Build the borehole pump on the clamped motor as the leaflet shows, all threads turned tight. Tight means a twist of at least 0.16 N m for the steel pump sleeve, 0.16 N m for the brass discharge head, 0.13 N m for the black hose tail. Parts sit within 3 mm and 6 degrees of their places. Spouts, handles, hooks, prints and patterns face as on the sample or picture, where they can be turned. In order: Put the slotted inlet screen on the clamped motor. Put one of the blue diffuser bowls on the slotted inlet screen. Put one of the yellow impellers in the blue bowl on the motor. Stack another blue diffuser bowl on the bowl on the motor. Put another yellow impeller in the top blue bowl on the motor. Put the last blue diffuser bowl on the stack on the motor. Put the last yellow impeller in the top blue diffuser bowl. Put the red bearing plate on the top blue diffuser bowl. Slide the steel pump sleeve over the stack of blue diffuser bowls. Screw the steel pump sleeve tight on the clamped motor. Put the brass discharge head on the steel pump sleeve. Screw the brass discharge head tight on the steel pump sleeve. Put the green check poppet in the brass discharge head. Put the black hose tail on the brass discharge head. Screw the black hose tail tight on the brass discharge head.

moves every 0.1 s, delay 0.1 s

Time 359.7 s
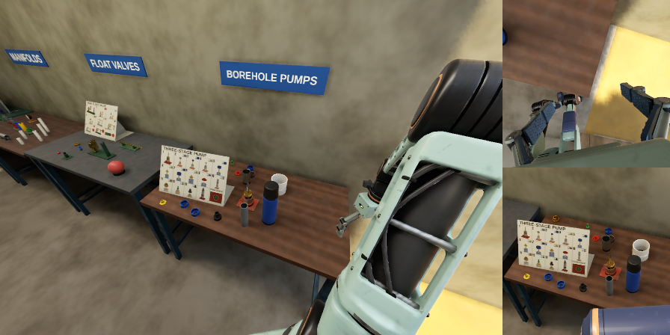C538 R597645344499600499599501513138e558514295

hold
R500495500
R500488500
R500477500
R500466500
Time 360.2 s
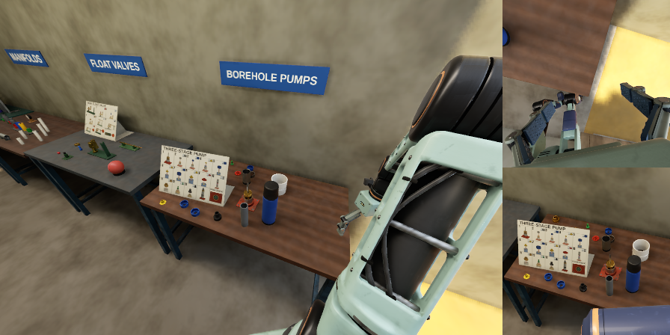C538 R597641344499600499599501513138e557513294

R500462500
R500461500
R500468500
R500477500
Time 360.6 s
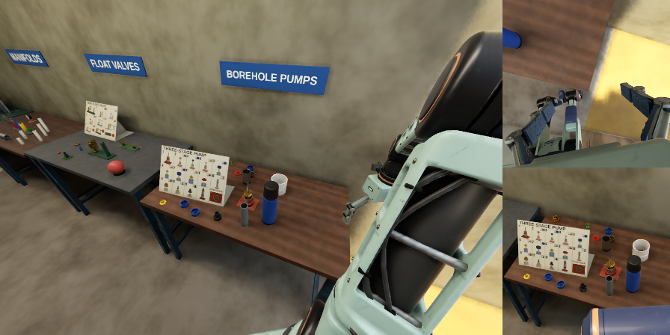C538 R597625345500600500599500513138e551508287

R500488500
hold
hold
hold
R500500500 B500501500
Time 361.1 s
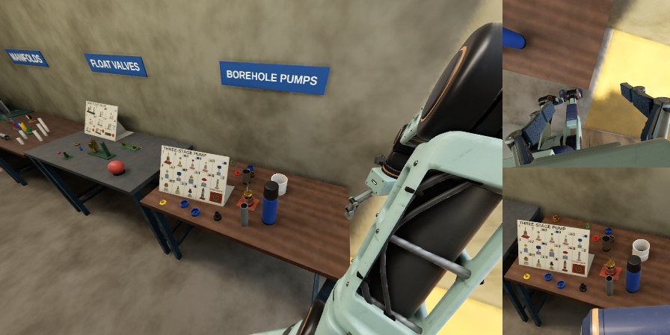C538 R597620344499600499599501513138e549507285

B501503499
B503505497
B505507496
B506510495
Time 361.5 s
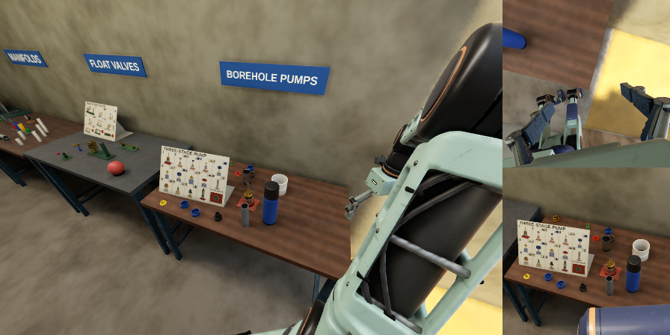C538 R597620344499600499599501513138e549507285

B507513493
B508515492
B509518491
B510520490
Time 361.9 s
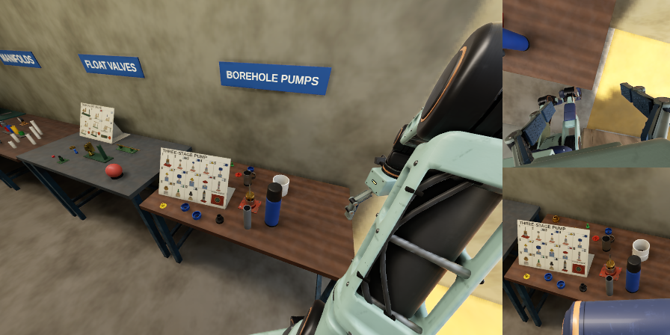C538 R597620344499600499599501513138e549507285

B512522488
B513523487
B514526486
B515528486
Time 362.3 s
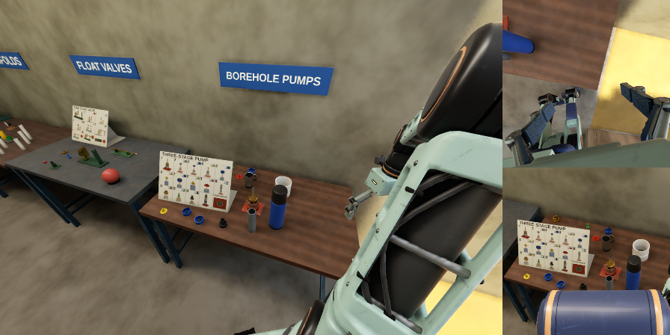C538 R597620344499600499599501513138e549507285

B516529485
B517531484
B518533482
B519534482
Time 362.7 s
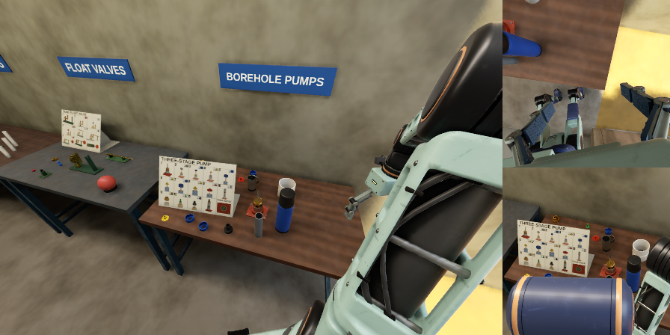C538 R597620344499600499599501513138e549507285

B520535481
B520536481
B520537480
B521538480
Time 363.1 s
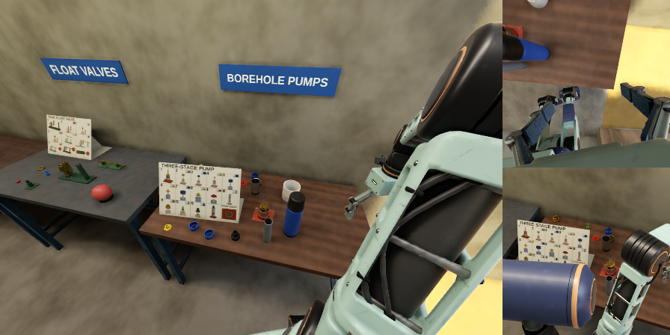C538 R597620344499600499599501513138e549507285

B522539479
B522539479
B522539479
B521539480
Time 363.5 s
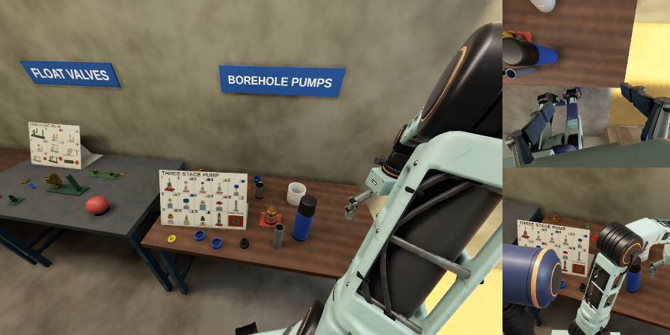C538 R597620344499600499599501513138e551507284

B521539480
B521539480
B521538480
B521538480
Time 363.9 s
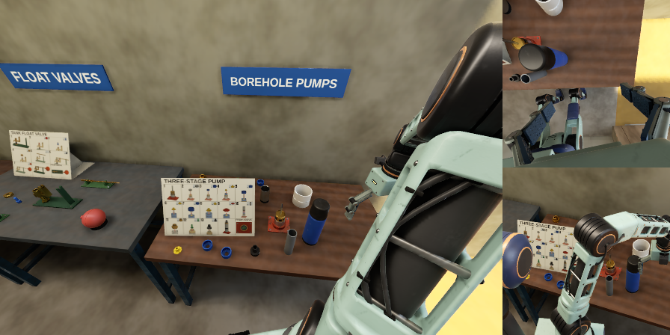C538 R597620344499600499599501513138e551507284

B521537480
B520536480
B519535481
B519534483
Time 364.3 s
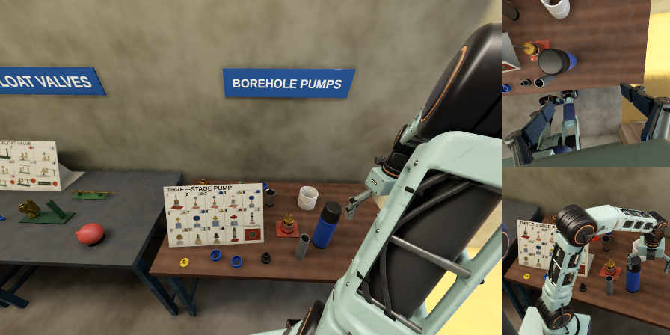C538 R597620344499600499599501513138e551507284

B518532483
B517530484
B516529485
B515528486
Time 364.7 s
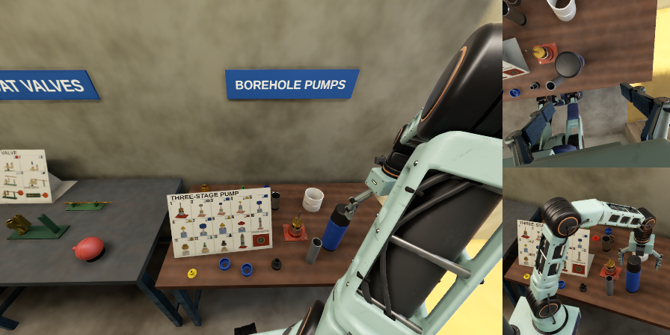C538 R597620344499600499599501513138e549507285

B514526486
B513523487
B511521489
B510520490
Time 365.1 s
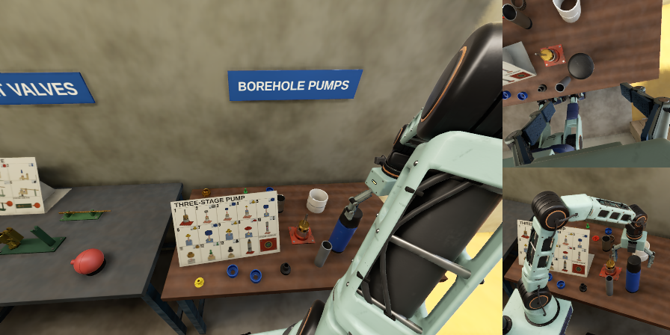C538 R597620344499600499599501513138e551507284

B509518491
B508515492
B507512493
B506510494
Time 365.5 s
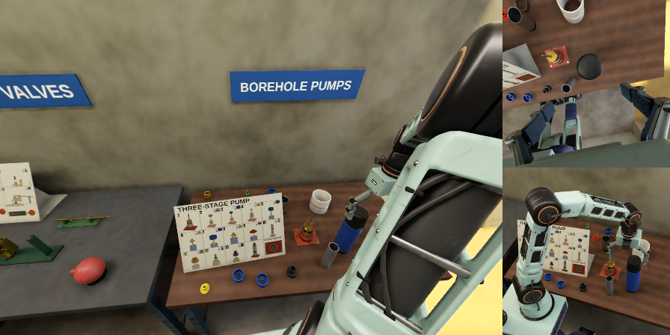C538 R597620344499600499599501513138e550507285

B504508496
B503505498
hold
hold
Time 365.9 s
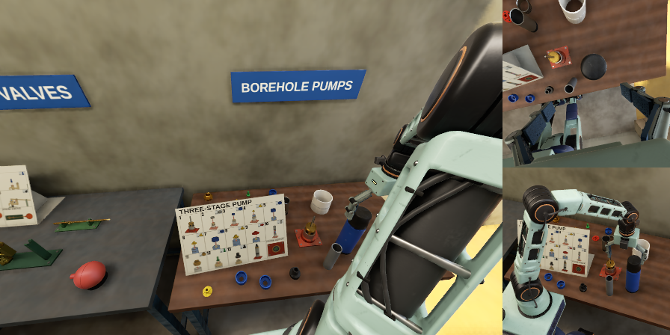C538 R597620344499600499599501513138e549507285

hold
hold
hold
R495497507
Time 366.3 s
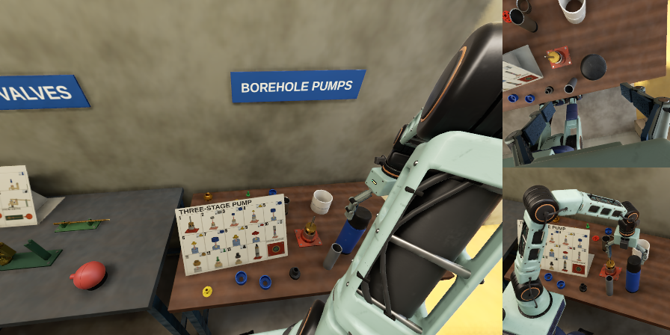C538 R597620344499600499599501513138e549507285

R489495516500500500460
R481495528500499500460
R475497537500499500460
R471502541500499500460
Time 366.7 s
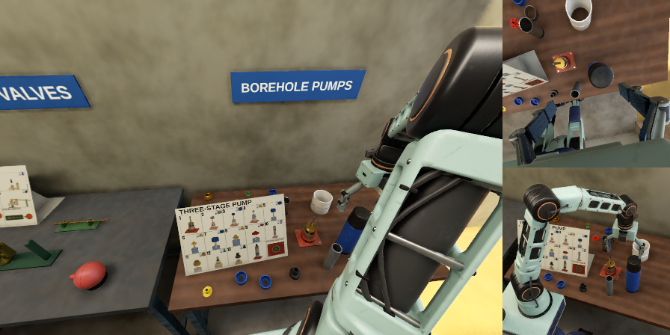C538 R589618356499600499599501513122e549508289

R471508542500499500460
R471514543501499500466
R471518543501499500500
R472520541501498500500
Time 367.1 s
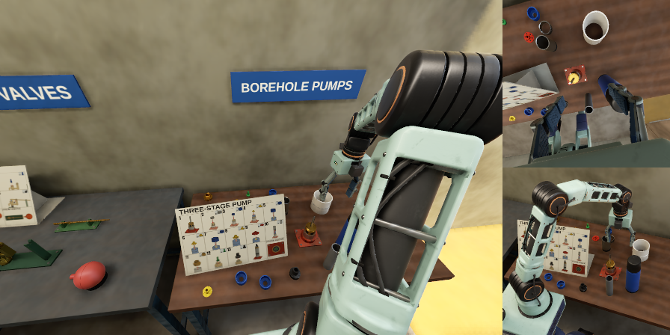C538 R577624374500600499599501515090e548514302

R472522540
R473525540501499500500
R474526538
R475527537501499500500
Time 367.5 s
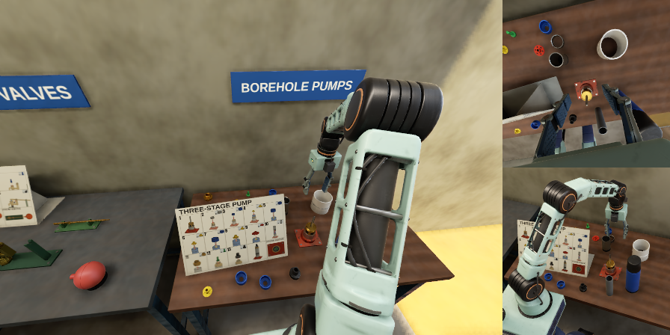C538 R565634392500600499599500517074e547524316

R475528537
R475529538501499500500
R475530538501499500500
R475529536501499500500
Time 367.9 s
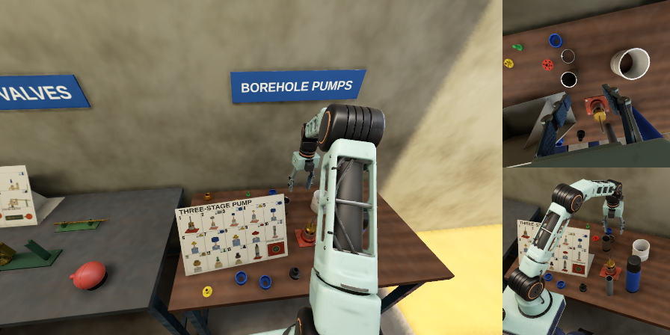C538 R554647408500600499598500518074e543539331

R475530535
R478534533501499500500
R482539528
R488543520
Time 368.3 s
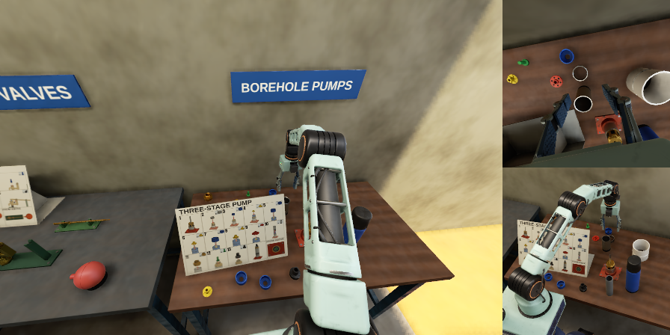C538 R543662422500600498598500519074e538559342

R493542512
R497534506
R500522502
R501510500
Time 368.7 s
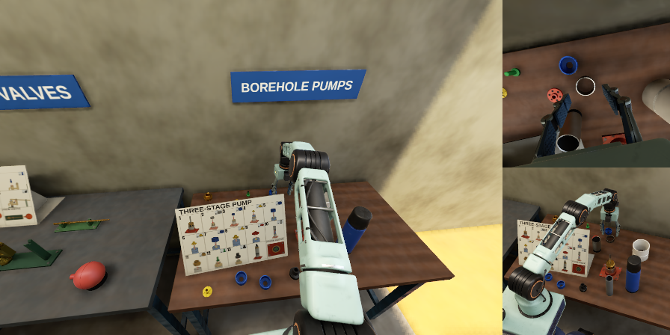C538 R541676425500600498598500519074e537570346

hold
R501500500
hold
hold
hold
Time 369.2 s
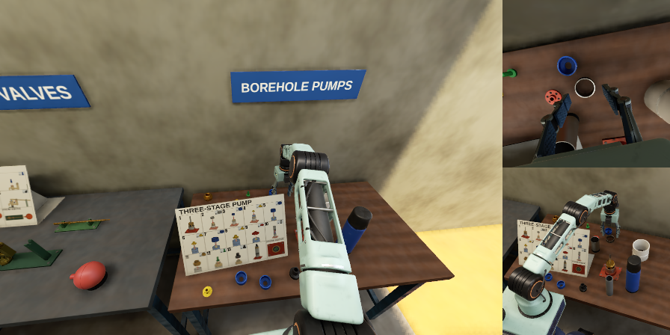C538 R542678426500600499598500519074e537571346

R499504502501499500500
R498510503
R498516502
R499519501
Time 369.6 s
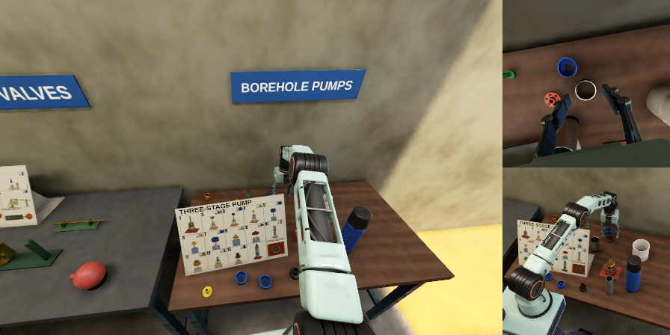C538 R541682426500600500598500520074e537574347

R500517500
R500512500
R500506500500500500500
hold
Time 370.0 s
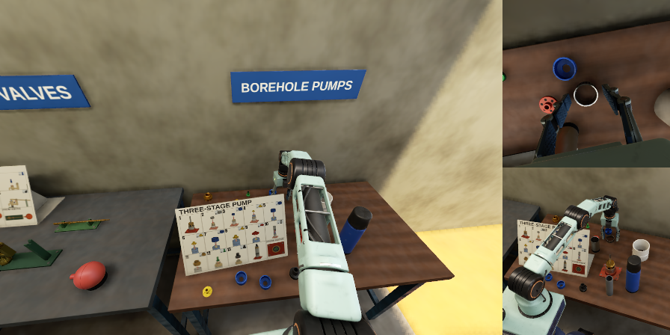C538 R541687426500600500598500520074e537578348

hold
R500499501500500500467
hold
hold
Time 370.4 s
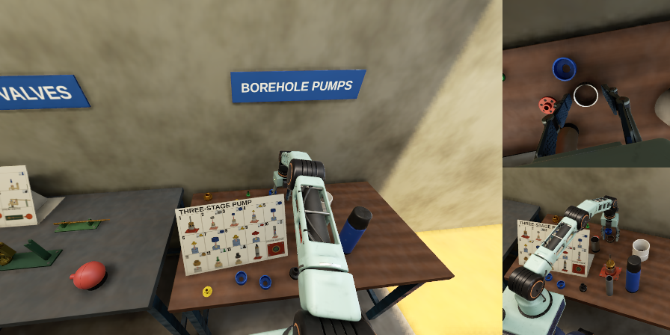C538 R541688427500600500598500520060e537579348

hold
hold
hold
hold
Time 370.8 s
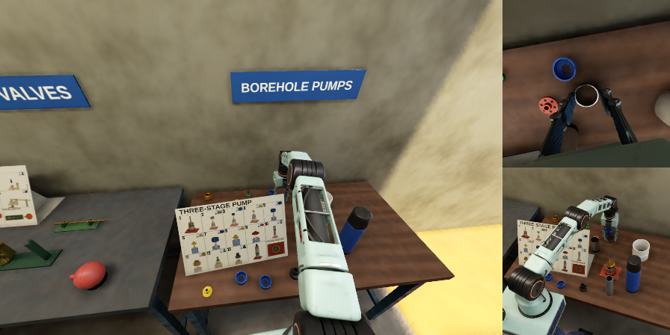C538 R541688427500600500598500520050e537579348

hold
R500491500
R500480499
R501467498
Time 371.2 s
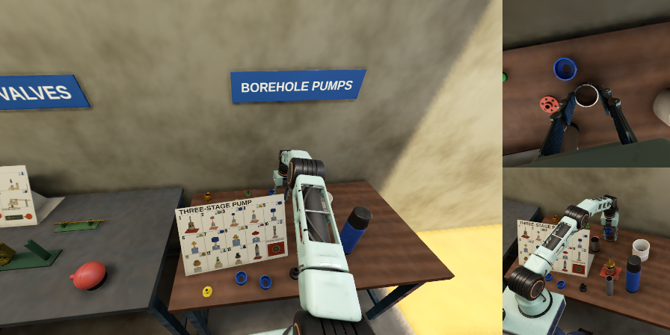C538 R541685427500600500598500520050e537578347

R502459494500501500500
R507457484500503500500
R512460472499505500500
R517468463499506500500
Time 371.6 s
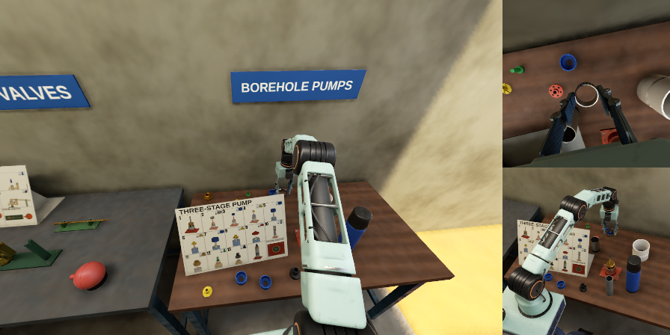C538 R543668421500600501599500517050e538562343

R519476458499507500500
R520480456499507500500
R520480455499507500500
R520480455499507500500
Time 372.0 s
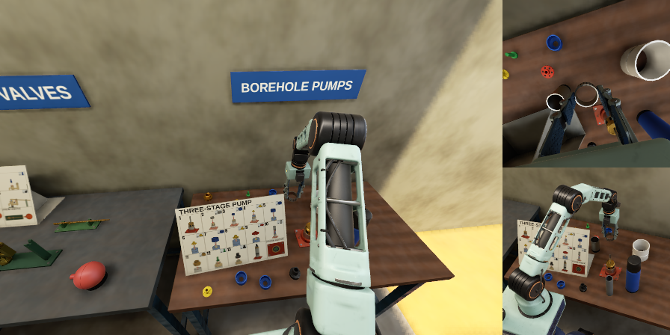C538 R551657403500600501600500507050e541540332

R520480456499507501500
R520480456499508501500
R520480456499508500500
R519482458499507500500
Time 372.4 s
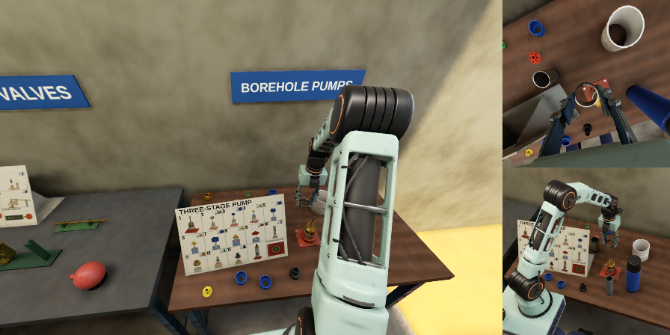C538 R561646381500600501600500494050e544521314

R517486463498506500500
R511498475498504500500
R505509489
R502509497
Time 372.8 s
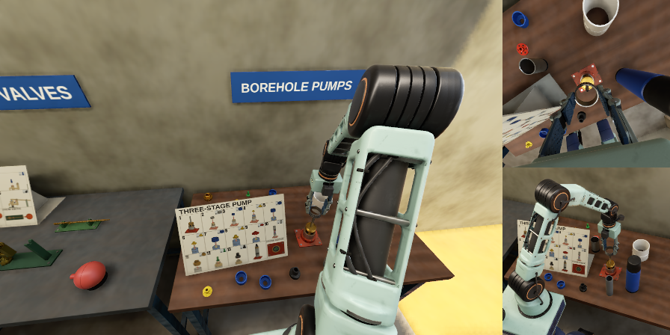C538 R566644370500600500599500488050e545516307

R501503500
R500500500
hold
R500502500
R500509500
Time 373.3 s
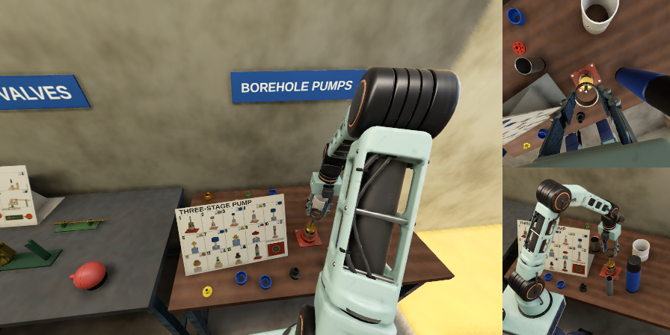C538 R566646369500600499599500488050e545517308

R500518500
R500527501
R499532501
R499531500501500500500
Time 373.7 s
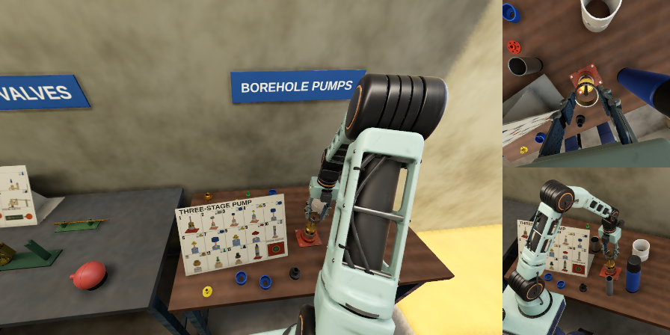C538 R566655369500600499599500488050e547522314

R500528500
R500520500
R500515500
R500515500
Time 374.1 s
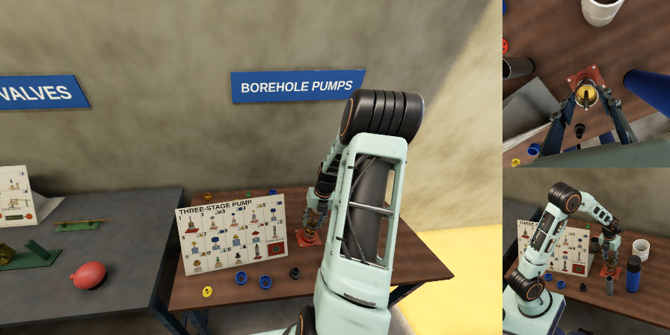C538 R566666369500600500599500488050e549527319

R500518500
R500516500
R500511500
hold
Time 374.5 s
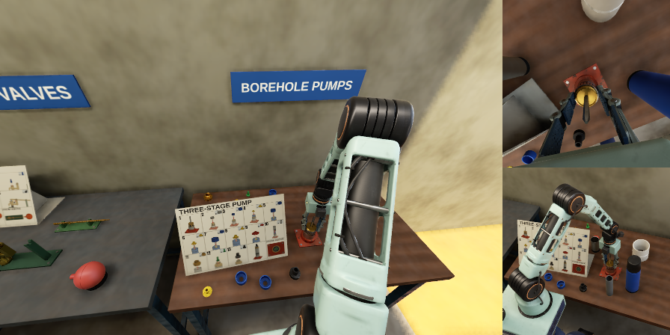C538 R566673369500600500599500488050e550530322

R500502500
hold
hold
R500502500500500500514
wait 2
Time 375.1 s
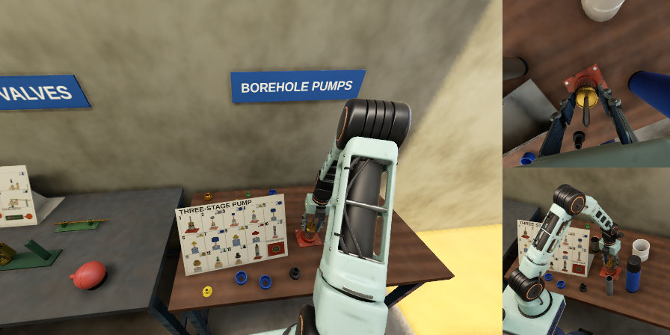C538 R566673370500600500599500488053e550531322

hold
hold
hold
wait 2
R500490500500500500504
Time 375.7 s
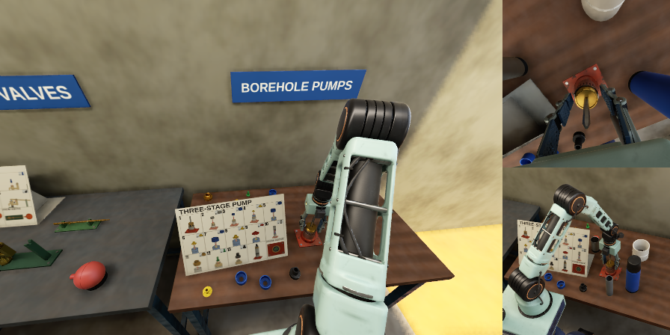C538 R566674369500600500599500488064e550531322

R499480498
R495472489499497500500
R490471478499493500500
R483486466499490500500
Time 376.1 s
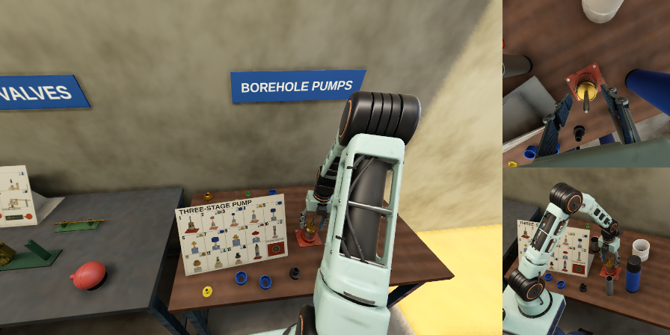C538 R565666367500600500599500490068e548525317

R478503457498487500500
R473511454497485500500
R471511455498485500500
R468511458498484500500
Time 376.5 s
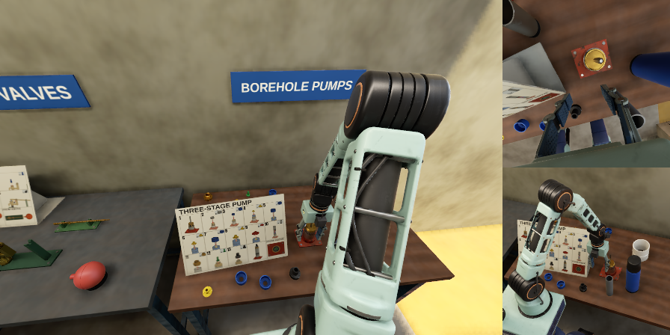C538 R556664350500600498600500509068e544518309

R464512460497484500500
R459512465497484500500
R456511470498485500500
R452511474498485499500
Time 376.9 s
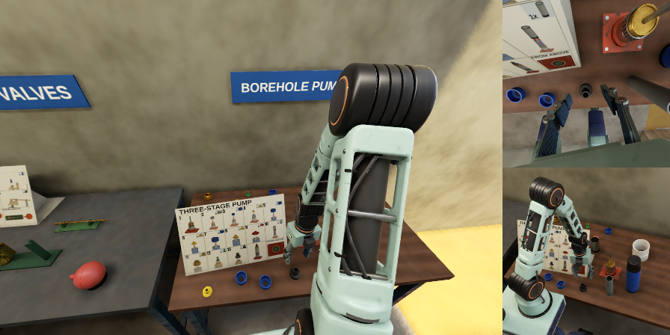C538 R538670331502600495594500535068e533516309

R451511479498486499500
R452513482498487500500
R458515484498488500500
R473517490498492500500
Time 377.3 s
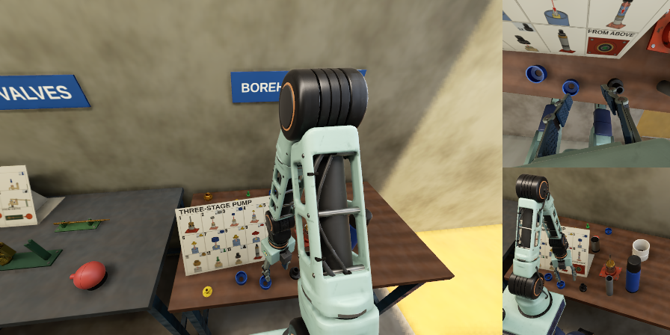C538 R517675322505600493584499554068e514519312

R489517497
R498511500
R500504500500500501500
hold
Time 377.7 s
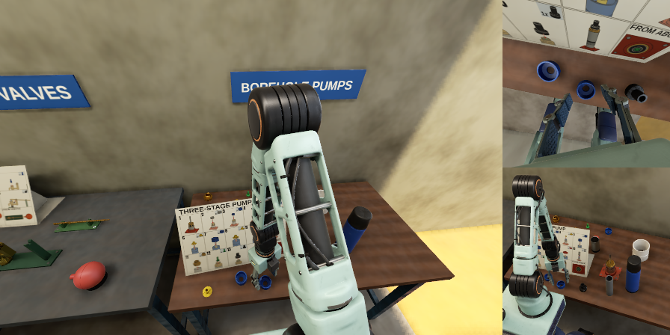C538 R513681320506600492581500558068e510524316

hold
R500505500
R500511499
R500513500
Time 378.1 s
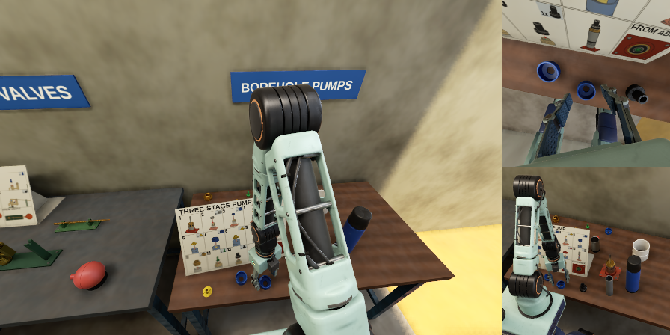C538 R512682320505600492581500558068e510524317

R500512501
R500507500
hold
hold
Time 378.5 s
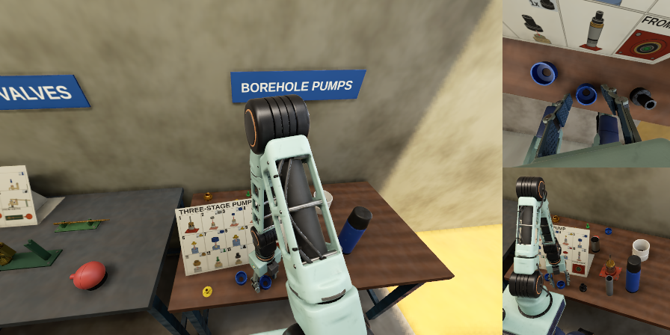C538 R512687320505600492581500558068e509529321

R500500500500500500466
hold
hold
hold
hold
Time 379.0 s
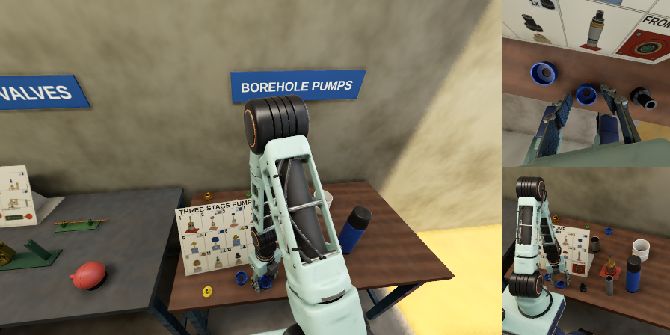C538 R512687320505600492581500558057e508529321

hold
hold
hold
hold
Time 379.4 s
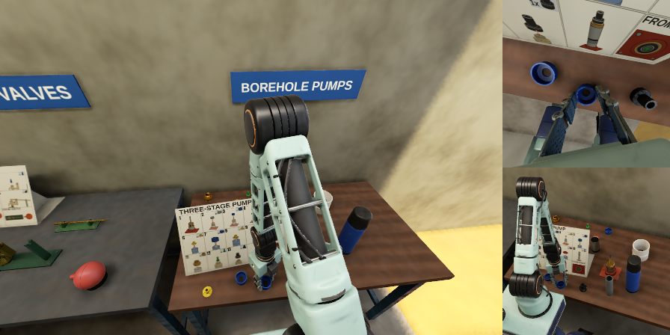C538 R512687320505600492581500558044e508529321

hold
R505493505500502500500
R511485511500505500500
R519477517500508500500
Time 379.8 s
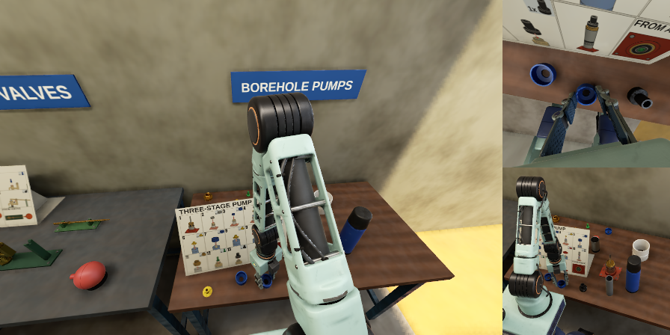C538 R515683323505600492583500555044e513526319

R524470522500511500500
R528466525500512500500
R530465526500513500500
R530466527500513500500
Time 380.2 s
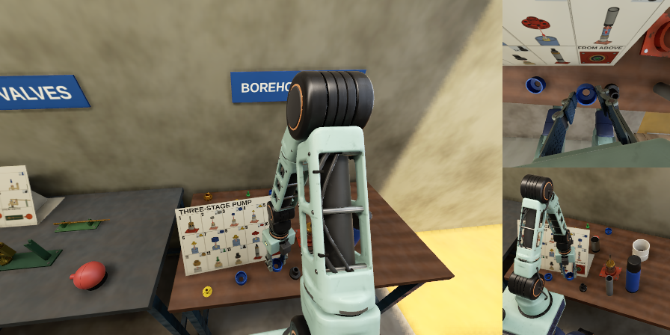C538 R526669333503600492592501539044e528516310

R531466529500514500500
R532468530500514499500
R533469530500515499500
R534471531500515500500
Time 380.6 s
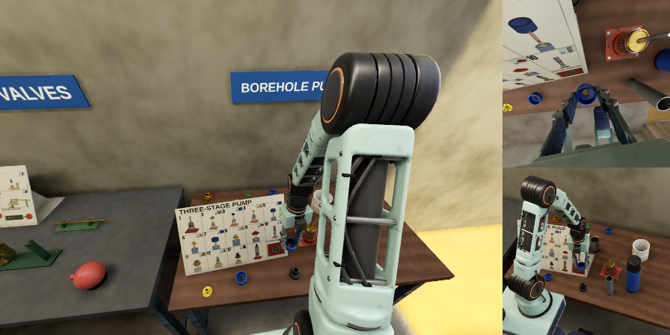C538 R538656344502600491598500521044e533513304

R535474532500515500500
R536479533500516500500
R536483534500517500500
R536487533500516499500
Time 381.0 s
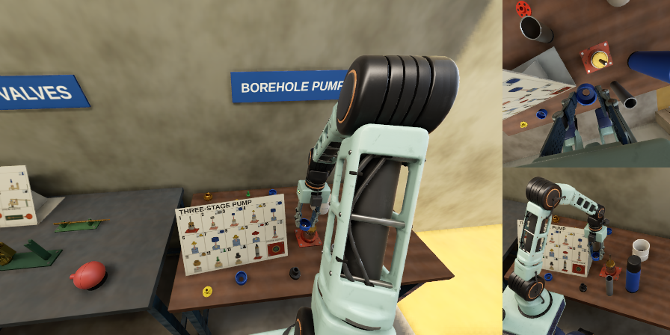C538 R554645359499600491600501497044e539513304

R532491530501514499500
R522501519501509499500
R511510510501505500500
R503509504
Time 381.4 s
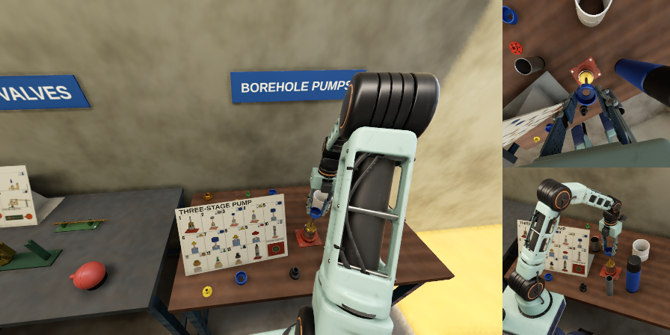C538 R566644369497600491598501479044e543518310

R501504501
hold
hold
R500508500
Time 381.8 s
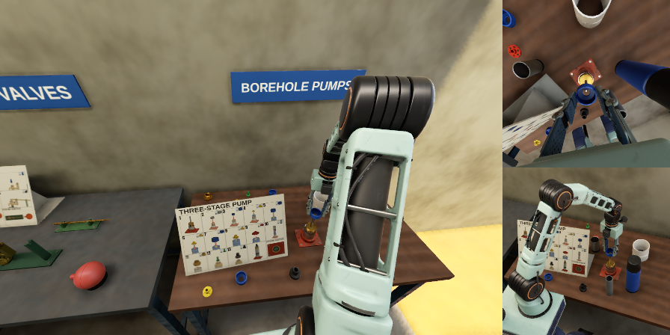C538 R566645370497600492598501478044e544520312

R499518500
R499527500
R500532499
R500531499
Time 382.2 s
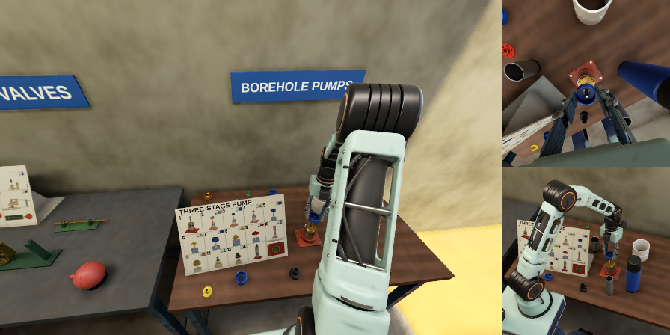C538 R566656370497600491598501478044e546525317

R500527500500500500500
R500519500
R500512500
hold
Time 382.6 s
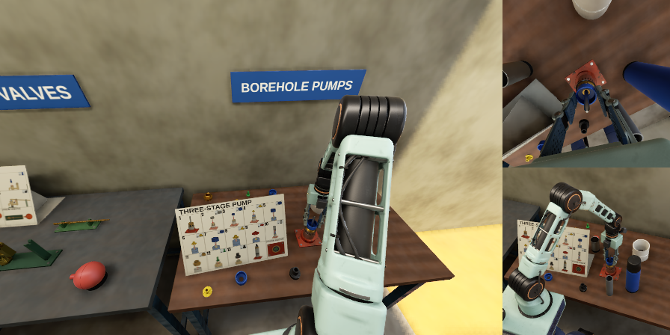C538 R566665370497600491598501478044e547529322

hold
R500501500
hold
R500501500500500500514
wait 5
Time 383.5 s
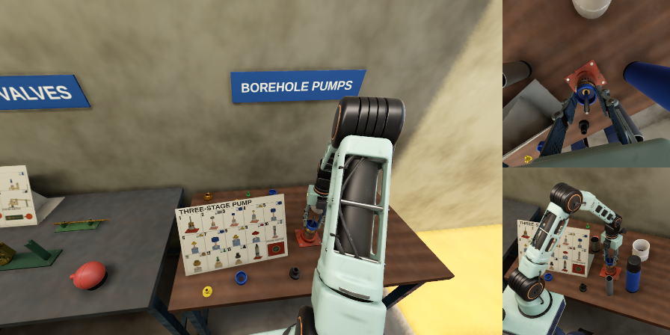C538 R566666370497600491598501478053e547529322

hold
hold
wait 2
R500492500
R499482501
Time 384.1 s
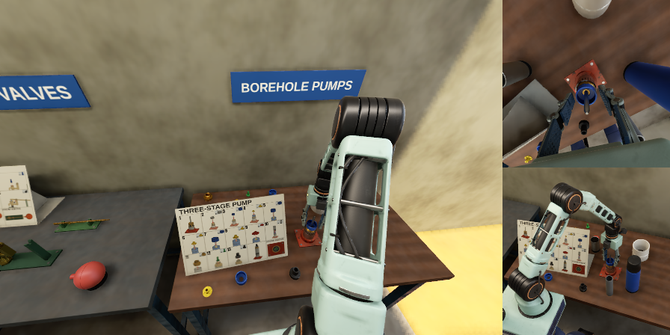C538 R566664370497600491598501478058e547529321

R496472507
R493469516
R485480529501501499500
R477495539502501499500
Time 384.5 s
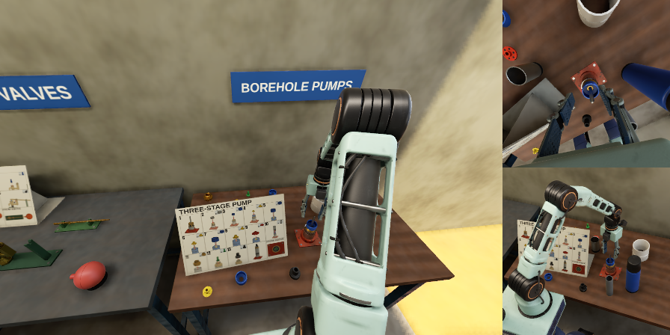C538 R564654375498600492598500478058e545525318

R470505542502501499500
R465507538503501500477
R461507533503501500500
R459506529503501499500
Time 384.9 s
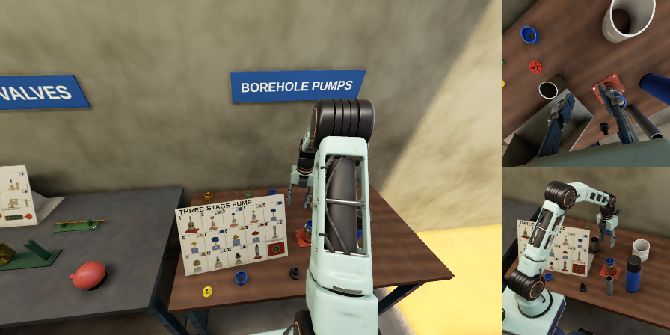C538 R548656394499600495597500476050e536533327

R456507527503501499500
R455507525503501500500
R455507523503501500500
R453506522503501500500
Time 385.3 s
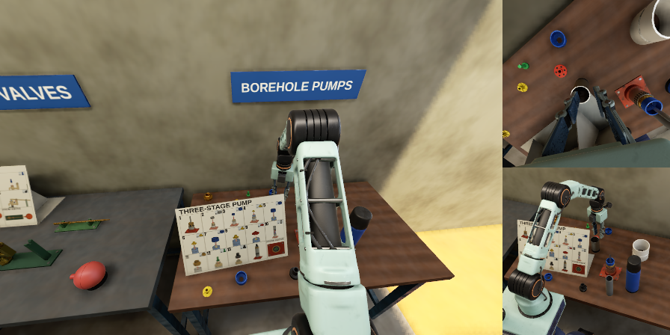C538 R531658403500600498597500475035e529538332

R453506520503501500500
R453506519503501500500
R453507519503501499500
R453507518503501499500
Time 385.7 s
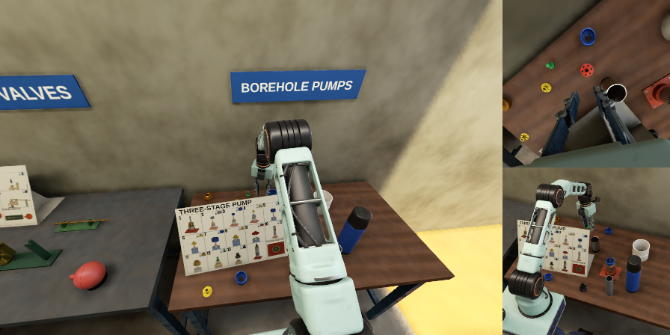C538 R508661413501600502596499473035e515547336

R452507518503501500500
R453508518503501500500
R457515518503501500500
R461524516502501500500
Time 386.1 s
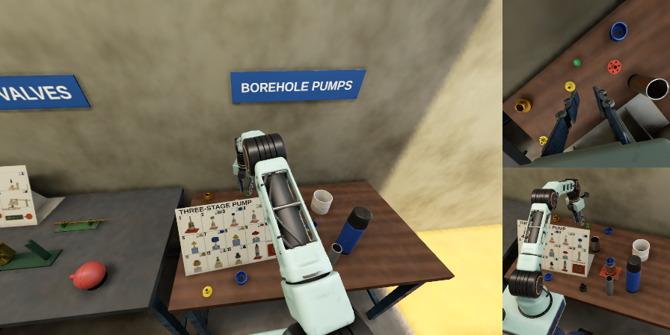C538 R490665421502600505596499472035e506555339

R474533511502501500500
R484538507
R493531504
R498521501
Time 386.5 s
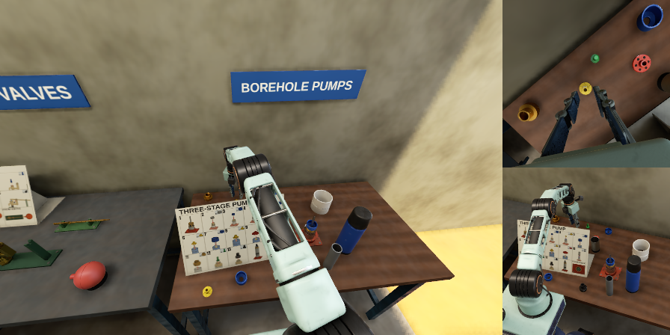C538 R479679425503600507596499471035e499572342

R500510500
hold
hold
hold
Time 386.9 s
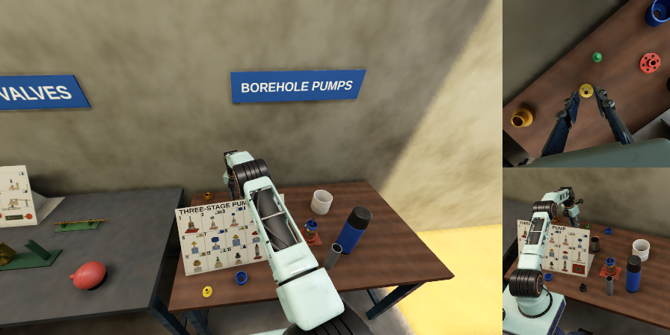C538 R479683425503600507596500471035e499576343

hold
R500503500
R500507500
R500508500
R500506500500499500500
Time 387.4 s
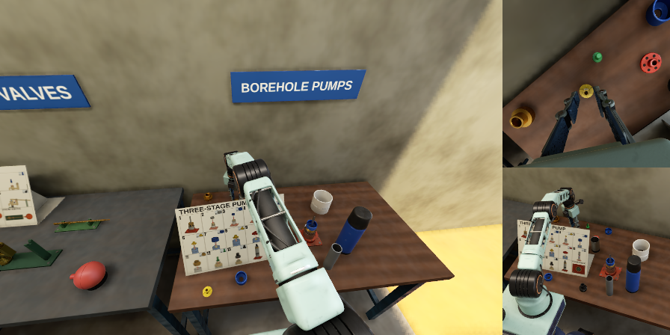C538 R479684425503600507596500471035e499577343

hold
R500502500
R500500500500500500472
R500500500
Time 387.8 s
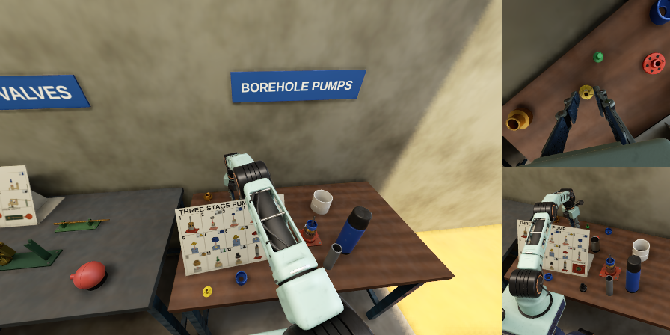C538 R479686425502600507596500471035e499579343

hold
hold
hold
hold
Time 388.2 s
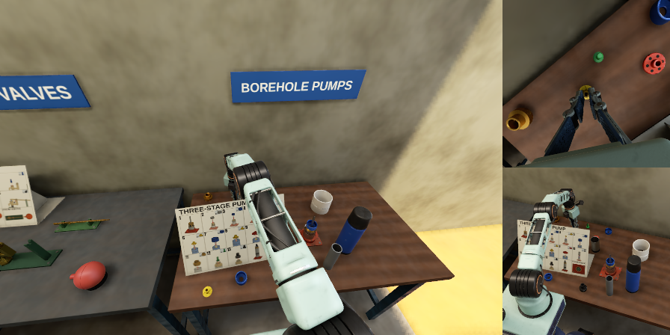C538 R479686425502600507596500471013e499579343

hold
hold
R507495498
R515489497500499500500
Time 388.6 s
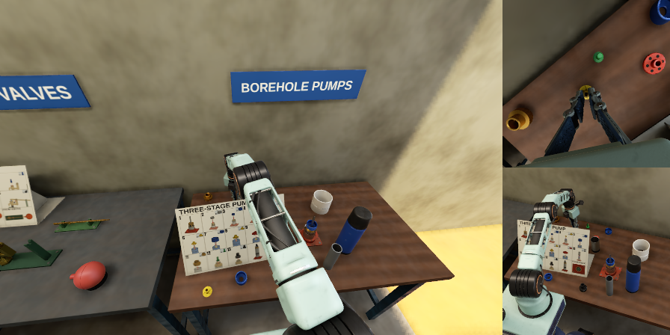C538 R480685424503600507596500471012e500577343

R526480496500497500500
R535474493500496500500
R540470492500496500500
R541469491499496500500
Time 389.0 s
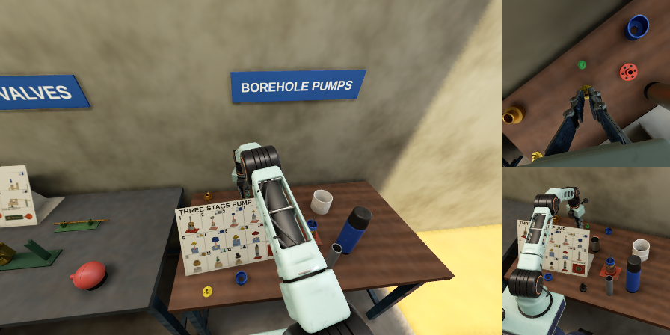C538 R494675422502600509597500477012e507561341

R541470490499496499500
R543471489499495499500
R542472487499495500500
R542472485499496500500
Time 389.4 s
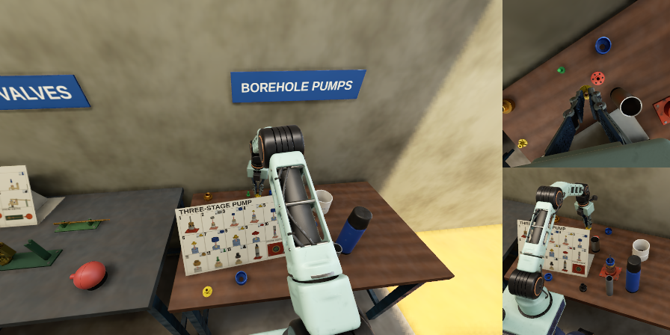C538 R510663418502600508599500483012e515549338

R541473482500496500500
R542475480500495500500
R542477478499495500500
R541479475499495500500
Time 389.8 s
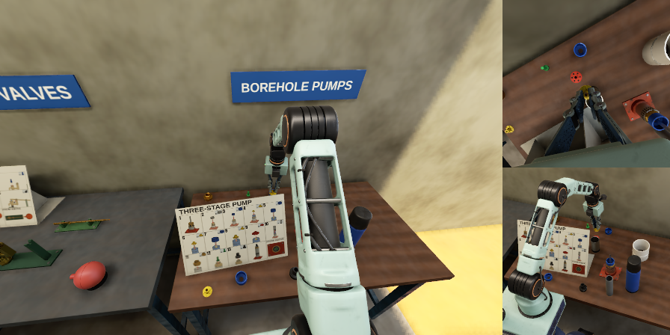C538 R529652409500600509599501490012e526536330

R539482471499495499500
R538484467499495499500
R535489464499494500500
R534492460499494500500
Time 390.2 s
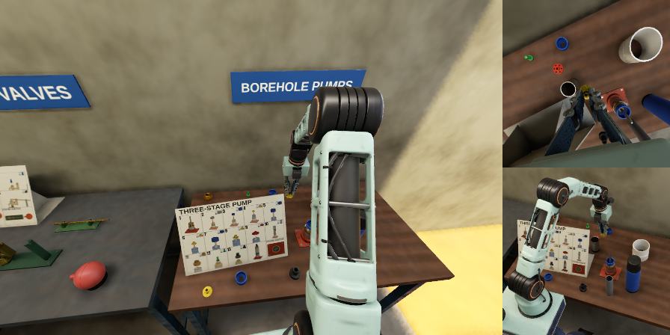C538 R548643394500600508600500499012e537522317

R533494459499495500500
R531495459499495500500
R529497461499495500500
R527499464499496500500
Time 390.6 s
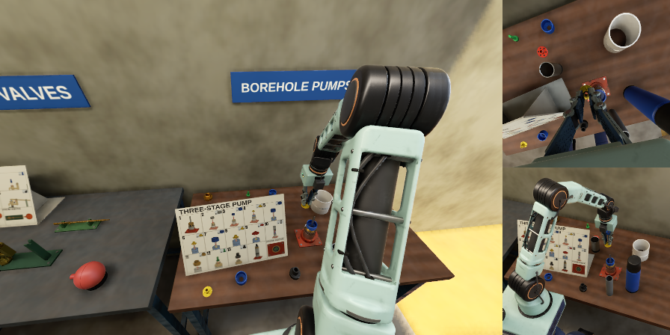C538 R560641378499600508600501507012e542516308

R517506478
R508513490499499499500
R502511497
hold
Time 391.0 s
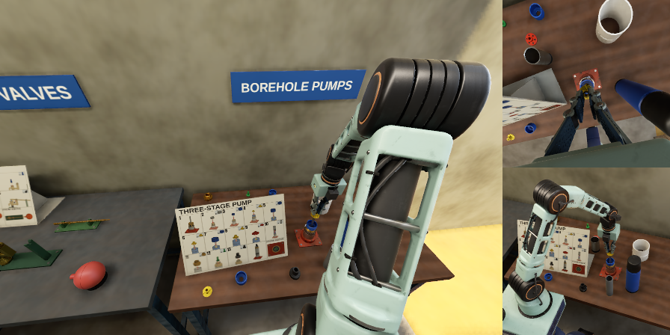C538 R566645369499600507600501510012e546514303

R500500500501500500500
hold
hold
R499503500500499500500
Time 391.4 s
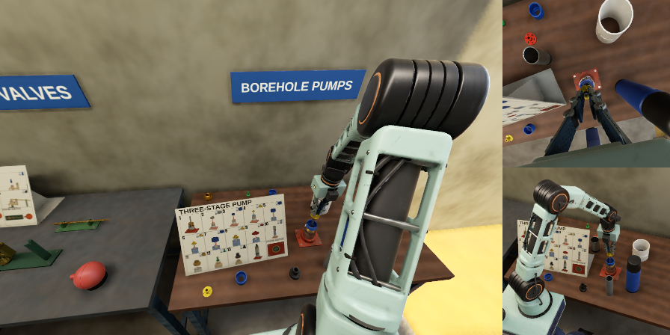C538 R566645369499600508600500510012e546514303

R499508501
R500511501500499500500
R500512500
R500517500
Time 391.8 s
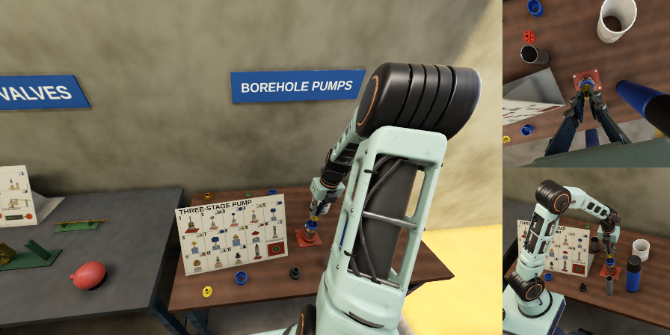C538 R566649369499600508599500511013e547516306

R500523500
R500523501
R500522501
R500517501
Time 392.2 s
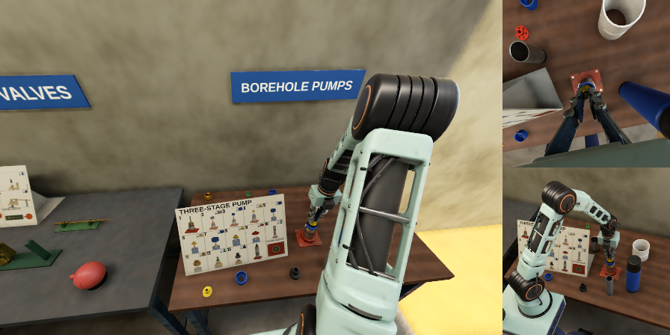C538 R566659369498600508599501511013e549520311

R500512501
R500506501
hold
hold
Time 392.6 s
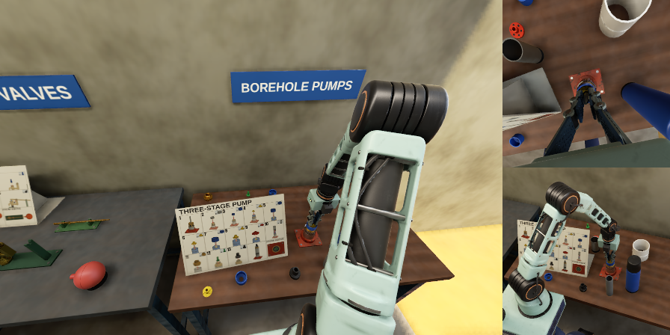C538 R566662369499600508599500511012e550522313

R500500501500500500514
hold
hold
hold
hold
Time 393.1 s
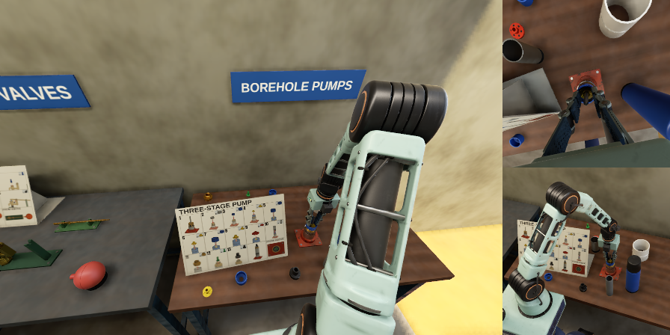C538 R566662369499600508599500511027e550522313

hold
R500492500500500500540
R499484502500500500540
R493481514500501500540
R486484528501501500532e494501504
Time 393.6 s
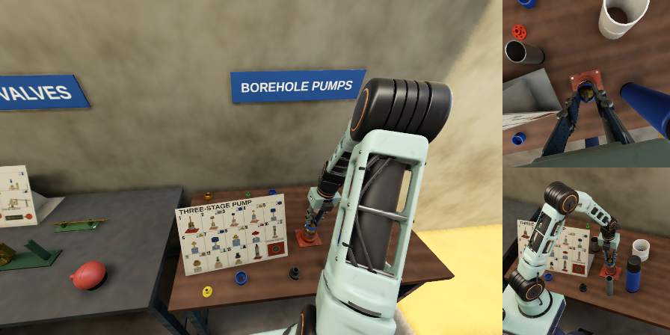C538 R566657370499600508599500511043e548520311

R481492538501502500500e493508513
R479498542501502500500e490514520
R477502545502502500500e488518523
R477504545502502500500e488520524
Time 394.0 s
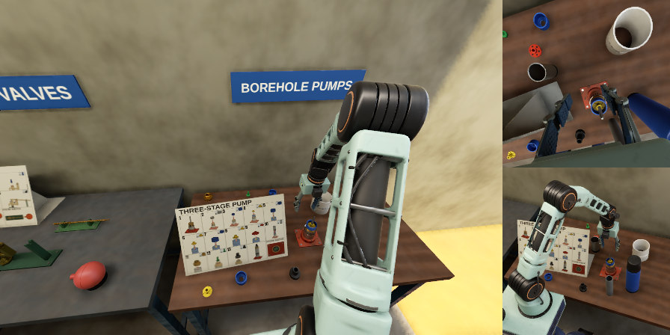C538 R557654387499600509600500508069e544526319

R478506545502502501500e488522525
R478508546503502501500e488525525
R479512543503502500500e488527524
R479515543502503500500e488531524
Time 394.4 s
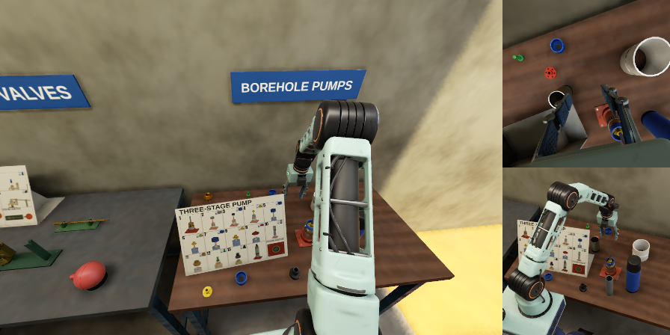C538 R547657408499599512600501505069e538537330

R480519542502503500500
R480522541503502500500
R480524539
R481525539503502500500
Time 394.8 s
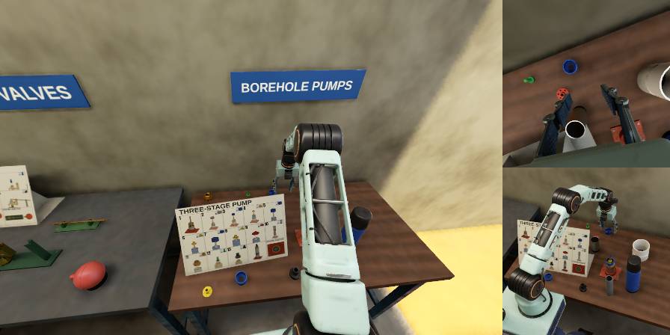C538 R538666426499599514600500502069e533555341

R483527535
R487527528502501500500
R492523517
R498518507
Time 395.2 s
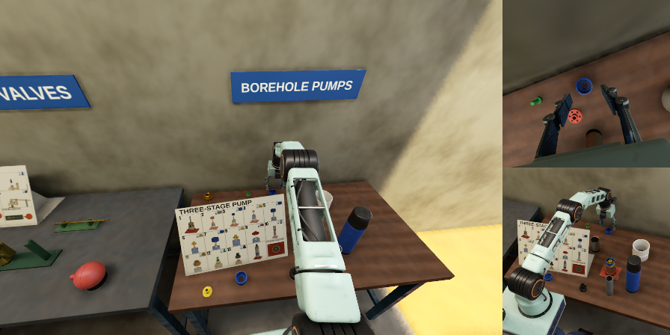C538 R532678439500599515600500500069e530576347

R500509502
hold
hold
hold
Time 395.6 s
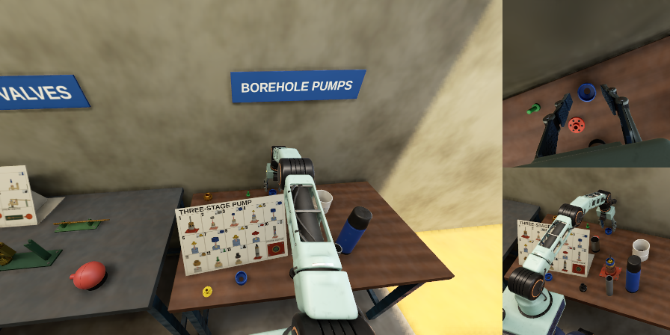C538 R531681440500599516600500500069e530577348

R501506500
R501512500
R500515500500501499500
R500513500
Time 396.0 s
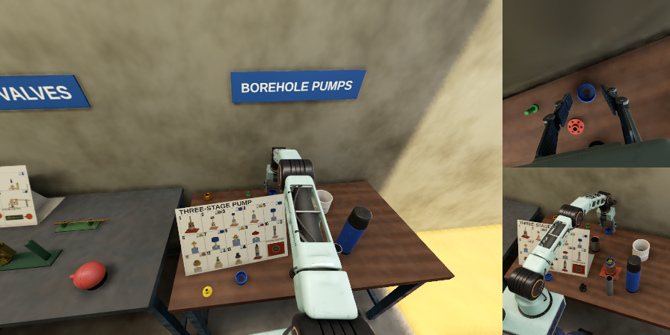C538 R532684440500599516600500500069e530579348

R499507501
hold
R500500500
R500500499500500500466
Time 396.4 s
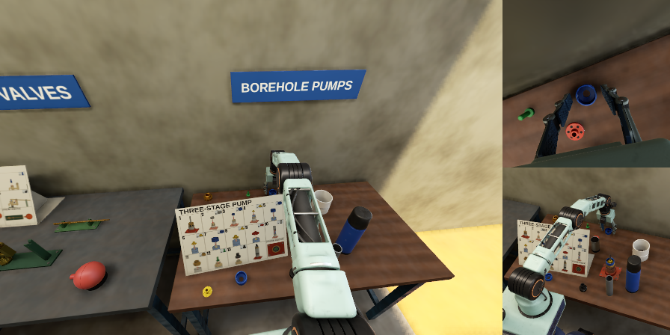C538 R531687440501599516600499499069e529582348

R500500500
hold
hold
hold
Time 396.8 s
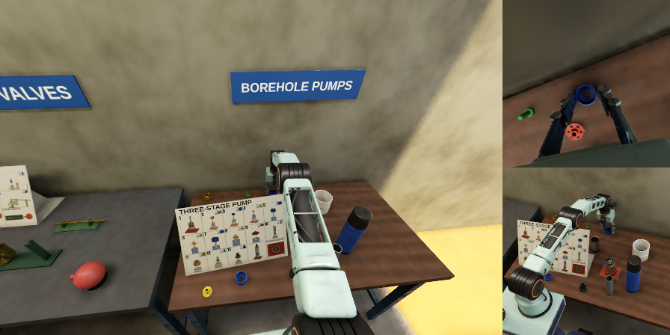C538 R531687440501599516600499499044e529582348

hold
hold
hold
R506496494
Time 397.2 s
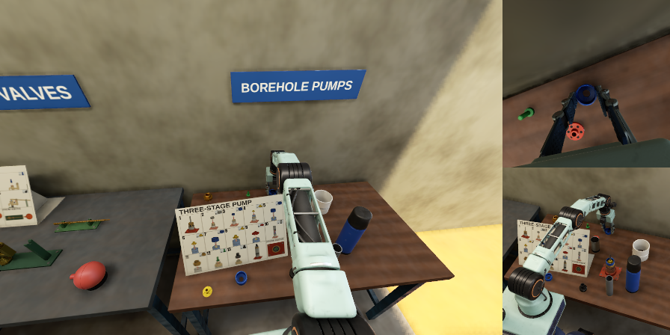C538 R531687440501599516600499499043e529582348

R512490488500501500500
R520483481500502501500
R525480475500503500500
R528477470500503500500
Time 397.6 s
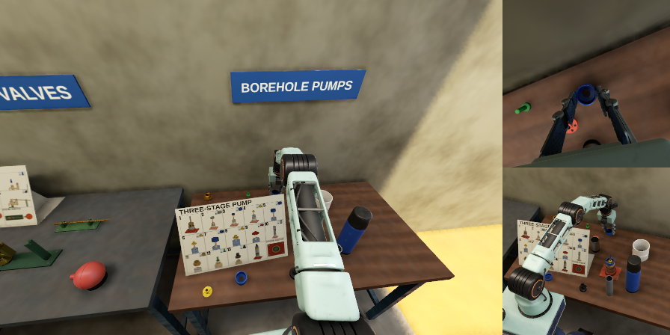C538 R536683435501599517600500497043e532571347

R529475467499503500500
R529475465498503500500
R528475464499503500500
R526475463499504500500
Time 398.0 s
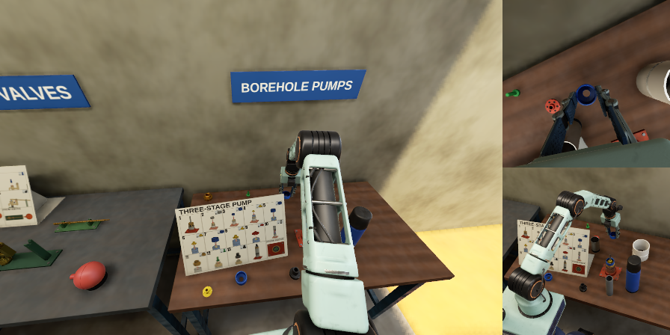C538 R549672421502598517600500493043e538551339

R524475462499504500500
R521475462499503500500
R519475460499503500500
R515474458499503500500
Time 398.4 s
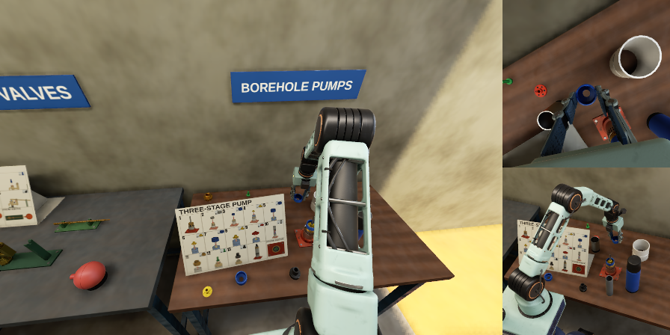C538 R559661405502598518599500487043e543534327

R510474456498503500500
R506475456498504500500
R505477457499504500500
R504478458499503500500
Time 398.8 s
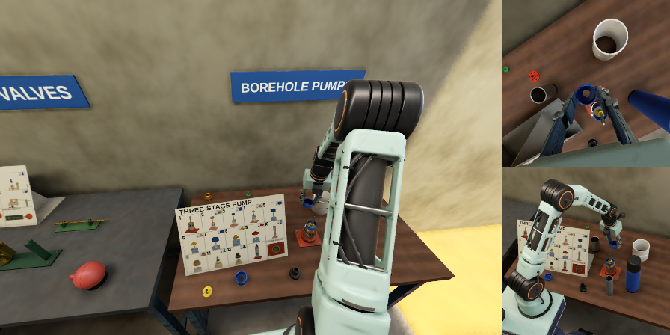C538 R564648383503598517598500481043e543517308

R504482462499502500500
R503496475499502500500
R501508489
R501509497
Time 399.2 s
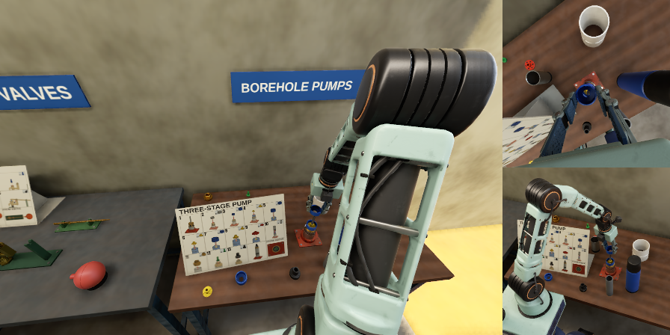C538 R566643369504598517598500478043e542512300

R500503499
hold
hold
R500506501
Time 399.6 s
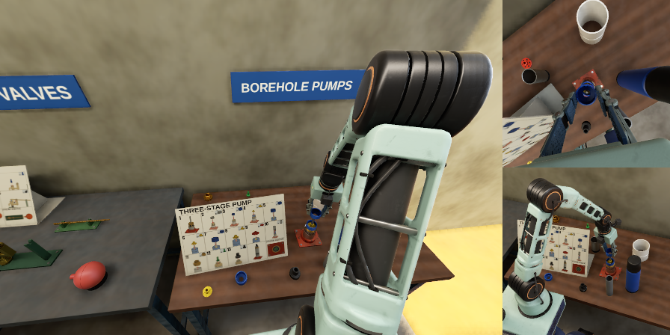C538 R566645369504599516598500478043e542512301

R500514500
R501522500
R501526500
R500524500
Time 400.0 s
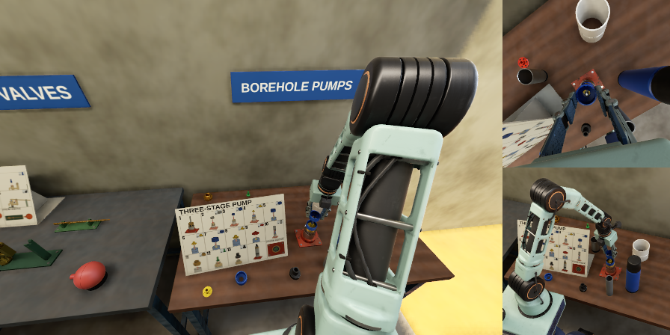C538 R566651369504599516598500478043e543514304

R499520500
R499514500
R500509500
hold
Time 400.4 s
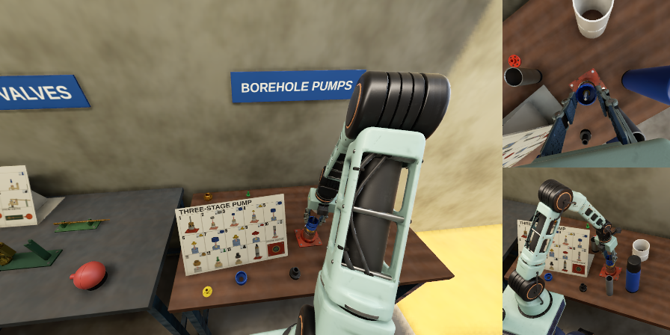C538 R566660369504599516598500478043e546519310

hold
hold
R500501500500500500514
hold
hold
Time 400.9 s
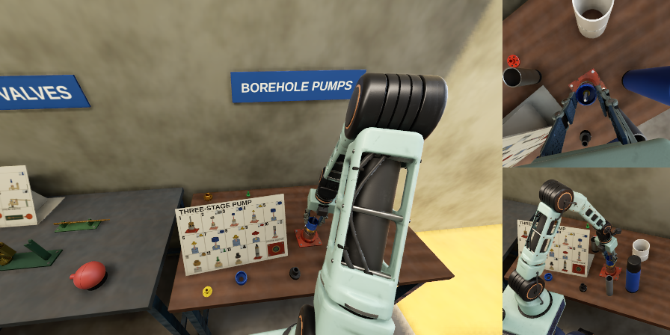C538 R566660369504599516598500478046e546519310

hold
hold
hold
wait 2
R500492500
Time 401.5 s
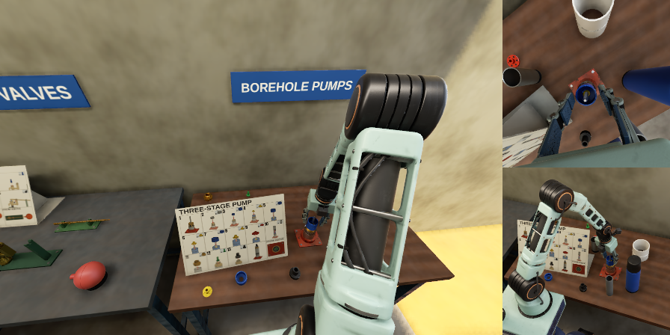C538 R566661369504599516598500478058e546519310

R499482499
R495472492
R490470484499499500500
R481485474498497500500
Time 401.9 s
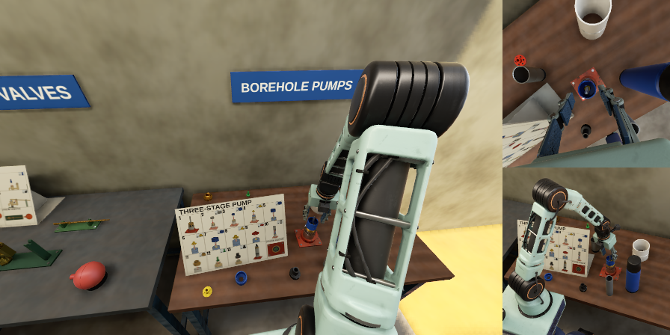C538 R564652367504599516598500478058e543515305

R472501465498496500500
R467510465498496500500
R463512466498496501478
R460513470497496501500
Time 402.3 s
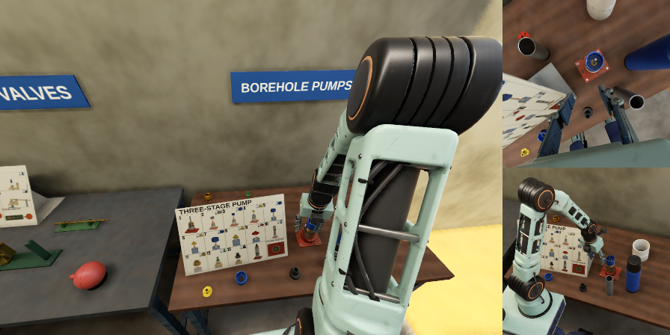C538 R550652350503599514599499485057e536509295

R458513473497496501500
R456513475498496501500
R455513477498496501500
R454513479497495501500
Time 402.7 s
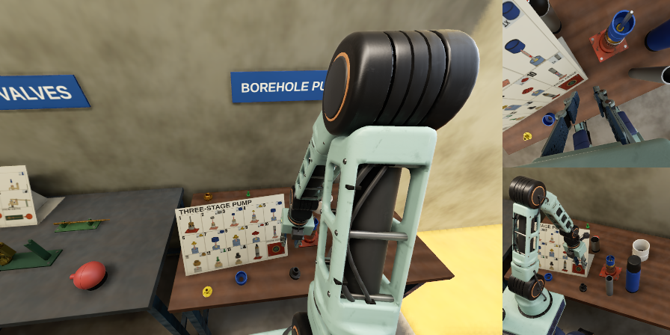C538 R531658339502599511600499491036e527508295

R453513480497495501500
R453512481498496501500
R452512482498496501500
R452512483498495501500
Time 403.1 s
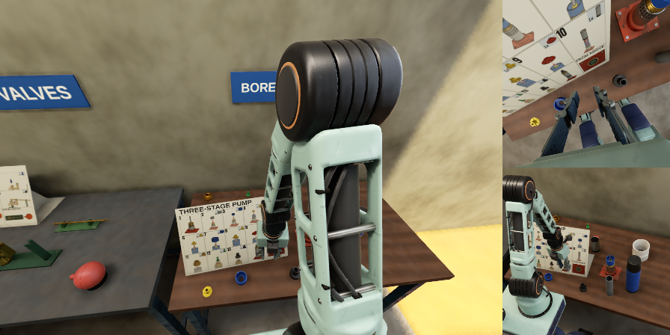C538 R511664331501600508600499497036e514510297

R452512484497495501500
R452512484497496501500
R452512484498496500500
R451512484498496500500
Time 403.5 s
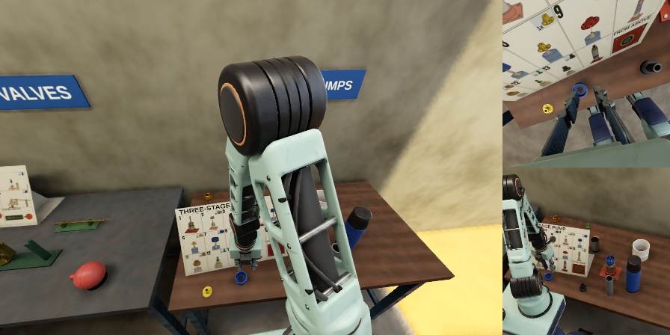C538 R492668325501600505600499503036e503514298

R452512484498496501500
R452512484498496501500
R453512484498495501500
R457514486498496501500
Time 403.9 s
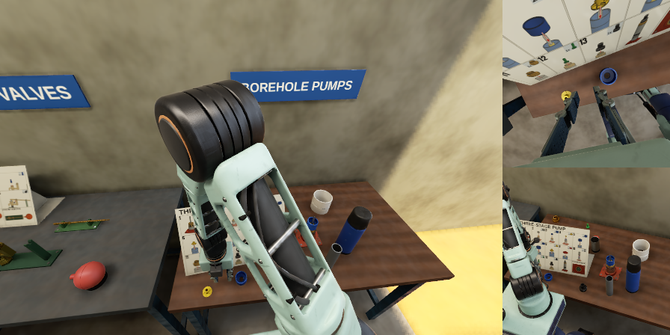C538 R469674317501600502599498511036e485521294

R463517488498497501500
R478518492
R491516497499499501500
R498509500
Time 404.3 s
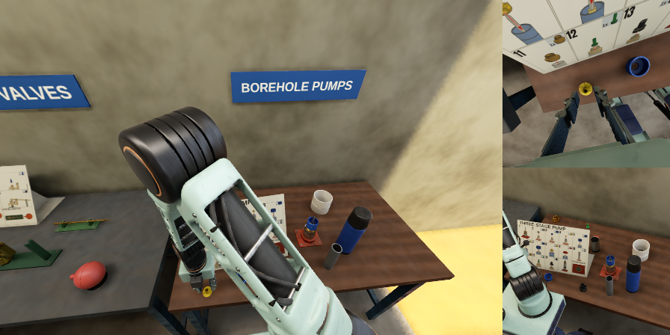C538 R458682314501600500599499514036e476528296

hold
hold
hold
R501503500
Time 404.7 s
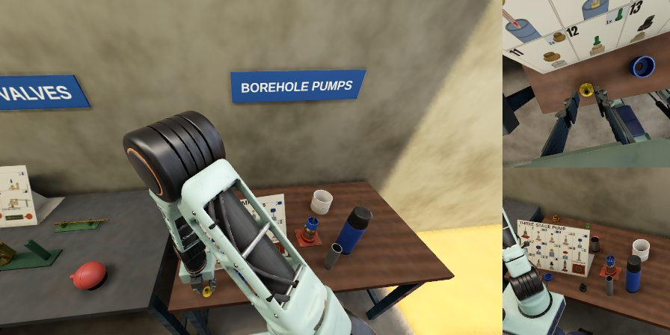C538 R458683314501600499599499514036e476528296

R501507500
R500508500
R500506500
hold
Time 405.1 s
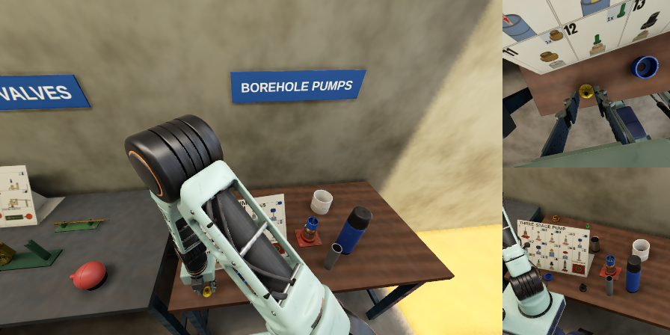C538 R458685313501600499599499514036e474530298

R500501500
R500500500500500500471
hold
hold
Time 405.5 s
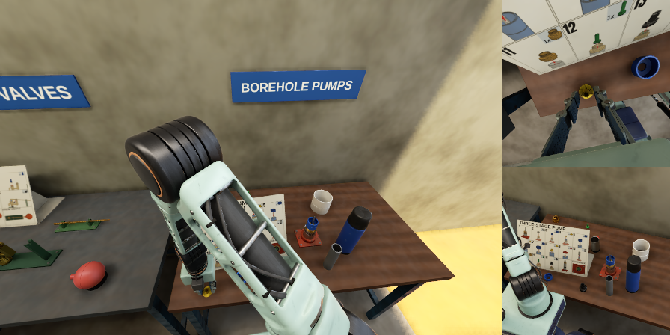C538 R458686313501600499599500514030e474531298

hold
hold
hold
hold
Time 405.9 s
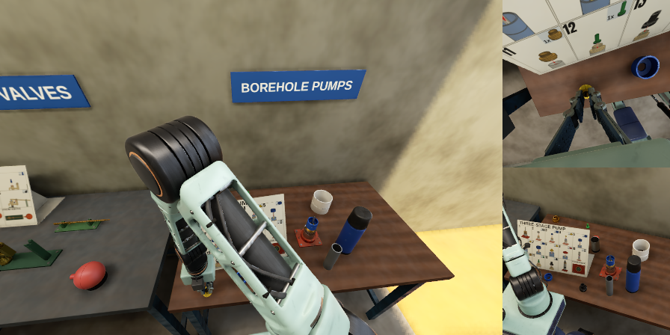C538 R458686313501600499599500514013e474530298

hold
R507496504
R515491508
R525484513
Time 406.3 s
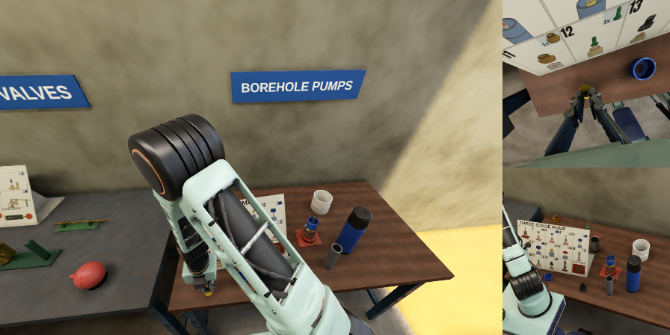C538 R460684315501600499599499514012e475530299

R533478518
R538475520500501500500
R540475521
R541475521
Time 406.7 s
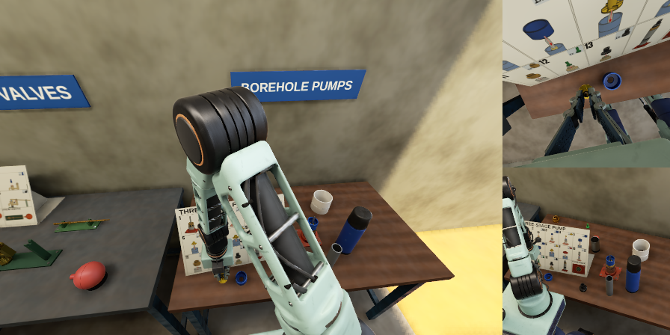C538 R477673324499600499599501513012e494519302

R541476521
R542476522
R542476522500501499500
R542477522
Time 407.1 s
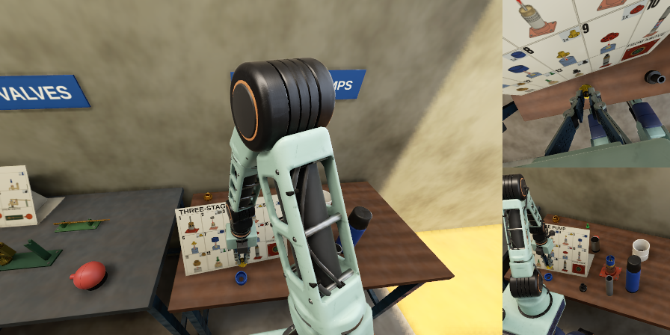C538 R493664332499600499599501513012e506514300

R543478522
R543480522
R543481523
R544482523500501499500
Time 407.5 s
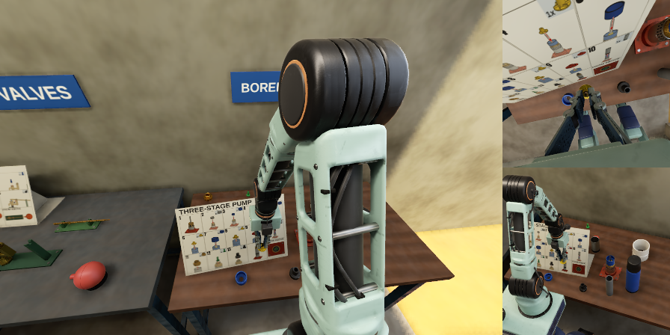C538 R514653343499600499599501512012e521509296

R545484523
R545486523
R545487523
R545489523
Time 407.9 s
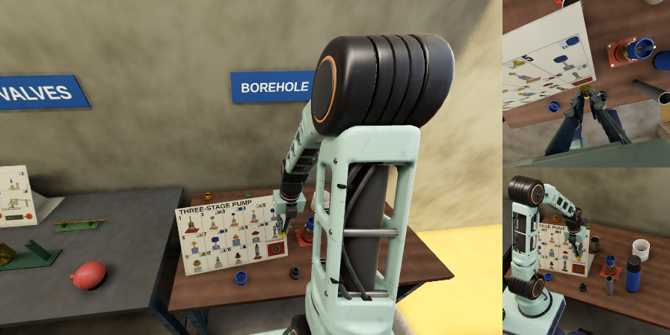C538 R534646353499600499599501511012e529509297

R546491524500501499500
R546492524
R546492524
R544493523
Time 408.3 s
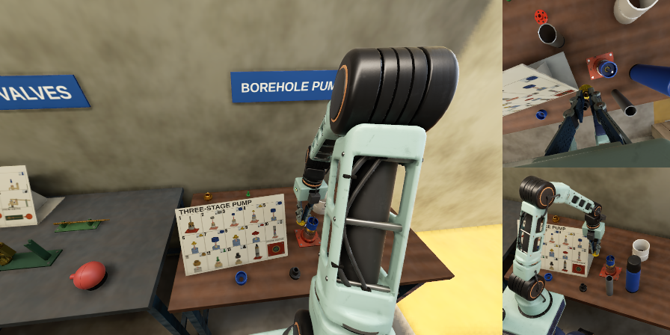C538 R555642363499600498599501511012e537512303

R538496520
R525504513501501499500
R512511506
R503509502
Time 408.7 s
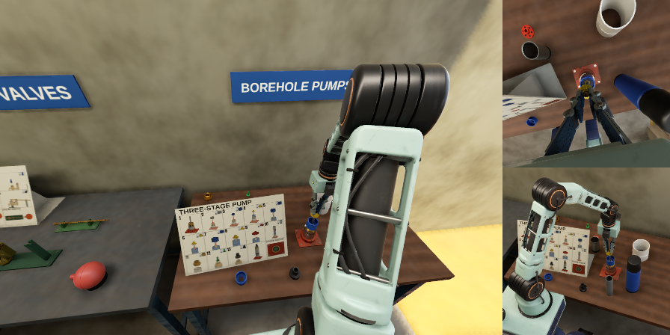C538 R566644369500600499600500510012e541516308

R500503501
hold
R500500500
hold
R500501500500502500500
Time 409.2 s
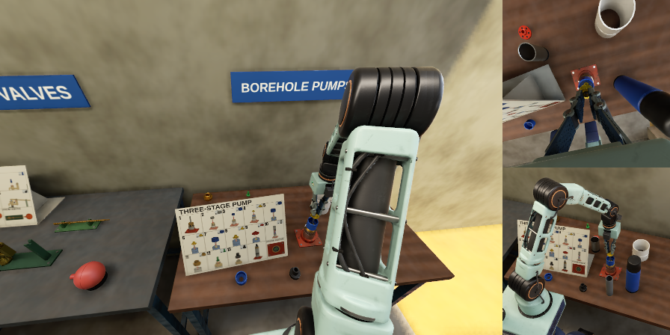C538 R566645369500600499600500510012e542517308

R500502500500504500500
R499505500500504501500
R499508499
R500510499500501500500
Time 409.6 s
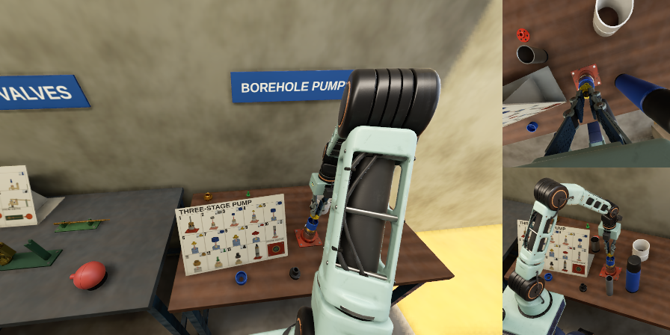C538 R566646369499600499600501505012e542517309

R500512500
R500517500
R500520500
R500518500
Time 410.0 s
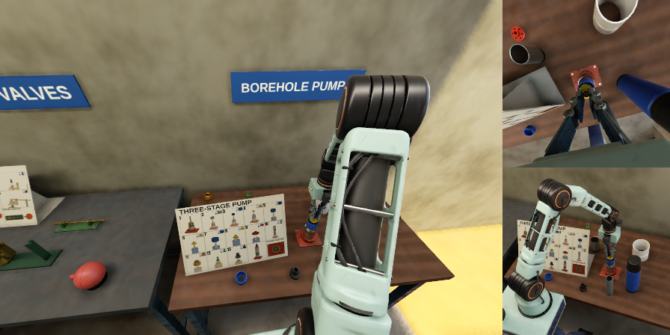C538 R566653369500600499600501504012e543519312

R500512500
R500506500
hold
hold
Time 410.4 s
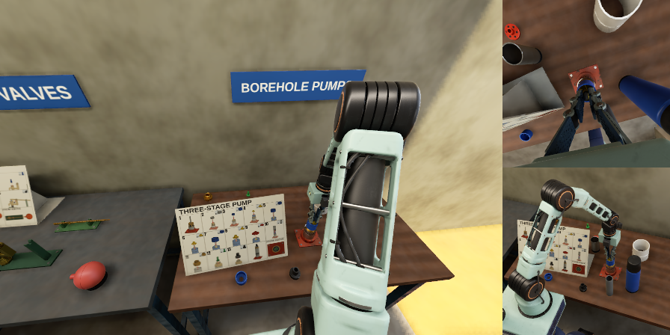C538 R566657369500600499600500504012e543522315

hold
R500500500500500500514
hold
hold
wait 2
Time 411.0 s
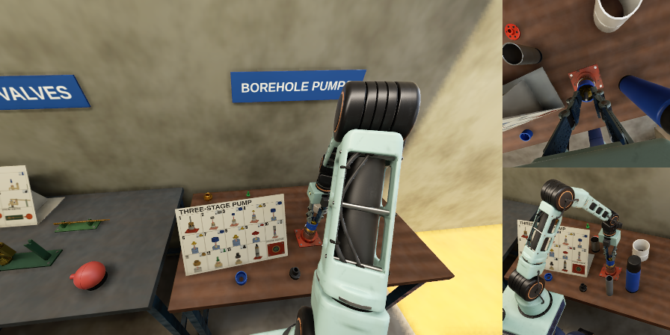C538 R566657369500600499600500504027e543522315

hold
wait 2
R500492500500500500540
R499485497500500500540
R494485485500500500540
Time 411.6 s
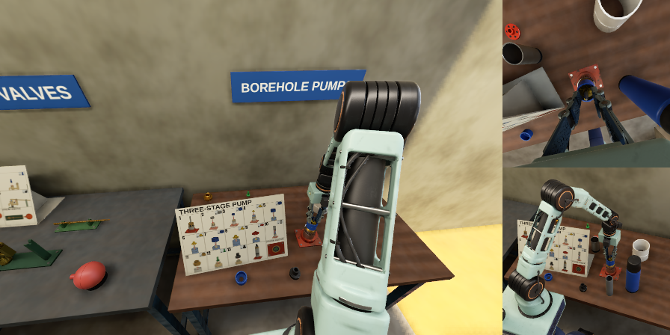C538 R566656369500600499600500504028e543521314

R487493471
R478502464500501500500
R471510463
R467514467
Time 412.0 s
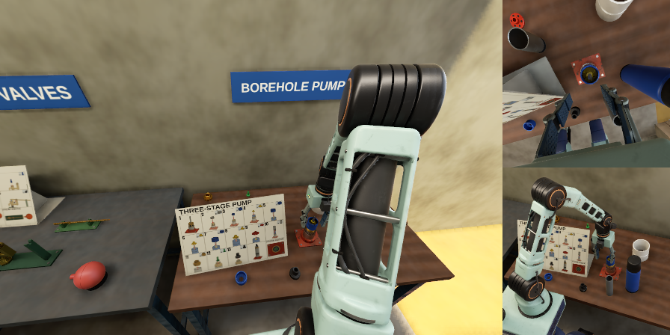C538 R559653357500600500600500504068e538514305

R463514469500501500500
R460514473
R458514475
R457514479499501500500
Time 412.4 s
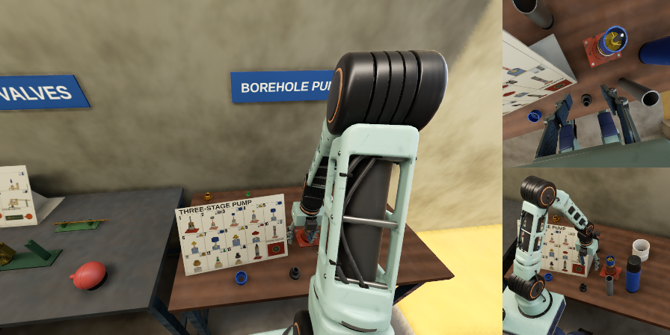C538 R542660343500600500600500503068e531512303

R455514480
R455514483
R455514484500501501500
R453513484
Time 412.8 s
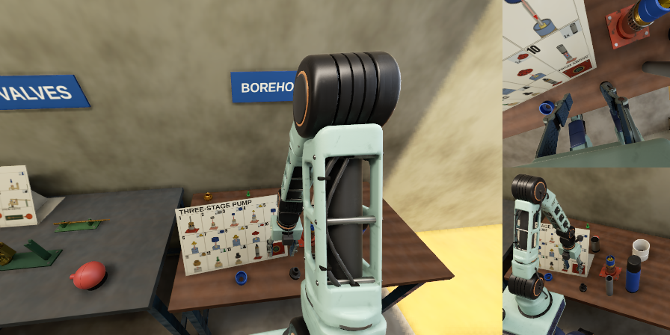C538 R523666335501600499600499501068e519514305

R453513484
R453514484500501501500
R454514485
R458515486
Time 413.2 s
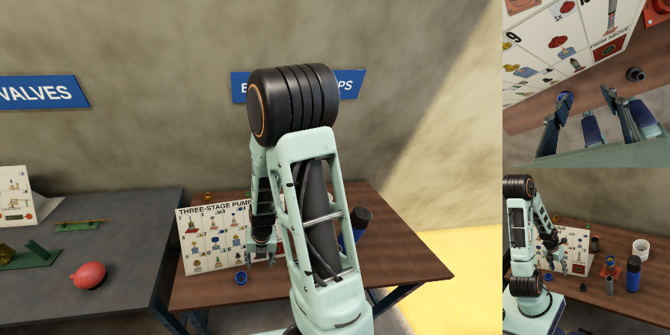C538 R502672328501600500600499500068e504517305

R464518488
R479518493
R492516498
R499509500
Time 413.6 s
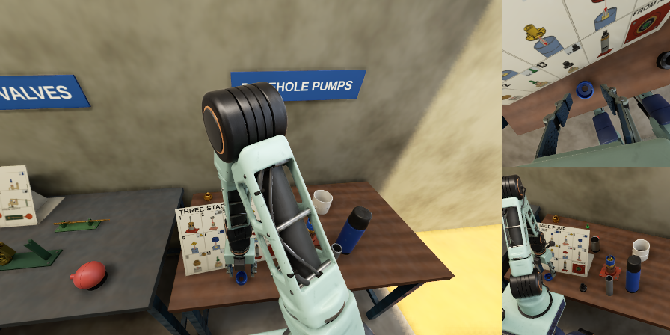C538 R490680324501600500600499500068e495524309

hold
R500500500
hold
R500501500
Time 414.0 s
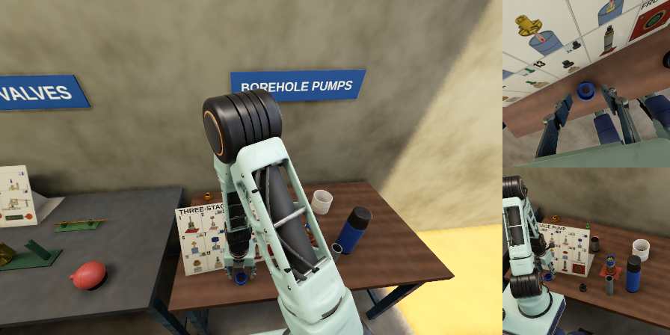C538 R490681324501600500600499500068e495524310

R500506500
R500511500500501500500
R500513501
R500512500
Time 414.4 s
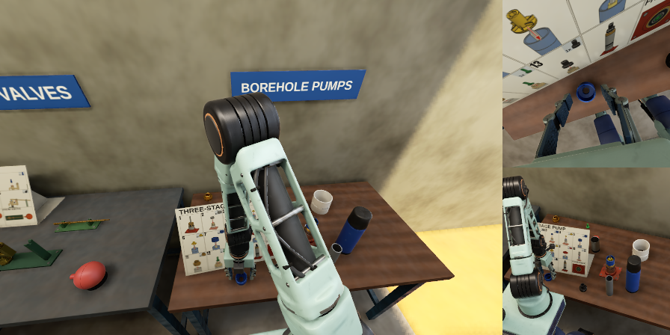C538 R490684324501600500600499499068e495526312

R500507499
R500502499
R500500500
R500500500500500500466
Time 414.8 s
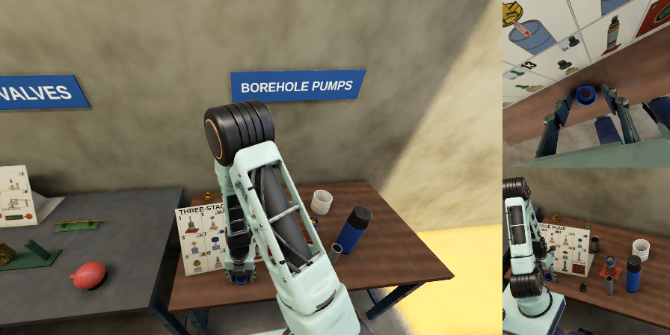C538 R490687324501600500600499499068e494529315

R500500500
hold
hold
hold
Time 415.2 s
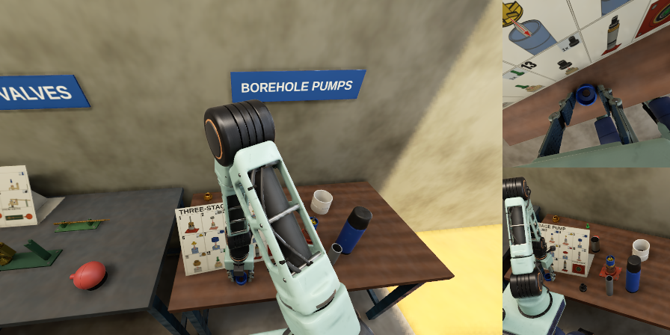C538 R490687324501600500600499499045e494529315

hold
hold
hold
R500492500
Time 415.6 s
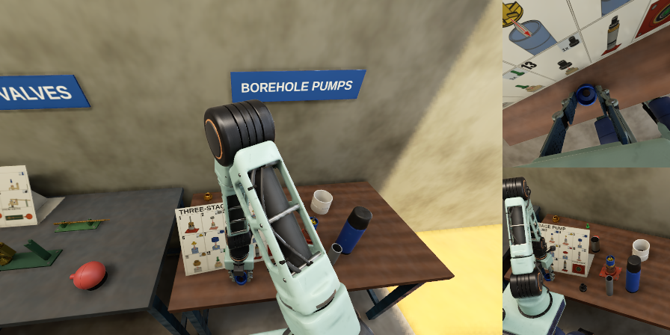C538 R490687324501600500600499499044e494529315

R502483501
R512476507500501500500
R523474514500502500500
R532476520499502500500
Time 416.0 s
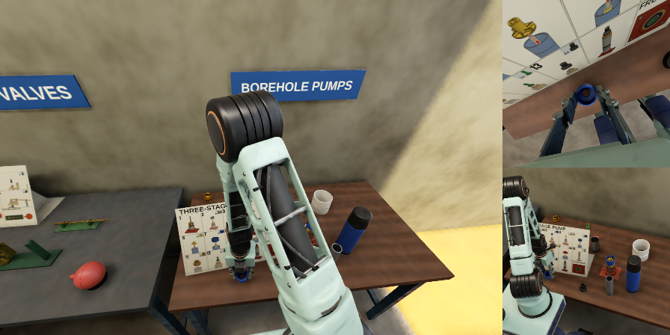C538 R492680325501600500600499498044e497524310

R538479522499503500500
R541480524500503500500
R541480524501503500500
R540480524500503499500
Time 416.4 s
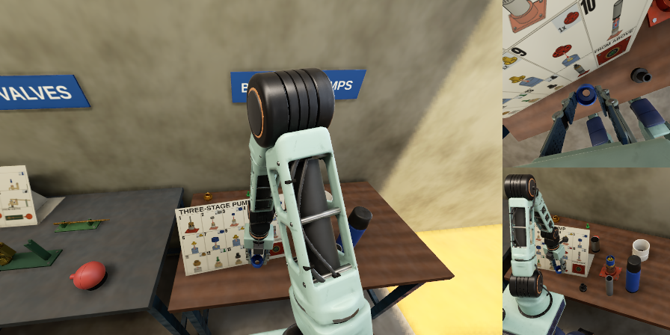C538 R507670334499600499600501494044e512517307

R540480524500503499500
R540481524500503499500
R541480524500504499500
R540480524500503499500
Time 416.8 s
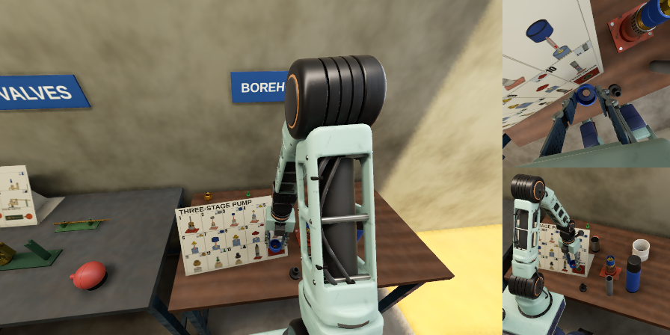C538 R525661345500600499599500490044e523513305

R540480524501503499500
R540480524501503500500
R540480524500503500500
R540481524500503500500
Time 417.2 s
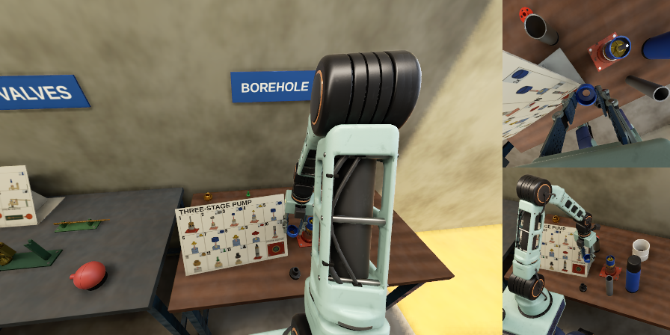C538 R545651357499600500599501484044e532513304

R539481523500503499500
R538482522500503499500
R533487519500503500500
R522499513
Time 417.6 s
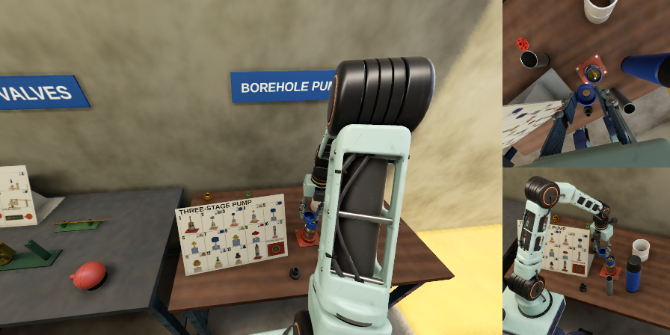C538 R562643367499600499598500480044e538515307

R511509506501501499500
R502509502
hold
R500500500
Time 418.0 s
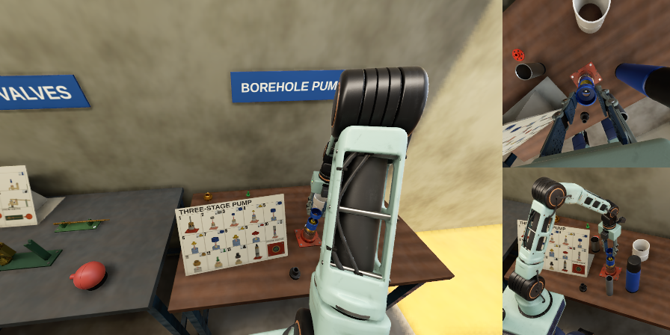C538 R566645369500600500598500478044e539517309

hold
R500501500
R500508500
R500515500
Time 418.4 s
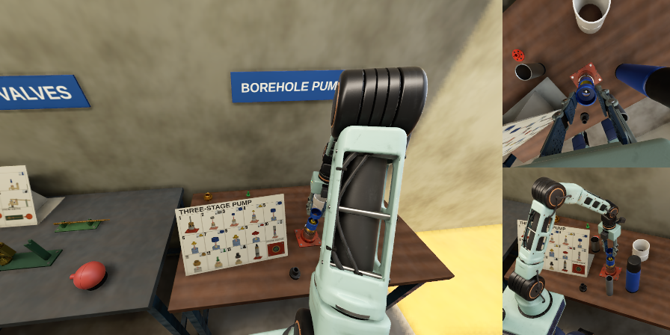C538 R566646370500600500598500478044e539517310

R500520500
R500520500
R500516500
R499510500
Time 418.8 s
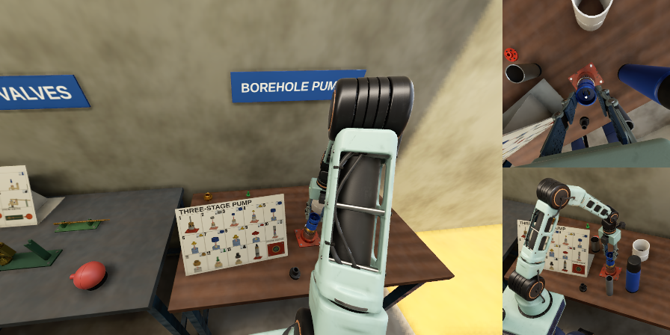C538 R566655369500600499598500478044e540521315

R499505500
hold
hold
R500501500500500500514
hold
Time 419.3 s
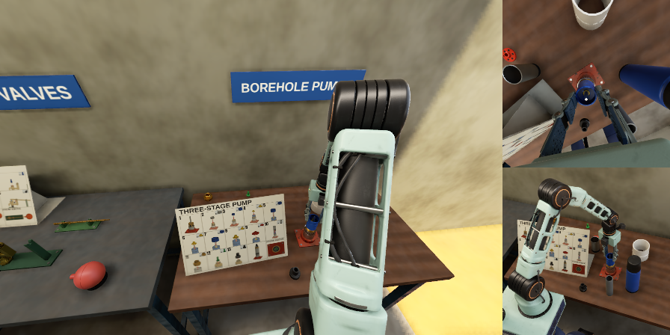C538 R566656370500600500598500478044e541522315

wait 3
R500500500
hold
hold
R500492500
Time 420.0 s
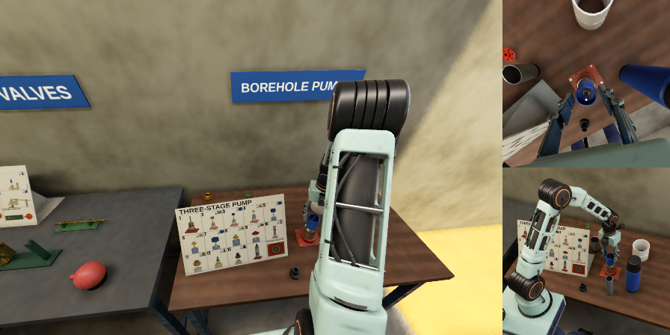C538 R566656369500600500598500478058e541522315

R499482501
R495472507
R489469515500500500477
R480481527
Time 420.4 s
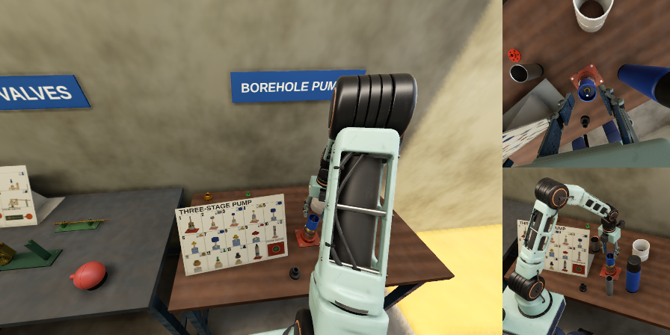C538 R565649371500600500598500478058e539519312

R472498536499499500500
R467509539
R465510539
R464509536
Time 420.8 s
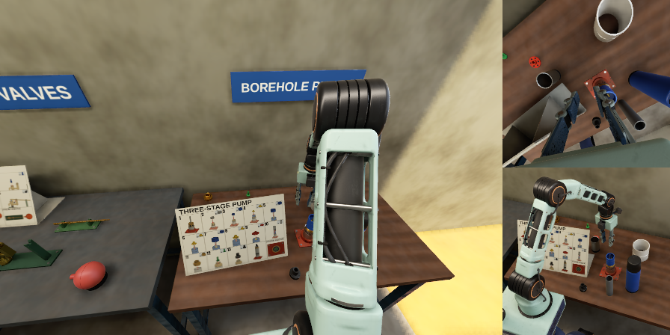C538 R554646385500600499598500479035e534523318

R463509535501499500500
R461510531
R458510529501499501500
R456510524
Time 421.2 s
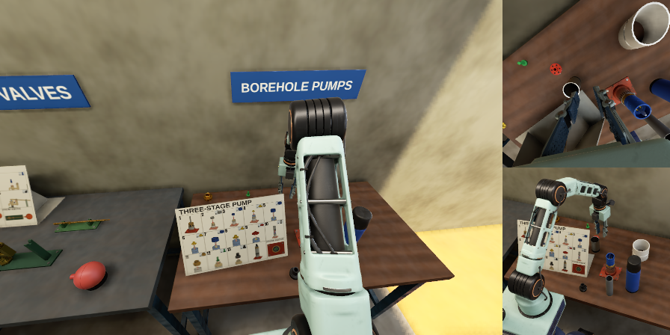C538 R535651402500600499598499480035e525535329

R454510519501499500500
R452510512
R451509505500499500500
R451508498
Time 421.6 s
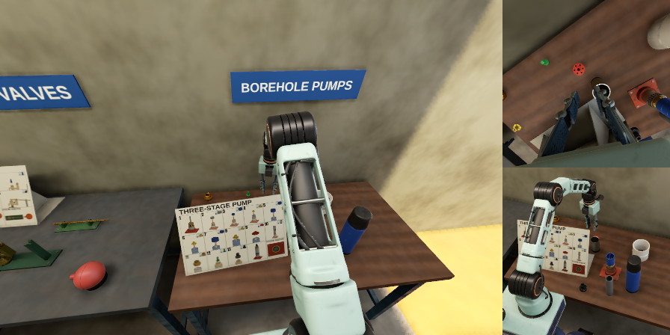C538 R515655409501600499598499481035e515542333

R451509492501499501500
R451508488501499501500
R451508486e472502493
R454508487500499500500
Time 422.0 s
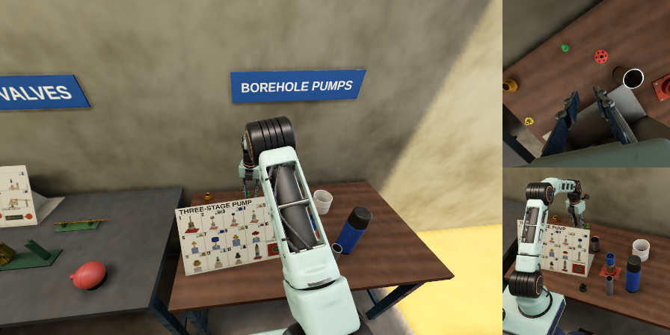C538 R493659405500600499598500482035e503543331

R458508488
R470507492
R482506495
R492504498
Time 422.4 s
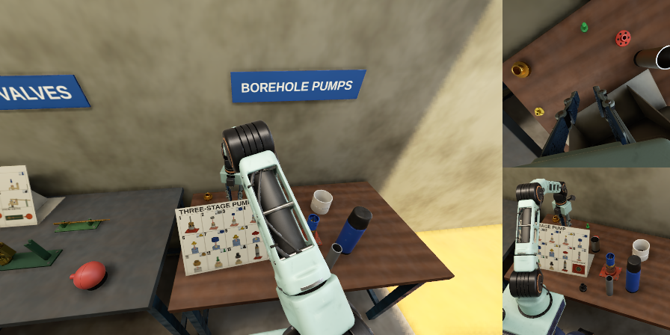C538 R477662401501600499599499483035e496545329

hold
hold
hold
hold
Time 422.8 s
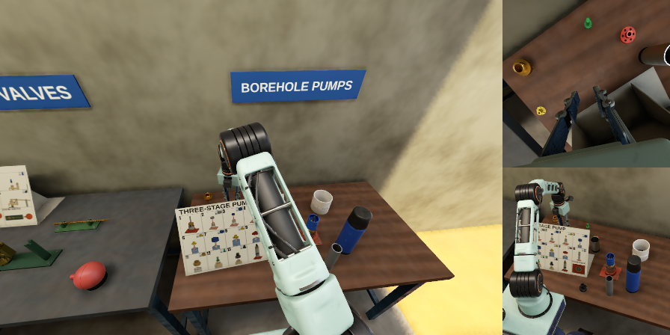C538 R476663401500600499599500483035e496545329

R493502499
R484505498500501500500
R473508496500502500500
R464510495500503500500
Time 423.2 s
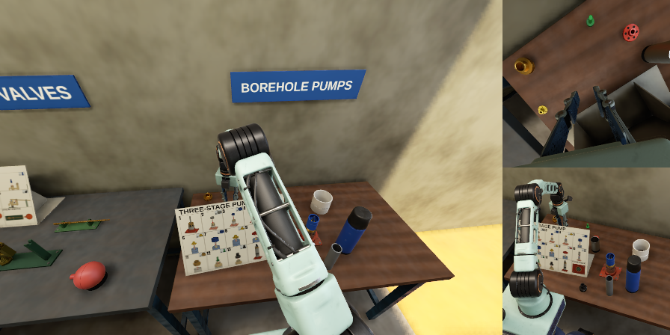C538 R473664400500600499598500483035e494547329

R458512494500503500500
R455514493500503500500
R454514492500504500500
R454513493500504500500
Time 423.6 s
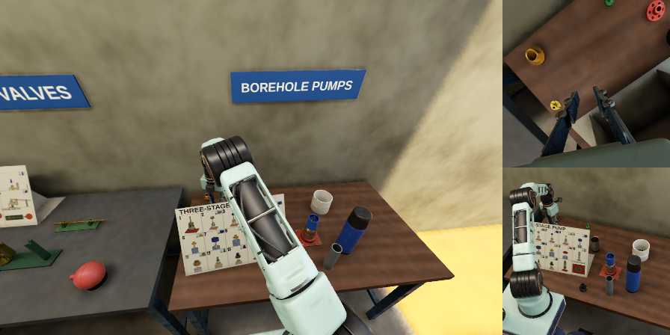C538 R455669398501600499598499478035e485554328

R454513493500503501500
R455514493501503501500
R459516494501503501500
R466518495500502501500
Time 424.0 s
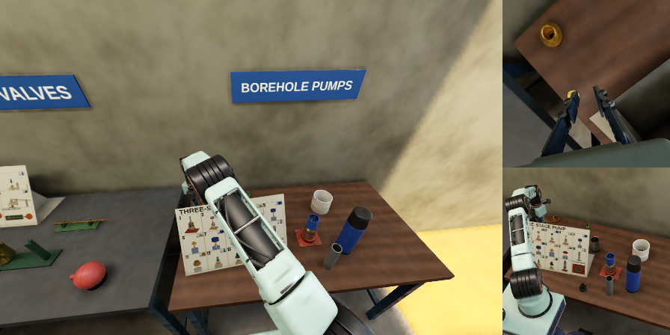C538 R433676394501600499596499472035e473570327

R481517498
R493515499500501500500
R499509500
hold
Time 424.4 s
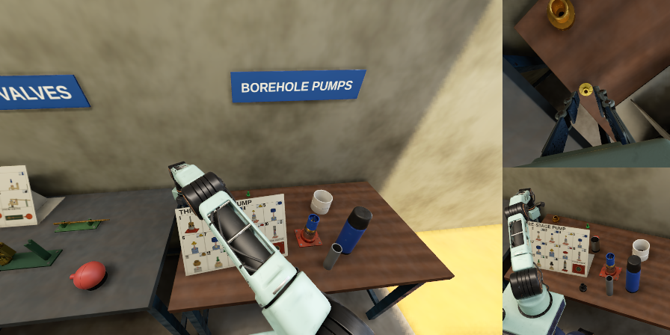C538 R426682393501600499595499470035e471578327

hold
hold
R500503500
R500507500
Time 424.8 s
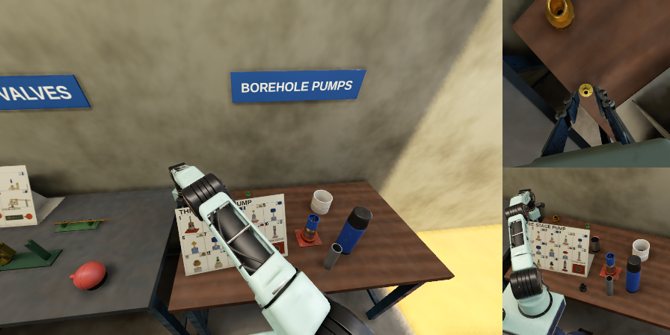C538 R426683393501600499595499470035e471579327

R500508500
R499506500
R499503500
hold
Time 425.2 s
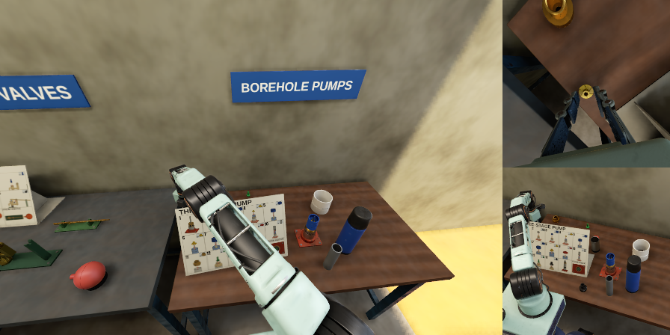C538 R426686393501600499595499470035e471581327

hold
R500500500500500501472
hold
hold
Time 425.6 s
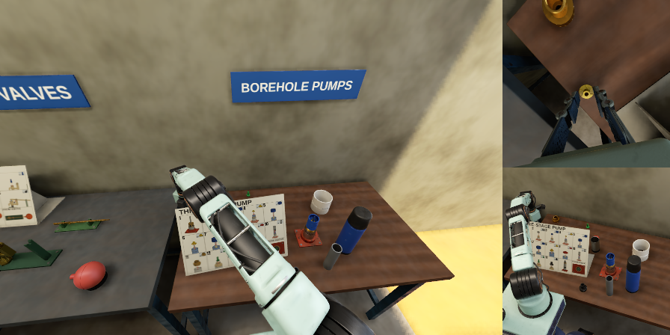C538 R425686393500600499595500470024e471580327

hold
hold
hold
hold
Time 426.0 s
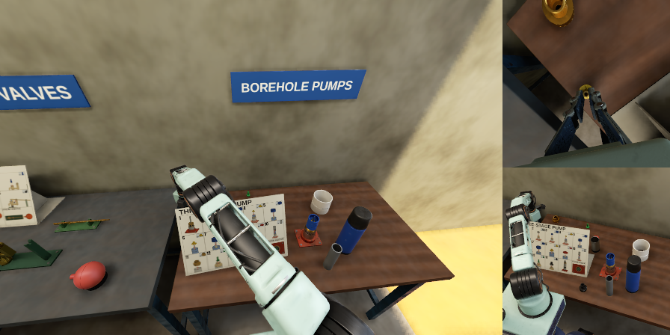C538 R425686393500600499595500470013e471580327

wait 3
R500491500
R501481500
R508469501
R518464502500499500500
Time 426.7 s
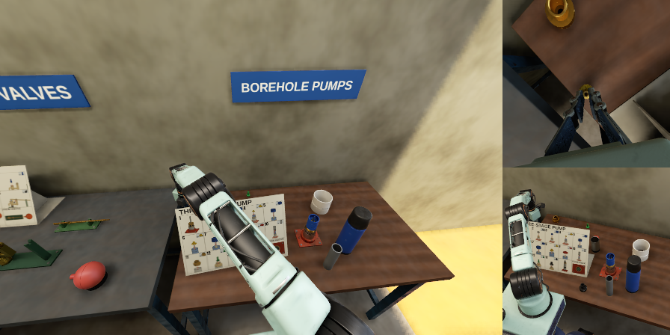C538 R426681393500600499595500470013e472573326

R533469503500497500500
R545481504499496499500
R550487505499496499500
R552489506500496500500
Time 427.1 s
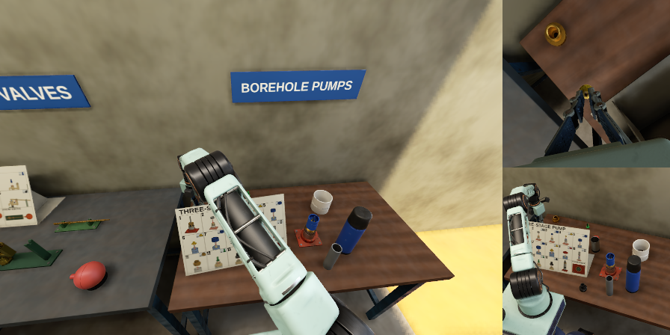C538 R442669395500600499597500475013e480556327

R553488506500496500500
R551489505500496499500
R552489505500496499500
R551489505499496499500
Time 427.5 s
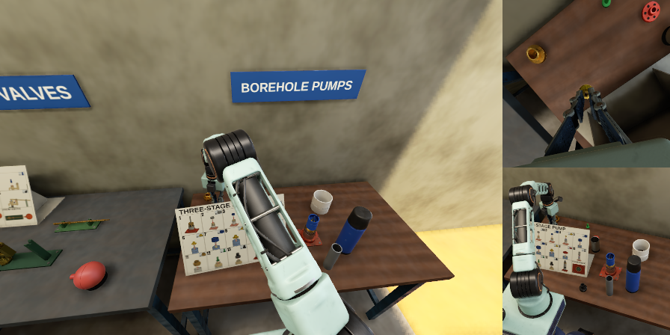C538 R462664397499600500598501480013e489547327

R552489506499496500500
R552489506500496500500
R551489505500496500500
R552489504500496499500
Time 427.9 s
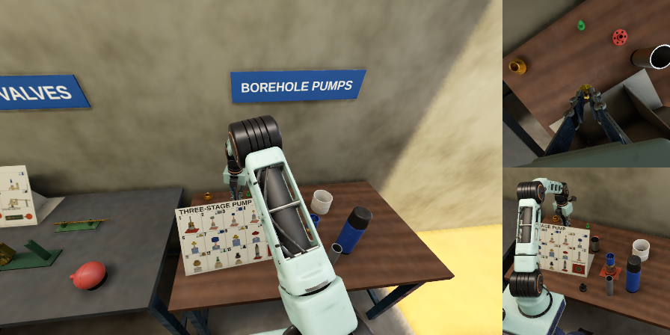C538 R487659399499600500599501487013e505539328

R552489504500496499500
R551488503500496499500
R552489501499496500500
R552489498499496500500
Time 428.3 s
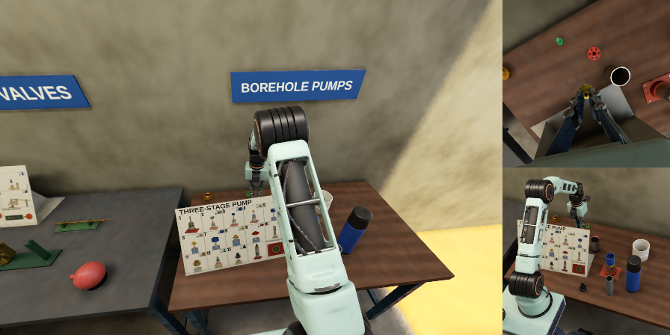C538 R510654401499600499600501493013e517534328

R551489496500496500500
R550488494500496499500
R550488489500496499500
R550488484500496500500
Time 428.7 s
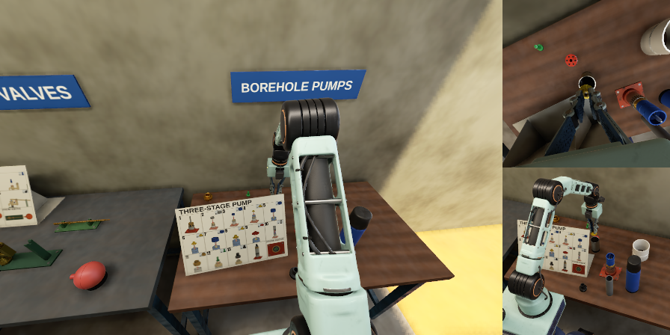C538 R530649399499600499600501499013e525531326

R546489477499496500500
R542490471499497499500
R537491465500497499500
R534491460500497500500
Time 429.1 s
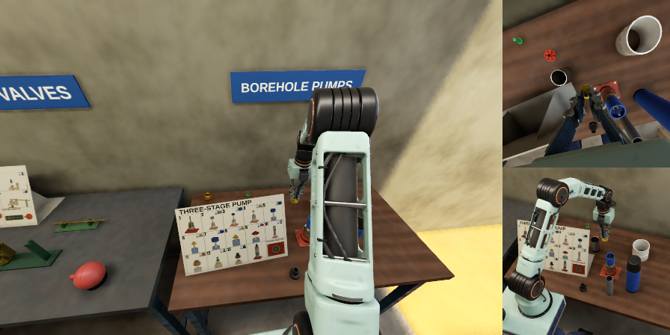C538 R553644387499600499600501505013e537522316

R530493461499497500500
R527497465
R517505478499498500500
R508512490
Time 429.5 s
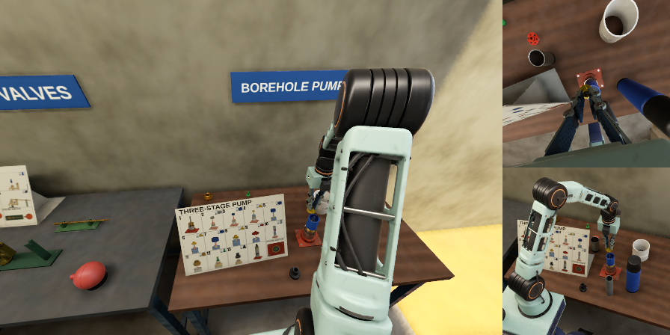C538 R564642372499600499600501509013e541517309

R502509497
R500503499
hold
hold
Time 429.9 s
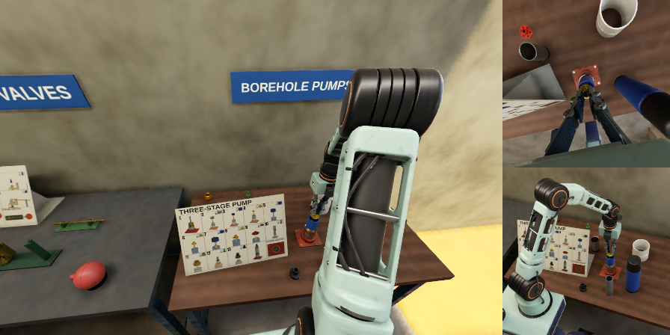C538 R566645369499600499599502510013e542517309

R500501500500503500500
R500502500500505500500
R500504501500504500500e495502504
R500507501500503500500e496503505
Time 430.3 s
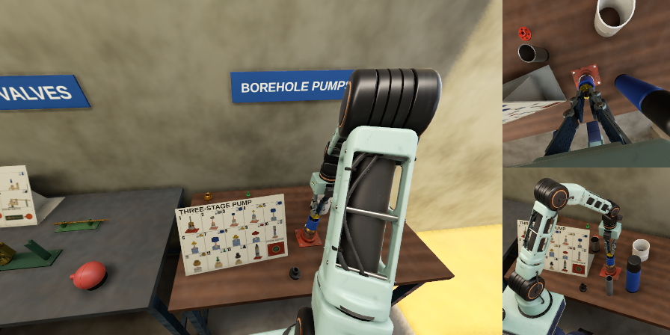C538 R566645370499600499600501506013e541518310

R500510500
R500512500
R500513500
R500512500
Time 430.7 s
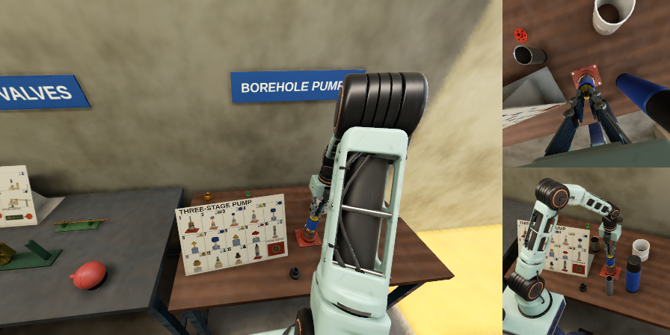C538 R566650370499600499600501504013e541519312

R500507501
R500506501
hold
hold
R500498501
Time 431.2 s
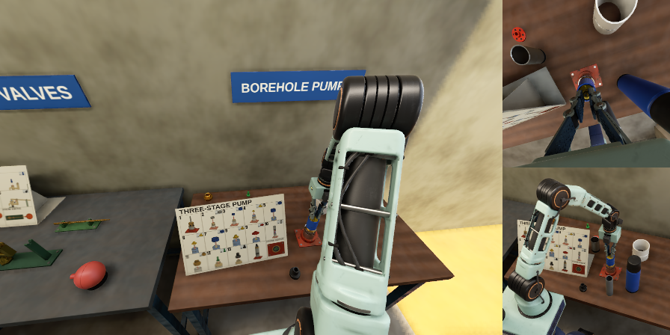C538 R566651370499600499600501504013e542520313

R500490500
R500483500
R500480500
R500490500
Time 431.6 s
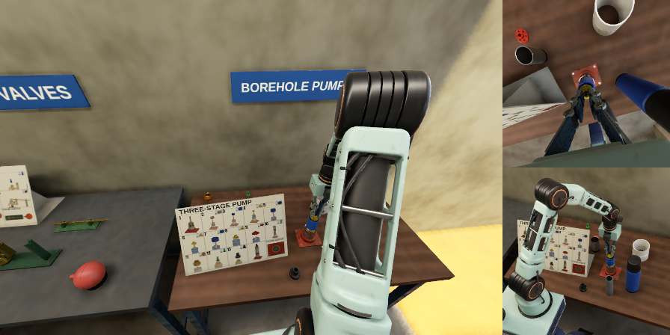C538 R566645370499600499600501504013e541517310

hold
hold
hold
R500501499502500501500
R501502499504499503500
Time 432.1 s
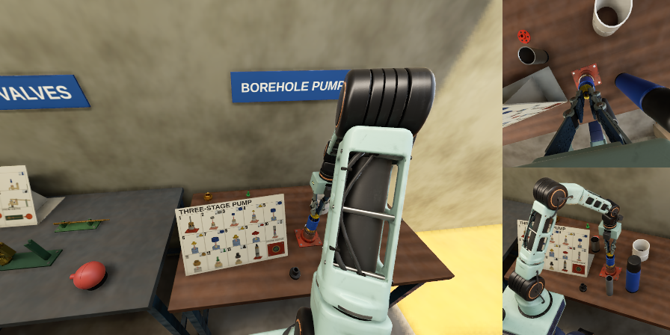C538 R566645370498600499600502504013e541517309

R501505500504499503500
R501508500
R500510500
R500511500
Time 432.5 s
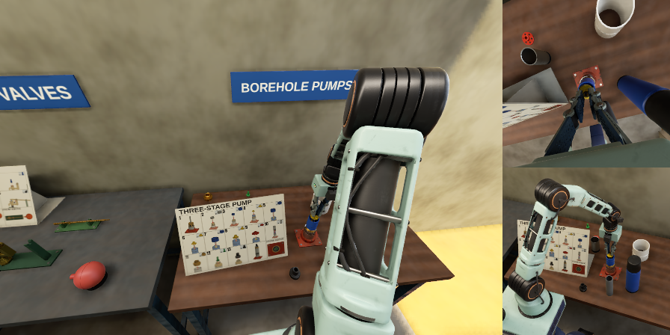C538 R566647369495600503600504505013e543517309

R500512500501500500500
R500510500
R500506500
R500506501
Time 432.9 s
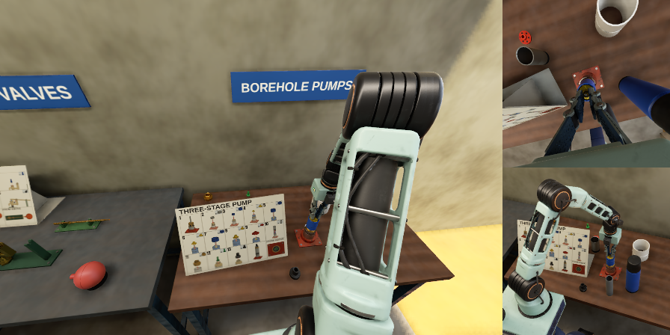C538 R566651370496600504600504505013e544518311

hold
hold
R500498500
R500491500
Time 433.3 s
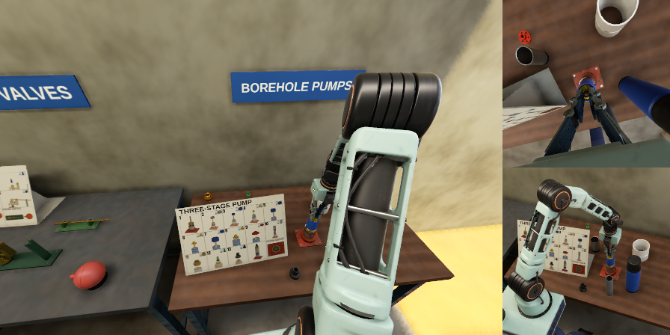C538 R566651369496600504600504505013e544518310

R500484500
R500481500
R500490500
hold
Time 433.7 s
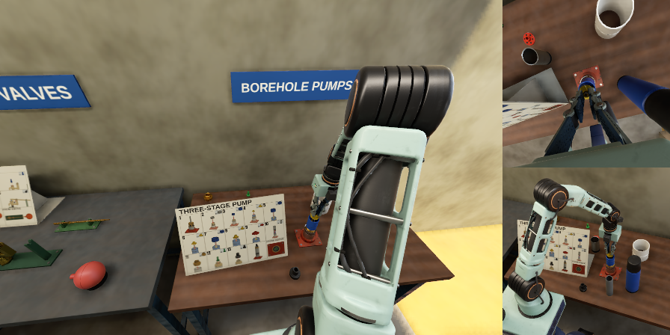C538 R566645369495600504600504505013e543516307

hold
hold
R500503500500498500500
R500506500500496500500
R500509501
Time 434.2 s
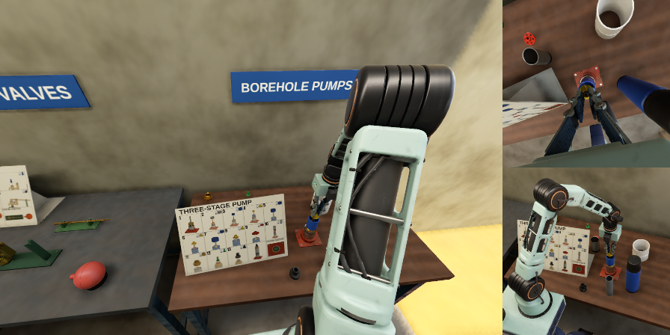C538 R566646369495600504600504507013e543516308

R500512500
R500514500
R500513500
R500507500
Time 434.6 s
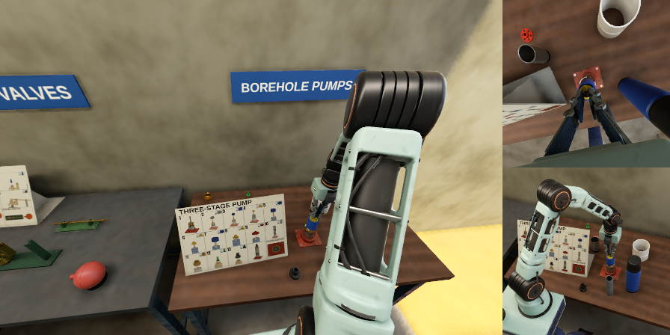C538 R566651369495600504600505508013e544519310

hold
hold
R500500500500500500514
hold
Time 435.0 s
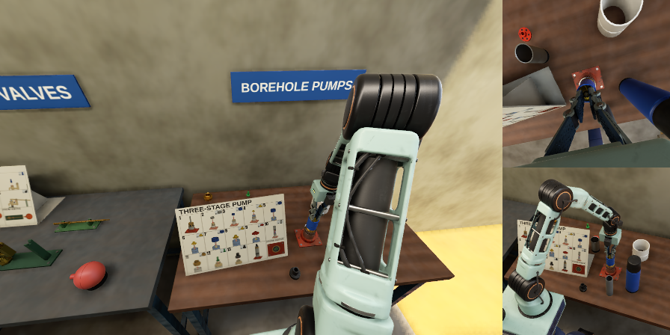C538 R566652369495600504600504508013e545519311

hold
hold
hold
hold
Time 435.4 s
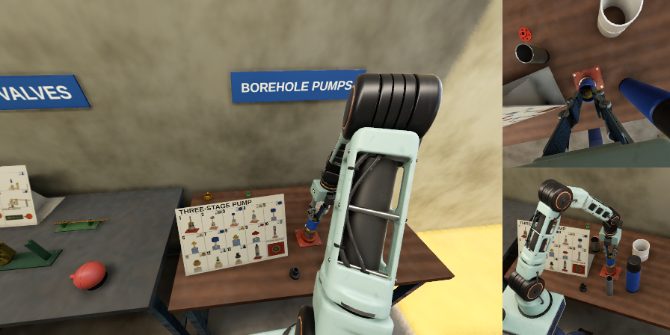C538 R566652369495600504600504508026e545519311

R501493500500500500511
R500485503
R494486516
R488494531499501500500
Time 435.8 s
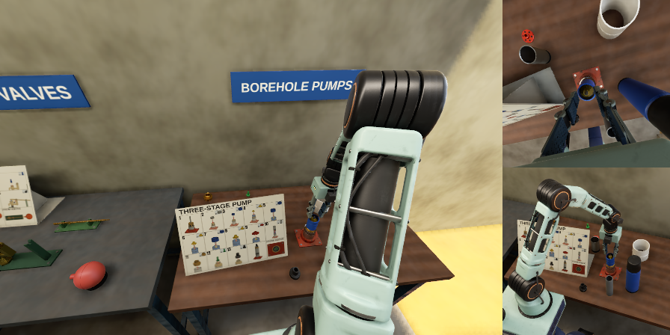C538 R565647372495600504600504508038e543518310

R483505541499502499500
R480511543499502499500
R477513543
R475514543500502499500
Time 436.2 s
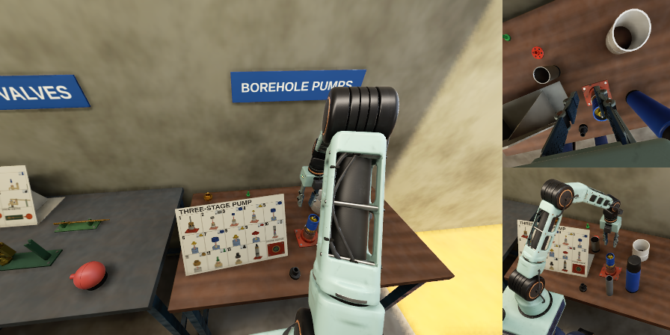C538 R559650388496600502600504506038e540525319

R472515541500502499500
R470515538500502499500
R466515535500502499500
R463514530500502499500
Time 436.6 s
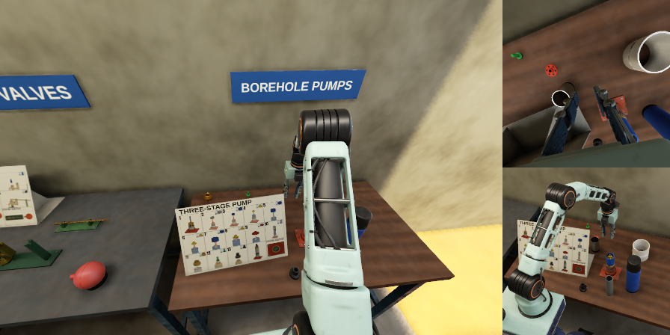C538 R546657406498600500600502503038e534538331

R459513525
R457515521500501499500
R460522518500502499500
R465530515
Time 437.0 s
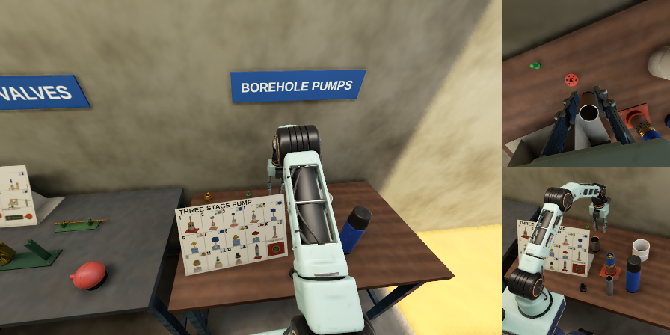C538 R526665417500600499600500500038e522553340

R476536510500501500500
R486539506
R494532503
R498520502
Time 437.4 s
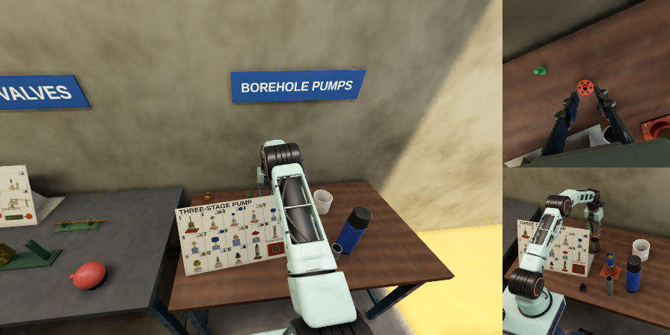C538 R519681420501600498600499499038e519567345

R500509500
hold
hold
hold
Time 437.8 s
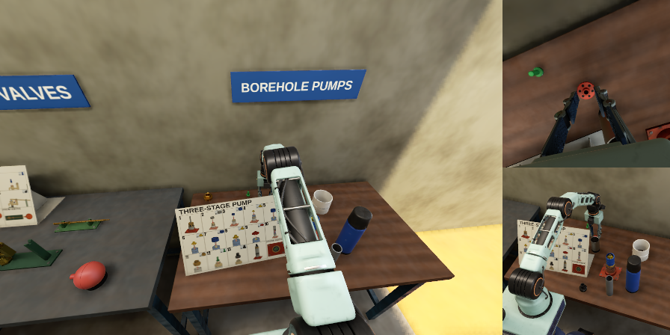C538 R518683420500600499600500499038e519568345

R500504500
R500508500
R500509500
R500507500
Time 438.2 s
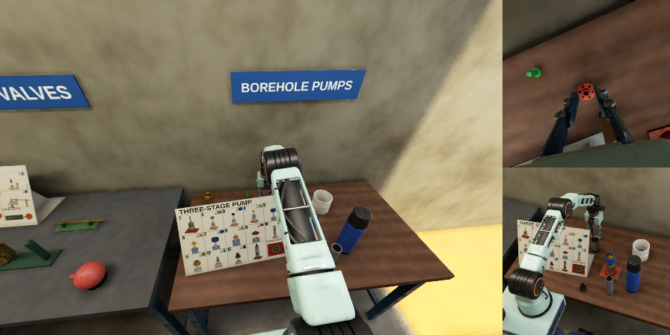C538 R518686420500600499600500499038e519570346

R500504500
hold
R500500500
R500500500500500500471
hold
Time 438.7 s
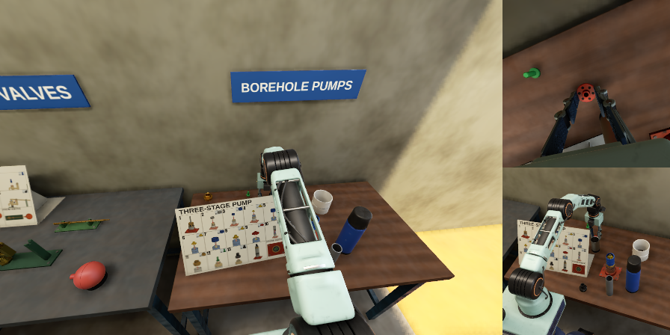C538 R518687420500600499600500499038e519570346

hold
hold
hold
hold
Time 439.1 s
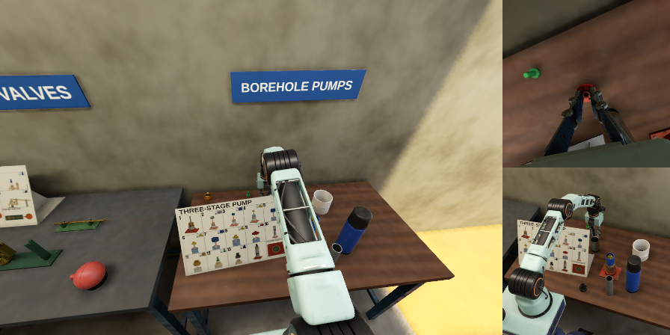C538 R518687420500600499600500499016e519571346

hold
hold
R500491500
R500479500
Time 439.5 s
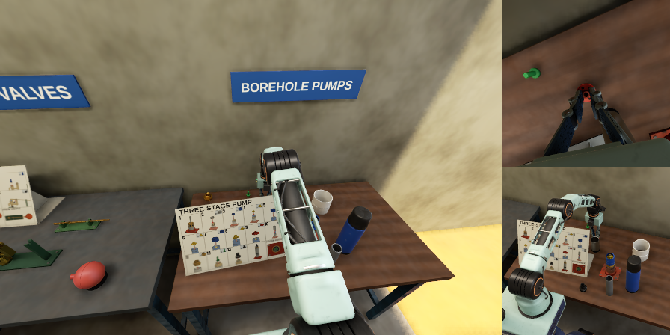C538 R519686420500600499600500499016e519569346

R500464500
R500455499
R502449497500501500500
R506448493500503500500
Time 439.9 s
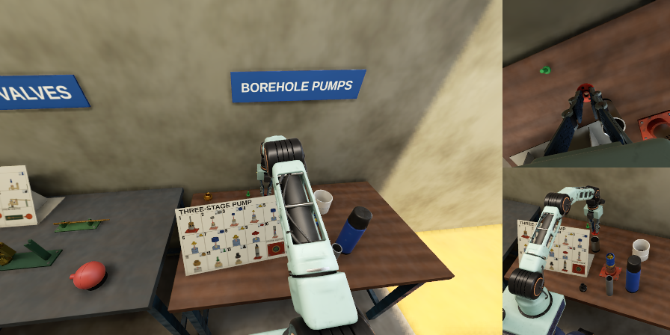C538 R519670420500600500600500499016e519561343

R515453484499506500500
R524462475499509500500
R531474468499512500500
R536483463499515500500
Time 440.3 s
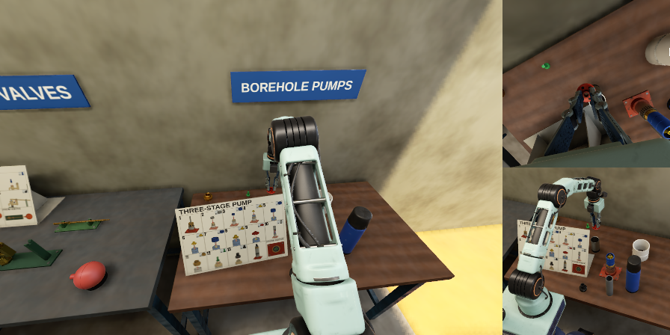C538 R528650410500600500599500485016e522539332

R537490462499515500500
R537492461499515500500
R537492461499515500500
R537492461499515500500
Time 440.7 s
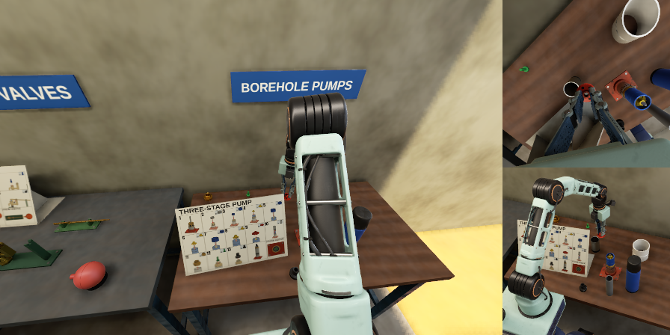C538 R544646393500600500593500463016e528526322

R538492461499516500500e507481479
R536492462499515500500
R535493464499514500500
R533496467499513500500
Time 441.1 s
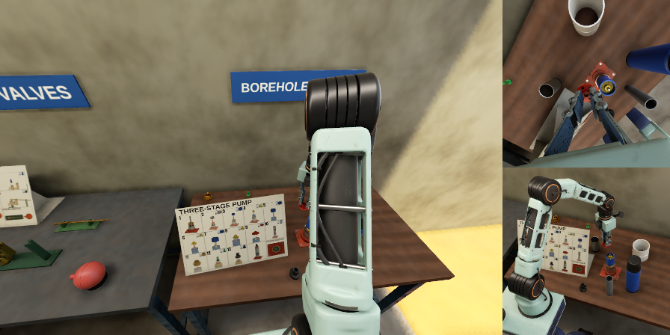C538 R559643378499600500583500445016e531520315

R520505479499508500500
R509512490499504499500
R503510497
hold
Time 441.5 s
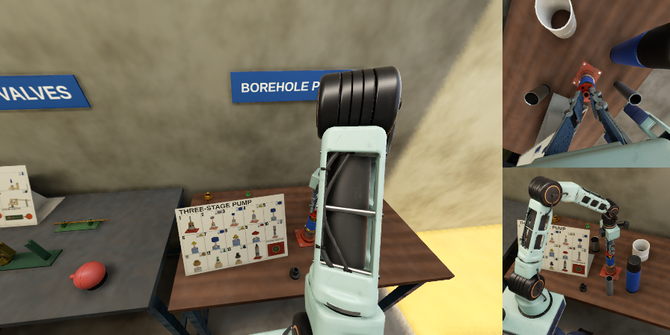C538 R566645370500600499577500436016e534518311

hold
hold
R500504500
R500507500
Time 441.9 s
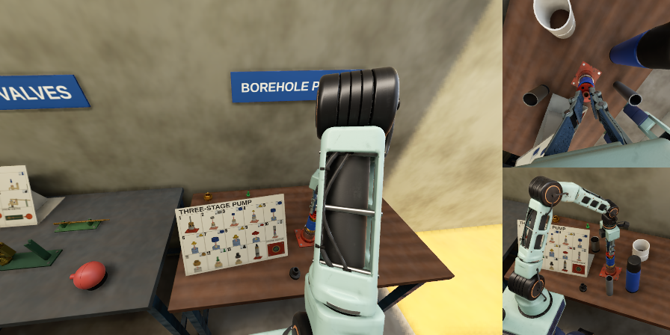C538 R566646370500600499577499436016e534518312

R500509500
R500508500
R500508500
R500507500
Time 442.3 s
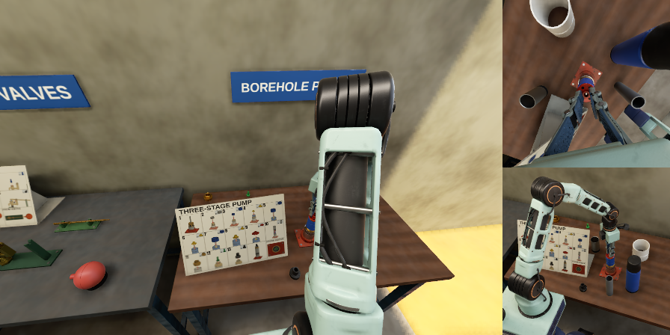C538 R566649369500600499577499436016e534520314

hold
R499502500
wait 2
R500502500500500500514
hold
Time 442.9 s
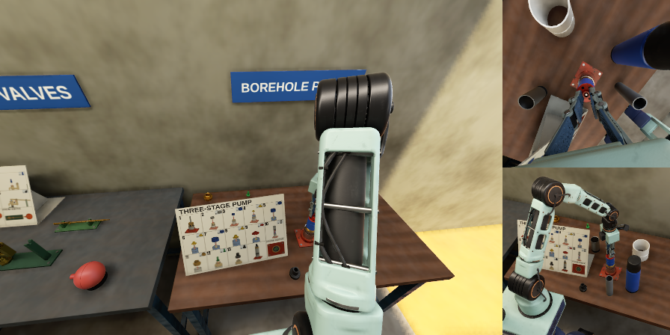C538 R566650370500600499577499436016e534520315

hold
hold
hold
hold
R493495506501501500540
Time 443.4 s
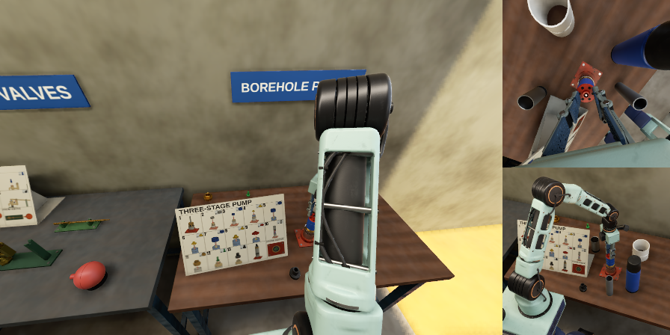C538 R566651369500600499577499436030e534520315

R486490512501502500540
R476484519500503500540
R467480526500503500534
R461480531500504500500
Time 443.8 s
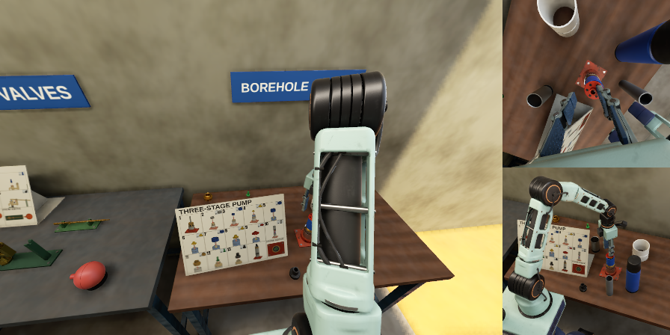C538 R561647374500600499575500434055e531520314

R460485531500505500500
R459494532500505501500
R459504532500504501500
R462518530500504500500
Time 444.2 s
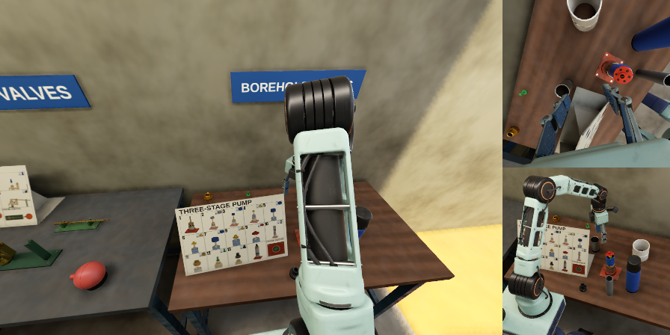C538 R543641388500600499570499429076e523523318

R468530525501503500500
R478540518501502501500
R488542510
R495535505501501500500
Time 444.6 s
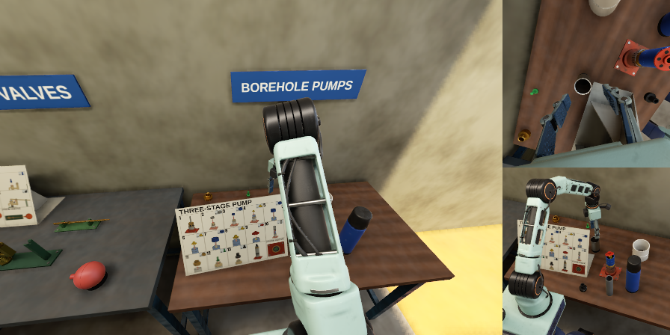C538 R530652399500600498567499426076e516534328

R498524501
R500511500
hold
R501500500
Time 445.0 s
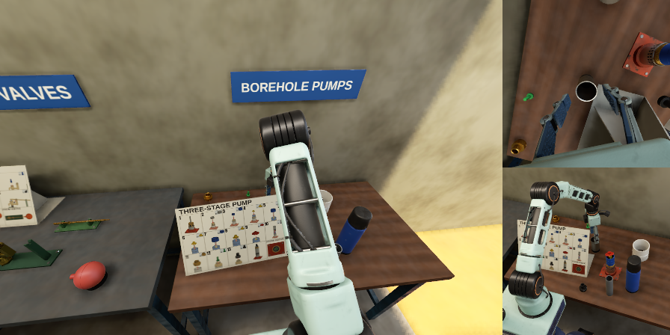C538 R528664400500600499566499425076e515540332

hold
R500501500
R500507500
R500514500
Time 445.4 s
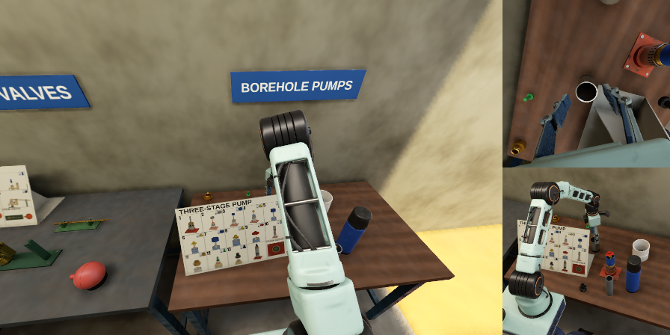C538 R528664400500600499566499425076e515540332

R500517500
R500515500
R500508500
hold
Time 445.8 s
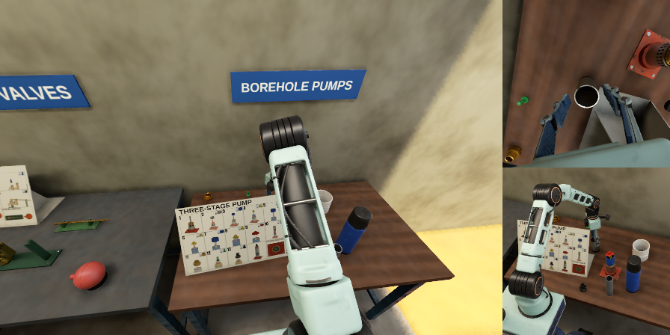C538 R528671400500600499566499425076e515544334

hold
R500500500500500500466
hold
hold
hold
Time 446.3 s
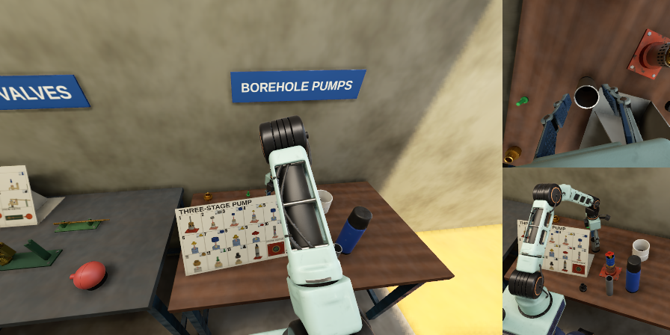C538 R528671400500600499566499425069e515544334

hold
hold
hold
hold
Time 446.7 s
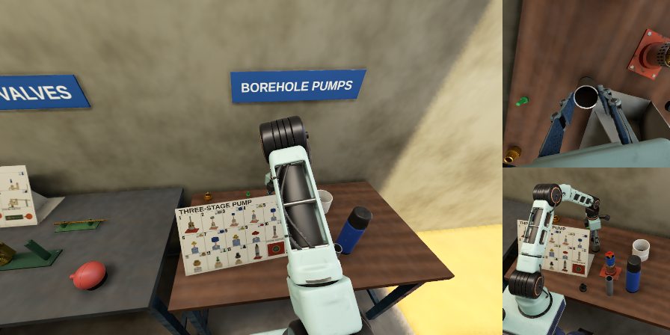C538 R528671400500600499566499425051e516544334

hold
hold
R500491500
R501481500
R503467498500498500500
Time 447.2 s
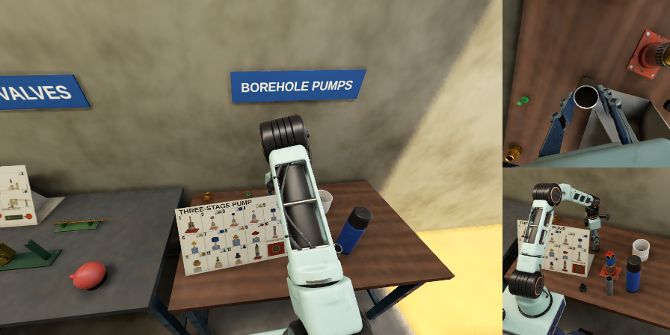C538 R528668400500600499566499425050e516543334

R507457495500495501500
R514453488500491501500
R522456482500487500500
R526460479500484500500
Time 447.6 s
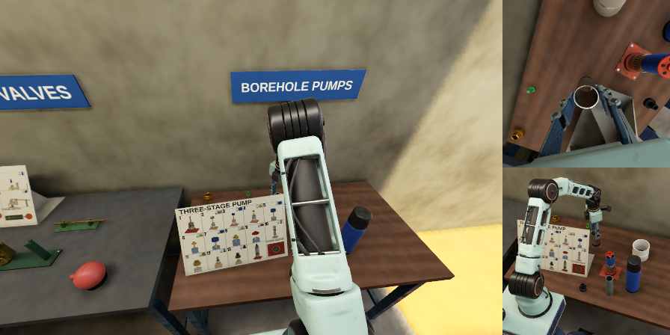C538 R533650396499600500574500432050e518532326

R527463478499483500500
R528466478499482500500
R529469478500482499500
R528474478500483499500
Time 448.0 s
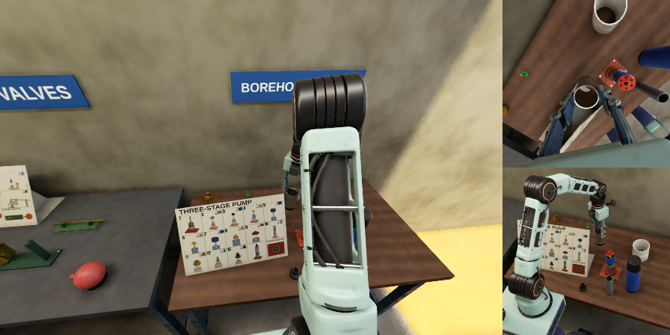C538 R547633385499600500590501457050e527518312

R527479478499483500500
R528485478499482500500
R529490478500482500500
R527494479500483500500
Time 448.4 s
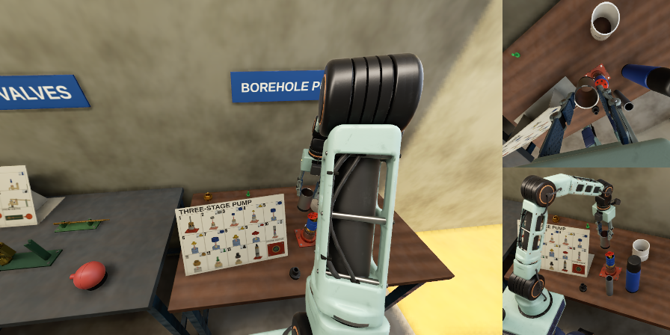C538 R559626376499600500599501483050e533513303

R524498481499485500500
R516506487499490499500
R508511494500496499500
R503509498
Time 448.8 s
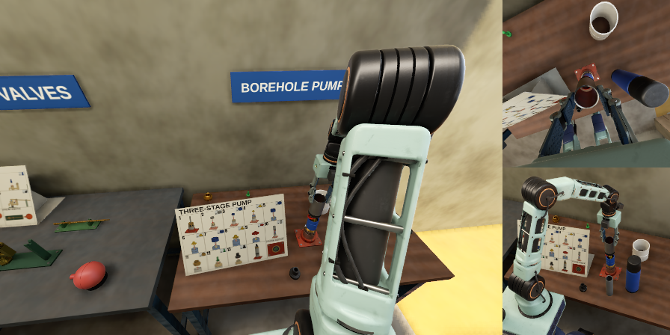C538 R566628370499600499600501499050e537512301

R501503500500500500500
hold
hold
R500506500
R500513500
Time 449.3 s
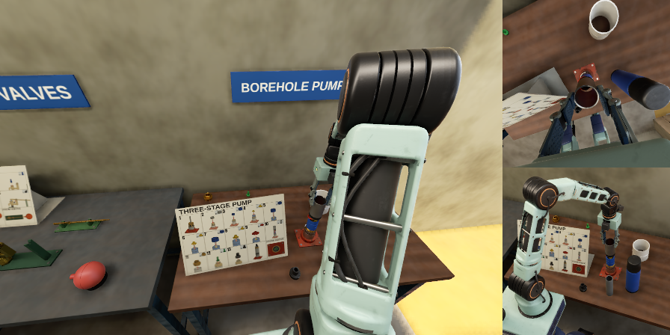C538 R566629370499600499600501499050e537512302

R499515500
R499518499
R499531500
R498544499
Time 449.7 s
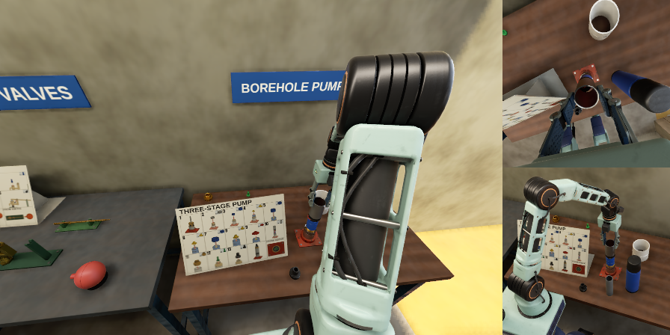C538 R567632371500600501600500499051e537513304

R499544499
R500526499
R499516499
R500511500
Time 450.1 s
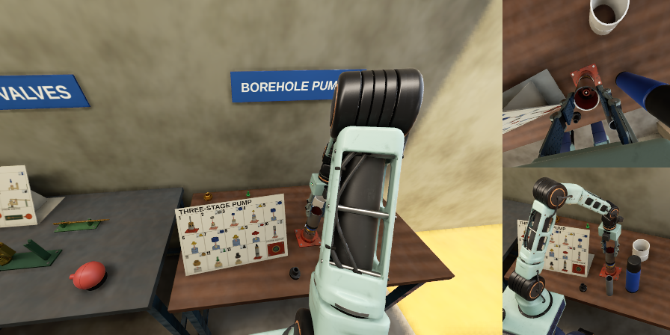C538 R566648370500600499600500499050e539518311

R500505500
hold
hold
R500500500
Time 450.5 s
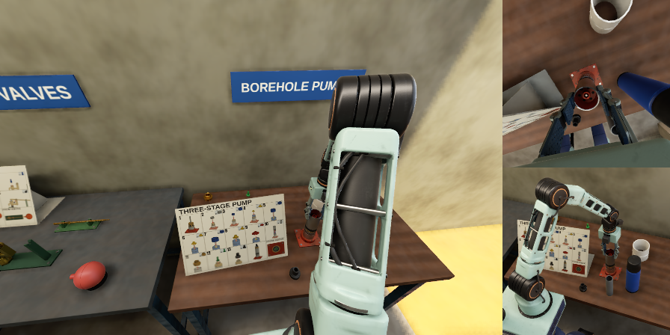C538 R566651369500600499600500499050e540520313

R500501500
hold
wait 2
R500500500
R500501500
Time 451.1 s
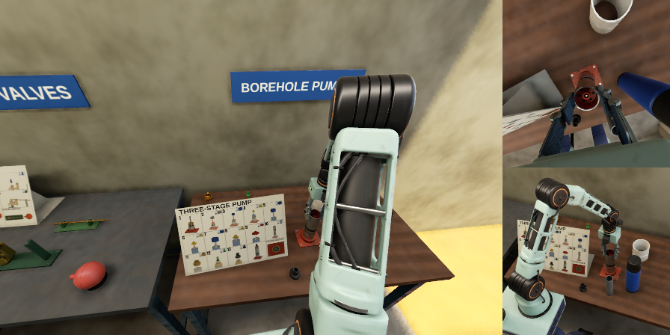C538 R566652369499600499600501499050e540520313

hold
hold
R500501500
hold
R500502500
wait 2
R500501500500507500500
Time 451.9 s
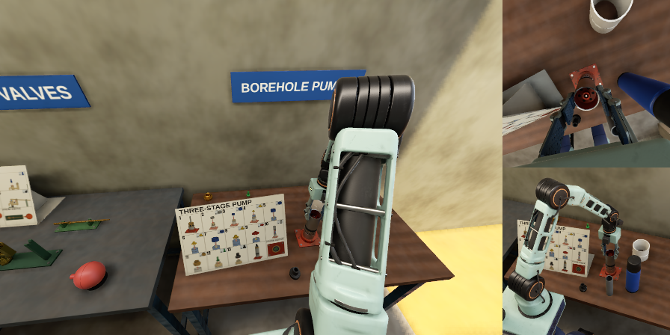C538 R566652370500600499600500499050e540520313

R500500500501516500500
R500500500501531500500
R500500501500544500500
R500500501500550501500e481503507
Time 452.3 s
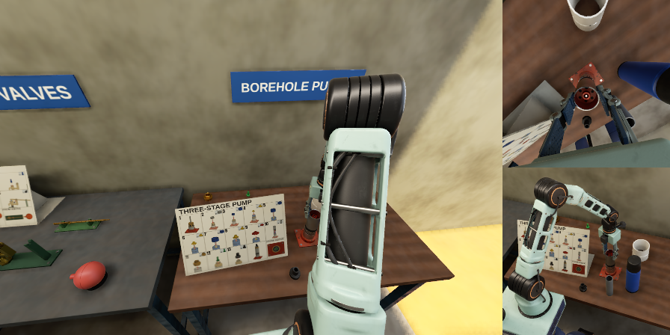C538 R566652369500600500594500465050e538520314

R500500501500551501500
R500500501501550500500
R500500501501551500500
R500500501501550501500
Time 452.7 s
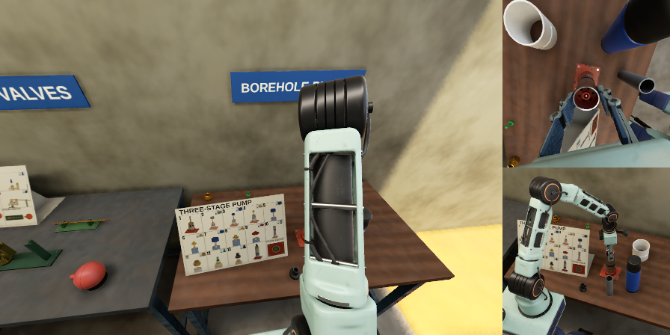C538 R566652369500600499533500406050e528522318

R500500501501551501500
R500500501501550500500
R499500501501550500500
R500500501501550500500
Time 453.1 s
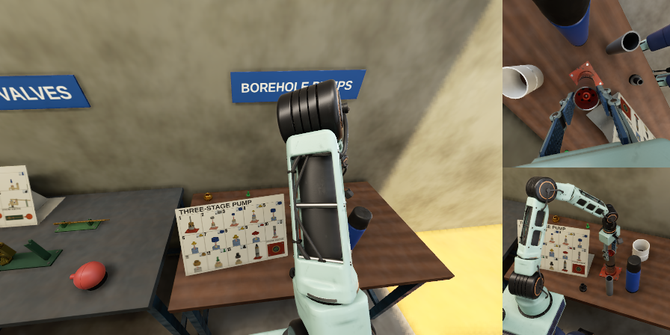C538 R566652369500600500466499406050e523524320

R500500501500551500500
R500500501500551500500
R500500501500550500500
R500500501500551500500
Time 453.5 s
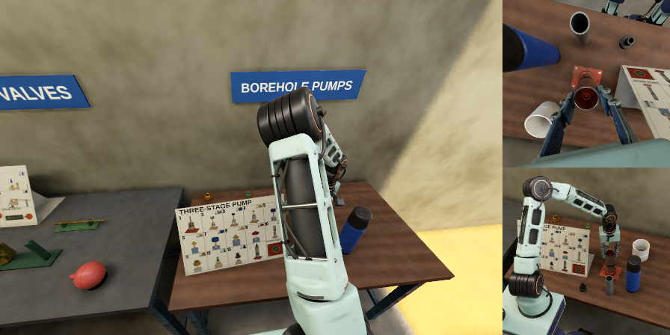C538 R566652369500600500410500456050e516528322

R500500501500549500500
R500500501500543500500
R500500501500535500513
R500500501501520500500
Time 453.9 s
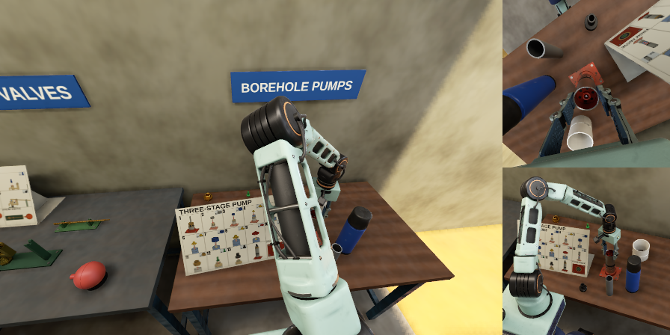C538 R566652370500600500404500529052e508534325

R500501500500507500500
hold
hold
hold
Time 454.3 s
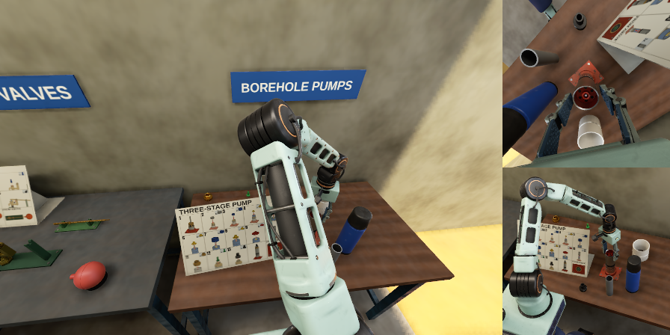C538 R566652370500600500406500535063e507534325

R500500500500492500500
R500500500500482500500
R500500500500468500500
R500500499500455500500
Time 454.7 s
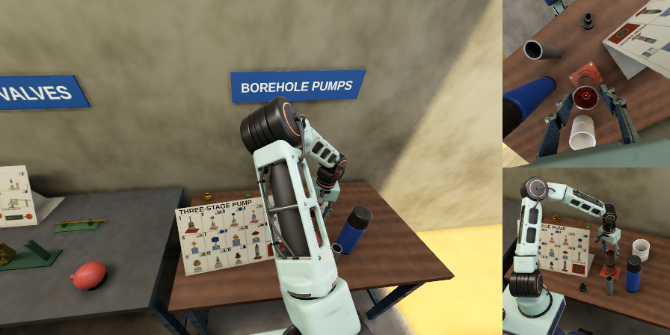C538 R566652370500600500400500508063e510532324

R500500500500449500500e514490494
R500499500500448500500
R500500500500448499500
R500500500500448499500
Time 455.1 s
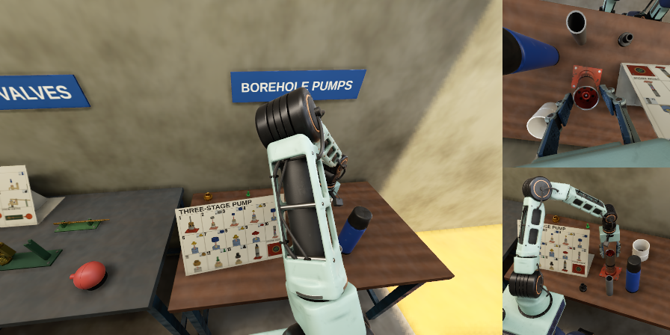C538 R566652370500600500418500443063e515528322

R500500500500448500500
R500499500500448500500
R500499500500447500500
R500500500500448500500
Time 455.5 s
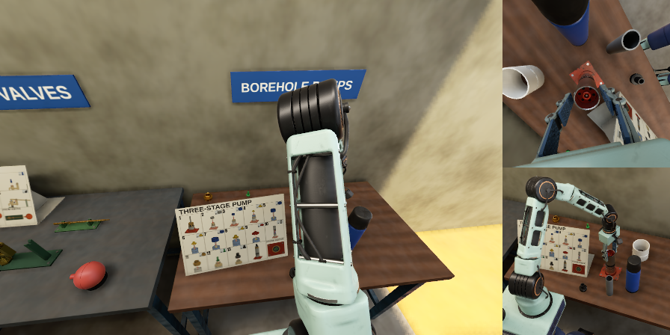C538 R566652370500600500493500400063e525523318

R500500500500448500500
R500500500500448499500
R500500500500448499500
R500500499499448500500
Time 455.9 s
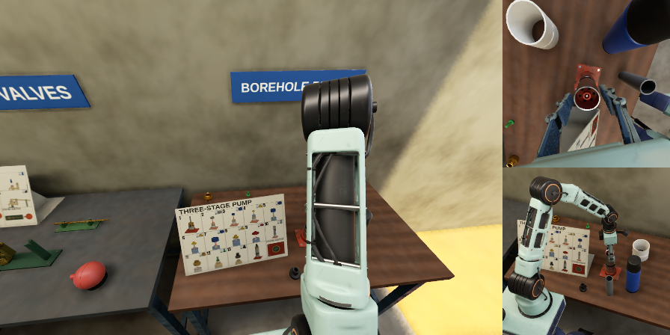C538 R566652370500600500560500420063e530521316

R501500500500448500500
R500500500500448500500
R500500500500448499500
R500500500500448499500
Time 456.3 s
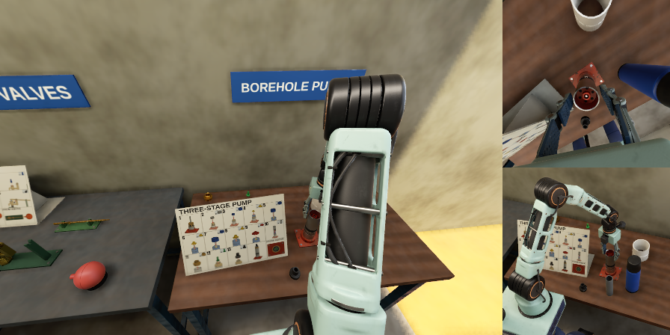C538 R566652370500600500600500497063e539520313

R500500500500448500500
R500500500499448500500
R500500500500448500500
R500500500500448500500
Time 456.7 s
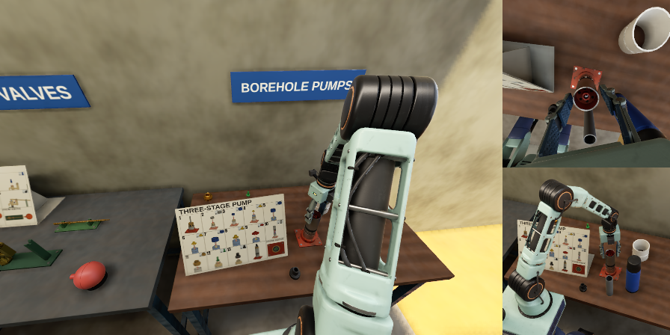C538 R566652370500600500572500570063e546520311

R500500500500449499500
R500500500500448499500
R500500499500447500500e512501496
R500500499500448500500
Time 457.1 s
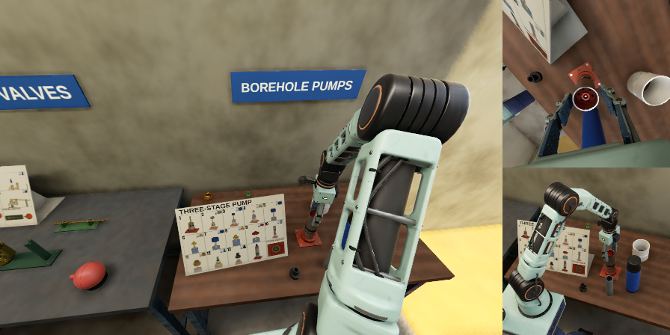C538 R566652370500600500511500599063e551520309

R499500500500448499500
R500500500500450499500
R500501500499455500500
R500501500499464500500
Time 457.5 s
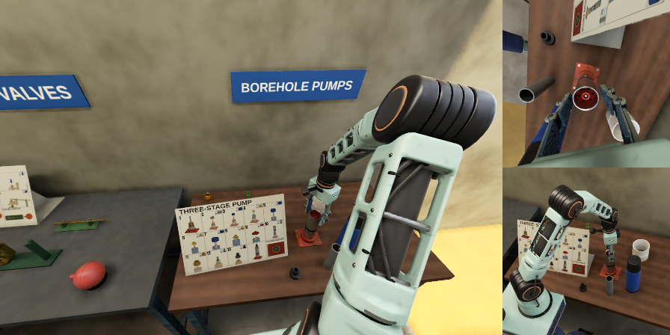C538 R566652369500600500432500573063e558521307

R500500501500480500500
hold
R500500500
R500500500500500500478
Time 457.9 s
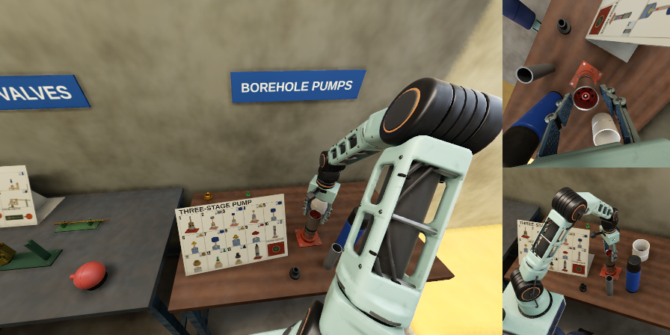C538 R566652370500600500420500560063e560521307

hold
hold
R500500500
hold
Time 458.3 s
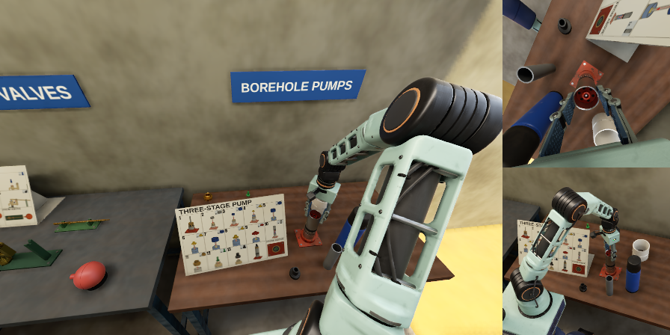C538 R566652370500600500420501559050e560521307

hold
hold
hold
R500500500500508500500
R500500500500518500500
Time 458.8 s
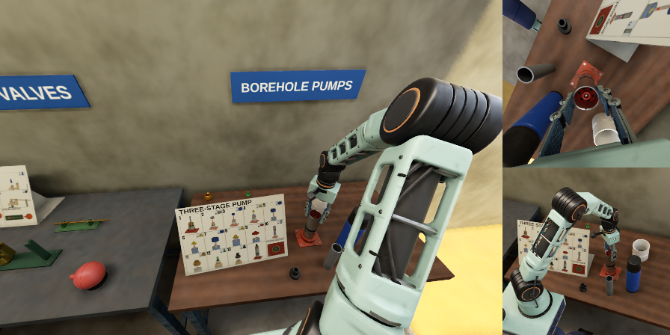C538 R566652370500600500421501561050e560521307

R499500500501533500500
R499500500501546501500
R499500500501551501500
R499500501501552501500
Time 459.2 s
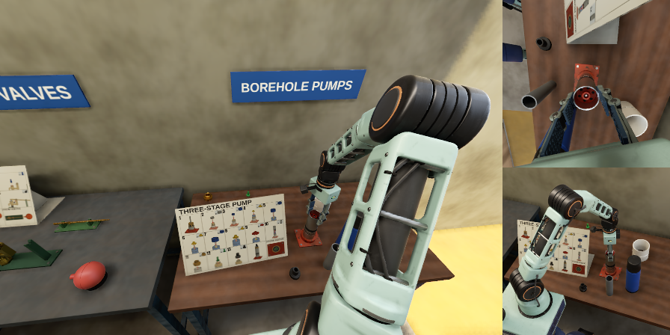C538 R566652369500600499475501597050e554520308

R499500501501552501500
R499500501501553501500
R499500501501553501500
R499500501501552500500
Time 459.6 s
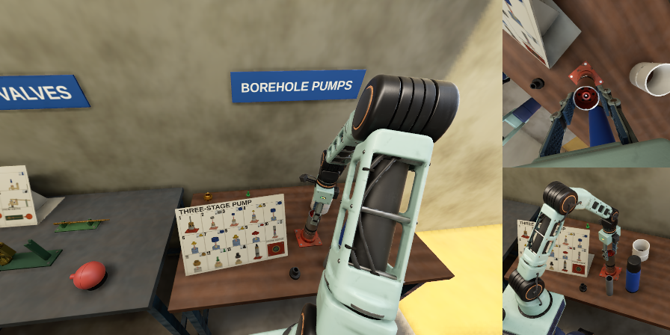C538 R566652369500600499543501590050e549520310

R499500501501553500500
R499500501501553500500
R499500501501553500500
R500500502501552500500
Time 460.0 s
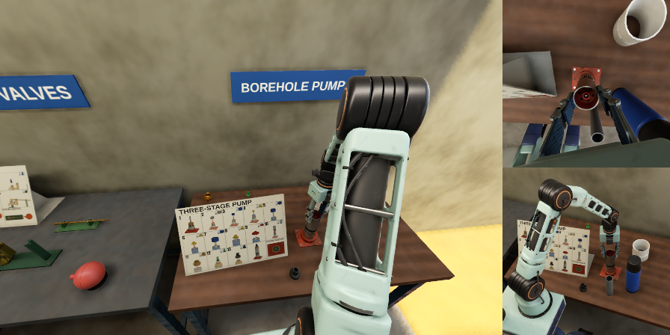C538 R566652369500600499598501521050e541520313

R500500502501552500500
R500500502501554500500
R500500502501554500500
R500500502501552500500
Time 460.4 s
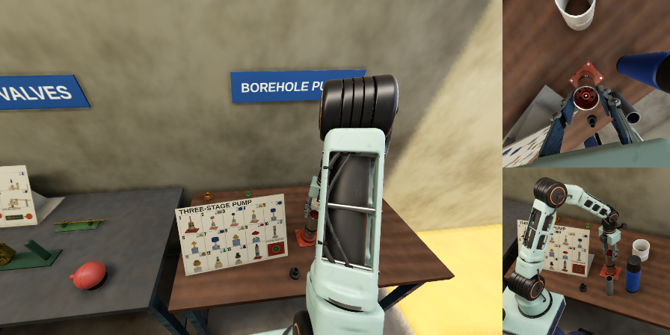C538 R566652369499600499582500443050e535521315

R500500502501552500500e480504506
R500500501501553500500
R501500501501553500500
R501500501501553500500
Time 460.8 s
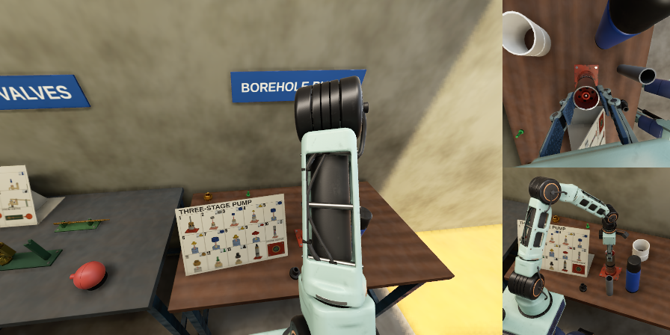C538 R566652369499600499526499403050e528522317

R501500501501553500500
R501500501501553500500
R501500501501553500500
R501500501501553500500
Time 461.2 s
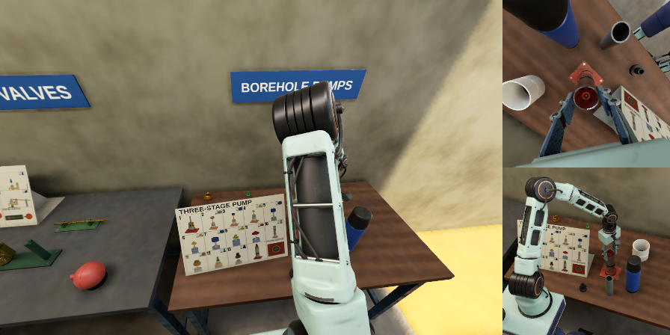C538 R566652369499600500440499420050e519526321

R500500500500553500500
R500500500500553500500
R500500500500553500500
R500500500500552500500
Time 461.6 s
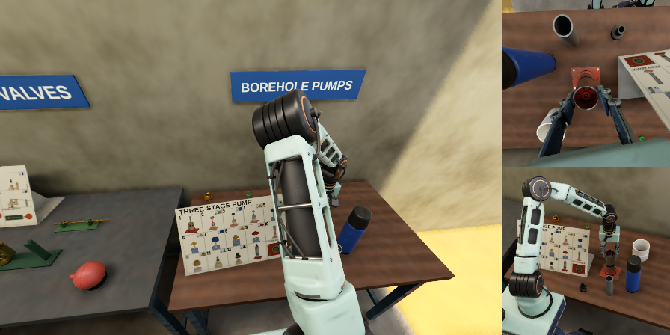C538 R566652369500600500402500478050e514529323

R500500500500545500500
R500500500500537500513
R500500500500521500500e491508504
R500500500500507500500
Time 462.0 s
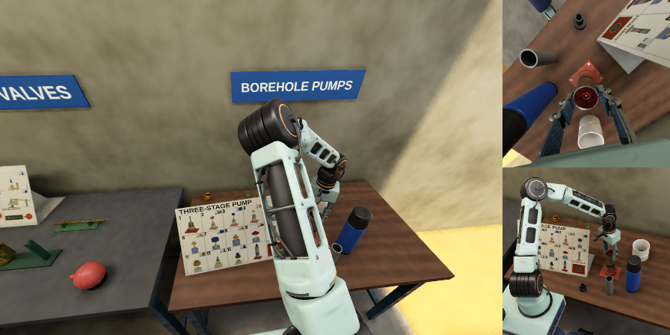C538 R566652370500600500409500541060e506535326

hold
hold
hold
R500500500500492500500
R500500500500482500500
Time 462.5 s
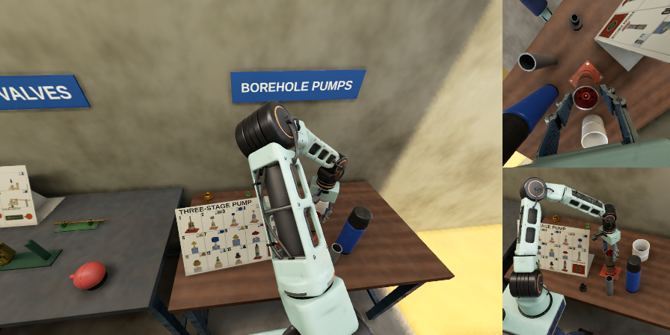C538 R566652370500600500409500542063e506535326

R500500500500467500500
R500500500500454499500
R500500499500449499500
R500500499500447500500
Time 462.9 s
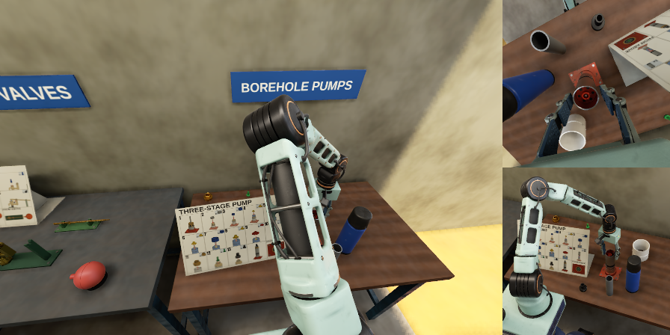C538 R566652370500600500400500496063e510531324

R500500500500447500500
R500500501500447499500
R500500500500447499500
R500500500499448500500
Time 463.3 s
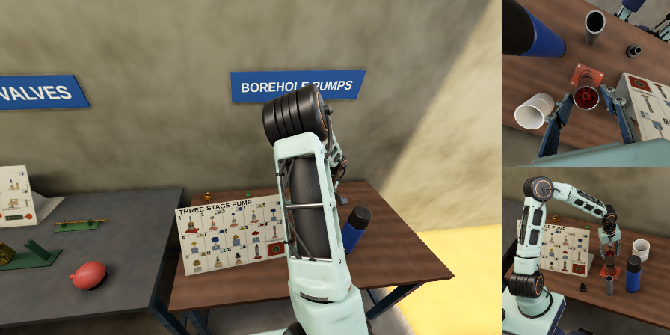C538 R566653370501600501443501418063e521525320

R500499500499448500500
R500500500500448500500
R500500500500448500500
R500500500500447500500
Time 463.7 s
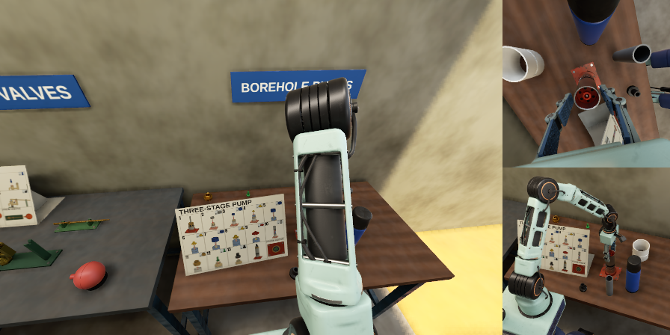C538 R566653370500600500519500402063e528522318

R500500500500448500500
R500500499500448500500
R500500500500447499500
R500500500500447499500
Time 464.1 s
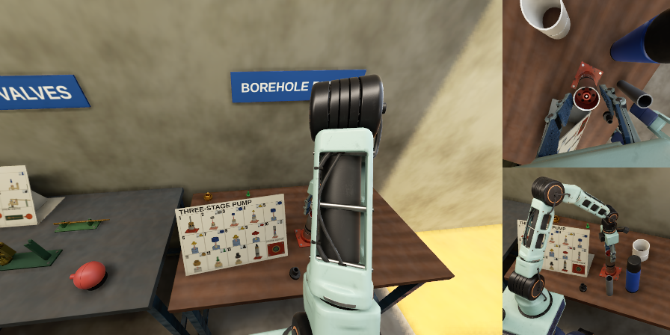C538 R566653369500600500584500445063e536521315

R500500500500447500500e513498496
R500500500500448500500
R500500500500447500500
R500500500500448499500
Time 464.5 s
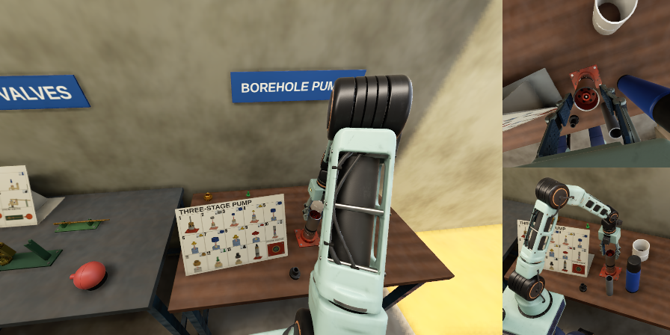C538 R566653370500600500597500524063e542520313

R500500500500448499500
R500500500499448500500
R501500500499447500500
R500500500500447500500
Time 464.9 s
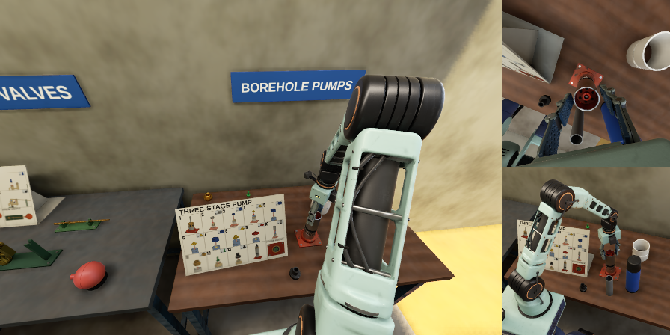C538 R566653370500600500559500581063e547520311

R499500500500447500500
R500500500500448499500
R500500500500448499500
R500500499500449500500
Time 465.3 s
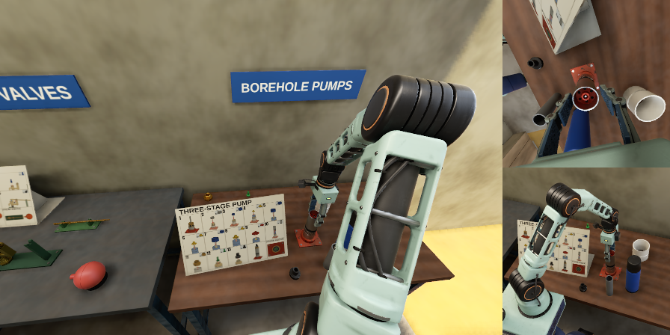C538 R566653370501600500472500596063e555520308

R500500499500455500500
R500500500500464500500
R500500501500479500500
hold
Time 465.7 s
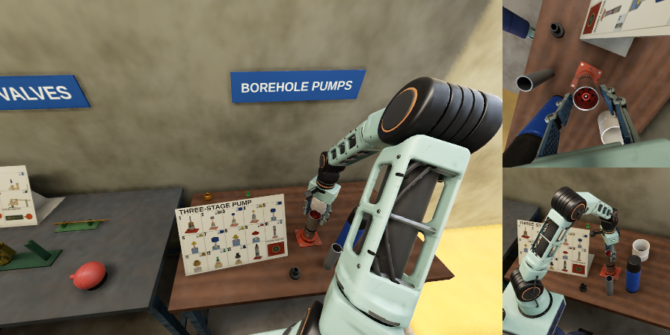C538 R566653369500600500424500565063e560521307

hold
R500500499500500500478
hold
R500500500
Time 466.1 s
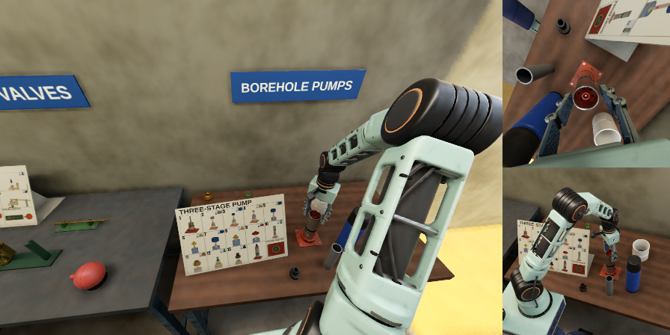C538 R566653370500600500420500560063e561521306

hold
hold
hold
hold
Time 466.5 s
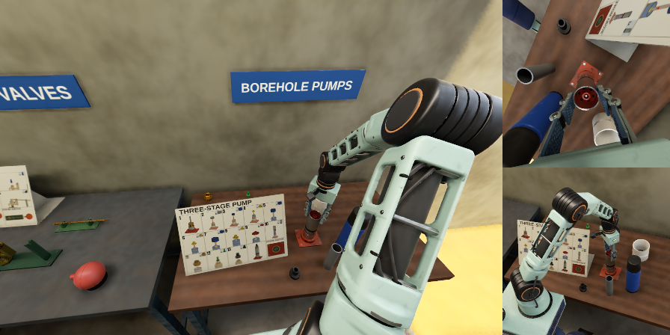C538 R566653369500600500420500560051e560521306

hold
R500500501500508500500
R500500501500518500500
R500500501500533500500
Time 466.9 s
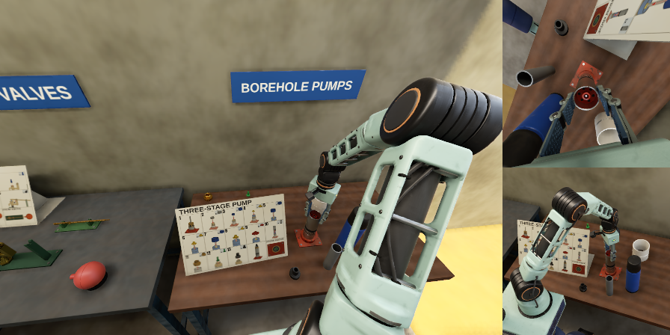C538 R566653369500600500429500570051e559521307

R500500501500546501500
R500500501500551501500
R500500501501551501500
R499500501501553500500
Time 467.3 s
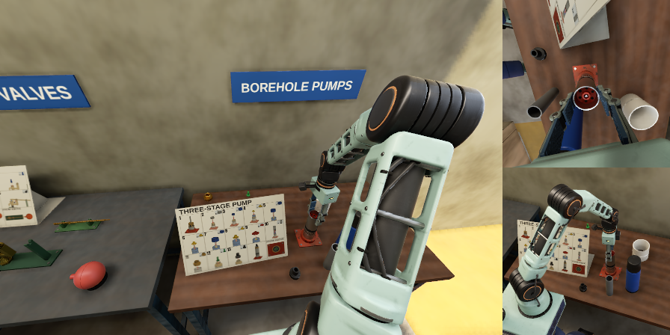C538 R566653369500600499496501600051e553520309

R500500501501552500500
R500500501501553500500
R500500501501552500500
R500500501501553500500e481500505
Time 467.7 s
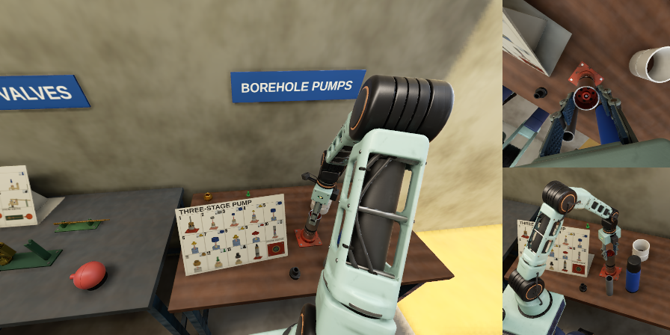C538 R566653369500600499561501579051e548520311

R500500501501552500500
R500500501501553500500
R500500501501553500500
R500500501501553500500
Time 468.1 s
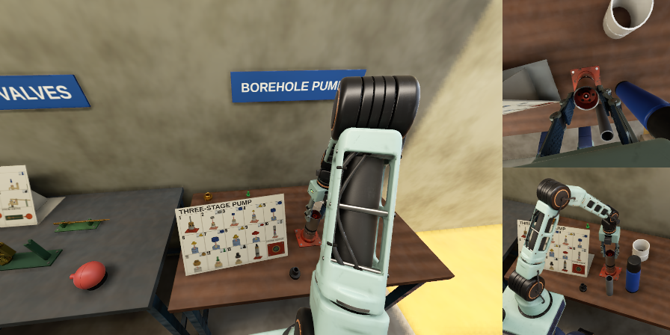C538 R566653369500600499600500501051e539520314

R500500501501553500500
R500500501501553500500
R500500501501552500500
R500500501501553500500
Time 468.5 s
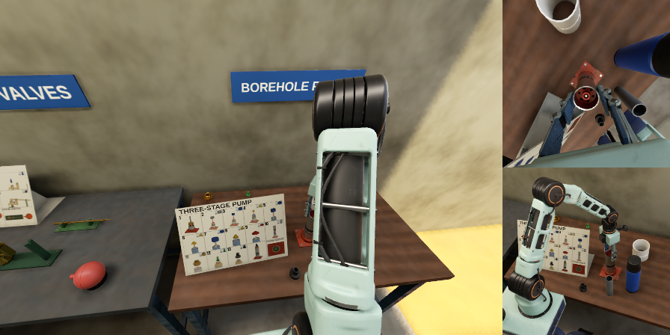C538 R566653369500600499570500429051e532521316

R500500501501553500500
R500500501501553500500
R500500501501553500500
R500500501501552500500
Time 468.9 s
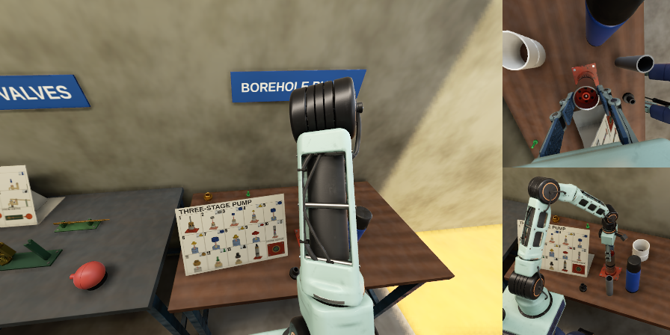C538 R566653369500600499496499400051e525524319

R500500501501552500500e481508507
R500500501501553500500
R500500501501552500500
R500500501501552500500
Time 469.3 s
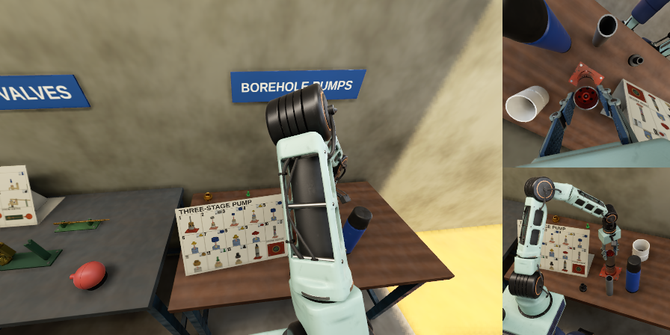C538 R566653369500600499433499426051e519527321

R500500500501553500500
R500500500501552500500
R500500500500551500500
R500500500500545500500
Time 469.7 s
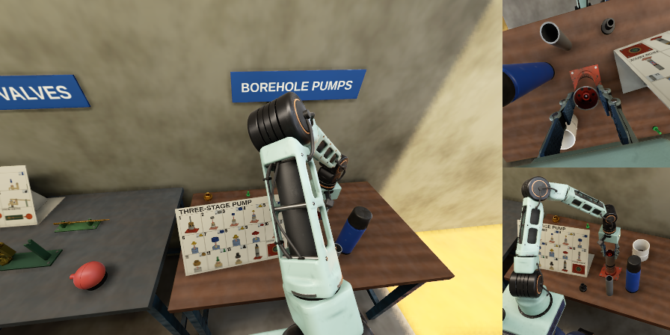C538 R566653369500600500400500507051e510532325

R500500501500535500512
R500500501500520500500
R500501500500507500500
hold
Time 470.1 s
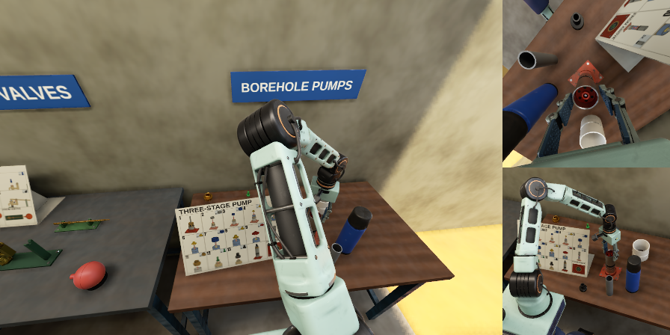C538 R566653370500600500409500540063e507535326

hold
hold
R500500499500492500500e499500500
R500500499500482500500
R500500500500468499500
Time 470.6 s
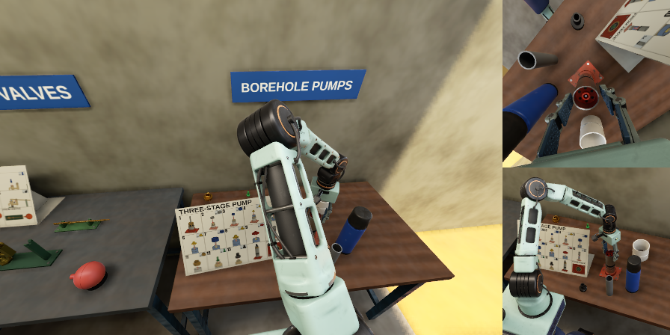C538 R566653370500600500405500532063e507534326

R500500500500454499500
R500500500500448500500
R500499500500448500500
R500499500500448499500
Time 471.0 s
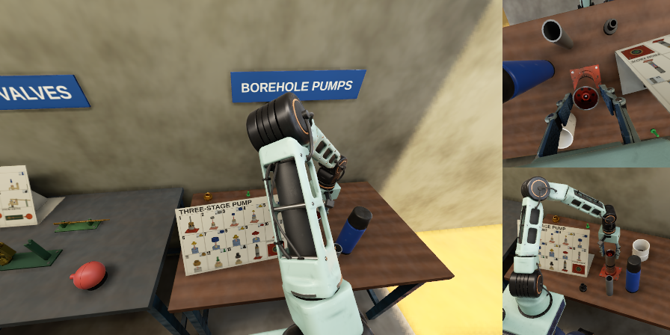C538 R566653370500600500403500474063e512530324

R500500500500447499500
R500500500499447500500
R501500500499447500500
R500500500500448500500
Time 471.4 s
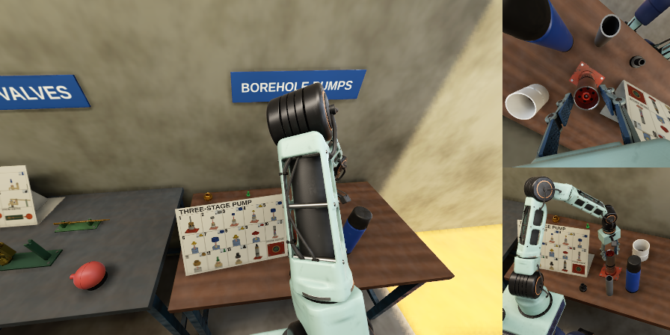C538 R566653370500600500452500412063e520526321

R500500500500447500500
R500500500500447500500
R500500500500447500500
R500500500500447500500
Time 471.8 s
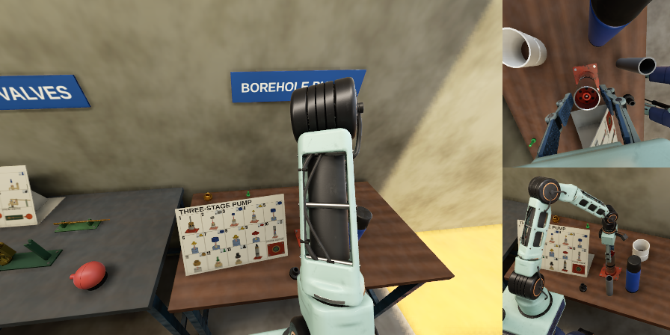C538 R566653370500600500529500404063e528523318

R500499500500448500500
R500500500500448499500
R500500500500447499500
R500500500500447500500
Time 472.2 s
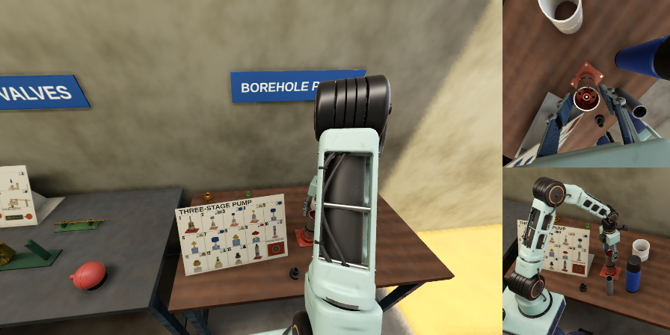C538 R566653370500600500589500455063e535521315

R500500500500447500500
R500500500500447500500
R500500500500448500500
R500500500500448499500e511500496
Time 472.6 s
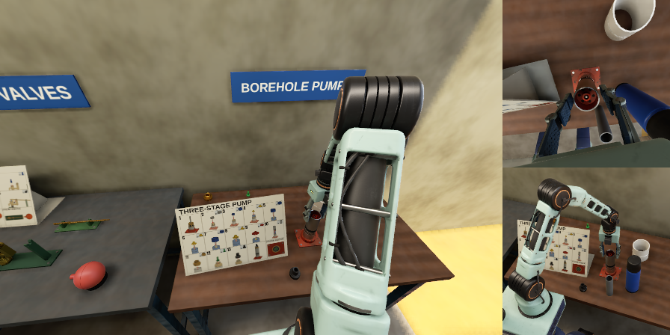C538 R566653370500600500590500543063e545520312

R500500500500447499500
R500500500500447500500
R501500500500448500500
R500500499500447499500
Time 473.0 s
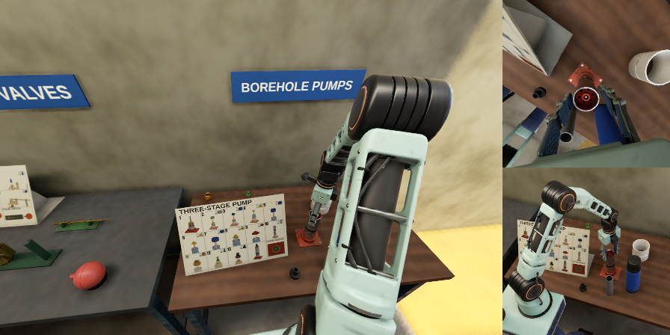C538 R566653370500600500532500595063e551520310

R499500499500447499500
R500500500499448500500
R500500500499448500500
R500500500500455500500
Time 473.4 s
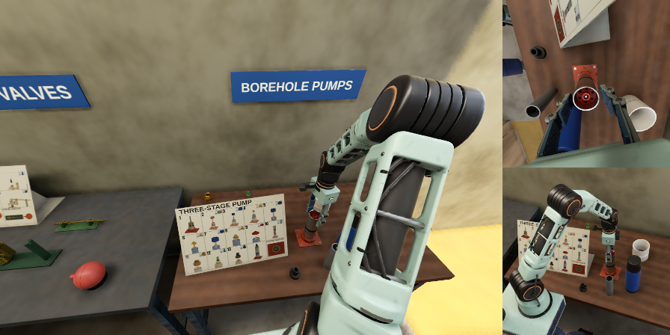C538 R566653370500600500462500593063e556521308

R500500500500464500500
R500500500500480500500
hold
hold
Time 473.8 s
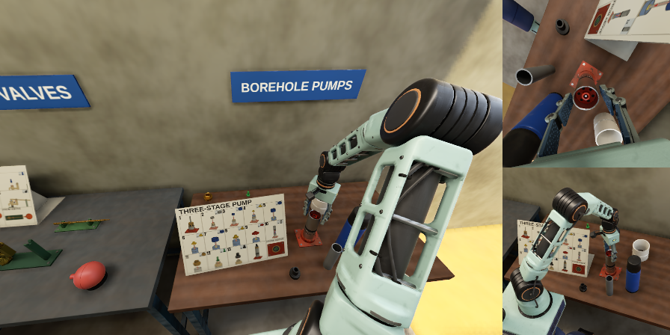C538 R566653370500600500420500560063e561521307

R500500500500500500478
hold
hold
hold
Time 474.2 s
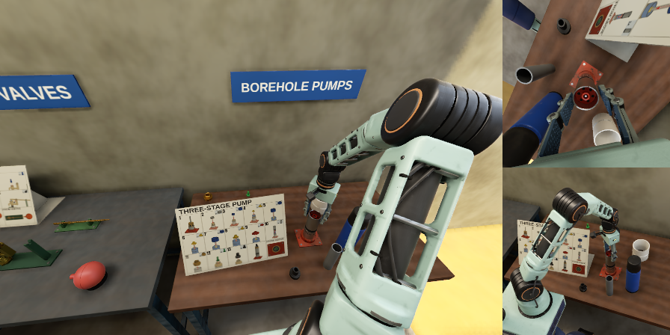C538 R566653370500600500420500560053e561521307

hold
hold
hold
hold
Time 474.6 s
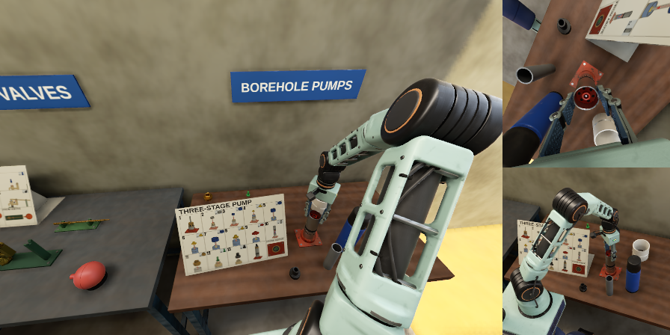C538 R566653370500600500420500560051e560521307

R500501500500508500500
R500501500500518500500
R500501500501532500500
R499501500501544500500
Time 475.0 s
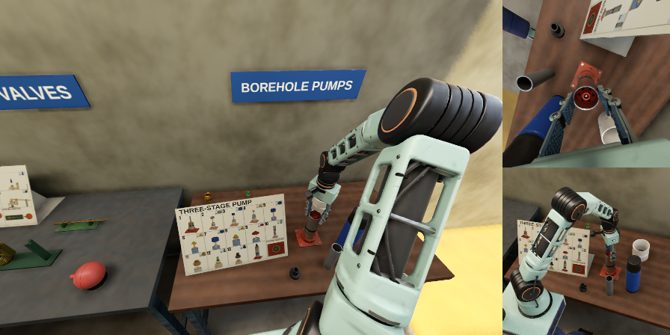C538 R566653369500600500439501579051e558521307

R499501501501550501500
R499501501501552501500
R499501501501552501500
R499501501501552501500
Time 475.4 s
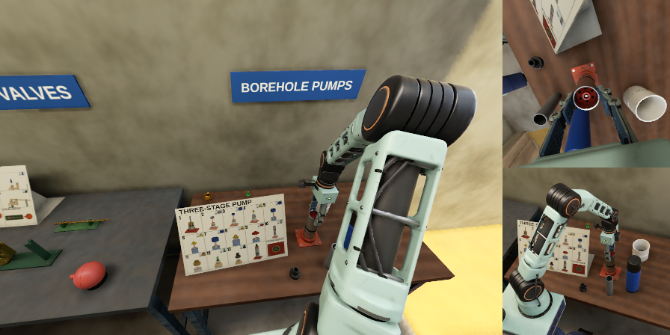C538 R566653369500600499503501600051e553520309

R499501501501551500500
R499501501501551500500
R499501501501552500500e482499506
R499501501501551500500
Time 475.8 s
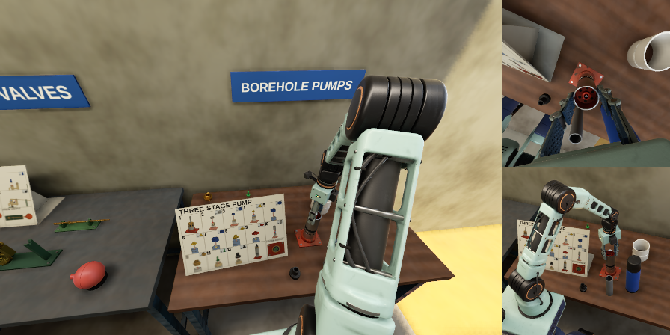C538 R566653369500600499579501562051e545520312

R500501501501552500500
R500501501501551500500
R500501502501551500500
R500501502501551500500
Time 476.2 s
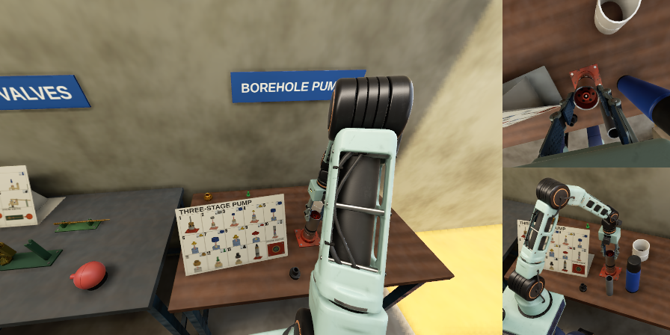C538 R566653369500600499600500497051e540520314

R500501502501551500500
R500501502501551500500
R500501501501552500500
R500501501501551500500
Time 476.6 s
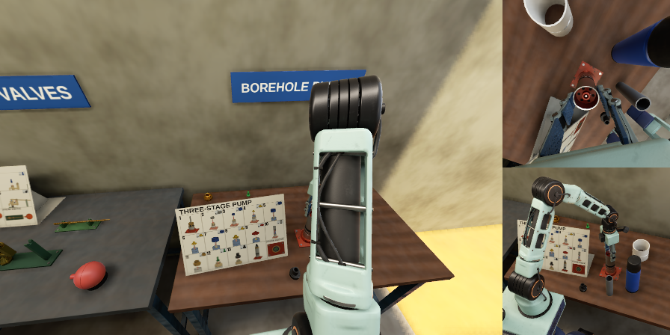C538 R566653369500600499561500421051e531522317

R500501501501551500500
R501501501501551500500
R501501501501551500500e481507506
R501501501501552500500
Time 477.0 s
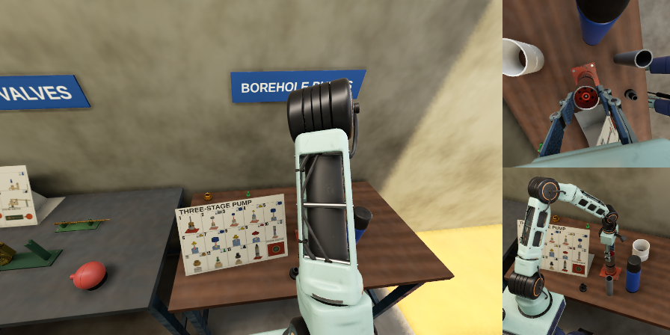C538 R566653369500600499497499400051e526523319

R500501501501551500500
R500501501501552500500
R500501501501551500500
R500501500501552500500
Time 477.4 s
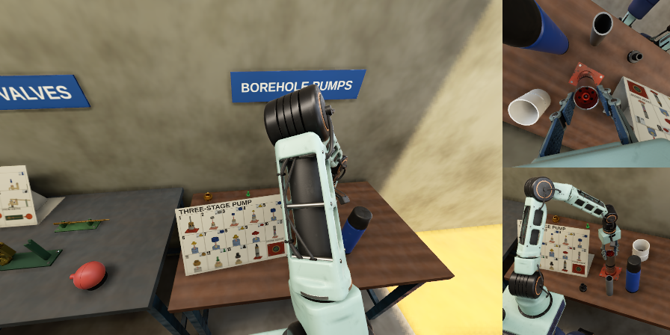C538 R566653370500600500427499431051e518527322

R500501500500551500500
R500501500500550500500
R500501500500544500500
R500501500500536500512
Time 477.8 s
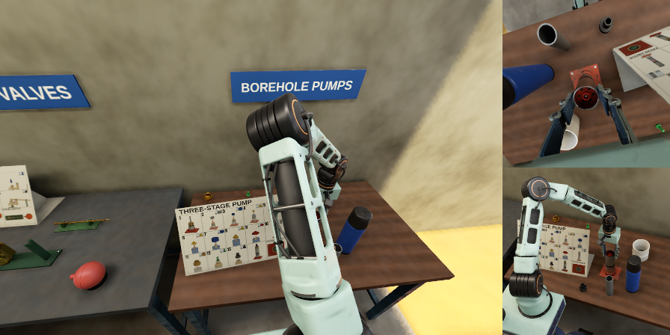C538 R566653370500600500400500501051e511531324

R500501500500520500500
hold
R500500500
hold
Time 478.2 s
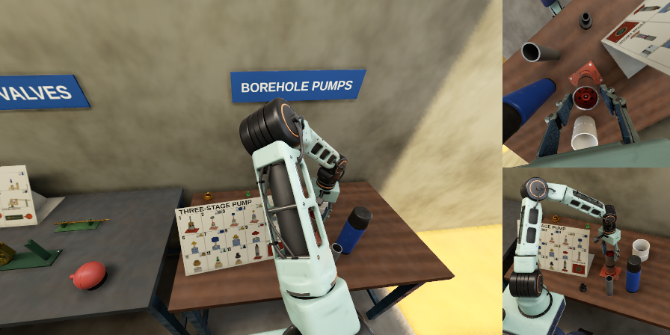C538 R566653370500600500403500526063e508534325

R500500500500500500500
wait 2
R500500500500493500500
R500500500500484500500
R500500500500470500500e506494497
R500500500500458499500
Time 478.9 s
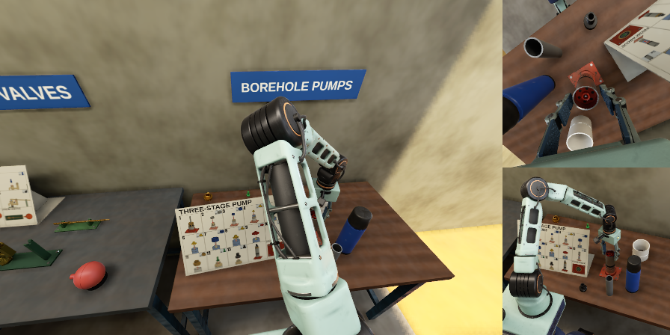C538 R566653370500600500401500514063e509533325

R500500500500452499500
R501500499500452500500
R500499500500451500500
R500499500500452500500
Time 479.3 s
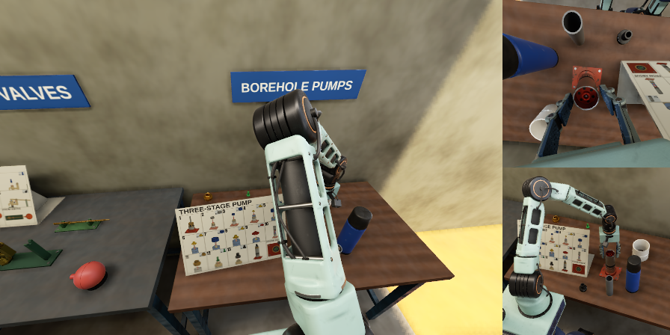C538 R566653369500600500420500440063e517528322

R500500500500452500500
R500500500500451499500
R500500500500452499500
R500500500500452500500
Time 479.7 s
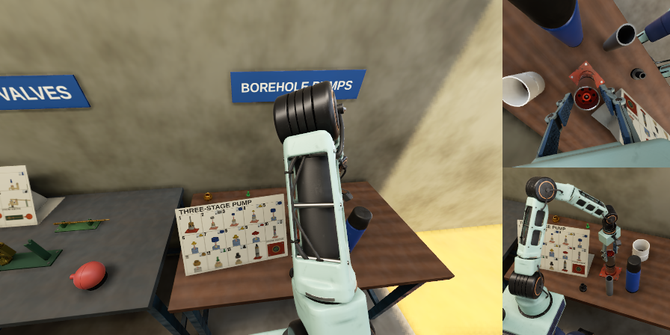C538 R566653369500600500482500402063e524524319

R500500500500452500500
R500500500500453500500
R500500500499459500500
R500499501500467499500
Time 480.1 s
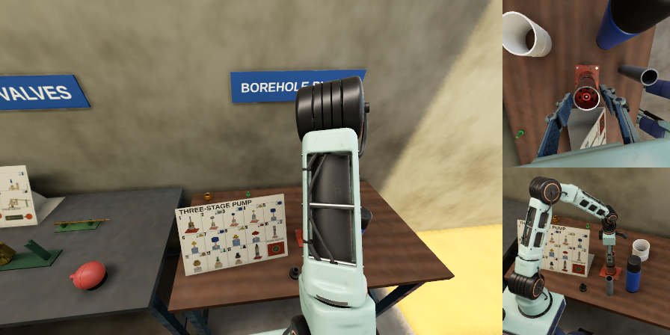C538 R566653369500600500544500410063e530522317

R500500500500481500500
R500500499500494500500
hold
R499500500500501500478
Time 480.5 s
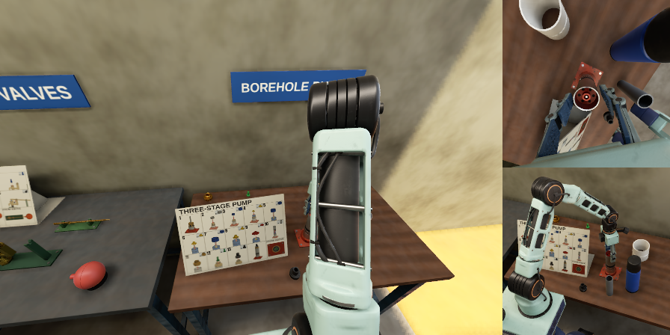C538 R566653369500600500571500429063e532521316

R500500500
R500500500500500500500
hold
hold
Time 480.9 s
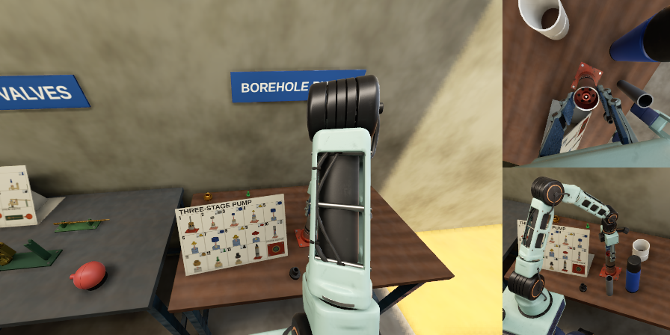C538 R566653369500600500570500429051e532521316

hold
hold
hold
R500500501500506500500
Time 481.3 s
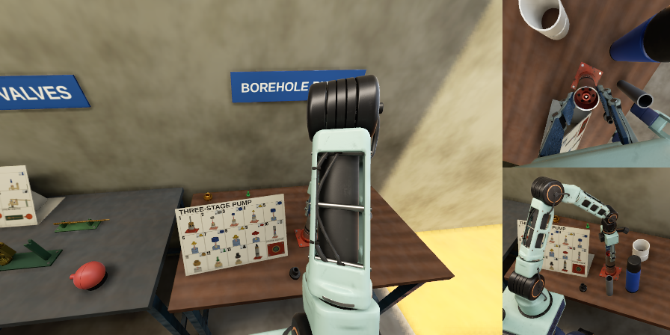C538 R566653369500600500570500429050e532521316

R500500501500515500500
R500500501500527501500
R500500501500538501500
R499501501500543500500
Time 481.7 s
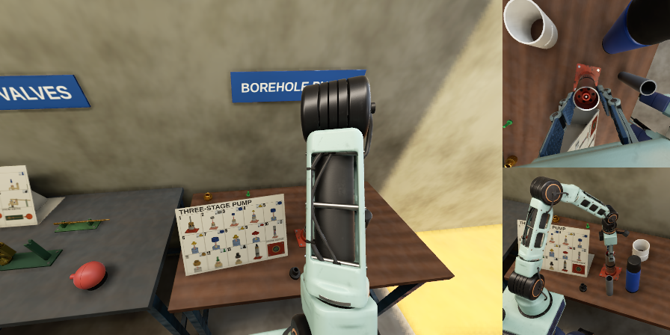C538 R566653369500600500545500411050e530522317

R499501501501545500500
R499501501501544500500e482506506
R500501501501543500500
R500501501501539500500
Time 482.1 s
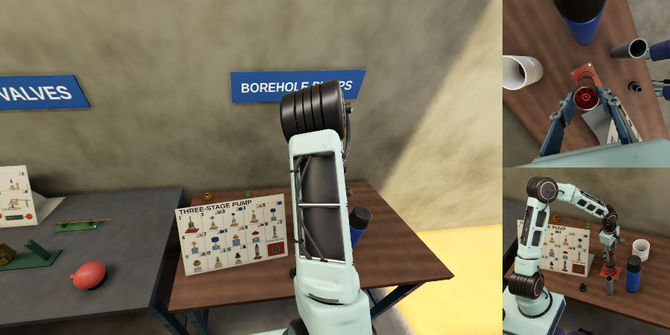C538 R566653369500600500473500404050e522525320

R500500501501531500500
R500500501500520500500
R500500501500509500500
hold
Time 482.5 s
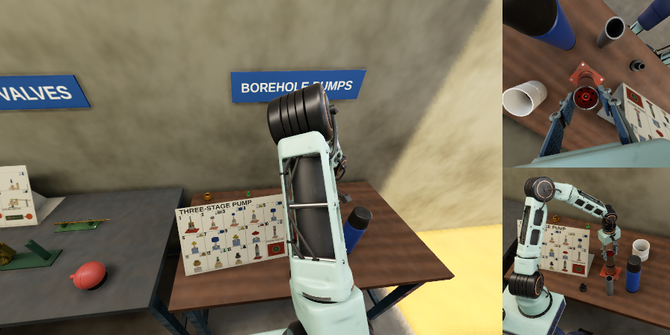C538 R566653369500600500448500415051e519526321

hold
R501500500500503500512
hold
hold
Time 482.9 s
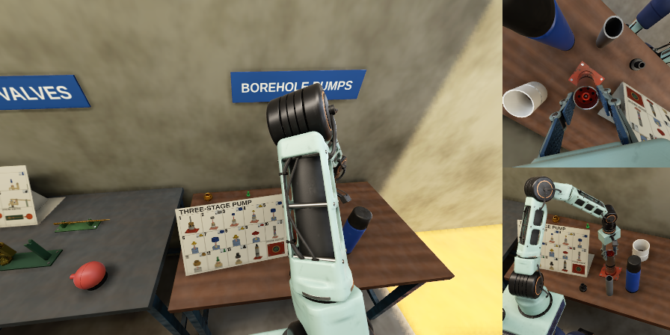C538 R566653370500600500446500416058e519526321

hold
hold
hold
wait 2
R500491500500500500512
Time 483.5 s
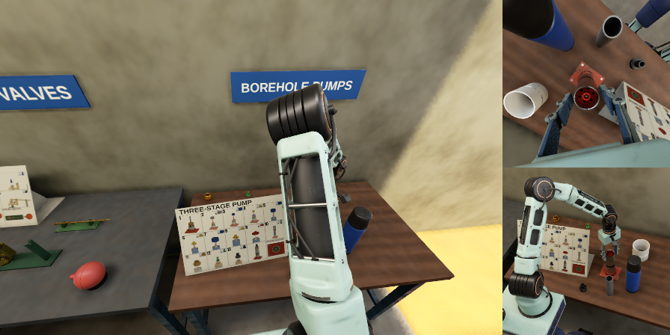C538 R566653369500600500445500416063e519526321

R499481502500499500500
R496472510500496500500
R492470520500493499500
R487482532499488498500
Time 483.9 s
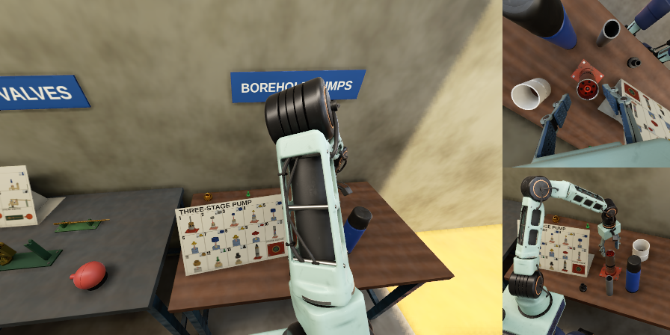C538 R565642374501600500450501413075e517523317

R481498540499484498500
R477507542499482498500
R475508539499482498500
R474507534500482497500
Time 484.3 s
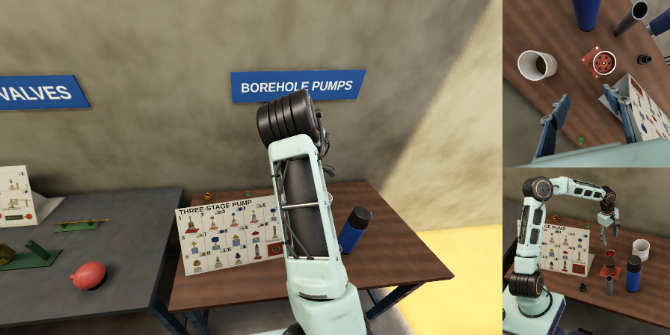C538 R557643389504600499471500404075e515529323

R472507530500482497500
R470507526500482498500
R470507524501482498500
R469507522501483498500
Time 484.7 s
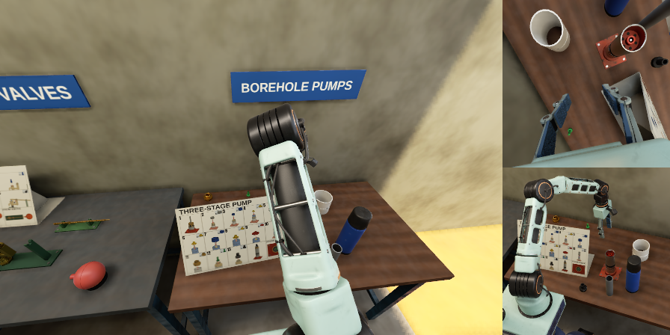C538 R544646402508600499498499400075e511537328

R468507520501483497500
R467508518501482497500
R466507516501482498500
R465507514501483498500
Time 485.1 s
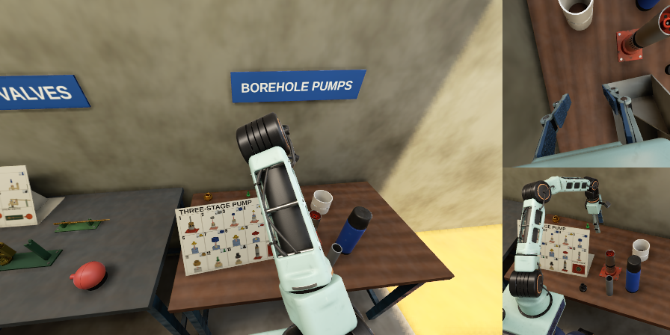C538 R528650412512599503529500404075e504543331

R465507513501483498500
R464507512502482498500
R464507511502482498500
R462507509502483498500
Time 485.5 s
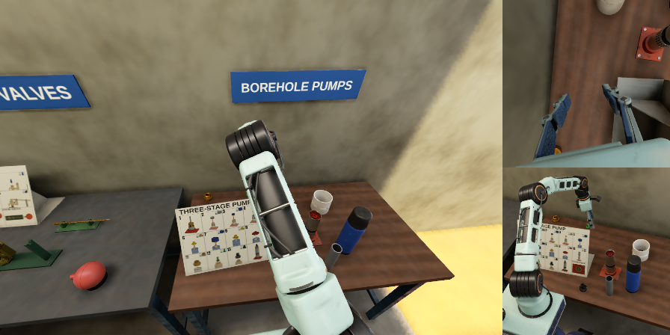C538 R514653416514599508551500414075e499546331

R462507508502483498500
R463507508502482498500
R462507507502482498500e484509497
R461507507502483499500e484510497
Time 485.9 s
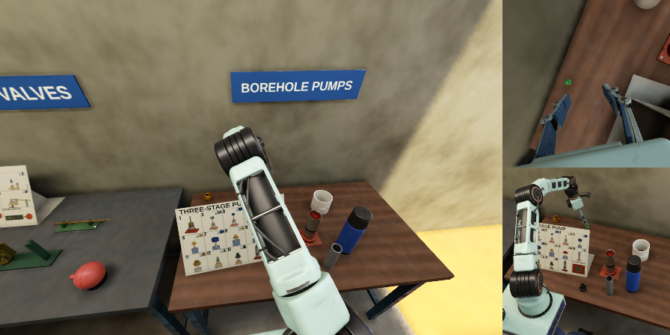C538 R495656421514598515574499433075e491551330

R461507507502483499500e487510498
R462507508503482499500
R461507507503482499500
R462507507503483499500
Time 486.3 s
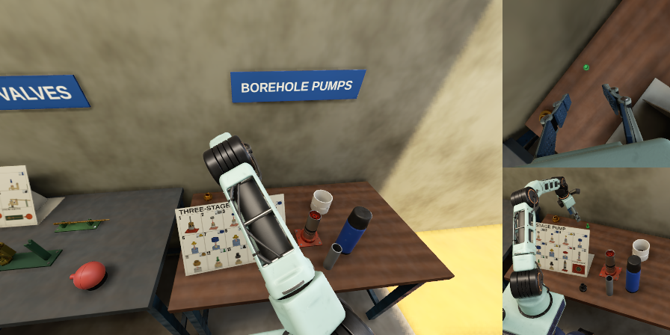C538 R478659424511597522589500455075e486555330

R461507507503482499500
R462507507502482499500
R461507507502482500500
R462507507503483500500
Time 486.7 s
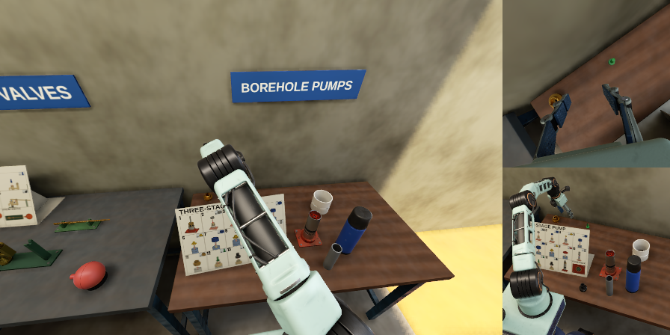C538 R463662427507596526598499478075e483560330

R462507507503483500500
R461508507503482500500
R463511507503483501500
R467520506503485501500
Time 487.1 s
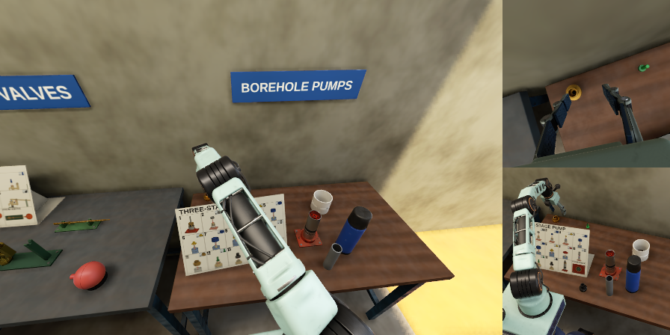C538 R444666430498595531600499508075e480571332

R474528505502488501500
R485528503501493501500
R495520502
R499511501
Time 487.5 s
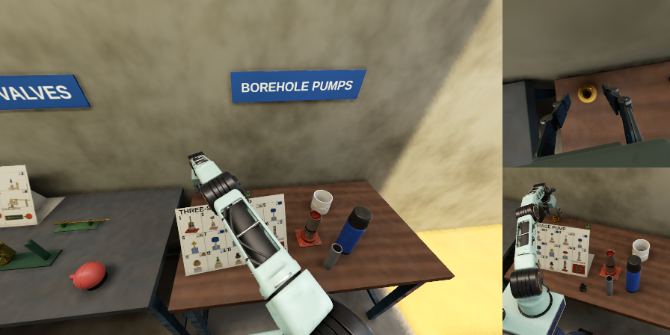C538 R437677431494594532598499520075e479584334

hold
hold
hold
R500508499
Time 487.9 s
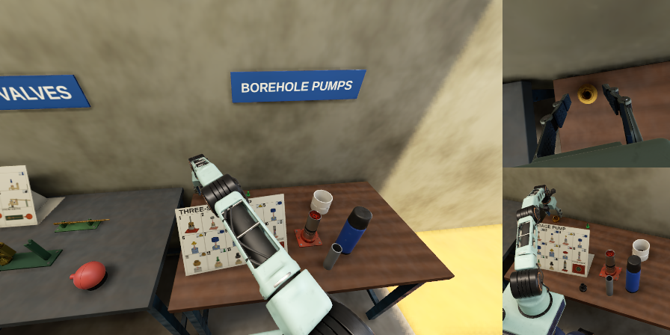C538 R437678432494594533598500520075e480585334

R500517499
R500520500
R500518500
R500510500
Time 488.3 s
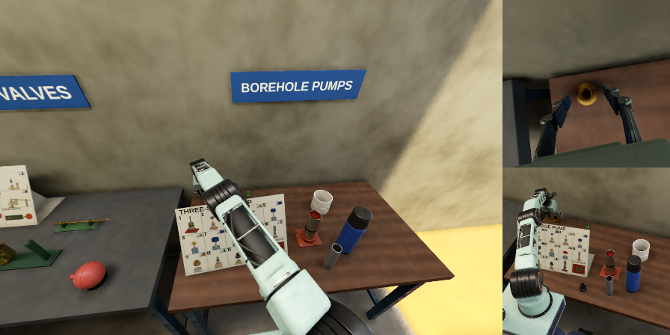C538 R437686431494594533598500520075e480591335

hold
hold
R500500500500500500466
hold
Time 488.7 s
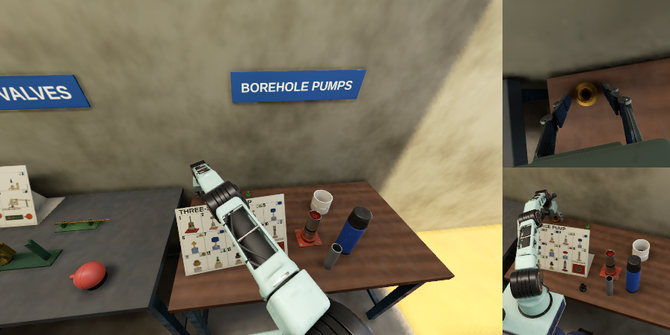C538 R437687431494594533598500520075e480592335

hold
hold
hold
hold
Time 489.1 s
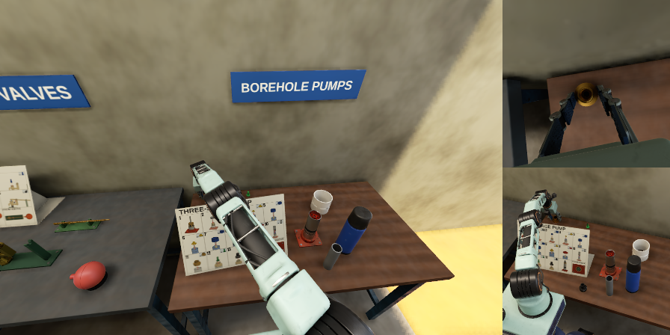C538 R437687431494594533598500520051e480592335

hold
hold
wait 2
R500491500
R501481500
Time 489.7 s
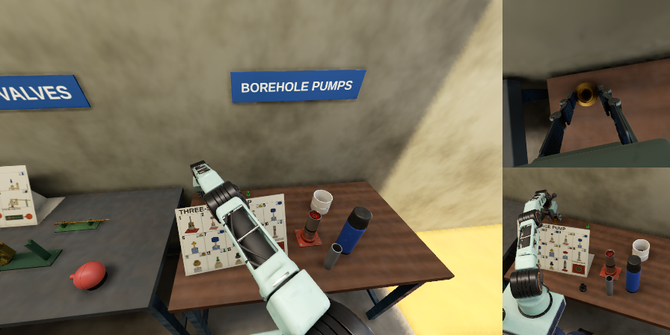C538 R437686431494594533598500520050e480590335

R506467499501499500500
R515461497500498500500
R529465495500496500500
R543476492500495500500
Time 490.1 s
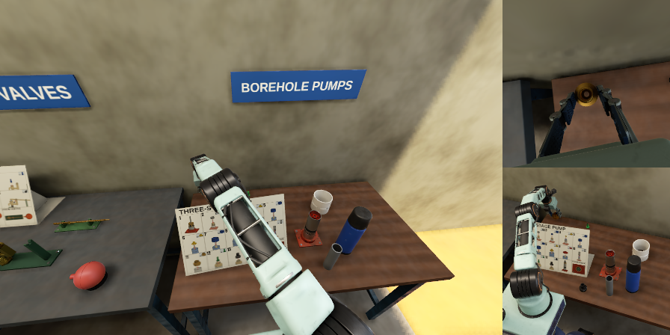C538 R442673431492594533598500522050e482570333

R549484490499494500500
R549485491499494500500
R550485491499494499500
R550485490499494499500
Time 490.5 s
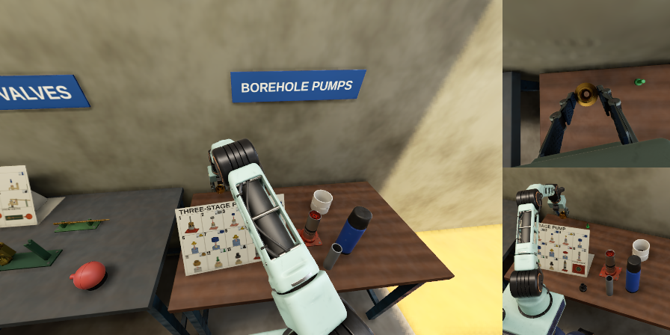C538 R463665426489594532595500531050e496551333

R550485490500494500500
R550486491500494500500
R549486491499494500500
R550485491499494499500
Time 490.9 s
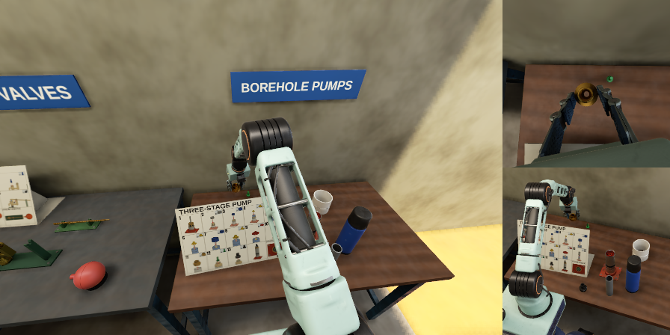C538 R482660423486594532592500539050e508542332

R550485491500494499500
R550486491500494500500
R550486490499494500500
R550485489499494500500
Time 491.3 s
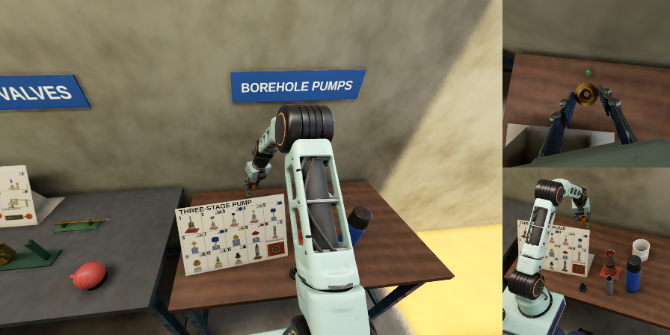C538 R506653418483594530588500548050e530533327

R548485488500494500500
R548485487500494500500e529489486
R548485484500494500500
R546485482500494500500
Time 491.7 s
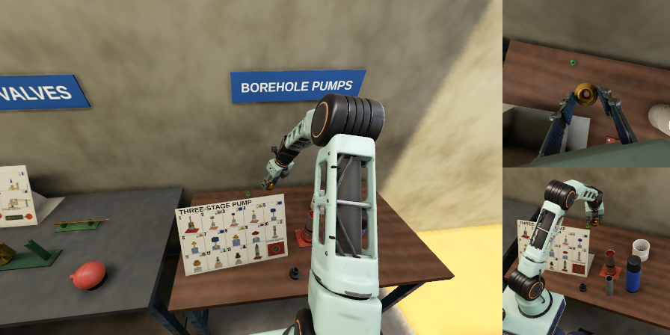C538 R528646412480594528583501556050e544527321

R546485479499494500500
R544485477499494500500
R542486472500494500500
R538486467500494500500
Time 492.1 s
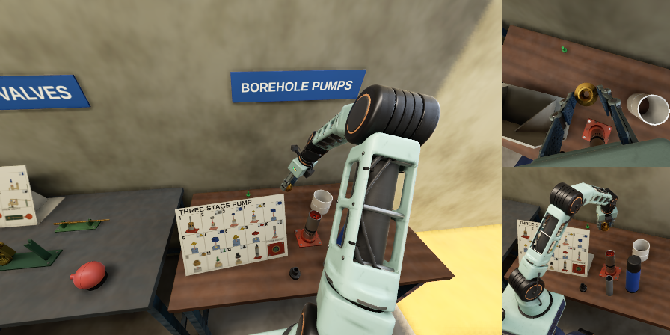C538 R545641404478594526578501563050e552524314

R531487461499495500500
R525488457499495500500
R522488453500495500500
R519492454499495500500
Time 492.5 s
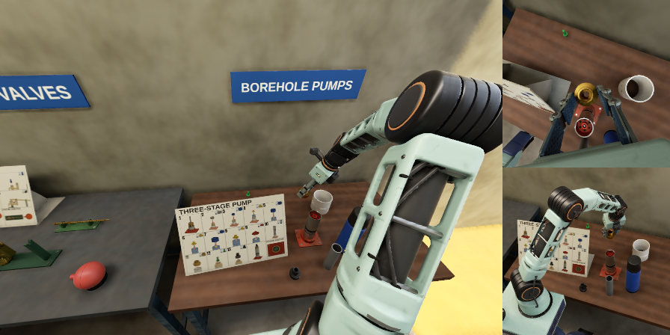C538 R560634385475594524571501570050e559516298

R515505460499496500500
R512518469499497500500
R507522482
R503518495
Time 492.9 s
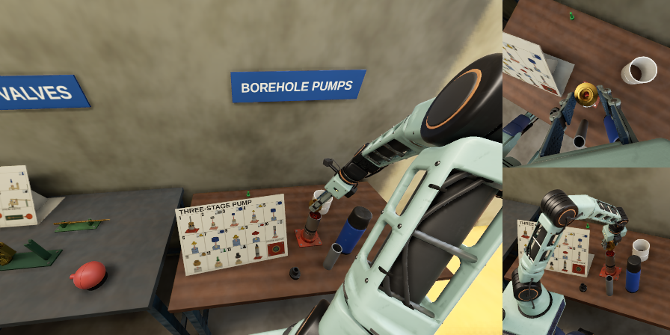C538 R567638369474594522567501574050e562514292

R500510500
hold
hold
hold
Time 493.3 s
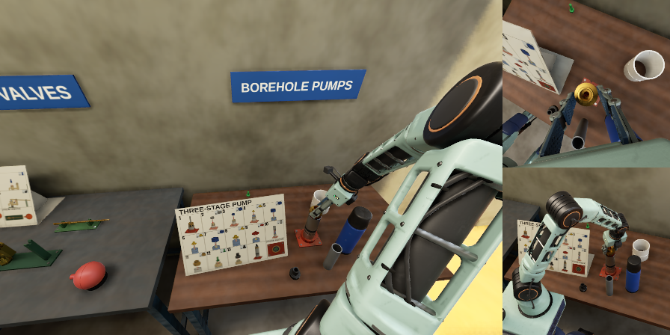C538 R567642369474594522567501574050e563515293

R500503500
R500506499
R501507499
R501505500
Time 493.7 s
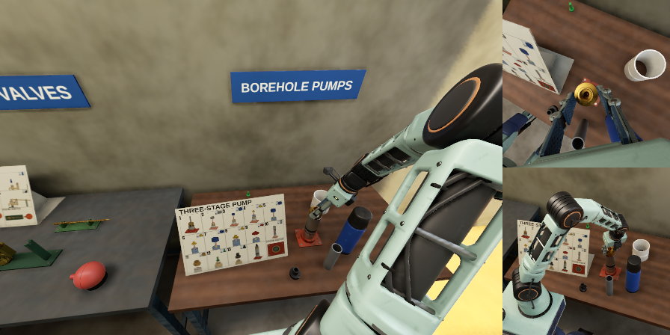C538 R567644368474594522567501574051e564516294

hold
R500502500
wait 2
R500503500500500500516
hold
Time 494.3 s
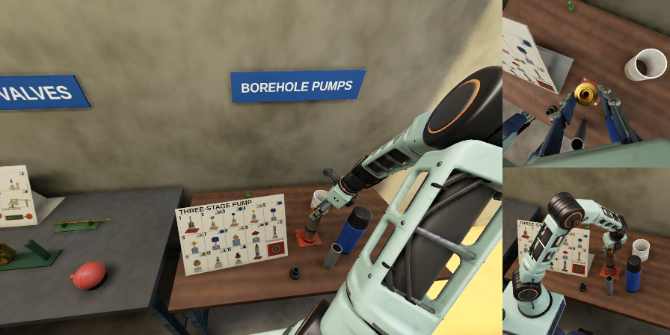C538 R567644369474594522567501574050e565516294

hold
hold
hold
hold
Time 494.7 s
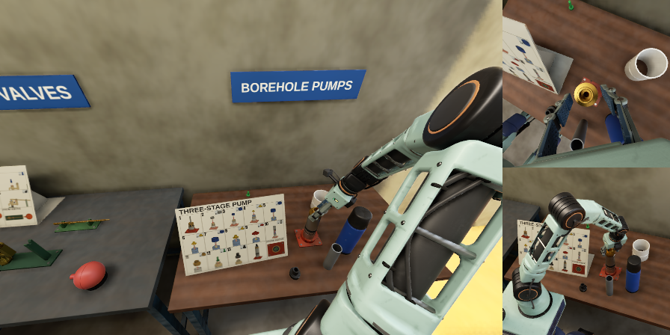C538 R567645369474594522567501574067e565517295

R499500500499499499500
R499500501498497497500
R499500501496494494500
R499499501493492491500
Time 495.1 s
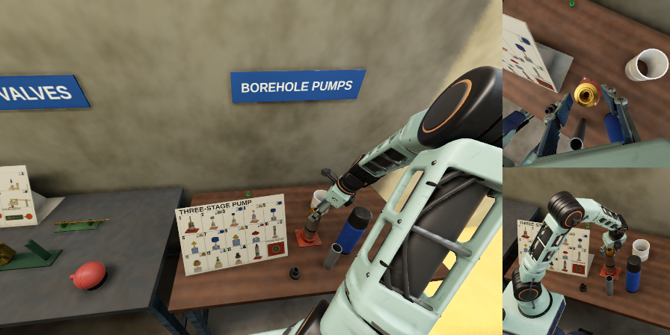C538 R567645369477596518564501577067e562516297

R499499502492491489500
R499500502492489487500
R499500501493489487500
R499499501494491489500
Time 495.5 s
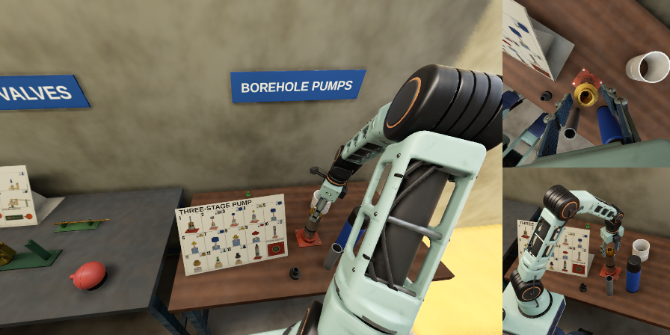C538 R566645369493600504551500586067e554516303

R499499501496490493500
R499500501498487497500
R500501500500476499500
R500500500500461499500
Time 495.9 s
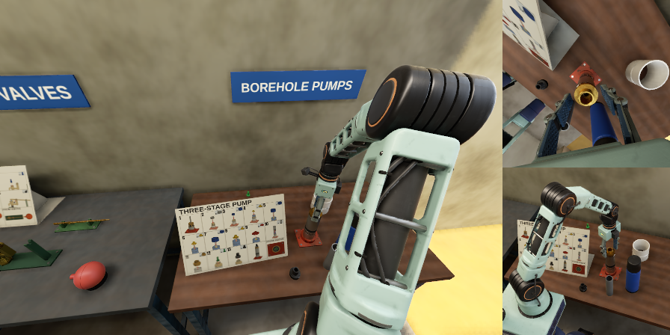C538 R566645370500600500528500596067e552517305

R500500500500456500500
R500500500500461500500
R500500500500472500500
R500500500500488500500
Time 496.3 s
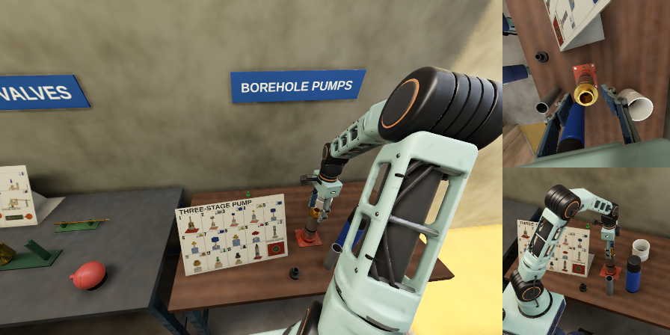C538 R566645369500600500472500596067e556518303

R500500500
hold
R500500500500500500475
hold
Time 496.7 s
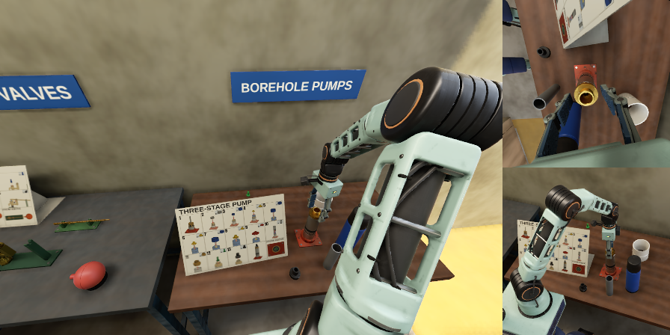C538 R566645369500600500470500595065e557518303

hold
hold
hold
hold
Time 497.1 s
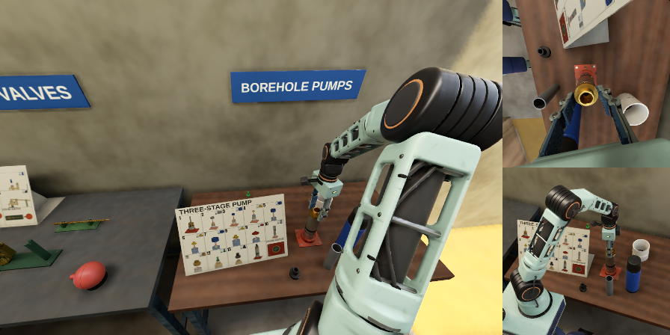C538 R566645369500600500470500595051e557518303

hold
hold
R500500500500508500500
R500500500500517500500
R500500500500532500500
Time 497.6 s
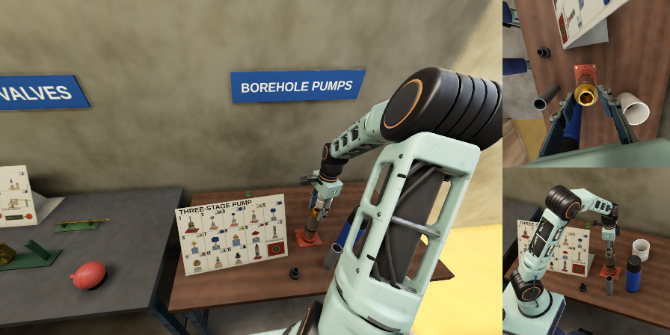C538 R566645369500600500478500598051e556518304

R500500500501545500500
R500500500501550500500
R500500501501552500500
R500500501501551500500
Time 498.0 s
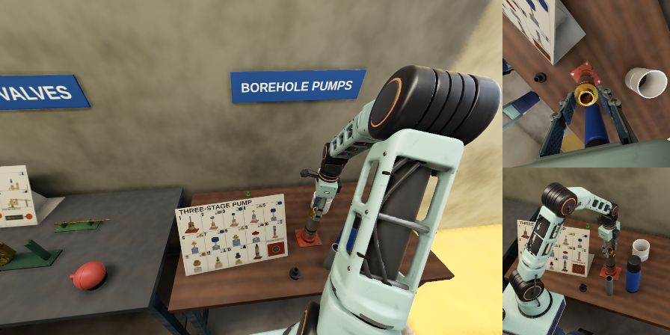C538 R566645369500600499543500590051e550517305

R500500501501552501500
R500500501501551500500
R500500501501552500500
R500500501500552500500
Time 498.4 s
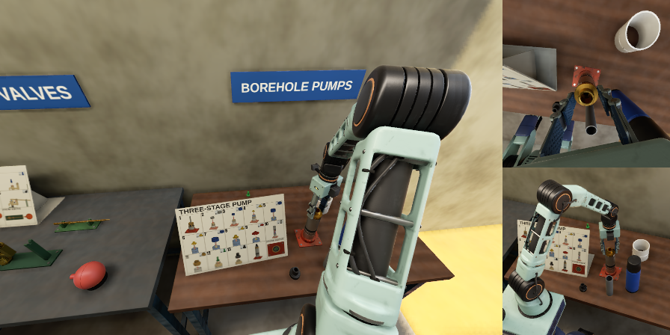C538 R566645369500600500591500542051e546516307

R500500501500552500500
R500500501501552501500
R500500501501552501500
R500500501501551501500
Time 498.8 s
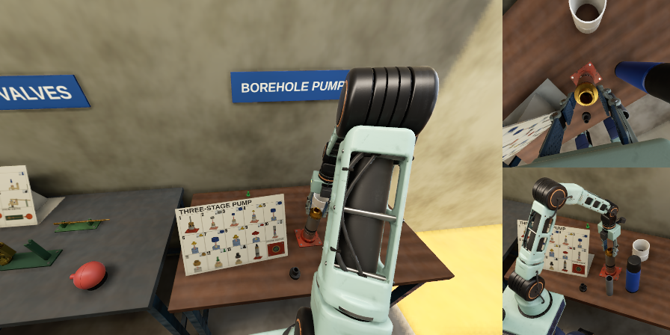C538 R566645369500600500589499455051e538517309

R500500501501551501500
R500500501501552501500
R500500501501551501500
R500500500501552500500
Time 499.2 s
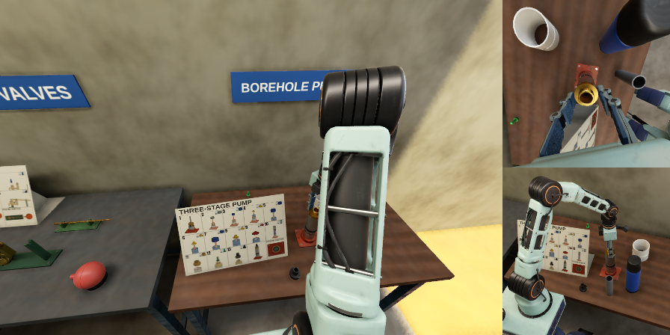C538 R566645369500600499541499409051e534518311

R500500500502551500500
R500500500502552500500
R500500500501552500500
R500500500501552500500
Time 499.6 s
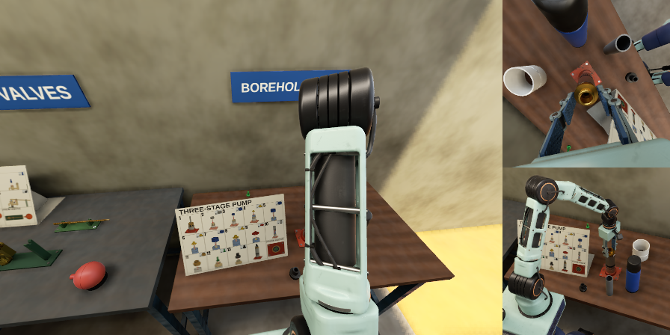C538 R566645369500600499464499407051e528519314

R500500500501552499500
R500500500501551499500
R500500500501550499500
R500500500500544499500
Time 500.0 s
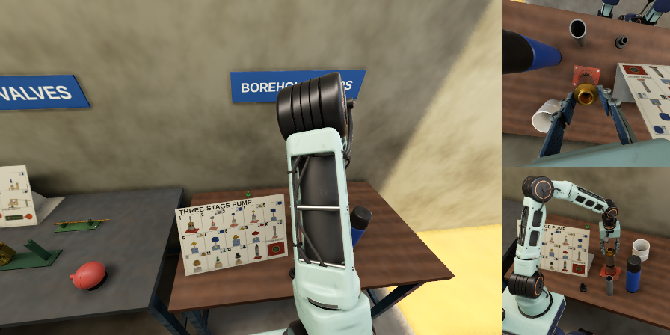C538 R566645369499600500408499460051e521522316

R500500500500536499512
R500500500500521499500
hold
hold
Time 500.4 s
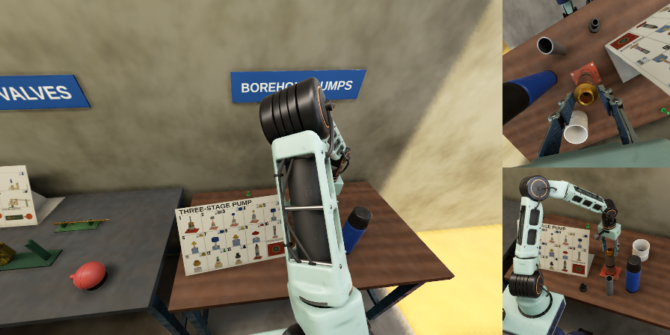C538 R566645370500600500401500512060e516524318

hold
hold
R500500500500492500500
R500500500500483500500
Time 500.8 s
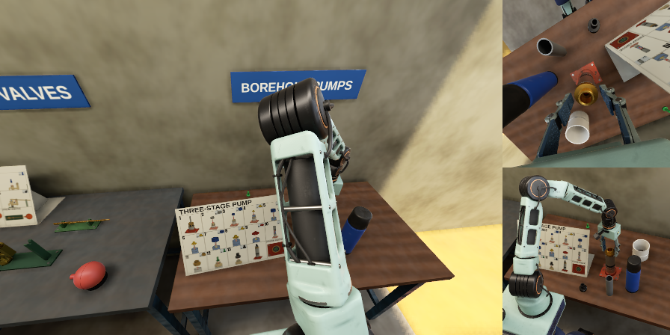C538 R566645369500600500400500507063e516524318

R500500500500469500500
R500500500500455500500
R500500500500449500500
R500500500500449500500
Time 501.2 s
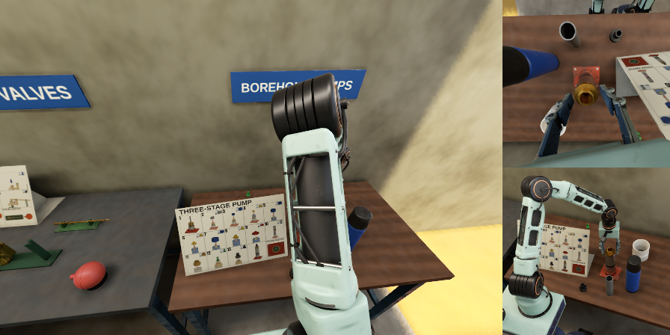C538 R566645369500600500414500449063e522521316

R500499500500448499500
R500499500500448499500
R500500500500448500500
R500500500499449500500
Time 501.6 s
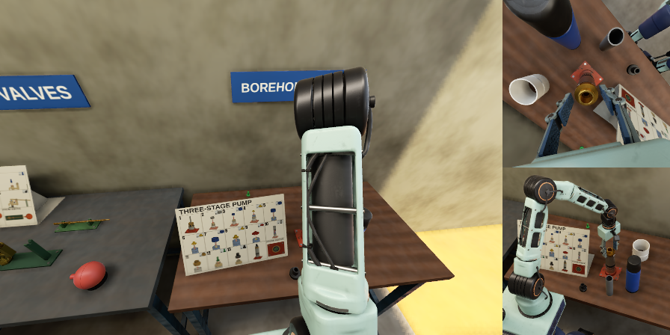C538 R566645369500600500476500403063e529519313

R500500500500449500500
R500500500500449500500
R501500500500448500500
R500500500500448499500
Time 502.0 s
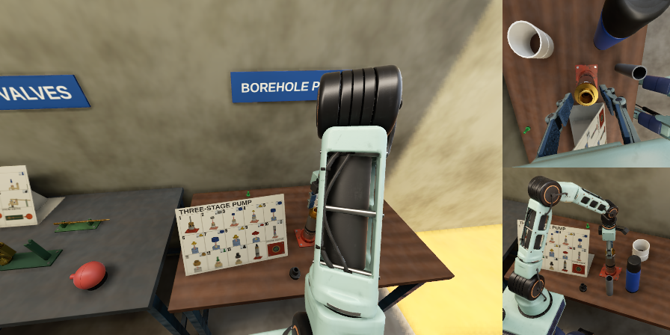C538 R566645369500600500552500415063e535517310

R500500500500449499500
R500500500500448500500
R500500500499449500500
R500500500499449499500
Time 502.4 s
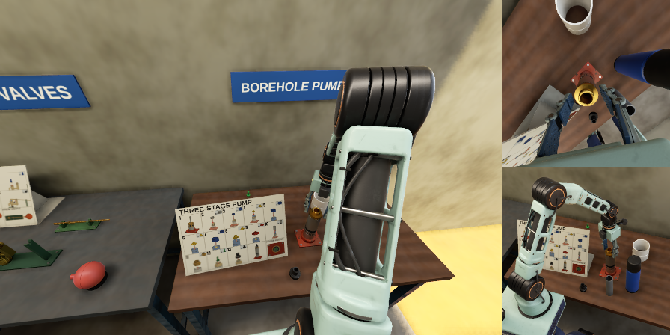C538 R566645369500600500594500467063e540517309

R500500500500449500500
R500500500500449500500
R500500500500448500500
R499500500500448500500
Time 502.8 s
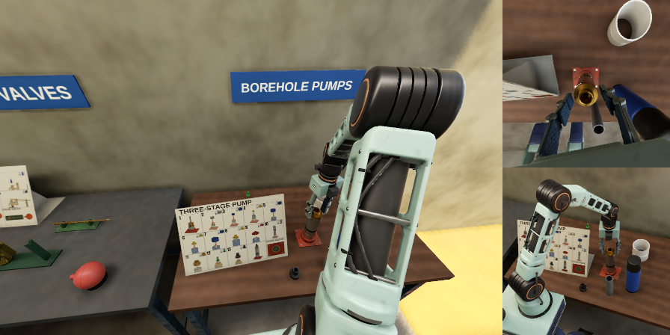C538 R566645369500600500585500553063e547517306

R500500500500449499500
R500500500500449499500
R500500500500449500500
R501500500499448500500
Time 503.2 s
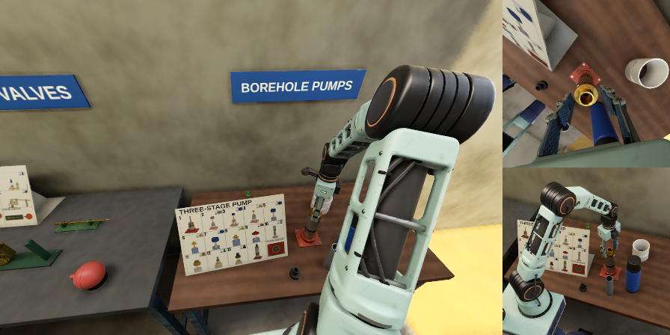C538 R566645370500600500532500595063e551517305

R500500500500449500500
R500500500500449500500
R500500500500449499500
R500500500500450499500
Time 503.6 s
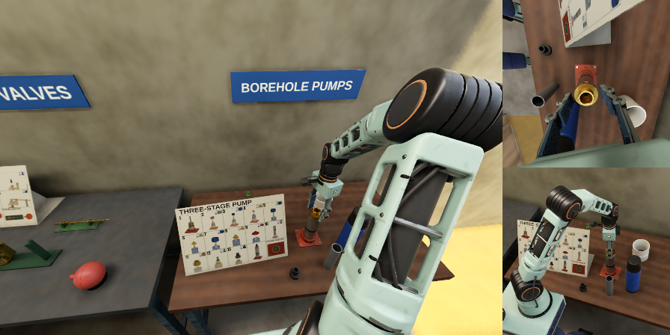C538 R566645370500600500456500590063e558518303

R500501499500456500500
R500501500500465500500
R500500500500479500500
hold
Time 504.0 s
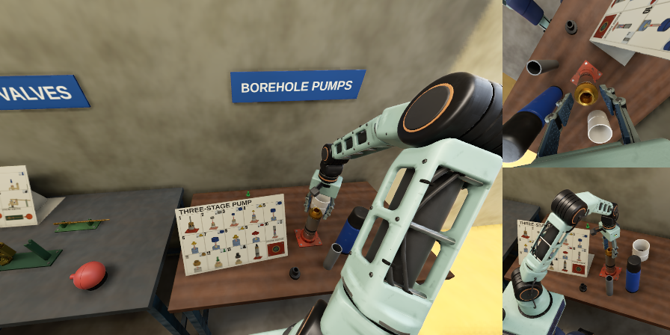C538 R566645369500600500412500548063e563519301

hold
R500500500500501500478
hold
hold
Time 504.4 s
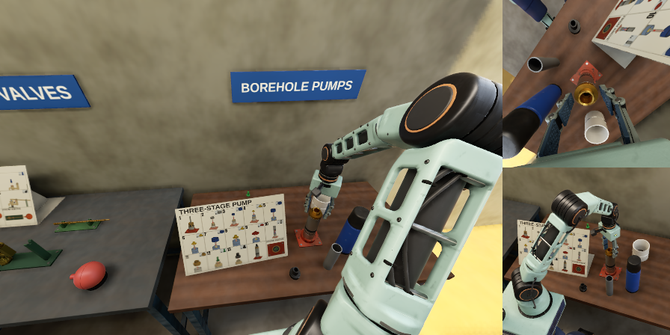C538 R566645369500600500411500546053e563519301

hold
hold
hold
hold
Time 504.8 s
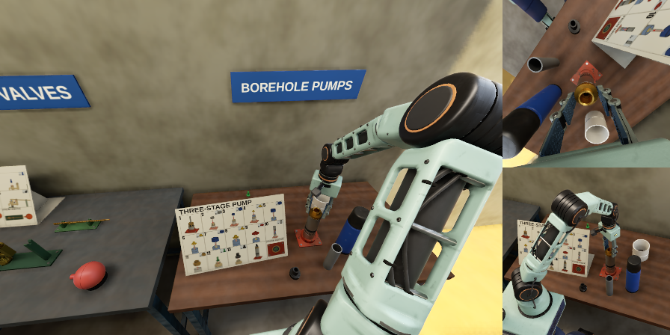C538 R566645369500600500411500546050e563519301

hold
R500500500500508500500
R500500500500518500500
R500500500500533500500
R500500500500546501500
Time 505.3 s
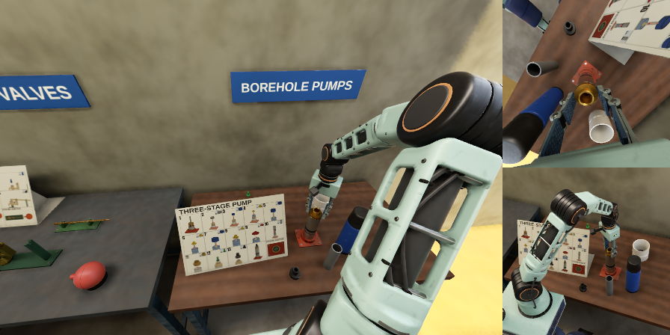C538 R566645369500600500422500563050e561519302

R500500500500552501500
R500500500501553500500
R500500500501554500500
R500500500501554500500
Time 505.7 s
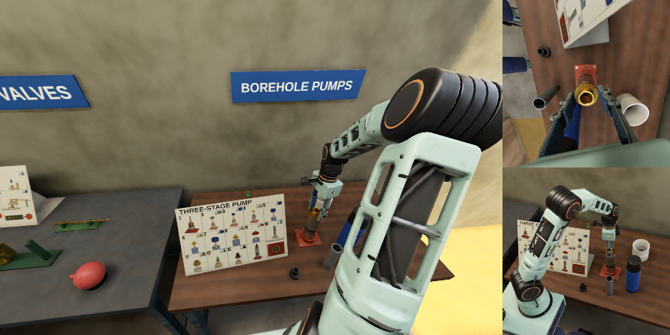C538 R566645369500600499480501598050e556518304

R500500500501555500500
R500500500501554500500
R500500500501553500500
R500500500501554500500
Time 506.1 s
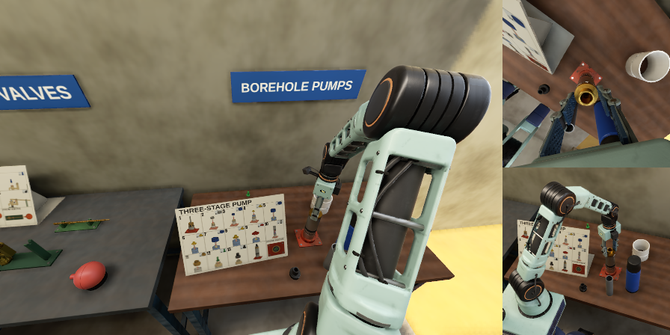C538 R566645369500600500567501574050e548517306

R500500501500553500500
R500500501500553500500
R500500501500554500500
R500500500501553500500
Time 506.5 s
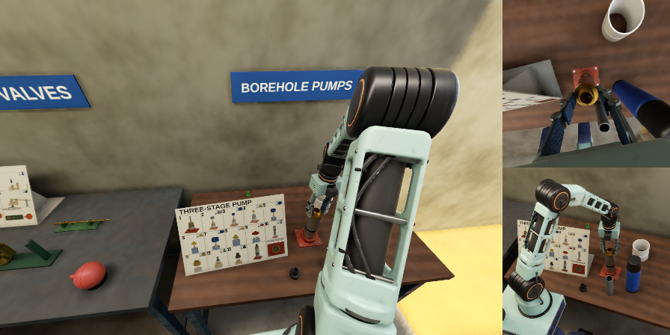C538 R566645369500600500600500502050e542517308

R500500500501553500500
R500500501500554501500
R500500501500554501500
R500500500501554501500
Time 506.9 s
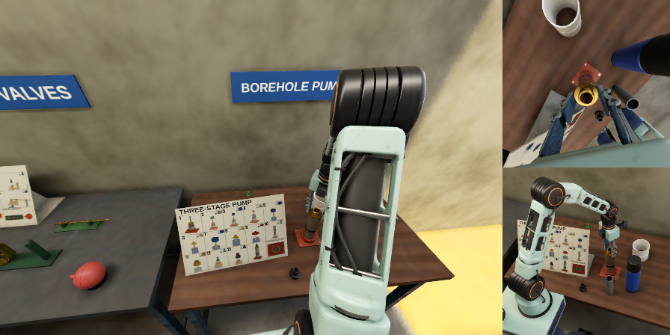C538 R566645369500600499569499428050e536517311

R500500500501554500500
R500500500501554500500
R500500500501554500500
R500500500501554500500
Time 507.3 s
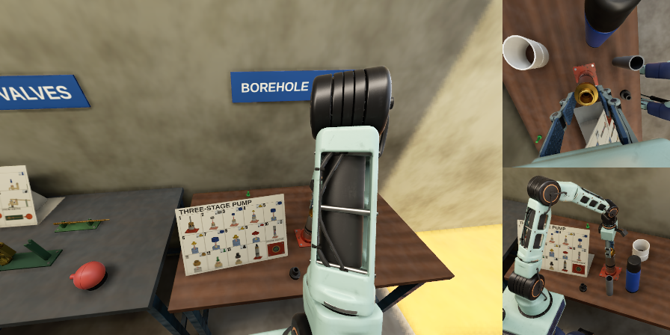C538 R566645369500600499495499400050e529519313

R500500500501554500500
R500500500501554500500
R500500500501554500500
R500500500500554500500
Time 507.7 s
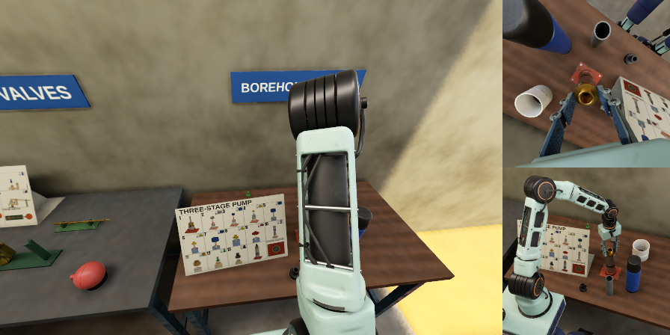C538 R566645369499600500430499428050e525520315

R500500500500553500500
R500500500500553500500
R500500500500547500500
R500500500500537500513
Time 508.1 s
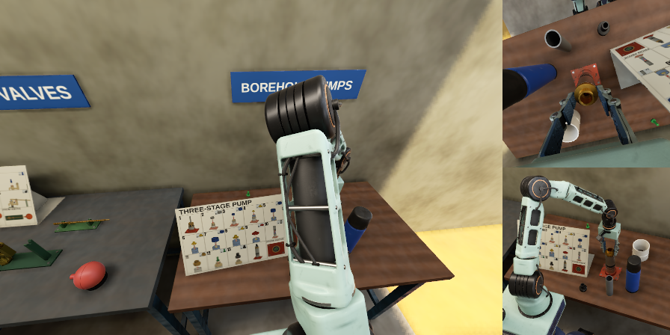C538 R566645369500600500400500502050e517523318

R500500500500521500500
hold
hold
hold
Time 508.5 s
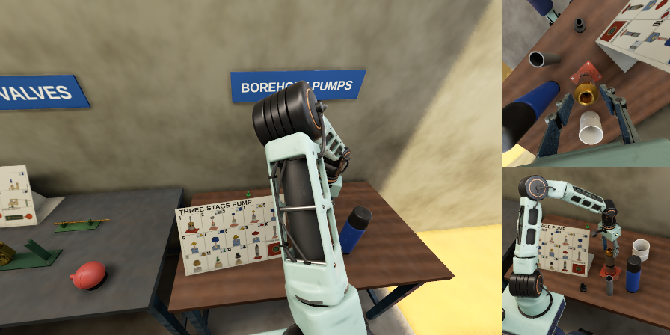C538 R566645369500600500407500537063e514525319

hold
R500500500500492500500
R500500500500482500500
R500500500500467500500
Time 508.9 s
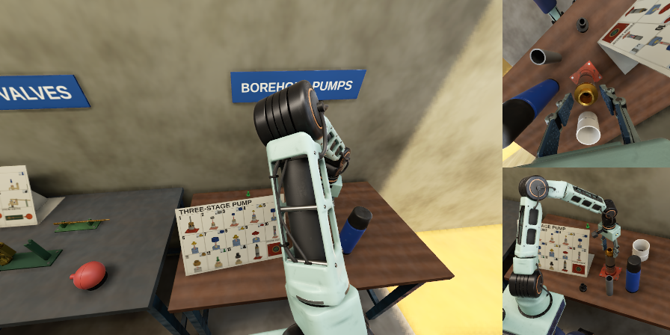C538 R566645369500600500403500524063e515525318

R500500500500454500500
R500500500500448499500
R500500500500446499500
R500500500500447500500
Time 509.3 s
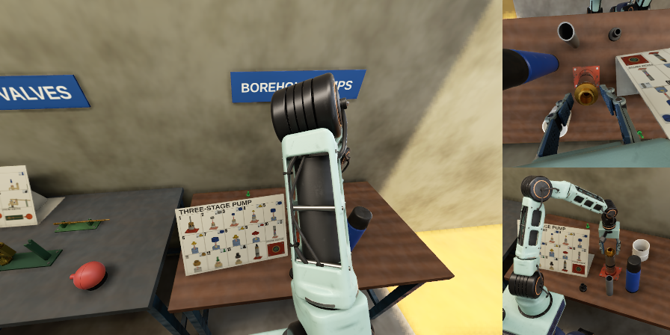C538 R566645369500600500413500451063e522521316

R501500500500446500500
R500500500500446499500
R500500500500446499500
R500500500499447500500
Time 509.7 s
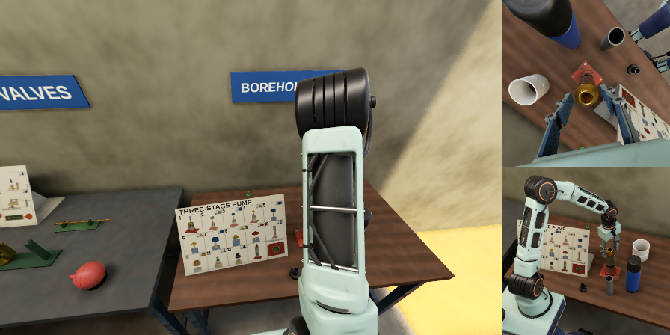C538 R566646369500600500467501406063e527519313

R500499500499447500500
R500500500500446500500
R500500500500446500500
R500500500500446500500
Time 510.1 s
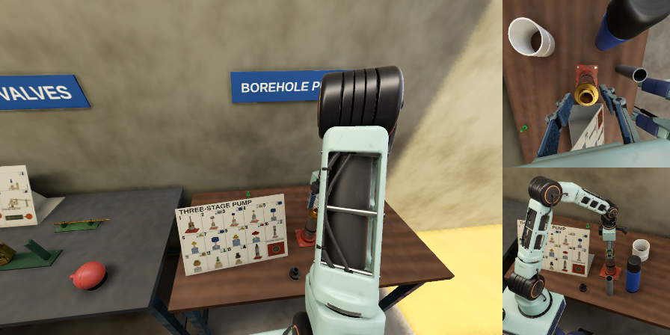C538 R566646369500600500546500411063e534518311

R500500500500446499500
R500500500500447499500
R500500500500447500500
R500500500500446500500
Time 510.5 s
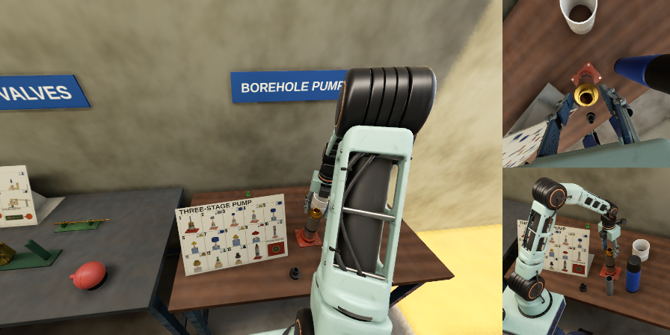C538 R566645369500600500597500474063e540517309

R500500500500447500500
R500500500500446499500
R500500500500447499500
R500500500499447500500
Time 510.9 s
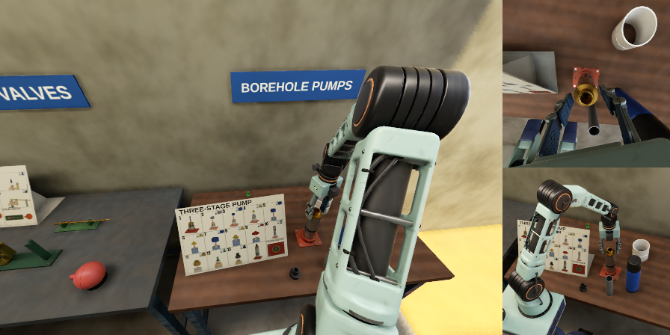C538 R566645369500600500585500553063e546517307

R500500500499446500500
R500500500500446500500
R500500499500447499500
R500500500500446499500
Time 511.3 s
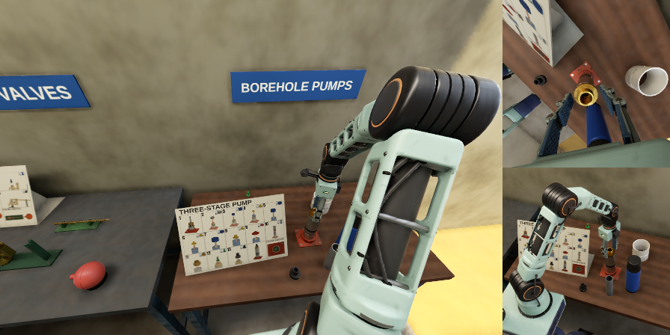C538 R566645369500600500510500600063e554517304

R500500500500446500500
R500500500500446500500
R500500500500448500500
R500501500500454500500
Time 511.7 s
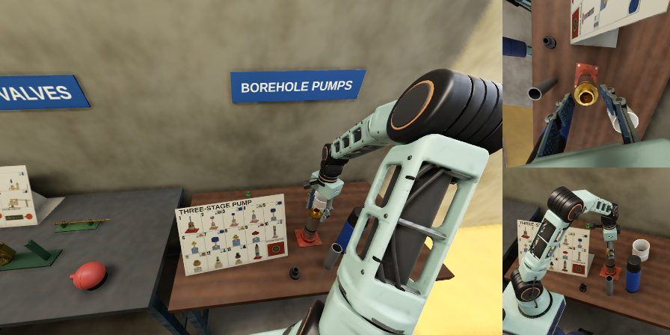C538 R566645369500600500442500581063e559518303

R500501500500463500500
R500500500500478500500
hold
hold
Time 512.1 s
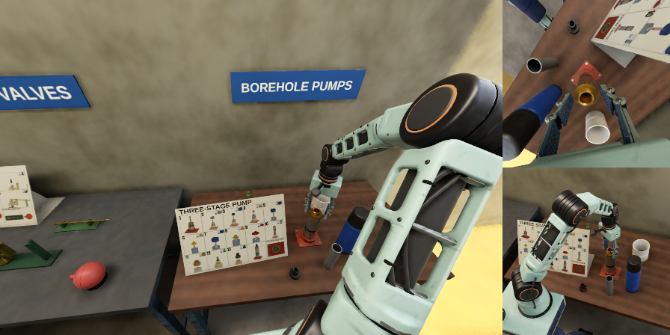C538 R566645369500600500412500547063e564520301

R500500500500501500478
hold
hold
hold
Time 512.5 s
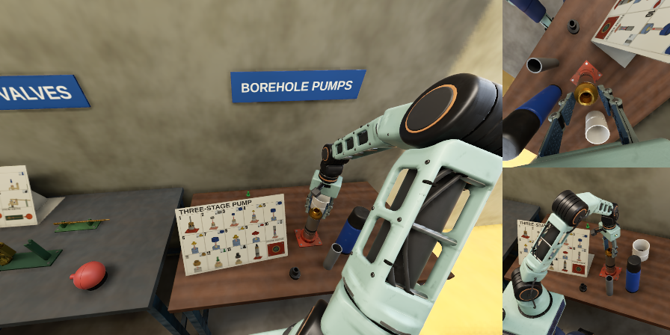C538 R566645369500600500412500547051e564520301

hold
hold
hold
hold
R500500500500507500500
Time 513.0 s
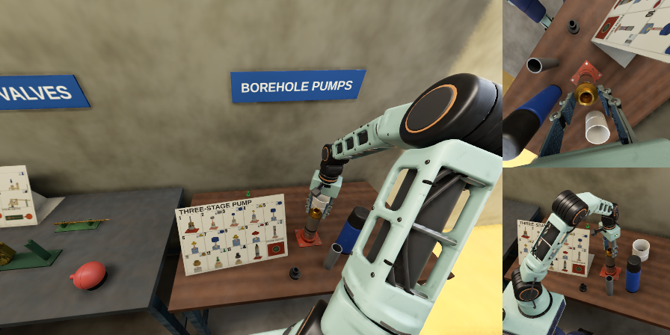C538 R566645369500600500412500547051e564520301

R500500500500518500500
R500500500500534500500
R500500500500547500500
R500500500500552500500
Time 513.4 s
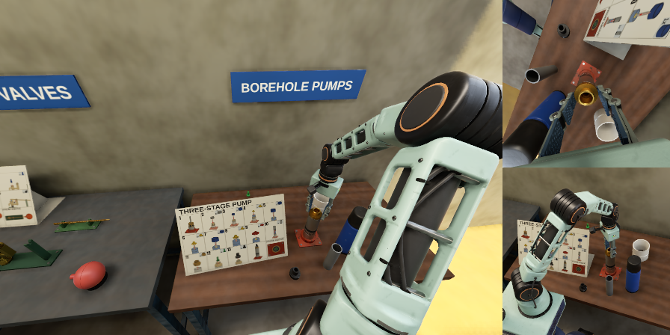C538 R566645369500600500436500577051e559518303

R500500500500553501500
R500500500500553501500
R500500500501553500500
R500500500501553500500
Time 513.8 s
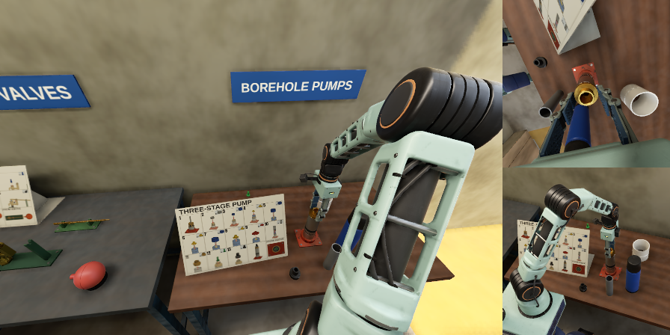C538 R566645369500600499512501599051e553517305

R500500501501554500500
R500500501501554500500
R500500501501554500500
R500500501501554500500
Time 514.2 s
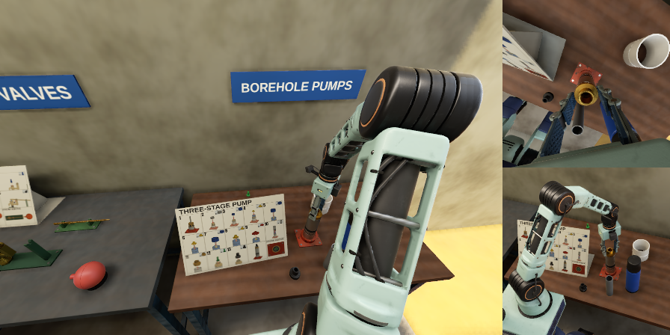C538 R566646369500600499581501559051e547517307

R500500501501553500500
R500500501501554500500
R500500501501554500500
R500500501501553500500
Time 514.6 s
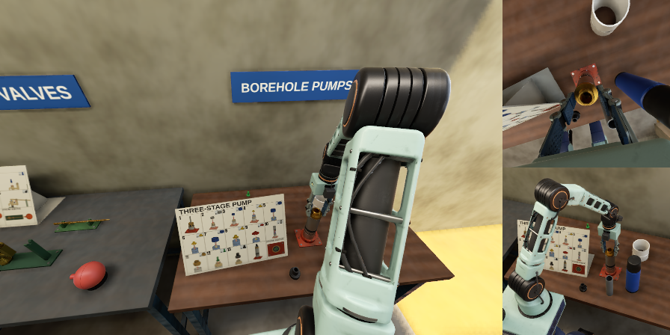C538 R566646369500600500600500491051e542517308

R500500501501553501500
R500500501501554501500
R500500501501554501500
R501500501501553501500
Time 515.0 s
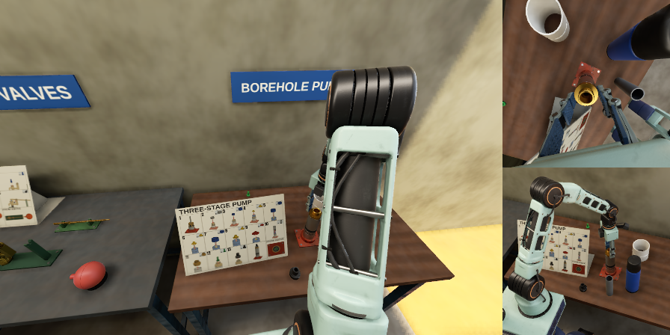C538 R566646369500600499553499415051e534518311

R501500501501554501500
R501500500501553500500
R501500500501554500500
R501500500501555500500
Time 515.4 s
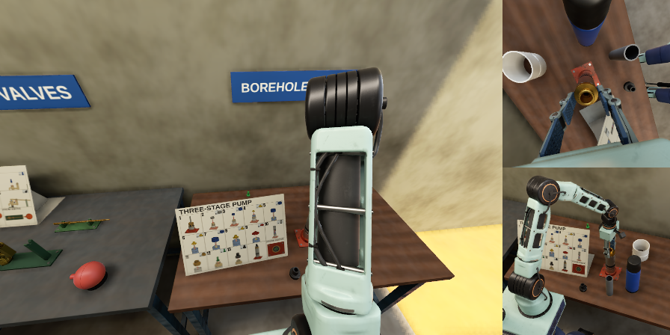C538 R566646369500600499485499401051e530519313

R501500500501553500500
R500500500501553499500
R500500500501553499500
R500500500500554500500
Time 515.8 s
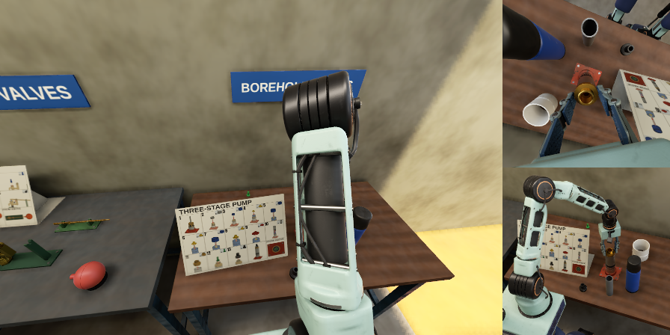C538 R566646369499600500412499453051e521522316

R500500500500553500500
R500500500500546499500
R500500500500537500512
R500500500500521500500
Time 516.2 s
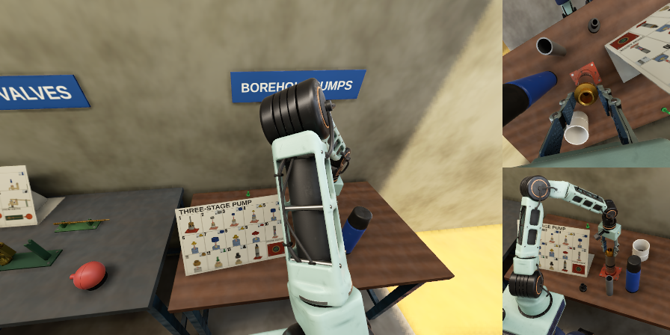C538 R566646369500600500403500525051e515525319

hold
hold
hold
hold
R500500500500492500500
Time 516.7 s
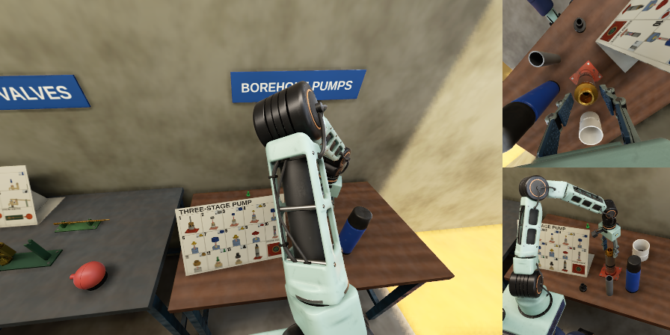C538 R566646370500600500407500536063e514526319

R500500500500482500500
R500500500500467500500
R500500500500454499500
R500500500500447499500
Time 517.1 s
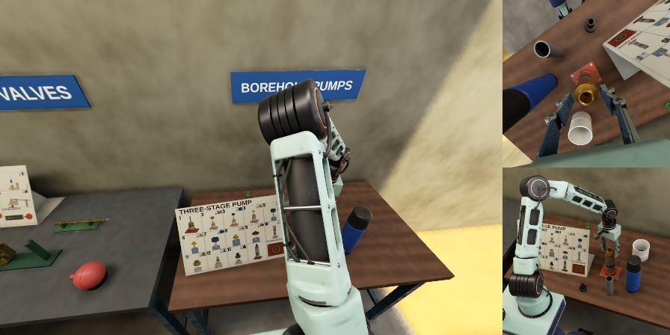C538 R566646370500600500400500509063e517524318

R500500500500447500500
R500500500500447500500
R500499500500447500500
R500500499500446499500
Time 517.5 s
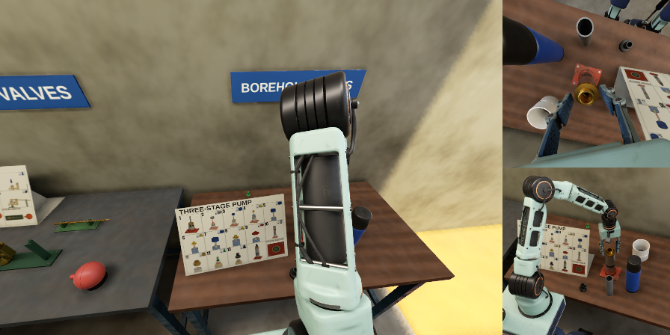C538 R566646370500600500425500434063e524521315

R501500500500446499500
R500500500499446500500
R500500500500447500500
R500500500500447500500
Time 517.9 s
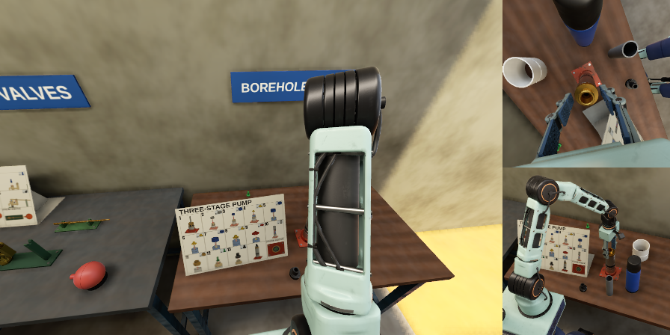C538 R566646369500600500498500400063e531518313

R500500500500447500500
R500500500500447500500
R500500500500447499500
R500500500500447499500
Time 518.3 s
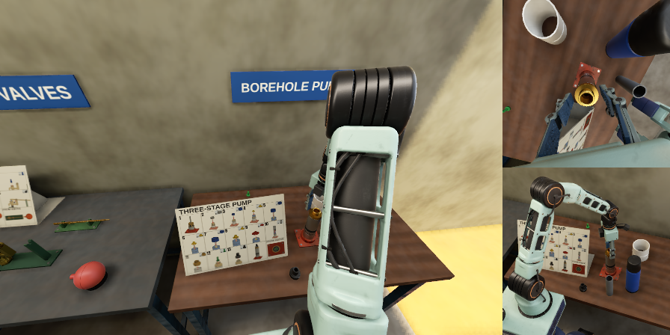C538 R566646369500600500578500438063e539517309

R500500500499447500500
R500500500499446500500
R500500500500446500500
R500500500500446500500
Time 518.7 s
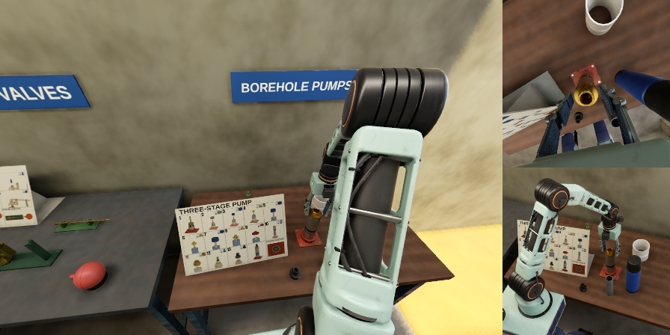C538 R566646370500600500599500514063e545517307

R500500500500446499500
R500500500500447499500
R500500499500448500500
R500500499500447500500
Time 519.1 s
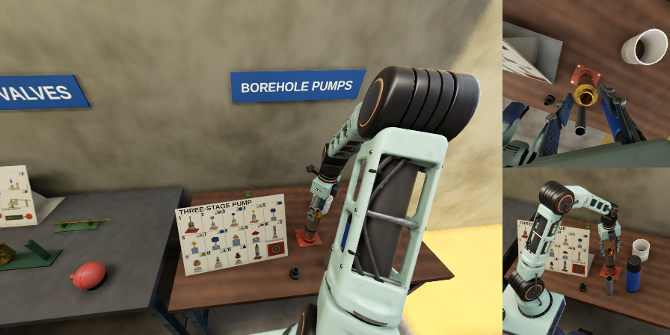C538 R566646370500600500557500582063e551517305

R500500500500446500500
R500500500500446499500
R500500500500447499500
R500500500499447500500
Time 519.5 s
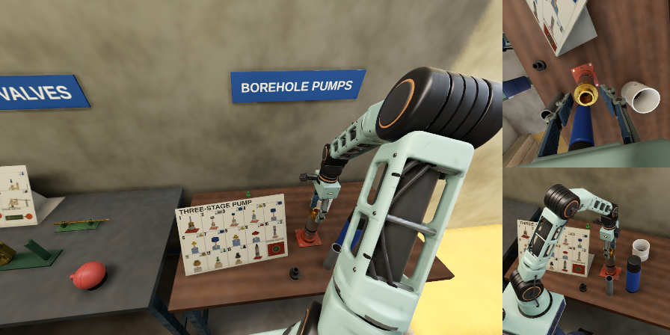C538 R566646369500600500479500598063e557518303

R500500500499447500500
R500501500500454500500
R500500500500463500500
R500500500500479500500
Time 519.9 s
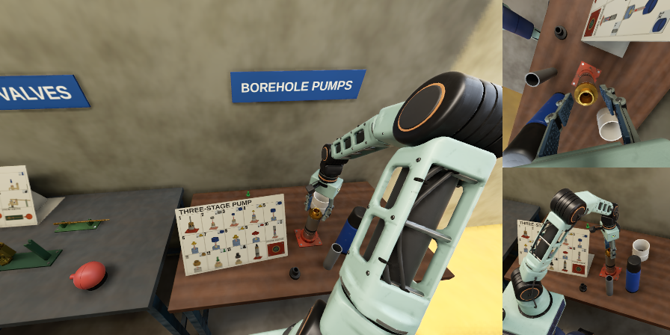C538 R566646369500600500422500563063e562519302

hold
hold
R500500500500500500478
hold
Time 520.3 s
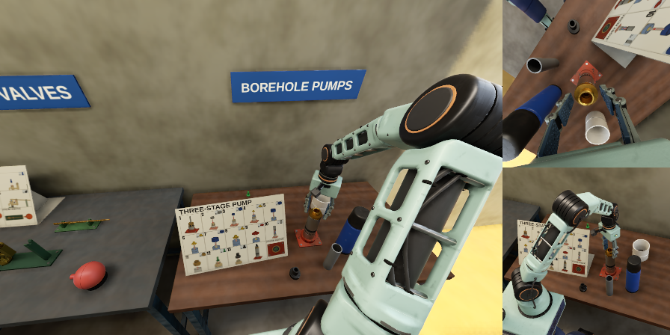C538 R566646369500600500412500547063e564520302

hold
hold
hold
hold
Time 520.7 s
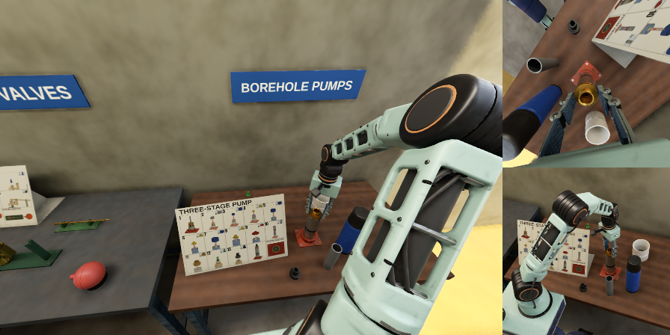C538 R566646369500600500412500547050e564520302

hold
hold
R500500500500508500500
R500500500500518500500
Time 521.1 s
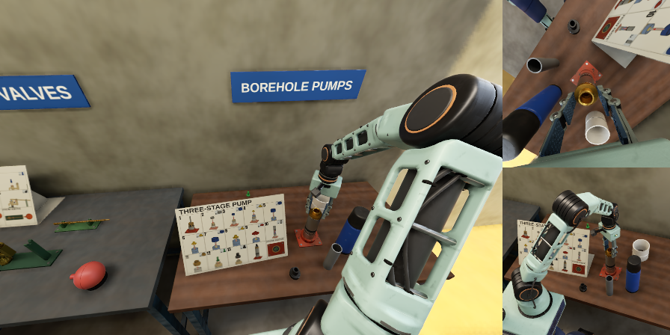C538 R566646369500600500414500551050e563520302

R500500500500532500500
R500500500501545500500
R500500500501551500500
R500500500501552501500
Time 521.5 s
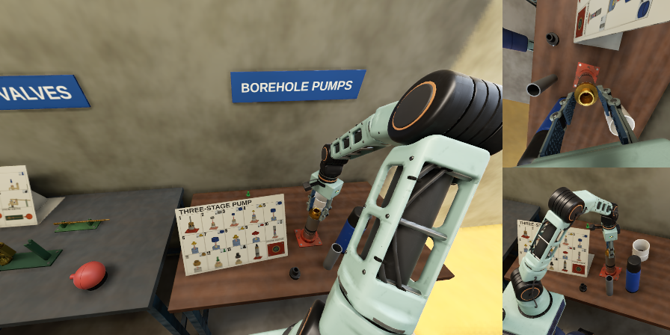C538 R566646369501600500460501592050e558518303

R500500500501552501500
R500500500501553501500
R500500500501553501500
R500500500501552500500
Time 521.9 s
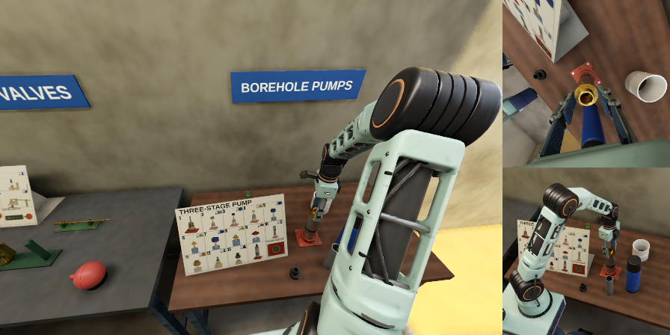C538 R566646369500600499528501596050e553517305

R500500500501552500500
R500500500501552500500
R500500500501552500500
R500500500501553500500
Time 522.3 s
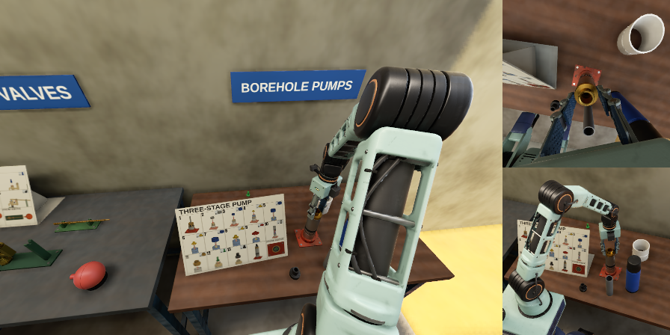C538 R566646369499600500593501537050e546517307

R500500501501552500500
R500500501500552500500
R500500501500551500500
R500500501500551500500
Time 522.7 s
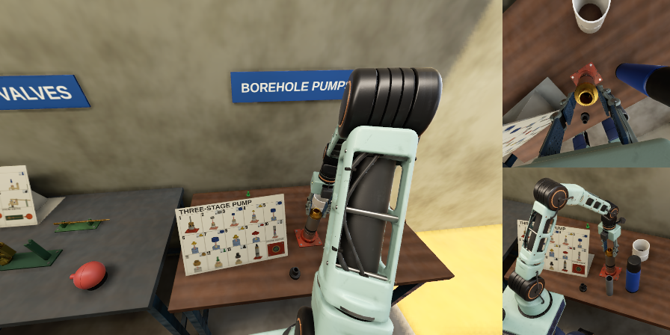C538 R566646369500600500592500460050e540517309

R500500501500553500500
R500500501500552500500
R500500500501552500500
R500500500501552501500
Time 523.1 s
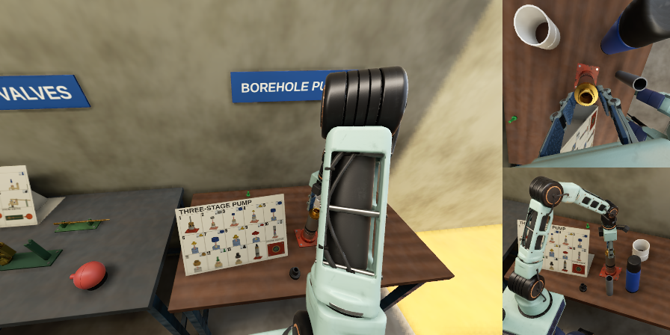C538 R566646369500600500534500406050e534518311

R500500500501552501500
R500500500501552501500
R500500500501552500500
R500500500501551500500
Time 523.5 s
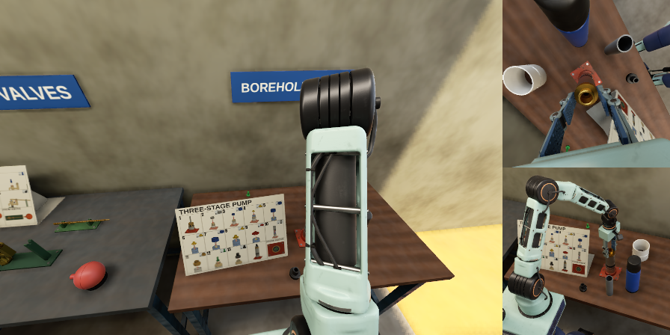C538 R566646369500600499457499410050e527520314

R500500500501545500500
R500500500501536500500
R500500500501521500500
hold
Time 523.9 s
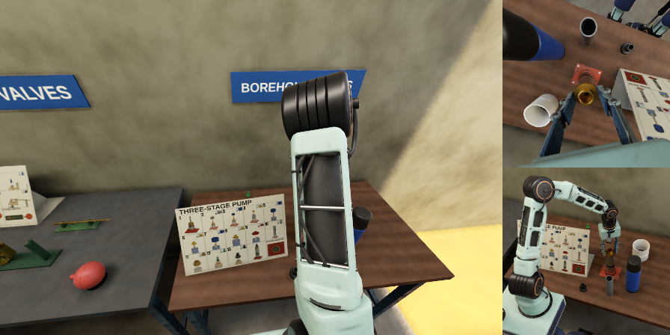C538 R566646369500600500420500440051e524521315

hold
R500500500500504500513
hold
hold
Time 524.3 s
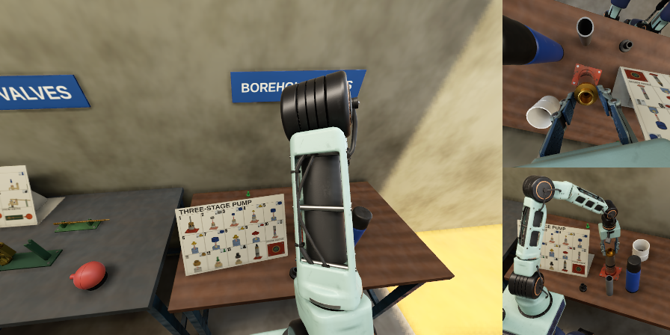C538 R566646369500600501418500443056e523521315

R500500500
hold
hold
R500491500
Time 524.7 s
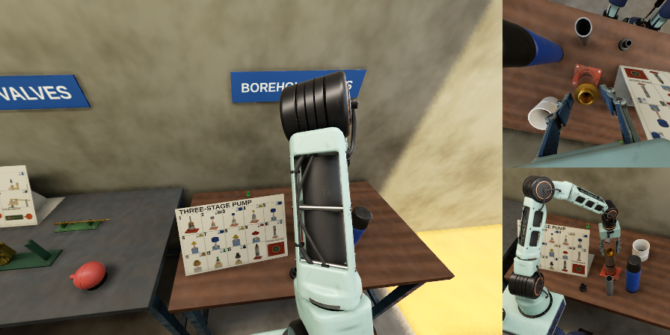C538 R566646369500600500417500444064e523521315

R499483502499499499500
R495482510499493499500
R491486519499487499500
R489493524498483499500
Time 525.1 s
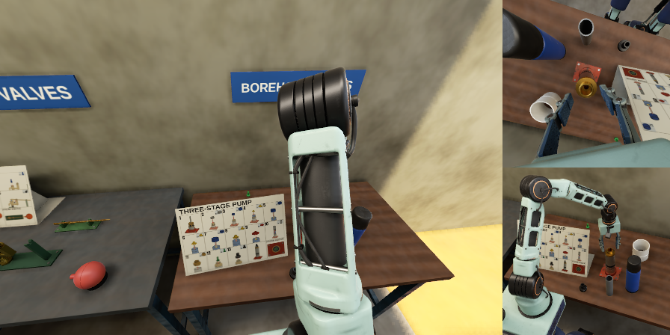C538 R564639374501600499423500436064e522520314

R488499526498482499500
R487502526499482499500
R487502524499482498467
R486501525500482498500
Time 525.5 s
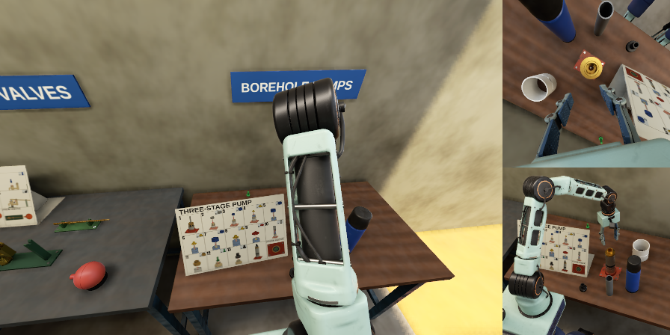C538 R559639385503600497443500418064e520525320

R486502525500482498500
R486503524499482499500
R486503524499482498500
R486503523500482498500
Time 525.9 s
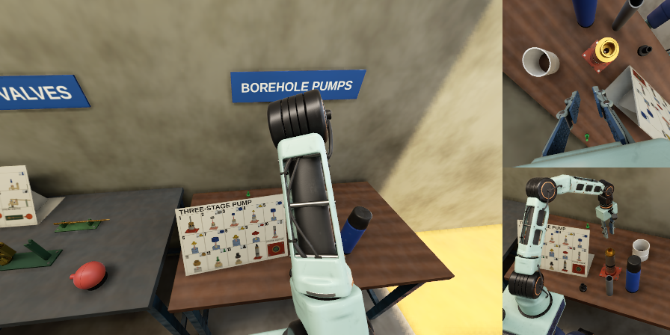C538 R553640396507600497468499405031e519530325

R485504523500482498500
R485504523500482498500
R485505522500482498500
R483506521501482498500
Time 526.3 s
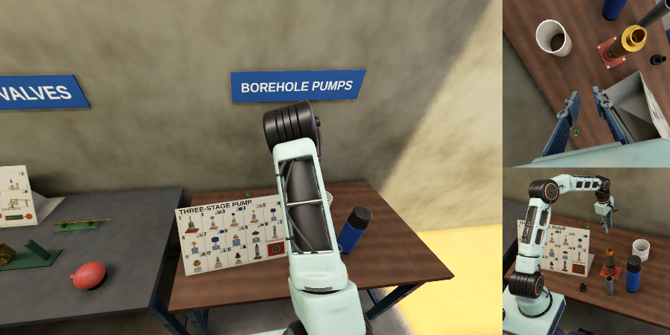C538 R547642404510599498492499400031e517534328

R483506521501482498500
R482507520501482499500
R483508519501483499500
R482509519501482498500
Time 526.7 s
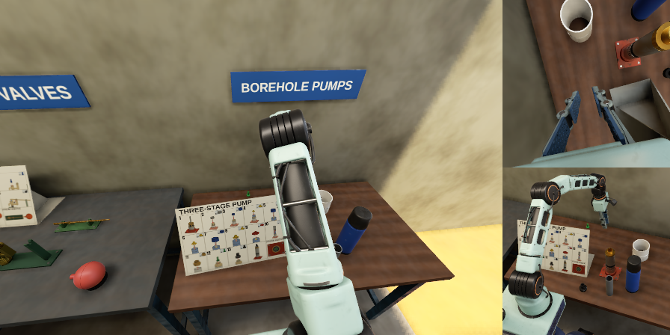C538 R539645415513599503523500403031e515541333

R480510518501482498500
R479510517501482498500
R479511517501482498500
R477513516501482498500
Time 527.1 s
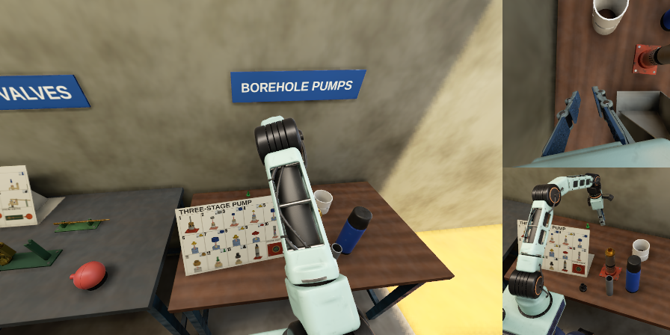C538 R531649421514599507546499411031e513546335

R477515514502482498500
R476516513502482499500
R475516512502482499500
R474518511502482499500
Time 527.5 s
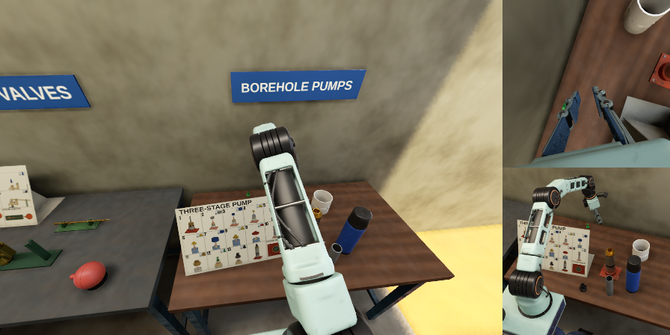C538 R519657428514598513571499429031e510553338

R473518511502482499500
R474519511502483499500
R473519511502482499500
R472518511502482499500
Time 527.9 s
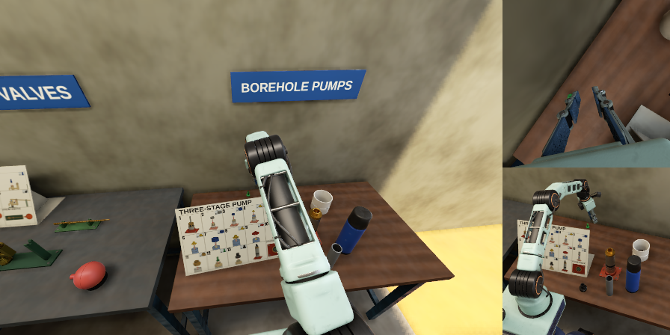C538 R507665433511598519587499451031e507559340

R473519510502483499500
R475521510502483499500
R478523509502485500500
R486521506502490500500
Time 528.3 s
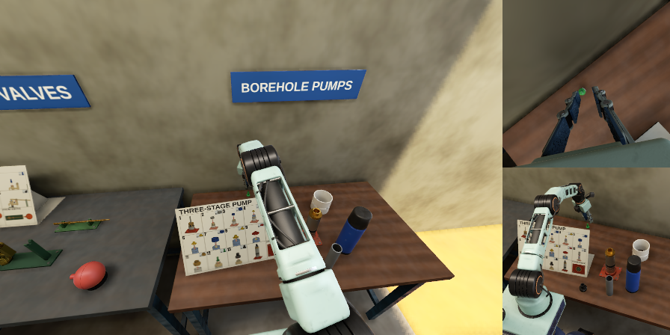C538 R496674437507597523597499475031e504568343

R495518502501496500500
R498511501
hold
hold
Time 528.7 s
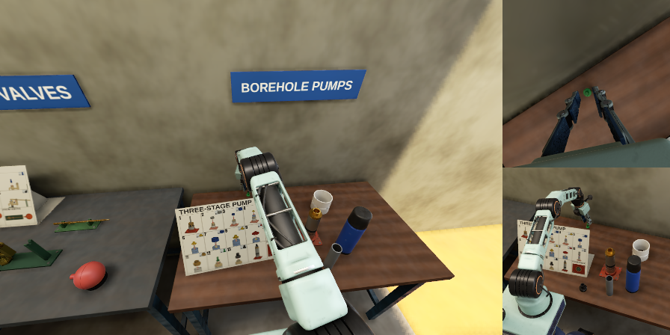C538 R495679438506597524598499478031e504572344

hold
R500504499
R500508499
R500509500
R500507501
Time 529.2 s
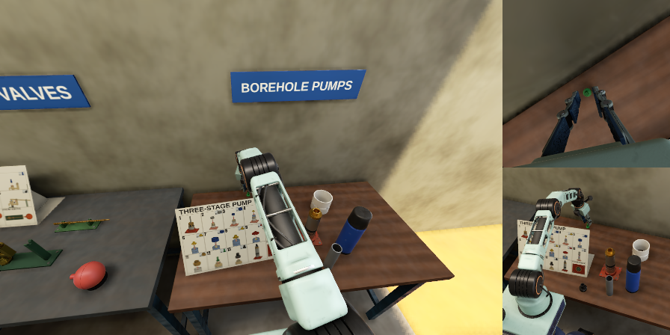C538 R495682438506597524598499478031e504574344

R500504500
hold
R500500500
R500500500500500500469
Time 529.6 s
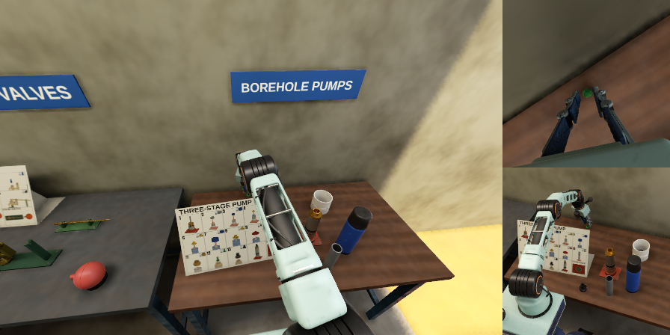C538 R495683438506597524598499478031e504575344

hold
hold
hold
hold
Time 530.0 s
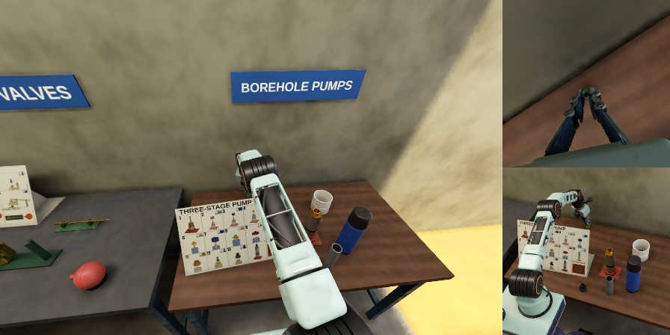C538 R495683438506597524598499478010e504575344

hold
hold
hold
R500491500
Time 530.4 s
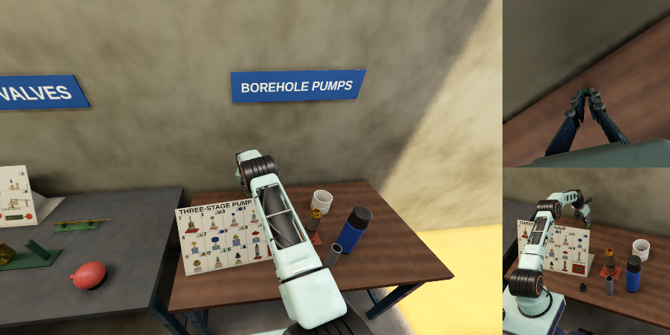C538 R495683438506597524598499478009e504574344

R503482499
R513474493
R526473487
R535473482
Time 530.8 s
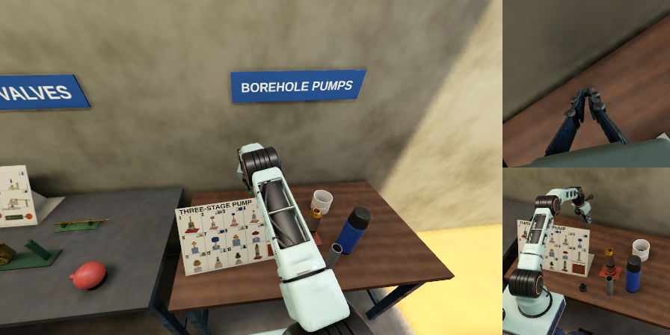C538 R499675436506597525598499478009e505567342

R539476478
R541478476
R541478476
R540478475
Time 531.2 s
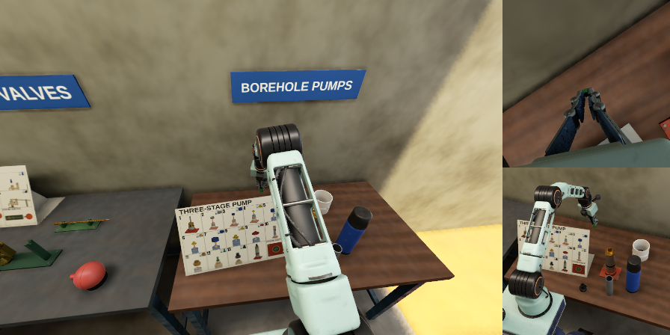C538 R516664426506597525598500478009e514548337

R539478473
R538478472
R538477471
R536477469
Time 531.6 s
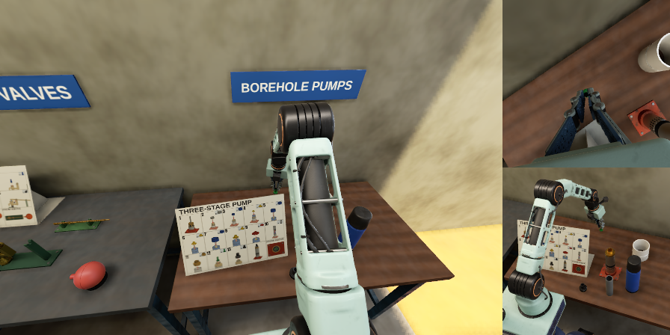C538 R535653413506597525598500478009e526531326

R534477467
R532478466
R530478465
R528478462
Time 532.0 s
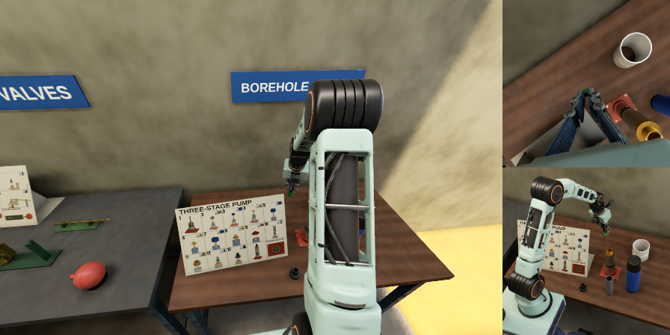C538 R549643397506597525598500478009e533519313

R525478460
R524478458
R523479459
R522480461
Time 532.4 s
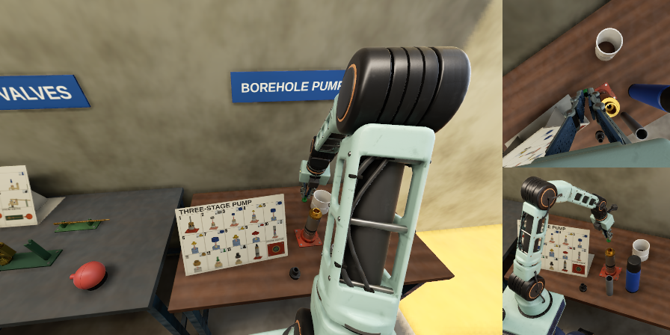C538 R560633379506597525598500478009e537509296

R519485466
R513497477
R507509490
R502509498
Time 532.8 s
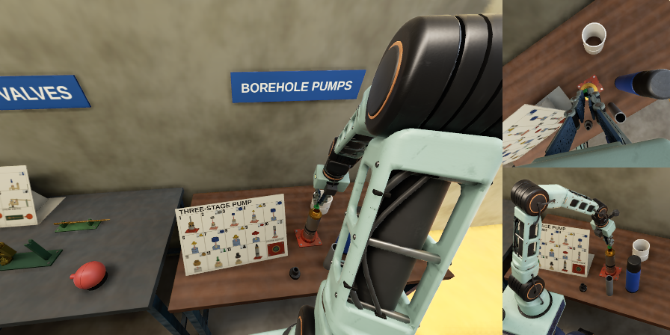C538 R566631369505597525598500478009e538506288

hold
R500500499
hold
R500501500
R501504501
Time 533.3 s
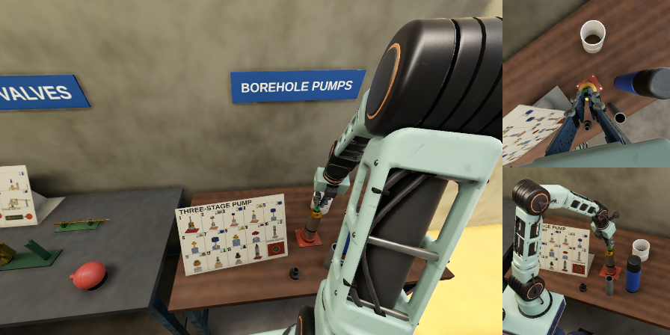C538 R566632368506597524598500478009e538506289

R501509501
R501513501
R500515500
R500519501
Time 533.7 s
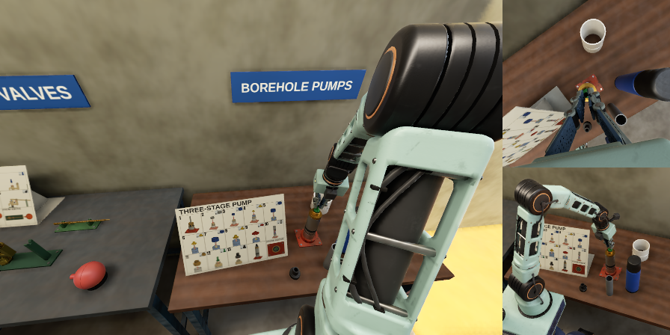C538 R566634369506597525598500478009e539507292

R501522501
R501510502
hold
hold
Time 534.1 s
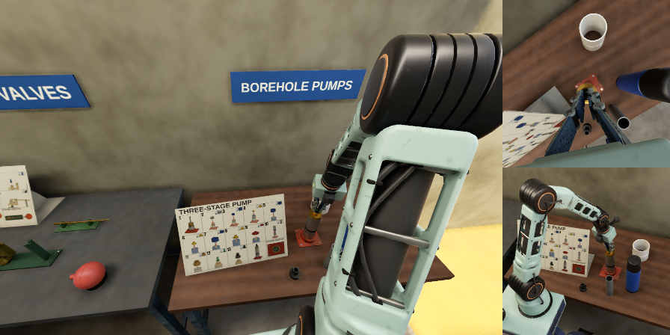C538 R566639369505597524598500478009e540509294

R500501500500500500514
hold
hold
R500502500
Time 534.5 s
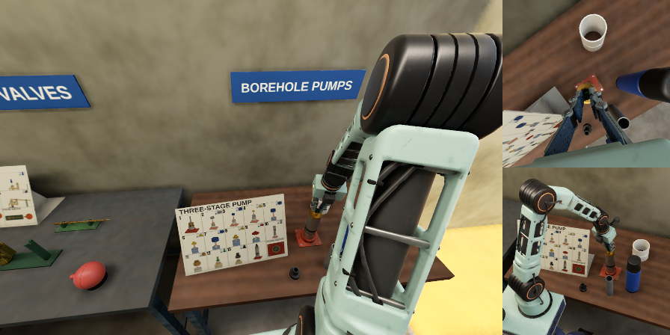C538 R566639369505597525598500478022e540509294

hold
hold
R497497495499497500540
R493493489498493500540
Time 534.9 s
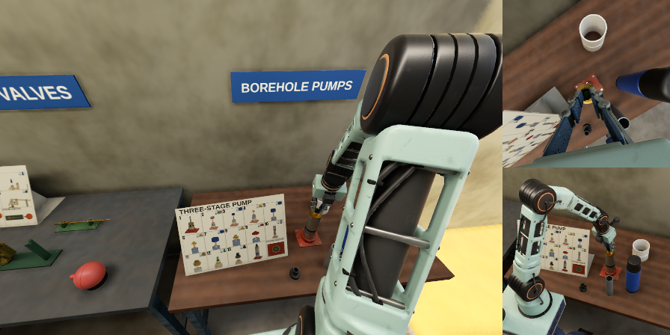C538 R566639368505597524598500479023e540508293

R489491481497489500540
R486494475495485501534
R484503472495483501500
R483513472495483500500
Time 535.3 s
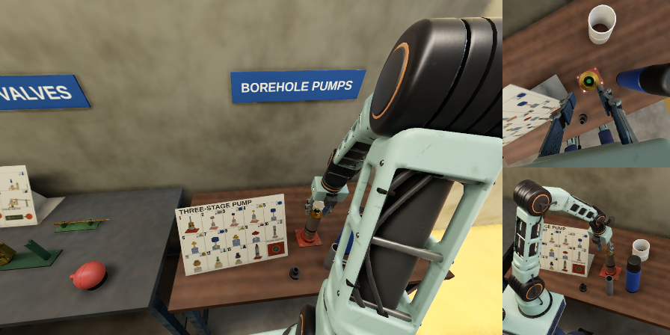C538 R561637359500598520600500498065e539506287

R483522471494482499500
R483528471494483499500
R483534471494483499500
R483536471494483499500
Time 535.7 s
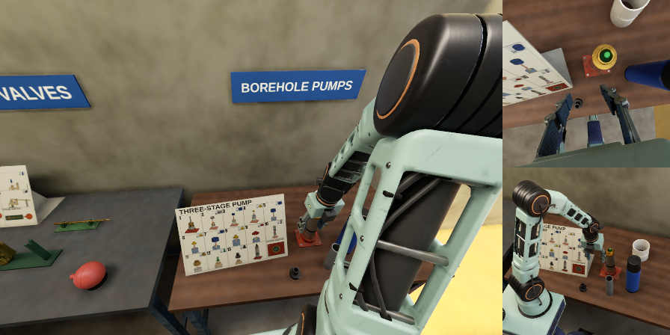C538 R553647346497599511597500524066e541507290

R484538471494482498500
R484539471495483498500
R484538474496485498500
R486538477496486498500
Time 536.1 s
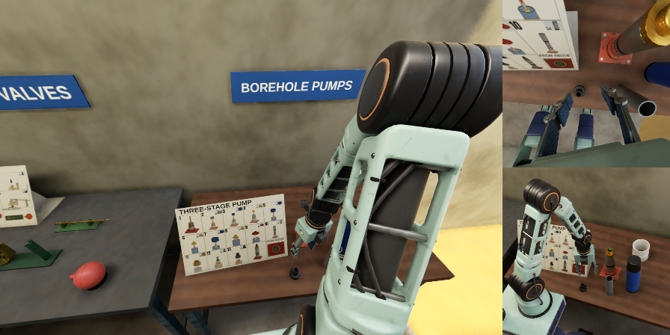C538 R547662335498600503589500546066e542511299

R492530486497491499500
R497522494
R499511499
R500503500500500499500
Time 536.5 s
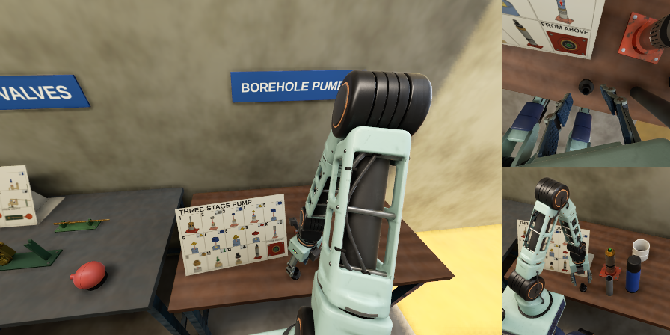C538 R543676328499600499581501558066e541519312

hold
hold
R500506500
R500513500
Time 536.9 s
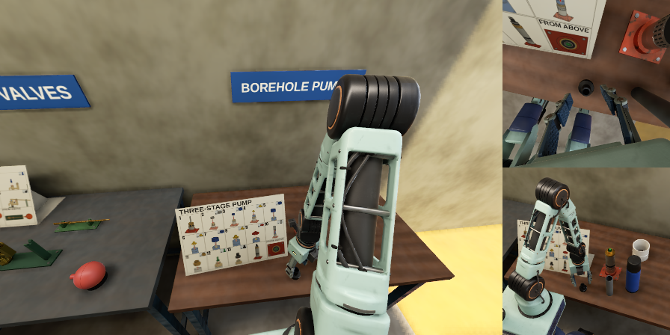C538 R543677328500600499581500558066e540520314

R500519500
R500522501
R500519500
R500514500
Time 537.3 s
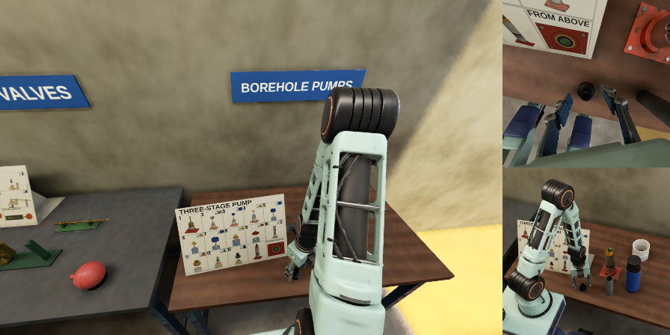C538 R543685328500600499581501558066e541528322

R500507500
hold
hold
R500500500500500500466
hold
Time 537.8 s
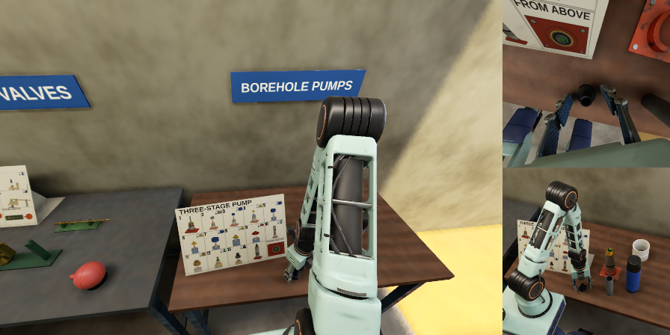C538 R543688328500600499581500558066e541530324

hold
hold
hold
hold
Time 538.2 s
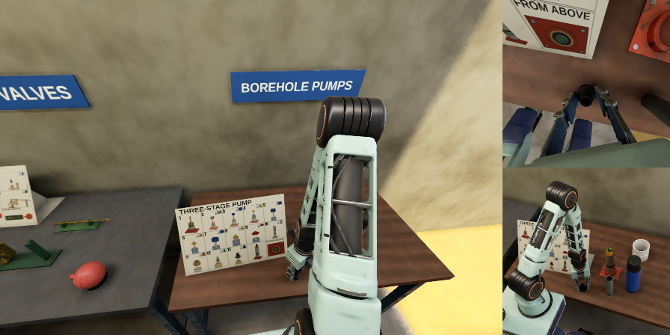C538 R543688328500600499581501558041e541530324

hold
hold
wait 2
R500490500
R500479500
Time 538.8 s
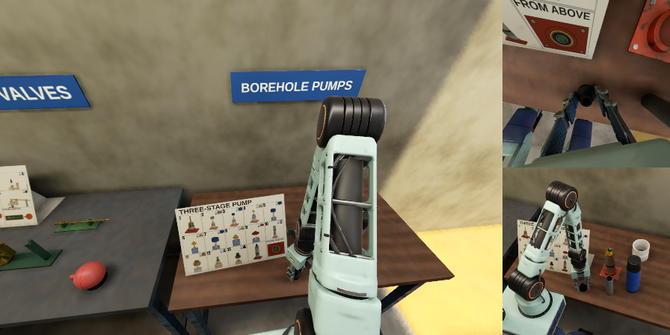C538 R543688328500600499581501558040e541530324

R502466503500498501500
R505456508500495501500
R509453516500491500500
R513454523500487500500
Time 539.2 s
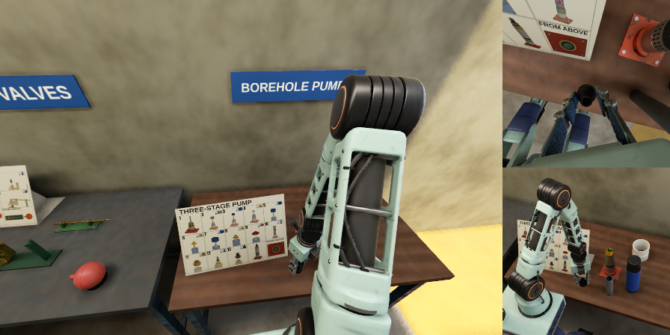C538 R544671331499600499578501562040e542515305

R515455527500484500500e503483467
R516455528500483500500
R516455530500483500500
R517458529500483500500
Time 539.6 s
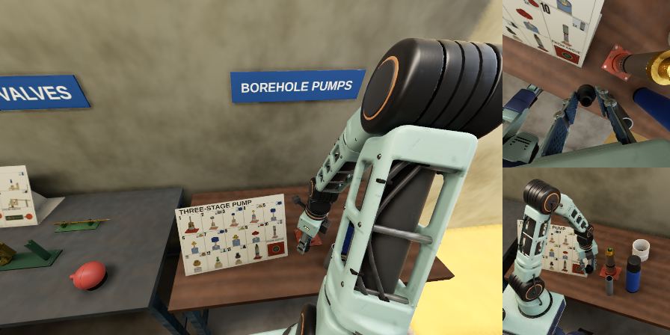C538 R551651343500600499561501579040e543508292

R518458530500482500500
R518459531500482500500
R518463533500481500500
R518472533500481500500
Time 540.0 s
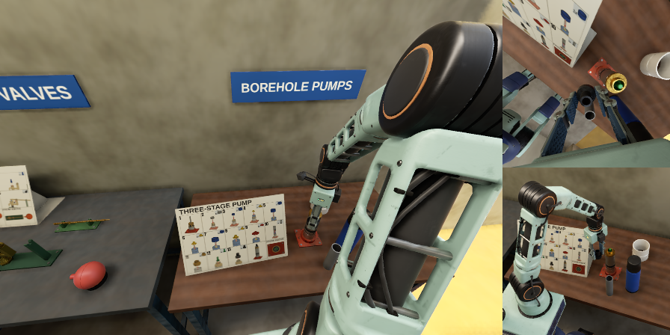C538 R559633356499600499537501593040e545508290

R517492530500483500500
R516510527500484499500
R510519518500490499500
R504519509501496500500
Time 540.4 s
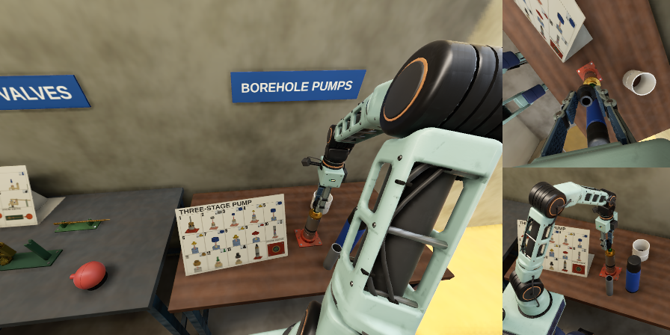C538 R565630367500600498515502599040e549512296

R501511502
hold
hold
hold
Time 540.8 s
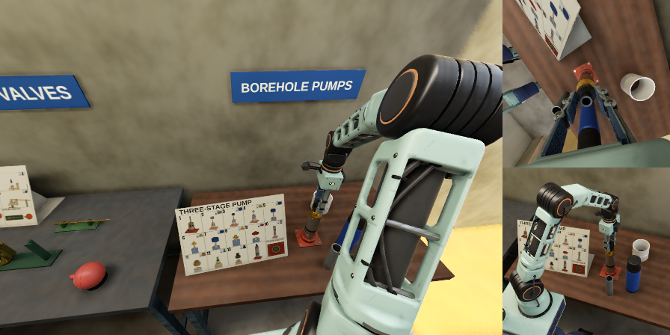C538 R566635369500600499512501599040e551514300

R499505501
R499509501
R500510500
R500508499
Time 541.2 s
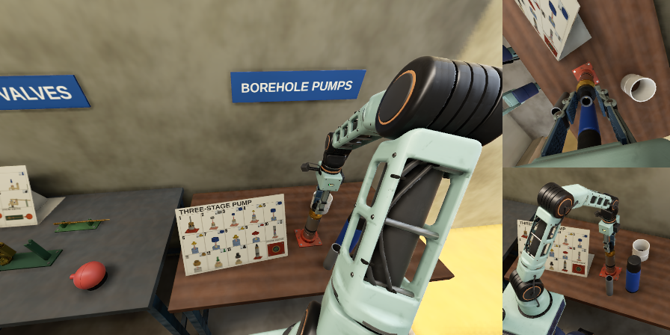C538 R566638370499600499512501599040e552515301

R500507500
R500506500
R500504500
hold
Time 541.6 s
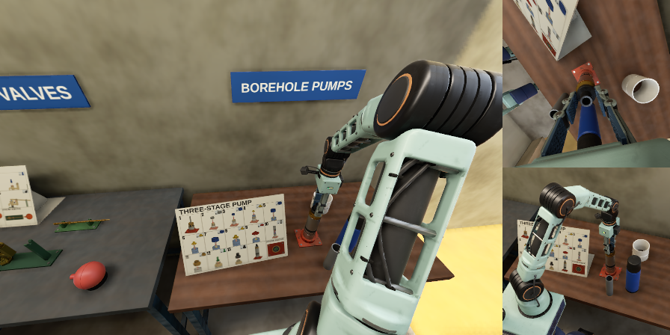C538 R566640370500600499512501599040e552516302

hold
R500501500500507500500
R500500500501517500500
R500500500501532500500
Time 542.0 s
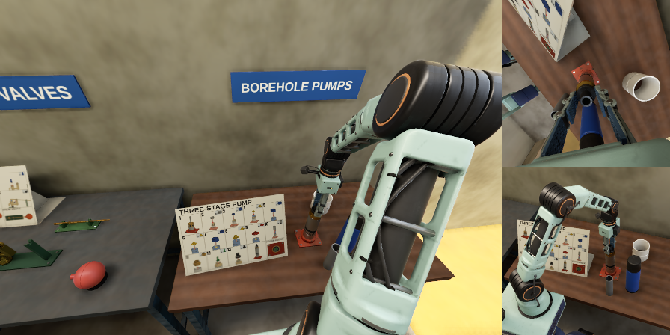C538 R566640369500600499520501598040e552515302

R500500500501545500500
R500500500501550500500
R500500500501551500500
R500500500501552500500
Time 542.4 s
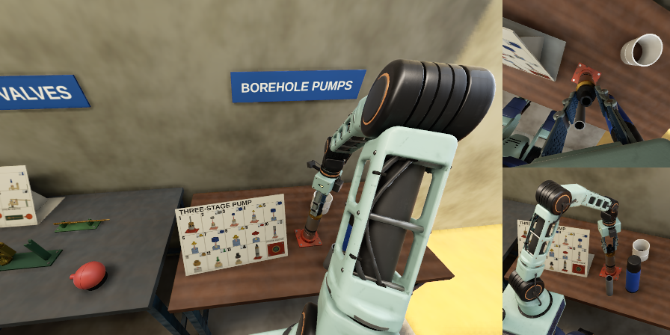C538 R566640369500600500583500556040e546515304

R500500500501551500500
R500500500501553500500
R500500500501552500500
R500500500501552500500
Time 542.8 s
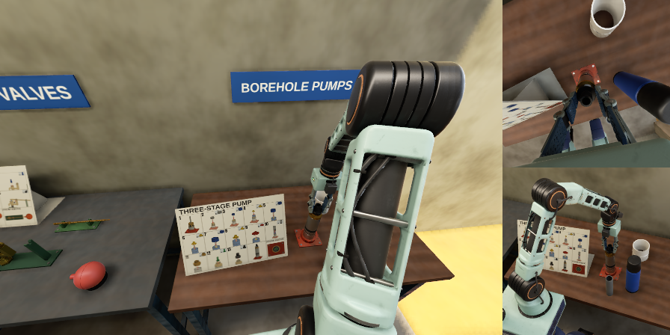C538 R566640369500600500598500481040e541515305

R500500500501552500500
R500500500501551501500
R500500500501552501500
R500500500501551500500
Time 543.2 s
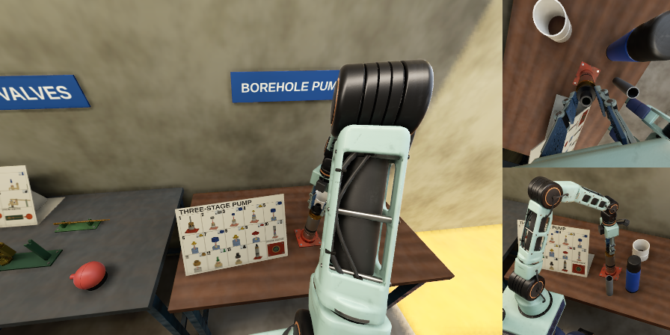C538 R566640369500600499564500423040e537515307

R500500500502552501500
R500500500502552501500
R500500500502552500500
R500500500502552500500
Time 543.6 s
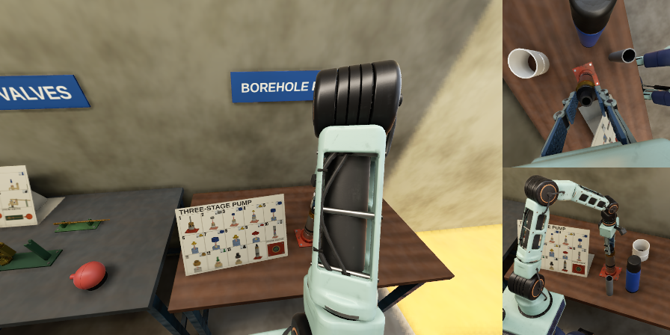C538 R566640369500600499489499401040e532516309

R500500500502551500500
R500500500502552500500
R500500501502551500500
R500500501502552500500
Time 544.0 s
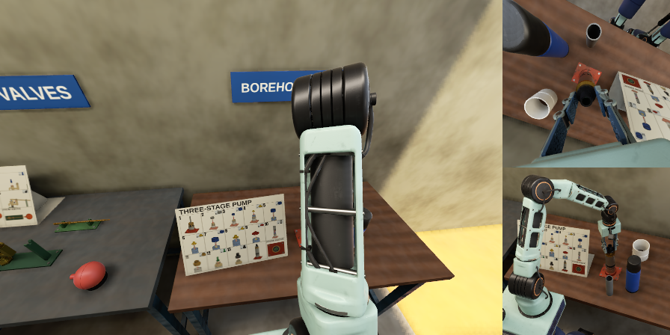C538 R566640369500600500416500446040e524518312

R500500501501551500500
R500500501501545500500
R500500501500535500514
R500500501499520500500
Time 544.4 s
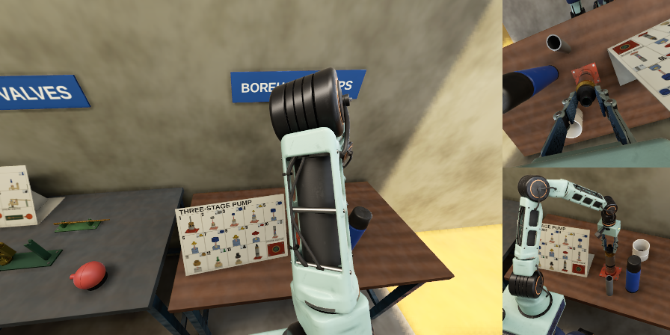C538 R566640369500600500400500510041e518521315

R500500500500507500500
hold
hold
hold
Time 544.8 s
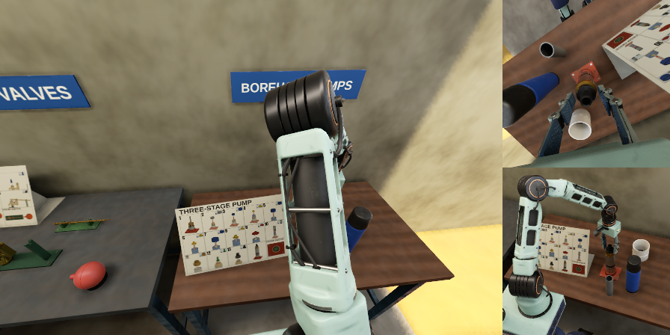C538 R566640369500600500401500516055e518521315

R500501500500492500500
R500500500500482500500
R500500500500468500500
R500500500500455499500
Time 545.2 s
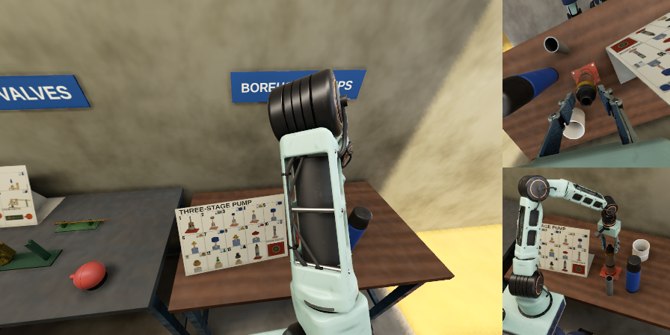C538 R566640369500600500401500488055e520520314

R500500500500449499500
R500500500500448500500
R500500500500448500500
R501500500500448499500
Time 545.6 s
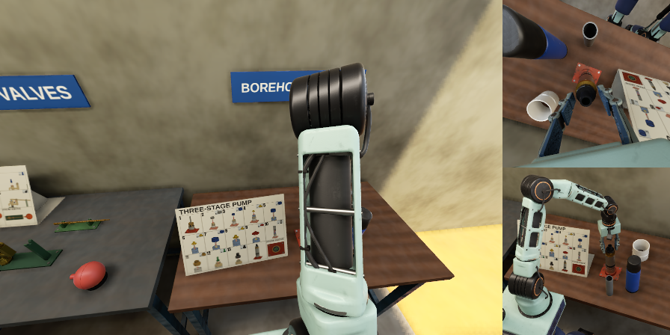C538 R566640369500600500431500428054e525518312

R500499500500448499500
R500499500500447500500
R500500500499448500500
R500500500500448499500
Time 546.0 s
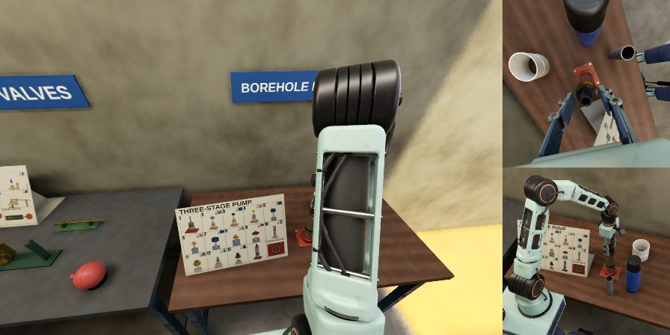C538 R566640369500600500514500401055e533516309

R500500500500449500500
R500500500500448500500
R500500501500448500500
R500500500500448499500
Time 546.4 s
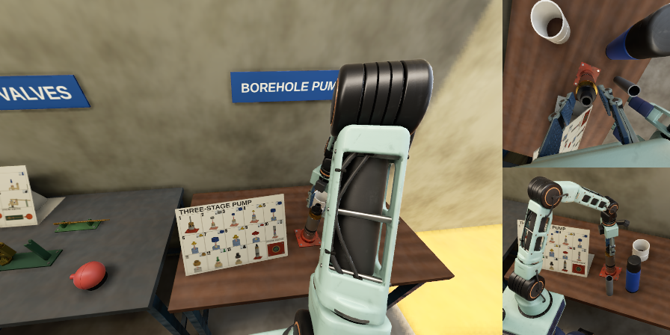C538 R566640369500600500581500441055e538515306

R500500500500448499500
R500500500499448500500
R500500500499447500500
R500500500500449500500
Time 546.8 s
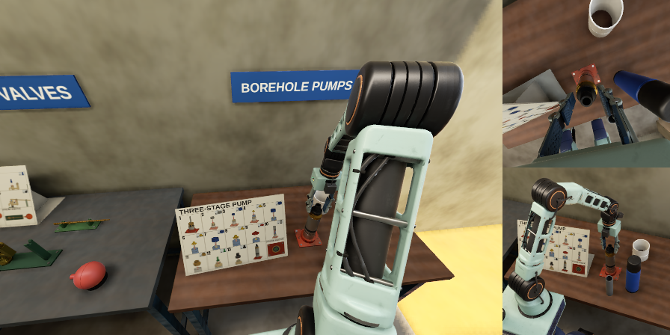C538 R566640370500600500600500507055e542515305

R500500499500448499500
R500500499500448499500
R500500500500447500500
R501500500500447500500
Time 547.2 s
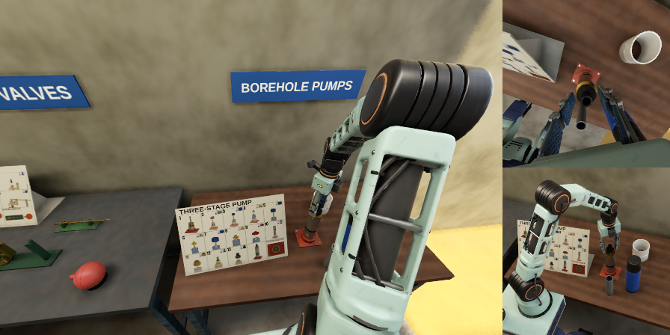C538 R566640369500600500556500583055e549515303

R500501500500449500500
R499501500500448500500
R500500500500448499500
R500500500500448499500
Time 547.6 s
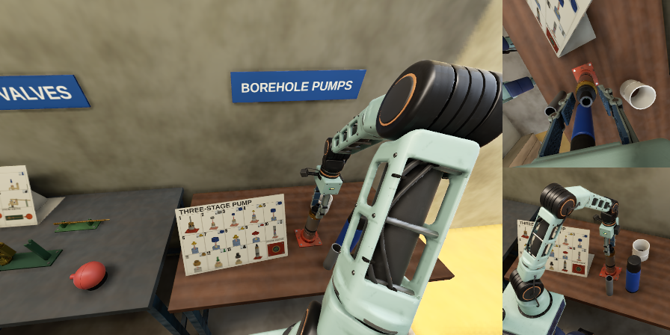C538 R566640369500600500480500598055e554516301

R500500500500449500500
R501500500500449500500
R500500500500455500500
R499500500500463500500
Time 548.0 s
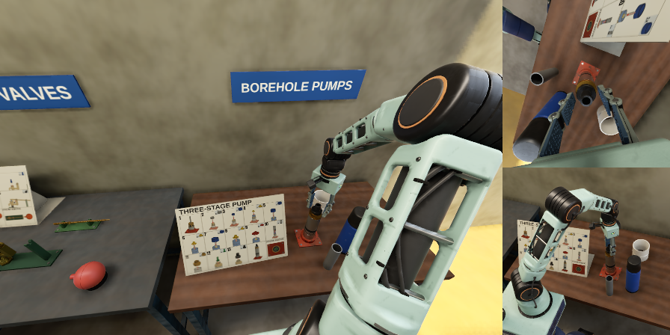C538 R566640369500600500424500564055e559517300

R500500500500479500500
R500500500500493499500
hold
R500500500500500500478
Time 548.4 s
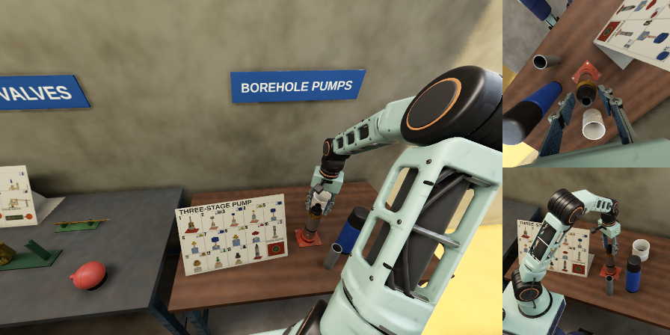C538 R566640369500600500409500542055e561517299

hold
hold
hold
hold
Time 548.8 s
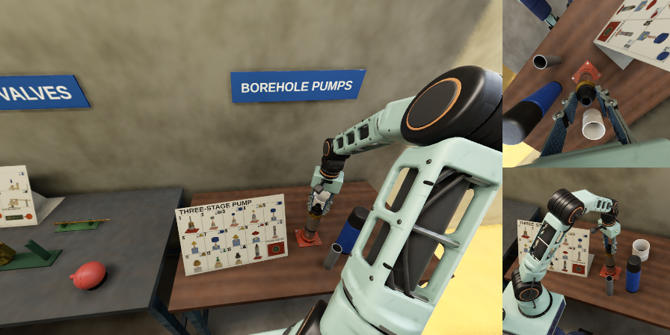C538 R566640369500600500409500542042e561517299

hold
hold
hold
R500500500500508500500
R500500500500517500500
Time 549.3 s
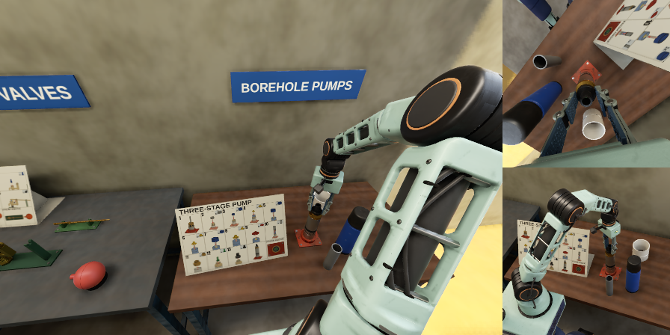C538 R566640369500600500411500546041e561517299

R500500500500531500500
R500500500500544501500
R500500500500550501500
R500500500500552501500
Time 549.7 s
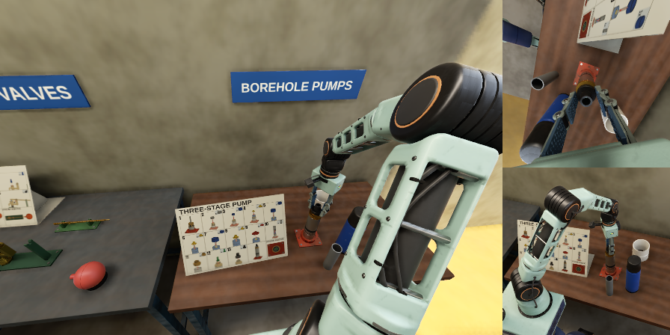C538 R566640369500600500444500583041e558516300

R500500500501552501500
R500500500501552501500
R500500500501551500500
R500500500501551500500
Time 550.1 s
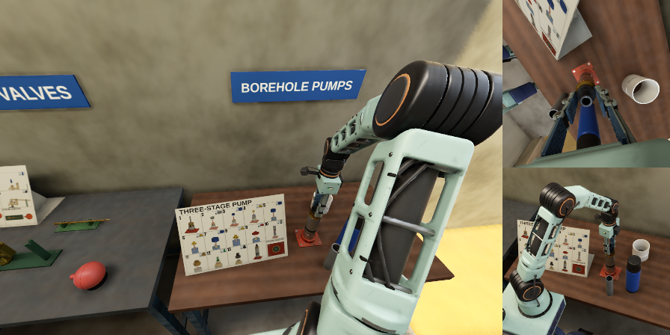C538 R566640369500600499530501595041e551515303

R500500500501551500500
R500500500501551500500
R500500500501550500500
R500500500501552500500
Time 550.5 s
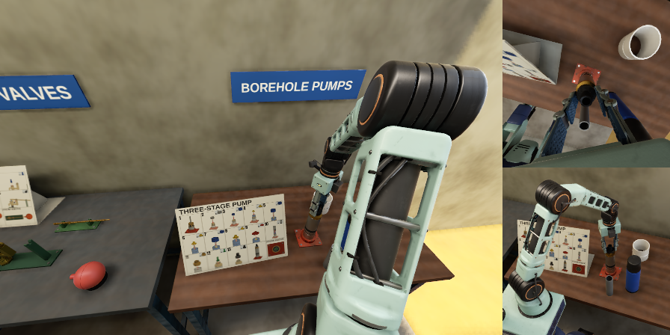C538 R566641369500600499588501547041e546515305

R500500500501551500500
R500500500501551500500
R500500500501551500500
R500500500500552500500
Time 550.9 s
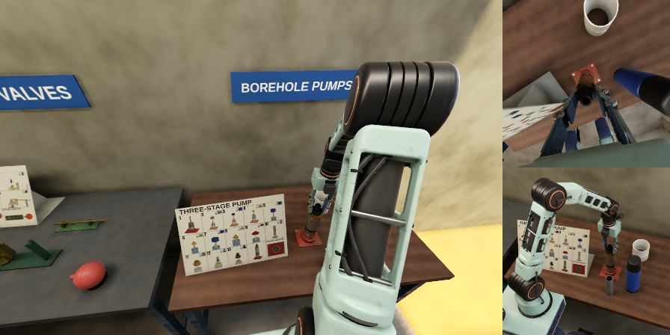C538 R566641369500600500595500470041e540515306

R500500501500550500500
R500500500500551500500
R500500500500551500500
R500500500500551500500
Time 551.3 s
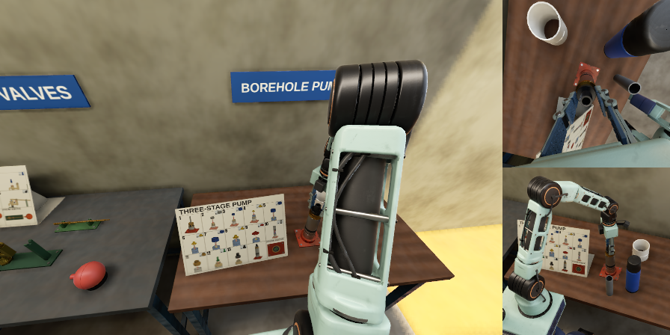C538 R566641369500600500547500412041e535516308

R500500500501551501500
R500500500501551501500
R500500500501550500500
R500500500501551500500
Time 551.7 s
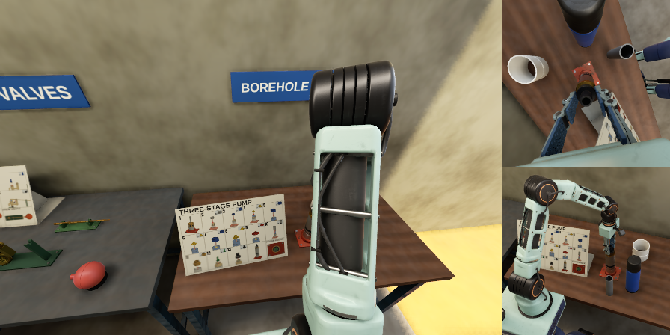C538 R566641369500600500471500404041e529517310

R500500500501551500500
R500500500501552500500
R500500500501551500500
R500500500501550500500
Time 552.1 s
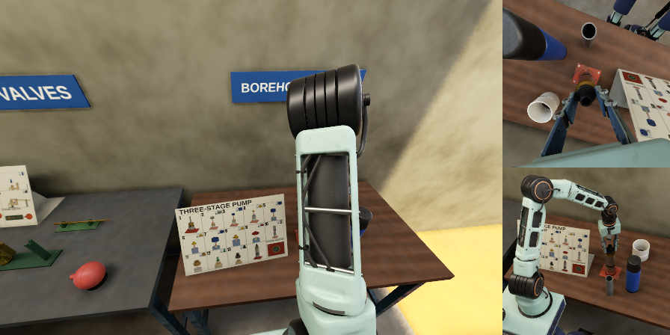C538 R566641369500600500412500453041e523519313

R500500500501550500500
R500500500500549500500
R500500500500545500500
R500500500500536500513
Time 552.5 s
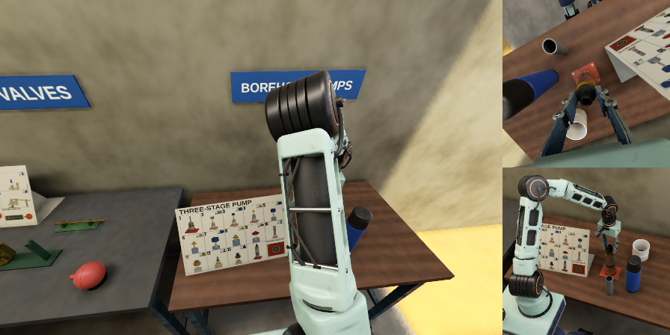C538 R566641369500600500403500524041e516522315

R500500500500520500500
hold
hold
hold
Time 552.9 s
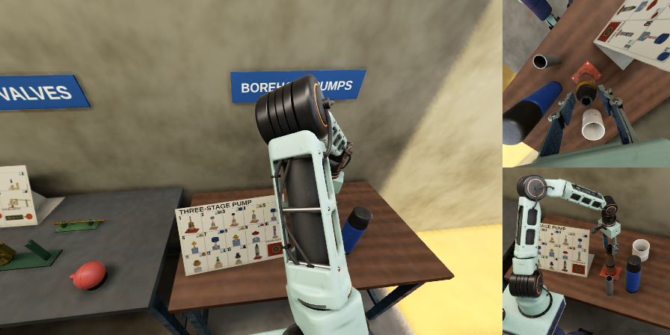C538 R566641369500600500409500541055e515523316

hold
R500500500500492500500
R500500500500483500500
R500500500500469500500
R500500500500455500500
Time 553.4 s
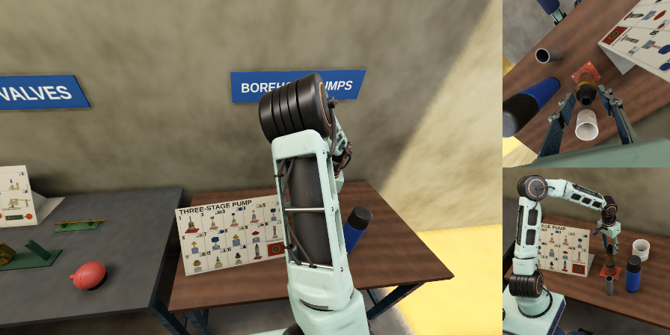C538 R566641369500600500401500516055e517521315

R500500500500449500500
R500500500500449499500
R500499500500449499500
R500499500500448500500
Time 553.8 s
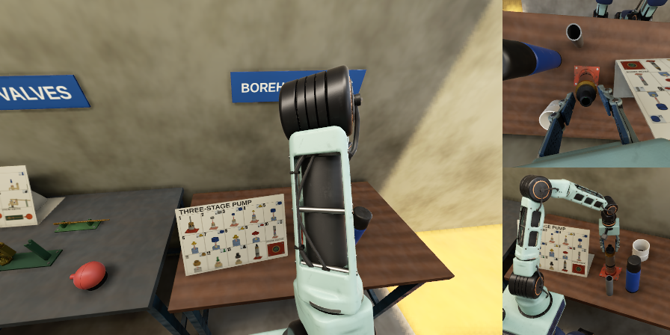C538 R566641369501600500419500441055e524518312

R500500500500450500500
R500500500500449500500
R500500500500449500500
R500500500500449500500
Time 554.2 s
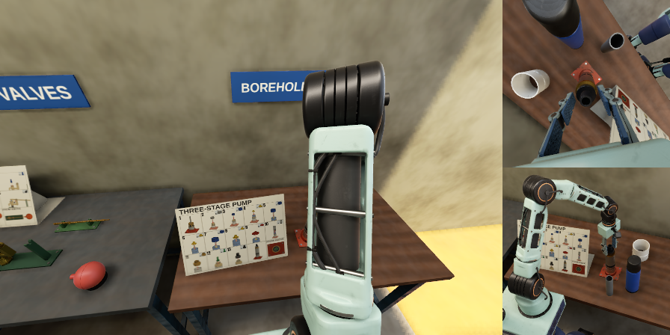C538 R566641369500600500474500403055e529517310

R500500500500450499500
R500500500500449499500
R500500500500449500500
R500500500500449500500
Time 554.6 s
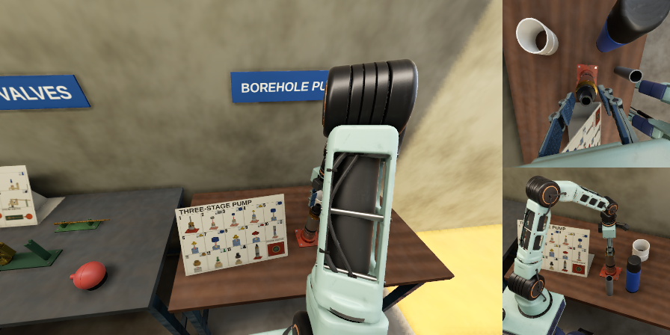C538 R566641369500600500550500413054e534515308

R500500500500449500500
R500500500499450499500
R500500500499449499500
R500500500500449500500
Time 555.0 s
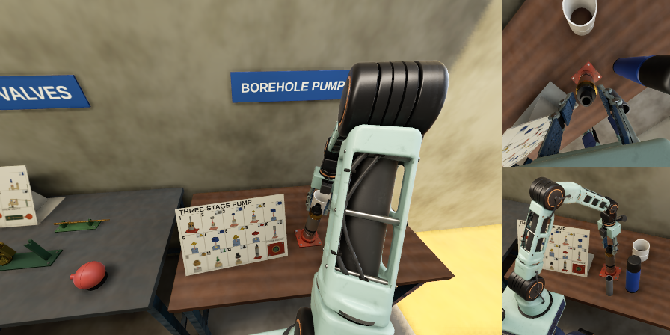C538 R566641369500600500597500474055e540515306

R500500500500450500500
R500500500500449500500
R500500500500448500500
R501500500500449499500
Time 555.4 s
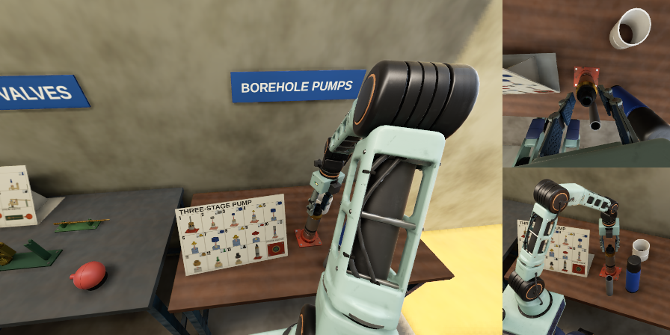C538 R566641369500600500581500558054e547515304

R500500500500449499500
R499500500500449500500
R500500500499450500500
R500500500500449499500
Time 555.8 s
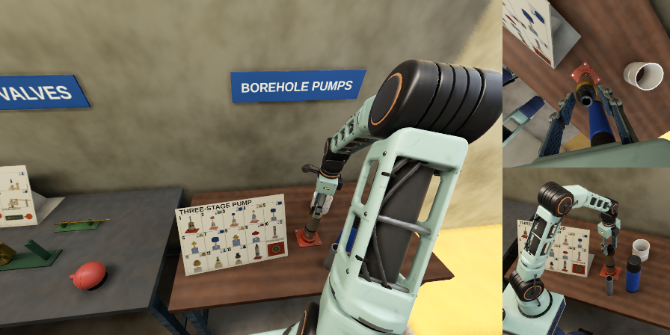C538 R566641369500600500526500597054e550515303

R500501500500449499500
R500500500500450500500
R500500500500449500500
R500500500500450500500
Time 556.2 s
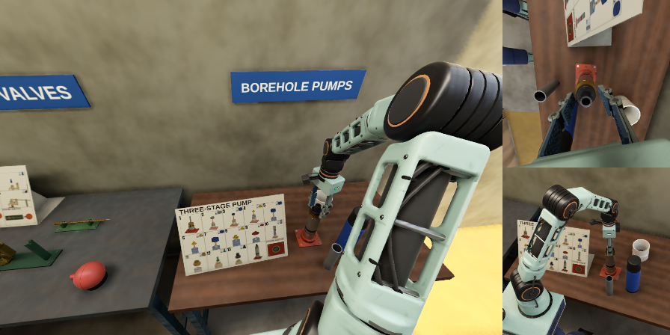C538 R566641370500600500451500587054e556516301

R500500500500456500500
R501500500500465500500
R500500500500479500500
hold
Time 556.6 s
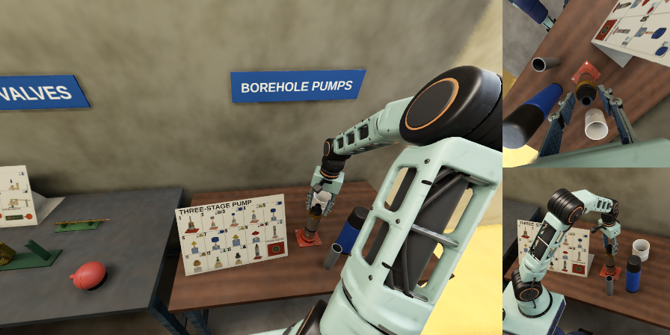C538 R566641370500600500409500542055e562517299

hold
R500500500500501500478
hold
hold
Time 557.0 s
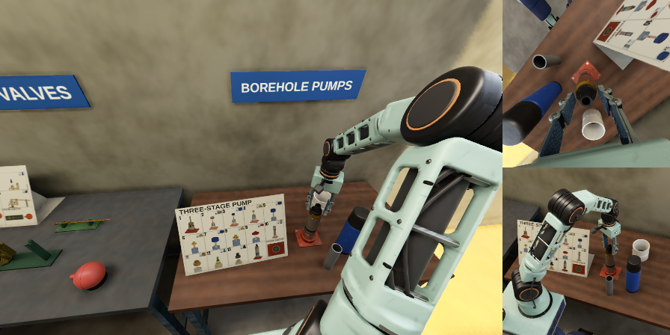C538 R566641370500600500409500542043e562517299

hold
hold
hold
hold
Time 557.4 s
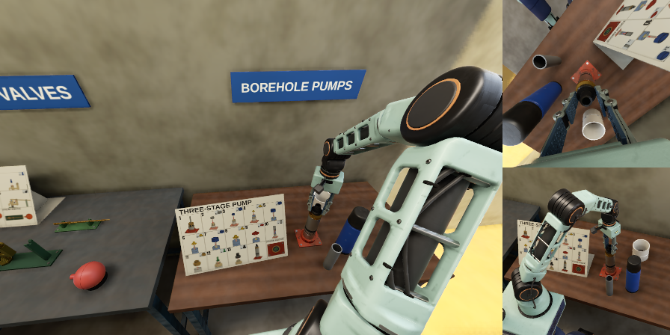C538 R566641370500600500409500542041e562517299

hold
R500500500500507500500
R500500500500517500500
R500500500500532500500
R500500500500544500500
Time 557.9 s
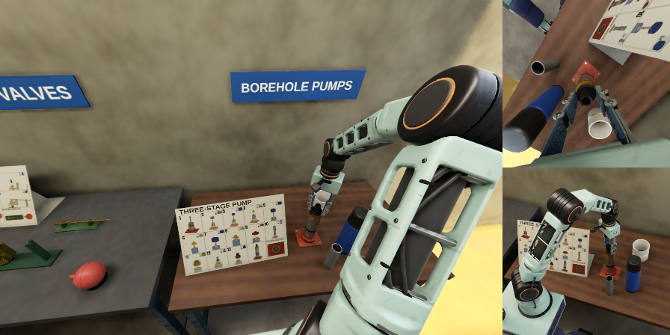C538 R566641370500600500419500558041e561517300

R500500500500549500500
R499500500500551500500
R499500500500551501500
R499500500500551501500
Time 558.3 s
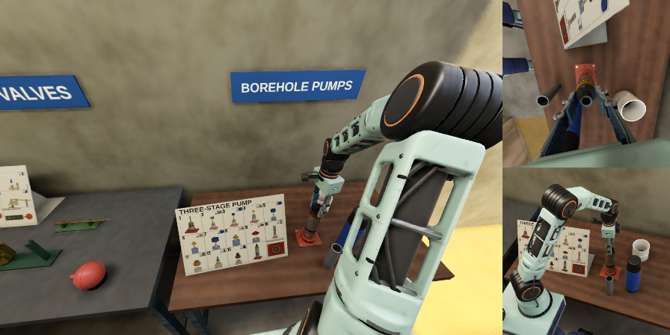C538 R566641369500600500481500598041e555516301

R499500500501551501500
R499500500501551500500
R500500501501551501500
R500500501501551501500
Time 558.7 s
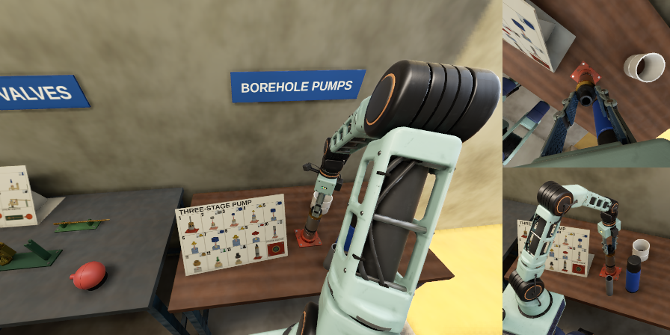C538 R566641369500600499563501578041e548515304

R499500501501552500500
R499500501501550500500
R500500501501551500500
R500500501501551500500
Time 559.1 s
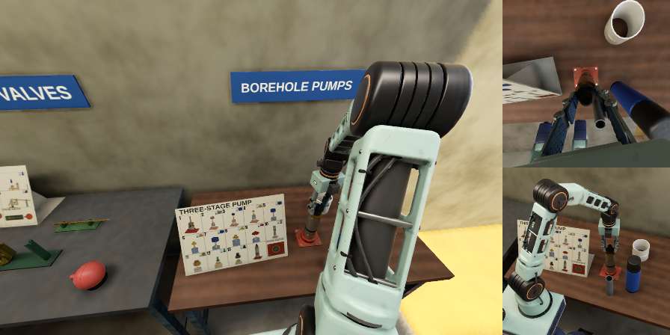C538 R566641369500600500599500510041e543515305

R500500501501551500500
R500500501501551500500
R500500501501551501500
R500500501500551501500
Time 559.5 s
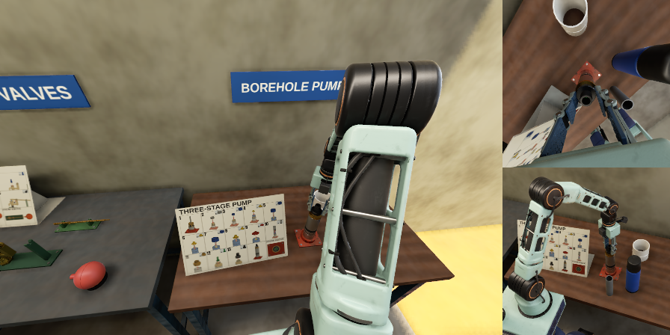C538 R566641369500600500583500444041e539515307

R500500501500551500500
R500500501501551500500
R500500500501552501500
R500500500501552501500
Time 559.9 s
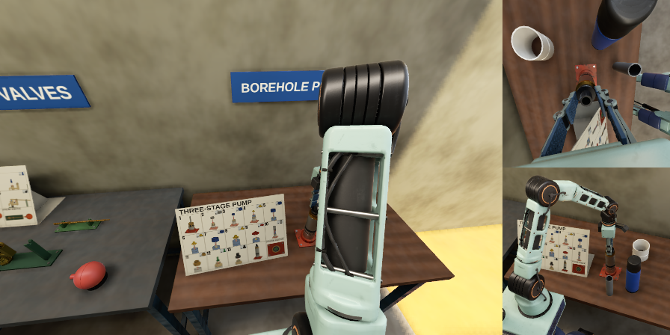C538 R566641369500600499520499402041e533516309

R500500500501551500500
R500500500501551500500
R500500500501551500500
R500500500501551500500
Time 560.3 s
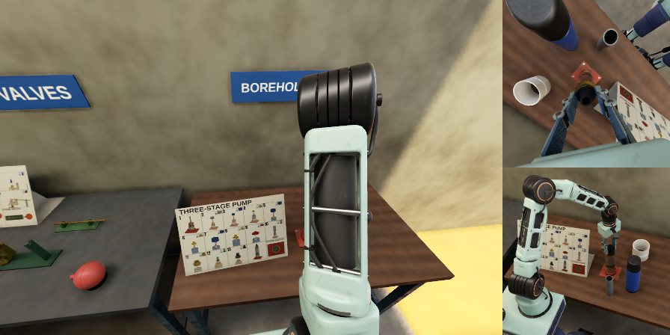C538 R566641369500600499445499417041e527518311

R500500500501551500500
R500500500501550500500
R500500500501551500500
R500500500500550500500
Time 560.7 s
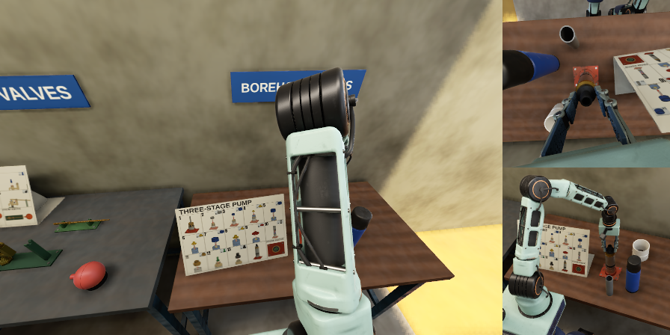C538 R566641369499600500401499490041e520520314

R500500500500544500500
R500500500500535500513
R500500500500520500500
R500500500500506500500
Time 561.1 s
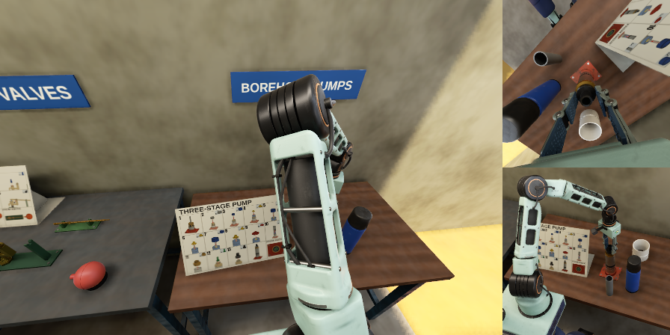C538 R566641370500600500408500540050e515523316

hold
hold
hold
R500500500500493499500
R500500500500483499500
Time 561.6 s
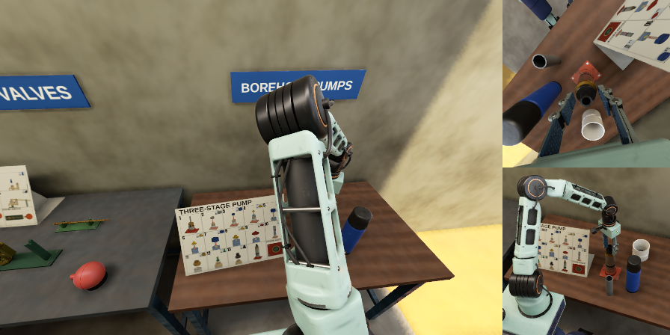C538 R566641370500600500408500540054e515523316

R499500500500468500500
R500500500500455500500
R500500500500450500500
R500500500500449500500
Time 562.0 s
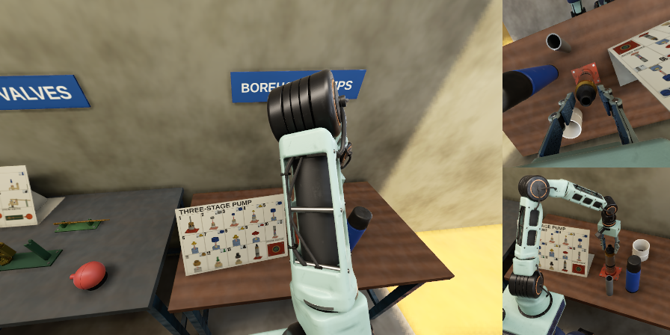C538 R566641370500600500401500487054e519521315

R500500500500449499500
R501500500500449499500
R500500500500450500500
R500500500500449500500
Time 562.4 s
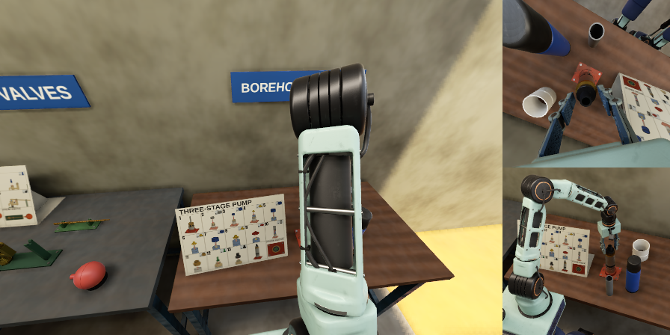C538 R566641369500600500439500420054e525518312

R500500500500449499500
R500499500500449499500
R500500500499450500500
R500500500499450500500
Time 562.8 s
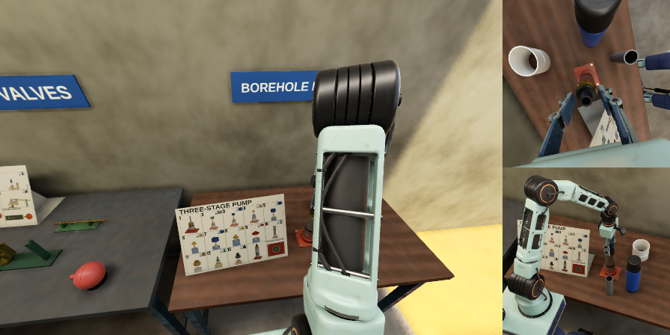C538 R566641369500600500513500401054e531516309

R500500500500449500500
R500500500500449500500
R500500500500450500500
R500500500500450500500
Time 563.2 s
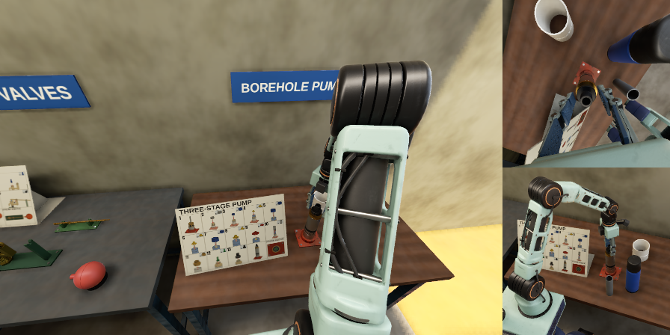C538 R566641370500600500584500446054e539515307

R500500499500449499500
R500500500500448499500
R500500500500448500500
R500500500500449500500
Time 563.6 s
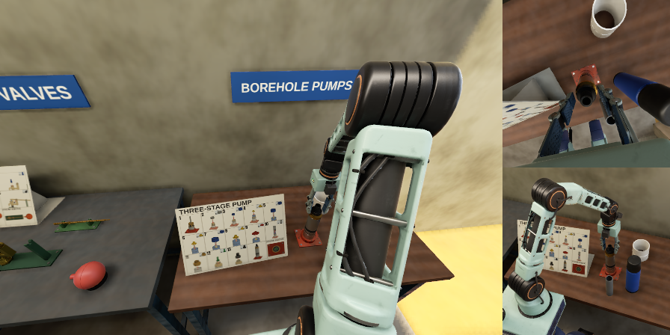C538 R566641369500600500599500512054e542515305

R500500500500449499500
R500500500499449499500
R500500500499449500500
R500500500500449500500
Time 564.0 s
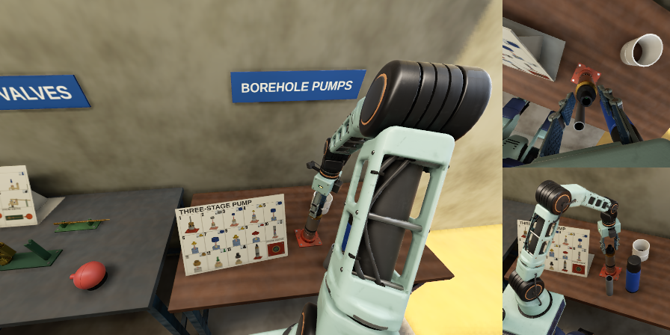C538 R566641369500600500562500578054e548515304

R500500500500449500500
R500500500500449500500
R500501500500448500500
R500500500500450499500
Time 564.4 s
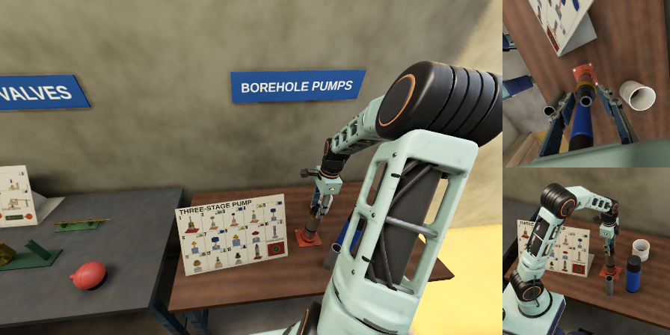C538 R566641369500600500489500599054e553516302

R500500500500449499500
R500500500500450500500
R500500500500456500500
R500500500500464500500
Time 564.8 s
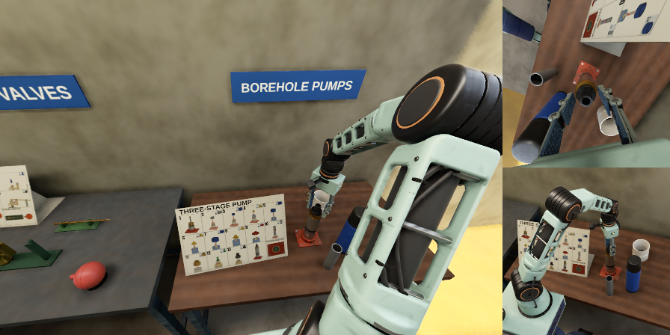C538 R566641370500600500419500559054e560517300

R500500500500479500500
hold
hold
R500500500500500500478
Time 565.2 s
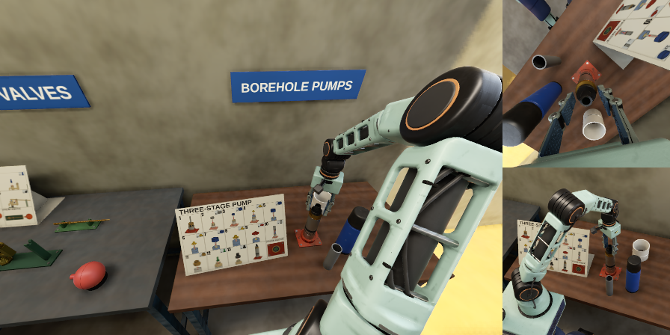C538 R566641370500600500410500543054e562518300

hold
hold
hold
hold
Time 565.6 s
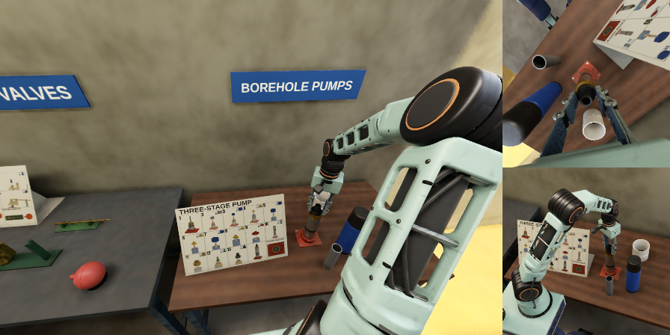C538 R566641370500600500409500542041e562518300

hold
hold
hold
R500500500500508500500
R500500500500518500500
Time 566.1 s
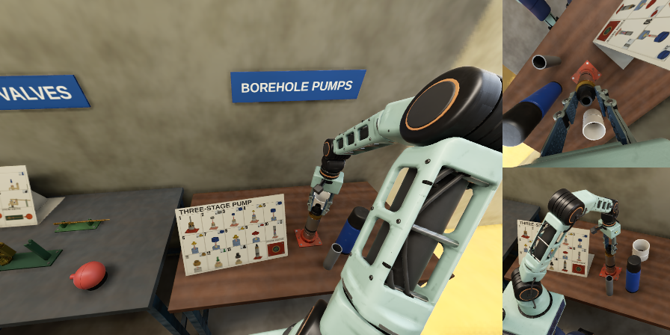C538 R566641370500600500410500544040e562518300

R500500500500532500500
R500500500500545500500
R499500500500550501500
R499500500500551501500
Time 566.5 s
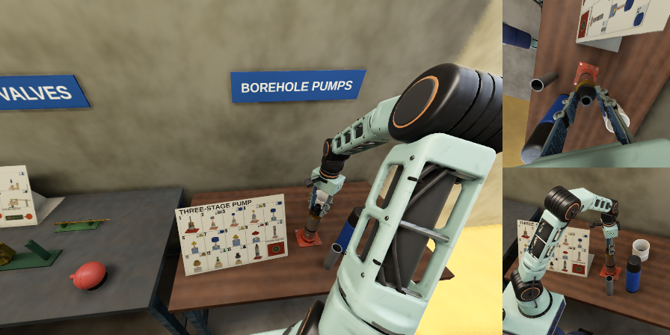C538 R566641369500600500446500584040e558517301

R499500500500552501500
R499500500501552501500
R499500500501552501500
R499500500501552501500
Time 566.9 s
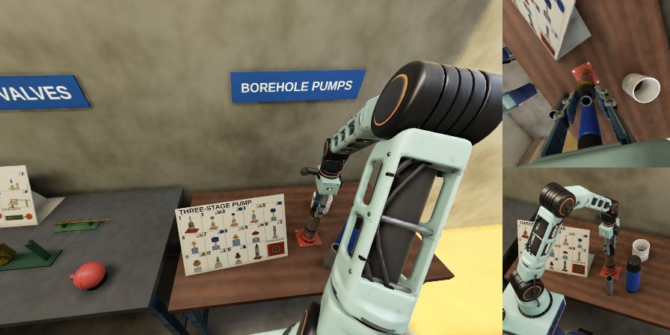C538 R566641369500600499532501595040e550515303

R499500500501551501500
R499500501501552501500
R499500501501552500500
R499500501501551500500
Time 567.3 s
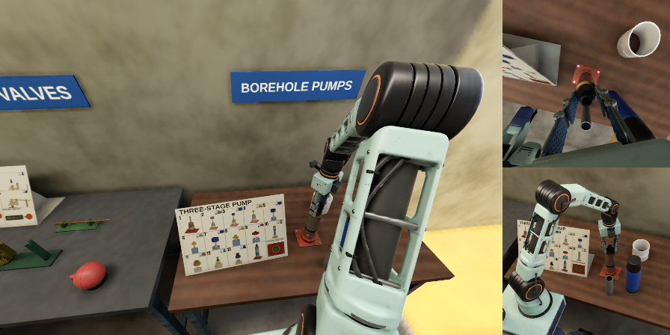C538 R566641369500600499590501544040e545515305

R500500501501552500500
R500500501501551500500
R500500501501551500500
R500500501501552500500
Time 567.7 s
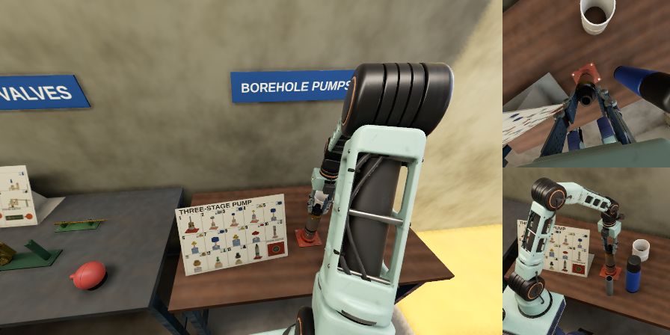C538 R566641369500600499597500476040e541515306

R500500501501552500500
R500500501501552500500
R500500501501552500500
R500500501501552500500
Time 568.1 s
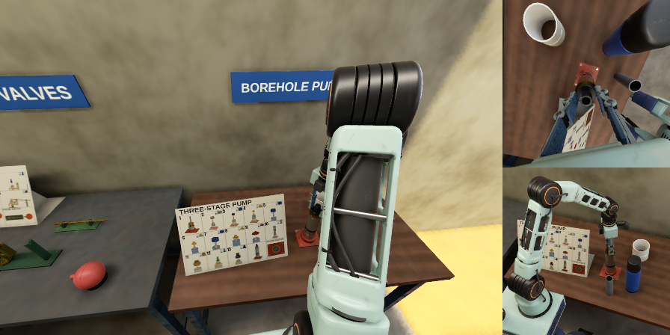C538 R566641369499600499542500409040e534516309

R500500501501551500500
R501500500501552500500
R501500500501552500500
R501500500501552500500
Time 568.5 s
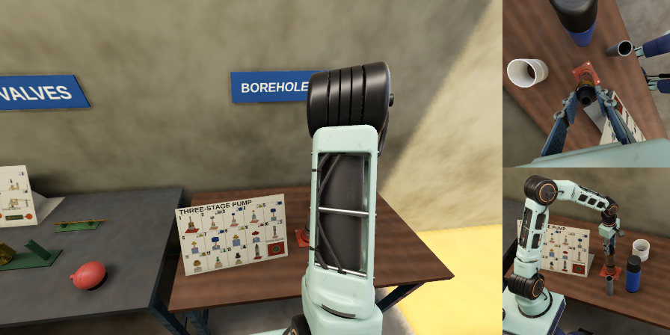C538 R566641369500600500465499406040e529517311

R500500500501552500500
R500500500500551500500
R500500500500545500500
R500500500501537500500
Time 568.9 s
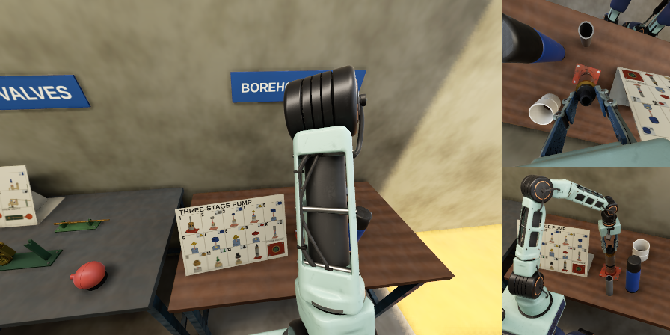C538 R566641370500600500413500451042e523519313

R501500499501525500500
R500500499500510500500
hold
hold
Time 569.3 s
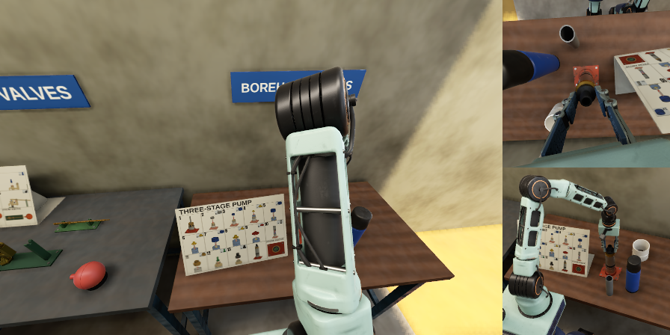C538 R566641369500600500405500470041e521520314

R500500500500503500515
hold
hold
hold
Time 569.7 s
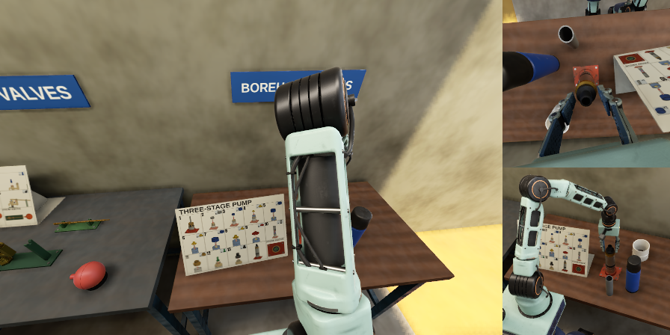C538 R566641369500600500404500472057e521520314

R500496500500500500534
R500489500
R500478500
R500468500
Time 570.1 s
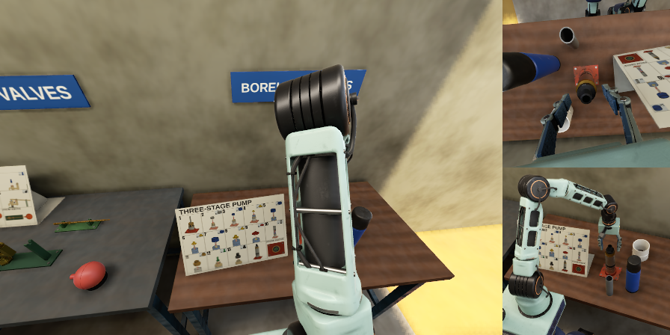C538 R566638369500600500404500472080e521519312

R500462500
R500461499
R500467499
R500476500499500500500
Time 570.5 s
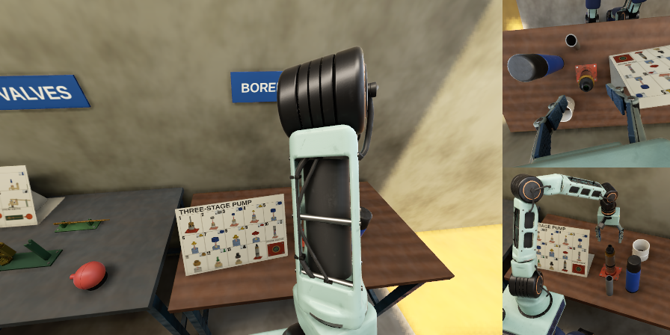C538 R566621369500600501404500472090e520514305

R500487500
hold
hold
hold
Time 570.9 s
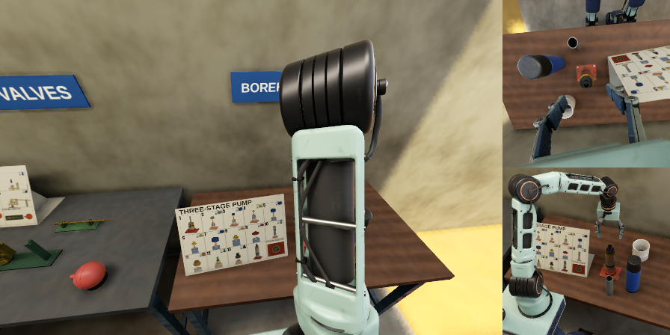C538 R566616369500600500404500472090e520512302

hold
hold
hold
hold
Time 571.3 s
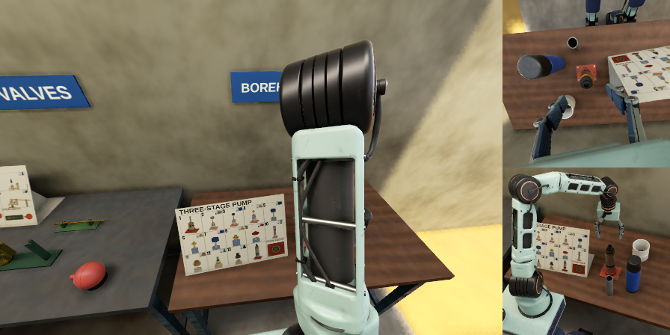C538 R566616369500600500404500472090e520512302

hold
hold
hold
hold
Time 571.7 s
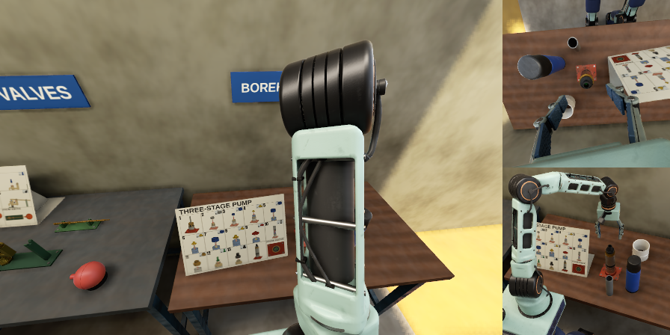C538 R566616369500600500404500472090e521512302

done
